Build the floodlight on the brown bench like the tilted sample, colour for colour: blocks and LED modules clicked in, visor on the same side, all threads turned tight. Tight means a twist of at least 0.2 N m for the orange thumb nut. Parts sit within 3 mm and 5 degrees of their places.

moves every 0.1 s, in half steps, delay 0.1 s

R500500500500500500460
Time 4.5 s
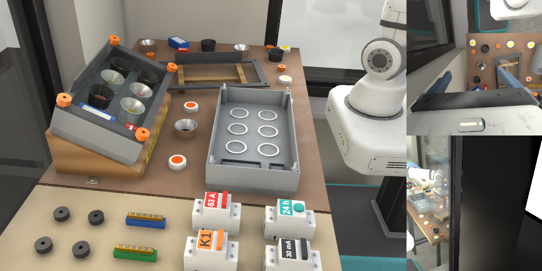C536 R557556557500600501495501400110e623505491

R492504500500502500460
R480512502500504500460
R456526505500508500460
R431544508500514500460
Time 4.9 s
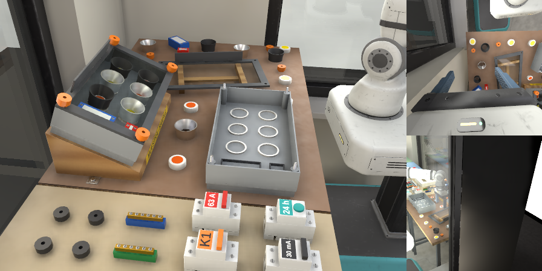C536 R553559557500600501492501400087e620505493

R405558511500522500462
R391568511500530500500
R382574511500536500500
R381576512500538500500
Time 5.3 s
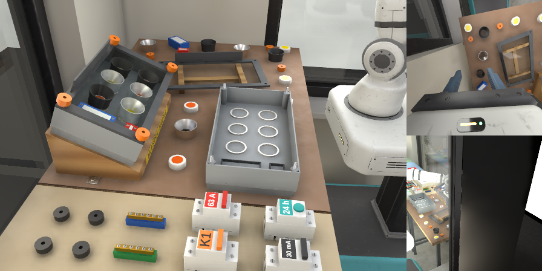C536 R531572559501600501473501404051e605508503

R381576514501542502500
R381574514501544502500
R381574512501544502500
R381576512501542502500
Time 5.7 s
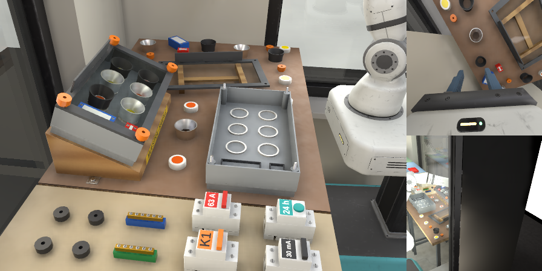C536 R507588562501600500446501416049e585516513

R383578513501540502500
R387582514499538502500
R401586512499532502500
R419588509501526502500
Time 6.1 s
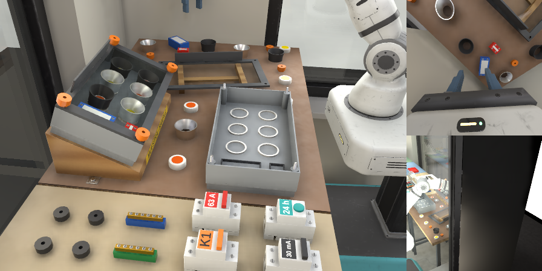C536 R484605564500600500426500433049e565531521

R447574505501518502500
R472554504501510502500
R490528503501506502500
R498510501
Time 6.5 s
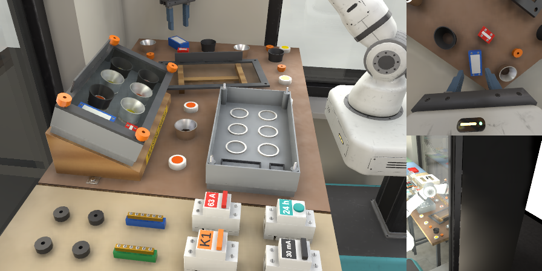C536 R477617565500600500420500440049e558538523

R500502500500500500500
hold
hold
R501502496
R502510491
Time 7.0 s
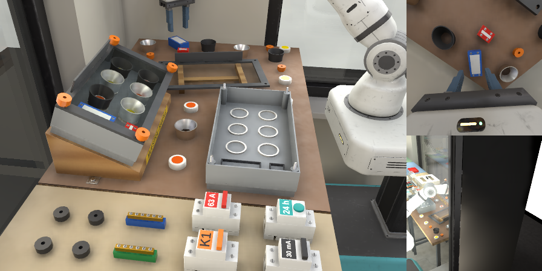C536 R477617564500600500420500440049e558538523

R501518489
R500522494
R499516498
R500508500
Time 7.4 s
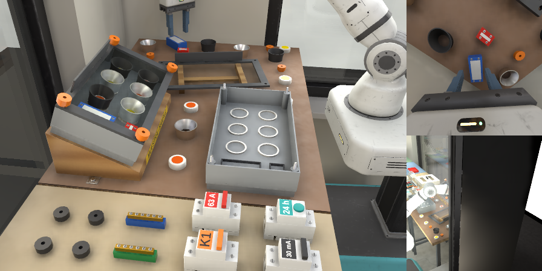C536 R477621563500600500420500440049e558539523

hold
hold
R491496505
R478492509500498500500
R457492517
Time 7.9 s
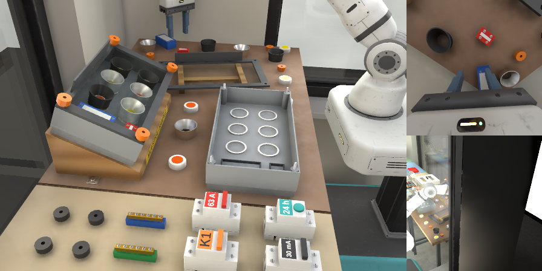C536 R476621564500600500420500440049e556541523

R444492523500496500500
R452502520
R472512510500498500500
R490510503
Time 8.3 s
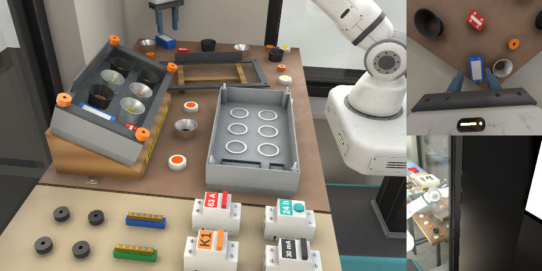C536 R466620567500600500421500439049e549551527

hold
hold
R500500500
hold
R500510500
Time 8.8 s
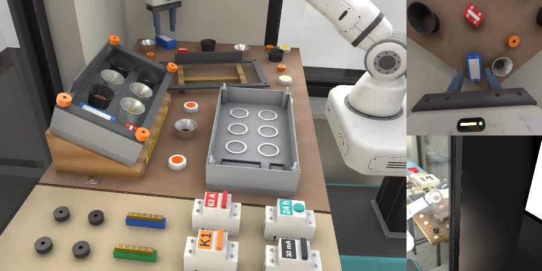C536 R465621567500600500421500438049e548552527

R498528501
R498542501
R499542498
R501526498
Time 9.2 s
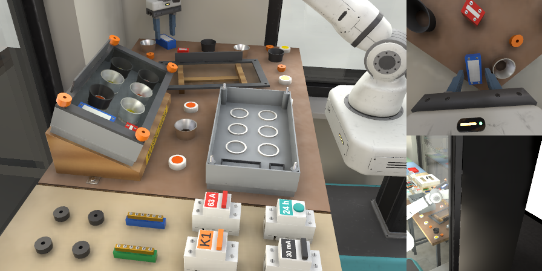C536 R465627568500600500421500438049e547554527

R500510500
hold
hold
hold
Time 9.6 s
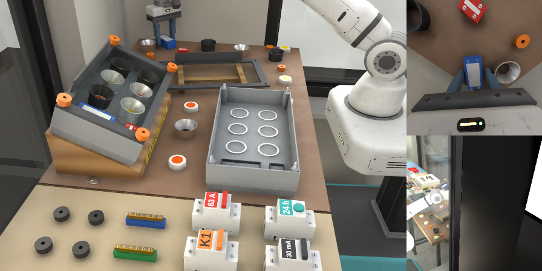C536 R465630567500600500421500438049e547554527

hold
R502500499500500500460
R502500499500500500460
R500498500500500500460
R500498500500500500460
R500500500500500500464
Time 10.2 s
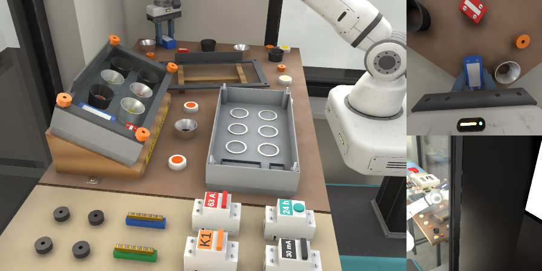C536 R465630567500600500421500438035e547554527

hold
R500498500
R500486500
R501468498
R504438491500498500500
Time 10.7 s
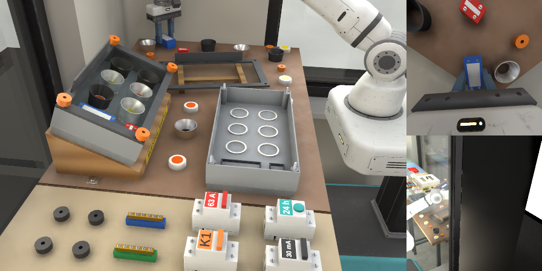C536 R465627567500600500421500438035e548553527

R508416477500496500500
R515406446500494500500
R527412413500492500500
R533436386500488500500
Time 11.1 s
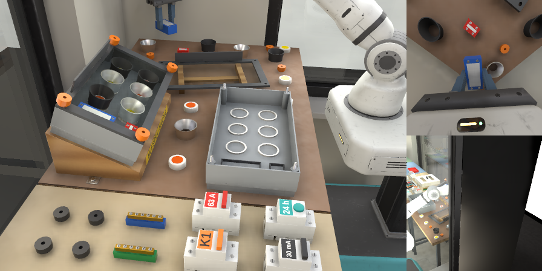C536 R468610557500600500424500435035e553542520

R538462372500486500500
R540482365500486500500
R542488365500484500500
R542492365499482498500
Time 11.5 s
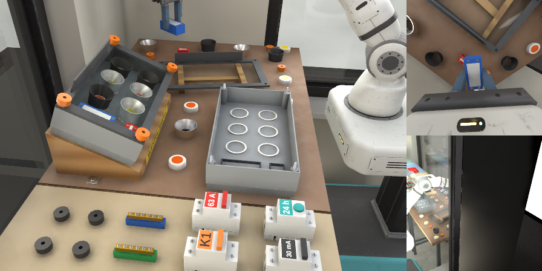C536 R476605530499600501431500428035e565526505

R540492365498482499500
R540492365498482499500
R540492367500482500500
R540492365500480500500
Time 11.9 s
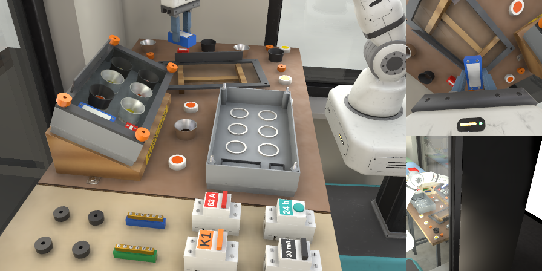C536 R485603503500600501441500419035e574519494

R540492365498480501500
R540492365498480499500
R540494365499480498500
R538494366500480500500
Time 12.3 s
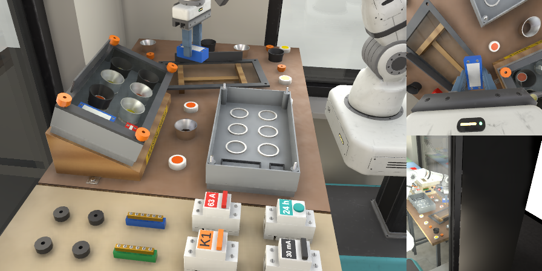C536 R493602475500600501453501412035e581515484

R538492366498480501500
R540490365498480501500
R540492365499480498500
R540492365499482498500
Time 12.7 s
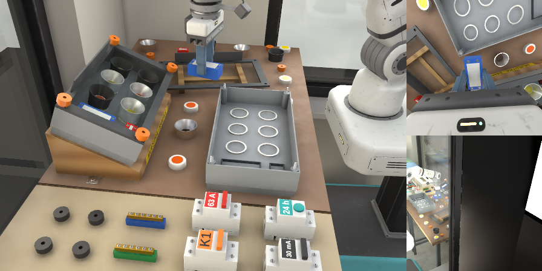C536 R500601451499600501465500406035e585513478

R538494366498482499500
R537494364498484501500
R537496364500484500500
R536504367500486500500
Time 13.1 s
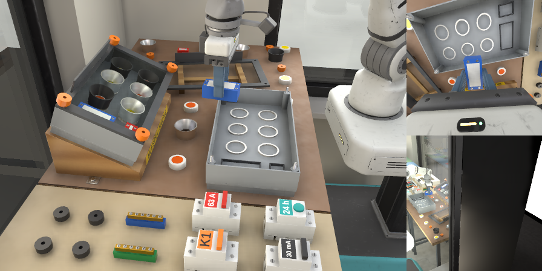C536 R510600419500600501478501403035e586515465

R536518373498486501500
R529540394498488501500
R523554422499492498500
R510552457499496498500
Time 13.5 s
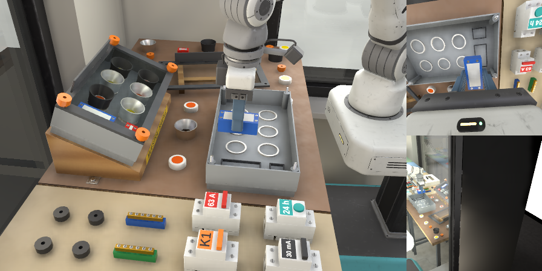C536 R516607397500600501486501401035e584520454

R503538482498498501500
R501518498
R500508500
hold
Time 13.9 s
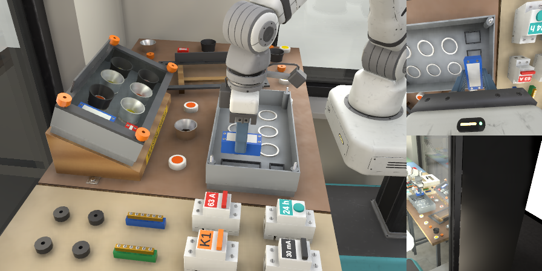C536 R517612395500600500487500401035e583521453

hold
hold
R504516499
R505534496
R503546497
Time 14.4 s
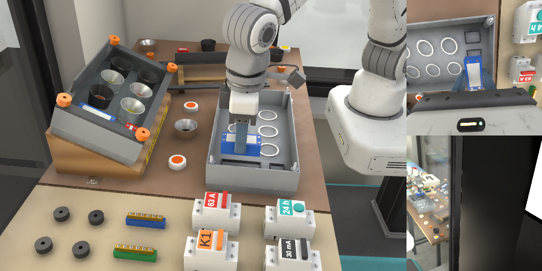C536 R517615395500600500487500401035e582522452

R499542498
R500534500
R502524499
R502518499
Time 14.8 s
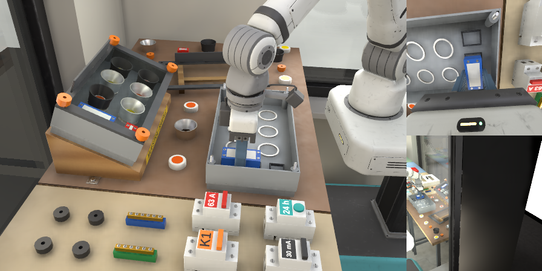C536 R517623394500600500487500401035e580524450

R501518502
R501524502
R501528502
R501530502501500498500
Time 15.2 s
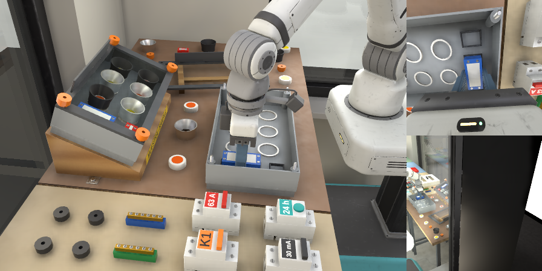C536 R517624394499600499487499401035e580524449

hold
hold
R501512502
R501498502
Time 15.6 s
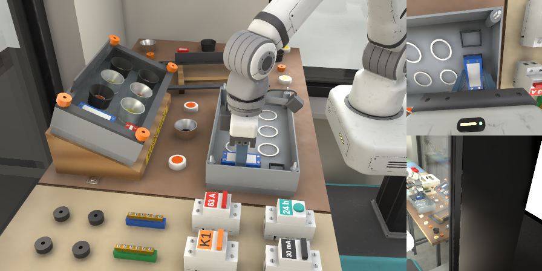C536 R517624394500600500487499401035e580524450

R501494502
R501492502
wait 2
R501492502501500498515
hold
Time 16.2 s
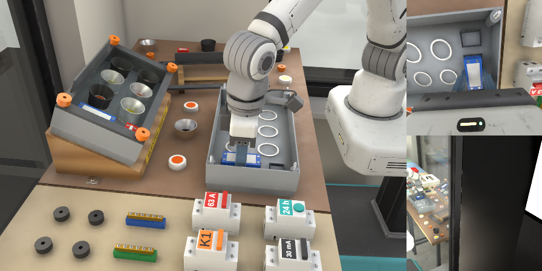C536 R517624394500600500487500401037e580524450

R501494502
hold
R500492500500500500500
R500470500
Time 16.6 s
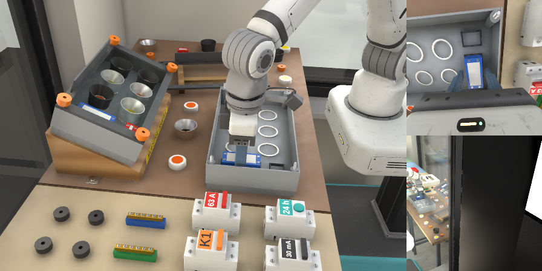C536 R517623394501600500487500401050e580524450

R497444518500504500500
R489424547500510500500
R480426583500516500500
R475450614500524500500
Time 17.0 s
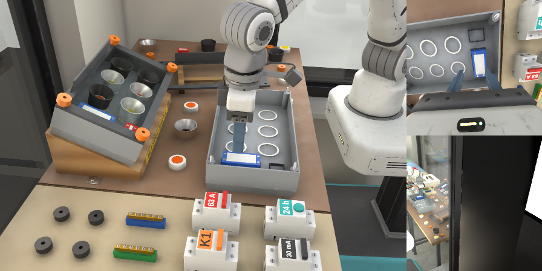C536 R515609403500600500481500402050e584519457

R471480629502530499500
R469496636502534499500
R469504636502538499500
R467506637500540500500
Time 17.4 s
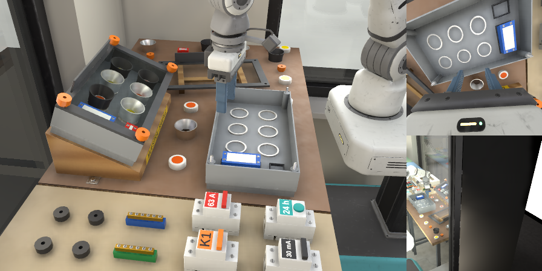C536 R509607430500600500458500409050e586514469

R467506637500542500500
R467506637502544499500
R469506636502546501500
R467506637502546501500
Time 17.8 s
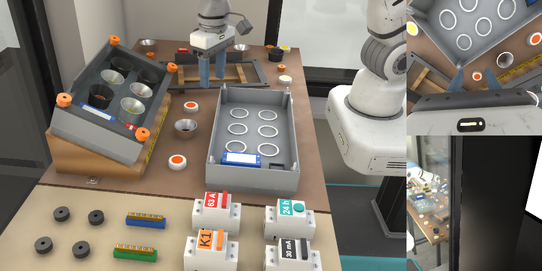C536 R502608459501600499432500426050e585513479

R467506637502546499500
R467506637502546499500
R467506637502546499500
R467506637501546502500
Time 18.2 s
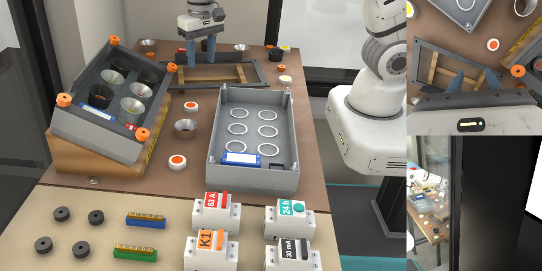C536 R495609487501600500412500452050e581515488

R467506637501544502500
R467506637502542499500
R467506637502538499500
R466512635502536499500
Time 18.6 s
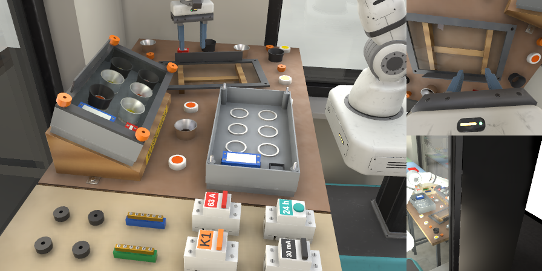C536 R488611515501600499402500481050e574519499

R468520632502532501500
R470532625502528501500
R475542599501522502500
R486544558500514500500
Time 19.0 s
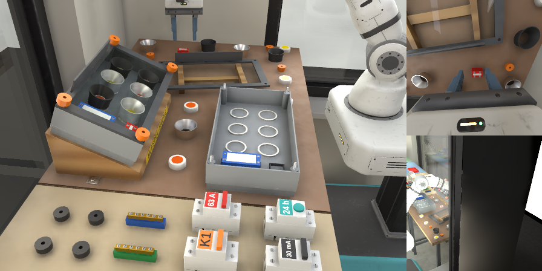C536 R482617540500600499400500501050e565527510

R494534523502508499500
R497516505
hold
R500498500
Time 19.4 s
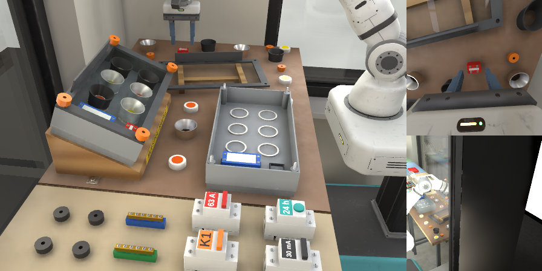C536 R481621543501600500400501505050e563530512

hold
R502510499
R501528498499498502500
R501542498
R502540499
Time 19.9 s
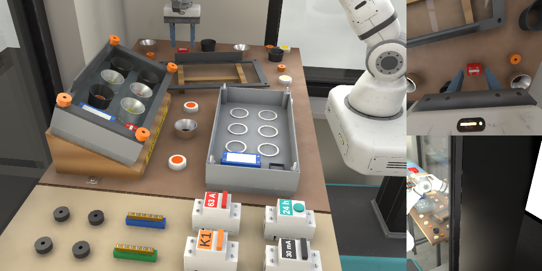C536 R482626543499600500400499504050e562530513

R500528500
hold
hold
hold
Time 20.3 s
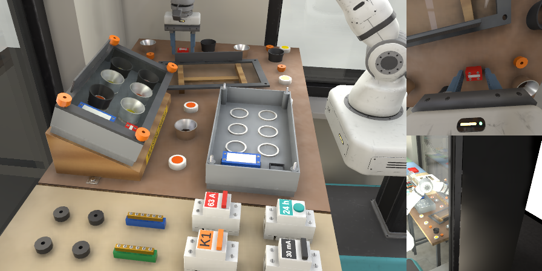C536 R482630543499600500400499504050e561531513

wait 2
R502500499500500500460
R502500499500500500460
R500500500500500500460
R500498500500500500460
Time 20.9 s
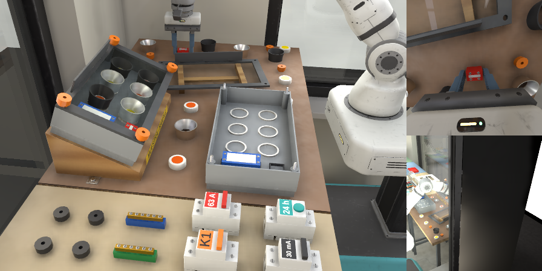C536 R482630543499600500400499504035e561531513

R500500500500500500464
hold
R500492500
R500476500
R504450491500498500500
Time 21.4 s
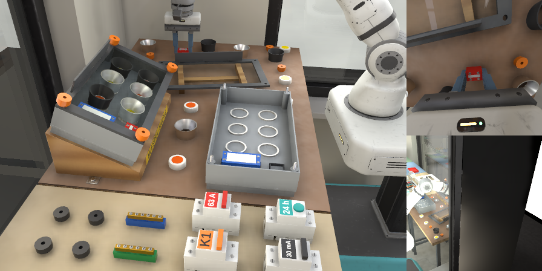C536 R482629543500600500400500504034e562531513

R511424472500494500500
R521414442500486500500
R533426407500480500500
R541450384499474498500
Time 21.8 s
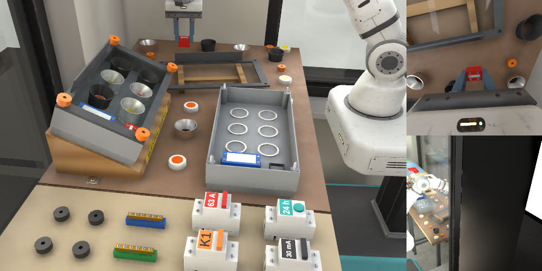C536 R485614535499600500400499497034e570523506

R546472372499470498500
R547486370499466498500
R549490367500464500500
R549492367500462500500
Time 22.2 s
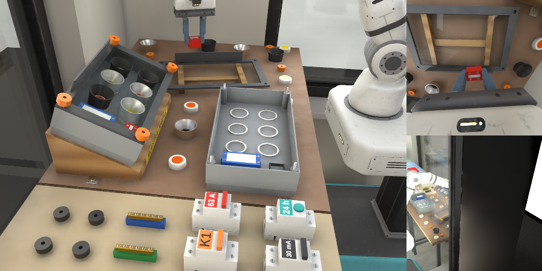C536 R494608509500600500403500475034e581515494

R549492367498460501500
R547494368498458499500
R547492368498456499500
R547494368499456498500
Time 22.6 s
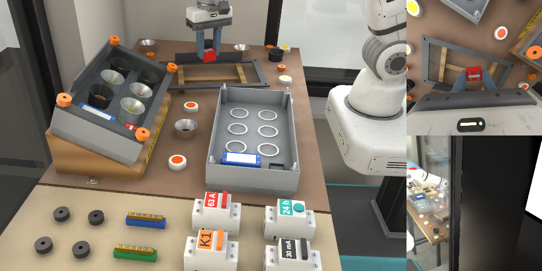C536 R504607482500600500414500449034e591511486

R549494367500456500500
R546492366498456501500
R546492366498456499500
R546492366498456499500
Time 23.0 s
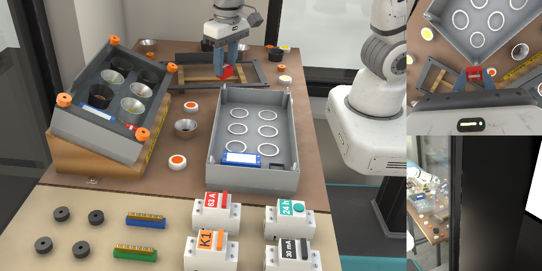C536 R514605455499600500434500425034e596509479

R546494366500458500500
R546492366500460500500
R546494366498462499500
R544496366498464499500
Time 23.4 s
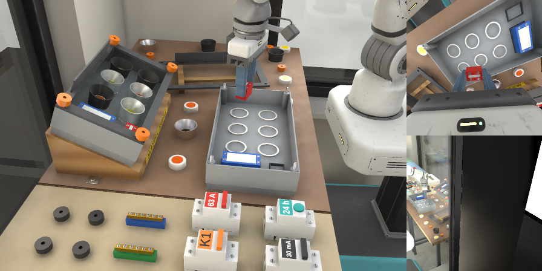C536 R524604427499600501459501409034e598510471

R546500366498468499500
R544512373500472500500
R538528387500476500500
R527538415498482499500
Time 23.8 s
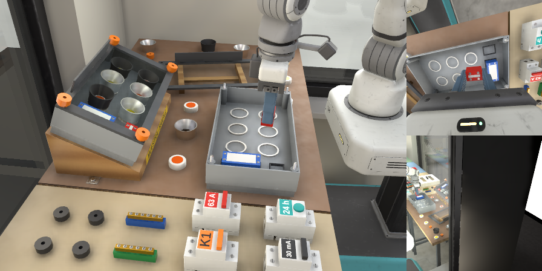C536 R533605401499600501480501402034e596513460

R515538452498488499500
R505528482
R501516496
hold
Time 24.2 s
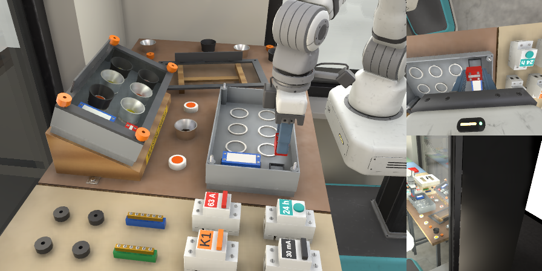C536 R536612392500600500487500401034e594515455

hold
hold
R499518498
R499538498
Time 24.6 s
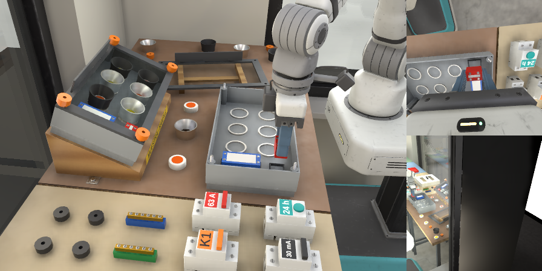C536 R536613392500600500487500401034e594516455

R499548498
R500544500
R500534500498500501500
R500526500
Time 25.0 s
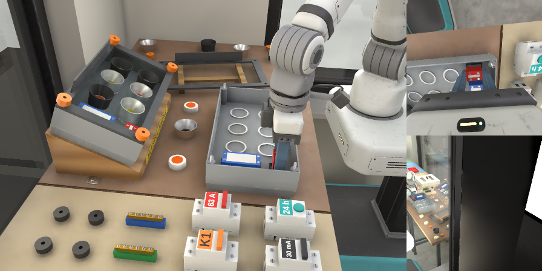C536 R536622392500600500487500401034e591518452

R500520500
R500520500
R500522500
R500528500
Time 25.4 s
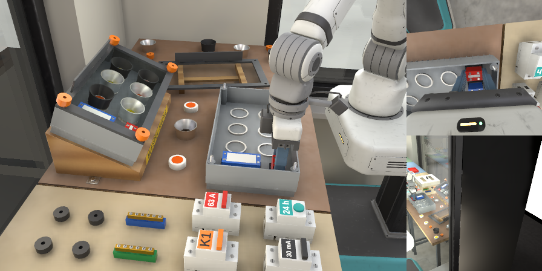C536 R536624392500600499487499401034e590518451

hold
R500528500
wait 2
R500512500
R500498500
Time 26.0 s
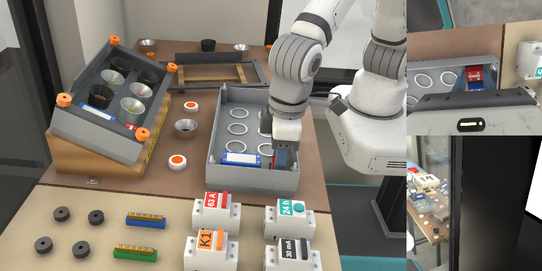C536 R536624392500600499487499401034e590518451

R500494500
hold
hold
R500494500500500500516
hold
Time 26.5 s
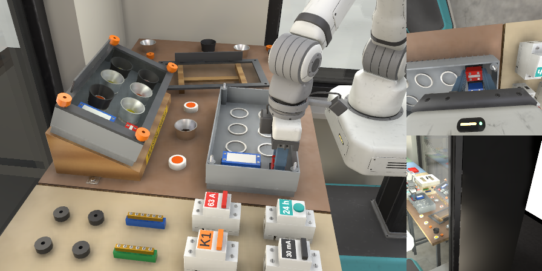C536 R536624392500600499487499401034e591518452

hold
hold
R500498500
R500488500
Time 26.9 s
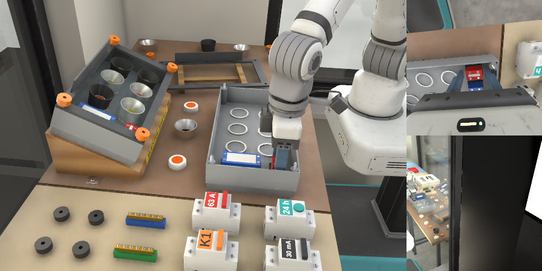C536 R536623392500600499487499401050e591518452

R498472501500498500500
R488452503500488500500
R475440507500472500500
R455448511500446500500
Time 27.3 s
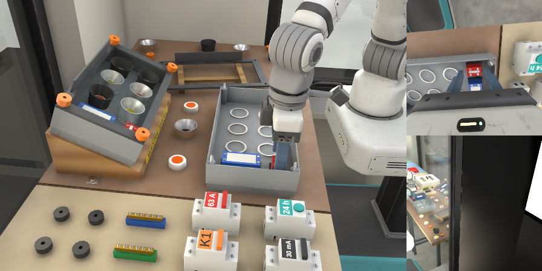C536 R534616392500600499493499400050e592517454

R439468514500424500500
R436486515500414500500
R439492514500410500500
R448496513501410502500
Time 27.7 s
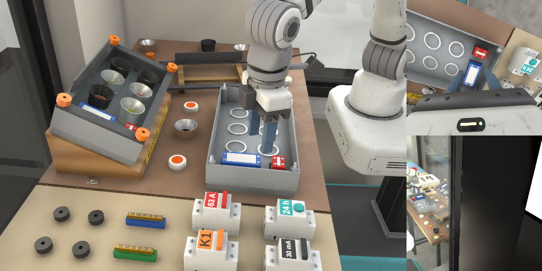C536 R523610395501600499544499410050e586519454

R449500511501410502500
R450502513500410500500
R451502510500410500500
R451502512500410500500
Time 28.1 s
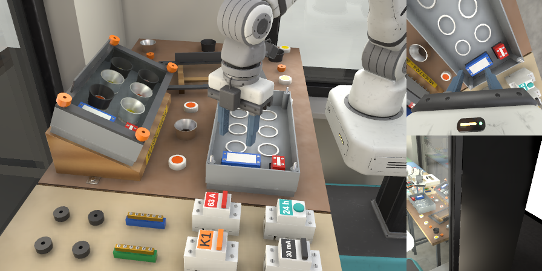C536 R512610397501600500589499454050e580522453

R453502512501410502500
R451504512499410502500
R451506510498410501500
R451508510500410500500
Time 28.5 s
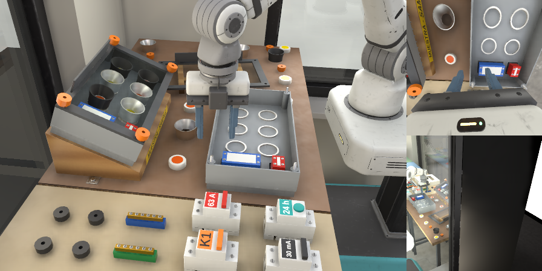C536 R502610400500600500599500516050e574526452

R449512511500410500500
R447514511501410502500
R446520514500412500500
R451528512500420500500
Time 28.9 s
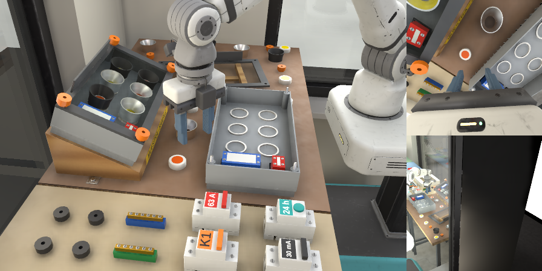C536 R491613402500600500570500572050e566533451

R459534510498432501500
R474532505499452502500
R488526503501470502500
R496514501500486500500
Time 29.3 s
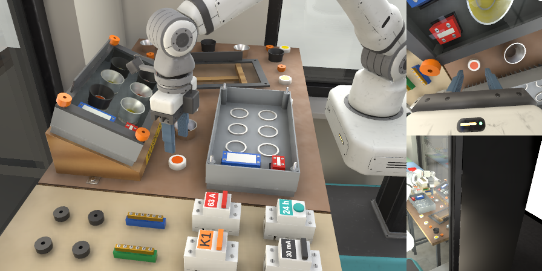C536 R484620404500600500533500594050e561537450

hold
R500500500
hold
hold
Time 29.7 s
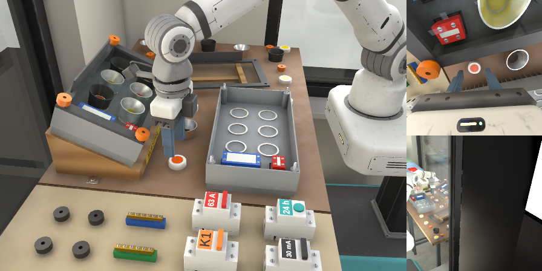C536 R484621404500600500530500595050e561537450

hold
R504518499
R506536498
R504544499
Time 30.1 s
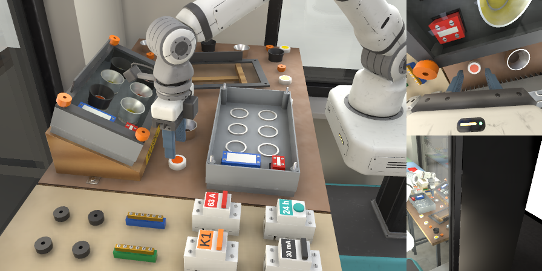C536 R485624404500600500530500595050e561538450

R502538499
R502528499
R500520500
R500510500
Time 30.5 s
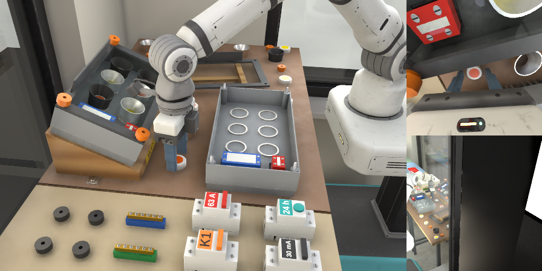C536 R485631403500600500530500595050e559540449

hold
hold
R500500500500500500460
R500500500500500500460
R500500500500500500460
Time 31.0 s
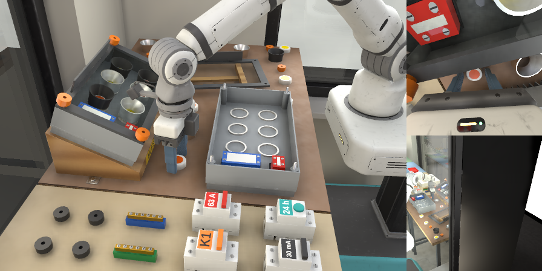C536 R485631403500600500530500595044e559540449

R500498500500500500460
R500498500500500500464
hold
R500498500
R500486500
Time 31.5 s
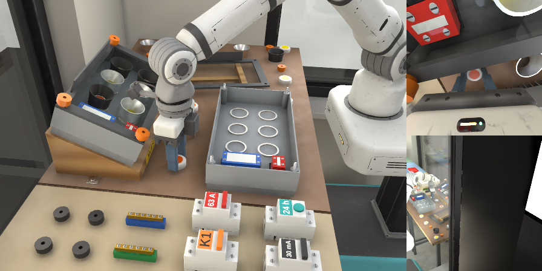C536 R485631403500600500530500595035e559540449

R502468501
R514438506
R529416512
R562410526
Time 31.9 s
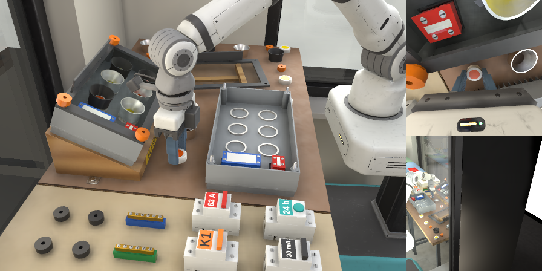C536 R486623404500600500530500595035e564534451

R593424540
R615446552
R624468555
R629486558
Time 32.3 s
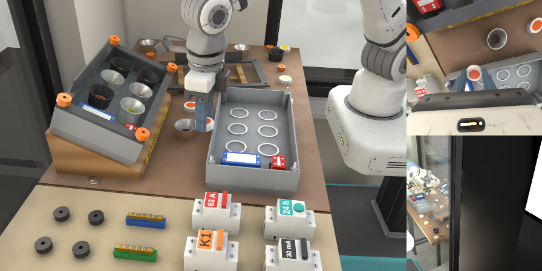C536 R502609411499600500530501595035e577522459

R629496558
R615510552
R596522543
R562530528
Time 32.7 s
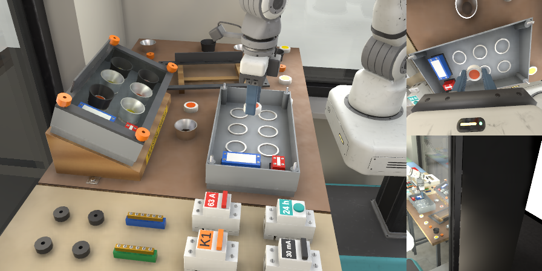C536 R530609424499600500530501595035e601509472

R532528516
R510518505
R502508501
hold
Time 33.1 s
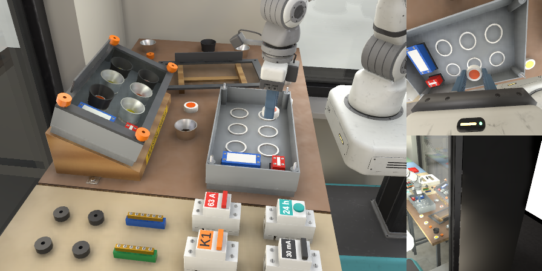C536 R536614427500600500530500595035e602508473

hold
hold
R500518500
R500538500
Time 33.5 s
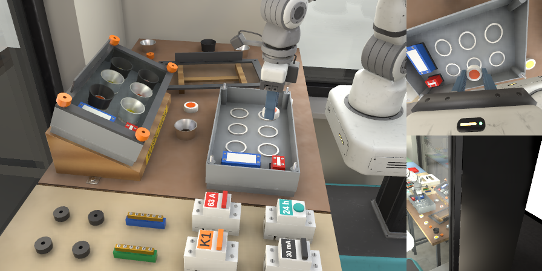C536 R536615427500600500530500595035e602509473

R500548500
R500544500
R500534500
R500526500
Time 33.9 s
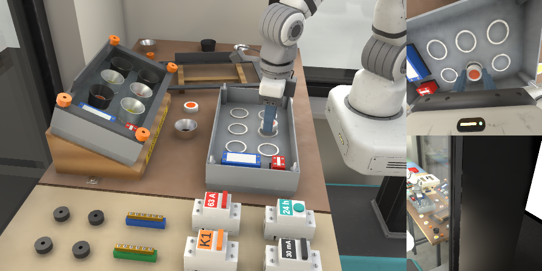C536 R536624427500600500530500595035e598510470

R500520500
R500520500
R500524500
R500530500
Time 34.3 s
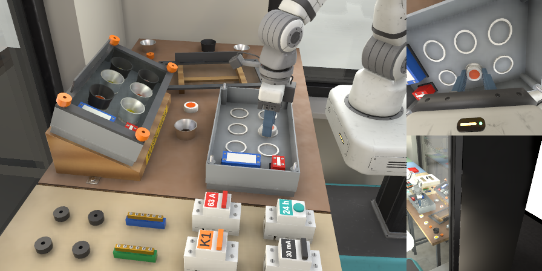C536 R536625427500600500530500595035e597510469

R500532500
hold
hold
R500512500
R500498500
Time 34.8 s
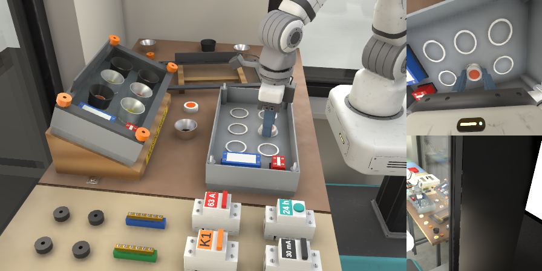C536 R536626427500600500530500595035e597511469

R500494500
hold
hold
R500494500500500500516
hold
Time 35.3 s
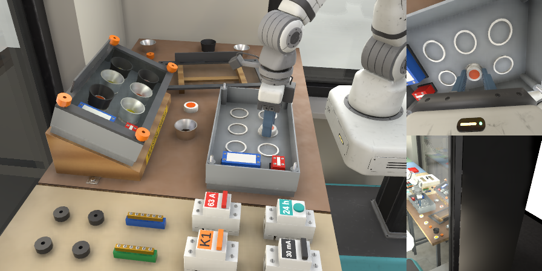C536 R536626427500600500530500595035e597511469

hold
hold
hold
hold
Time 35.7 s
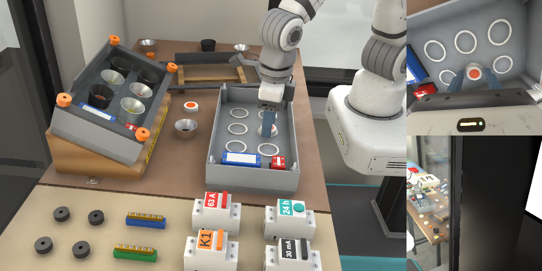C536 R536625427500600500530500595051e597510469

R502496499
R500478500
R493456506
R466434527501500504500
R435424550502500508500
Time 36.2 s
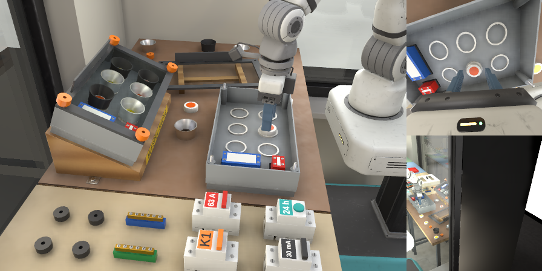C536 R535619427500600500530500595051e599510471

R410438570503500510500
R397464582505500511500
R388488587506500513500
R388504587504500513500
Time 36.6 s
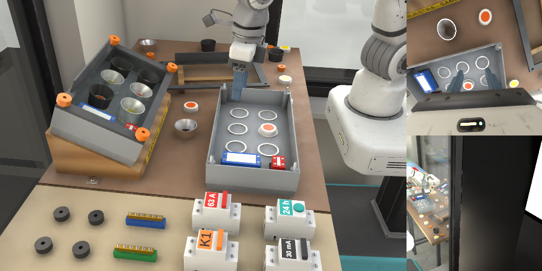C536 R513608444491600503530500595051e596510476

R394530579504500513500
R404554570506500513500
R432562547505500509500
R465554523502500506500
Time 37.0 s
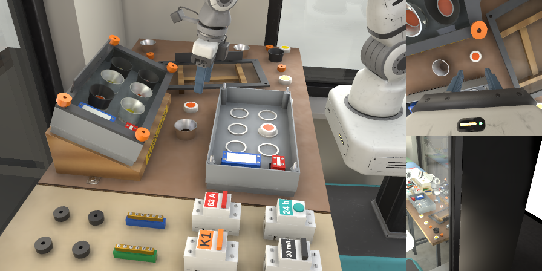C536 R494616458484599505530500595051e583514477

R489532505
R498514501
hold
R500500500
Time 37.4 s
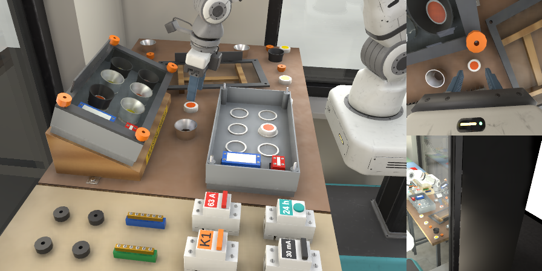C536 R493620459483598505530500595051e580516477

R498504501
R494518502
R490534503
R488542503
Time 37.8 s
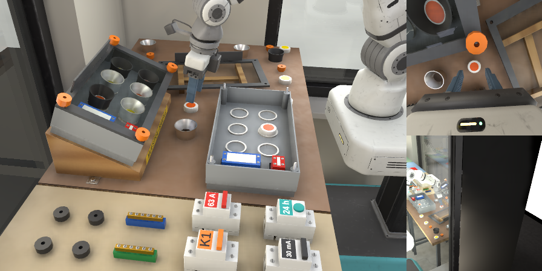C536 R491624459483598505530500595051e578517477

R490538503
R497528503
R498520501
hold
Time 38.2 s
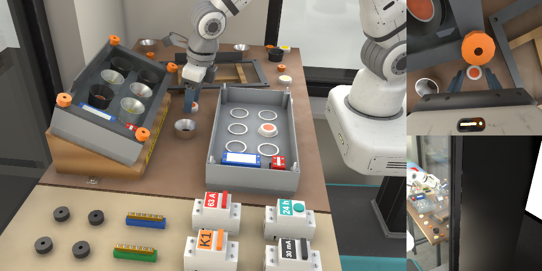C536 R490630460483598505530500595051e574519476

hold
hold
R500500500500500500460
R500500500500500500460
R500500500500500500460
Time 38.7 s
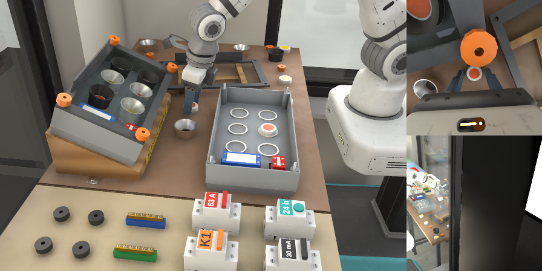C536 R490631460483598505530500595048e574519476

R500498500500500500460
R500500500500500500460
hold
R500498500
R502486499
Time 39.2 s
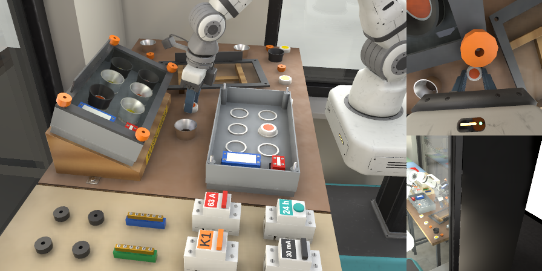C536 R490631460483598505530500595034e574519476

R506470498
R517442495
R531420491
R557406481
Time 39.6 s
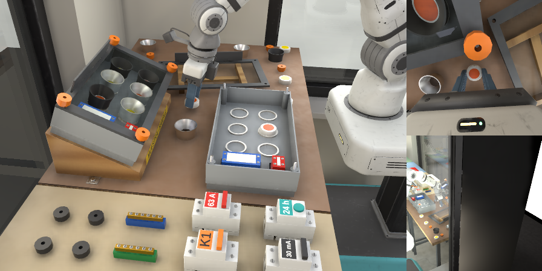C536 R492623459483598505530500595034e581515477

R583408472
R608428462
R622452460
R629478458
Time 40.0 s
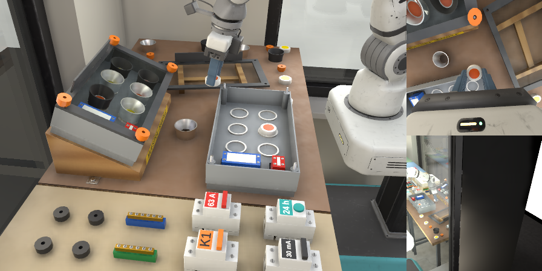C536 R510606453482598505530500595034e602507480

R629498456
R610524462
R583544472
R546546485
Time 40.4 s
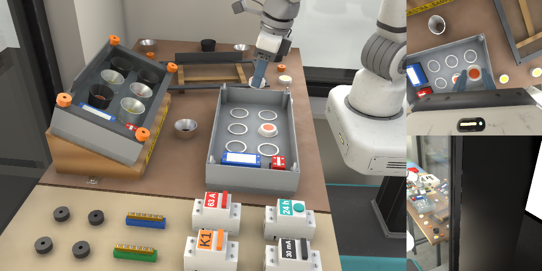C536 R532606446482598505530500595034e615505483

R519536494
R504520499
R500508500
hold
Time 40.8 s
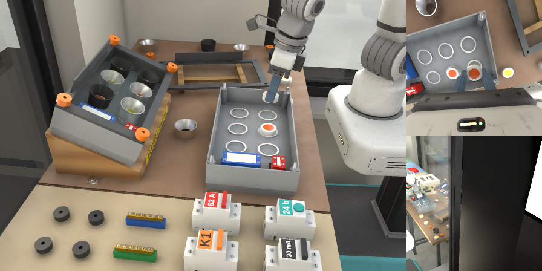C536 R538613444483598505530500595034e615505482

hold
R498518501
R498538501
R498548501
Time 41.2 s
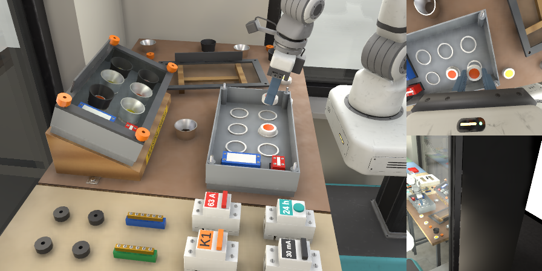C536 R538617444483598505530500595034e613506481

R501544502
R501534502
R500526500
R500520500
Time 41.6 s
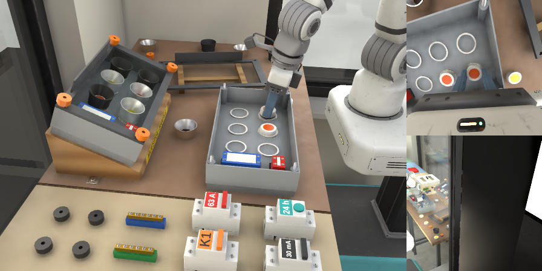C536 R538625444483598505530500595034e608506478

R500518500
R500524500
R500530500
R500532500
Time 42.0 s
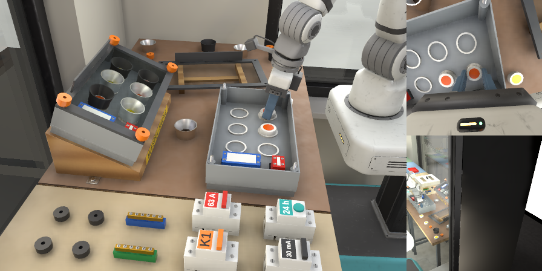C536 R538625444482598505530501595034e608506478

hold
hold
R500514500
R500500500
R500496500
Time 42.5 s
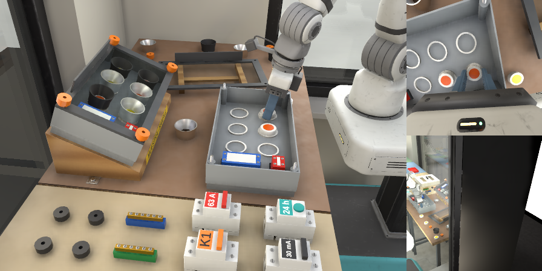C536 R538625444482598505530500595034e608507478

hold
hold
R500496500502500499517
hold
hold
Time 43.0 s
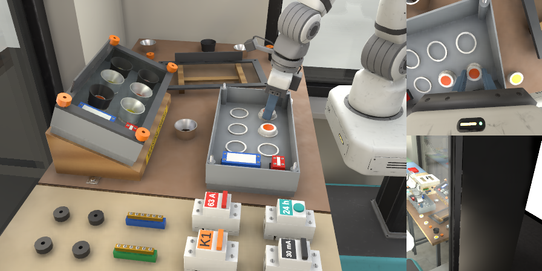C536 R538625444483598505530500595034e608507478

hold
R500498500
hold
R500498500
R502488499
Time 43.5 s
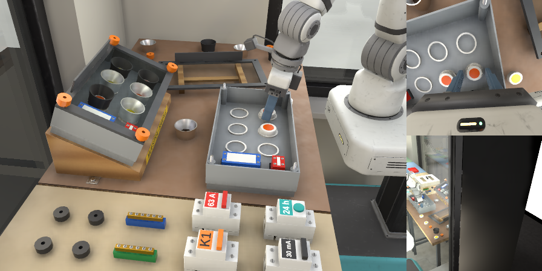C536 R538625444483598506530500595051e608506478

R506472498
R512442497
R516422504500506500500
R523424537500532500500
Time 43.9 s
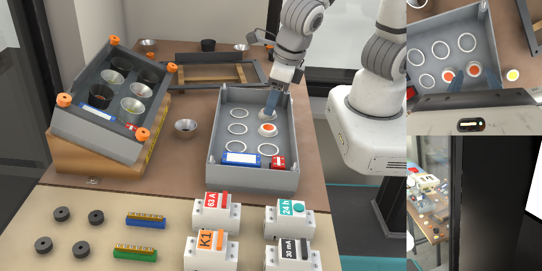C536 R539616443483598506530500595051e615505483

R530442573499562498500
R533468590498580499500
R528490590497588497500
R524504583499590496500
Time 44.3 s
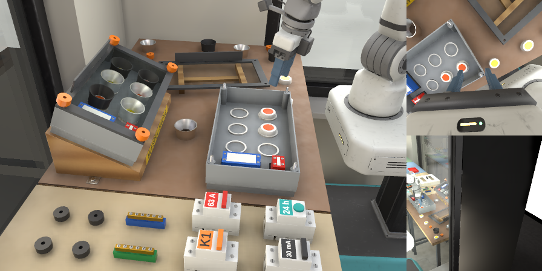C536 R545606458487599511568501574051e627505490

R522508577499592496500
R521508571499592498500
R520508569498590499500
R517510564498588501500
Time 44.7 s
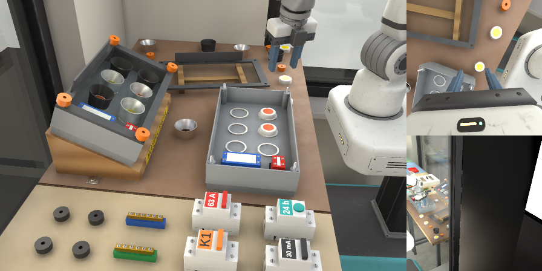C536 R549607473497599514598500518051e630505490

R518508561498590501500
R517508560498590501500
R517508558498590501500
R516508556498588501500
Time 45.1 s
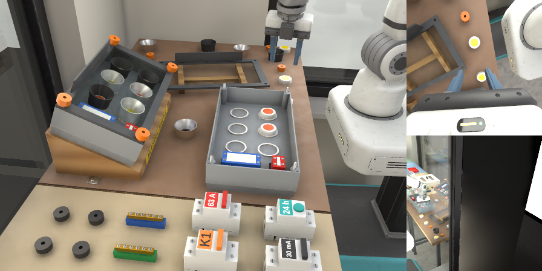C536 R553609486505599510589500455051e631505489

R514506554499588502500
R514506554501590502500
R514506554501590502500
R513508552499588502500
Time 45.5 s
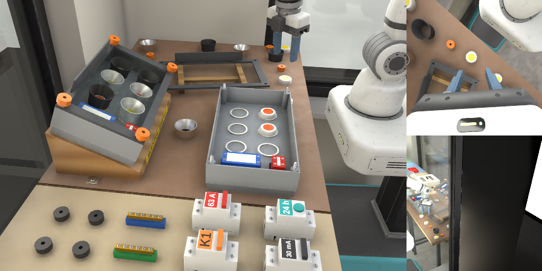C536 R556610498508600504545500411051e631505488

R511508553499588504500
R512506555501588502500
R512506555502590501500
R512508557502590501500
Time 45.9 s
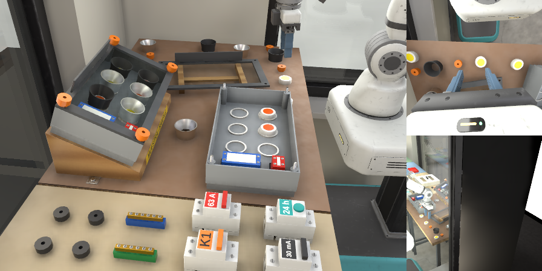C536 R558612509507600498483500401051e630505487

R512508557503588503500
R513508559503588503500
R514506561502588501500
R512508563502590501500
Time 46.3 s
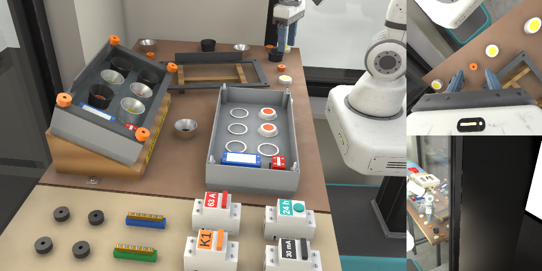C536 R561613519504600496433500425051e629505486

R513508565504590501500
R513508567504590501500
R516508570504588501500
R516512577504588499500
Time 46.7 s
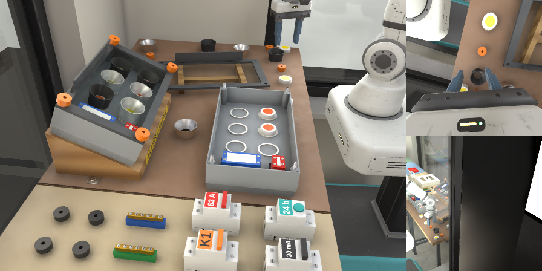C536 R564615535500600497401500488051e624505489

R517514580504586499500
R517516580504578499500
R517516572504566499500
R514516554504548499500
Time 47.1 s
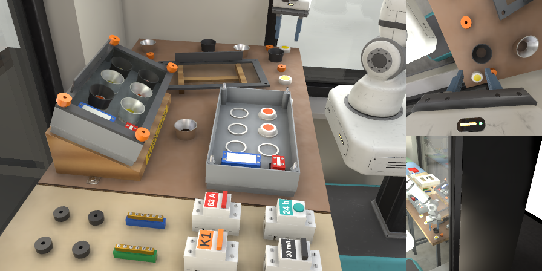C536 R567618551499600499411500545051e618505496

R508516533502530499500
R504510515
hold
R500500500
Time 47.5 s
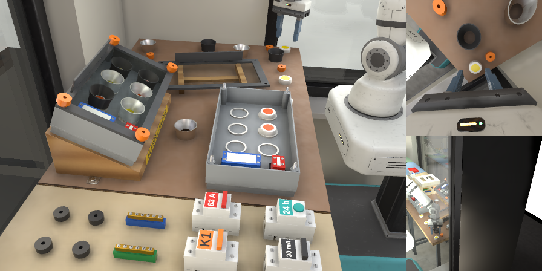C536 R569621557499600500421500561051e616506500

R499500498500500500500
R500504500
R499518502
R497534505499500498500
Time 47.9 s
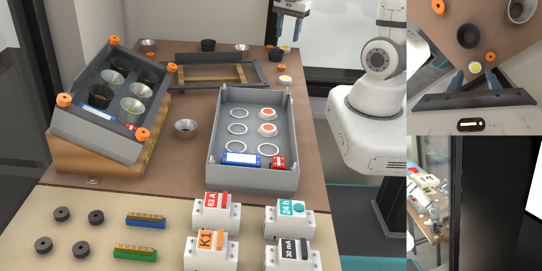C536 R569621557499600500421499561051e615506500

R497540505
R501538502
R502528499
R500520500
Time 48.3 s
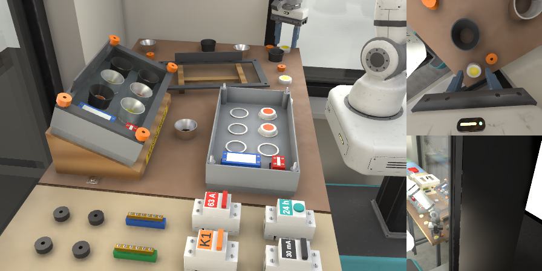C536 R569629558500600500421500561051e611507506

R498510501
hold
hold
hold
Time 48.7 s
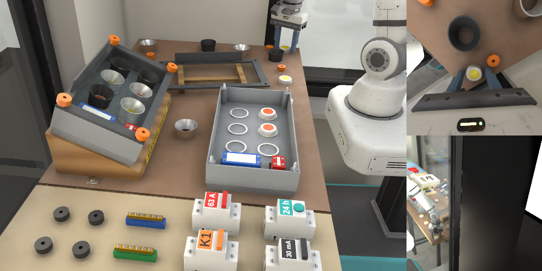C536 R569631558500600500421500561051e610507506

R500500500500500500460
R500500500502500499460
R502500499500500500460
R501498498500500500460
R500498500500500500463
hold
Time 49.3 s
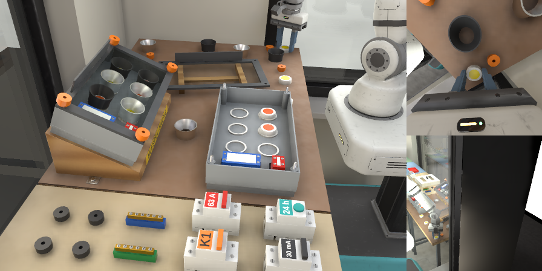C536 R569631558500600500421500561035e611507506

R500490500
R500472500
R495448483
R488424453
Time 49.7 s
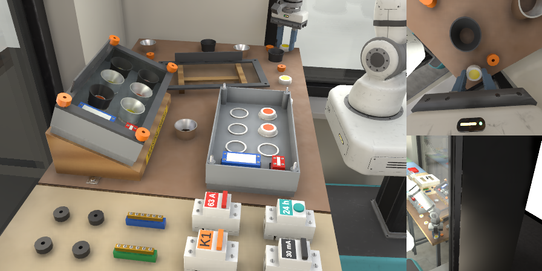C536 R569627558500600500421500561034e613506502

R480422418500498500500
R474442389500496500500
R469466374498496501500
R467482366498496501500
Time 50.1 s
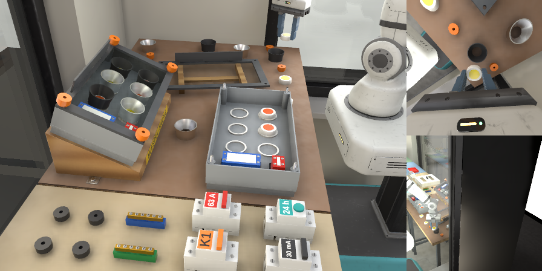C536 R564614540500600501420499560034e626505488

R467488364498496501500
R466492362498496499500
R466492362498494499500
R468494363498494501500
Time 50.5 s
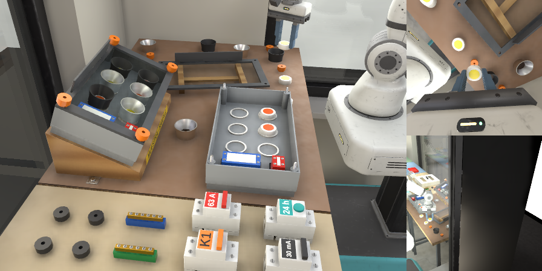C536 R557611512501600501418500557034e634505486

R468494363498494501500
R466492362496494501500
R464492363
R466492362498496501500
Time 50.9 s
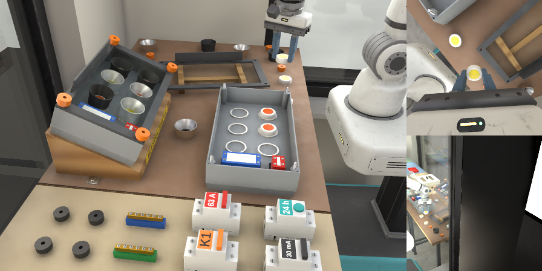C536 R551609484500600501416499554034e631505489

R466492362498494501500
R464494363498494499500
R464494363498494499500
R465494360
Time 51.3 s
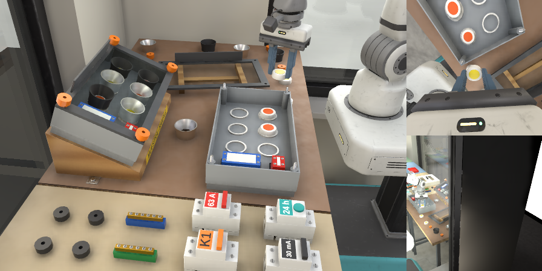C536 R544608456500600501414500551034e618505486

R465494360498496501500
R464496361498496501500
R465506364498496501500
R466522370498496501500
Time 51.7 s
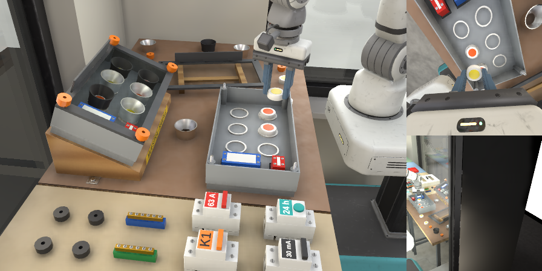C536 R537606427500600501412500548034e604508474

R474534397
R484538438
R493530475
R498518492
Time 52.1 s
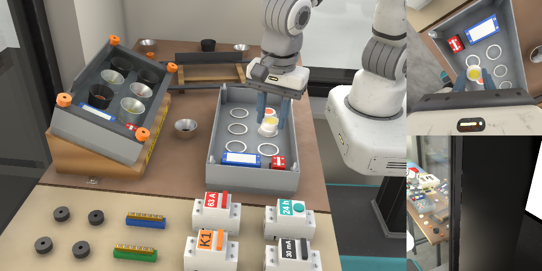C536 R533613410500600500412500547034e596512464

R499508498
hold
hold
hold
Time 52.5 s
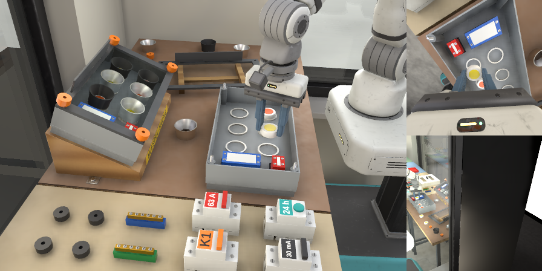C536 R533614409500600500412500547034e596512463

R502520499
R502538499
R502548499
R500542500
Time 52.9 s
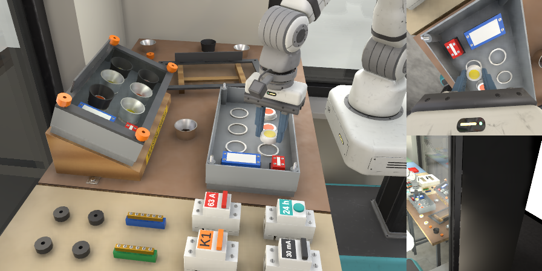C536 R533620409500600500412500547034e594513462

R502534501
R500526500
R500520500
R500520500
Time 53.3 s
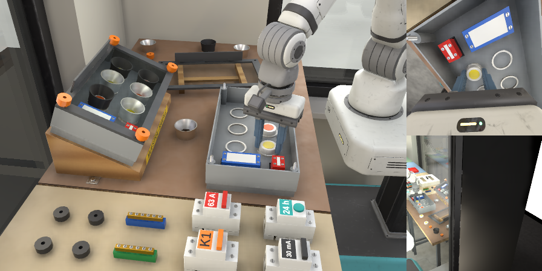C536 R534626409500600500412500547034e592515460

R500526500
R500532500501500498500
R500534500
R498532501
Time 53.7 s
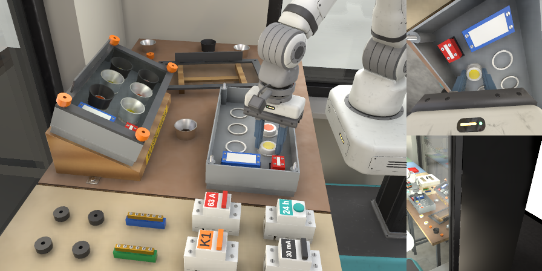C536 R534626409500600500412500547034e591515460

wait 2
R498516501
R498500501
R498498501
R498496501
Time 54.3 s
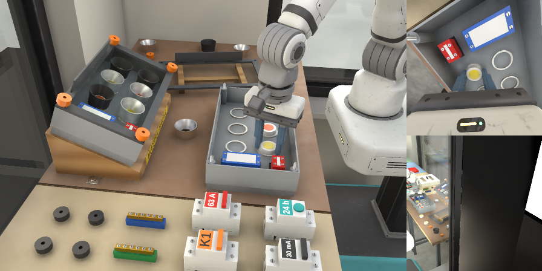C536 R534626409501600500412500547034e592515460

hold
hold
R498496501500500500516
hold
hold
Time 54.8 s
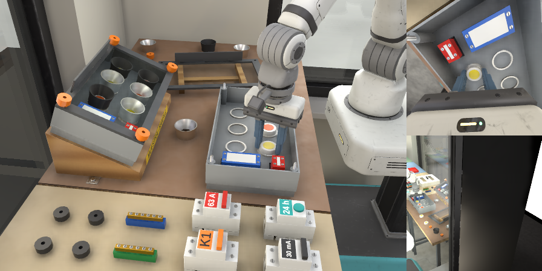C536 R533626409500600500412500547042e592515460

hold
hold
hold
R500492500
R500476500
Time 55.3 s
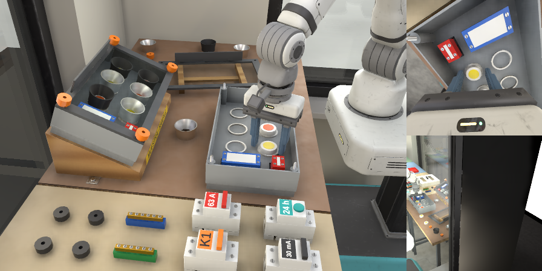C536 R533625409501600500412500547050e592515460

R502456520
R505440553
R509440589
R511452616
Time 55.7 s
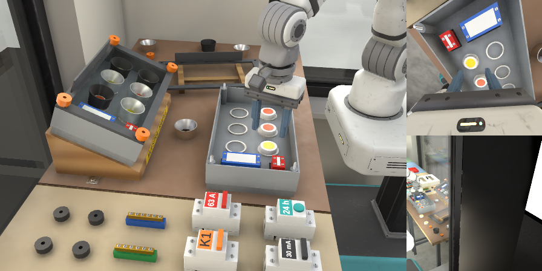C536 R534614419500600500412500547050e599510469

R511468632
R511478638500498500500
R512488640
R510498641
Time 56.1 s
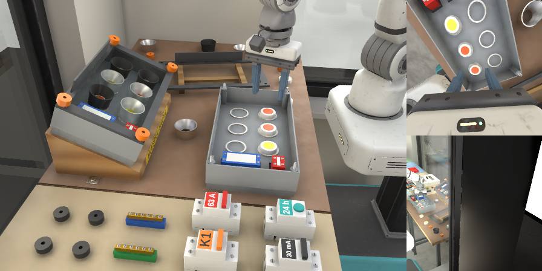C536 R536609447500600499411501546050e610506482

R510518628
R508546606
R506560569
R501556533
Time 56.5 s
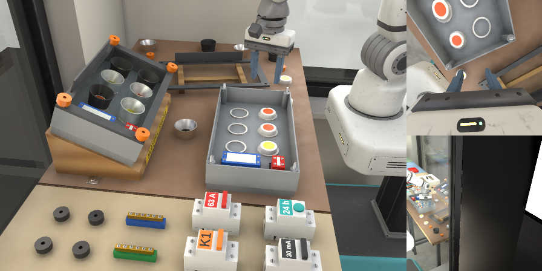C536 R538615467500600499411501546050e614505486

R501536510
R501518502
hold
hold
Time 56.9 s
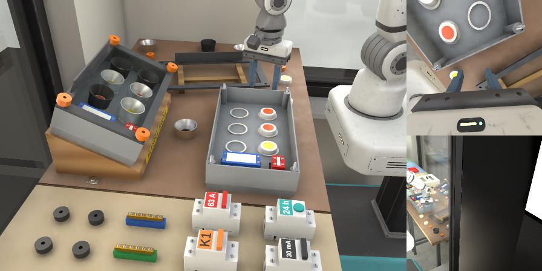C536 R538621470500600500411500546050e610506485

hold
B496500500
B486500500
B474500500
B466500500
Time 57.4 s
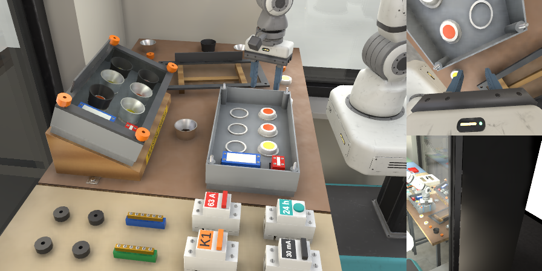C536 R541621469501600500411500546050e615506485

R502498499 B466500500
B474500500
hold
hold
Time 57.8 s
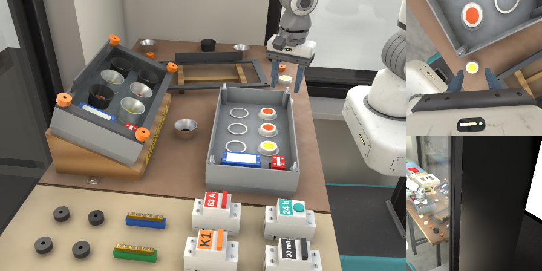C536 R554621469500600500411500546050e626506485

hold
hold
hold
hold
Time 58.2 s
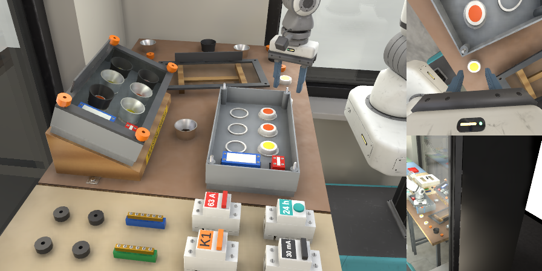C536 R554621469500600500411500546050e626506485

R500524500
R499546498
R499552498
R500540500
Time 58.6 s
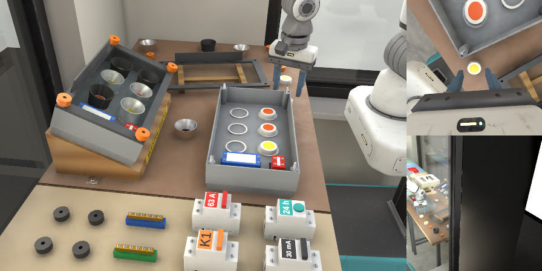C536 R554626469500600500411500546050e622506484

R500522500
R500508500
hold
hold
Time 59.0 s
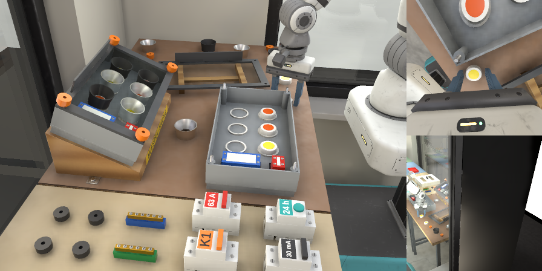C536 R553631468501600500411500546050e618507483

R500500500500500500460
R500500500500500500460
R500500500500500500460
R500500500500500500460
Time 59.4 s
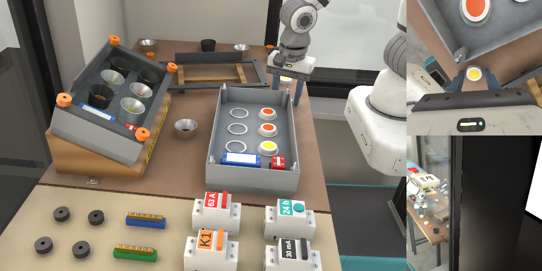C536 R554631469500600500411500546039e618507483

R500500500500500500461
hold
R500496500
R500484500
R498466499
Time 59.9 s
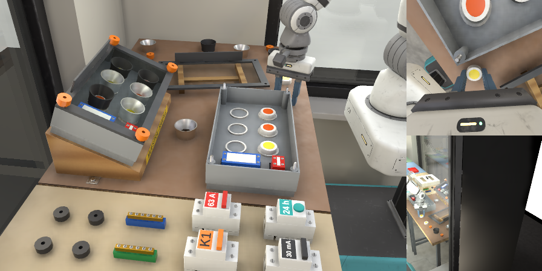C536 R554631469501600500411500546035e619507483

R490434495
R480408487
R454402470
R425414451
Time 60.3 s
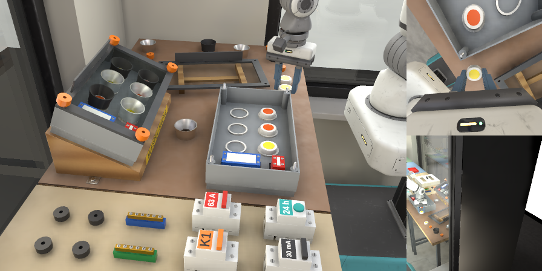C536 R551616467500600500411500546035e626506484

R399446434
R391476426
R396508428
R412528440
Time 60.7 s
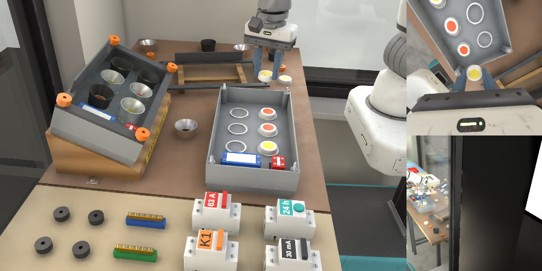C536 R531606453501600501411501546035e609510478

R443536462
R474534483
R493522496499502502500
hold
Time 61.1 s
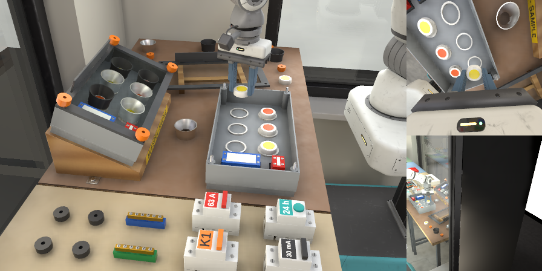C536 R521613446501600500411500546035e600514474

R500502500
hold
hold
hold
R500520500
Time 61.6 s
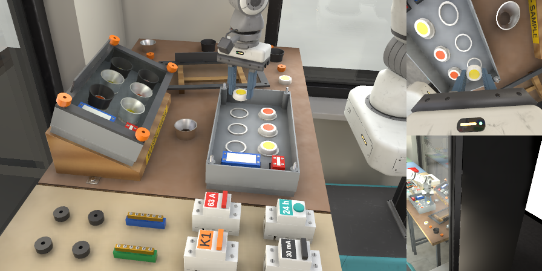C536 R521614446500600500412500547035e600514474

R498540501
R498550501
R500544500
R502534499500500500500
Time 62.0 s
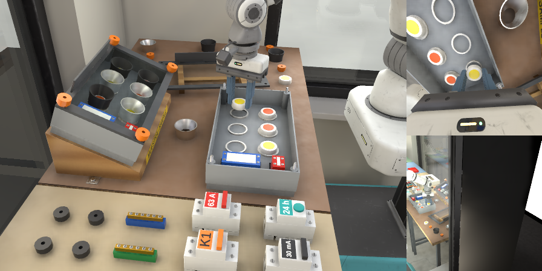C536 R520622446500600500412500547035e596516473

R502526499
R500520500
R500518500
R500526500
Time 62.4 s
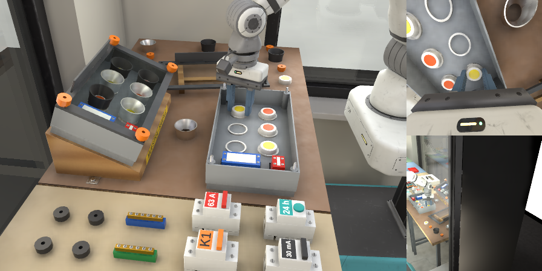C536 R521626446500600500412500547035e595517472

R500530500
R500530500
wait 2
R500514500
R500500500
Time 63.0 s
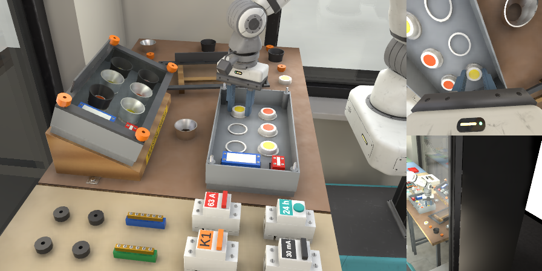C536 R521626446500600500412500547035e595517472

R500496500
R500494500
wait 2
R500494500500500500516
hold
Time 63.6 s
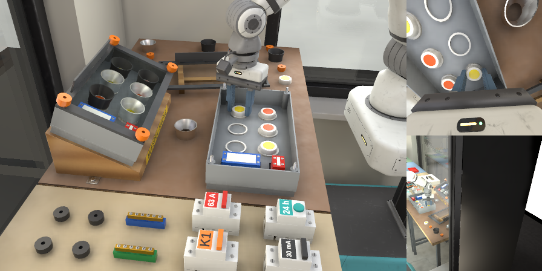C536 R521626446500600500412500547035e595517472

hold
hold
hold
hold
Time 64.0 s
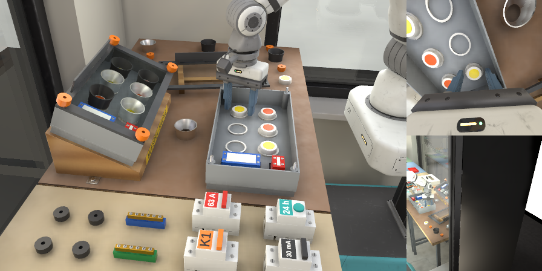C536 R520625446500600500412500547051e595517472

R500492500
R500476500
R510454512
R527432536
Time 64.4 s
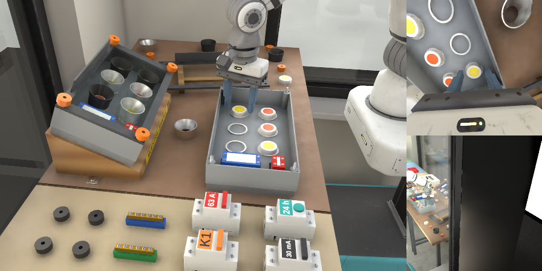C536 R521620447500600500411500547051e598515473

R548436565
R567462593
R578492609
R583510613
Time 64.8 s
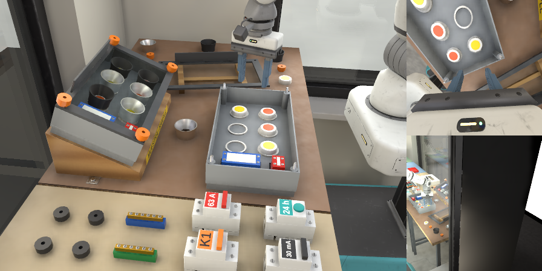C536 R533612464500600500412500547051e613508482

R583518613
R582522611502498499500
R579524608
R576528603
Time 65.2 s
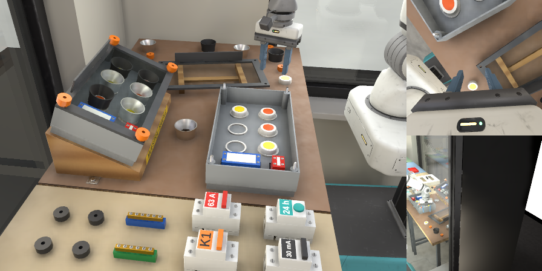C536 R550616487500600500411500546051e628505488

R560528583
R541526555
R521518529
R508510512500500500500
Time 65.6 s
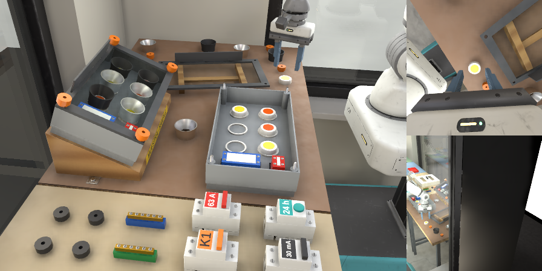C536 R559621500500600500411500546051e632505489

hold
hold
hold
R498522501
R498544501
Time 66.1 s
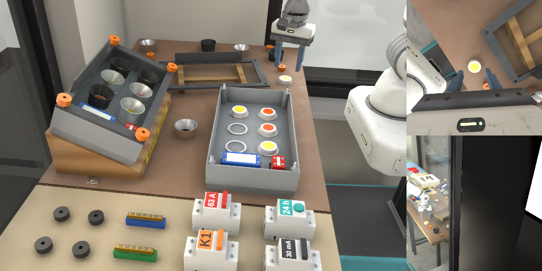C536 R559621500500600500411500546051e631505489

R498552501
R500542500
R500524500
hold
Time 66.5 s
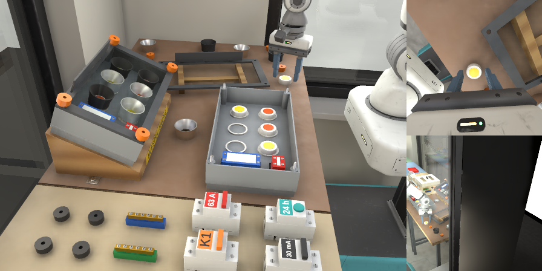C536 R559631500500600500411500546051e624506491

hold
hold
R500500500502500499460
R500500500502500499460
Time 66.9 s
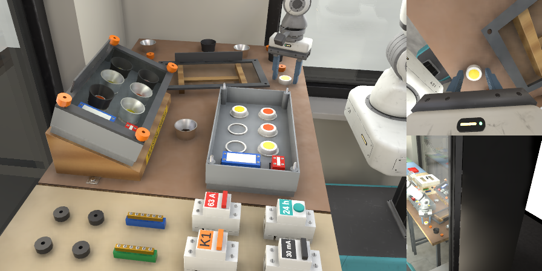C536 R559631500500600500411500546051e623506490

R500500500500500500460
hold
hold
hold
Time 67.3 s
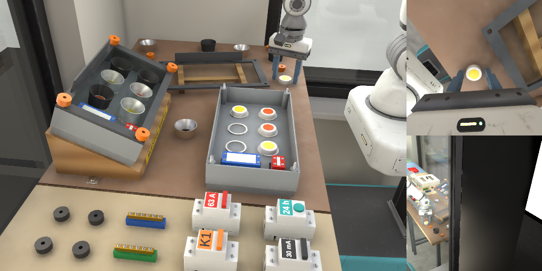C536 R559631500500600500411500546051e623506490

hold
R502500499500500500460
R502500499500500500463
hold
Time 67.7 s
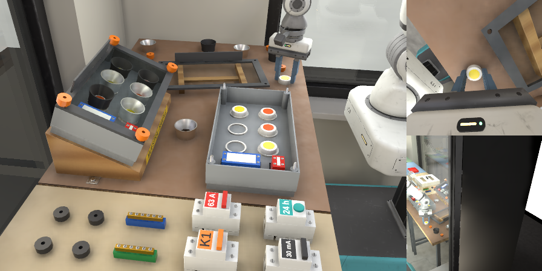C536 R559631500500600500411500546035e624506490

R498490501
R498472501
R491448484
R475424457
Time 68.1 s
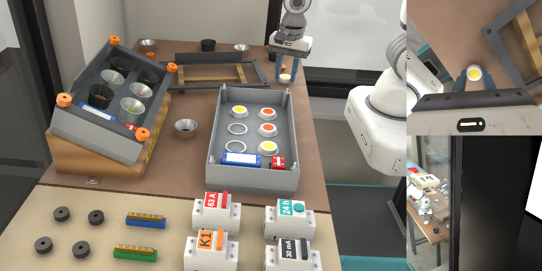C536 R559628500500600500411500546035e628505490

R456424427
R442440402
R434464388
R430478381
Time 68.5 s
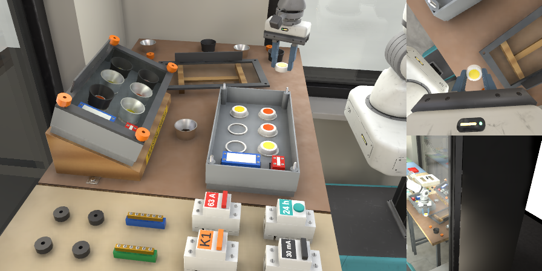C536 R549614484500600501411500546035e627506487

R429486379
R429488377
R429490377
R429492377
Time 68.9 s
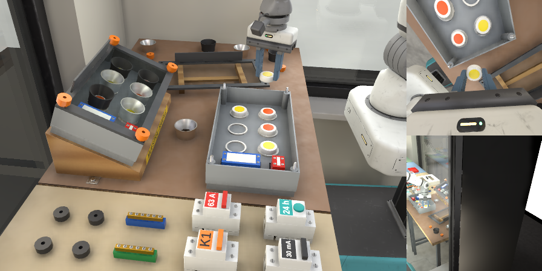C536 R535610459500600501411500546035e613509480

R429496379
R430506383
R445518406
R466526441
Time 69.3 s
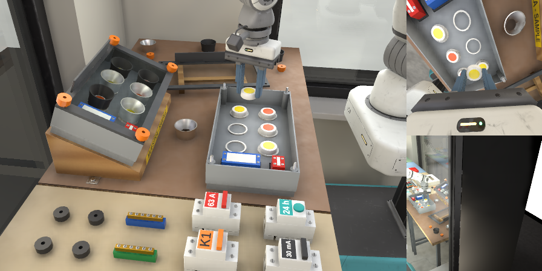C536 R522610435500600501411500546035e598516469

R484524473
R493514490
R497506497
hold
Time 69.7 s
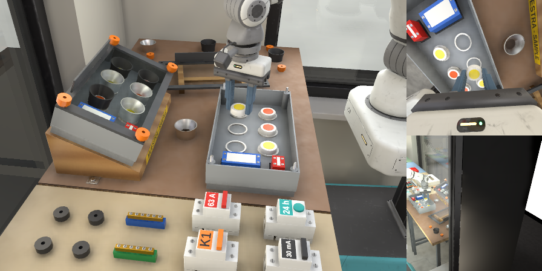C536 R518614429500600500411500546035e595518466

hold
hold
R502518499
R502538499
R502548499499500498500
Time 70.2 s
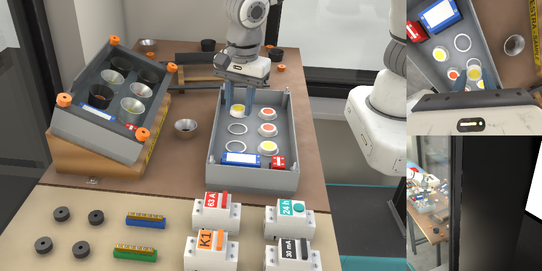C536 R518616429500600500411500546035e594519466

R501544502
R501534502
R500526500
R500520500
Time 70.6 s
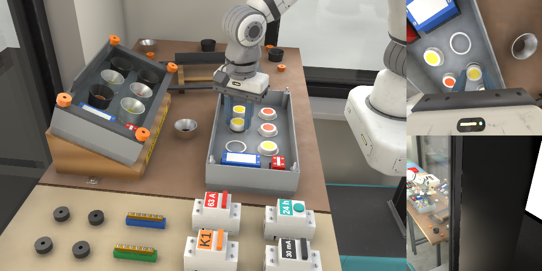C536 R518625429501600500411501546035e591521464

R500520500
R500526500
R500530500
R500532500
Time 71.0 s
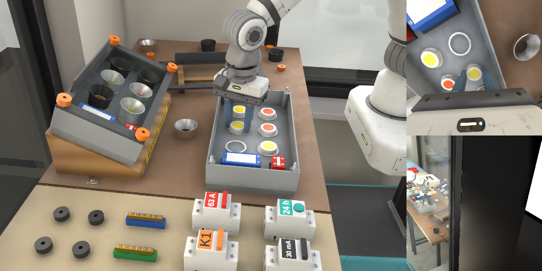C536 R518626429500600500411500546035e591521464

hold
hold
R500514500
R500500500
R500496500
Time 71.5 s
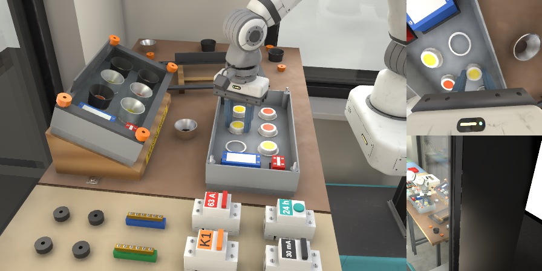C536 R518626429500600500411500546035e591521464

hold
R500494500
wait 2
R500494500500500500516
hold
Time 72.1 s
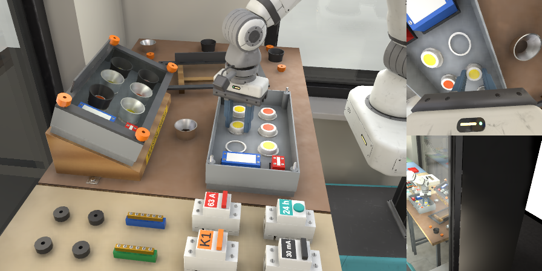C536 R518626429500600500411500546035e591521464

hold
hold
hold
hold
R501490502
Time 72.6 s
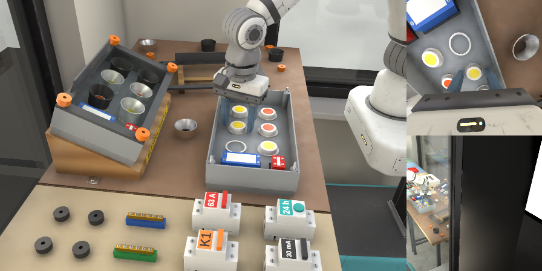C536 R518625429500600500411500546051e591520464

R501468502
R492436509
R478406525
R456402550
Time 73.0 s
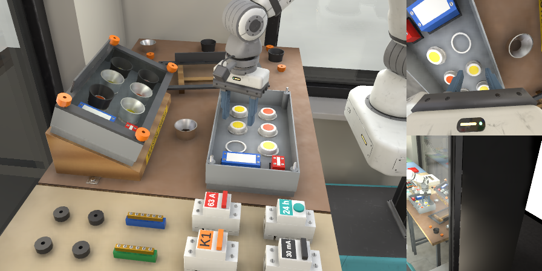C536 R517616430500600500411500546051e594518467

R434420575
R417452593
R409476602
R408488606
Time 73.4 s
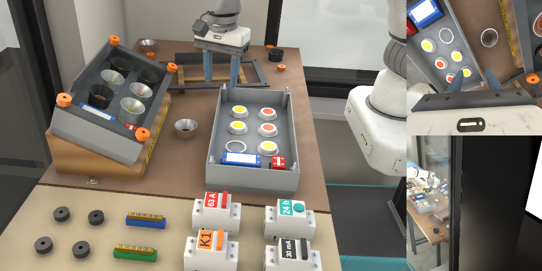C536 R503602446501600500411501546051e588521473

R408494606
R406496607
R406498607
R408502606
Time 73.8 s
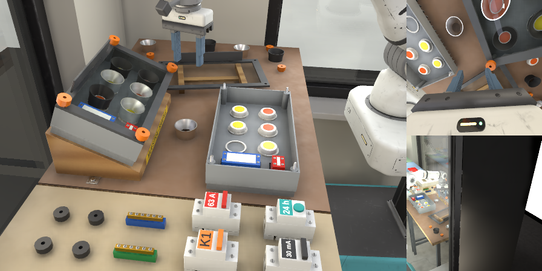C536 R487600465501600500411501546051e577527479

R407510604
R413530596
R423560587
R445574562
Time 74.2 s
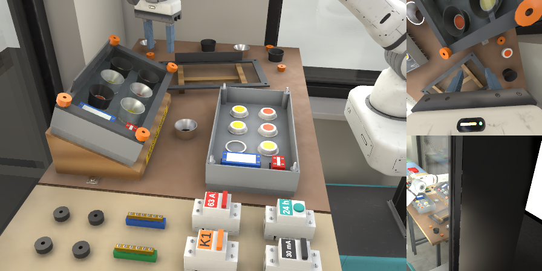C536 R466604489501600500411501546051e557549490

R472568533
R490544509
R498518501
hold
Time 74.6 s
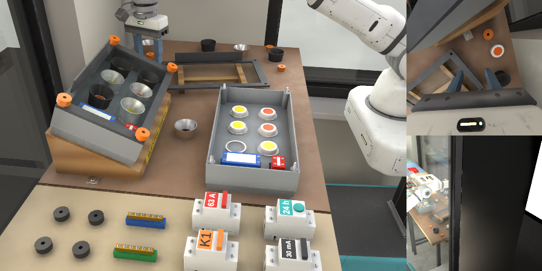C536 R460616495501600500411501546051e553556492

R502498499
hold
hold
B502500500
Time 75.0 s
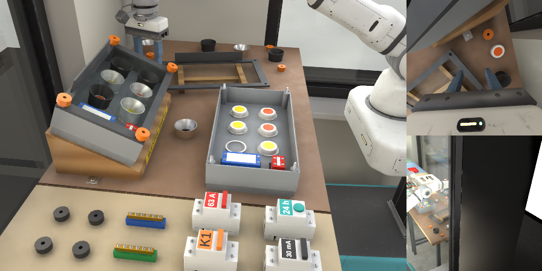C536 R460616495501600500411500546051e553555492

B510500500
B521500500
B530500500
B535500500
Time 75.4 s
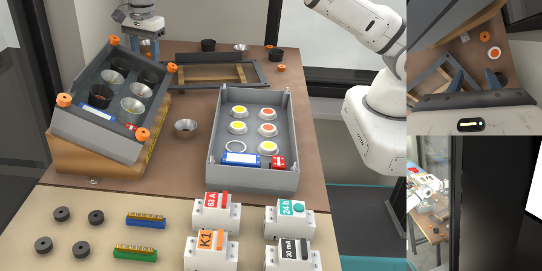C536 R455616495500600500411500546051e546555492

B535500501
B530500501
B520500501
hold
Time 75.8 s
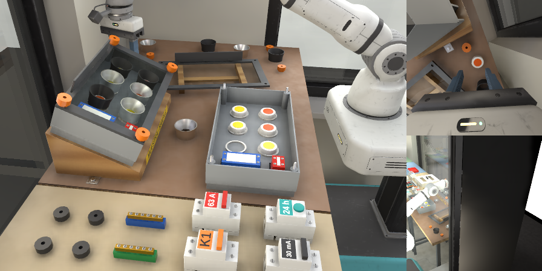C536 R441617496501600500411501546051e534556492

hold
R502498499
hold
hold
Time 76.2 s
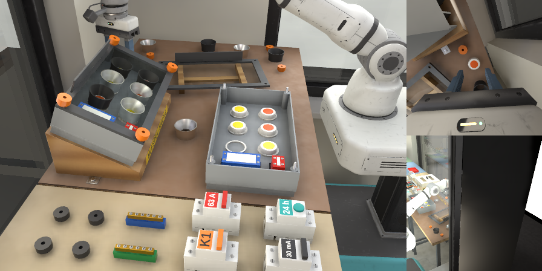C536 R440616496501600500411500546051e533556492

hold
R502518499 B500500500
R504536499
R504546499
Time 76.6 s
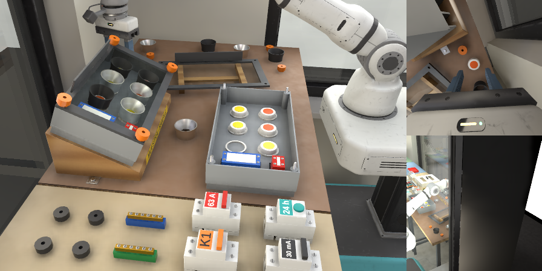C536 R441619496501600500411500546051e533555492

R502544499499500502500
R500542500
R500538500
R500528500
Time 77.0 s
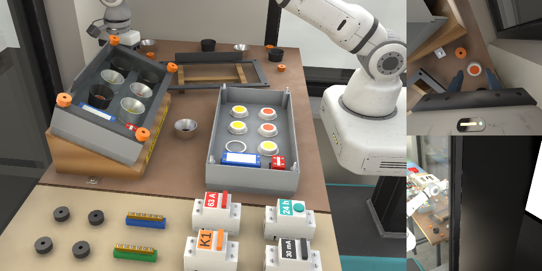C536 R441628496500600500411500546051e533556493

R500518500
R500506500
R500502500
hold
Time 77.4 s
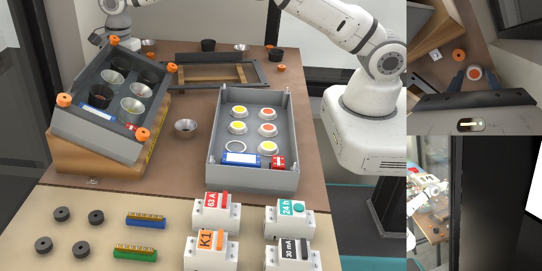C536 R441631496500600500411500546051e533556493

hold
R500498500500500500460
R500498500500500500460
R500500500500500500460
hold
R500500500500500500460
R500498500500500500490
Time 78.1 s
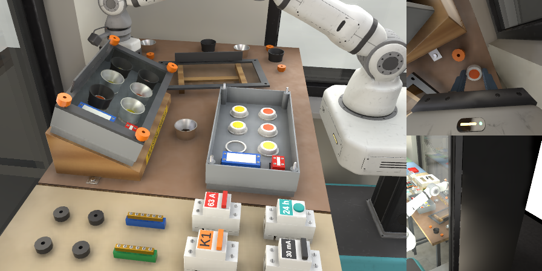C536 R441631496500600500411500546035e533557493

R502498499500500500490
R502498499500500500490
R500490500500500500490
R500474500
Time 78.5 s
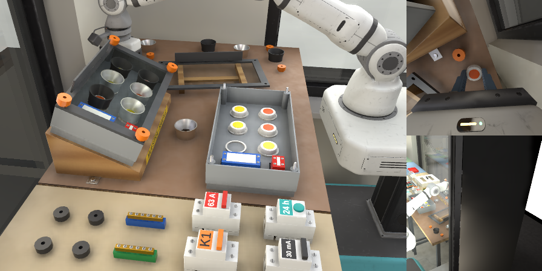C536 R441631496500600500411500546035e533556492

R501442498
R507404494
R516380483
R529372471
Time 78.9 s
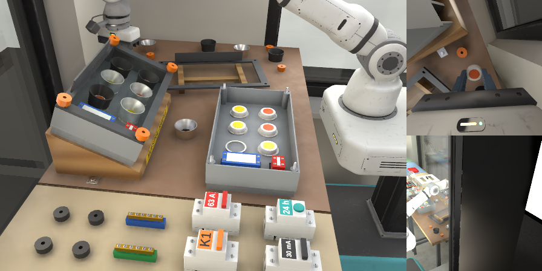C536 R441617495500600500411500546034e536552492

R544384452
R563406432
R579436412
R590466401
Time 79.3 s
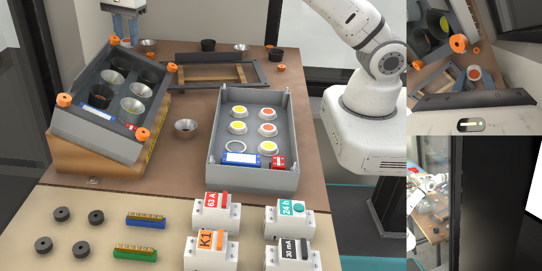C536 R452595484499600500411500546034e547536486

R593490398
R594500395
R594502395
R594502395
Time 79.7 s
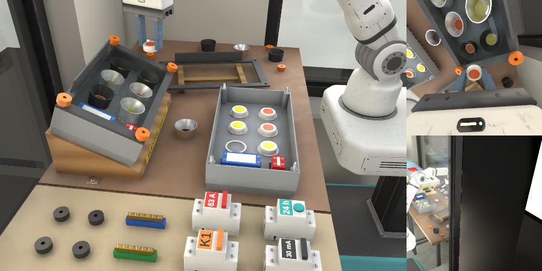C536 R468593465499600500411499546034e560525480

R594502395
R594502395
R594502395
R594504395
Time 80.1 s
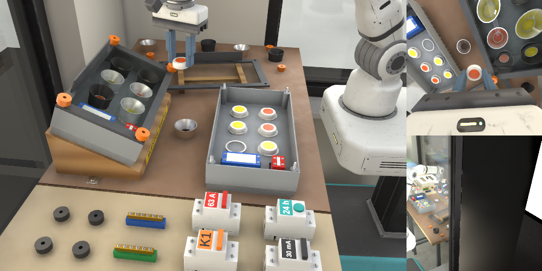C536 R490593441499600500411499546034e578516472

R593514398
R589528399
R579552412
R561580430
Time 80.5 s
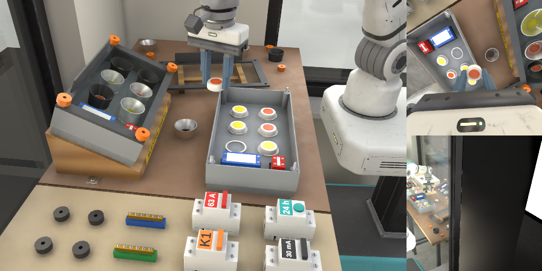C536 R509598420499600500411499546034e586513467

R539584455
R519566478
R507538494500500500500
R500518500
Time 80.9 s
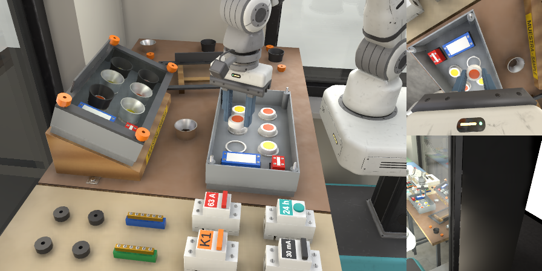C536 R517612412500600499411500546034e585515462

R498506501
hold
hold
hold
R500518500
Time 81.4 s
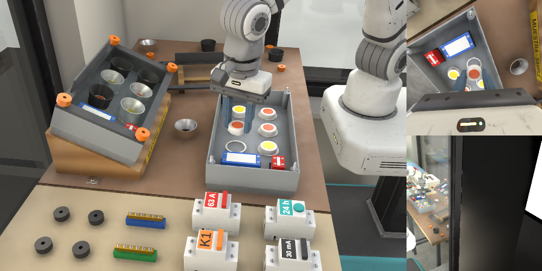C536 R516614412500600500411500546034e584515462

R499536498
R499548498
R502544499
R502534501
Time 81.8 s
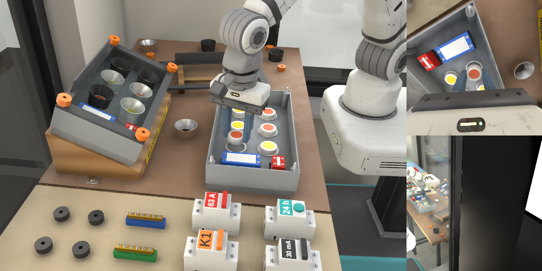C536 R516622412500600500411500546034e581517460

R500524500
R500520500
R500522500
R500526500
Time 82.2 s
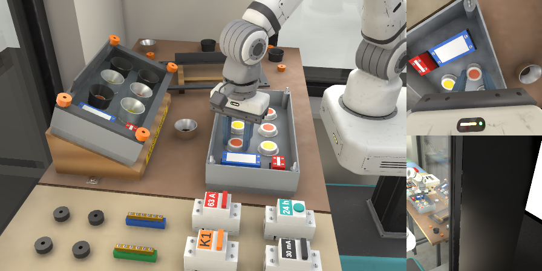C536 R516625411499600499411500546034e580518459

R500532500
hold
hold
R500512500
R500498500
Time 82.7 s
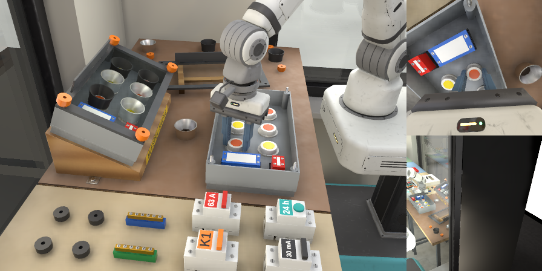C536 R516626412499600499411500546034e580518459

R500494500
hold
R500492500
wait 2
R500492500500500500510
hold
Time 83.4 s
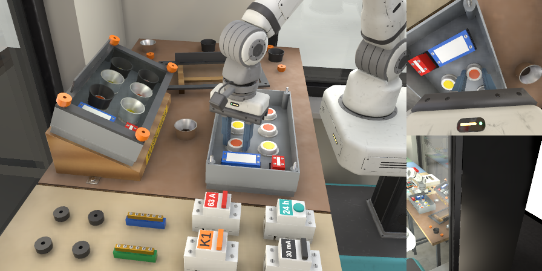C536 R516626412500600500411500546034e580518459

hold
hold
hold
hold
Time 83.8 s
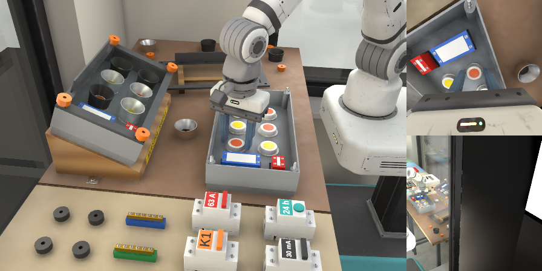C536 R516625411500600500411500546044e581518459

R502490501
R500470500
R492446507500488500500
R477428515500466500500
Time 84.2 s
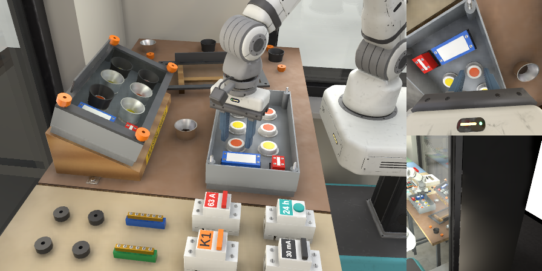C536 R516621412500600500411500545044e582516461

R464434525500442500500
R455462532500422500500
R453490532500414500500
R455504532500410500500
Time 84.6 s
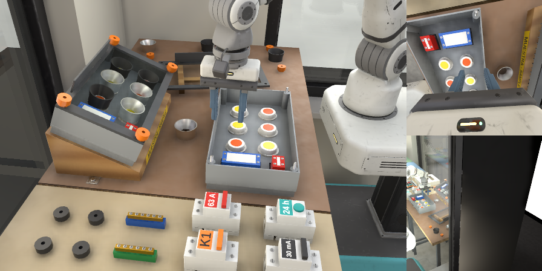C536 R509610417500600500400500503044e581516464

R457508531500410500500
R459510531500410500500
R458512529500410500500
R458516529500410500500
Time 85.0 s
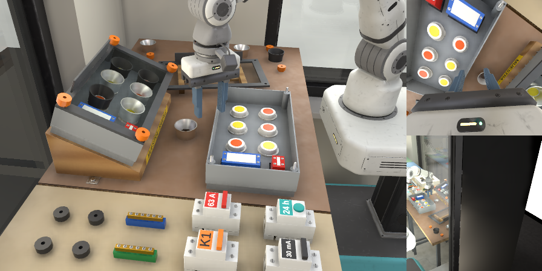C536 R501611423500600500414500450044e577518465

R456520529500410500500
R457528531500412500500
R464532525500424500500
R476536517501444502500
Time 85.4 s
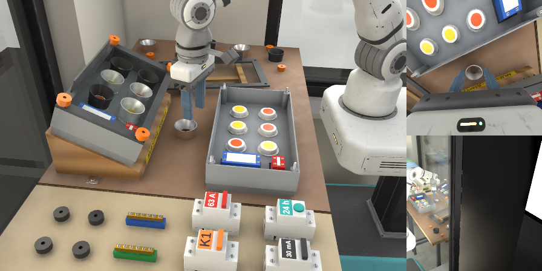C536 R491617429501600500467500406044e568523465

R488526510501466502500
R497514505
hold
R500498500500500500500
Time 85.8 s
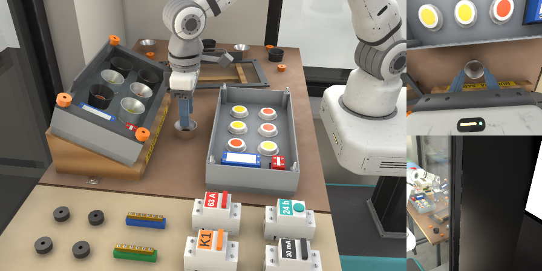C536 R489621431500600500487500401044e566524465

hold
hold
R500500500500500500523
hold
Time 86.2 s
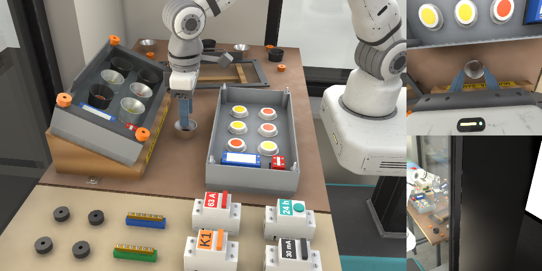C536 R489621431500600500487500401044e566524465

hold
hold
hold
hold
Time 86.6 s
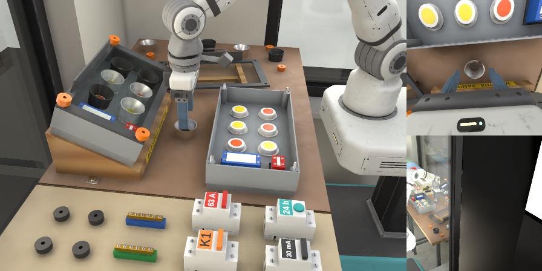C536 R488621431500600500487500401067e566524465

R500506500
R498520499498500501500
R496530499
R498532501
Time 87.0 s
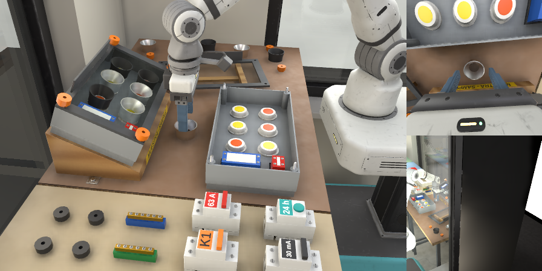C536 R488624431500600500487500401067e565525465

R500526500
R502518499
R500510500
hold
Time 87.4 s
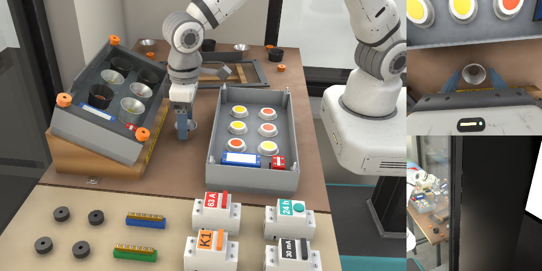C536 R488629431500600500487500401067e564526464

hold
hold
R500500500500500500483
hold
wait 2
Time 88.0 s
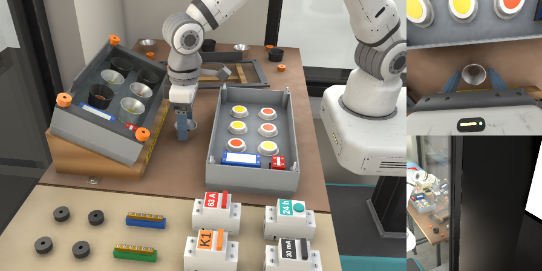C536 R488629431500600500487500401057e563526464

hold
hold
R500488500
R502468499500500500497
R513438494
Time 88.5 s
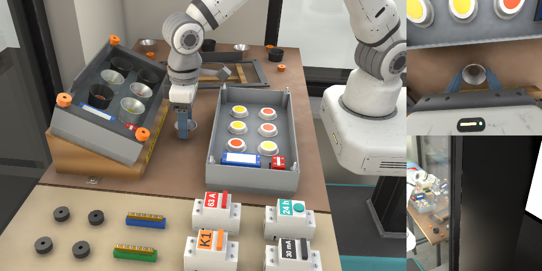C536 R488628431500600500487500401053e564525465

R533408484
R562402471
R592420457
R613450446
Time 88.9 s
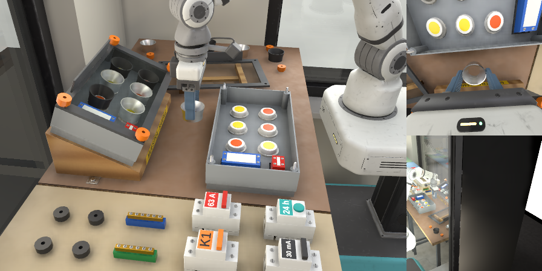C536 R497610427500600500487499401053e577517466

R622474441
R624492441
R622508441
R601520452
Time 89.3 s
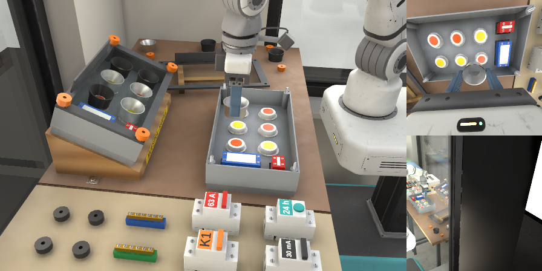C536 R522605415499600500487500401053e593511467

R566532468
R531530485499502498500
R511518495
hold
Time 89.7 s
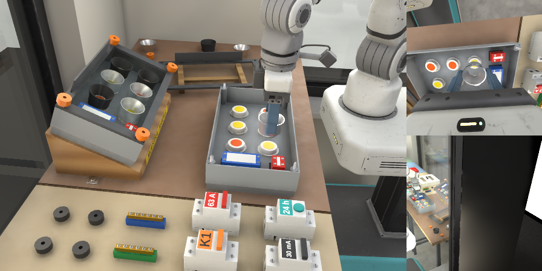C536 R534611409500600500487500401053e595511466

hold
hold
R498516501
R498534501
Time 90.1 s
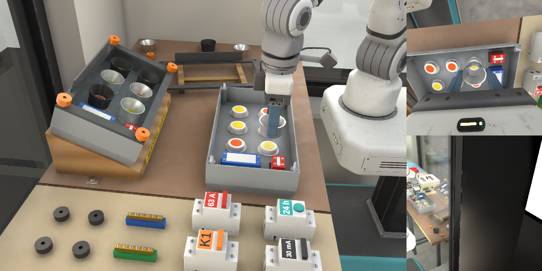C536 R534612409500600500487500401053e595511466

R498544501
R500538500
R500528500
R500520500
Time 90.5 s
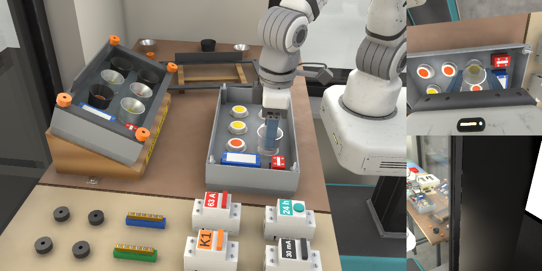C536 R533620409500600500487500401053e592512463

R500514500
R500508500
R500504500
hold
hold
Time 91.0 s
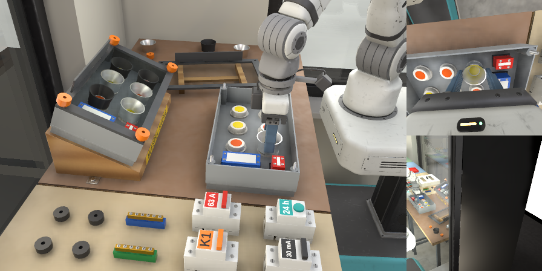C536 R533622409500600500487500401053e591513462

R500502500500500500515
hold
hold
hold
R500492500
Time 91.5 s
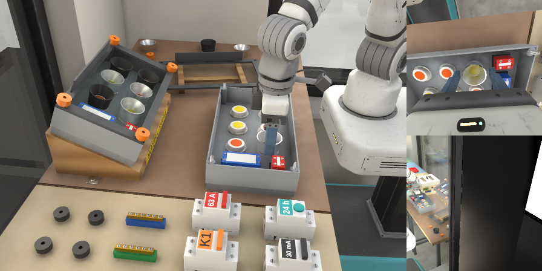C536 R533622409500600500487500401068e591513462

R500478500
R502452508
R504426522
R509426554
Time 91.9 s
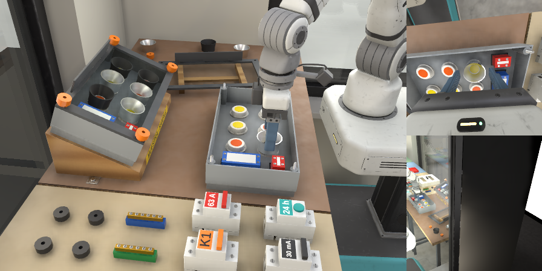C536 R534615410500600500487500401068e595510466

R518452597
R525482628
R528500638
R528508638
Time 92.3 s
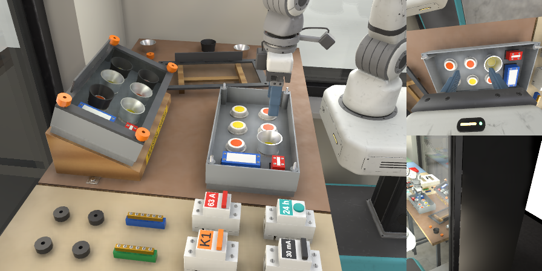C536 R537607431500600499487499401068e607506480

R528512638
R528514638
R528514638
R526514638
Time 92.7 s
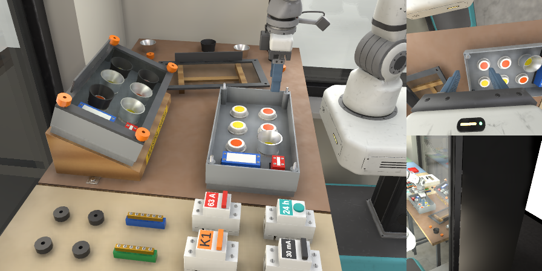C536 R543609459500600499487499401068e620505489

R526512638
R526512638
R526514638502498501500
R526514640
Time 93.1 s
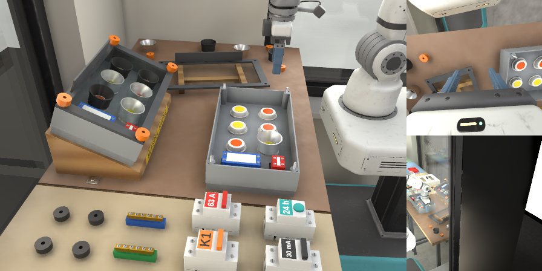C536 R548612487500600499487499401068e628505488

R526514640
R524514639
R524516639
R524518633
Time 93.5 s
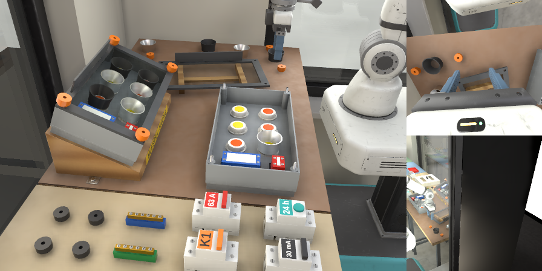C536 R553614515500600499487499401068e625505487

R523522622
R517526595
R510528562
R505522530
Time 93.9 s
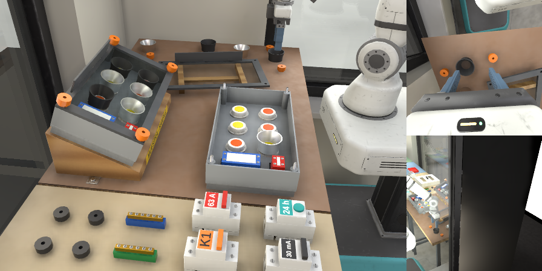C536 R557619538500600499487499401068e616505493

hold
hold
hold
R499514502
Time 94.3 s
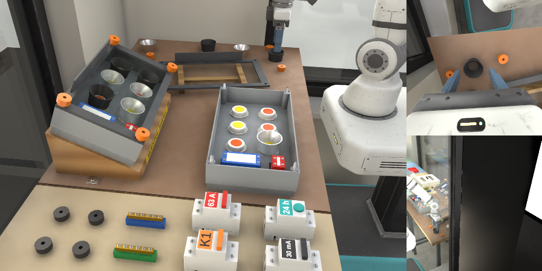C536 R558621540500600500488500401068e615505494

R499528504
R499534504
R501528502
R502522499
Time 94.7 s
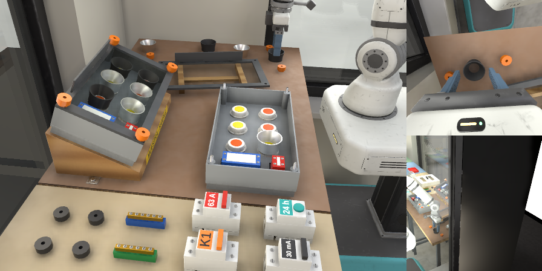C536 R558626541500600500488500401068e611505497

R500514500
R500506500
R500502500
hold
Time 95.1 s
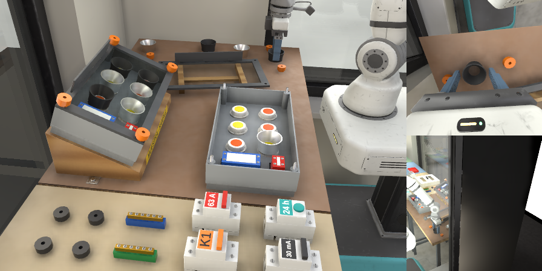C536 R558629541500600500488500401068e610506498

hold
R500500500500500500483
hold
hold
hold
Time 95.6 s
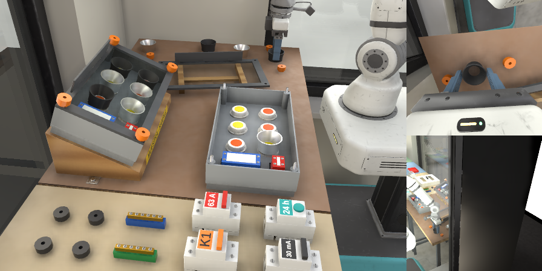C536 R558629541500600500488500401053e610506498

R500496500
R500482500
R498462494500500500497
R491442463
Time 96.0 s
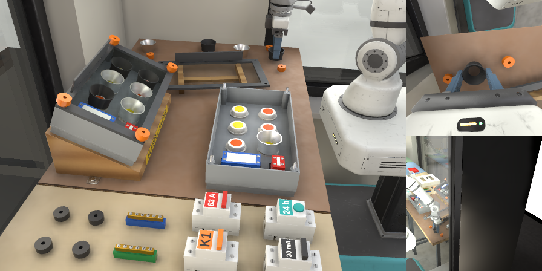C536 R558625540500600500487500401053e612505496

R483432428
R477442394
R474460374
R471478365
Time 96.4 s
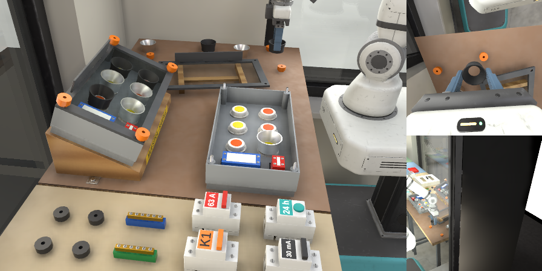C536 R553614521500600501487501401053e624505487

R472486362
R472490362
R472488362498500499500
R470488361
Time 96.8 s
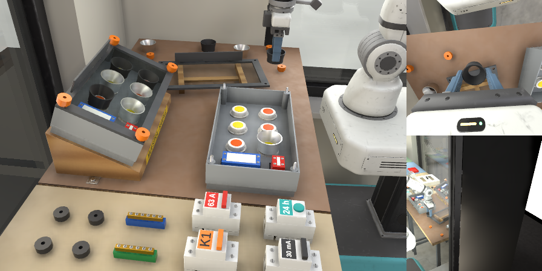C536 R548611493500600501487501401053e628505488

R470490361
R472490360
R470492363
R471496365498502501500
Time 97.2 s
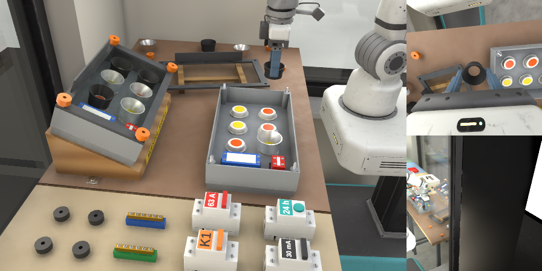C536 R542609465500600501487501401053e620505488

R472502375
R481510408
R488516443
R495512474
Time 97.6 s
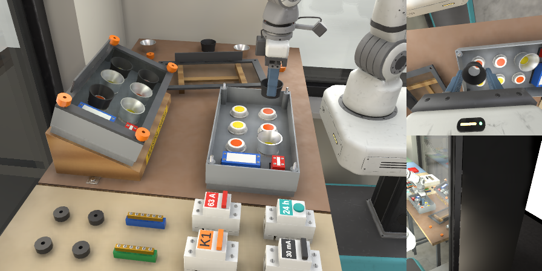C536 R538610445500600501487501401053e610505483

R497506490
hold
hold
R501516502
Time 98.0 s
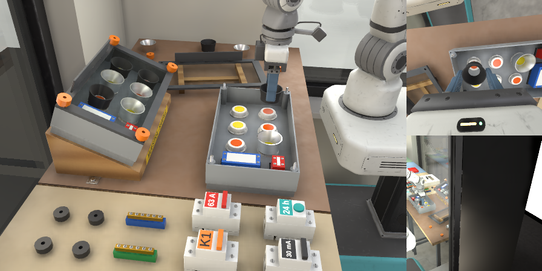C536 R538611444500600500487500401053e609505482

R501534502
R499542502
R498538501
R500528500
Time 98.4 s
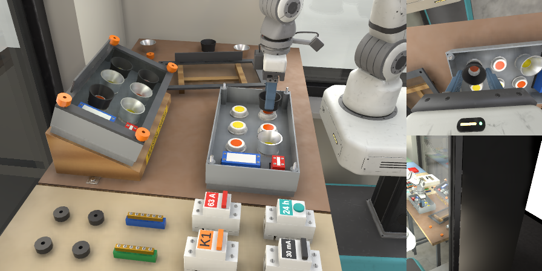C536 R538618444500600500487500401053e605506480

R502522499
R500512500
R500508500
hold
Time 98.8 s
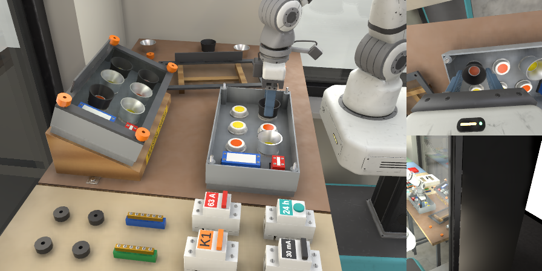C536 R538622444500600500487500401053e603507479

hold
R500502500500500500515
hold
hold
hold
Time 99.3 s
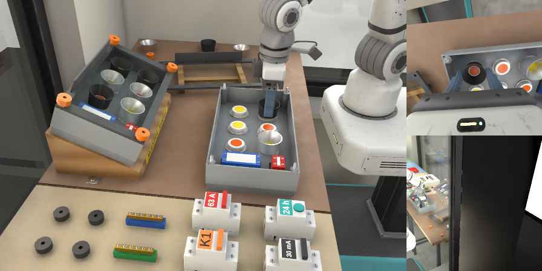C536 R538622444500600500487500401063e603507479

hold
hold
R500496500
R500484500
R499466502
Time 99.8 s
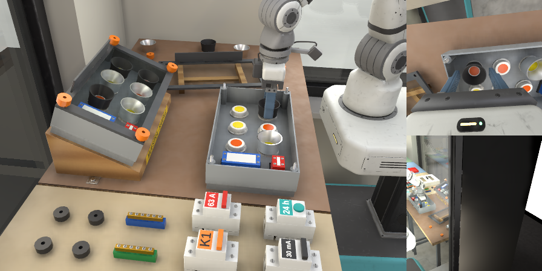C536 R538621444500600500487500401068e604506480

R490436509
R475416520
R443428546
R412458571
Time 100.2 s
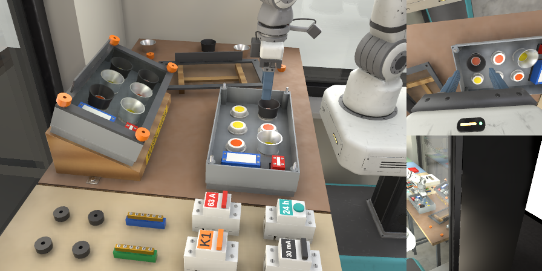C536 R532607449500600500487500401068e608506483

R394488587
R391504590
R391512590
R391516590
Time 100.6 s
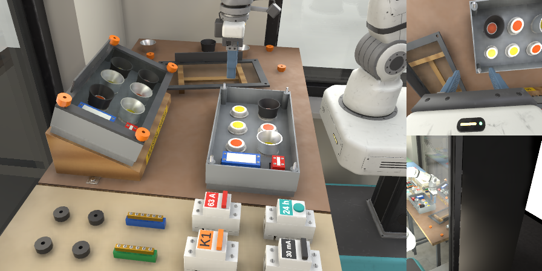C536 R510606467500600499486499401068e593508483

R391518590
R391518590
R391518590501498502500
R389518591
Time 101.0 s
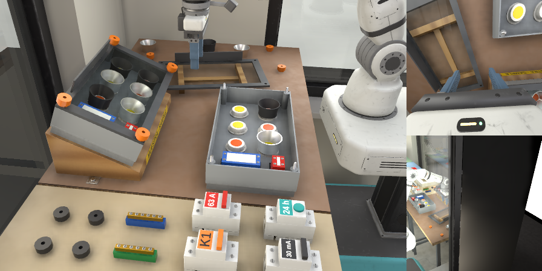C536 R488609485500600499487499401068e575516488

R390518593
R389520591
R391520590
R392524588
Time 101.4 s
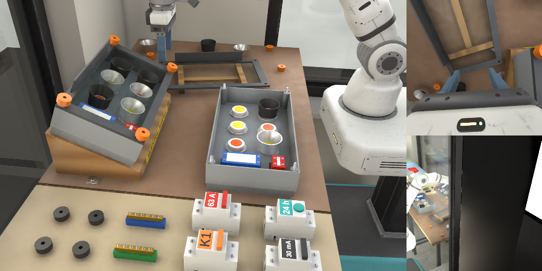C536 R466612503500600499487499401068e555529495

R401530583
R414538571
R441538548
R468534526
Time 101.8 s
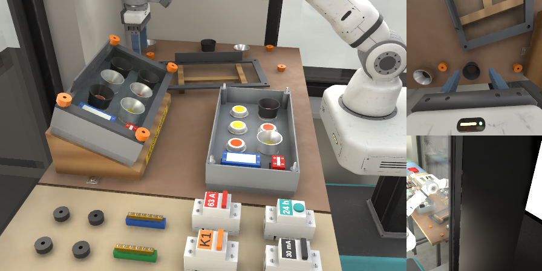C536 R449619518500600499487499401068e540547503

R488518508
hold
hold
hold
R501514498
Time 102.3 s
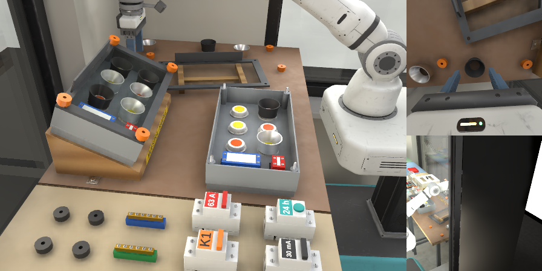C536 R447621519500600500487500401068e538549503

R503526495
R503532497
R502528499
R502522499
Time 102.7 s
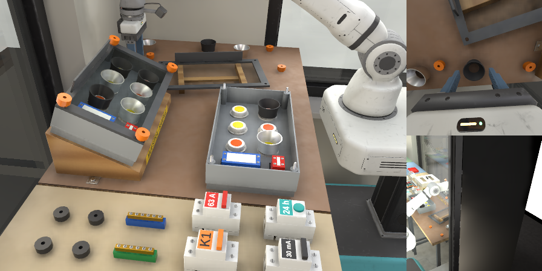C536 R448626518500600500487500401068e538549503

R500516500
hold
R500502500
hold
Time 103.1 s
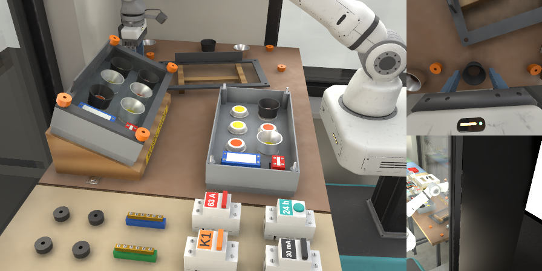C536 R448629518500600500487500401068e538550503

hold
R500498500502500499482
hold
hold
hold
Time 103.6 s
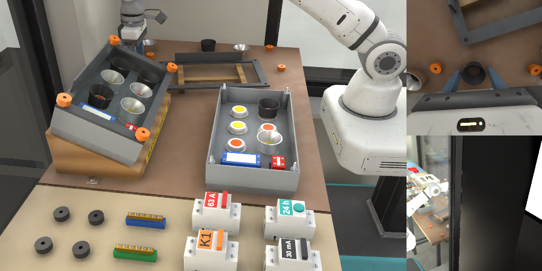C536 R448629518500600501487501401060e538550503

hold
hold
R500494500
R500480500
R501456498
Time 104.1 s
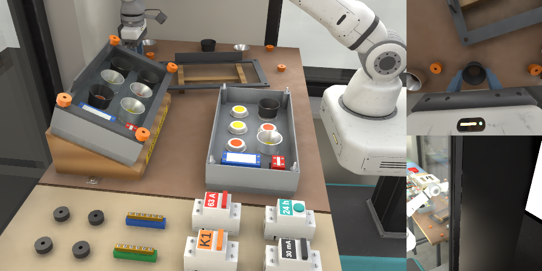C536 R448629518500600501487501401052e538550503

R505428494
R513406482
R524388462
R542396436
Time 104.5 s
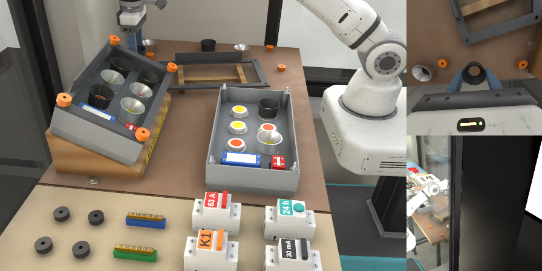C536 R449613516500600501487501401052e542543501

R558418412
R567448395
R573470385
R576486382
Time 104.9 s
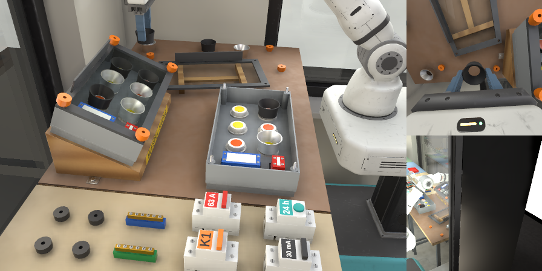C536 R461598497500600501487501401052e556528491

R576492382
R576492382
R576494382
R576494382
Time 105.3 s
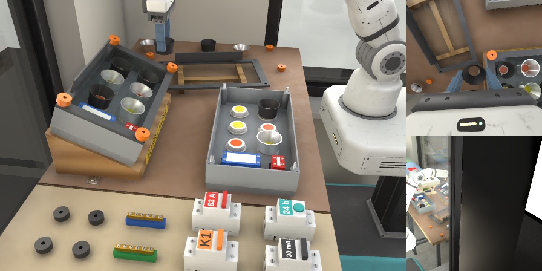C536 R475596476500600501487501401052e566521484

R576494382
R576492382
R576492382
R574494383
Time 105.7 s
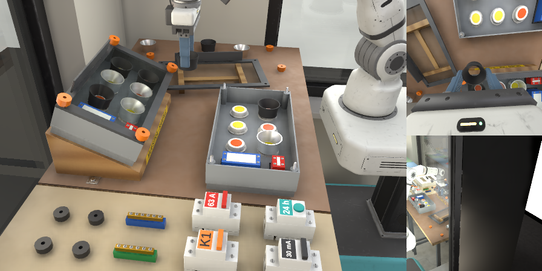C536 R493595448499600501487501401052e580514475

R574498381
R572510383
R571528388
R560550407
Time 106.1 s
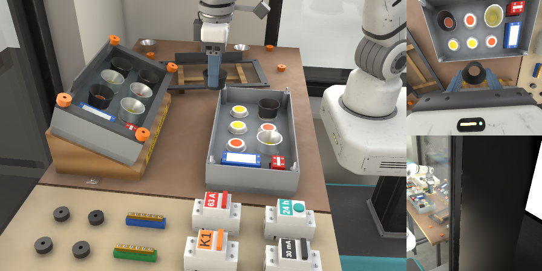C536 R508596424500600501487501401052e587513468

R541568434
R522568462
R510554485
R503530497
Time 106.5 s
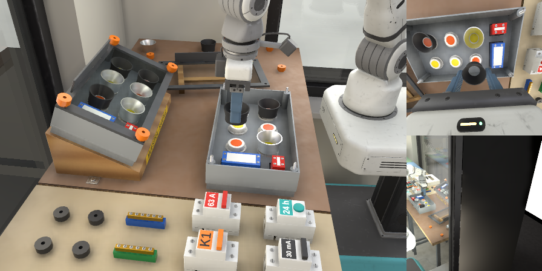C536 R516607412500600501487501401052e586514463

hold
hold
hold
R500500500
hold
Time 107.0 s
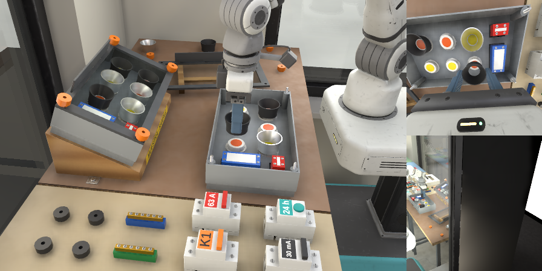C536 R516611412500600500487500401052e585515462

R500510500
R502524499
R501538498
R500540500
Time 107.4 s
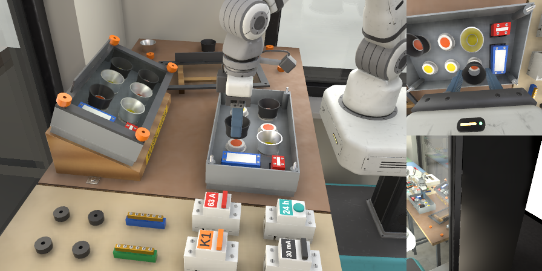C536 R516616412500600500487500401052e583516461

R500534500
R500524500
R500516500
R500510500
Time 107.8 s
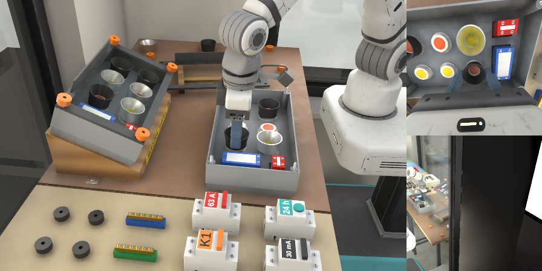C536 R516621412500600500487500401052e581517460

hold
hold
R500504500500500500516
hold
hold
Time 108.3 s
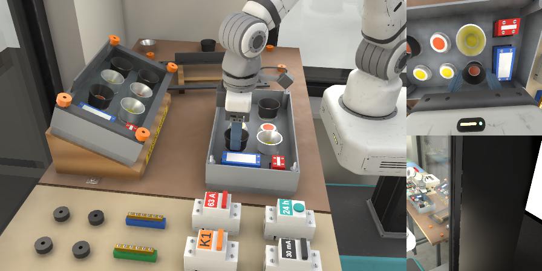C536 R516622412500600500487500401054e581517460

hold
hold
R500498500
R500488500
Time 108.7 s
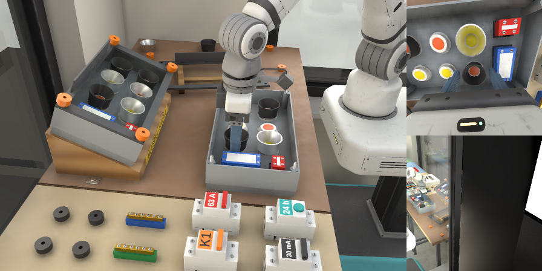C536 R516622412500600500487500401068e581517460

R500472500
R501450512
R504428534500498500500
R508432569500496500500
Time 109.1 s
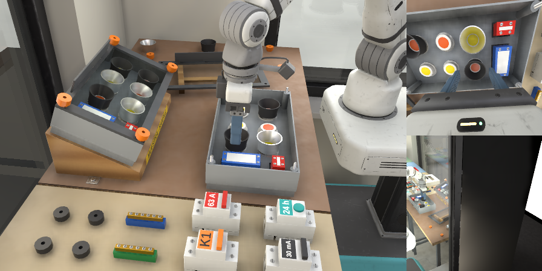C536 R516613415500600500488500401068e585514464

R512460605499492498500
R515488631499488498500
R516502641500486500500
R518508641500486500500
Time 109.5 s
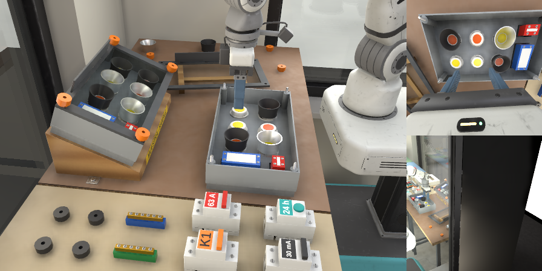C536 R519608439500600499495499400068e594509476

R516512639502484499500
R516512639502482499500
R516510639502482501500
R516510641501482502500
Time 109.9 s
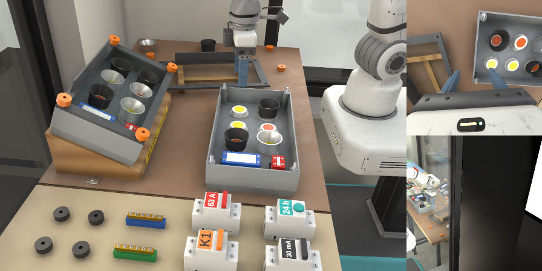C536 R522610467500600499507499400068e602506485

R516512641502480499500
R514512642502480499500
R514510640502480499500
R516510641502482499500
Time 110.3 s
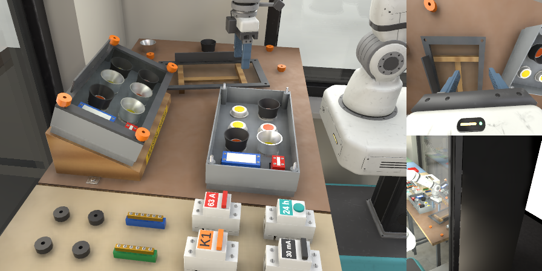C536 R525612496500600499521499402068e605506490

R516512641502482499500
R514512640502484501500
R512512640502484501500
R513516638502486499500
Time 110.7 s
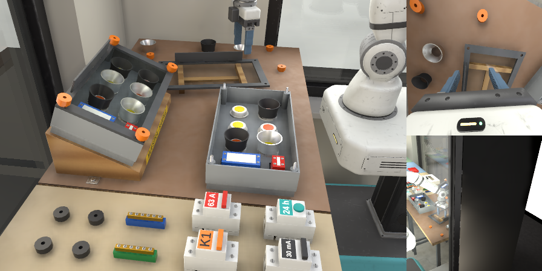C536 R528614521500600499531499405068e603506494

R513524632502488499500
R510528605502492499500
R506530569502494499500
R502524535
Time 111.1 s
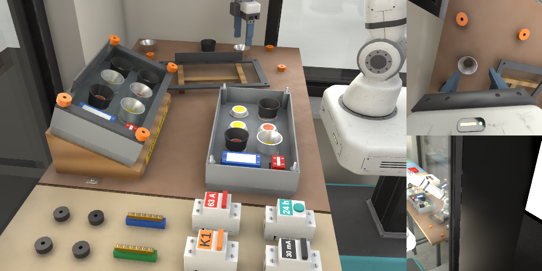C536 R530620546500600499538499408068e596509505

hold
R501502502
hold
hold
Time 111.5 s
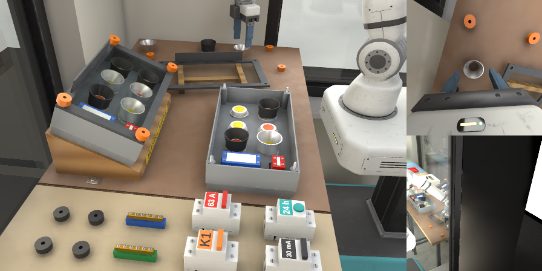C536 R530621548501600500539499408068e594510506

R498518501
R498534501502500501500
R499540502
R500530500
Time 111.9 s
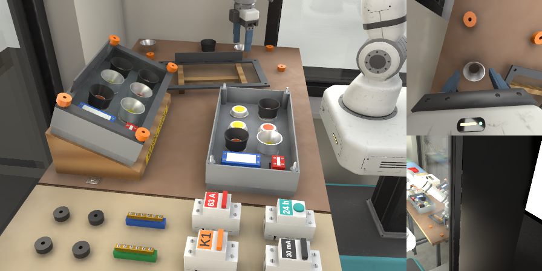C536 R530627548500600501539501408068e592511508

R500518500
hold
hold
hold
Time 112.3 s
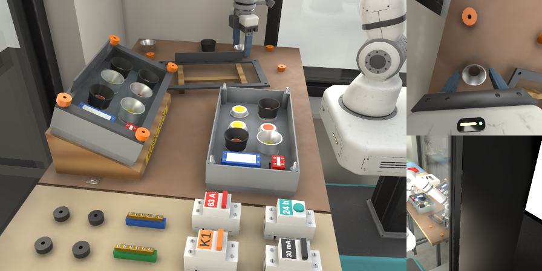C536 R530629548500600501539501408068e591511508

R500498500500500500482
hold
R500500500
hold
hold
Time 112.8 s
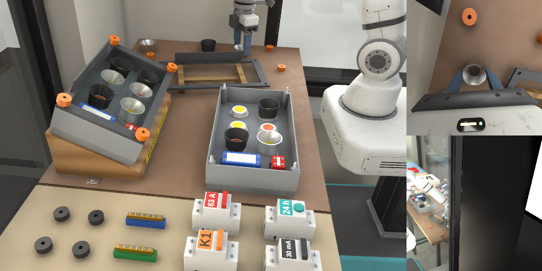C536 R530629548500600501539501408052e591511508

hold
R500492500
R500478500
R500452487
R501426466500498500500
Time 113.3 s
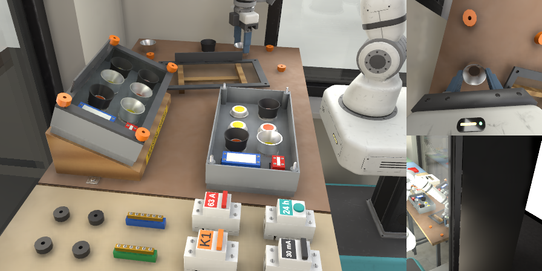C536 R530624547500600501539501408052e593510506

R503420432
R506436398500496500500
R507462373
R506480363498494501500
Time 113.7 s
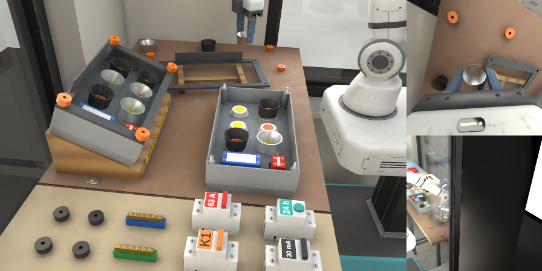C536 R531611528500600501541501409052e605506495

R507492360498494499500
R507496358498494499500
R507496358500494500500
R505496359498492501500
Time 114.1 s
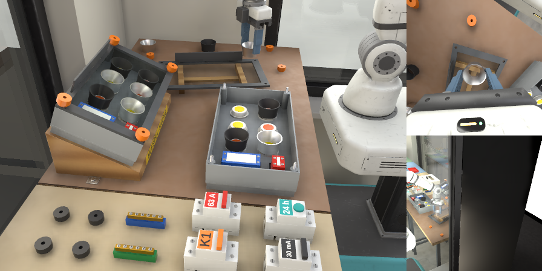C536 R532610500500600501544501410052e613505490

R507498358498492501500
R505498359498494499500
R505496359498494499500
R505496359498494501500
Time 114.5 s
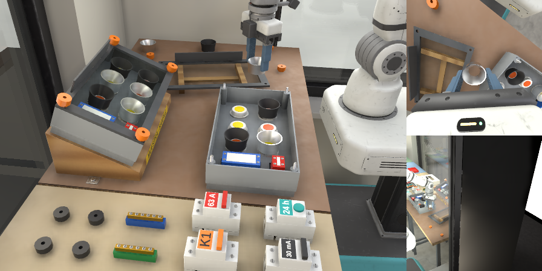C536 R534609471500600501549501413052e613505487

R505498359498494501500
R504500357498494501500
R504504363498494499500
R504508372
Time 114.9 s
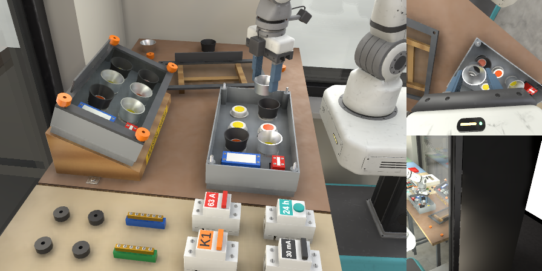C536 R535608442500600501552501415052e607506481

R504512399
R501518433498498501500
R500516465
hold
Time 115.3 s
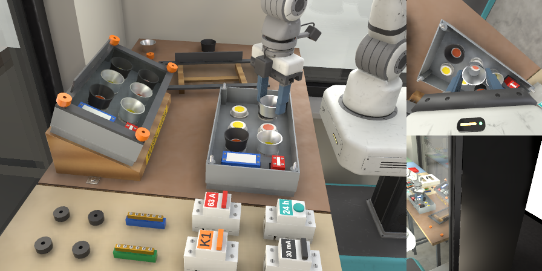C536 R536611427500600501554501416052e602507475

hold
hold
hold
R500516500
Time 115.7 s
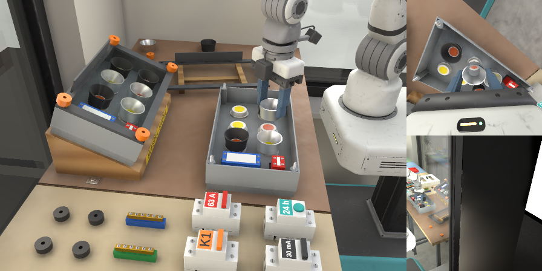C536 R536612427500600500554500416052e602507475

R499532502
R499542502502500499500
R498538501
R502530499
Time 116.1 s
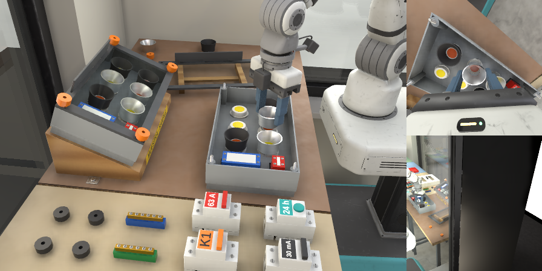C536 R536619427500600501554501416052e598509472

R500520500
R500512500
R500508500
hold
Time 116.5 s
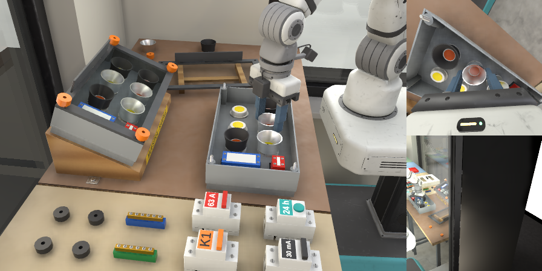C536 R536622427500600501554501416052e597509471

R500506500
hold
hold
R500506500500500500516
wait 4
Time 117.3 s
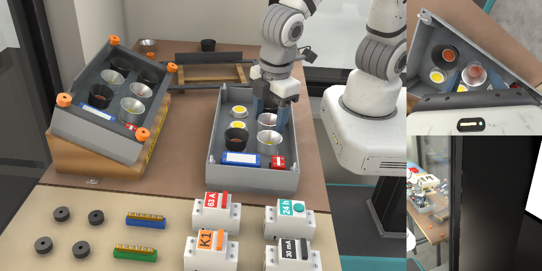C536 R536623427500600501554501416068e597509471

hold
R500490500
R500472500
R498446509
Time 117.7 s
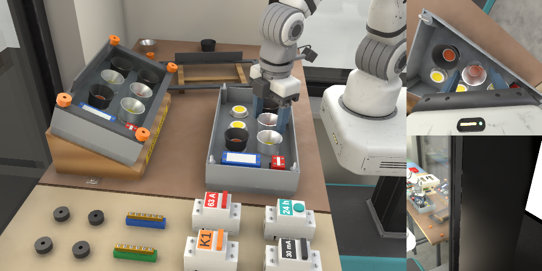C536 R536620427500600501554501416068e598509472

R495420524
R486424558500502500500
R476454597
R468488626499504498500
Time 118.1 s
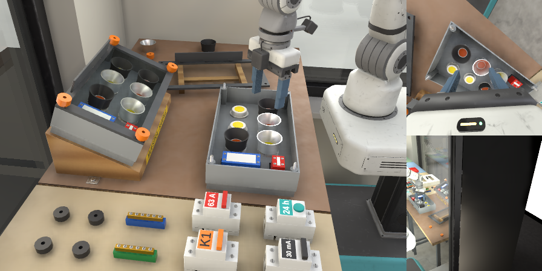C536 R533607438499600501553501415068e605506480

R467504637500504500500
R467510637500506500500
R467514637502506499500
R467516637502506499500
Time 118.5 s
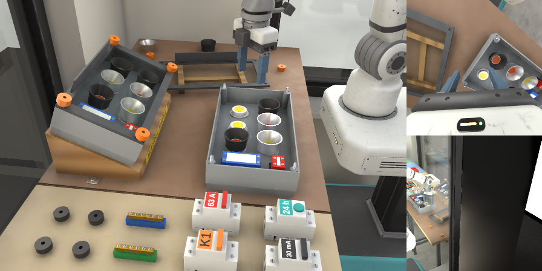C536 R526608466500600500550500413068e606506485

R467516637502506501500
R467514637502506501500
R465514637502506499500
R463514638500506500500
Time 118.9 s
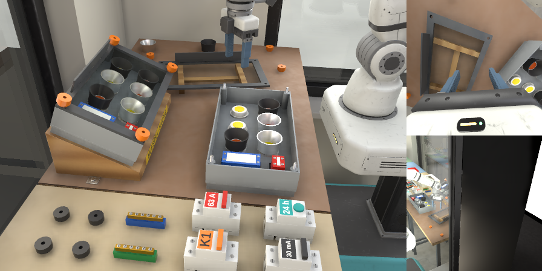C536 R519611494500600500546500411068e600507490

R465514637500506500500
R465514637502506501500
R465516637502506501500
R465516637502506501500
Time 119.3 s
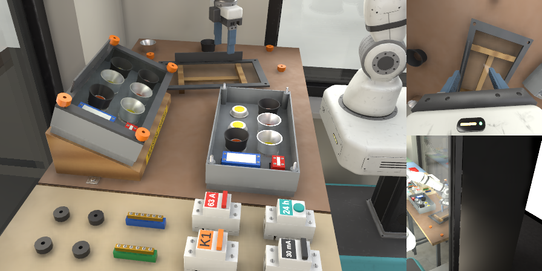C536 R512613522500600500542500409068e590510498

R465516637
R466520633502504499500
R467524628
R473526606500504500500
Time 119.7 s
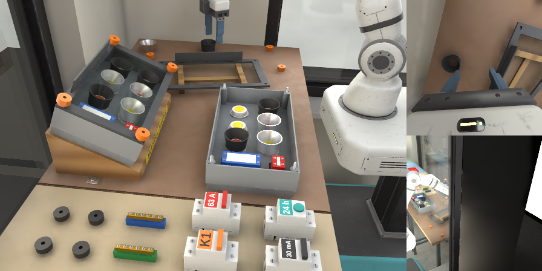C536 R506616546500600500540500408068e582514507

R483528570
R489522534
R496512514502500501500
hold
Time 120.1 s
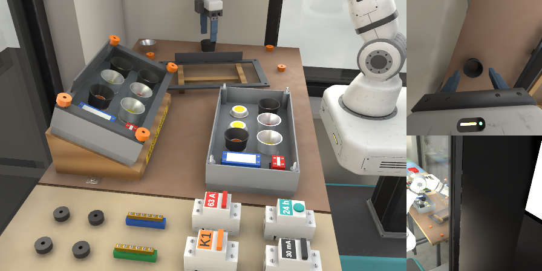C536 R502621559500600500539500408068e574520517

hold
R499500498
hold
hold
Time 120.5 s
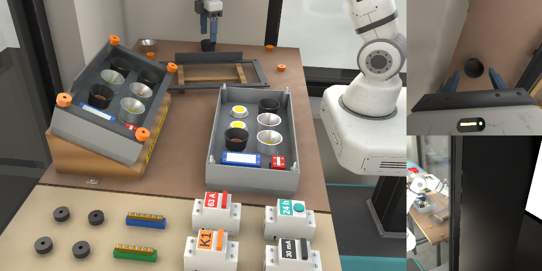C536 R502621559500600500539500408068e574520516

hold
R499500498
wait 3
R501516502
R501532504
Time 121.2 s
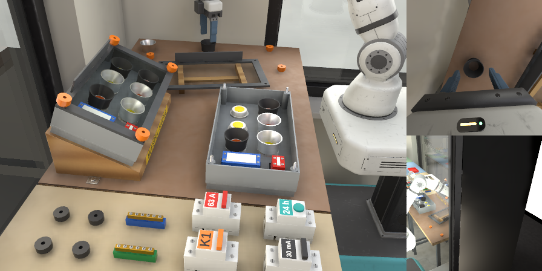C536 R502622558500600500539500408068e574521517

R501538504
R501530502
R500518500
hold
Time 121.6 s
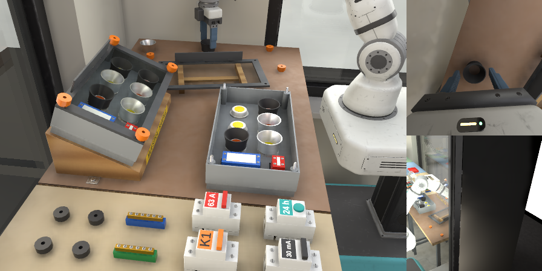C536 R502628559500600500539500408068e572522518

hold
hold
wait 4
R501500502500500500482
hold
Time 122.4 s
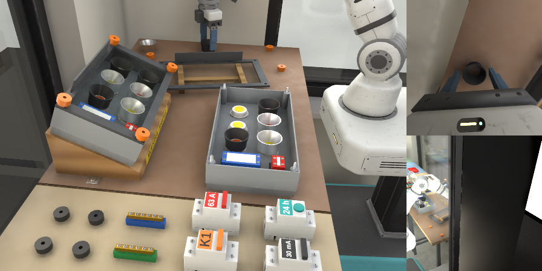C536 R502629559500600500539500408068e572522518

hold
hold
hold
hold
R501488498
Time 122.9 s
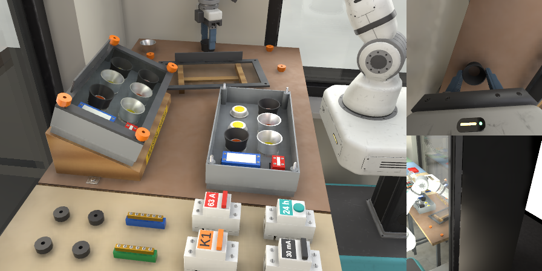C536 R502629559500600500539500408052e571522518

R501468496
R503444476
R508426441
R515430402
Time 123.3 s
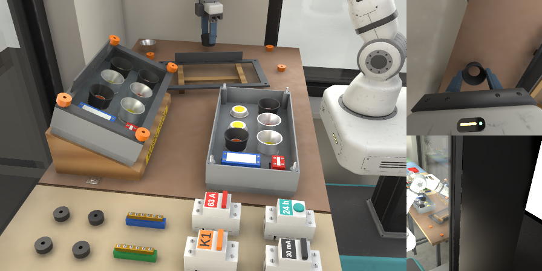C536 R503619554500600500539500408052e576518513

R520448377
R522468367
R522480362
R522484360
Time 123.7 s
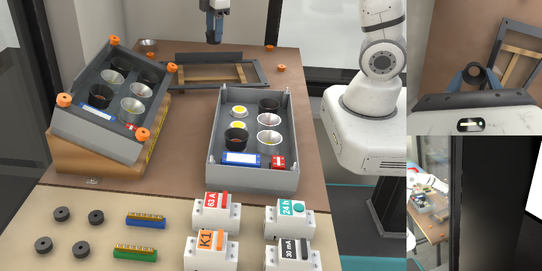C536 R508611527500600501539501408052e587511500

R522486360
R522486362
R522488362
R522488360
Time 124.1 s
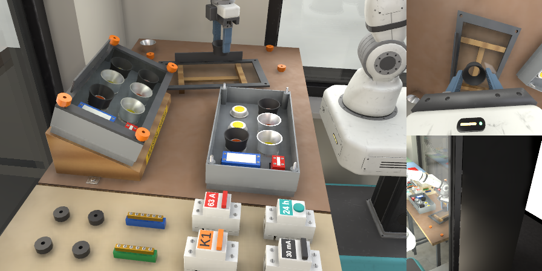C536 R512608499500600501539501408052e596508491

R522486360
R522486360
R520488361
R520496361
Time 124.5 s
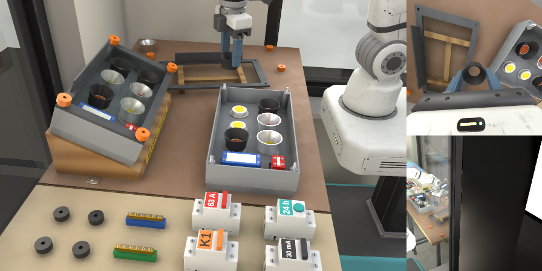C536 R517605471500600501539501408052e600507485

R518506363
R517520387
R510532426
R504530465
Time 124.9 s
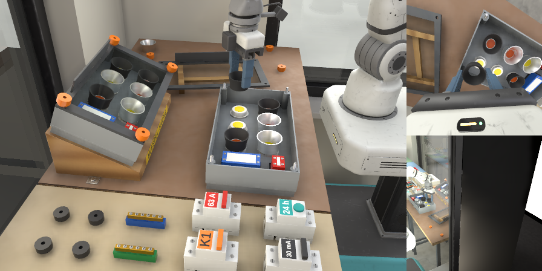C536 R520608448500600501539501408052e598508479

R500518487
hold
R500500500
hold
R500510500
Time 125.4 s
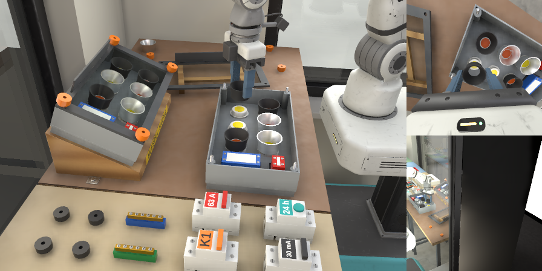C536 R521611447500600500539500408052e597508479

R500526500
R500540500499500498500
R500540500
R500534500
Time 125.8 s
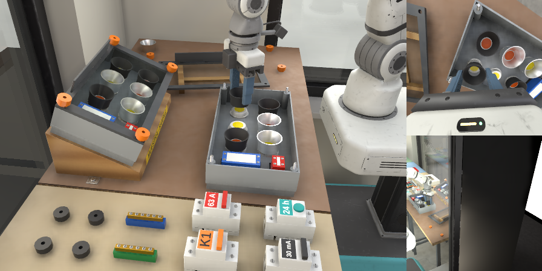C536 R520618446501600500539499408052e593509477

R500524500
R500516500
R502510501
R502506501
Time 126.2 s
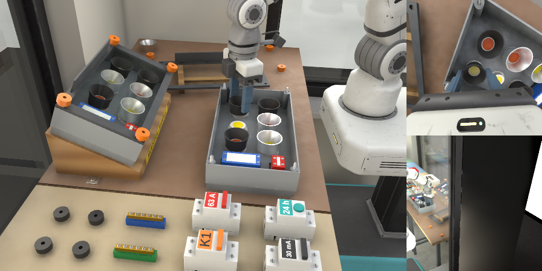C536 R521622446501600500539499408052e591510477

R500502500
hold
hold
R500502500500500500515
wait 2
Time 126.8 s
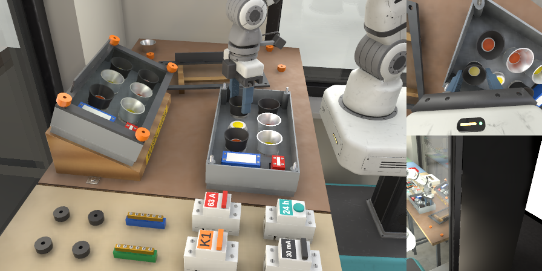C536 R521622447500600500539500408055e591510476

hold
hold
hold
R500492500
R500478500
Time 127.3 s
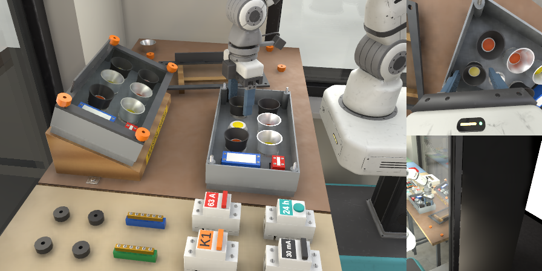C536 R521622447501600500539499408067e591510477

R499454502
R496428507
R478426533
R453450574500498500500
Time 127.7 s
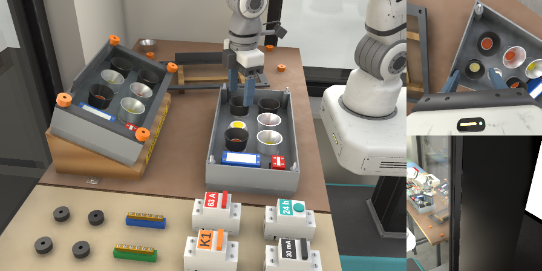C536 R520613447500600500539499408067e595508478

R431482608500496500500
R424500618
R426510619502496499500
R426514619502494499500
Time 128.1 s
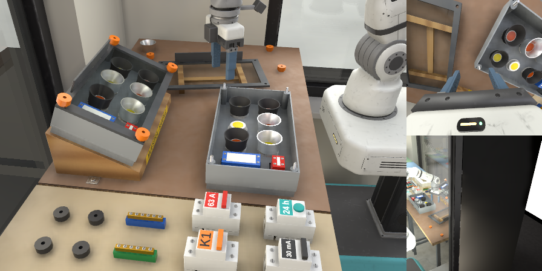C536 R506607469500600499540499409067e588510484

R425516620502492501500
R425516620501494502500
R425518620501494502500
R425518620500494500500
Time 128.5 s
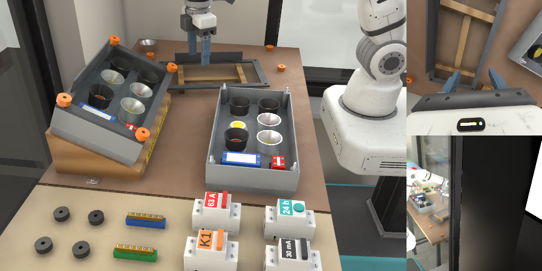C536 R491610493501600499545499410067e575516492

R425516620502492501500
R425516620502492501500
R425516620501494502500
R425518620500494500500
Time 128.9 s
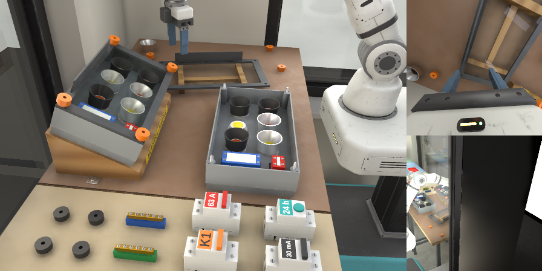C536 R476613518501600500549499413067e560526502

R425518620500494500500
R424518618502494501500
R429520612501496502500
R437522600
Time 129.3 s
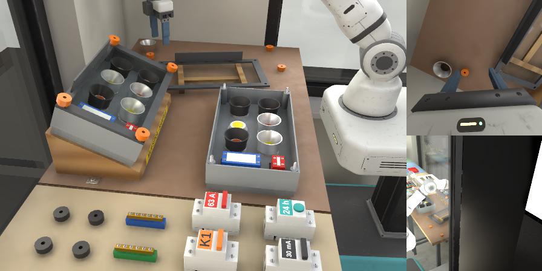C536 R462616539501600500552499415067e549539512

R452522577501498502500
R468520549502498501500
R484514523
hold
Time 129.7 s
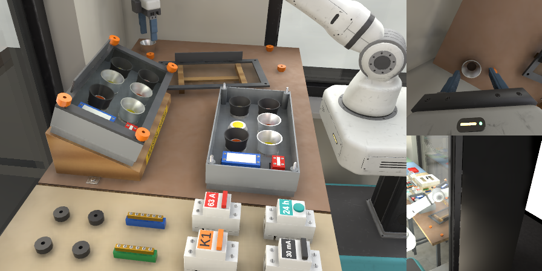C536 R452621556501600500554500416067e538559522

hold
hold
R500500500
R500510500
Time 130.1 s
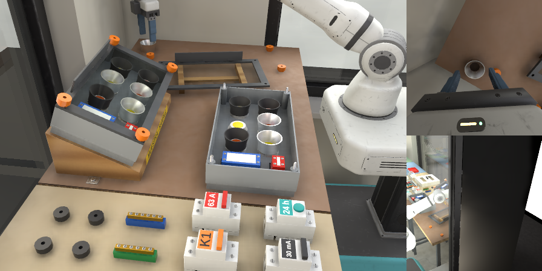C536 R451621557500600500554500416067e538559522

R499526498
R499536496
R499536496
R502524499
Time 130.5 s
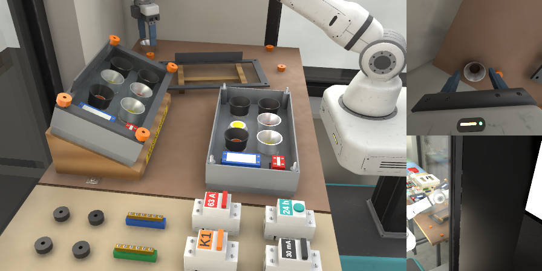C536 R451627556500600500554500416067e537560522

hold
hold
hold
hold
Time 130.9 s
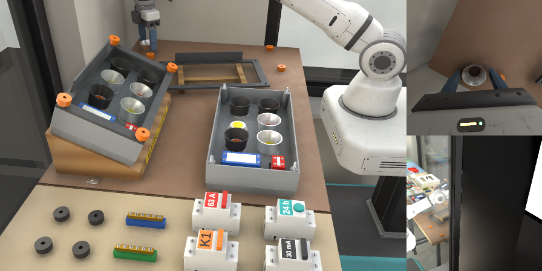C536 R451629556500600500554500416067e537560522

R500500500500500500483
hold
hold
R500498500
hold
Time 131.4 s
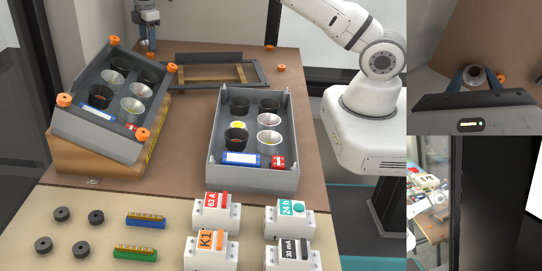C536 R451629556500600500554500416053e537560522

hold
R499488498500500500497
R501466498
R510442478
R529424448
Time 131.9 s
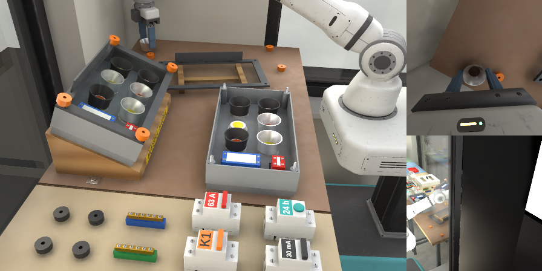C536 R452625556500600500554500416053e539557521

R546426414
R558446391
R565470379
R566484375
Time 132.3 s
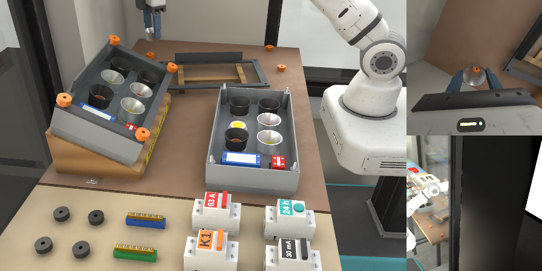C536 R461612538500600500554500416053e551536509

R567488374
R566490377
R566490377
R566490377
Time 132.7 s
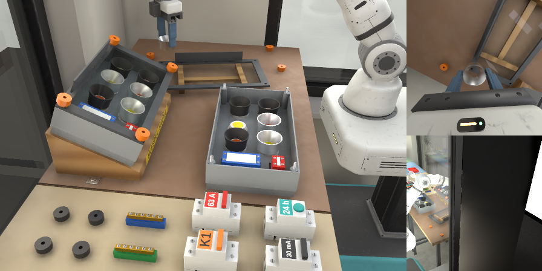C536 R475610512500600501554501416053e564522497

R566490375
R566490375
R566490375
R564492377
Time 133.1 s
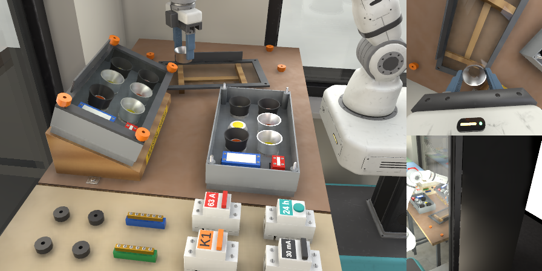C536 R488608486500600501554501416053e577515487

R564490377
R564490375
R566490375
R564492375
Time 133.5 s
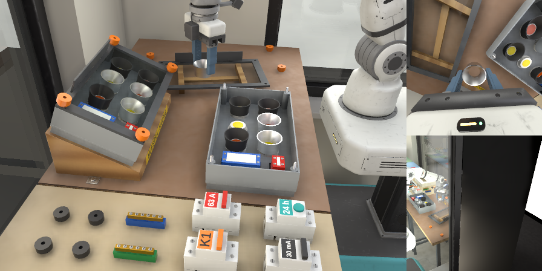C536 R502606461500600500554501416053e587511480

R562498378
R562508378
R551520398
R534530432
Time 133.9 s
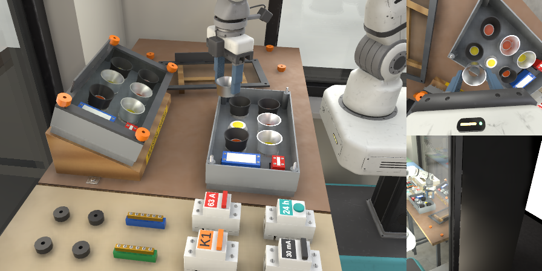C536 R515607436500600500554500416053e591510473

R515528466
R504514486
hold
R500500500
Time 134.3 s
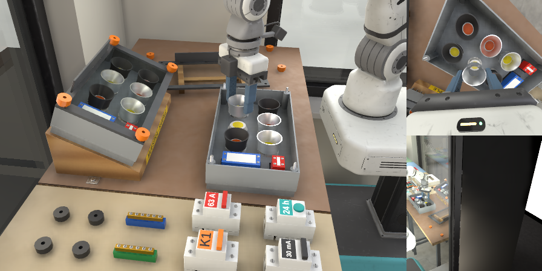C536 R518611429500600500554500416053e591511471

hold
R500510500
R500526500
R500540500
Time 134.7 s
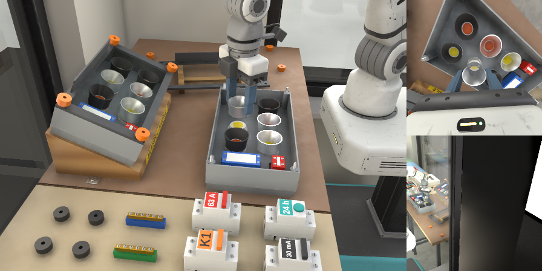C536 R518613429500600500554500416053e590511471

R500542500
R500534500
R500524500
R500516500
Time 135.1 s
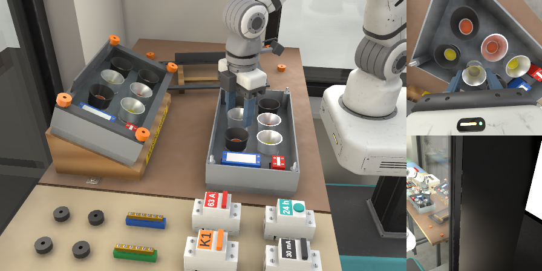C536 R518621429500600500554500416053e587513469

R500510500
R500506500
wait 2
R500504500502500499509
hold
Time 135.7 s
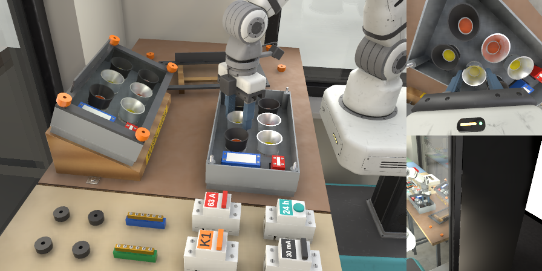C536 R518622429500600500554500416053e586513469

hold
hold
hold
hold
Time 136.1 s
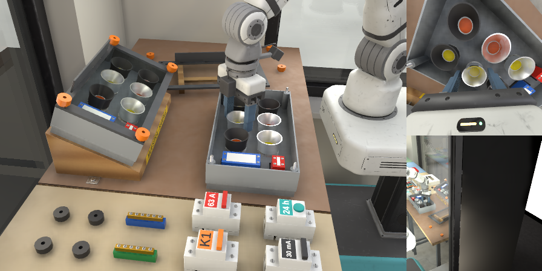C536 R518622429500600501554500416062e586513468

R500488500
R500470500
R501444510500502500500
R498418528
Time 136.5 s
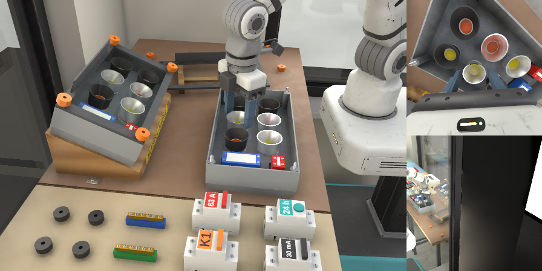C536 R518617430500600501554500416062e588512470

R495418562500506500500
R494446602500512500500
R494480631500518500500
R493498640500520500500
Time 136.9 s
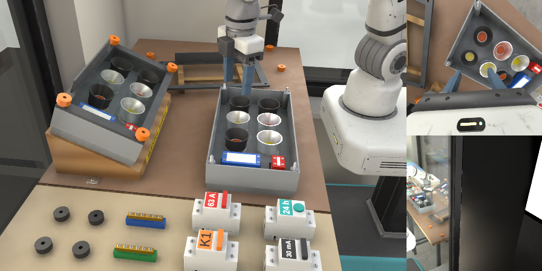C536 R517605448500600500547500412062e596508479

R493506640500522500500
R493510640500524500500
R491510642502526499500
R491510642502526499500
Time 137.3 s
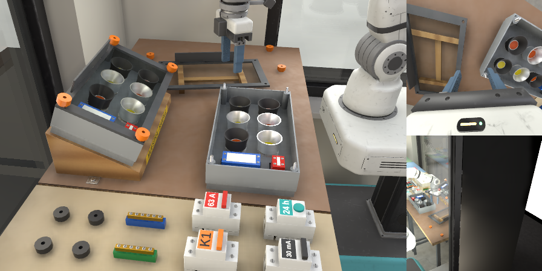C536 R516606477500600499532499405062e599507486

R491510642502524499500
R491512642502524501500
R490516638502522501500
R491522632502518499500
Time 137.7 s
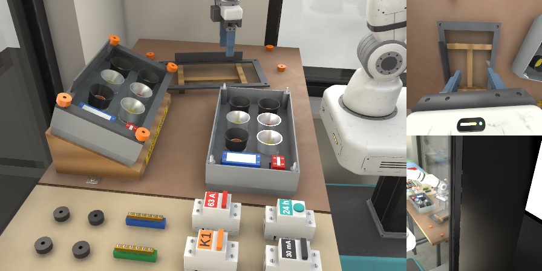C536 R514608506500600499515499401062e596508493

R493526610502514499500
R497528574
R499522538502504501500
R498512515
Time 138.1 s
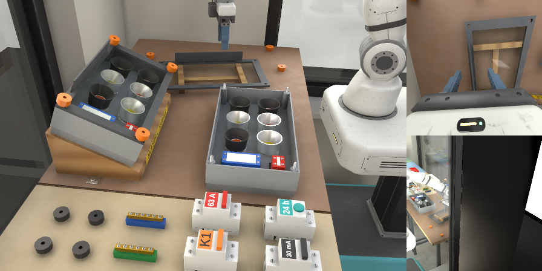C536 R513613522500600500508500400062e591510498

hold
hold
hold
R499526498500500500468
R498550499
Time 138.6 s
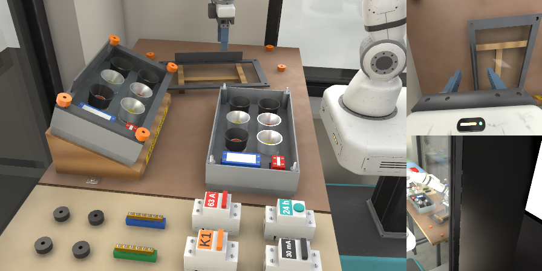C536 R513614523500600500508500400062e591510498

R498556499
R500544500
R502524499
R500510500500502500500
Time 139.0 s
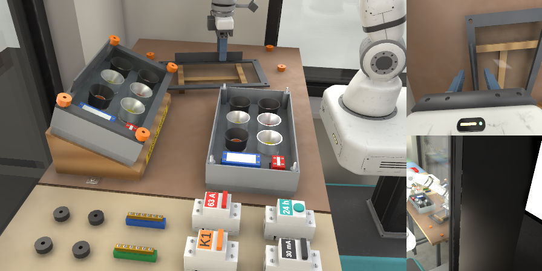C536 R512624522500600500508500400037e585512500

R500500500
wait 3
R500500500500500500470
hold
hold
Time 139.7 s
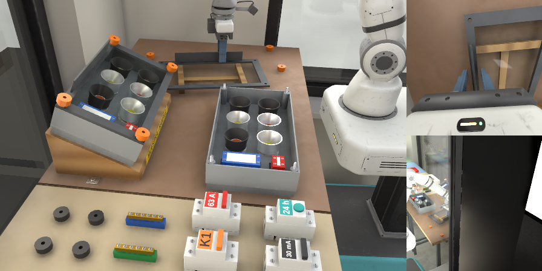C536 R512625523500600500507500400030e585512500

hold
hold
hold
hold
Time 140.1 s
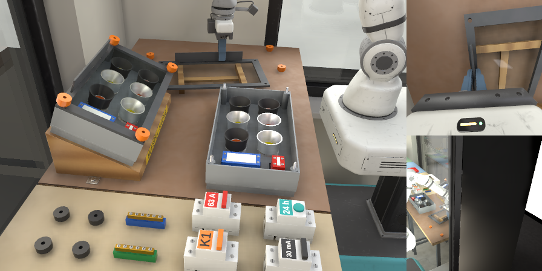C536 R512625523500600500507500400004e585512500

hold
R500490500
R500474500
R500444500
R499410498
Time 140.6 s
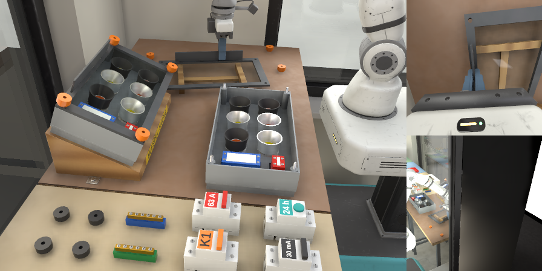C536 R512622523501600502507501400004e587511499

R498386492497496503500
R496382480497488503500
R494396458497478503500
R494420435496468501500
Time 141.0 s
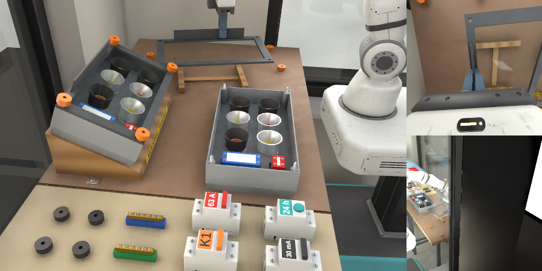C536 R512601520501600501513501401004e596508495

R491448413496458501500
R489474399496452501500
R487494391496448501500
R486506389496446501500
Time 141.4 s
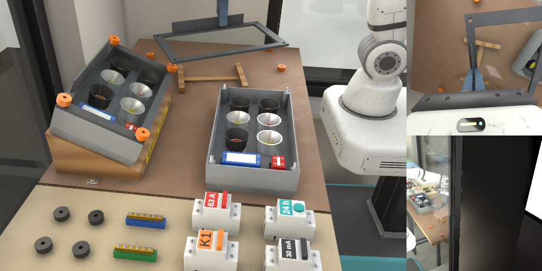C536 R510592502500600502543501410004e599507491

R486512387496446501500
R485512386496446499500
R486514381496446499500
R489514376494444500500
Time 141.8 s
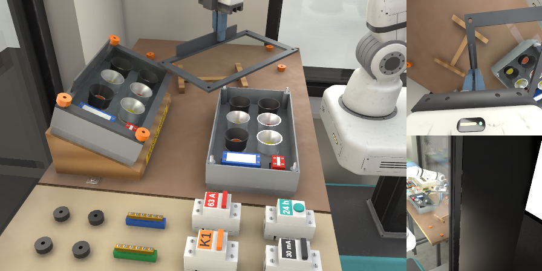C536 R507595479500600502575501433004e595508486

R494516371494446500500
R498516365495448497500
R500522365498452499500
R506528369496458499500
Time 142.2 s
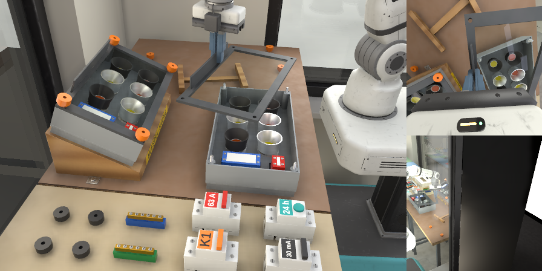C536 R506598452500600502594501466004e590510478

R507530396495468497500
R506530434497480497500
R503522466497490497500
R502510487
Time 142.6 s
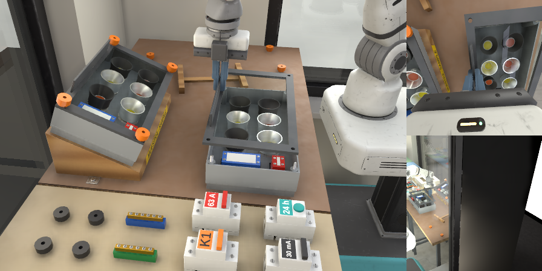C536 R507605434499600502599502486004e586512471

hold
R500498500497500497500
R502496499
R502496499496500495500
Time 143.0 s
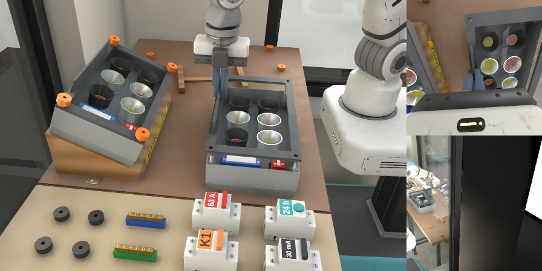C536 R507606433499600501599501487004e585513471

hold
hold
R502502499
R504506501497500497500
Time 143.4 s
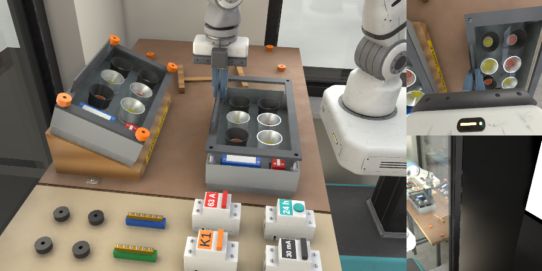C536 R507606433500600500599500487004e585513471

R502506501
hold
hold
hold
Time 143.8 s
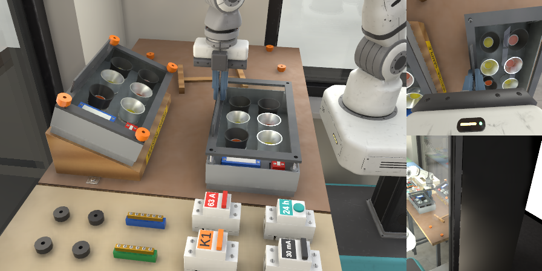C536 R507608433500600500599500487004e584513471

hold
hold
R504494499
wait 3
R502498501
R502500501
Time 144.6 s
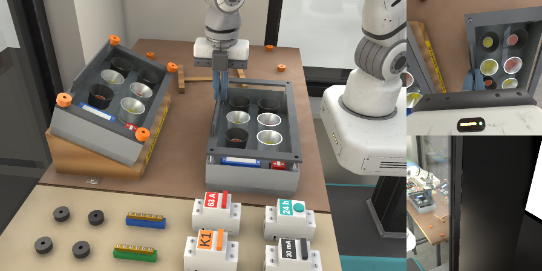C536 R508608433500600500599500487004e585513471

R502506501
R502510499
R502514499
R500516500
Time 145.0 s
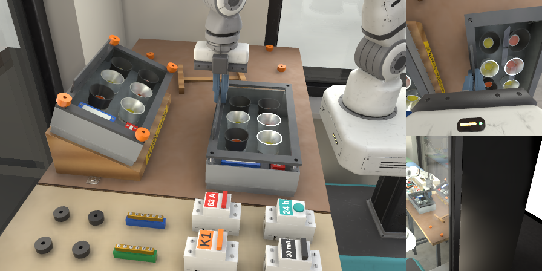C536 R508611433500600500599500487004e584513471

R502514499
R502508499
hold
R502498499
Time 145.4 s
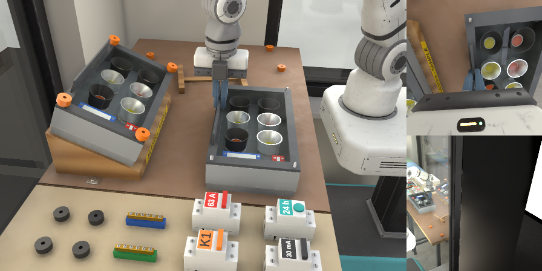C536 R508613433500600500599500487004e583514470

hold
hold
R502502499500500500536
hold
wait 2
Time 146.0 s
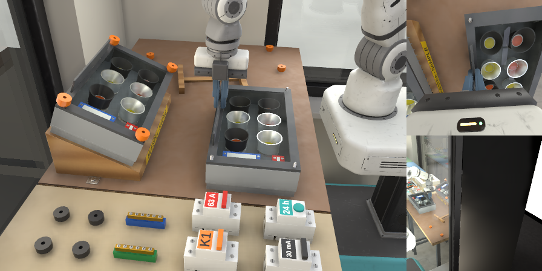C536 R508614433500600500599500487012e583514470

hold
hold
hold
hold
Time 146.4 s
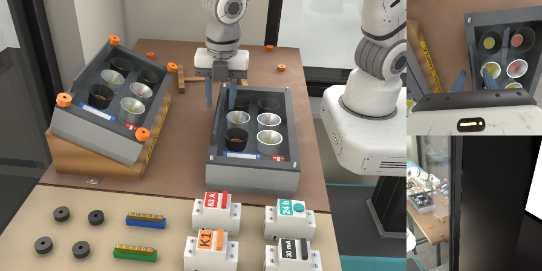C536 R508614433500600500599500487040e583514470

R500490500
R500474500
R494450514
R483426536499498498500
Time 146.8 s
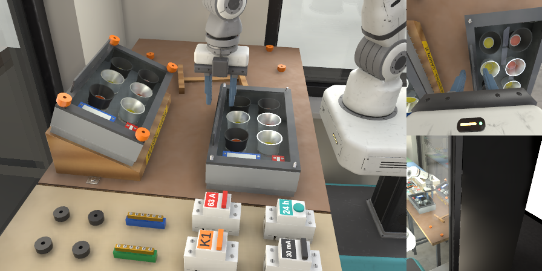C536 R507609434500600500599500487040e584513471

R467426566498496499500
R451452598500494500500
R440484617500490500500
R438506624500488500500
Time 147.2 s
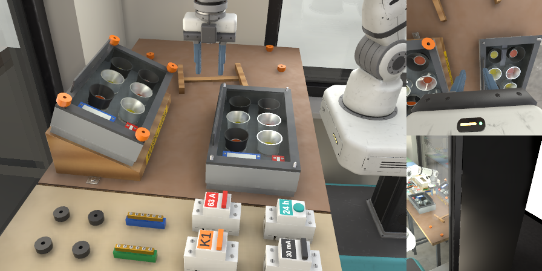C536 R498598452501600499600499492040e584512478

R439518626501488502500
R439522626502488501500
R439522626502486501500
R439522626500486500500
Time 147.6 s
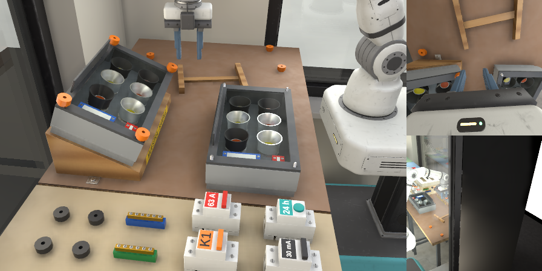C536 R486602477501600500600499501040e574516485

R439522626500486500500
R438524624501486502500
R438524624502486501500
R441522626502488501500
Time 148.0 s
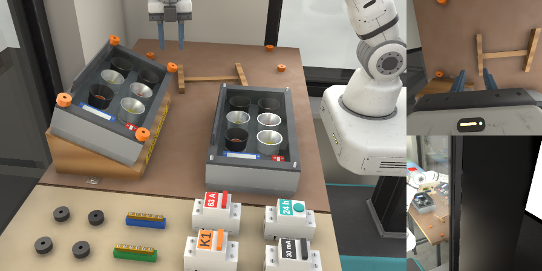C536 R473607503501600499599499511040e563523495

R438524624501488502500
R438528624501488502500
R440534617501490502500
R448546607500492500500
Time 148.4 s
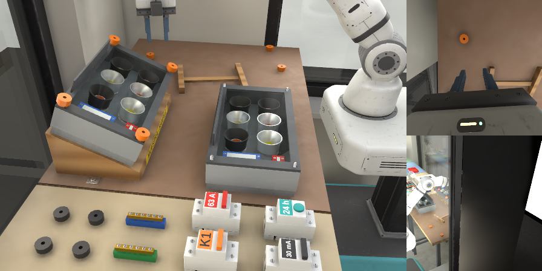C536 R462611526500600499598500518040e553532504

R461548580500494500500
R476544547502496501500
R490528517502498501500
R497512505
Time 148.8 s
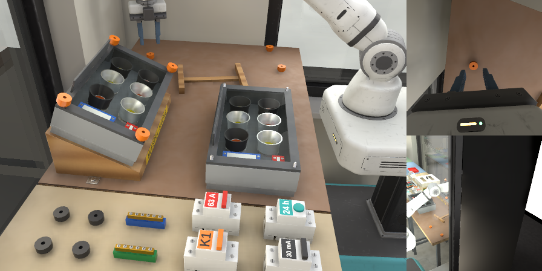C536 R455621540501600500598500522040e543546513

hold
hold
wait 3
R499500498
hold
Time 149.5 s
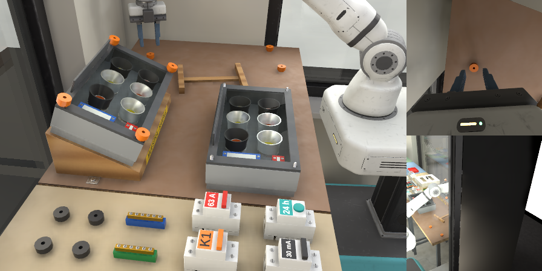C536 R455621540500600500598500522040e543547513

hold
hold
R500522500
R501546498
R501554498
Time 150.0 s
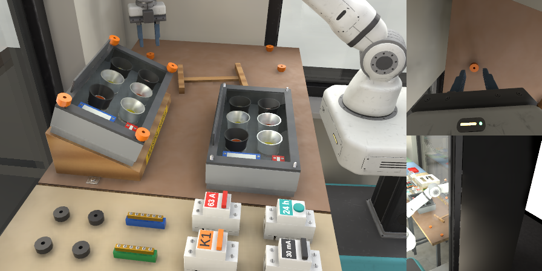C536 R455624540500600500598500522040e542548513

R499542498
R500522500
hold
hold
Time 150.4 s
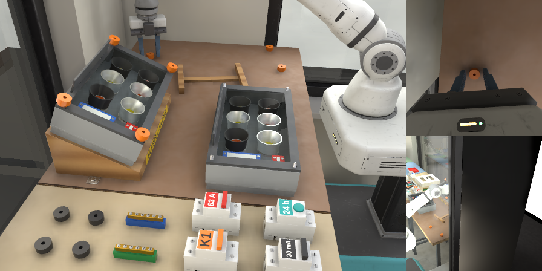C536 R455632540500600500598500522040e541549514

hold
R500500500500500500460
hold
hold
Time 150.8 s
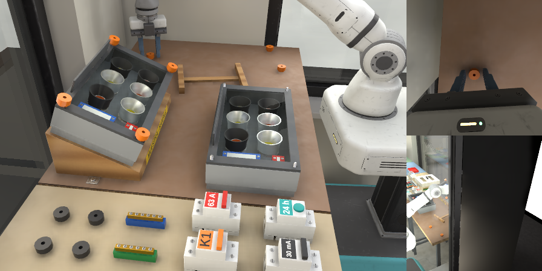C536 R455632540500600500598500522037e541549514

hold
hold
hold
R500496500
R500486500
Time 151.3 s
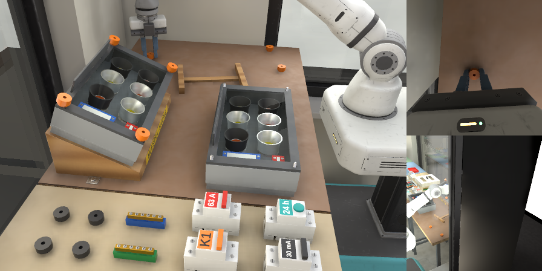C536 R455632540500600500598500522023e541549514

R501470498
R508444491500496500500
R517424478500488500500
R537416450500476500500
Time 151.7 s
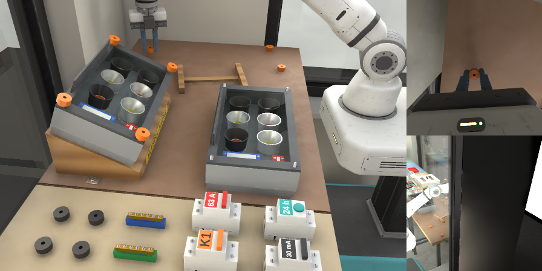C536 R456622538500600500597500525023e544544512

R556422419500464500500
R573440400500452500500
R579460392500444500500
R582476387498440499500
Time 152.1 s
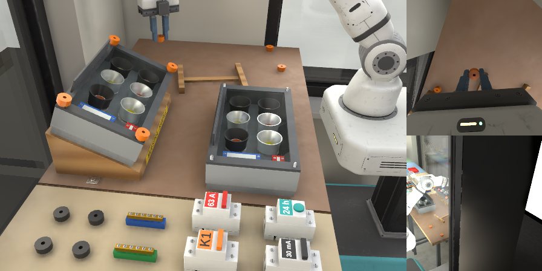C536 R470609519500600501584500554023e559527501

R581480385498438499500
R582484387500434500500
R582484387500432500500
R581482385499434498500
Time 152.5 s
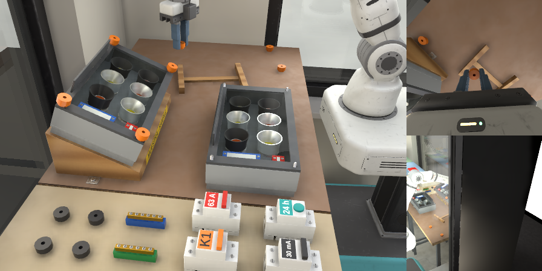C536 R486605496499600501551500586023e575516491

R582482387498438499500
R580484387498442499500
R578486390498448501500
R569492401500458500500
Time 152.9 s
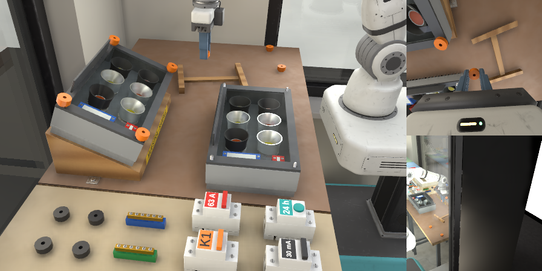C536 R503602473499600500511500599023e589510485

R559496416499470498500
R540504443499482498500
R522508467498490499500
R508508485
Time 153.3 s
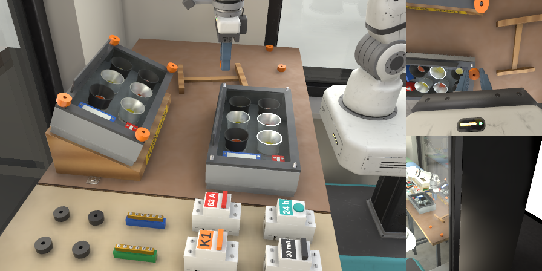C536 R512603460500600500495500600023e595508482

R503502495500498500500
R499500498
R500500500500500500500
hold
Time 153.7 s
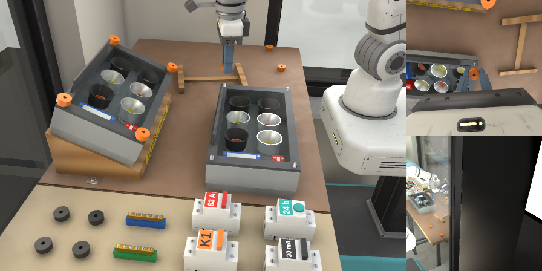C536 R513603459500600500494500600023e595508482

hold
R496514501
R494530502
R494538502
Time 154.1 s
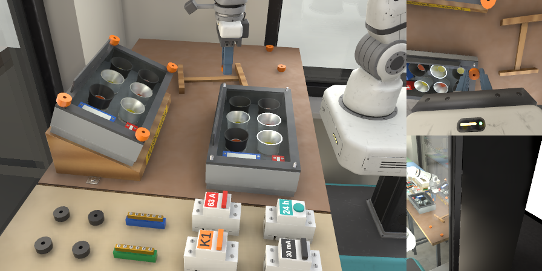C536 R512606459500600500494500600023e594508482

R496532501
R498524501
R500518500
R500514500
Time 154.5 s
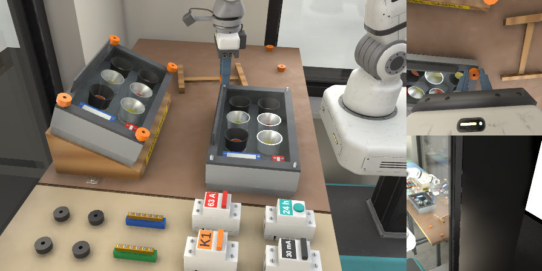C536 R511612459500600500495500600023e591509481

R500510500
R500506500502500499500
hold
hold
R500504500500550500500
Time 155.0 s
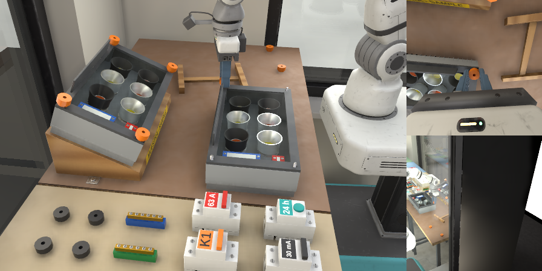C536 R511613459500600500494500600023e590510481

R500504500500600500500
R500504500502626499500
R500504500502628499500
R500504500502628499500
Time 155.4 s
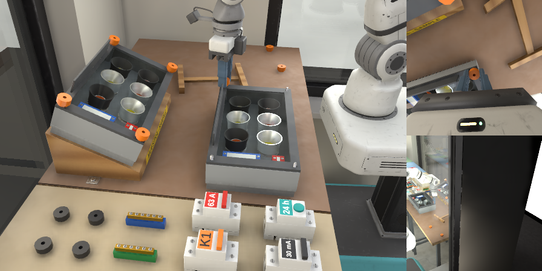C536 R511613459500600500557500582023e591510481

R500504500502628499500
R500504500501628498500
R500504500499628498500
R500504500499628498500
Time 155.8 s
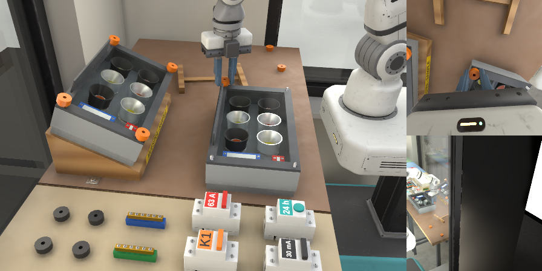C536 R511613459500600500600500507023e591509481

R500504500501628498500
R500504500499628498500
R500504500499630498500
R499502498499630498500
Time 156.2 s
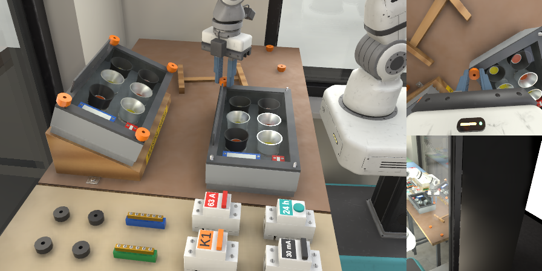C536 R511613459499600500568500426023e591509481

R499502498499628498500
R499502498499628498500
R499502498499628498500
R500502500499628498500
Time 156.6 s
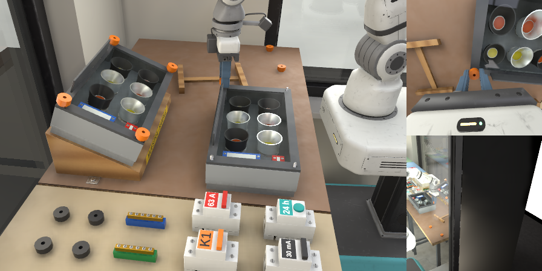C536 R511613459499600500484500401023e591510481

R500502500500628500500
R500502500500630500500
R500502500500630500500
R500502500500628500500
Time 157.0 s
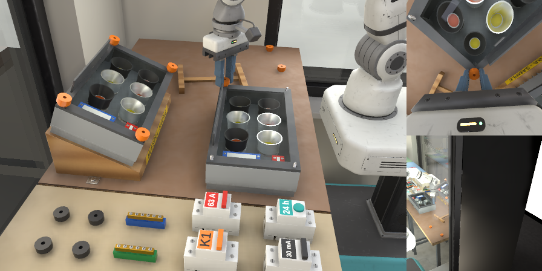C536 R511613459500600500413500451023e591510481

R500502500500628500500
R500502500500628500500
R500502500500628500500
R500502500500628500500
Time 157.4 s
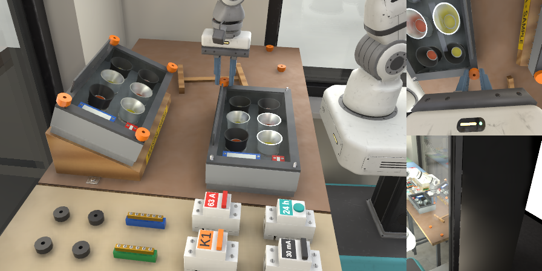C536 R511613459500600500407500538023e590510481

R500502500500620500500
R500502500500580500500
hold
hold
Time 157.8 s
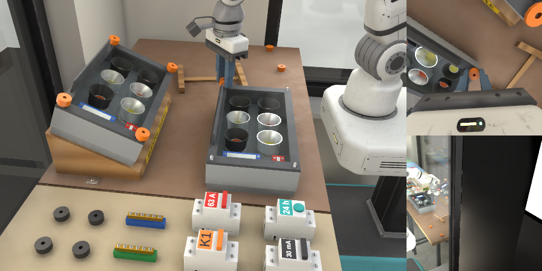C536 R511613459500600500452500587023e590510481

hold
R500502500500498500510
R500502500500486500508
R500502500500446500500
R500500500500404500500
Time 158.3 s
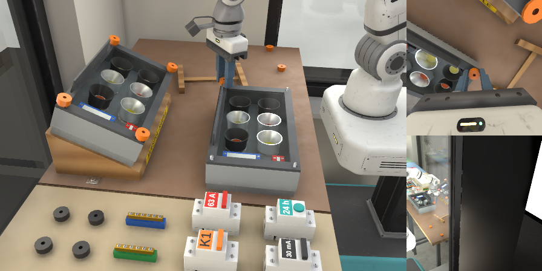C536 R511613459500600500445500584031e590510481

R500498500498382501500
R500498500498376501500
R500498500500376500500
R500500500500376500500
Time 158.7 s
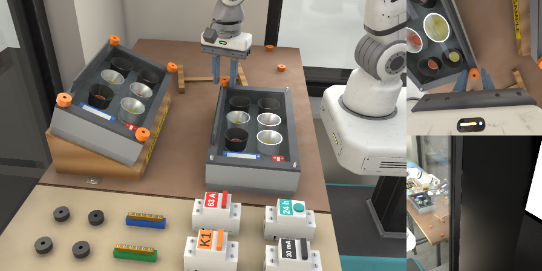C536 R511613459500600500404500528031e591510481

R500500500500376500500
R500500500500376500500
R500498500500376500500
R500498500500376500500
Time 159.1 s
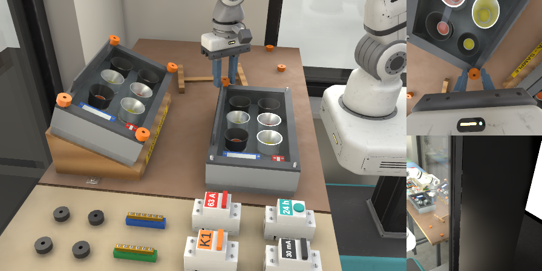C536 R511613459500600500424500435031e590510481

R500500500500376500500
R500500500500374500500
R500500500500374500500
R500498500500376500500
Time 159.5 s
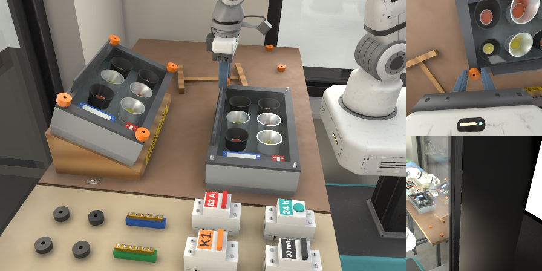C536 R511613459500600500503500400031e590510481

R502498499500376500500
R500498500500376500500
R500500500500376500500
R500500500500376500500
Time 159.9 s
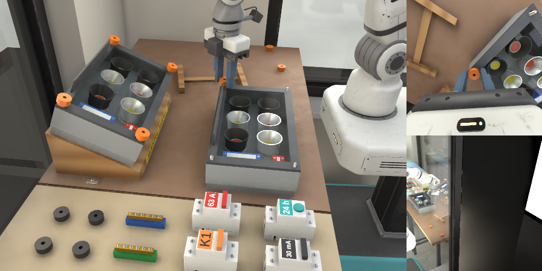C536 R511613459500600500579500438031e591509481

R500500500500376500500
R500498500500376500500
R500498500500376500500
R500500500500376500500
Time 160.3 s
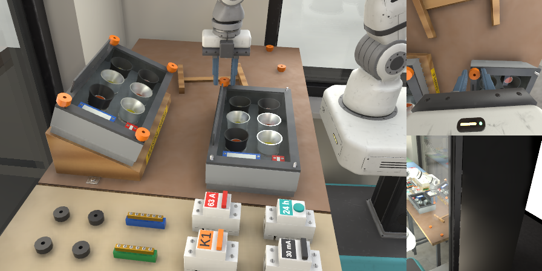C536 R511613459500600500598500521031e591510481

R500500500500376500500
R500500500498374501500
R502498499498374501500
R500498500500384500500
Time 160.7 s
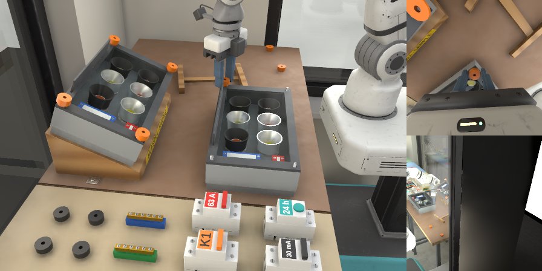C536 R511613459500600500546500589031e591509481

R500500500500426500500
R500500500500470500500
hold
hold
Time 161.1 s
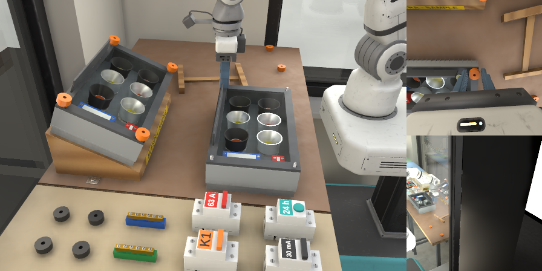C536 R511613459500600500503500600031e591509481

R500500500500504500469
R500500500500514500500
R500500500500554500500
R500500500500596500500
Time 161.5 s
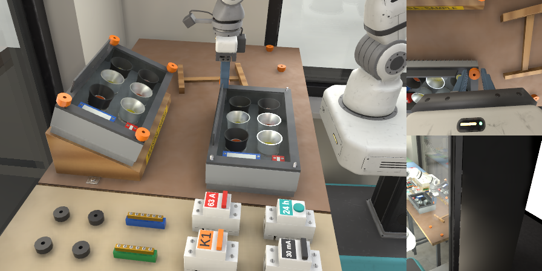C536 R511613459500600500510500599026e591509481

R500500500500620500500
R500500500500624500500
R500500500500626500500
R500500500500626500500
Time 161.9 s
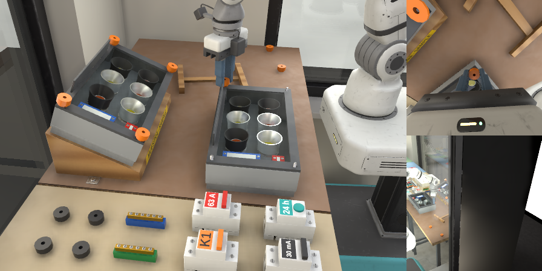C536 R511613459500600500580500559024e591509481

R500500500500624500500
R500500500500624500500
R499500498499624498500
R499500498499626498500
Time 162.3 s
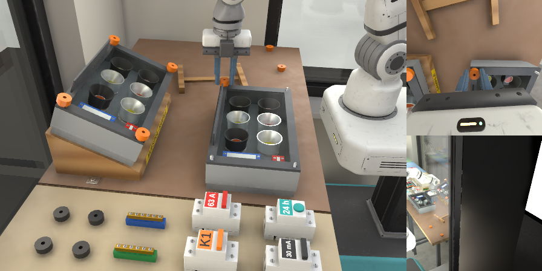C536 R511613459499600500597501475024e591509481

R499500498500626500500
R500500500500626500500
R500500500499624498500
R500500500499624498500
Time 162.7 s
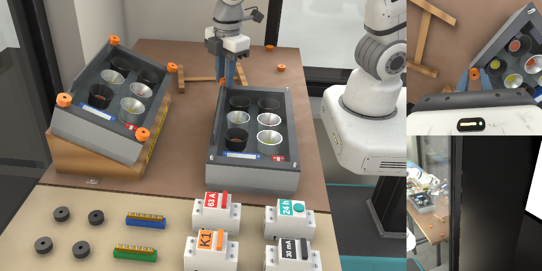C536 R511613459499600500542500409024e591509481

R500500500500624500500
R500500500500626500500
R500500500500626500500
R500500500500626500500
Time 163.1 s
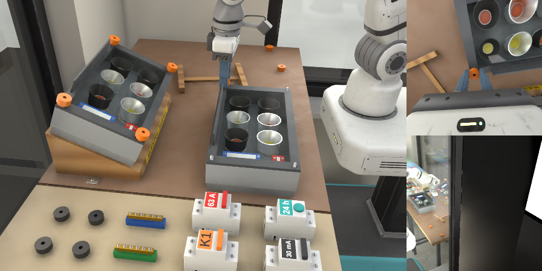C536 R511613459500600500457500410024e591509481

R500500500500624500500
R500500500500624500500
R500500500500624500500
R500500500500626500500
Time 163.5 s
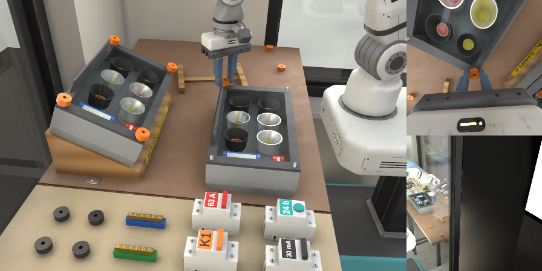C536 R511613459500600500406500466024e591509481

R500500500500626500500
R500500500499626498500
R500502500499624498500
R500502500500616500500
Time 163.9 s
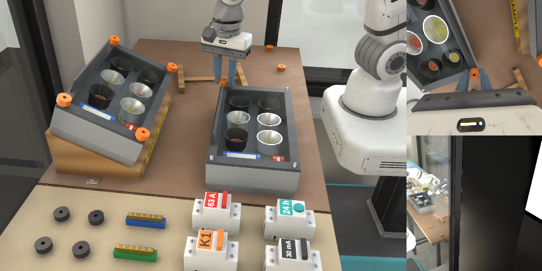C536 R511613459500600500420500560024e591509481

R500500500500576500500
hold
R500500500500506500500
hold
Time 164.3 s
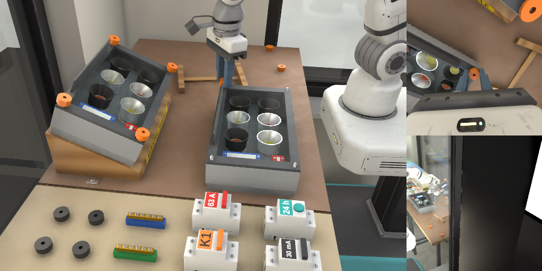C536 R511613459499600500454500589024e591509481

hold
R500500500500496500510
R500500500500486500507
R500500500500446500500
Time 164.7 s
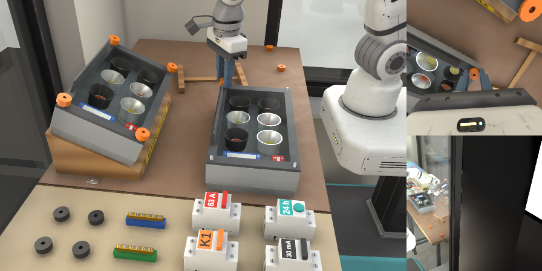C536 R511613459499600500453500588026e591509481

R500500500500404500500
R500500500500380500500
R500500500500376500500
R500500500500376500500
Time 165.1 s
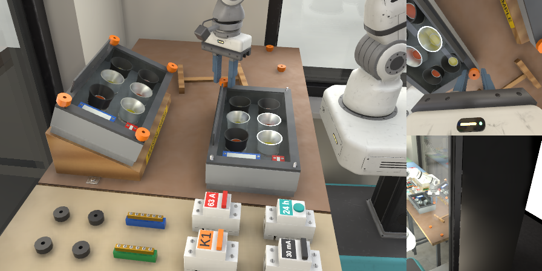C536 R511613459500600500408500540031e591510481

R500500500500376500500
R500500500500376500500
R502500499500376500500
R502500499500376500500
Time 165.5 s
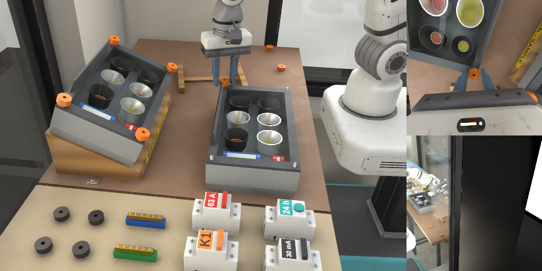C536 R511613459500600500411500455031e591509481

R500498500500374500500
R500498500500374500500
R500500500500376500500
R500500500500376500500
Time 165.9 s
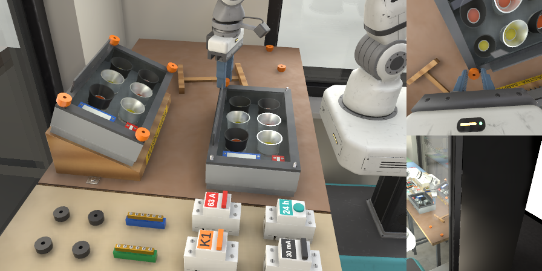C536 R511613459500600500479500402031e591509481

R500500500500376500500
R500500500500376500500
R501500502500376500500
R500500500500376500500
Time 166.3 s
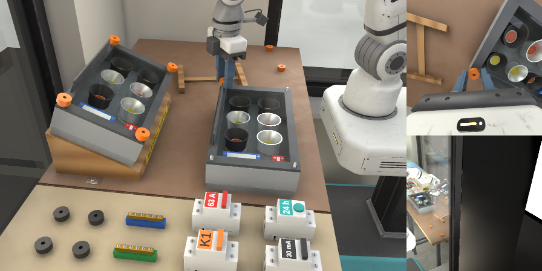C536 R511613459500600500561500421031e591509481

R500500500500376500500
R500500500500376500500
R500500500500376500500
R500498500500374500500
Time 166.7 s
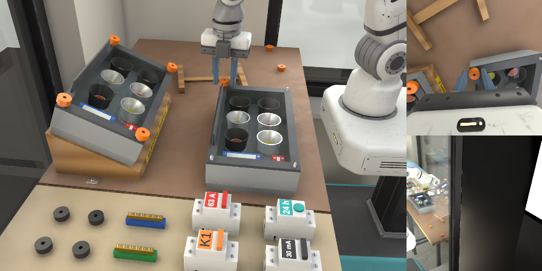C536 R511613459500600500600500497031e590510481

R500498500500374500500
R500500500500376500500
R500500500498376501500
R500500500498376501500
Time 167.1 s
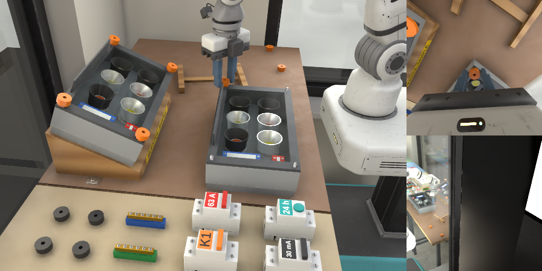C536 R511613459500600500566500575031e590510481

R501500502500384500500
R500500500500424500500
hold
hold
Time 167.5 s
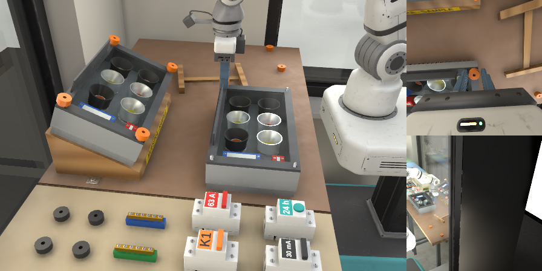C536 R511613459500600500505500600031e590510481

R502500501500500500500
hold
hold
R500498500500504500469
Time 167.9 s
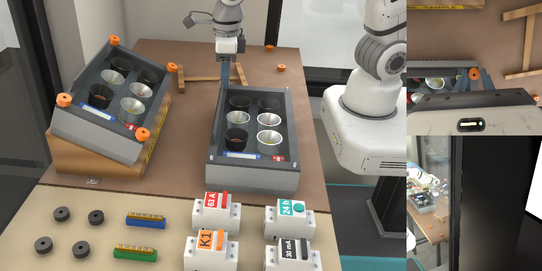C536 R511613459500600500505500600031e590510481

R500500500500514500500
R500500500500554500500
R500500500500596500500
R500500500500620500500
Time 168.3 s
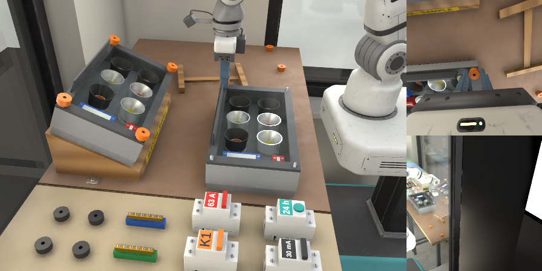C536 R511613459500600500529500596024e590510481

R500500500500624500500
R500500500502624499500
R500500500502624499500
R500500500502624499500
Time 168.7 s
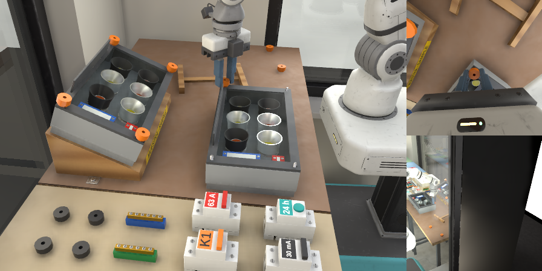C536 R511613459500600500592500539024e591509481

R500500500502624499500
R500500500502624499500
R500500500499626498500
R500500500499626498500
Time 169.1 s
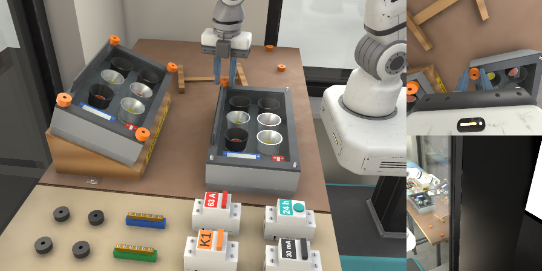C536 R511613459499600500589501454024e591509481

R500500500499624498500
R500500500499624498500
R500500500499624498500
R500500500499626498500
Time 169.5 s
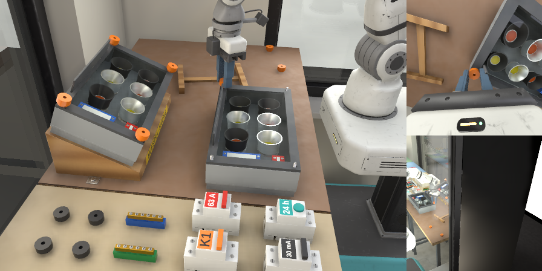C536 R511613459499600500521500402024e591510481

R500500500499626498500
R500500500500624500500
R500500500500624500500
R500500500500624500500
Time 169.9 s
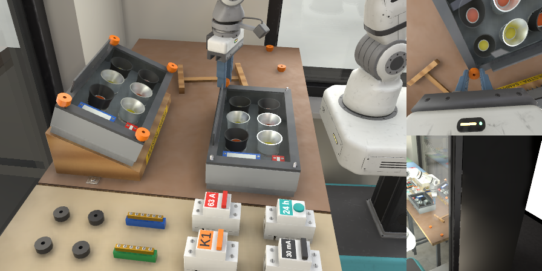C536 R511613459500600500438500422024e590510481

R500500500500624500500
R500500500500624500500
R500500500500626500500
R500500500500626500500
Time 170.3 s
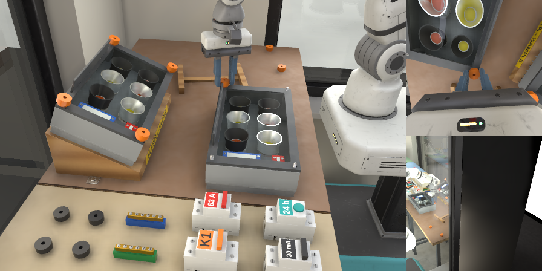C536 R511613459500600500400500498024e591510481

R500500500500624500500
R500500500500624500500
R500500500500616500500
R500500500500576500500
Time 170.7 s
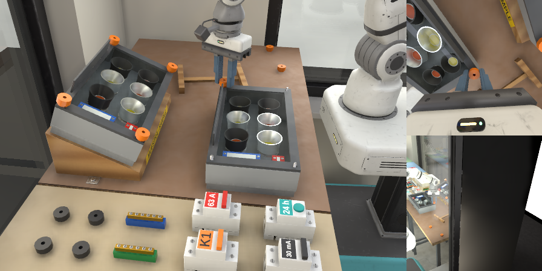C536 R511613459500600500435500576024e591509481

hold
R500500500500506500500
hold
hold
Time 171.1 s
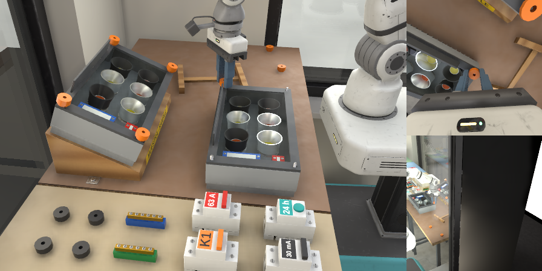C536 R511613459499600500454500589024e591509481

R500500500500496500510
R500500500500486500507
R500500500500446500500
R500500500500404500500
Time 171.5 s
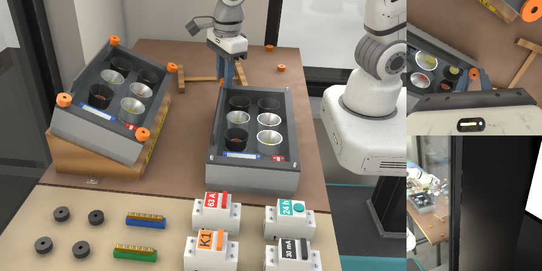C536 R511613459499600500448500585030e591509481

R500500500500380500500
R500500500500376500500
R500500500500376500500
R500500500500376500500
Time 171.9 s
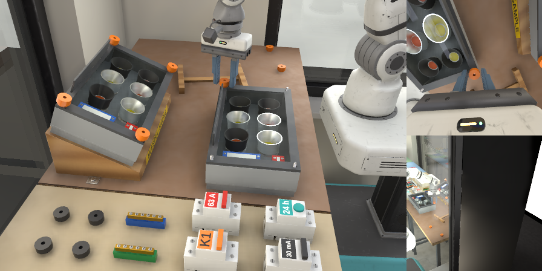C536 R511613459500600500402500519031e591510481

R500500500500376500500
R500500500500376500500
R500500500500374500500
R500500500500374500500
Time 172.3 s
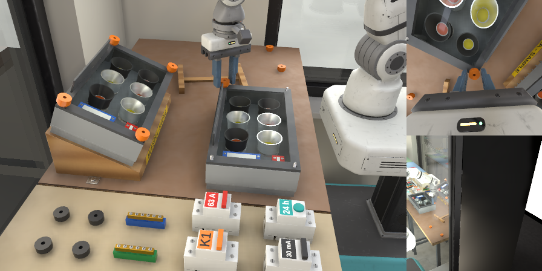C536 R511613459499600500423500437031e591510481

R500500500500376500500
R500498500500376500500
R500498500500376500500
R500500500500376500500
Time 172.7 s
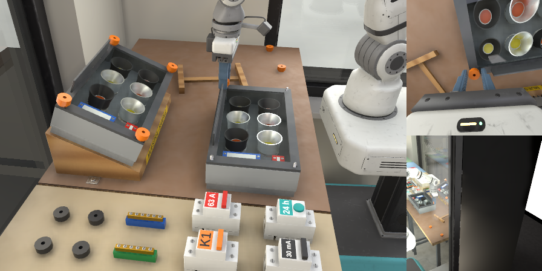C536 R511613459500600500500500400031e591510481

R500500500500376500500
R500500500500376500500
R500500500500376500500
R500500500500376500500
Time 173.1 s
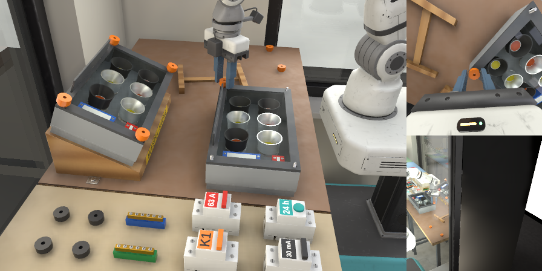C536 R511613459500600500577500436031e590510481

R500500500500374500500
R500498500500374500500
R500500500500376500500
R502500499500376500500
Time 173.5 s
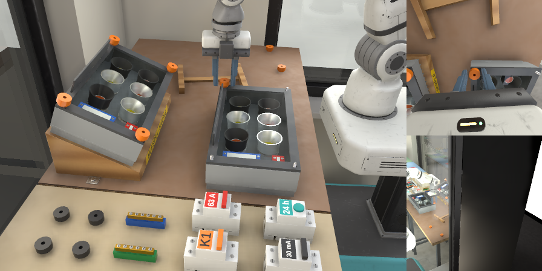C536 R511613459500600500600500509031e590510481

R502500499500376500500
R500498500498376501500
R500500500498376501500
R501500502500384500500
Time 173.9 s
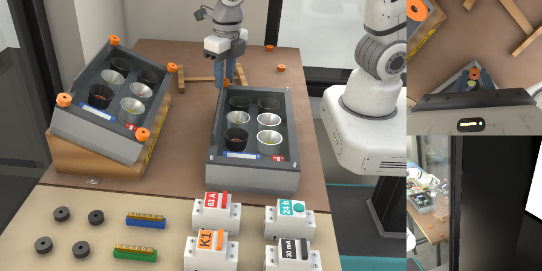C536 R511613459500600500557500582031e590510481

R500500500500424500500
hold
R500500500500494500500
hold
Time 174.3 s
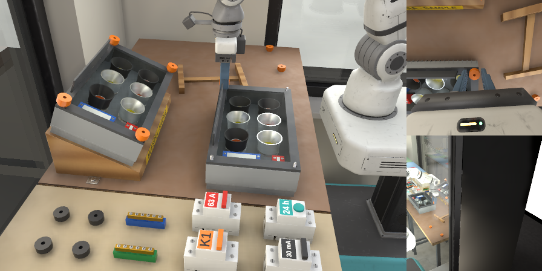C536 R511613459500600500505500600031e590510481

hold
R500500500500504500468
R500500500500516500500
R500500500500554500500
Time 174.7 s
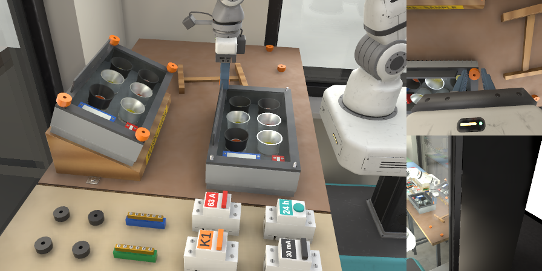C536 R511613459500600500506500600029e590510481

R500500500500596500500
R500500500500620500500
R500500500500624500500
R500500500500624500500
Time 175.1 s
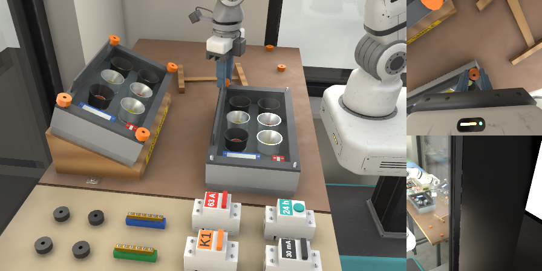C536 R511613459500600500558500581024e590510481

R500500500500624500500
R500500500502624499500
R500500500502624499500
R500500500500626500500
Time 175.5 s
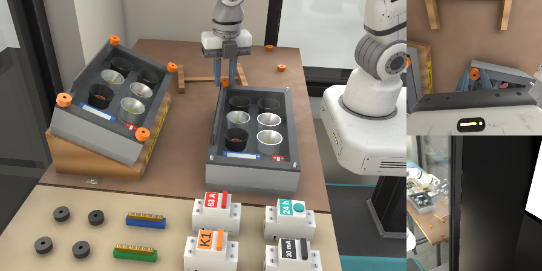C536 R511613459500600500600500496024e590510481

R500500500500626500500
R500500500500624500500
R500500500500624500500
R500500500500624500500
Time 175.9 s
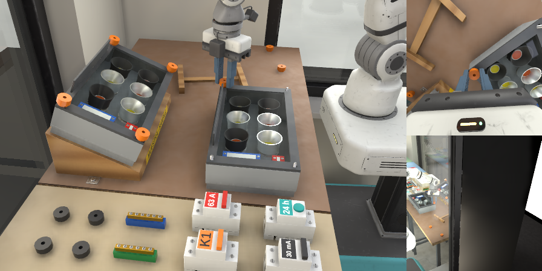C536 R511613459500600500560500420024e590510481

R500500500500624500500
R500500500500624500500
R500500500499626498500
R500500500499626498500
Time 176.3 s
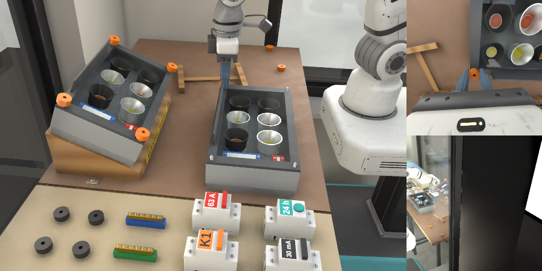C536 R511613459499600500488500401024e591510481

R500500500500624500500
R500500500502624499500
R500500500502624499500
R500500500500624500500
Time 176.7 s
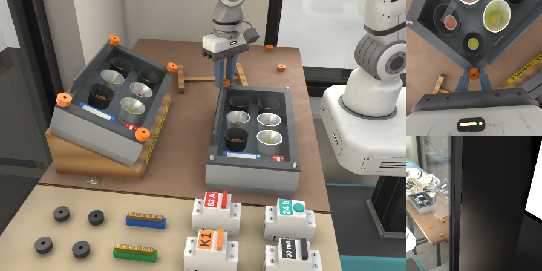C536 R511613459500600500410500456024e590510481

R500500500500624500500
R500500500500626500500
R500500500500626500500
R500500500500624500500
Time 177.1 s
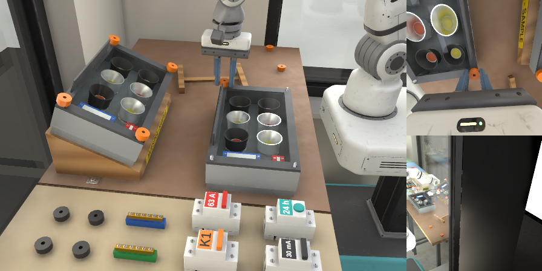C536 R511614459500600500409500542024e590510481

R500500500499616498500
R500500500499576498500
hold
R500500500500506500500
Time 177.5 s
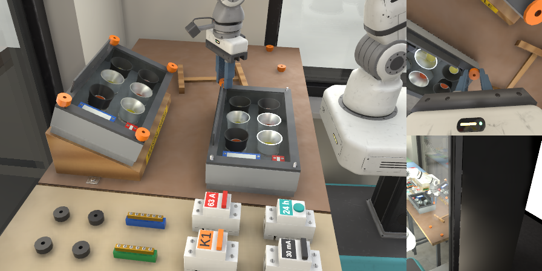C536 R511614459500600500454500589024e590510481

hold
hold
R500500500500496500510
R500500500500486500507
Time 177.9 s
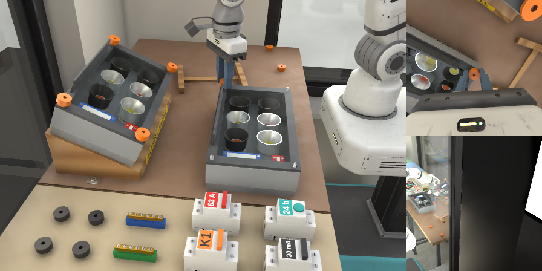C536 R511614459500600500454500589024e590510481

R500500500500450500500
R500500500500412500500
R500500500500390500500
R500500500500386500500
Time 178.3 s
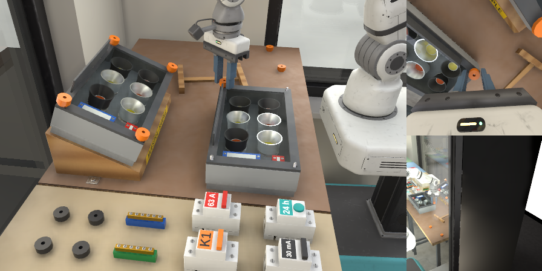C536 R511614459500600500422500562031e590510481

R500500500500386500500
R502498499500386500500
R502498499498386501500
R500500500498386501500
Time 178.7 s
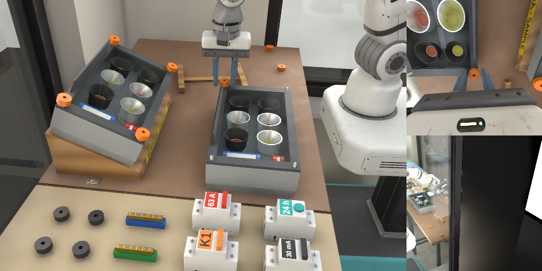C536 R511614459500600500401500486031e590510481

R498500501500386500500
R500500500500386500500
R500500500500386500500
R501500502500386500500
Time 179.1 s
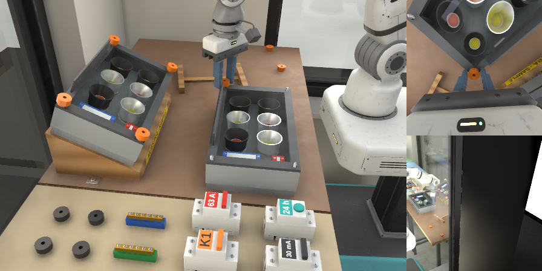C536 R511614459500600500434500425031e590510481

R500500500500386500500
R500498500500386500500
R500498500500386500500
R500500500500386500500
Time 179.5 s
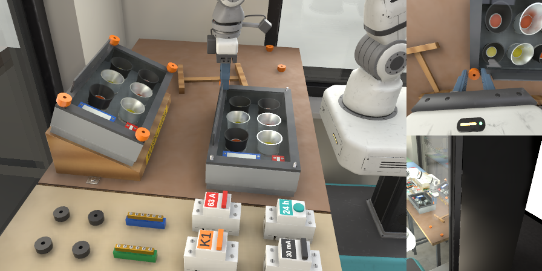C536 R511613459500600500519500402031e590510481

R500500500500386500500
R500500500500394500500
R500500500500432500500
R502500499500472500500
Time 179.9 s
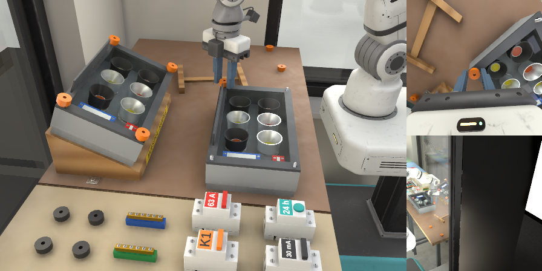C536 R511614459500600500581500442031e590510481

hold
hold
R500500500500504500469
R500500500500514500500
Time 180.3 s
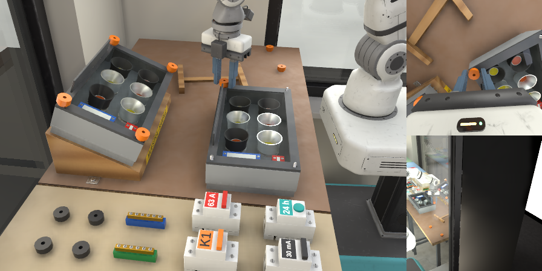C536 R511614459500600500584500446031e590510481

R500500500500554500500
R500500500500594500500
R500500500500616500500
R500500500500620500500
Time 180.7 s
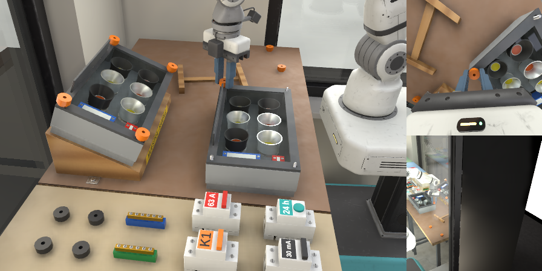C536 R511614459500600500552500415024e590510481

R500500500500622500500
R500500500500622500500
R500500500500622500500
R500500500500622500500
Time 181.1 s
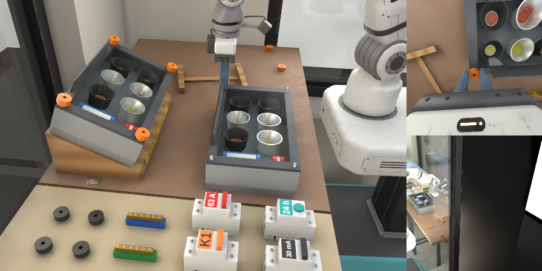C536 R511614459500600500469500405024e590510481

R500500500500622500500
R500500500499622498500
R500500500499620498500
R500500500499616498500
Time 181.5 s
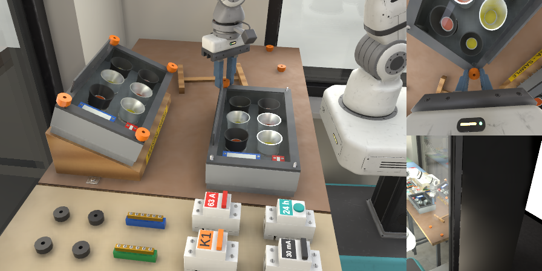C536 R511614459500600500408500461024e590510481

R499500498502596499500
R500500500502570499500
R500500500500540500500
hold
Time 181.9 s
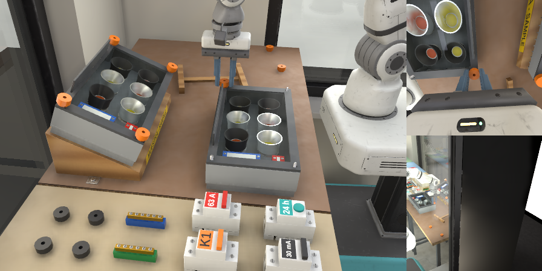C536 R511614459500600500401500516023e590510481

hold
hold
R500500500500540500500
R500500500500574500500
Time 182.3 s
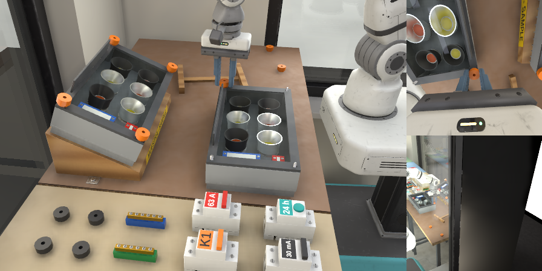C536 R511614459500600500403500524023e590510481

R500500500500562500500
hold
hold
hold
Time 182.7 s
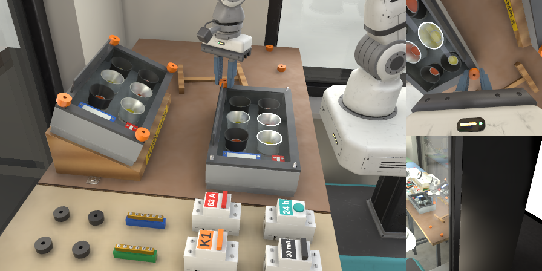C536 R511614459500600500416500554023e590510481

R500500500500506500517
hold
R500500500500504500500
hold
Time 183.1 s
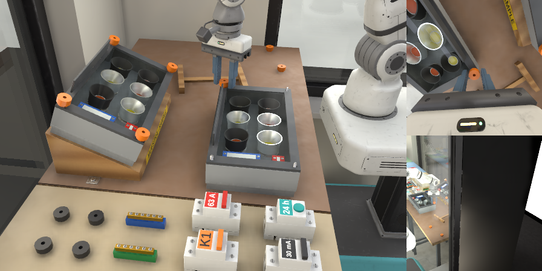C536 R511614459500600500417500555040e590510481

hold
hold
R500492500
R500478500
R507466517500498500500
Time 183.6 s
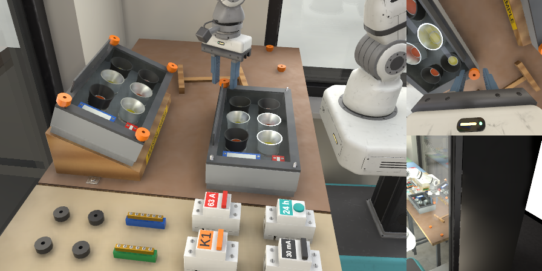C536 R511613459500600500417500556040e591509481

R522460548500492500500
R539470582500484500500
R550488608500476500500
R557506623500468500500
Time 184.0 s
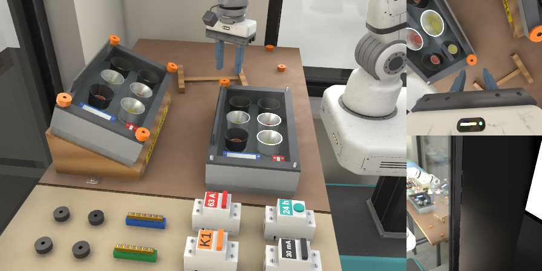C536 R517606471499600500413500549040e601506486

R558516629502464499500
R560518628502460499500
R558520627502456499500
R558520627502456499500
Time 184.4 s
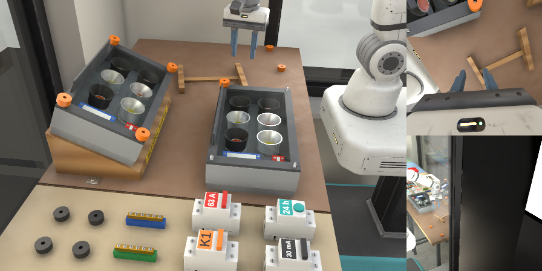C536 R528609497499600499403500525040e611505490

R558520627502456499500
R558520629502456499500
R558520629502456499500
R558520629502458499500
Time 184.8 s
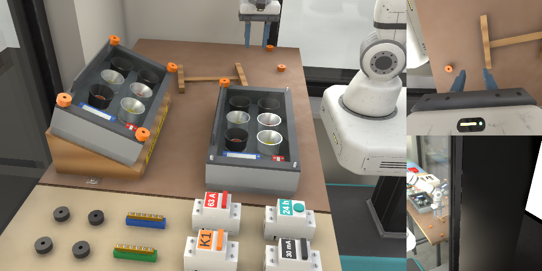C536 R540613523499600499400499494040e613505493

R556520627502460499500
R554522622502466499500
R549526611502472499500
R538524587502480499500
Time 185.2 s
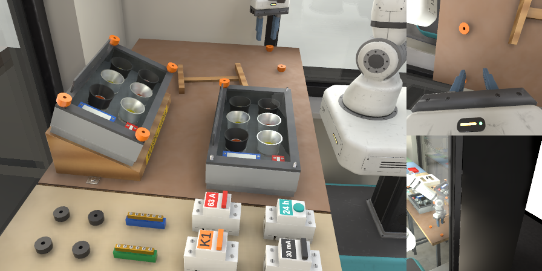C536 R551617548499600499405499469040e609506499

R524522555502488499500
R513516530
hold
hold
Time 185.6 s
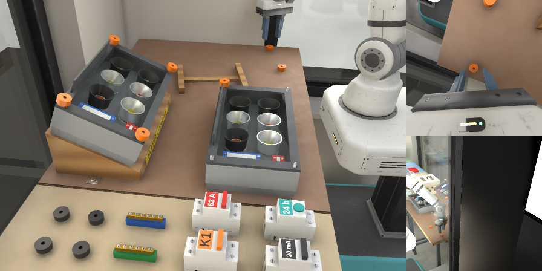C536 R556621559499600499408499462040e607507504

hold
R498526501
R498548499
R498554499
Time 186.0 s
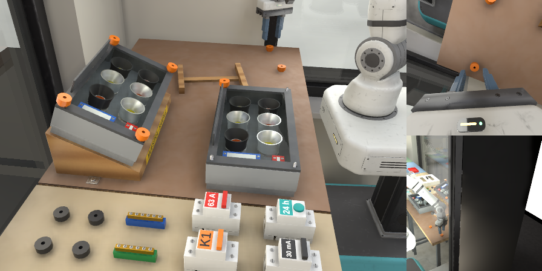C536 R556625559500600500408500462040e604507506

R500542500502498499500
R502524499
R500508500500500500500
hold
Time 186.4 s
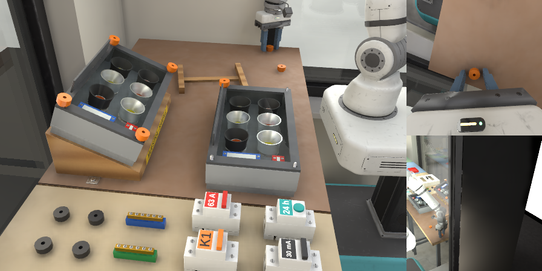C536 R556632559500600500408500461040e602509509

hold
R500500500500500500460
hold
hold
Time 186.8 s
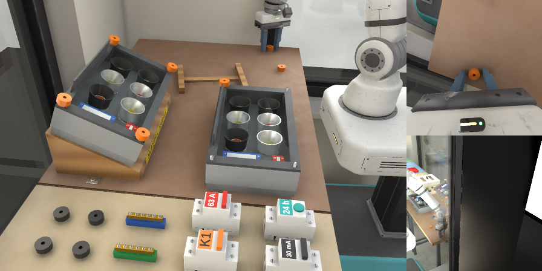C536 R556632559500600500408500461035e602509509

hold
hold
hold
R500498500
R500486500
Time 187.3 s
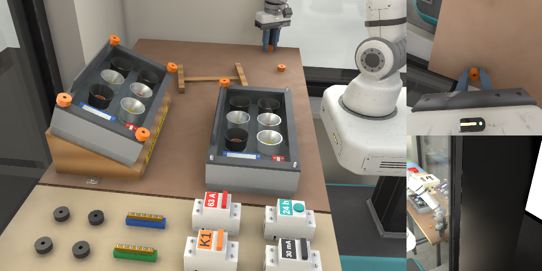C536 R556632559500600500408500461024e602509509

R499468498500498500500
R498442486500490500500
R496422466500476500500
R494420429500454500500
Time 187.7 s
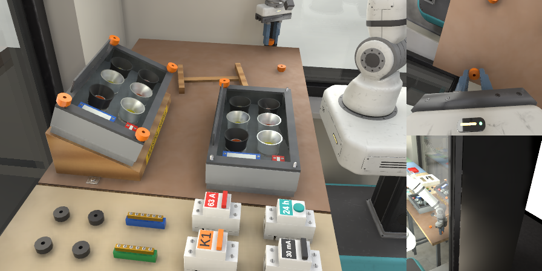C536 R555621556500600500411500454024e608506502

R493432396500432500500
R490454374499416498500
R490472365498404499500
R489486362498394499500
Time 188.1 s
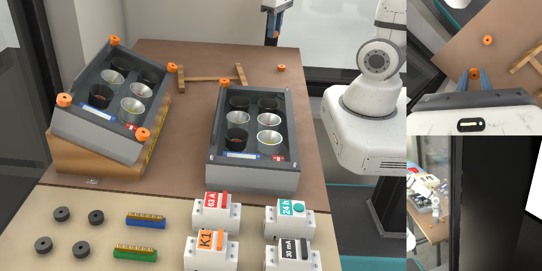C536 R553610532500600501449501414024e621505488

R489490362498388501500
R484492365498384499500
R477494371496382499500
R478494373496380499500
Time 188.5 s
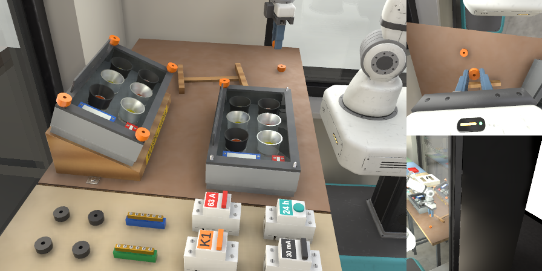C536 R550608504500600501527501404024e630505487

R484492373498380501500
R493492375498382501500
R498494380498382499500
R499494382498380499500
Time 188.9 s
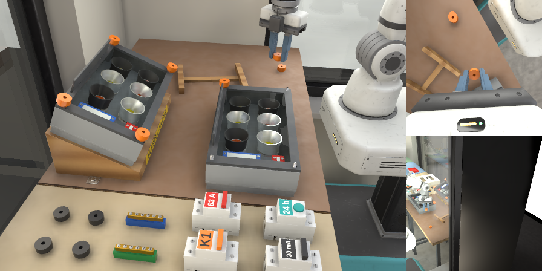C536 R548607482500600501584501447024e631505489

R494494381498380499500
R492494379498382499500
R490494380498382499500
R489494378498380499500
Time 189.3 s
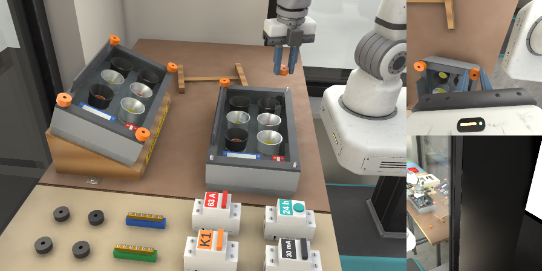C536 R547605455500600501593499537024e622505490

R488492374498380499500
R487492368498382499500
R486492365498382499500
R486494360498384499500
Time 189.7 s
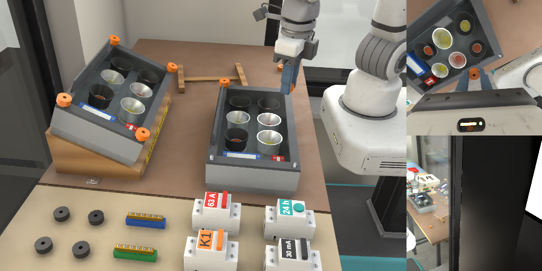C536 R545603428500600501534499594024e611505481

R486494358496388499500
R486494358496396499500
R486496360498406501500
R487500370498422501500
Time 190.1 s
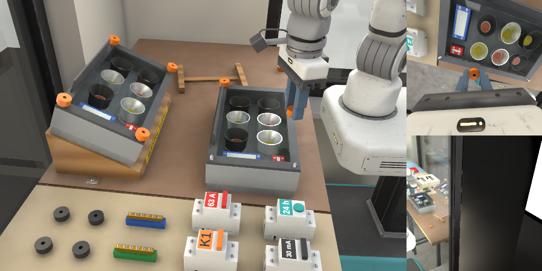C536 R543602400500600501462499593024e600510465

R488504389498440501500
R492510423498462499500
R495514456499478498500
R496510480500490500500
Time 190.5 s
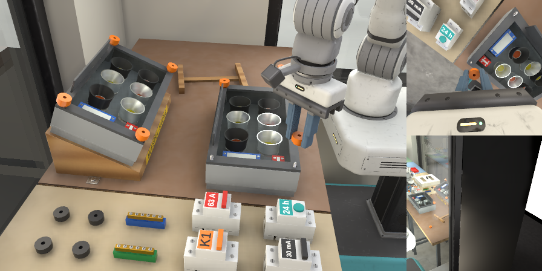C536 R541603383501600501435500576024e594515454

R498504492
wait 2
R500500500
hold
R500502500
R499514498
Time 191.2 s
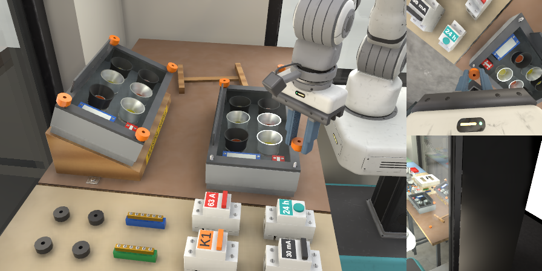C536 R541604382500600501434500575024e594515453

R501528498
R501534498
R500532500
R500524500
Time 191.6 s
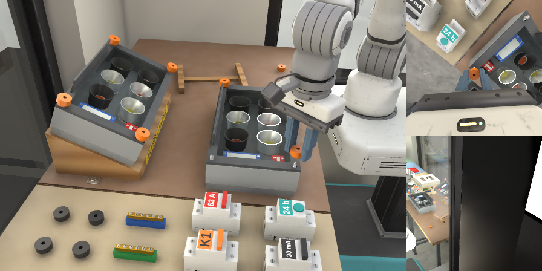C536 R541609382500600501434500575024e593516451

R500518500
R500514500
R500512500
hold
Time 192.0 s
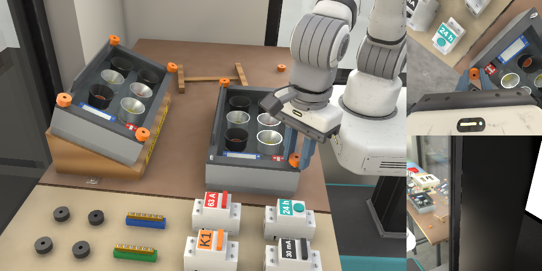C536 R541613382500600501434500575024e592517450

hold
R500504500500550500500
R500504500500600500500
R500504500500624500500
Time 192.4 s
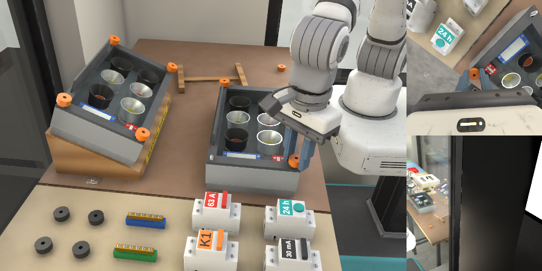C536 R541613382500600500452500588024e592517450

R500504500500626500500
R500504500500628500500
R501504502500630500500
R501504502500630500500
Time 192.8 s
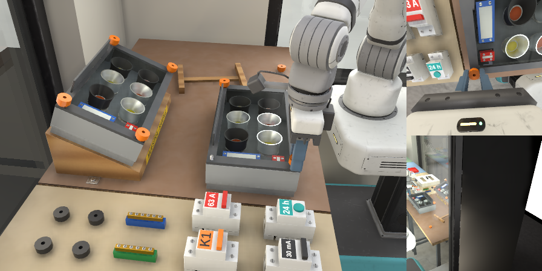C536 R541613382500600500527500596024e592517450

R501504502502628499500
R501504502502628499500
R501504502502628499500
R501504502502628499500
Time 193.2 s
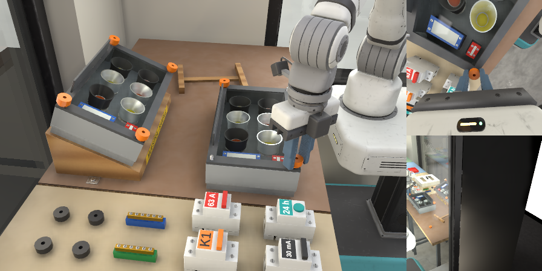C536 R541613381500600499596500527024e592517451

R502504501502628499500
R502504501502628499500
R502504501501628498500
R502504501501628498500
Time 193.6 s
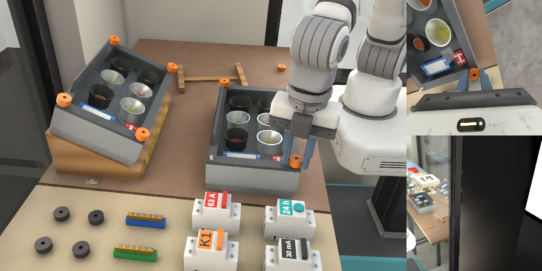C536 R541613381499600499582500442024e592517451

R502504501501628498500
R502504501501628498500
R502504501501628498500
R502504499501628498500
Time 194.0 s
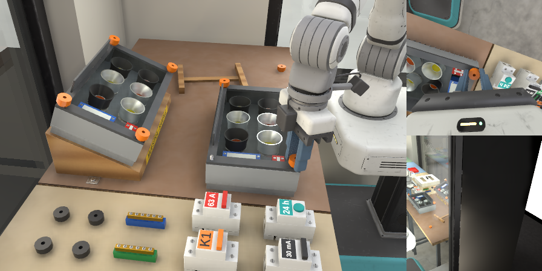C536 R541613382500600500517500401024e592517450

R502504499502630499500
R502504499500630500500
R502504499500628500500
R502504499502628499500
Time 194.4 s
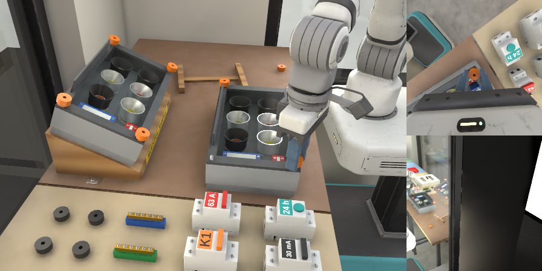C536 R541613382500600500425500434024e592517450

R502504499502628499500
R502504499500628500500
R502504499500620500500
R502502499499578498500
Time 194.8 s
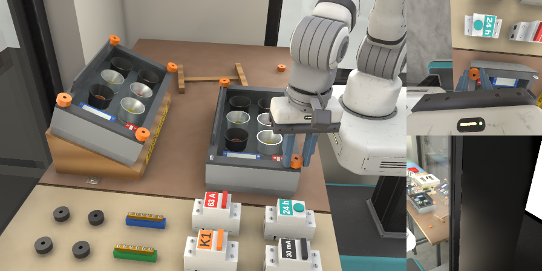C536 R541613382500600500401500517024e592517450

R500502500499532498500
hold
hold
R500502500500498500510
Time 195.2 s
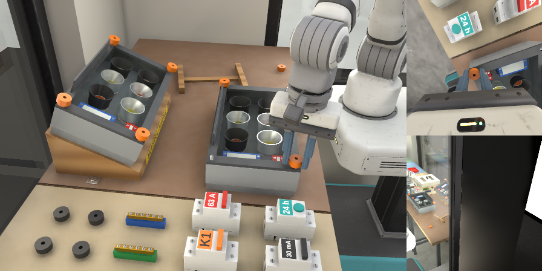C536 R541613382500600500408500540024e592517450

R500502500500486500507
R500502500499446498500
R500502500499404498500
R502500499500382500500
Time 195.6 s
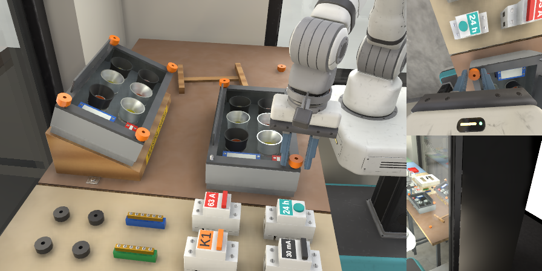C536 R541614382500600500400500505031e592517450

R502498499500376500500
R500498500500376500500
R500498500498376501500
R500500500498376501500
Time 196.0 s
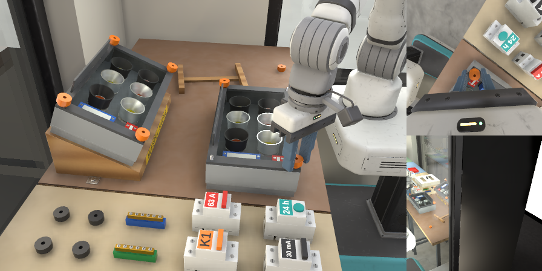C536 R541613382500600500432500427031e592517450

R500500500500376500500
R500500500500376500500
R500500500500374500500
R501498502500374500500
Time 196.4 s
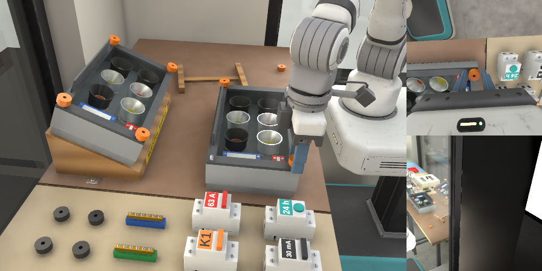C536 R541613382500600500513500401031e592517450

R500500500500376500500
R500500500499376498500
R500500500500376500500
R500500500500376500500
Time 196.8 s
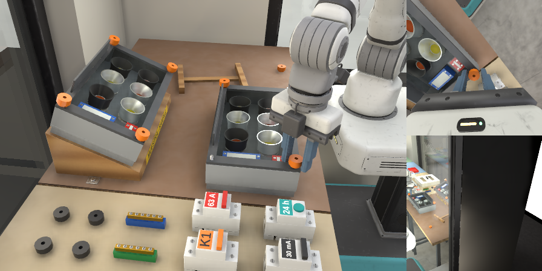C536 R541613382500600500585500447031e592517450

R500498500500376500500
R500498500500376500500
R500500500498376501500
R502500499498376501500
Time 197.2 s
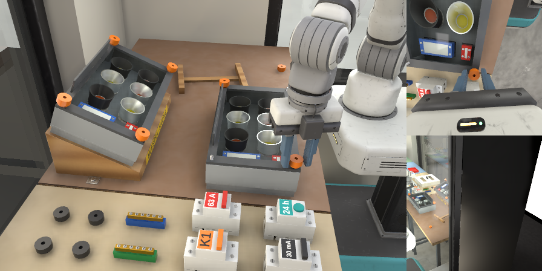C536 R541613382500600500595500532031e592517450

R500500500500376500500
R500500500500374500500
R500500500500374500500
R500498500500376500500
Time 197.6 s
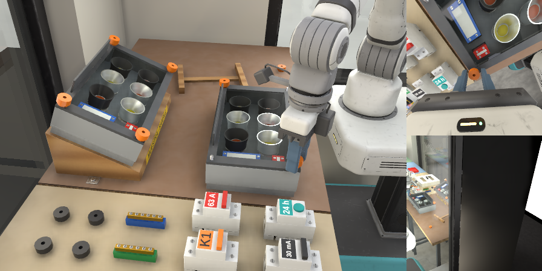C536 R541613382500600500535500594031e592517450

R500498500500376500500
R500500500498376501500
R501500502498384499500
R500498500500424500500
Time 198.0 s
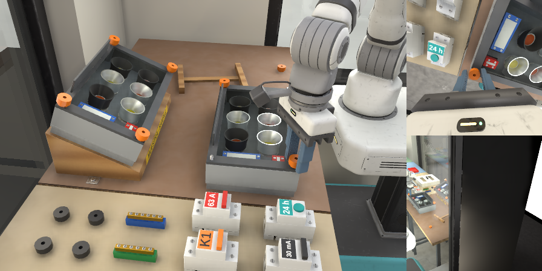C536 R541613382500600500461500592031e592517450

R500500500
R500500500
hold
hold
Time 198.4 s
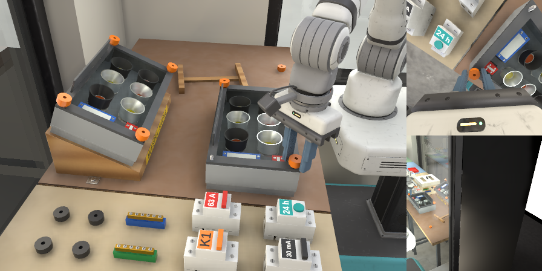C536 R541613382500600500441500581031e592517450

hold
R500500500500502500469
R500500500500514500500
R500500500500554500500
R500500500500596500500
R500500500500620500500
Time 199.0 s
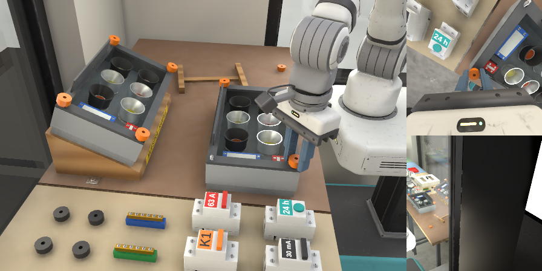C536 R541613382500600500462500593025e592517450

R500500500500624500500
R500500500500624500500
R500500500500624500500
R501500502502626499500
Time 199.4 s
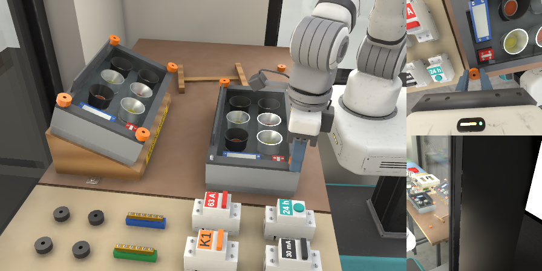C536 R541613381500600500537500593024e592517450

R501500502502626499500
R501500502502624499500
R501500502502624499500
R501500502502624499500
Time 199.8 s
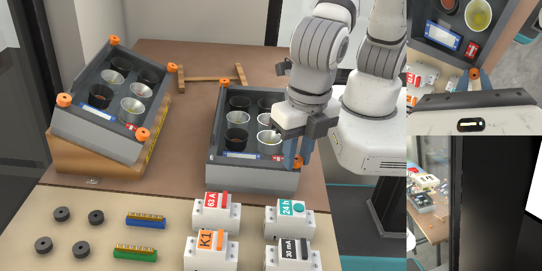C536 R541613381500600500598500520024e592517450

R501500502502626499500
R502500501502626499500
R502500501501624498500
R502500501501624498500
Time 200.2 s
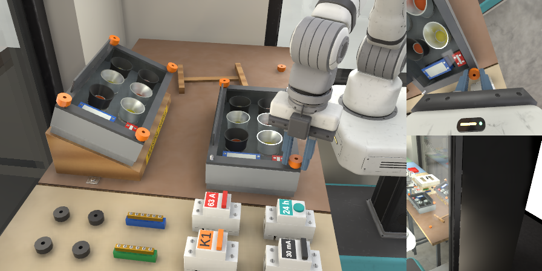C536 R541613381499600500584500445024e592517450

R502500501502624499500
R502500501500626500500
R502500501499626498500
R502500501501624498500
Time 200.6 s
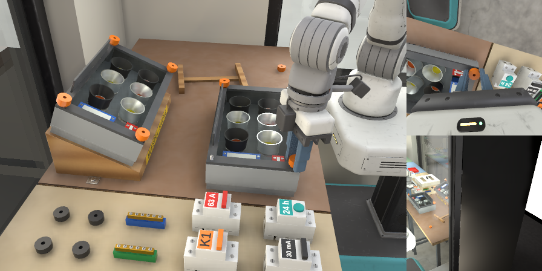C536 R541613382499600500500500400024e592517450

R502500501502624499500
R502500501502624499500
R502500499502626499500
R502500499502626499500
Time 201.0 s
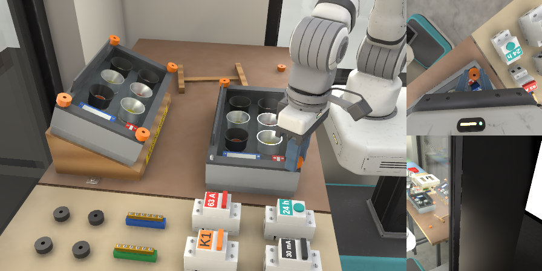C536 R541613382500600500423500436024e592517450

R502500499499624498500
R502500499499624498500
R502500499499616498500
R502500499499576498500
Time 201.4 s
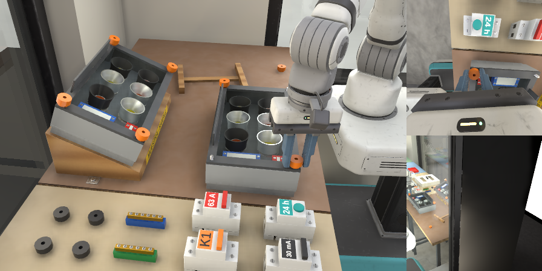C536 R541613382500600500402500519024e592517450

R502500499499532498500
hold
hold
R502500499499496498510
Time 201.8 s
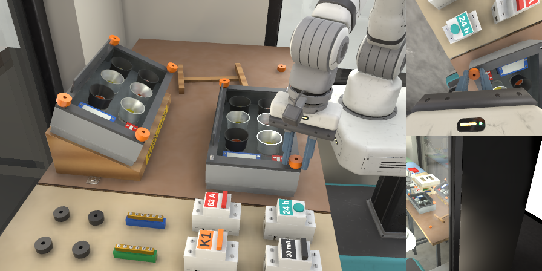C536 R541613382500600500409500541024e592517450

R502500499499484498507
R502500499499446498500
R502500499499404498500
R500500500500380500500
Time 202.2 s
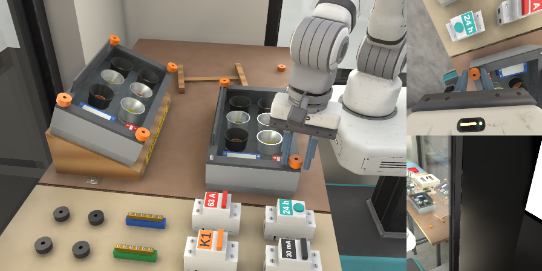C536 R542614382500600500402500517031e592517450

R498500501500376500500
R500500500500376500500
R500500500499376498500
R500498500499374498500
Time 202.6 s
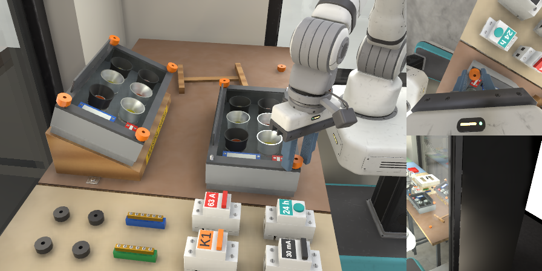C536 R541614382500600500424500436031e592517450

R500498500498376501500
R500500500498376501500
R500500500500376500500
R500500500500376500500
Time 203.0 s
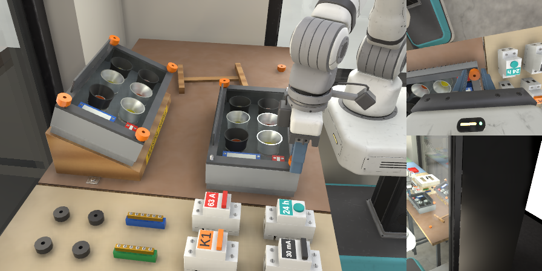C536 R542613382500600500501500400031e592517450

R500500500500376500500
R500498500500374500500
R500500500500374500500
R500500500500376500500
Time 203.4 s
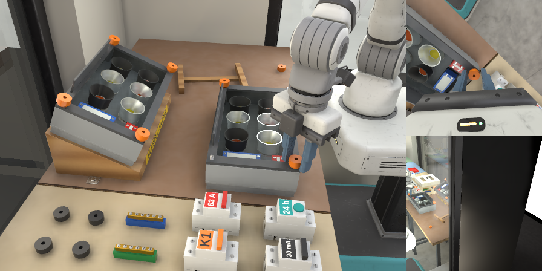C536 R541613382500600500578500438031e592517450

R500500500498376501500
R500500500499376498500
R501500502500376500500
R500500500500376500500
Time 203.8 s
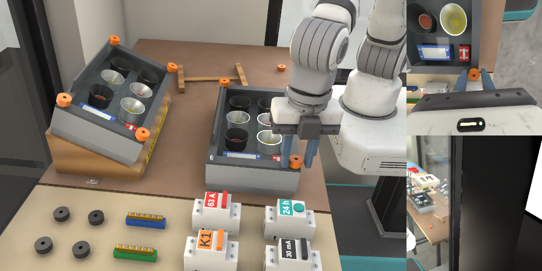C536 R541614382500600500598500520031e592517450

R500498500498376501500
R500500500500376500500
R500500500500376500500
R500500500500374500500
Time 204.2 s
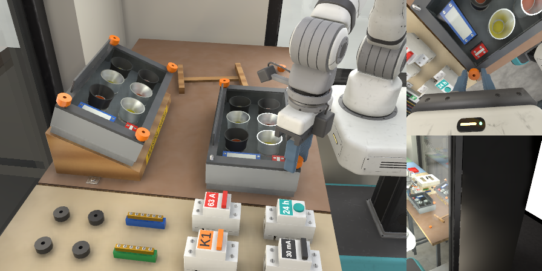C536 R541614382500600500547500588031e592517450

R500498500498374499500
R500498500498376501500
R500500500498384501500
R500500500500424500500
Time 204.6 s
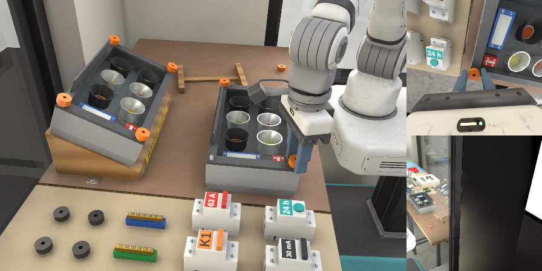C536 R541613382500600500472500596031e592517450

hold
R500500500
R500500500500500500500
hold
hold
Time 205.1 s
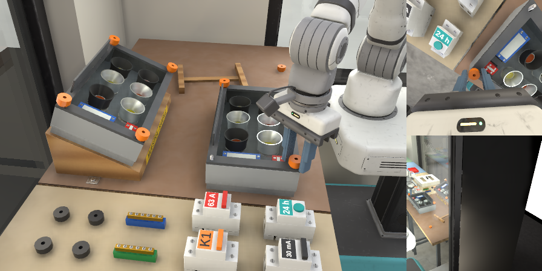C536 R541614382500600500441500581031e592517450

R502500499500504500468
R502500499500514500500
R500500500500554500500
R500500500500596500500
R500500500500620500500
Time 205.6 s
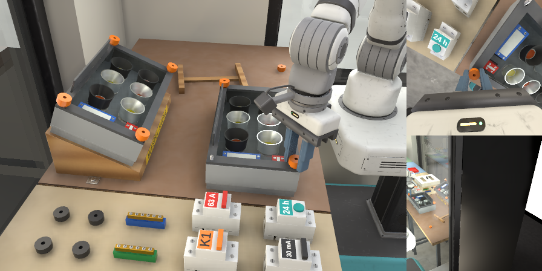C536 R541614382500600500463500593024e592517450

R500500500500624500500
R500500500502624499500
R500500500502624499500
R501500502502624499500
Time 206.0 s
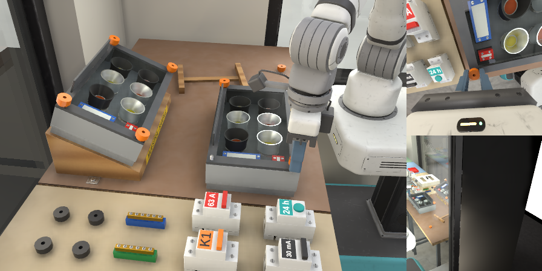C536 R541614381500600499548500588024e592517450

R501500502502624499500
R501500502502626499500
R501500502502626499500
R501500502501624498500
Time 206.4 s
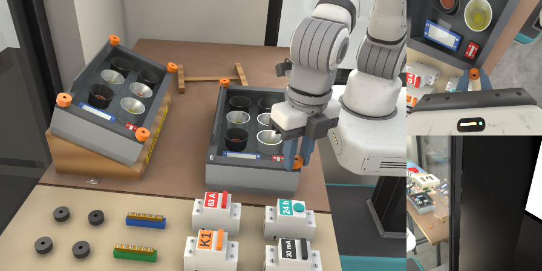C536 R541614381499600499598501518024e592517450

R501500502501624498500
R502500501501624498500
R502500501501624498500
R502500501502624499500
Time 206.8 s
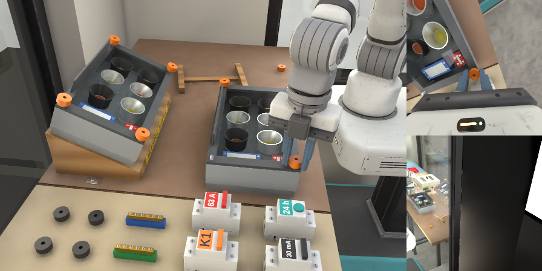C536 R541614381500600500577500436024e592517450

R502500501502626499500
R502500501500626500500
R502500501500624500500
R502500501502624499500
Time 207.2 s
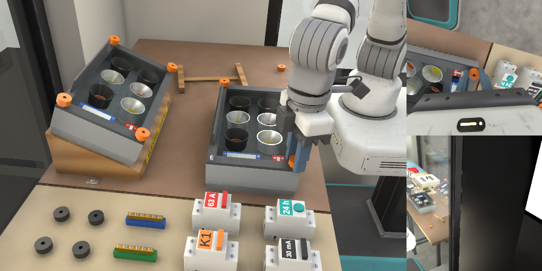C536 R541614382500600500499500400024e592517450

R502500501500624500500
R502500501500624500500
R502500499499624498500
R502500499499626498500
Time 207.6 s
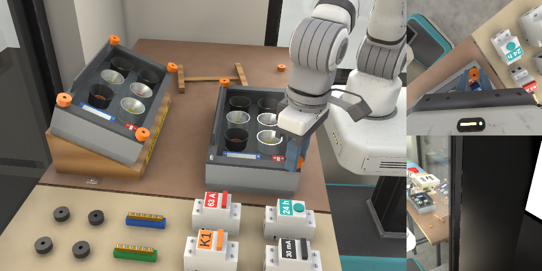C536 R541614382500600500423500436024e592517450

R502500499502626499500
R502500499502624499500
R502500499500616500500
R502500499500576500500
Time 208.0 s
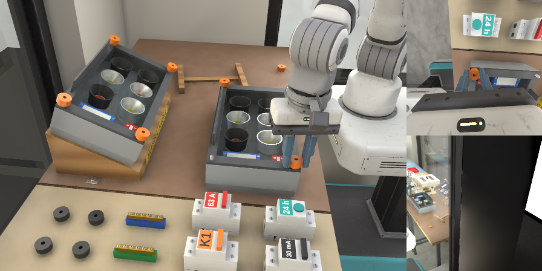C536 R541614382500600500402500519024e592517450

R502500499500532500500
hold
hold
R502500499500496500510
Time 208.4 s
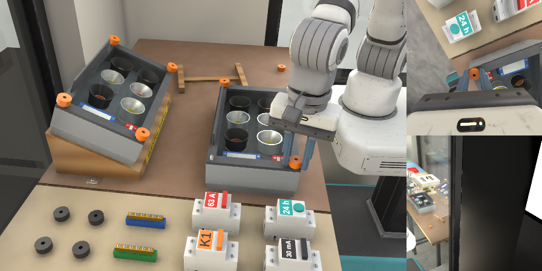C536 R541614382500600500409500542024e592517450

R502500499500484500508
R502500499500444500500
R500500500500402500500
R498500501499380498500
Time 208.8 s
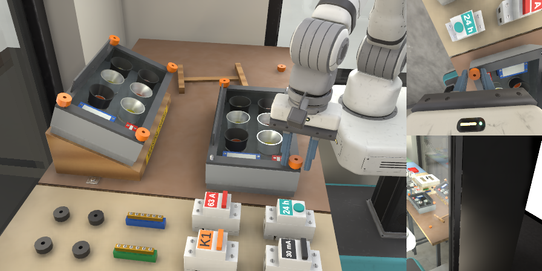C536 R542614382500600500401500517032e592517450

R500500500499376498500
R500500500498376501500
R500498500498376501500
R500498500500376500500
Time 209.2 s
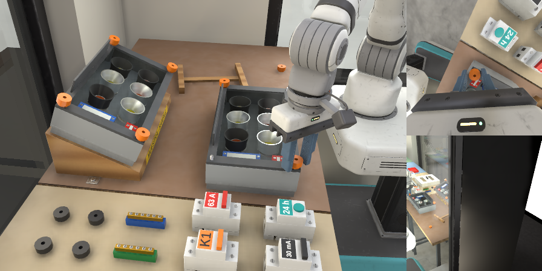C536 R541614382500600500424500435032e592517450

R500500500500376500500
R500500500500376500500
R500498500500376500500
R500500500500376500500
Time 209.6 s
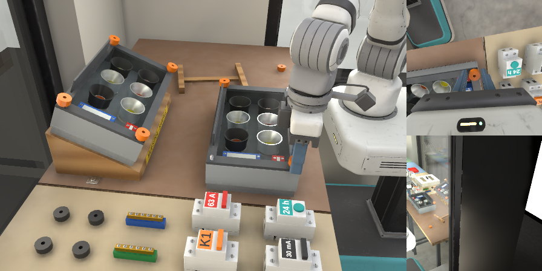C536 R541614382500600500501500400032e592517450

R500500500499374498500
R500500500499374498500
R500500500500376500500
R500500500498376501500
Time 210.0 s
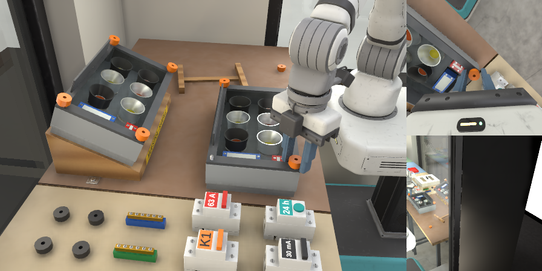C536 R541614382501600500578500438032e592517450

R500498500498376501500
R500500500500376500500
R500500500500376500500
R500500500500376500500
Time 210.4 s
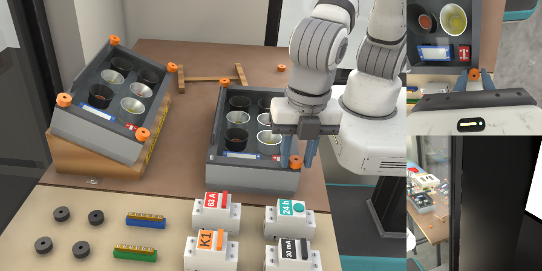C536 R541614382500600500598500520032e592517450

R500498500498376501500
R500500500498376501500
R500500500500376500500
R501500502500374500500
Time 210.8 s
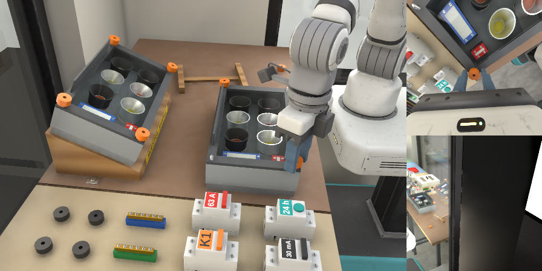C536 R541614381500600500556500583032e592517450

R500500500500374500500
R500498500498376501500
R500500500500384500500
R500500500500424500500
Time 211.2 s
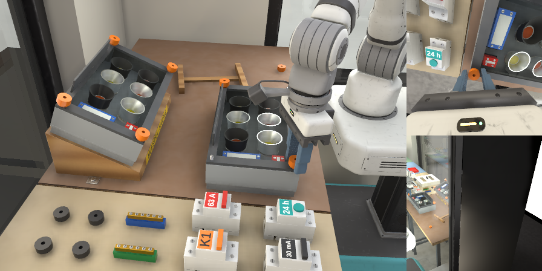C536 R541614382500600500462500592032e592517450

R500500500
hold
hold
R500500500500504500468
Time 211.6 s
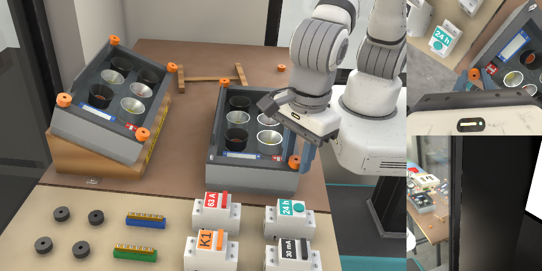C536 R541614382500600500442500581032e592517450

R500500500500514500500
R500500500500554500500
R500500500500596500500
R500500500500618500500
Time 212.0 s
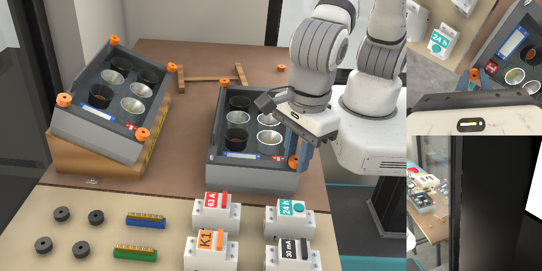C536 R541614382500600500464500593023e592517450

R500500500500624500500
R500500500500624500500
R500500500500624500500
R501500502502624499500
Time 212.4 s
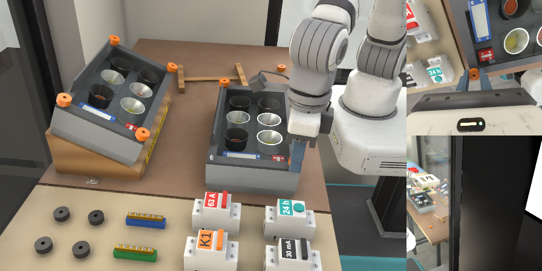C536 R541614381500600500548500588023e592517450

R501500502502626499500
R501500502502626499500
R501500502502624499500
R501500502502624499500
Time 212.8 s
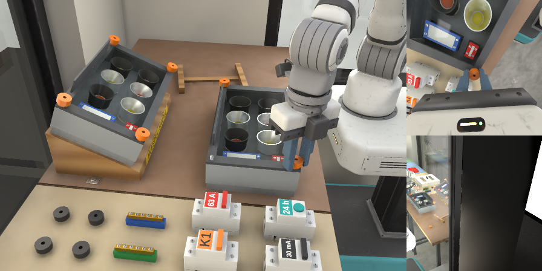C536 R541614381500600499598500519023e592517450

R502500501502624499500
R502500501501624498500
R502500501501624498500
R502500501501626498500
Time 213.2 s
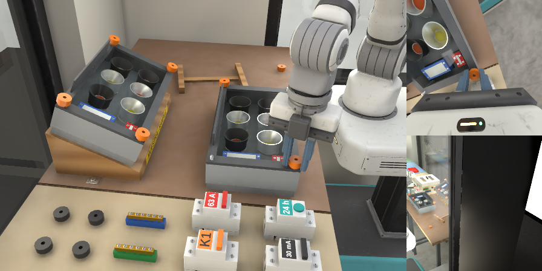C536 R541614381499600500577500436023e592517450

R502500501501626498500
R502500501501624498500
R502500501501624498500
R502500501499624498500
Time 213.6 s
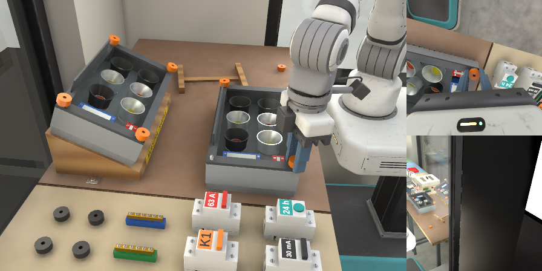C536 R541614382499600500500500400023e592517450

R502500501499624498500
R502500501499624498500
R502500499499626498500
R502500499499626498500
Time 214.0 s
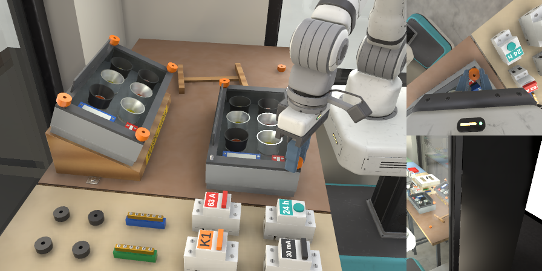C536 R541614382499600500423500436023e592517450

R502500499499624498500
R502500499500624500500
R502500499500616500500
R502500499500576500500
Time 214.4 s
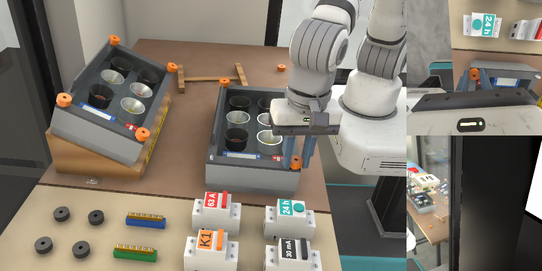C536 R541614382500600500402500519023e592517450

R502500499500532500500
hold
hold
R502500499500494500510
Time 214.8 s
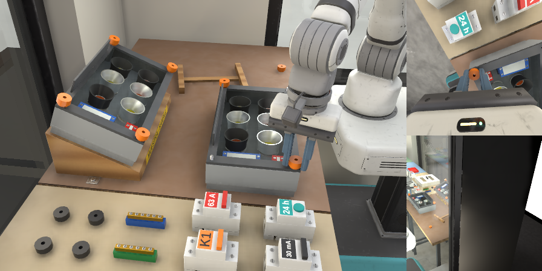C536 R541614382500600500409500542023e592517450

R502500499500484500508
R502500499500448500500
R500500500500410500500
R498500501499388498500
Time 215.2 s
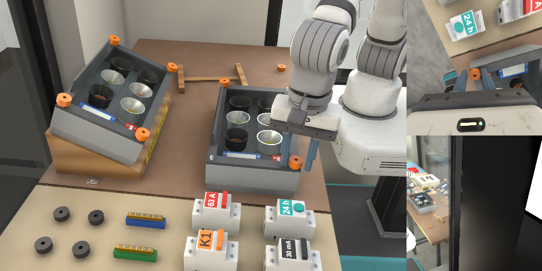C536 R542614382500600500402500519031e592517450

R500500500499382498500
R500500500498382501500
R500498500498382501500
R500498500500382500500
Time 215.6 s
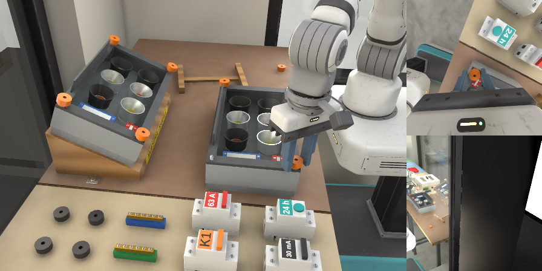C536 R541614382500600500420500440031e592517450

R500500500500382500500
R500500500500384500500
R500500500500384500500
R500500500500382500500
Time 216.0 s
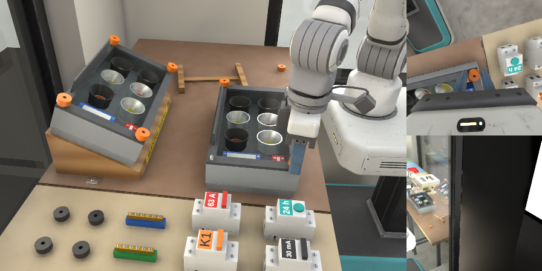C536 R541614382500600500490500401031e592517450

R500500500500382500500
R500498500499382498500
R500500500499382498500
R500500500498384501500
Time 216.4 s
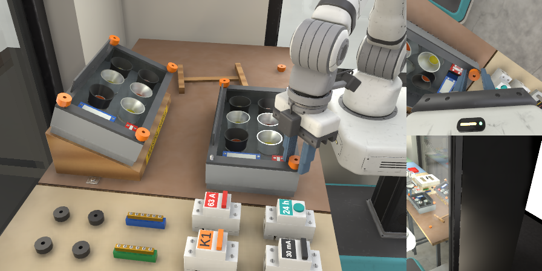C536 R541614382501600500567500426031e592517450

R500500500498384501500
R500498500500382500500
R500500500500382500500
R500500500500382500500
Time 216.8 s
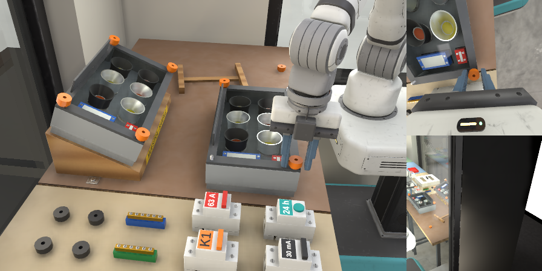C536 R541614382500600500600500500031e592517450

R501500502498390501500
R500500500500430500500
R500498500500472500500
hold
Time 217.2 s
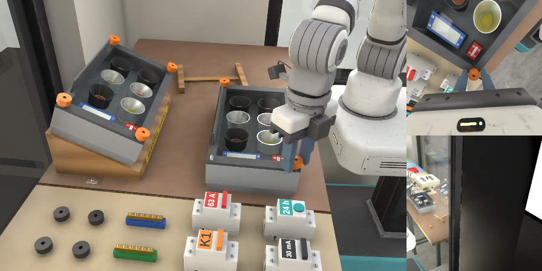C536 R541614382500600500582500558031e592517450

hold
R500500500500504500469
R500500500500514500500
R500500500500550500500
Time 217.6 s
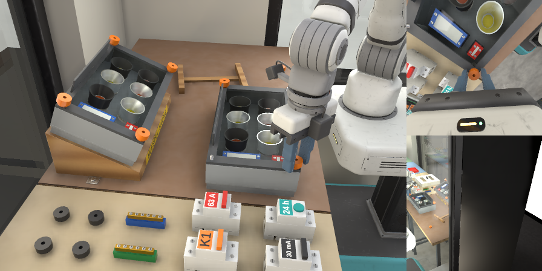C536 R541614381500600500582500557025e592517450

R501500502500586500500
R501500502500606500500
R501500502500610500500
R501500502502612499500
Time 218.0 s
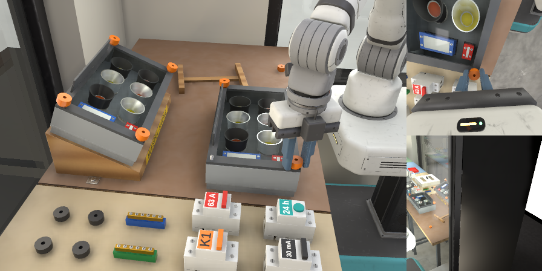C536 R541614381500600500600500501024e592517450

R502500501502612499500
R502500501502612499500
R502500501502610499500
R502500501502610499500
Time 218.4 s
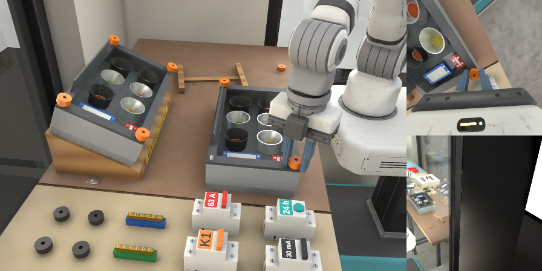C536 R541614381500600500571500430024e592517450

R502500501502612499500
R502500501502612499500
R502500501502612499500
R502500501502612499500
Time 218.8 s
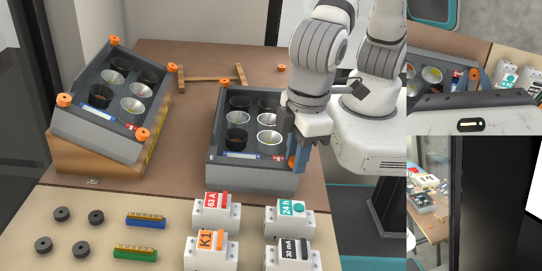C536 R541614382500600500500500400024e592517450

R500500500500608500500
R500500500500590500500
R501500502500568500500
R501500502500540500500
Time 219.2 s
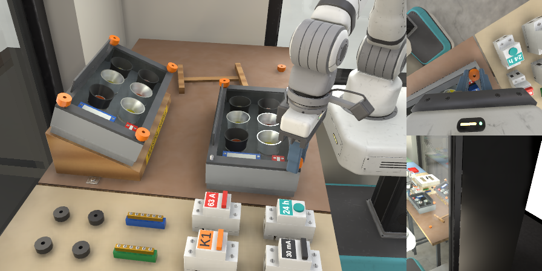C536 R541614381500600500438500422023e592517450

hold
hold
hold
R501500502502504499517
hold
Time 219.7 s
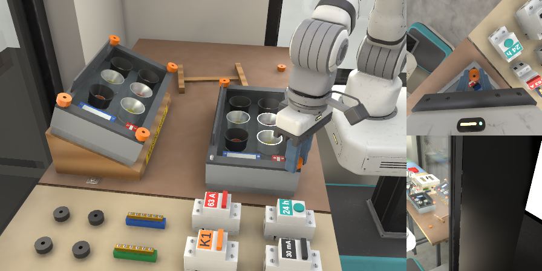C536 R541614381500600500430500429023e592517450

hold
hold
R500500500500502500500
hold
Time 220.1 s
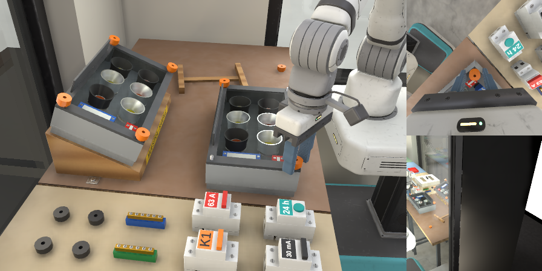C536 R542614382500600500429500430040e592517450

R500492500
R500476500
R492450509500496500500
R481424522500490500500
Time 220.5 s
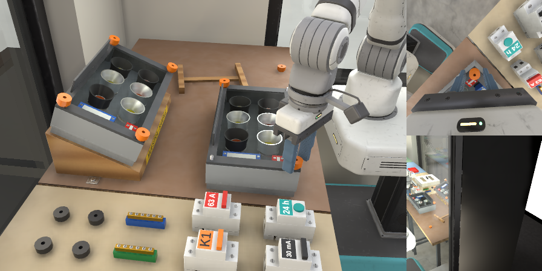C536 R541611382500600500429500430040e593516452

R459416545501480502500
R436430573503470503500
R417456593503460503500
R409478602504454505500
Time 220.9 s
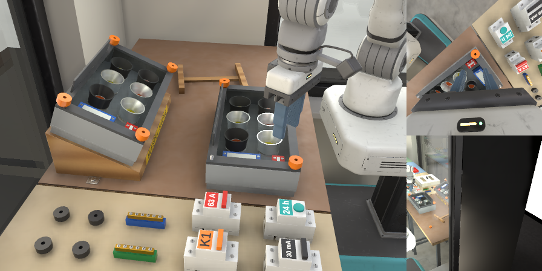C536 R532596393499600501441500419040e593513460

R406492607504450505500
R406498607502446508500
R406500605502442508500
R406502605502438508500
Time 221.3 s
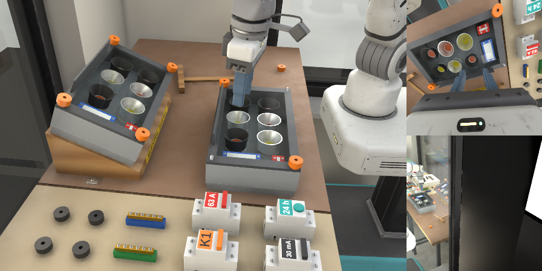C536 R512594414494600501474499403040e588512467

R406502605500436508500
R404502605501434510500
R406500605499432511500
R407502602498432509500
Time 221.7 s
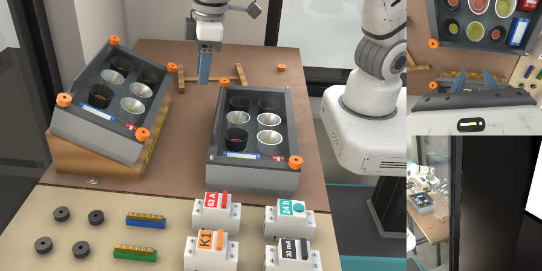C536 R493594436489599497519500402040e581514474

R405502603496432509500
R407500602496434509500
R407500602496434507500
R407502602496436507500
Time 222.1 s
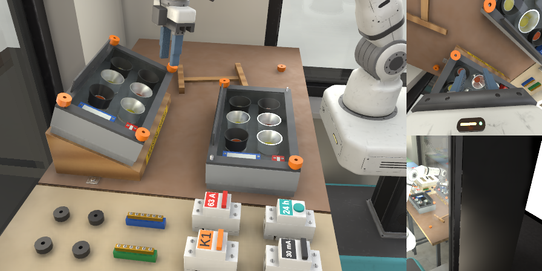C536 R473595457487598489562499422040e569519481

R406506600495438506500
R408512600495442506500
R412532590495446506500
R417564574495450504500
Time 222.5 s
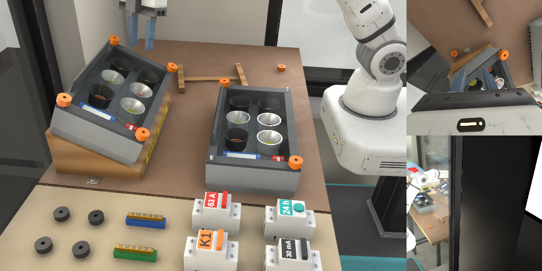C536 R454596478490597480589499455040e550533490

R434590546495456504500
R455606517496464501500
R478590496497474503500
R490566488499484502500
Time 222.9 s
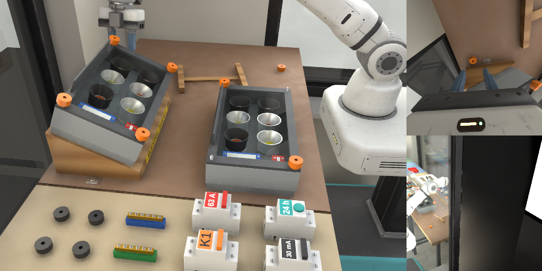C536 R443612486496597475598499480040e538548495

R497536490499492502500
hold
R500502500500500500500
hold
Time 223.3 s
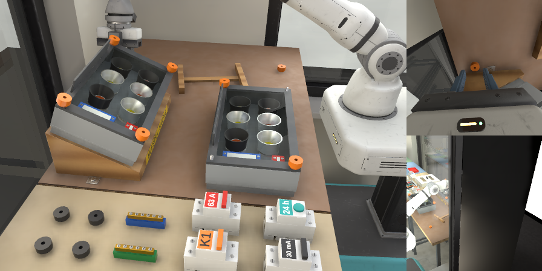C536 R441622484497596473599500488040e535552494

hold
R502520493
R503540489
R502548487
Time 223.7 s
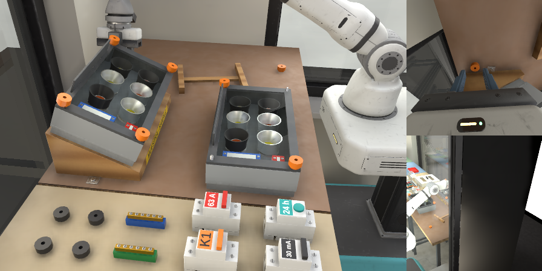C536 R442624484497596473599500488040e535553494

R501538489
R500520494
hold
hold
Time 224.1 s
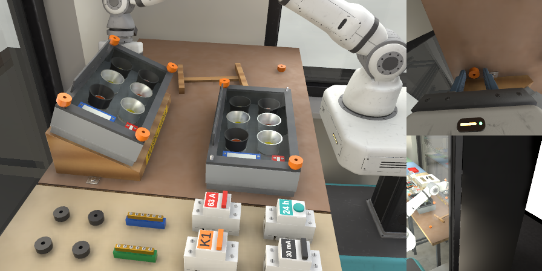C536 R442631482497596473599500488040e534554493

hold
R500500500
R500500500500500500460
hold
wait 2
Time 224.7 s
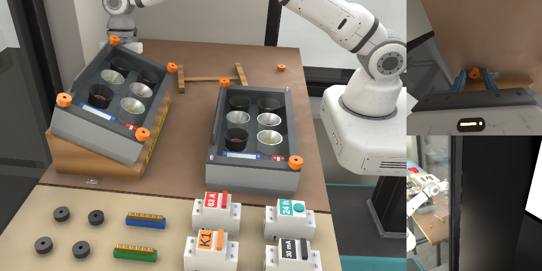C536 R442631482497596473599500488031e534554493

hold
hold
R500496500
R501484504
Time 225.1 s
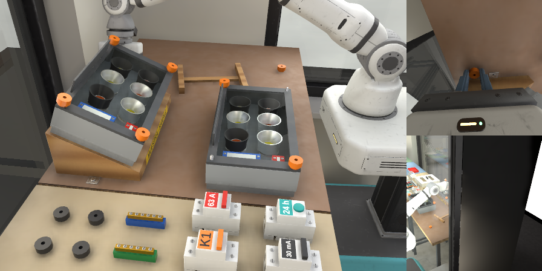C536 R442631482497596473599500488024e534554493

R502466508
R504434515
R506404521
R512378521
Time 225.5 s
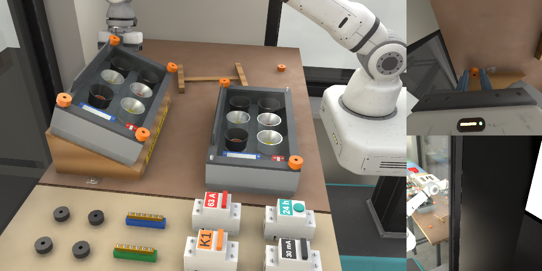C536 R442619485497596474599500488024e537550494

R520366511
R530368489500498500500
R542378465
R557410431500496500500
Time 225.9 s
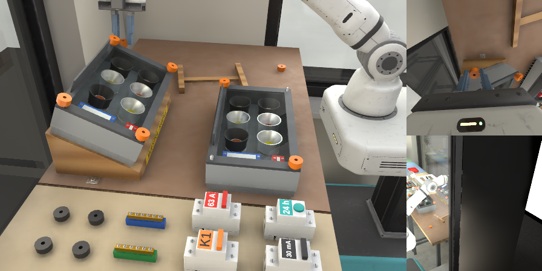C536 R448592483497596474599500488024e543541493

R566444404
R570478384499496498500
R569496378
R569504378499496498500
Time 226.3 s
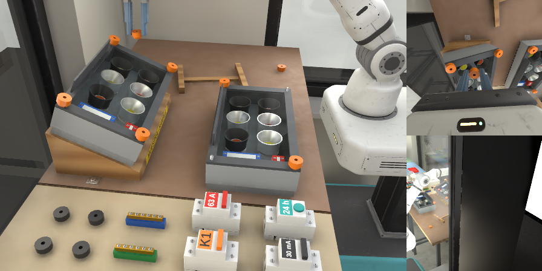C536 R462585461498596473600500491024e556528484

R569504378500496500500
R569504378
R568504376500496500500
R568504376
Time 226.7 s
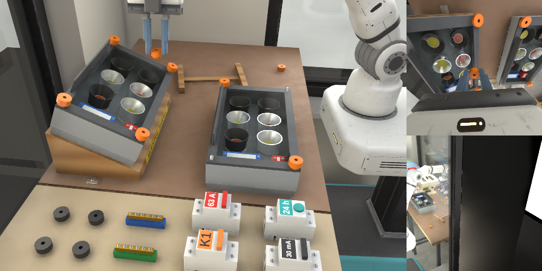C536 R476586436498596474600500493024e567521475

R569506378500496500500
R569506378
R567508378498496499500
R564516377
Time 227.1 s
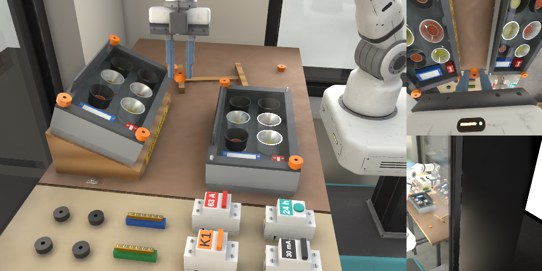C536 R490588410499597474600500496024e574519466

R561528382
R551546396500498500500
R538560416
R520556448500498500500
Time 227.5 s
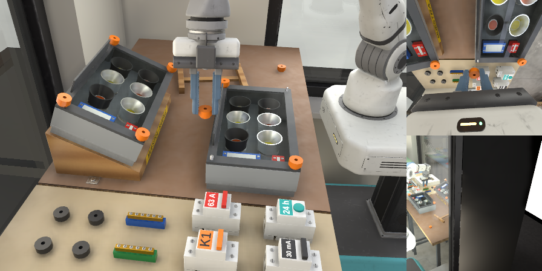C536 R501596389499597474600500497024e576521457

R509540474
R502520493
R499508498
hold
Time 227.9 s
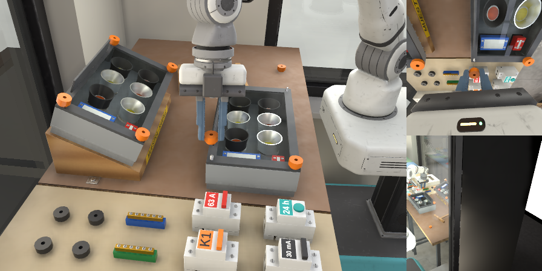C536 R502602385499596474600500498024e575522455

hold
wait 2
R501516504
R504532505
R504538505
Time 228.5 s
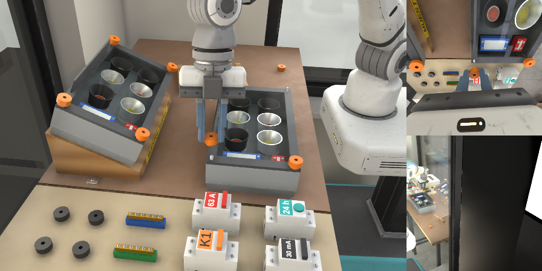C536 R502605386499596474600500498024e575522455

R503532503
R501524502
R500518500
R500514500
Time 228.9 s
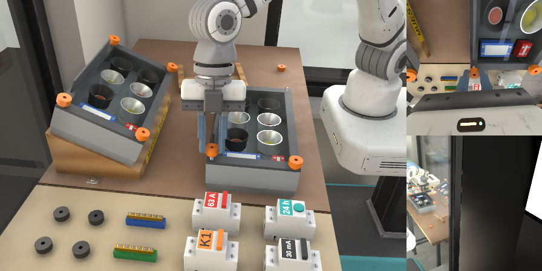C536 R502611386499596474600500498024e574523454

R500512500
hold
hold
R500502500500500500511
hold
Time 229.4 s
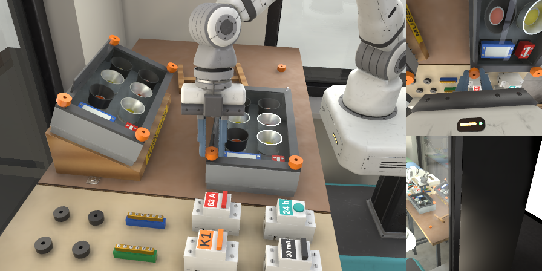C536 R502612386499596473600500498024e573523454

hold
hold
R500500500500494500500
R500500500504462501500
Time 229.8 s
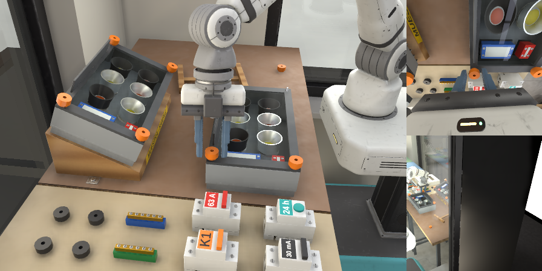C536 R503612386500596473600500499035e573524454

R500500500509426502500
R500500500511406503500
R500498500510402505500
R500498500510402507500
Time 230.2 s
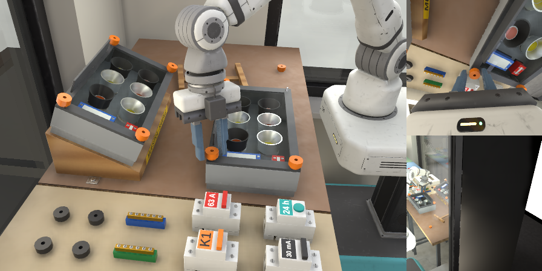C536 R502612386510598484584500555035e568529450

R500500500509402510500
R502500499507402510500
R502500499503402512500
R500498500501402512500
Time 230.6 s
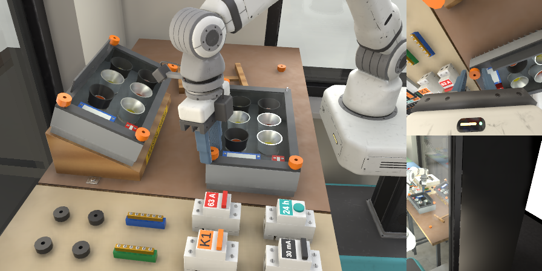C536 R503612386510599497529500596035e567532446

R500498500500402513500
R500498500498402513500
R501500502498408513500
R500500500498440509500
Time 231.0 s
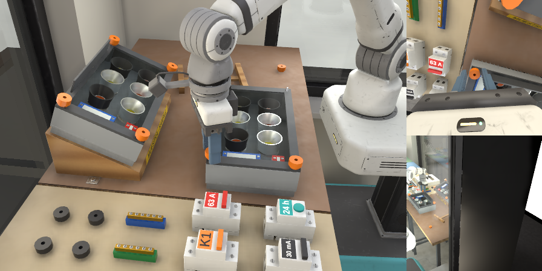C536 R502612386501600500462500592035e570530445

hold
hold
hold
R502500499500504500465
R500500500500514500500
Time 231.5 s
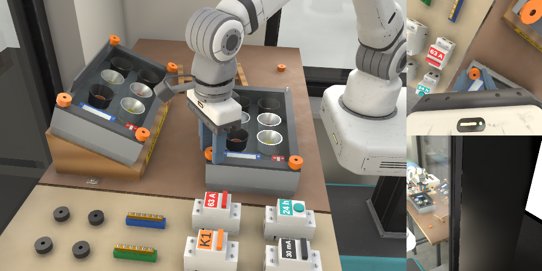C536 R502612386500600500452500588035e571529446

R500500500500554500500
R500500500500598500500
R502500499500620500500
R501500498500626500500
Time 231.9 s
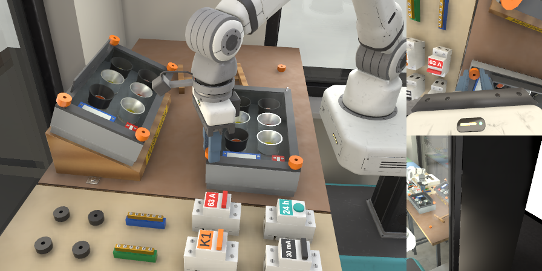C536 R502612387500600500497500600024e571529446

R501500498500626500500
R501500498500626500500
R501500498500626500500
R501500498500628500500
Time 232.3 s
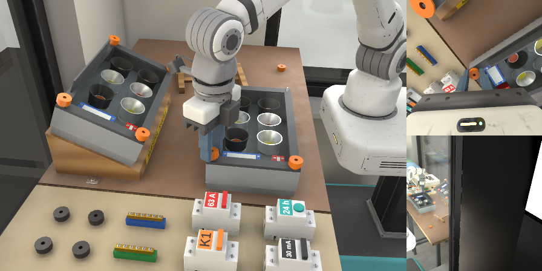C536 R502612387500600500576500565024e571529446

R501500498500628500500
R501500498500626500500
R499500498500626500500
R499500498499626498500
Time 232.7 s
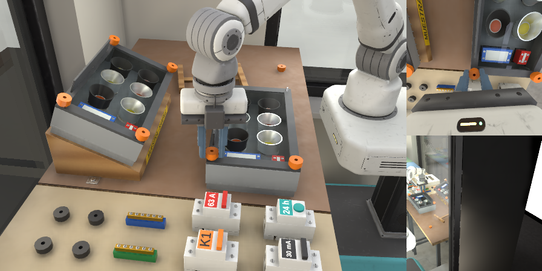C536 R503612387500600500598500482024e571529446

R499500496499626498500
R499500498500626500500
R499500498500628500500
R499500498500628500500
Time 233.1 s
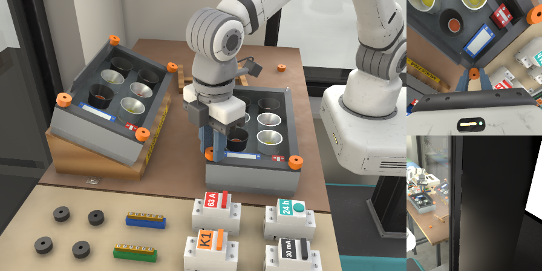C536 R503612387500600500557500418024e571529446

R499500498500626500500
R499500498500626500500
R498500499500626500500
R498500499502626499500
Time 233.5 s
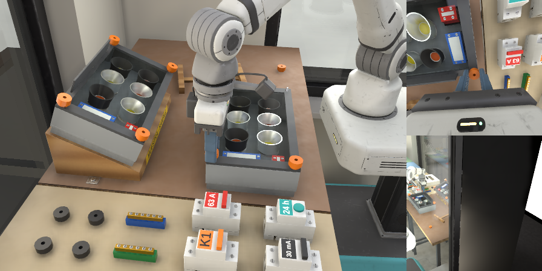C536 R503612386500600500461500408024e571529446

R498500499502626499500
R499500498500628500500
R500500500500628500500
R500500500500626500500
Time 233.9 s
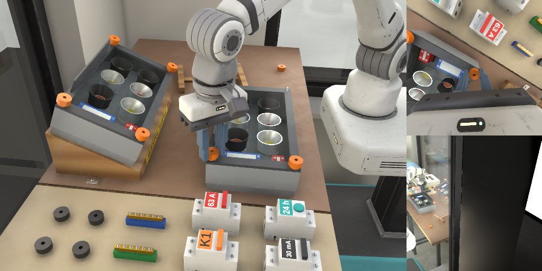C536 R503612386500600500404500474024e571529446

R500500500500626500500
R500500500500618500500
R500500500500576500500
R500500500500532500500
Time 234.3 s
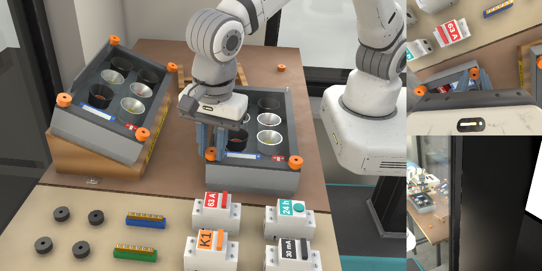C536 R502612386500600500416500554024e571529446

hold
hold
R500500500500496500510
R500500500500484500507
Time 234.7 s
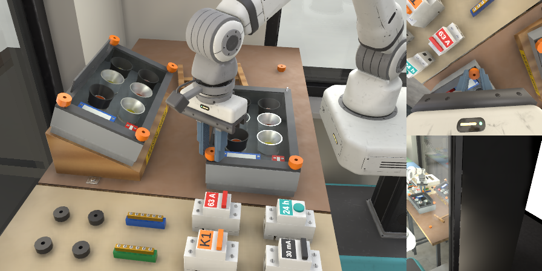C536 R502612386500600500419500559024e571529446

R500500500500446500500
R500500500500404500500
R500500500500380500500
R502500499500376500500
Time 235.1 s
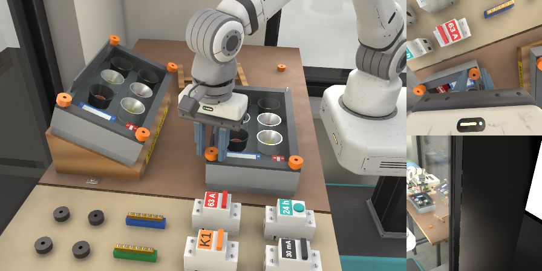C536 R502613386500600500401500516031e570529446

R502500499500376500500
R500498500499376498500
R500498500499376498500
R500500500498376501500
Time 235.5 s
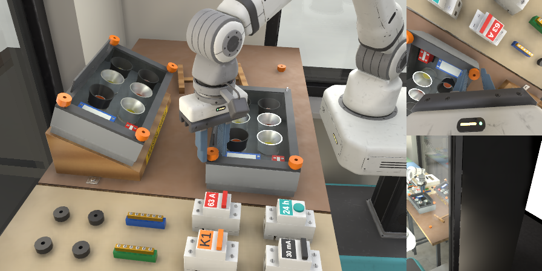C536 R503612386500600500418500443031e570529445

R500500500498376501500
R500500500500376500500
R500500500500376500500
R500500500500374500500
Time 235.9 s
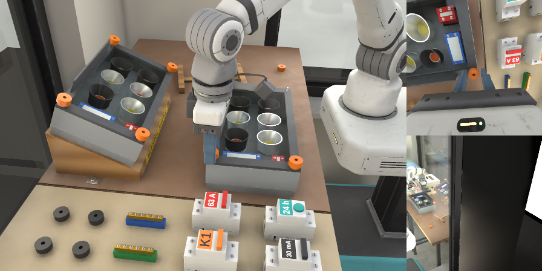C536 R502613386500600500502500400031e570530445

R501498502500376500500
R500500500500376500500
R500500500498376501500
R500500500498376501500
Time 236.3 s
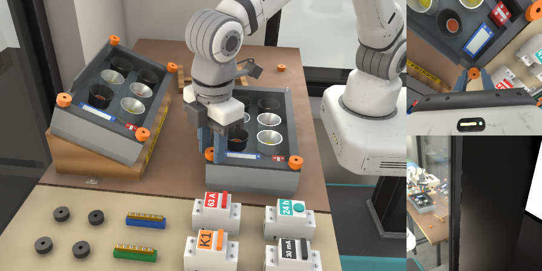C536 R503613386500600500579500438031e570529446

R500500500500376500500
R500500500500374500500
R500500500500374500500
R500500500498376501500
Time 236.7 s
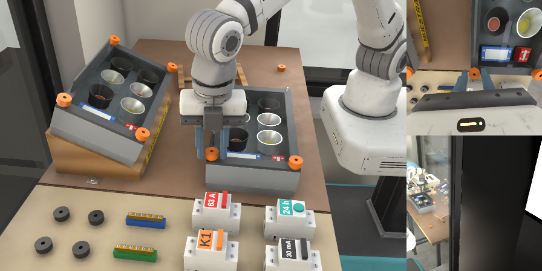C536 R502613386500600500598500522031e570530445

R500500500498376501500
R500500500500376500500
R500498500500376500500
R502500499498376501500
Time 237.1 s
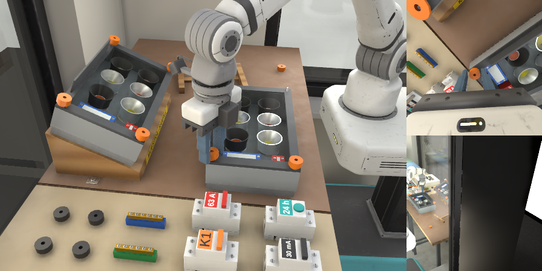C536 R502613386500600500545500589031e570530445

R500500500498376501500
R501500502500384500500
R500500500500424500500
hold
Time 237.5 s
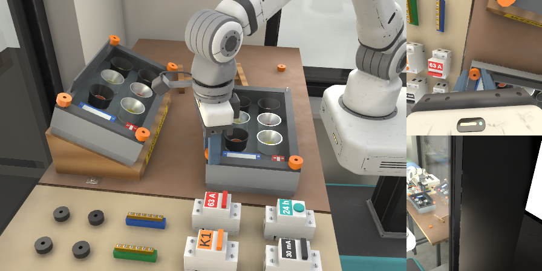C536 R502613386500600500465500594031e570530445

hold
R500500500500500500500
hold
R500498500500500500469
R500498500500504500500
R500500500500514500500
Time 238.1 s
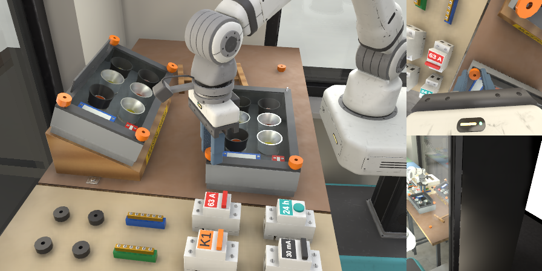C536 R502613386500600500460500592027e570530445

R500500500500554500500
R502500499500596500500
R502500499500620500500
R502500499500626500500
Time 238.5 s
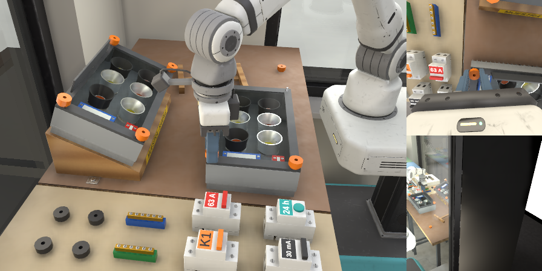C536 R502613387500600500515500599023e570529446

R501500498502626499500
R501500498502626499500
R501500498502626499500
R501500498502626499500
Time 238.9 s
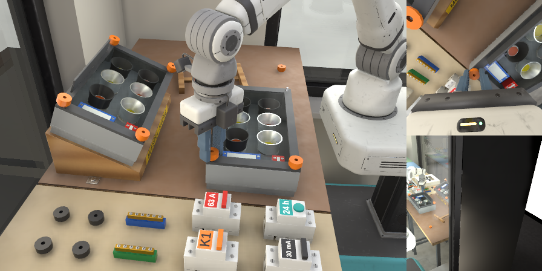C536 R502613387500600500586500551023e570529446

R501500498502626499500
R501500496502626499500
R501500496500626500500
R499500496500626500500
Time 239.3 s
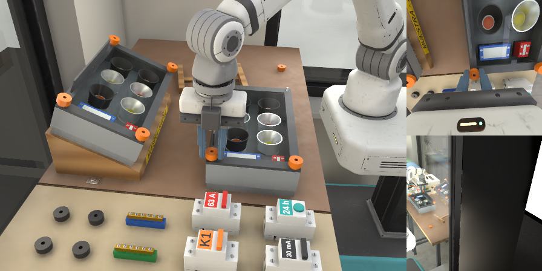C536 R503613387500600500594500465023e571529446

R499500496499626498500
R499500496500626500500
R499500496500626500500
R497500497500626500500
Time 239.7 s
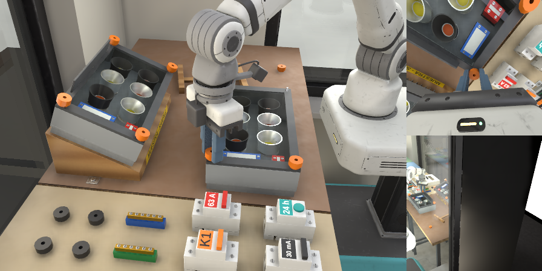C536 R503613387500600500533500406023e571529446

R498500499500626500500
R498500499500626500500
R498500499500626500500
R498500499500626500500
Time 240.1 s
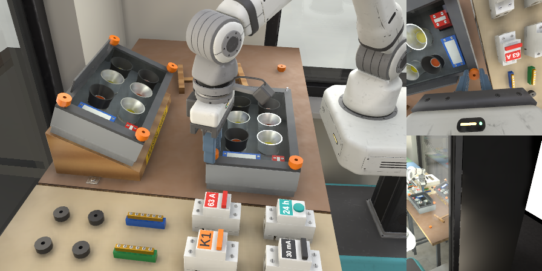C536 R503613386500600500448500415023e570530445

R498500499500626500500
R498500501500626500500
R498500501500626500500
R500500500502626499500
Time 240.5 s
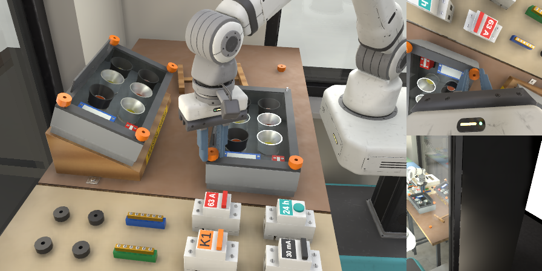C536 R503613386500600500403500476023e570530446

R500500500502624499500
R500500500502616499500
R500500500502576499500
hold
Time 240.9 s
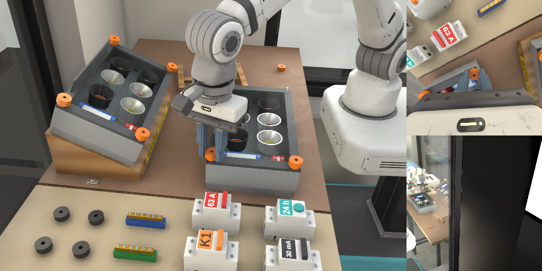C536 R502613386500600499419500558023e570529446

hold
hold
R500500500500498500510
R500500500500486500508
R500500500500446500500
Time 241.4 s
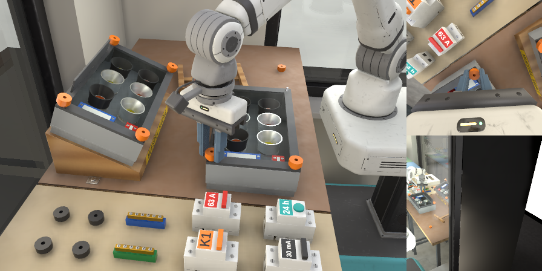C536 R502613386500600499419500559030e570529446

R502500499500404500500
R502500499500382500500
R501500502500376500500
R501500502500376500500
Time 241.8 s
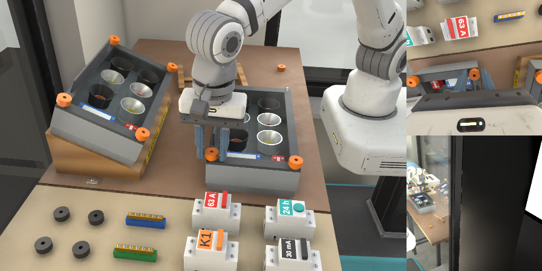C536 R503613386500600500400500507031e570529446

R500500500500376500500
R500498500500376500500
R500500500500374500500
R500500500500374500500
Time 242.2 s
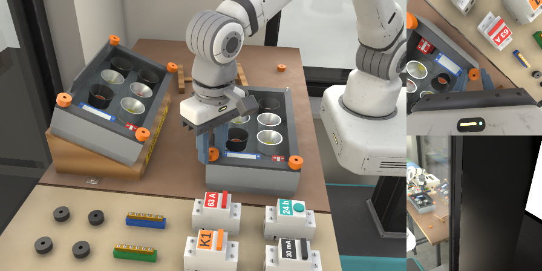C536 R502613386500600500439500421031e570530445

R500500500500376500500
R500500500500376500500
R500498500498376499500
R500498500499376498500
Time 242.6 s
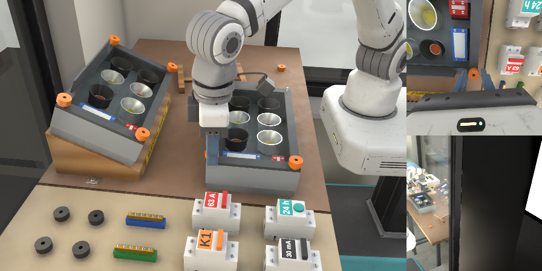C536 R502613386500600500523500403031e570530445

R500500500500376500500
R500500500500376500500
R500500500498376501500
R500500500498376501500
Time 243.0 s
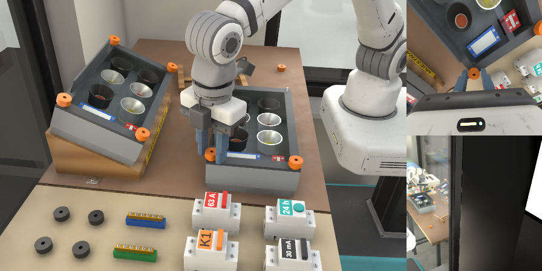C536 R502613386500600500590500456031e570530445

R500500500498374501500
R500498500500374500500
R500498500500376500500
R502500499500376500500
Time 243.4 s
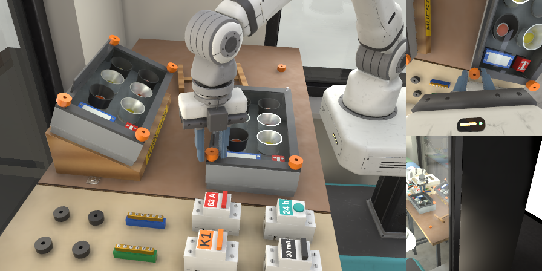C536 R502613386500600500591500541031e570530445

R502500499498376501500
R500500500498376501500
R498498501498376501500
R500500500500376500500
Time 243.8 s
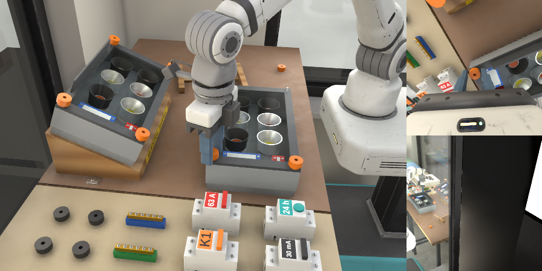C536 R503613386500600500526500596031e570530445

R500500500500384500500
R500500500500424500500
R501498502498468501500
hold
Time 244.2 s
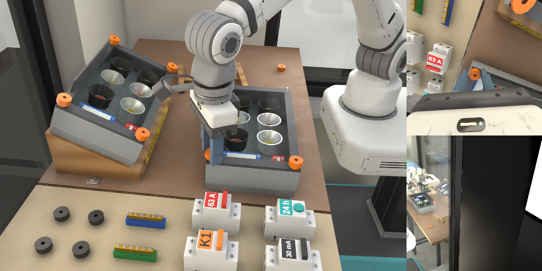C536 R502613386500600500461500592031e570530445

hold
R500500500500504500469
R500500500500516500500
R500500500500556500500
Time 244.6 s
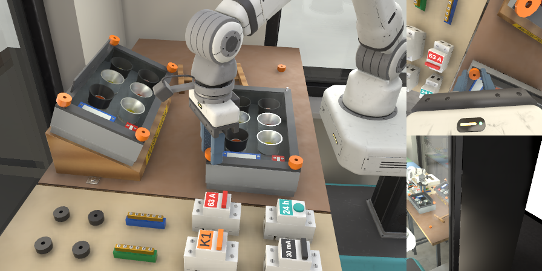C536 R502613386500600500462500593031e570529446

R500500500502596499500
R502500499502618499500
R501500498502624499500
R501500498500624500500
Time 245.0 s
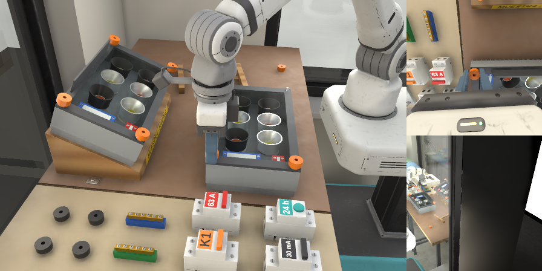C536 R502613387500600500528500596024e570530446

R501500498502624499500
R501500498502624499500
R501500498502626499500
R501500498502626499500
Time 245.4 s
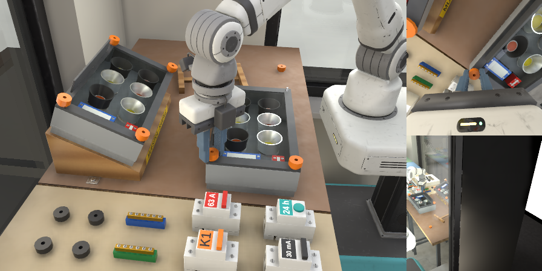C536 R502613387500600500592500540024e570529446

R499500498500624500500
R499500498500624500500
R499500498500624500500
R499500498500624500500
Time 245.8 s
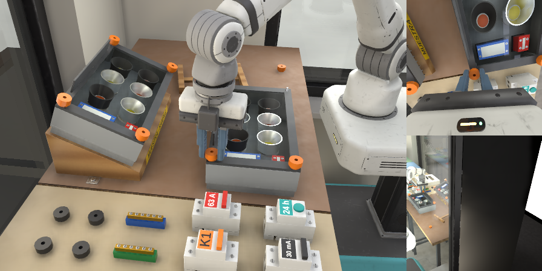C536 R503613387500600500589500454024e571529446

R499500498500624500500
R499502498500624500500
R499502498500626500500
R499502498500626500500
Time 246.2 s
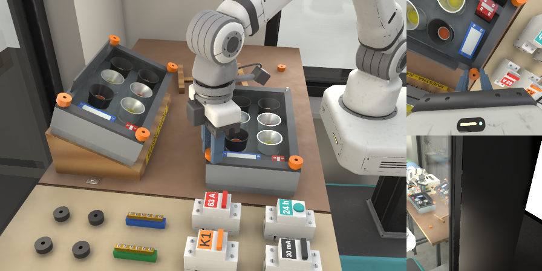C536 R503613387500600500522500402024e571529446

R499502498500624500500
R499502498500624500500
R498502499500624500500
R499502498500624500500
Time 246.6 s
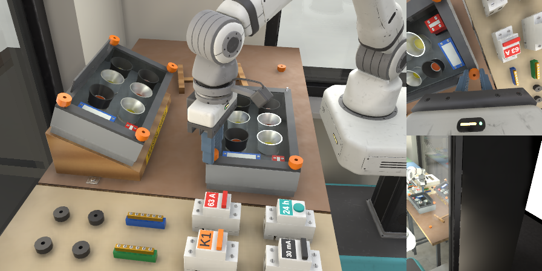C536 R503613386500600500438500421024e571529446

R500502500500624500500
R500502500499626498500
R500502500501626498500
R500502500502624499500
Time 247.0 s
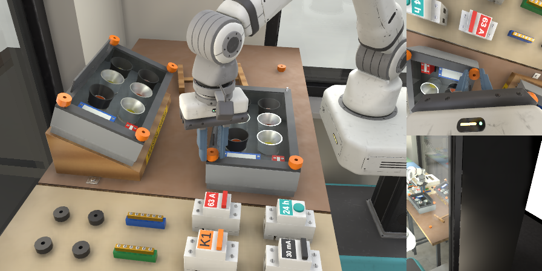C536 R503613386500600499400500498024e570529446

R500502500502616499500
R500502500500576500500
hold
R500502500500506500500
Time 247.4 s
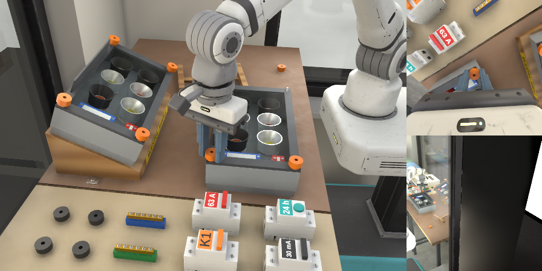C536 R502613386500600500420500560024e570530445

hold
hold
R500502500500494500510
R500502500500484500507
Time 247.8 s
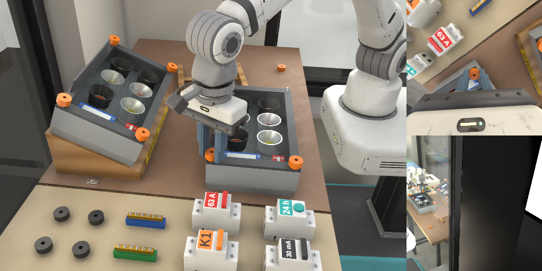C536 R502613386500600500420500561024e570530445

R500502500500444500500
R500500500500404500500
R500498500500380500500
R500498500500376500500
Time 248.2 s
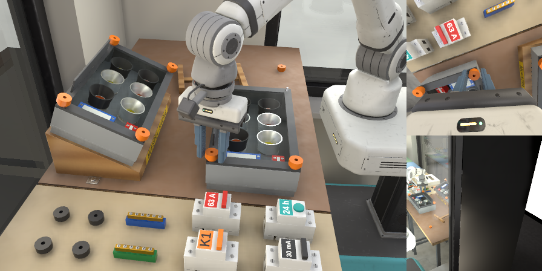C536 R502613386500600500402500518031e570530445

R500500500499376498500
R500500500499376498500
R500500500498376501500
R500500500498374501500
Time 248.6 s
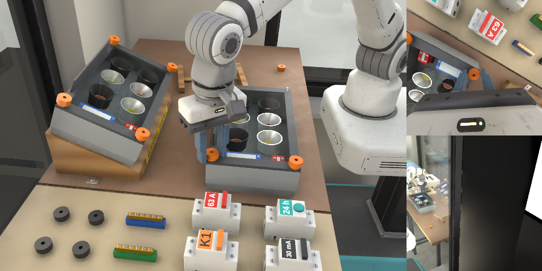C536 R502613386500600500417501445031e570530445

R502498499500374500500
R500500500500376500500
R500500500500376500500
R500500500500376500500
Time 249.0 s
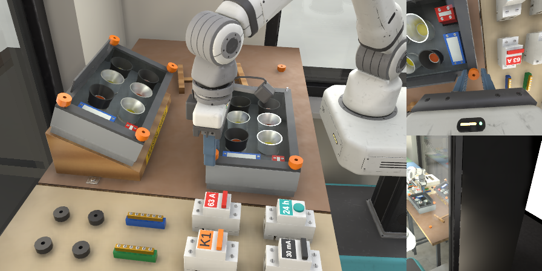C536 R502614386500600500501500400031e570530445

R500500500500376500500
R500498500500376500500
R501498502500376500500
R500500500500376500500
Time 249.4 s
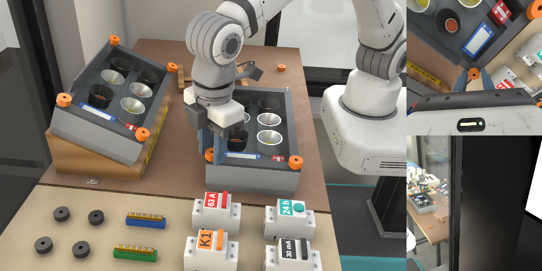C536 R502613386500600500578500437031e570530445

R502500499500376500500
R500500500500374500500
R500498500498374501500
R500500500498376499500
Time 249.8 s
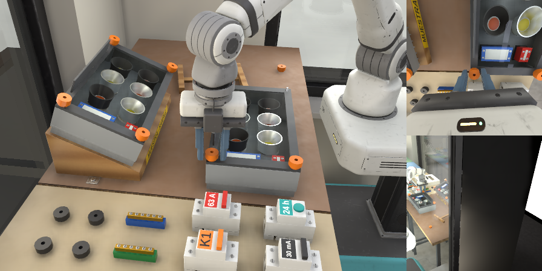C536 R502613386500600500598500521031e570530445

R500500500500376500500
R500500500500376500500
R500500500500376500500
R500500500500376500500
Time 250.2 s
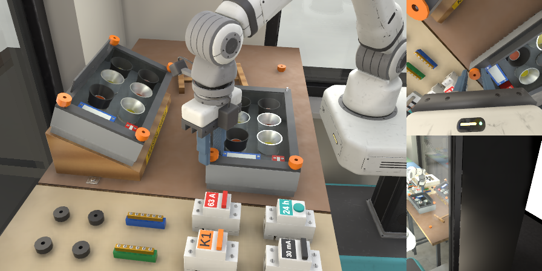C536 R502613386500600500547500588031e570530445

R500500500498376501500
R502498499498384501500
R501498502500424500500
R500500500500468500500
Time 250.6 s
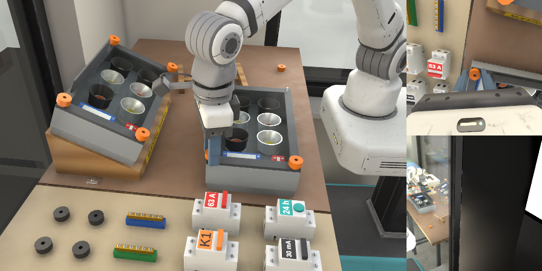C536 R503613386500600500466500594031e570530445

hold
hold
R500498500500504500469
R500498500500516500500
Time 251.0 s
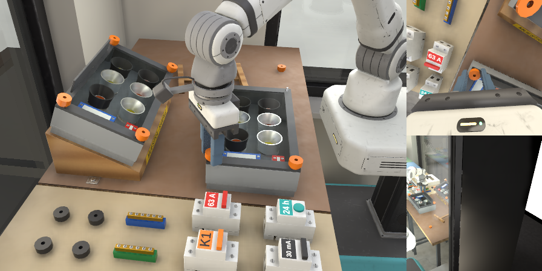C536 R502614386500600500461500592031e570530445

R500500500500554500500
R502500499500596500500
R502500499500620500500
R502500499500624500500
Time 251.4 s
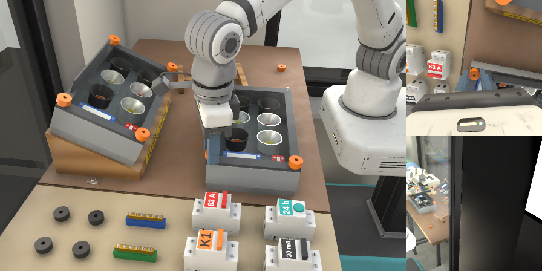C536 R502613387500600500506500600024e570530446

R501500498502624499500
R501500498502626499500
R501500498502626499500
R501500498502624499500
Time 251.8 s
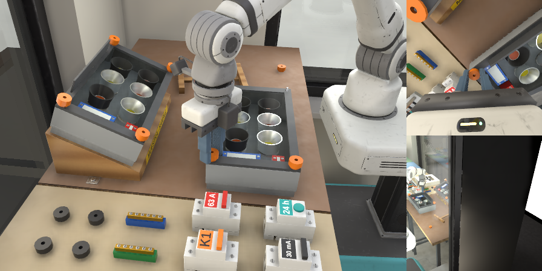C536 R502613387500600500581500559024e570529446

R501500498502624499500
R501500498500624500500
R499500496500626500500
R499500496500626500500
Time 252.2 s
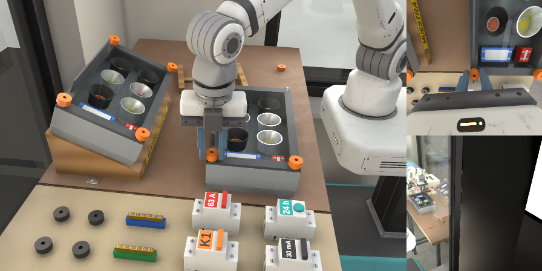C536 R503614387500600500599500486024e571529446

R499500496500624500500
R499500496500624500500
R499500496500624500500
R498500499500626500500
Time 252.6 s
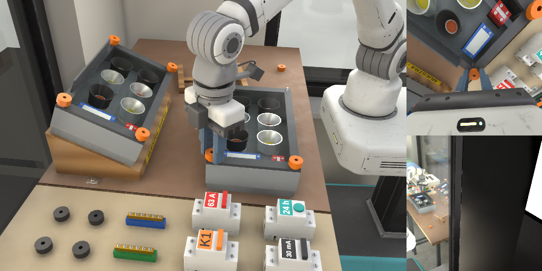C536 R503614387500600500542500409024e570529445

R498500499500626500500
R498500499500626500500
R498500499500624500500
R498500499500624500500
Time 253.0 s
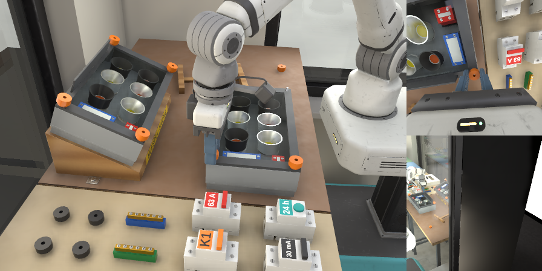C536 R503614386500600500457500410024e570529446

R498500501500624500500
R498500501502626499500
R498500501501626498500
R500500500499624498500
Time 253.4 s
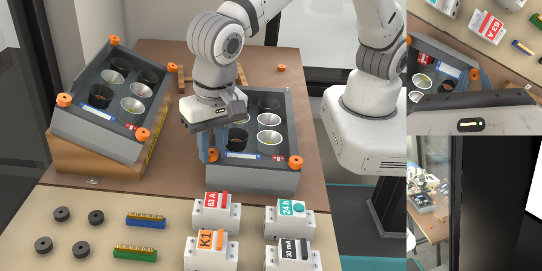C536 R503614386500600500403500476024e570530445

R500500500500624500500
R500500500500616500500
R500500500500576500500
hold
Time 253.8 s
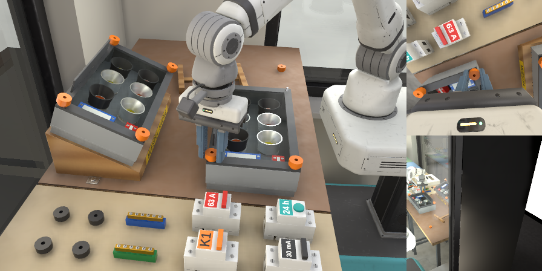C536 R502614386500600500417500555024e570530445

R500500500500506500500
hold
hold
R500500500500496500510
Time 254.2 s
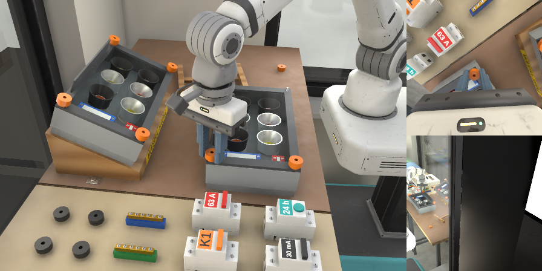C536 R502614386500600500420500560024e570530445

R500500500500486500507
R500500500500448500500
R500500500500410500500
R502500499500388500500
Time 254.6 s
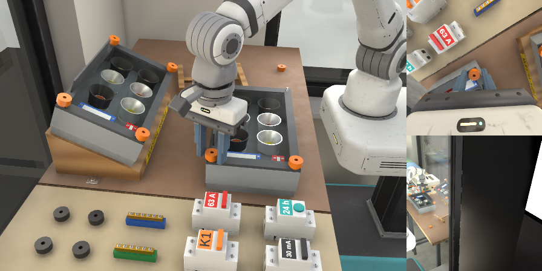C536 R502614386500600500408500539031e570530445

R502500499500384500500
R500498500500382500500
R500498500500382500500
R500500500500382500500
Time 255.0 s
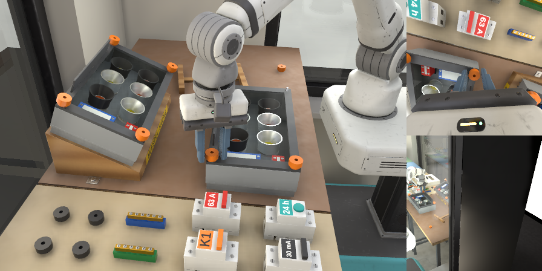C536 R502614386500600500409500459031e570530445

R500500500500382500500
R501500502500382500500
R501500502499384498500
R500500500499384498500
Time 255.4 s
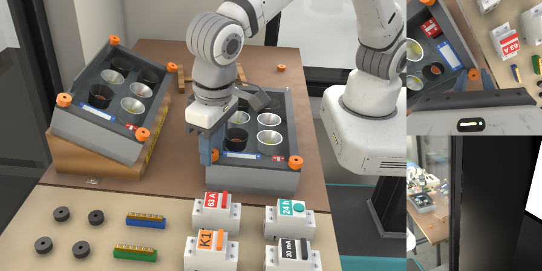C536 R503614386500600500469500405031e570530445

R500500500500382500500
R500500500498382501500
R500498500498382501500
R500498500500384500500
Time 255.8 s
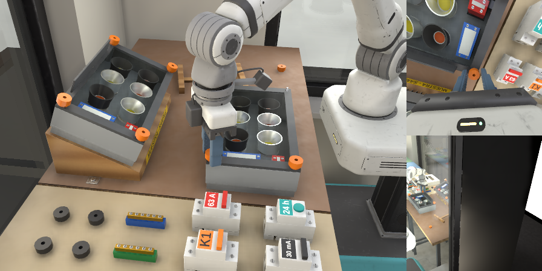C536 R503614386500600499549499413031e570530445

R500500500500382500500
R502500499500382500500
R500500500498382501500
R500498500498384501500
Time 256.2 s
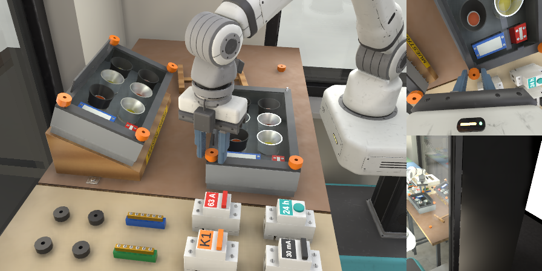C536 R503614386500600500597500478031e570530445

R500500500500392500500
R500500500501428502500
hold
hold
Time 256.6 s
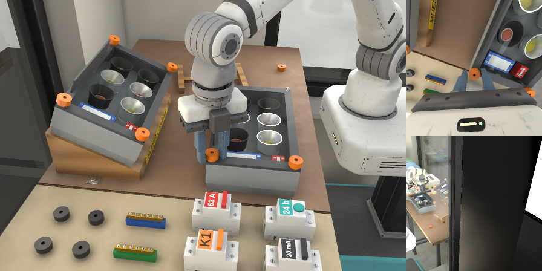C536 R502614386500600500592500539031e570530445

hold
R500500500500504500468
R500500500500514500500
R500500500500548500500
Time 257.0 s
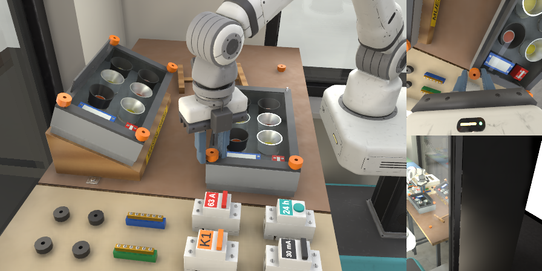C536 R502614386500600500593500537031e570530445

R500500500499586498500
R500500500500606500500
R500500500500610500500
R500500500500612500500
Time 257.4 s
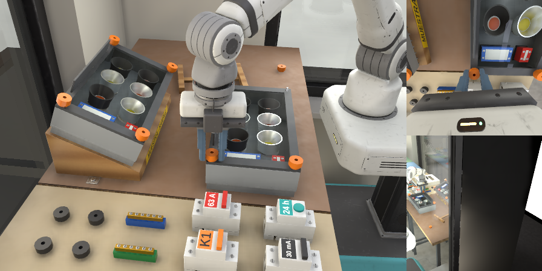C536 R502614386500600500598500479024e570530445

R500500500500612500500
R500500500500612500500
R500500500501612498500
R502500499499612498500
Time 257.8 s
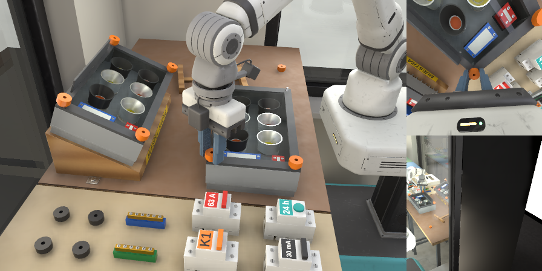C536 R502614386500600500554500416024e570530445

R502500499500610500500
R502500499500610500500
R502500499500612500500
R501500498502612499500
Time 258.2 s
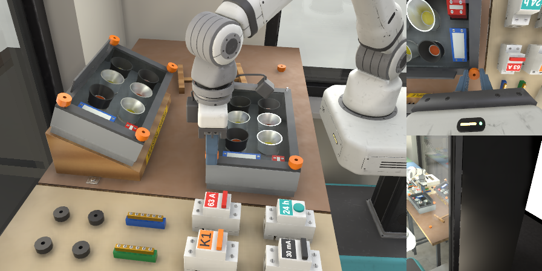C536 R502614387500600500478500402024e570530446

R501500498502608499500
R501500498500590500500
R501500498500568500500
R499500498500540500500
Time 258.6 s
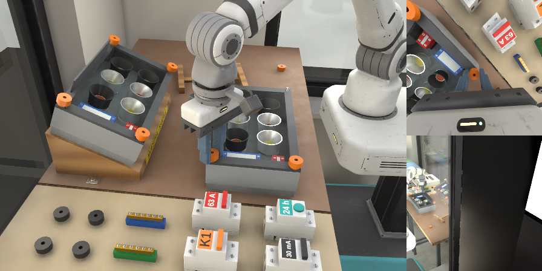C536 R503614387500600500422500437025e570530445

R500500500500518500500
hold
hold
R500500500500542500500
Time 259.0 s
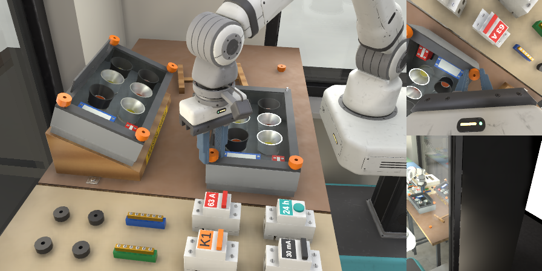C536 R503614386500600500416500446024e570530445

R500500500500574500500
R500500500500560500500
R500500500500524500500
hold
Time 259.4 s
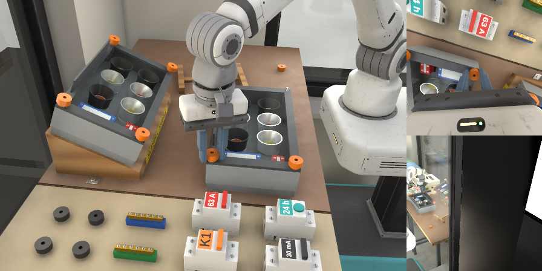C536 R503614386500600500402500479023e570530445

hold
R500500500500540500500
R500500500500572500500
R500500500500562500500
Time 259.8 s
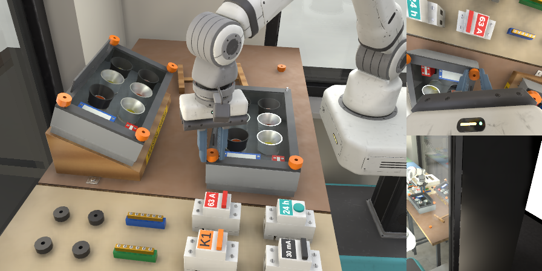C536 R503614386500600500400500495023e570530445

hold
hold
hold
R500500500500504500516
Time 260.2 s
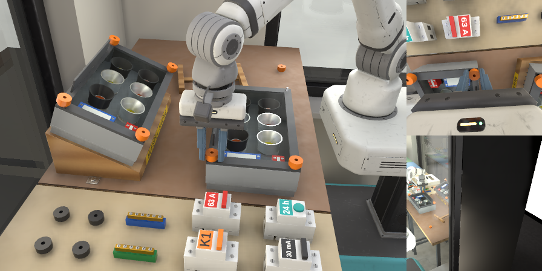C536 R503614386500600500401500512023e570530445

hold
hold
hold
R500490500
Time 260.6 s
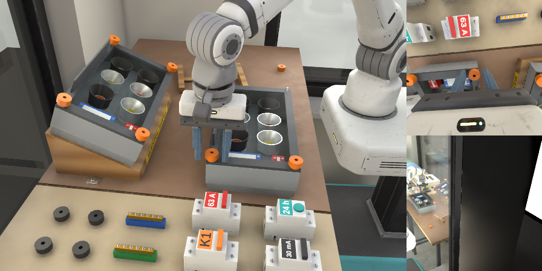C536 R502614386500600500401500514039e570530445

R501474502
R508454521
R520442555
R533448590502498499500
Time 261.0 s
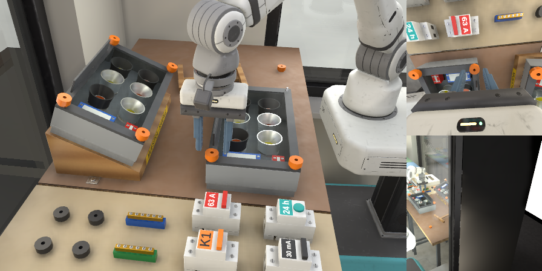C536 R504606391500600500401500514039e574525450

R542472617502496499500
R546496628502496499500
R547508634504494499500
R549514634504494499500
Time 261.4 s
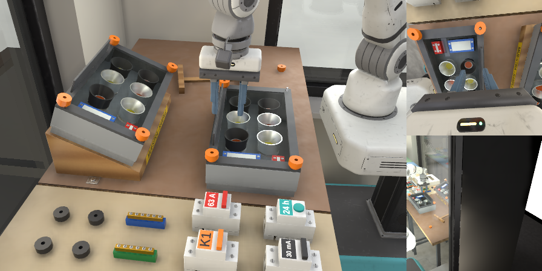C536 R513603416500600501401500511039e586514465

R549516632504494499500
R549516632504494499500
R547516632504494499500
R547516632504494499500
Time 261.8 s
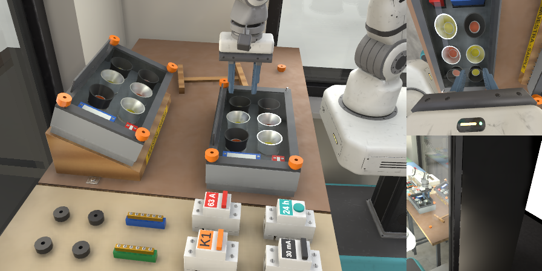C536 R523607443500600503400500507039e598508478

R547516634504492499500
R547516632506492500500
R547516632506494500500
R547516632504494501500
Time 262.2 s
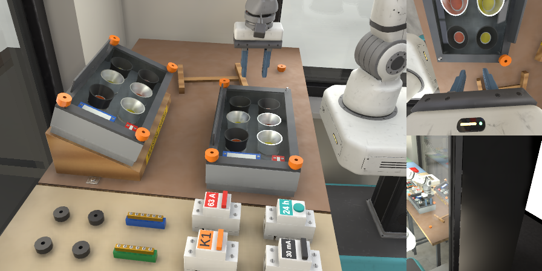C536 R531610467500600505400500502039e608505485

R547516632504494499500
R547516632504494499500
R545516633504494499500
R544520629504494501500
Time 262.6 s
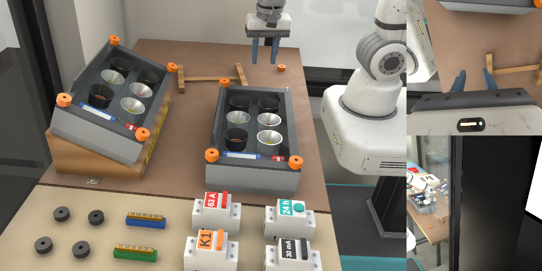C536 R541613494500600506400500498039e619505489

R540528622
R532532597504496499500
R518532563
R508524533
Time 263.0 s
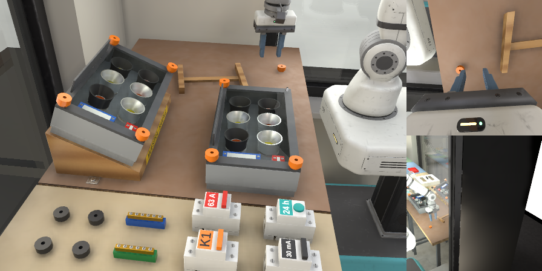C536 R549620518500600508400500495039e619505489

hold
hold
hold
hold
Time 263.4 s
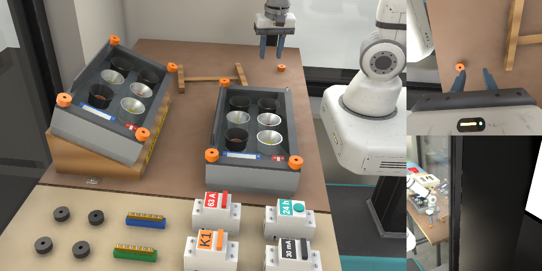C536 R549621519500600509400500495039e618505490

R500500500
B499500500
B492500500
B482500500
B474500500
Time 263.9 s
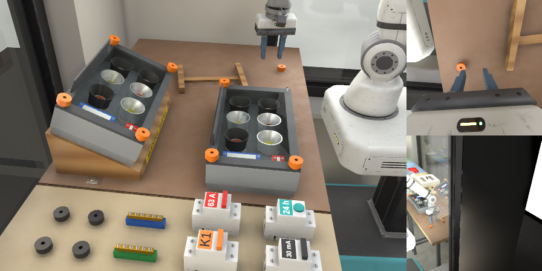C536 R552621519500600509400501495039e621505490

B475500499
B485500499
hold
hold
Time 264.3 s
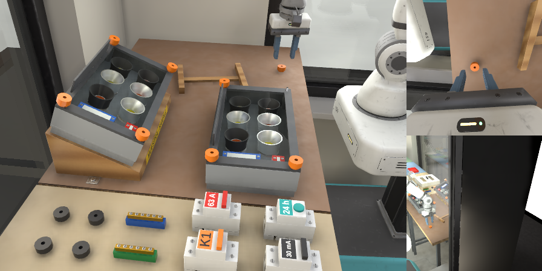C536 R559621519500600509400500495039e628505489

hold
hold
hold
R499524502 B500500500
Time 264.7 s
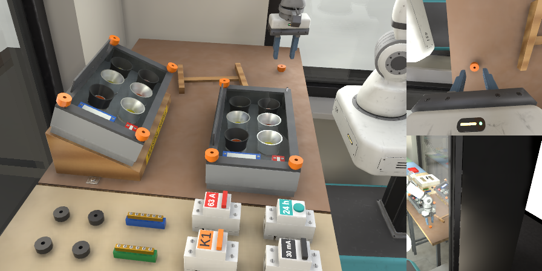C536 R559621519500600509400500495039e628505489

R499546504
R499552504
R499540502
R501522502
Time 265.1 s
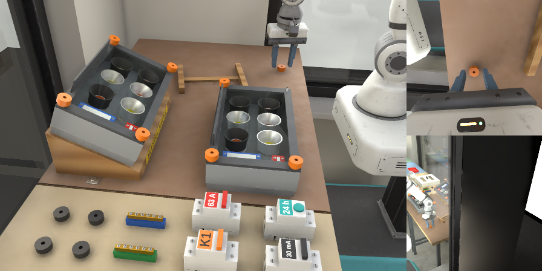C536 R559630520500600509400500495039e620505492

hold
R500500500
hold
R500500500501500502460
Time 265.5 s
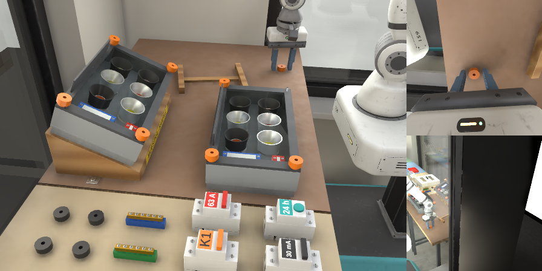C536 R559631520500600509400500495039e619505493

hold
hold
hold
hold
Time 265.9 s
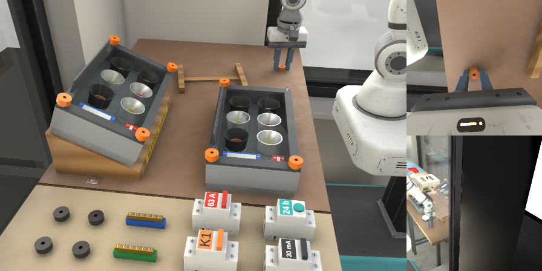C536 R559631520499600509400499495024e620505492

hold
R500498500
R499486498
R500470494500498500500
R499442482500488500500
R496422464499472498500
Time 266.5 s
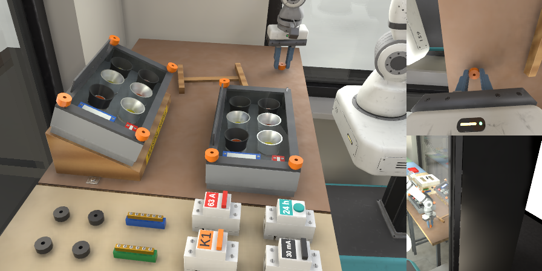C536 R559627519499600509400500494024e626505490

R489414434499440498500
R483422407500410500500
R476440390500392500500
R473458385498384501500
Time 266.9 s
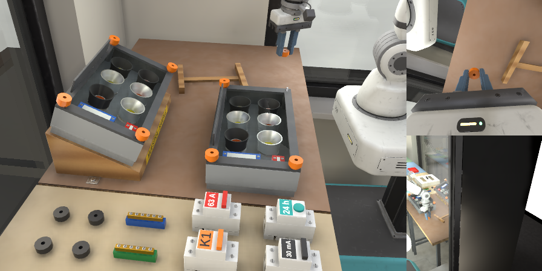C536 R557611504495600509414500448024e640505487

R473472385498382499500
R480478383498380499500
R486480379498380499500
R487480377498384501500
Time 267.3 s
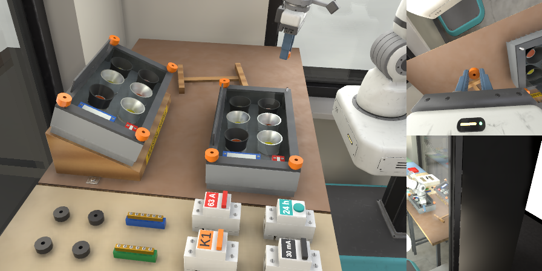C536 R552604480491600503481501402024e640505490

R487484383498400501500
R486492396498422499500
R488500424498448499500
R491506455498472501500
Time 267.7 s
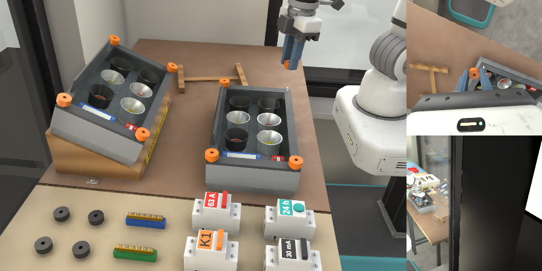C536 R550602457492600497544500410024e633505489

R496506480498488501500
R498504492
hold
hold
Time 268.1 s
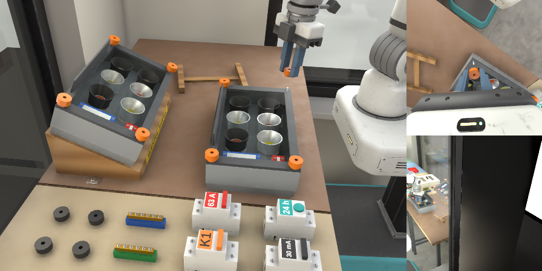C536 R549603453492600495551500414024e632505489

hold
R501518504
R504534505502500499500
R503538503
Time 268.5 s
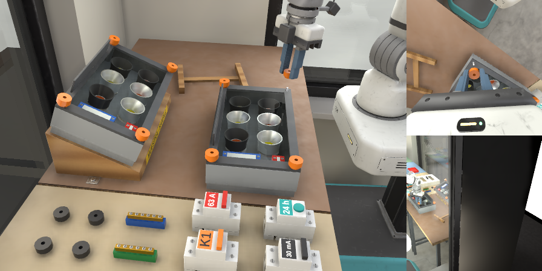C536 R549606454493600495551500414024e630505488

R502532501
R501524502
R501518502
R500514500
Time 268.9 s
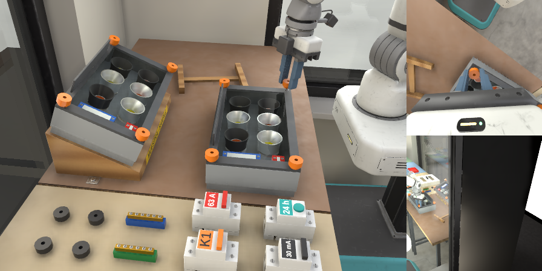C536 R550611454493600496551500414024e628505487

R500512500
R498506501501500502500
hold
hold
R498506501500500500511
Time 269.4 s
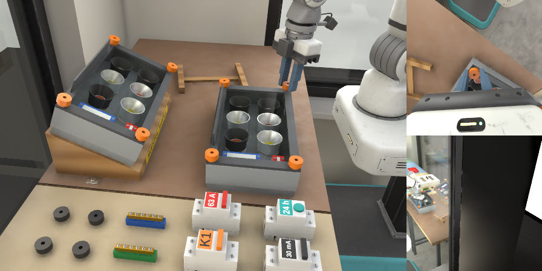C536 R550612454492600496551500414024e627505487

hold
hold
hold
hold
hold
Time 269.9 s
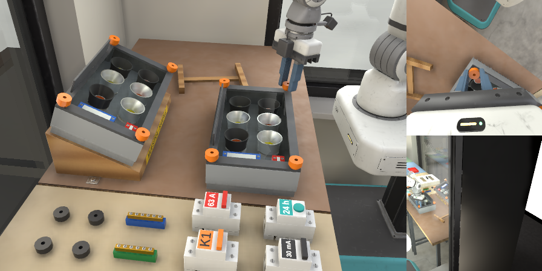C536 R550613454493600496552500414029e627505487

hold
R502498499
R502498499500492500500
R500498500502458499500
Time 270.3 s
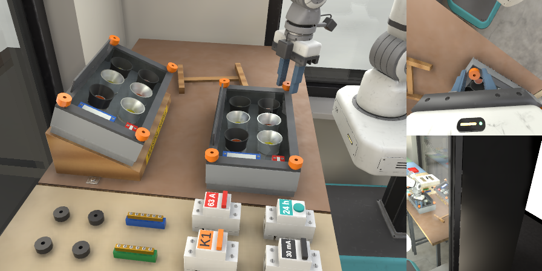C536 R550613454493600496553500415035e627505487

R500498500502420499500
R500498500501400498500
R500498500503396497500
R500500500504394499500
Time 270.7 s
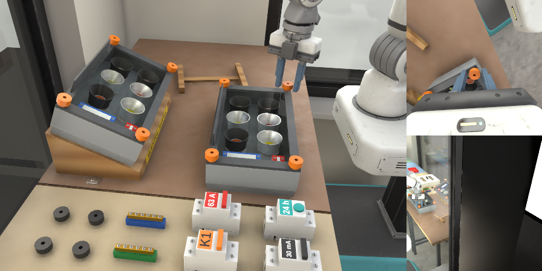C536 R550613454497600494593500463035e625505486

R502500499502394499500
R502498501502394499500
R500498500502396501500
R500498500503396503500
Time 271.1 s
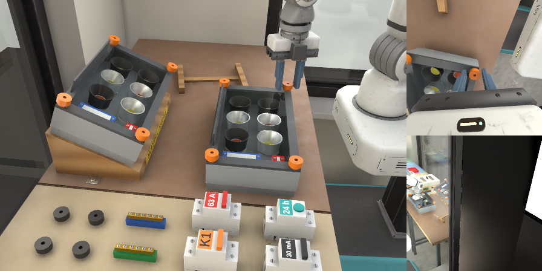C536 R550613454501600496593500536035e623505485

R500498500503394503500
R500498500503394503500
R500500500502394501500
R500500500502394501500
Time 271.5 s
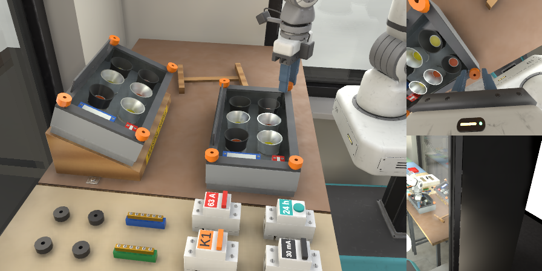C536 R550612454501600499544500590035e623505485

R500498500501402504500
R500498500499436502500
hold
R498500501500496500500
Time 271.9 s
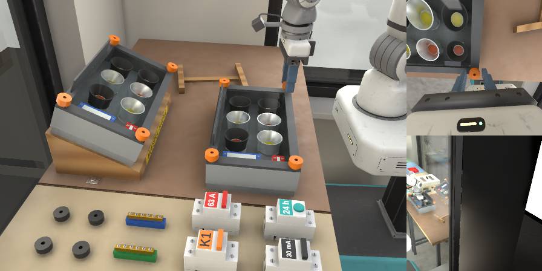C536 R550612454500600500498500600035e623505485

R500500500
hold
R500500500500502500465
R500500500500504500500
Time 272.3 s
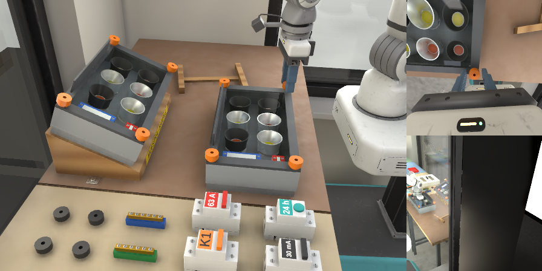C536 R550612454500600500498500600033e623505485

R500500500500514500500
R500500500500554500500
R500500500500594500500
R500500500500618500500
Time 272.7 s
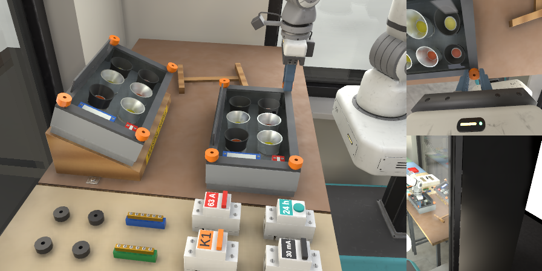C536 R550612454500600500533500595023e623505485

R500500500500622500500
R499500498500624500500
R499500498500622500500
R499500498500622500500
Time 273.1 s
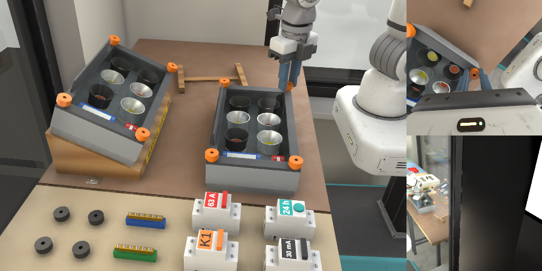C536 R550612455500600500593500536023e623505485

R499500498500624500500
R499500498500624500500
R498500499500622500500
R497500497500622500500
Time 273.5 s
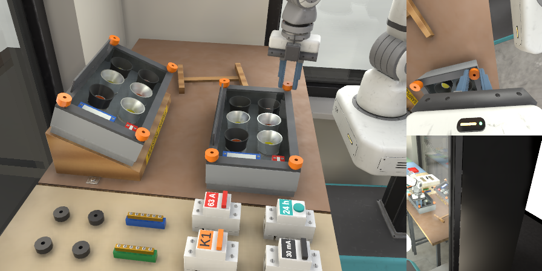C536 R550612454500600500588500452023e624505485

R498500499500624500500
R498500499500624500500
R498500499500622500500
R496500499500622500500
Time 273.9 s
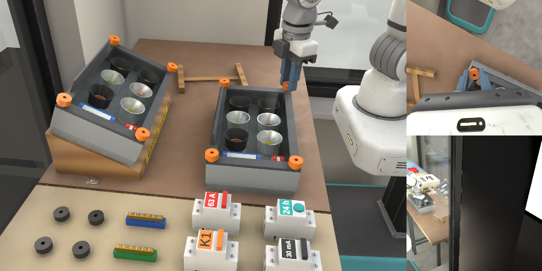C536 R550612454499600500520500402023e624505485

R496500499500624500500
R496500499500624500500
R496500501500622500500
R496500501500622500500
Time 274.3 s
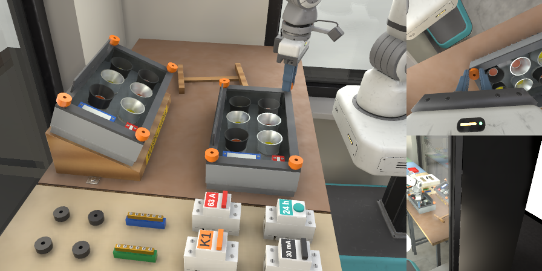C536 R550612454500600500438500422023e623505485

R496500501500624500500
R496500501500624500500
R496500501500622500500
R498500501500622500500
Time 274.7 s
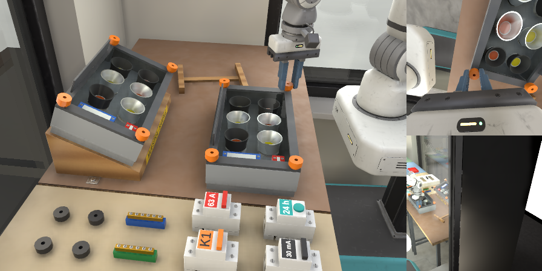C536 R550612454500600500400500497023e623505485

R499500502500624500500
R499500502500624500500
R499500502500614500500
R501500502500574500500
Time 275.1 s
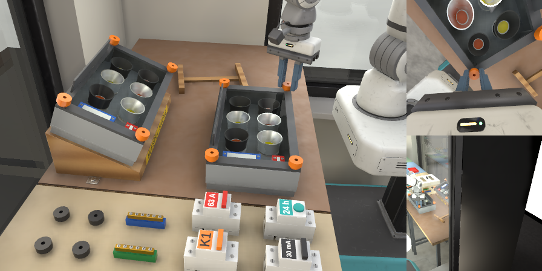C536 R550612454500600500426500567023e623505485

R500500500500530500500
hold
hold
R500500500500496500510
R500500500500486500508
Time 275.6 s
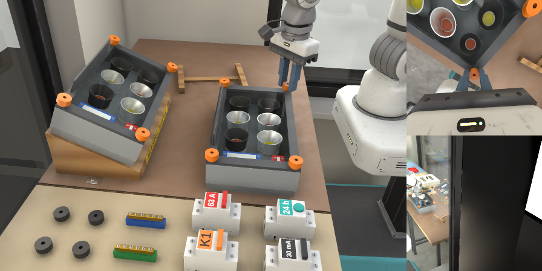C536 R550612454500600500442500582023e623505485

R500500500500446500500
R500500500500404500500
R500500500500382500500
R500500500500376500500
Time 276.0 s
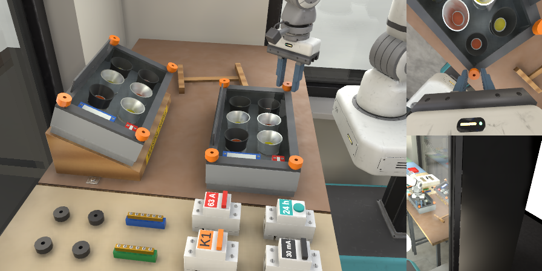C536 R550612454500600500417500556031e623505485

R500500500500376500500
R500500500500376500500
R501500502500376500500
R501500502500374500500
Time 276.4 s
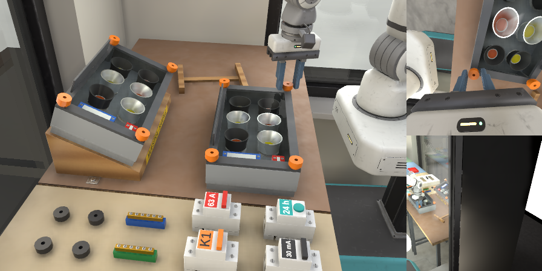C536 R550612454500600500407500462031e623505485

R500500500500374500500
R500500500499376498500
R500500500499376498500
R500500500500376500500
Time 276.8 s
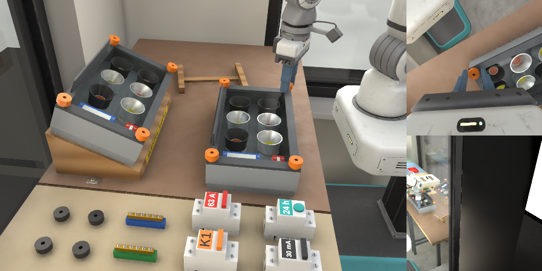C536 R550613454500600500470500405031e623505485

R500500500500376500500
R500500500500376500500
R500500500500376500500
R500500500500376500500
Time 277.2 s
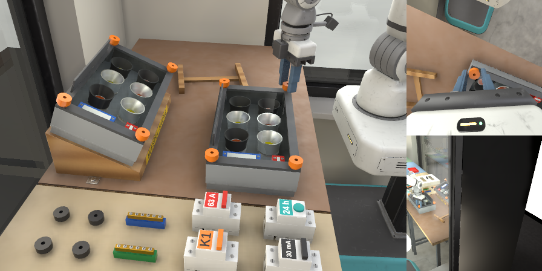C536 R550613454500600500555500416031e623505485

R500500500500376500500
R500500500500374500500
R500500500500374500500
R500500500500376500500
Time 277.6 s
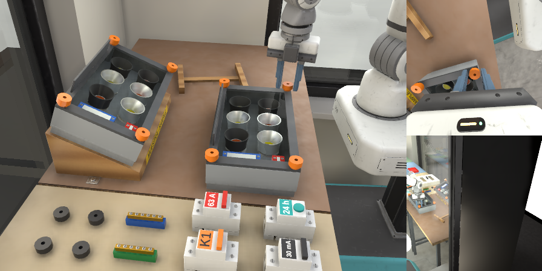C536 R550613454500600500598500478031e623505485

R500500500500376500500
R500500500500376500500
R500500500500376500500
R500500500500376500500
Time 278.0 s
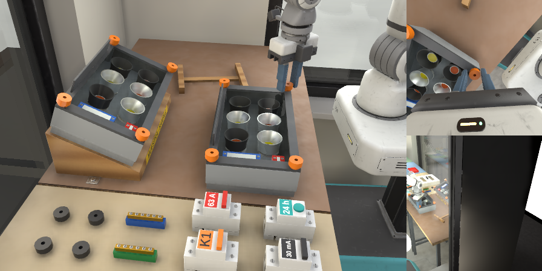C536 R550613454500600500572500570031e623505485

R500500500500376500500
R500500500500384500500
R500500500500424500500
hold
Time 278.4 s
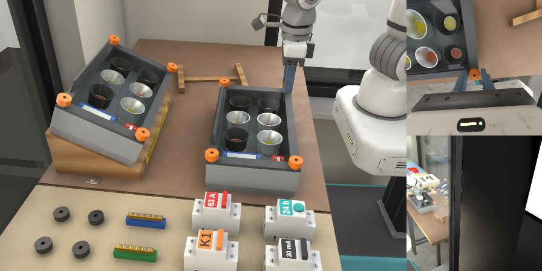C536 R550613454500600500497500600031e623505485

R500498500500494500500
hold
R500500500
hold
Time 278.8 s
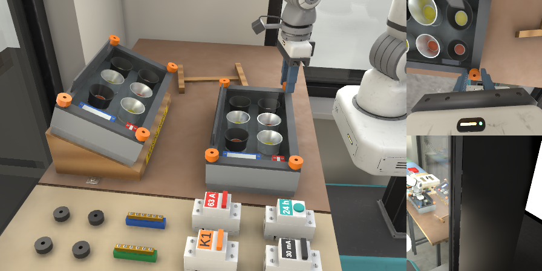C536 R550613454499600500491499600031e623505485

hold
R500500500500504500469
R500500500500514500500
R500500500500554500500
R500500500500596500500
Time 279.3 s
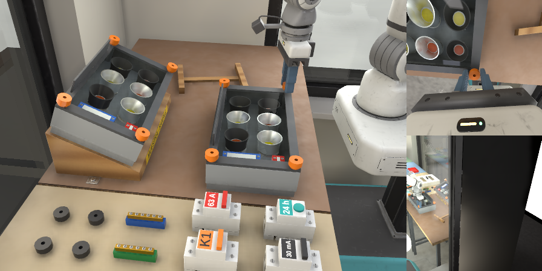C536 R550613454500600500507500600024e623505485

R500500500500620500500
R500500500500624500500
R499500498500624500500
R499500498500624500500
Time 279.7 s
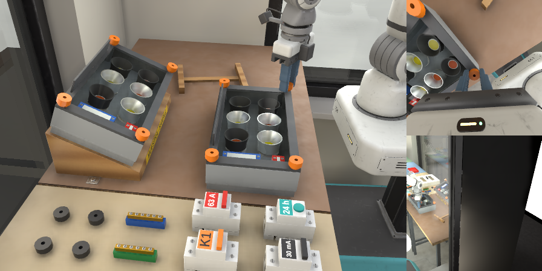C536 R550613454500600500580500560024e623505485

R499500498500626500500
R499500498500626500500
R499500498500624500500
R497500497500624500500
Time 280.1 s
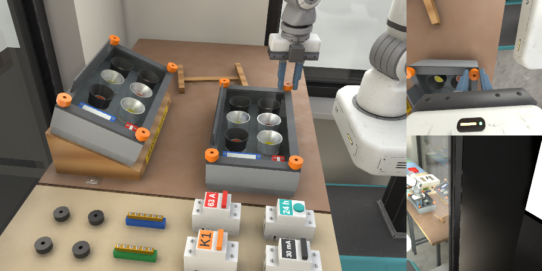C536 R550613455500600500597500477024e623505485

R497500497500624500500
R497500497500624500500
R497500497500624500500
R496500499500624500500
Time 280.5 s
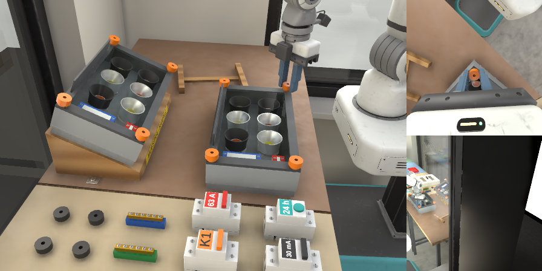C536 R550613454500600500544500410024e623505485

R496500499501626502500
R496500499501626502500
R496500499501624502500
R496500499501624502500
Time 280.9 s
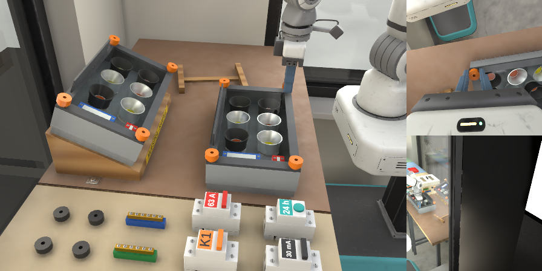C536 R550613454500600500458500409024e623505485

R496500501501624502500
R496500501501624502500
R496500501502624499500
R496500501502624499500
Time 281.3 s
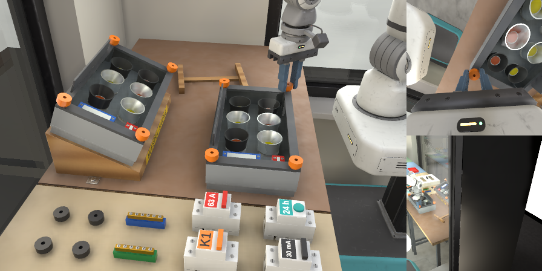C536 R550613454500600500403500474024e623505485

R498500501502626501500
R499500502502626501500
R499500502500624500500
R499500502500616500500
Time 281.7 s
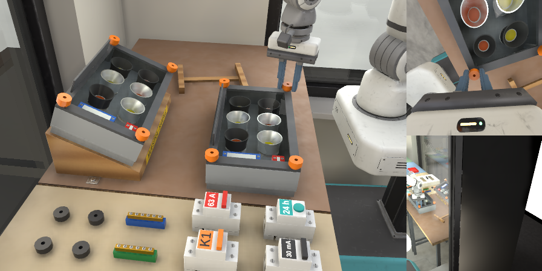C536 R550613454500600500419500558024e623505485

R500500500500576500500
hold
R500500500
R500500500500500500500
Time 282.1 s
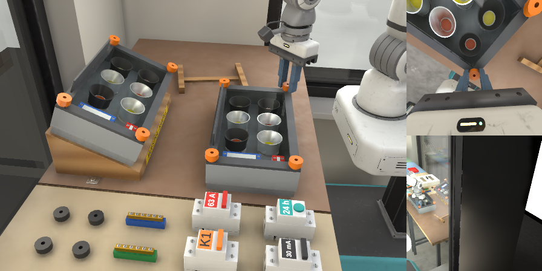C536 R550613454500600500442500582024e623505485

R500500500500500500510
R500500500500498500508
R500500500500486500500
R500500500500446500500
R500500500500404500500
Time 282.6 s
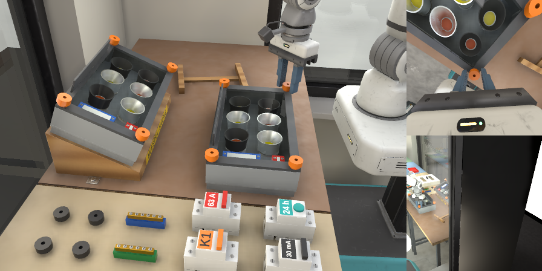C536 R550613454500600500436500577032e623505485

R500500500500380500500
R500500500500376500500
R500498500500376500500
R500498500500376500500
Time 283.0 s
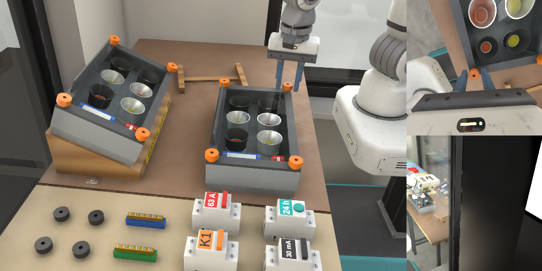C536 R550613454500600500400500505032e623505485

R500500500500376500500
R500500500500376500500
R500500500500376500500
R501500502500376500500
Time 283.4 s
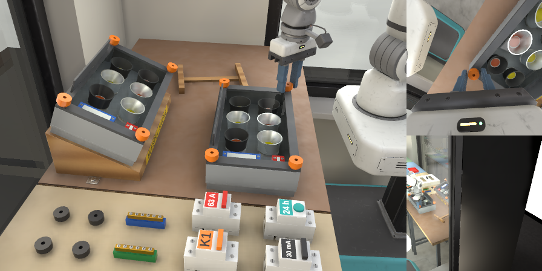C536 R550613454500600500432500426032e623505485

R501500502499376498500
R500500500499374498500
R499500498500374500500
R500500500500376500500
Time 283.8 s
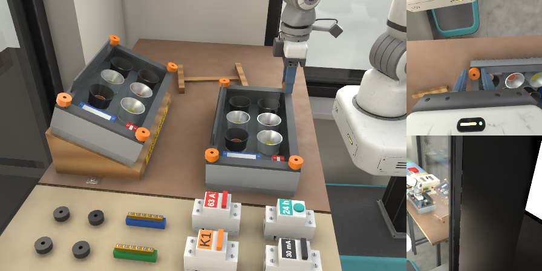C536 R550613454500600500514500401032e623505485

R500498500500376500500
R500500500500376500500
R500500500500376500500
R500500500500376500500
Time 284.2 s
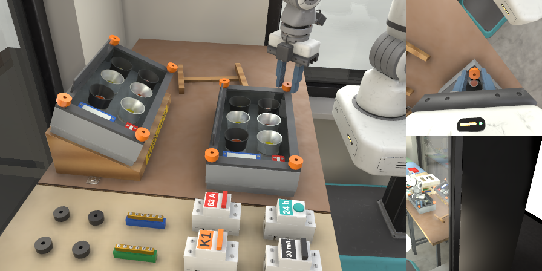C536 R550613454500600500585500448032e623505485

R500500500500376500500
R500500500500376500500
R500498500500376500500
R500498500500374500500
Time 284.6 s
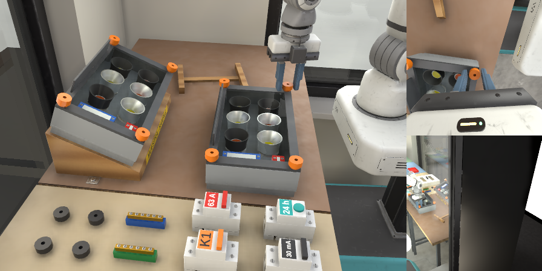C536 R550613454500600500595500532032e623505485

R500500500500374500500
R500500500500376500500
R500500500500376500500
R501500502500384500500
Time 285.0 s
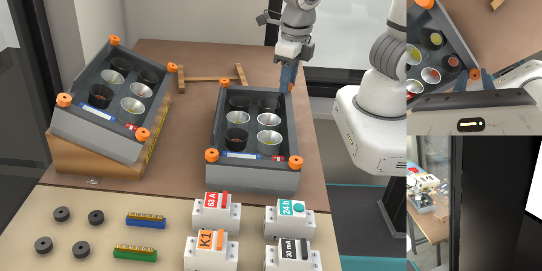C536 R550613454500600500535500594032e623505485

R501500502500424500500
R500500500
hold
R500500500500500500500
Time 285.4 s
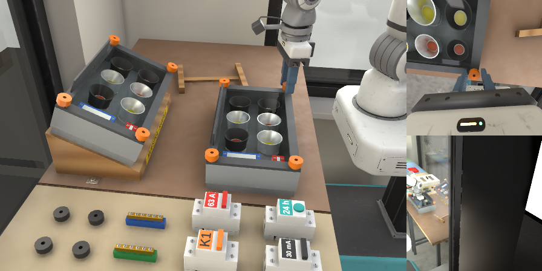C536 R550613454499600500491500600032e623505485

hold
hold
R500500500500504500468
R500500500500514500500
R500500500500554500500
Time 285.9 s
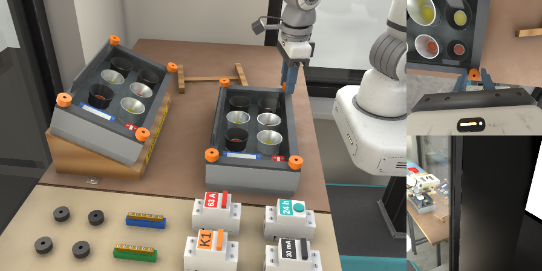C536 R550613454500600500495500600025e623505485

R500498500500596500500
R500500500500620500500
R500500500500624500500
R499500498500624500500
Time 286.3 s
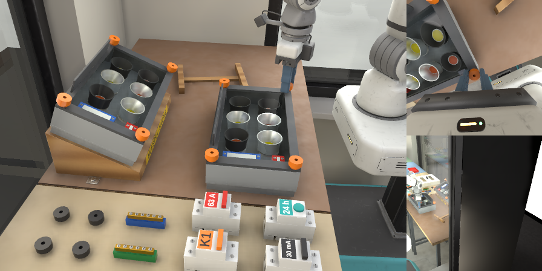C536 R550613454500600500565500576024e623505485

R499500498500624500500
R499500498500624500500
R499500498500626500500
R499500498500626500500
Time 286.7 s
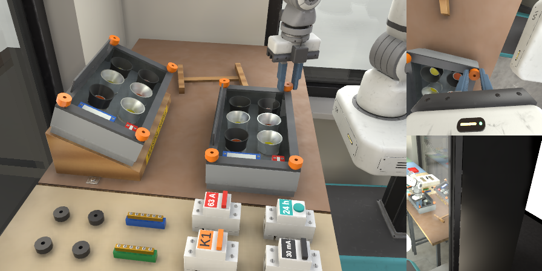C536 R550613455500600500600500498024e623505485

R499500498500624500500
R498500499500624500500
R498500499500624500500
R498500499500624500500
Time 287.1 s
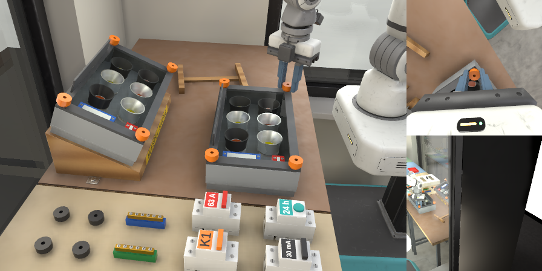C536 R550613454500600500571500429024e623505485

R498500499500624500500
R498500499500624500500
R496500499502624499500
R496500499502626499500
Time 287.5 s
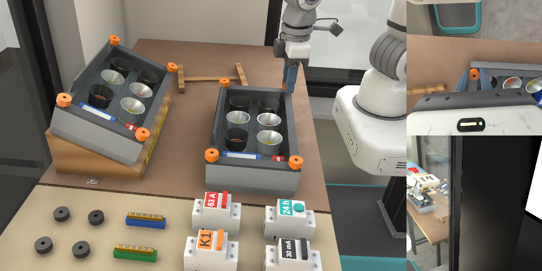C536 R550613454500600500480500402024e623505485

R496500499500626500500
R496500501501624502500
R496500501502624499500
R498500501502624499500
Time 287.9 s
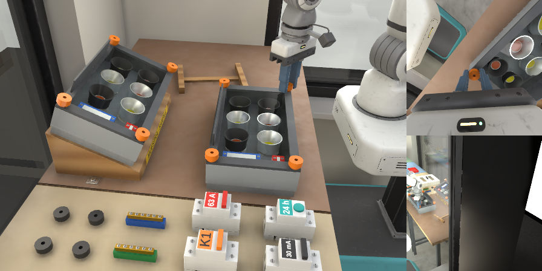C536 R550613454500600500417500444024e623505485

R498500501502624499500
R498500501502624499500
R498500501502624499500
R498500501502624499500
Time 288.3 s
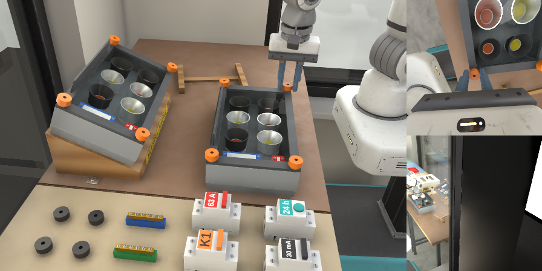C536 R550613454500600500408500539024e623505485

R498500501502618499500
R500500500500576500500
R500500500500530500500
hold
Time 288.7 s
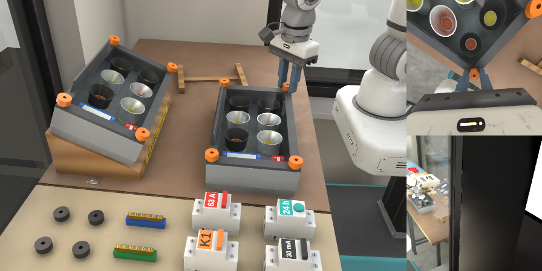C536 R550613454500600500442500582024e623505485

hold
R500500500500498500510
R500500500500486500507
R500500500500446500500
R500500500500404500500
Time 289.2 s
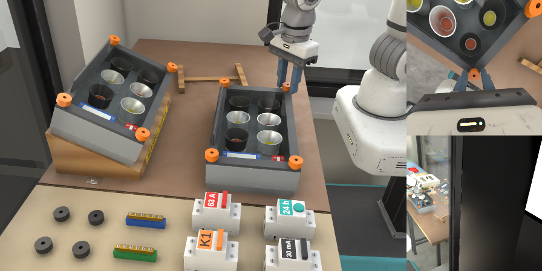C536 R550614454500600500436500577034e622505485

R500500500500382500500
R500500500500376500500
R500498500500374500500
R500498500500376500500
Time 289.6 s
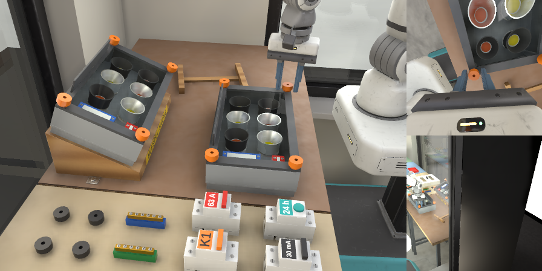C536 R550614454500600500400500505031e623505485

R500500500500376500500
R500500500500376500500
R500500500499376498500
R501500502499376498500
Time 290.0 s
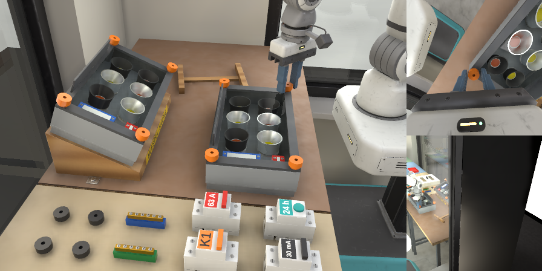C536 R550613454499600500432500426031e623505485

R501500502500376500500
R500500500500376500500
R500498500500374500500
R500500500500374500500
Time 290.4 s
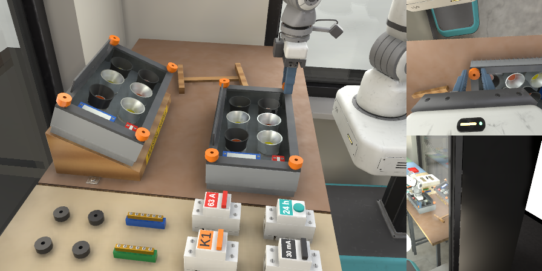C536 R550613454500600500514500401031e623505485

R500500500500376500500
R500500500500376500500
R500500500500376500500
R500500500500376500500
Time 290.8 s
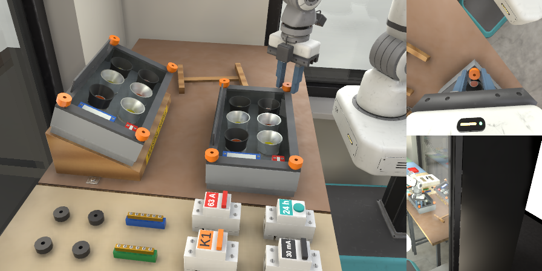C536 R550614454500600500585500448031e623505485

R500500500500376500500
R500500500500376500500
R500498500500376500500
R500498500500376500500
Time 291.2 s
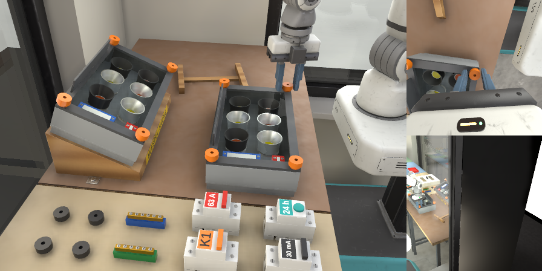C536 R550614454500600500595500532031e623505485

R500500500500374500500
R500500500500374500500
R500500500500376500500
R500500500500384500500
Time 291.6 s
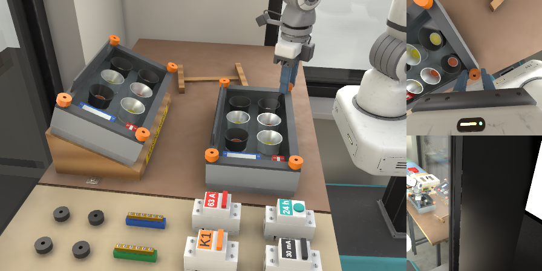C536 R550613454500600500535500594031e623505485

R500500500500424500500
hold
hold
R500500500500500500500
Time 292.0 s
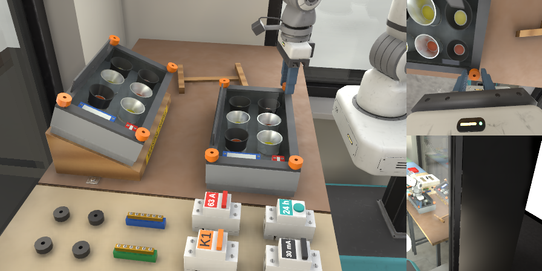C536 R550613454500600500491500600031e623505485

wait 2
R500500500500504500468
R500500500500514500500
R500500500500554500500
R500500500500596500500
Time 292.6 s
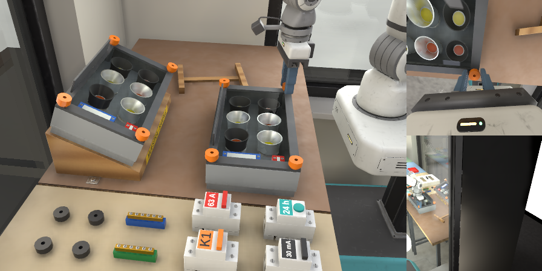C536 R550614454500600500507500600025e622505485

R500500500500620500500
R500500500500624500500
R499500498500624500500
R499500498500624500500
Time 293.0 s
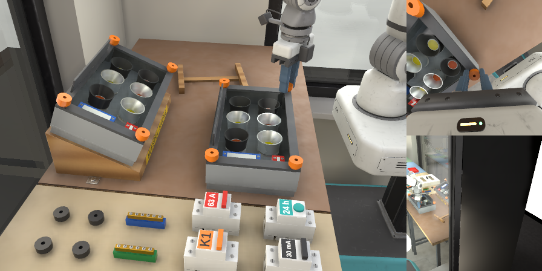C536 R550614454500600500580500560024e622505485

R499500498500626500500
R499500498500626500500
R499500498500624500500
R499500496500624500500
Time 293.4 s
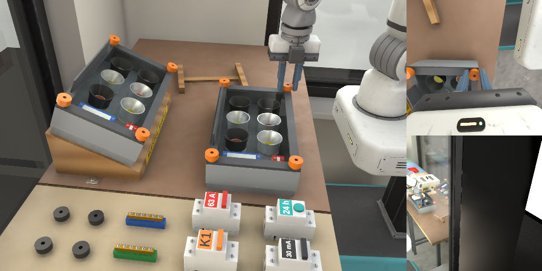C536 R550614455500600500597500477024e623505485

R497500497500624500500
R497500497500624500500
R497500497500624500500
R498500499500626500500
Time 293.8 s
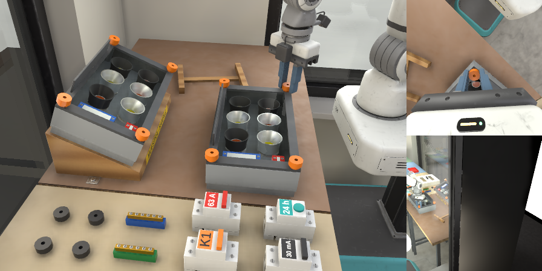C536 R550614454500600500544500410024e623505485

R496500499500626500500
R496500499500624500500
R496500499500624500500
R496500499501624502500
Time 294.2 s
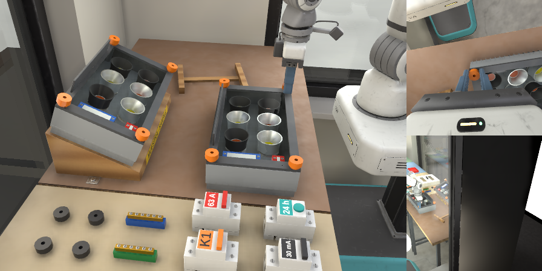C536 R550614454500600500459500409024e623505485

R496500501501624502500
R496500501500624500500
R496500501500626500500
R496500501502626499500
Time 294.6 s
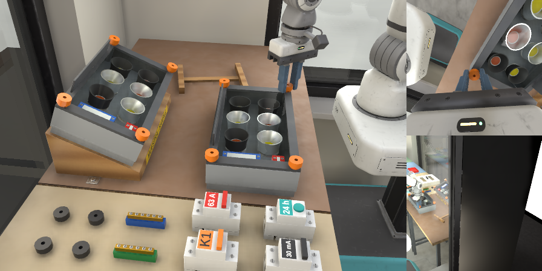C536 R550614454500600500403500474024e623505485

R499500502502624499500
R499500502502624499500
R499500502500624500500
R499500502500616500500
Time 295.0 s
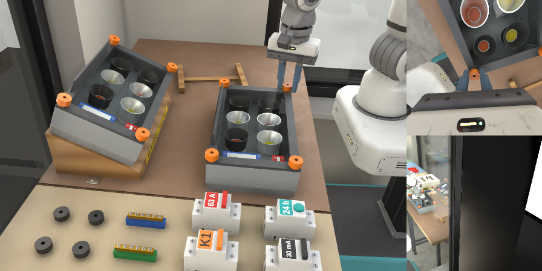C536 R550614454500600500419500558024e622505485

R501500502500576500500
R501500502500532500500
hold
hold
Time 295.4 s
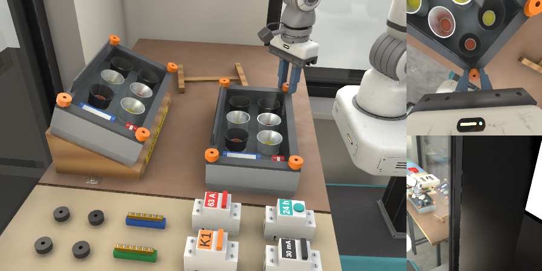C536 R550614454500600500443500582024e622505485

R500500500500496500510
R500500500500484500507
R500500500500448500500
R500500500500408500500
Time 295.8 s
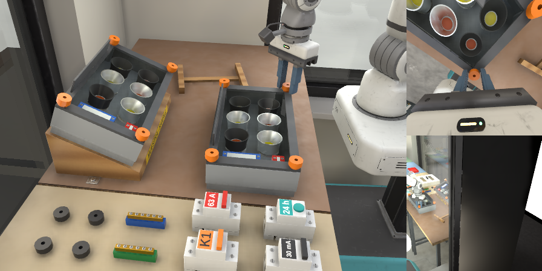C536 R550614454500600500437500577033e622505485

R500500500500388500500
R500500500500384500500
R500498500500382500500
R500498500500382500500
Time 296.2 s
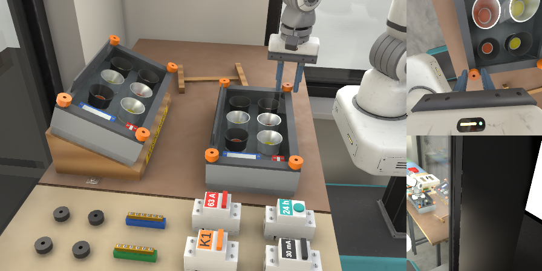C536 R550614454500600500400500500031e622505485

R500500500500382500500
R500500500500382500500
R501500502500382500500
R501500502500384500500
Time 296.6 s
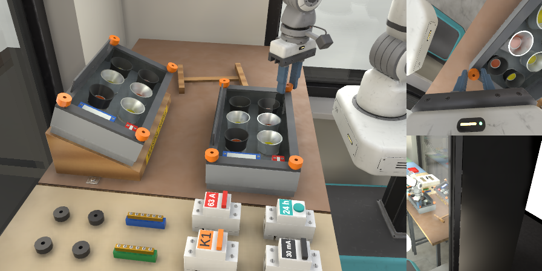C536 R550614454499600500433500426031e623505485

R500500500500384500500
R499500498499382498500
R500500500499382498500
R500500500500382500500
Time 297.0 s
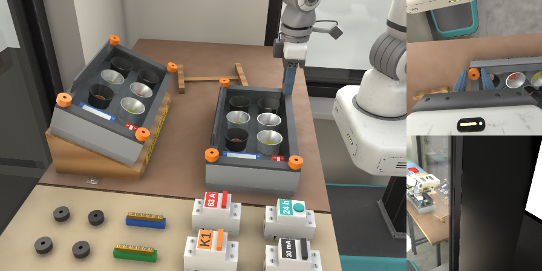C536 R550614454500600500510500400031e622505485

R500498500500382500500
R500498500500382500500
R500500500500384500500
R500500500500384500500
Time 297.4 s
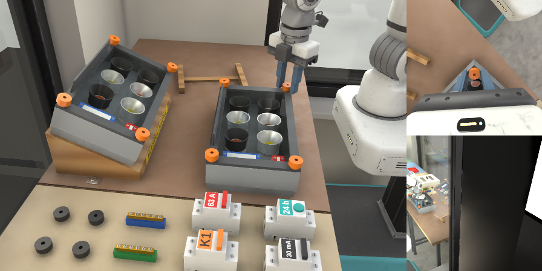C536 R550614454500600500580500440031e622505485

R500500500500382500500
R500500500500390500500
R501500502500430500500
R500500500500472500500
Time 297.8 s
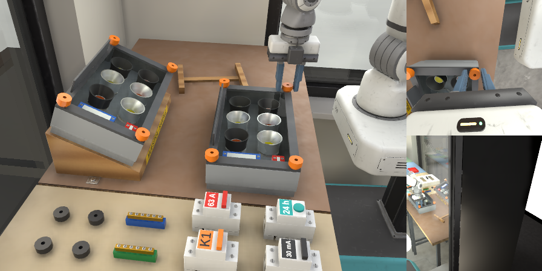C536 R550614454500600500600500507031e622505485

R500500500
hold
R500498500500500500469
R500500500500504500500
R500500500500514500500
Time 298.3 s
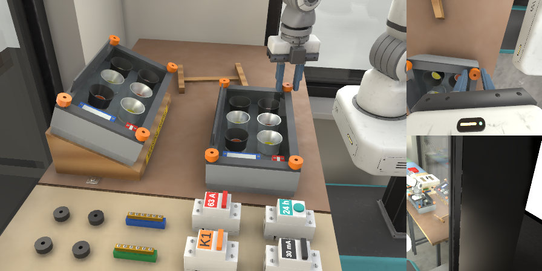C536 R550614454500600500600500508031e622505485

R500500500500550500500
R500500500500588500500
R500500500500610500500
R500500500500614500500
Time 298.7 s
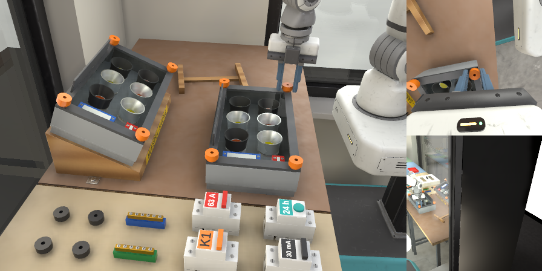C536 R550614454500600500590500457025e622505485

R498500501501614502500
R498500501501614502500
R500500500500614500500
R500500500500616500500
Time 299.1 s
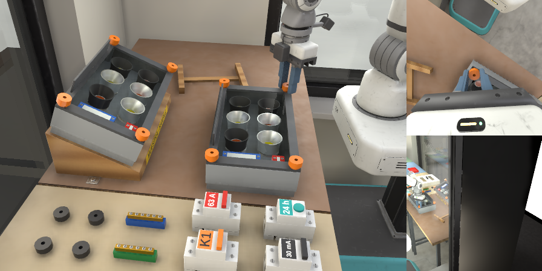C536 R550614454500600500531500405024e622505485

R500500500500616500500
R500500500502614499500
R500500500502614499500
R500500500502616499500
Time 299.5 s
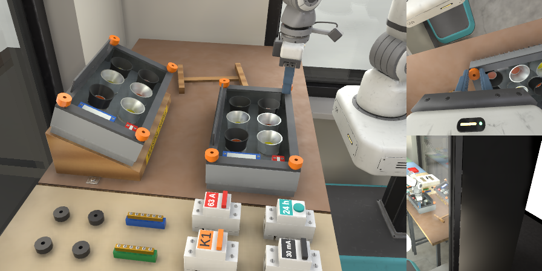C536 R550614454500600500453500412024e622505485

R499500498502616499500
R499500498502614499500
R499500498500614500500
R499500498500612500500
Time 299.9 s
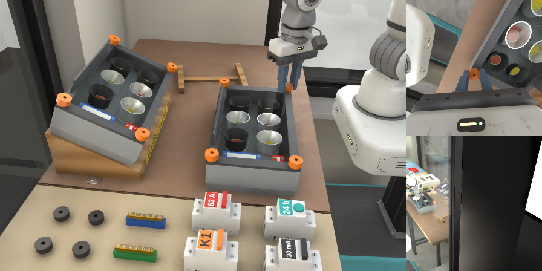C536 R550614454500600500404500473024e622505485

R499500498500594500500
R498500501500570500500
R498500501500538500500
R498500501500514500500
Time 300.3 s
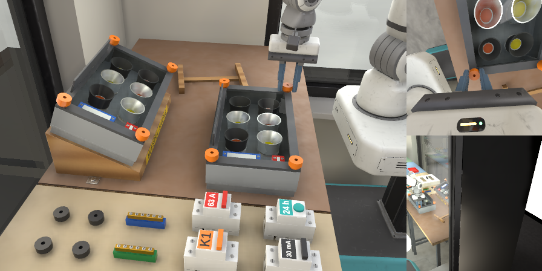C536 R550614454500600500403500523023e622505485

hold
hold
R498500501500540500500
R498500501500574500500
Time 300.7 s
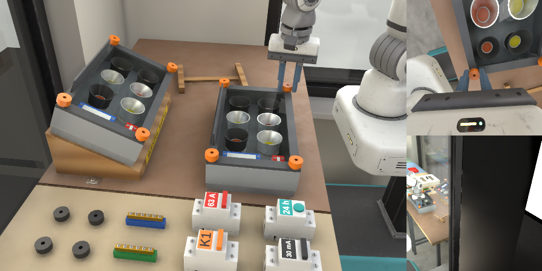C536 R550614454500600500405500532023e622505485

R498500499500562500500
hold
hold
hold
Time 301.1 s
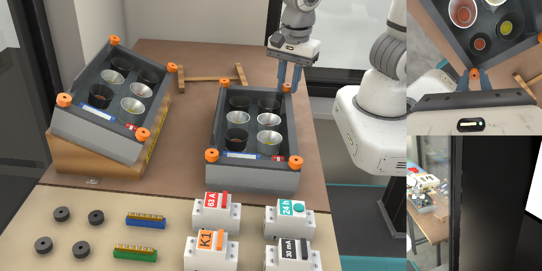C536 R550614454500600500416500555023e622505485

R498500501500504500522
hold
hold
hold
hold
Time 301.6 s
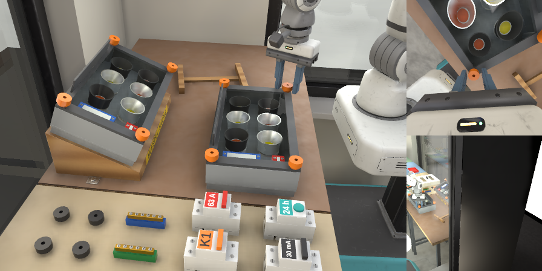C536 R550614454500600500417500556044e622505485

hold
R502490499
R502470499
R502444499500488500500
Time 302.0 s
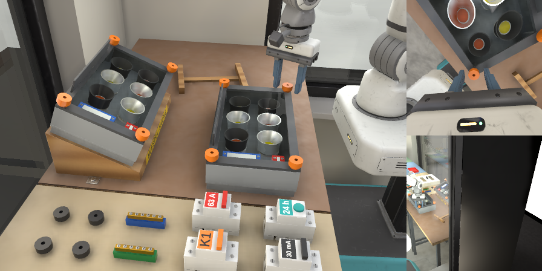C536 R550611454500600500417500556045e624505485

R504422501500464500500
R507414502500442500500
R512422505500426500500
R519436509500420500500
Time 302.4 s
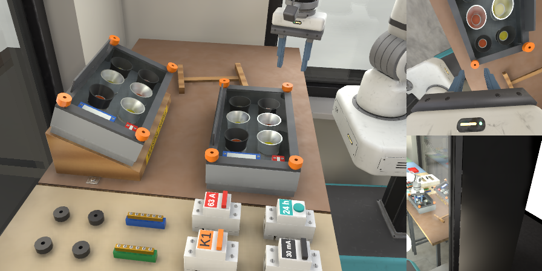C536 R551595455500600500403500523045e632505489

R529444512500420500500
R533452513500432500500
R529464512500450500500
R519478509499470498500
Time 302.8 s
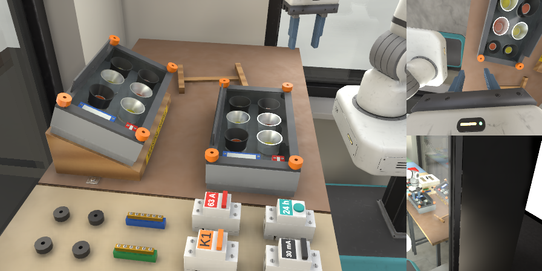C536 R557585457499600500403499476045e641505493

R510490505
hold
hold
hold
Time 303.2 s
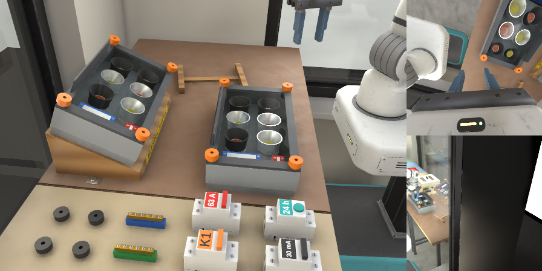C536 R559584458500600500404500470045e643505493

hold
hold
hold
hold
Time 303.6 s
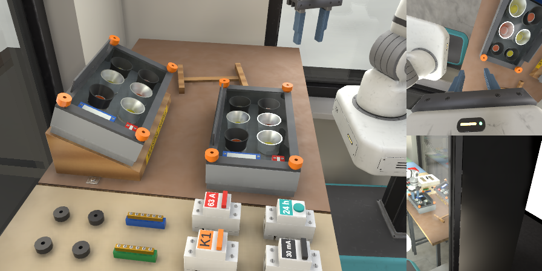C536 R559584458500600500404500471045e642505493

hold
hold
hold
hold
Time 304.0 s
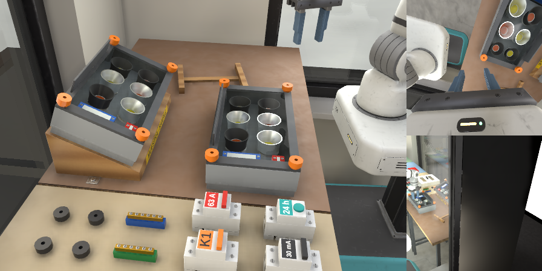C536 R559584458500600500404500471045e642505493

done
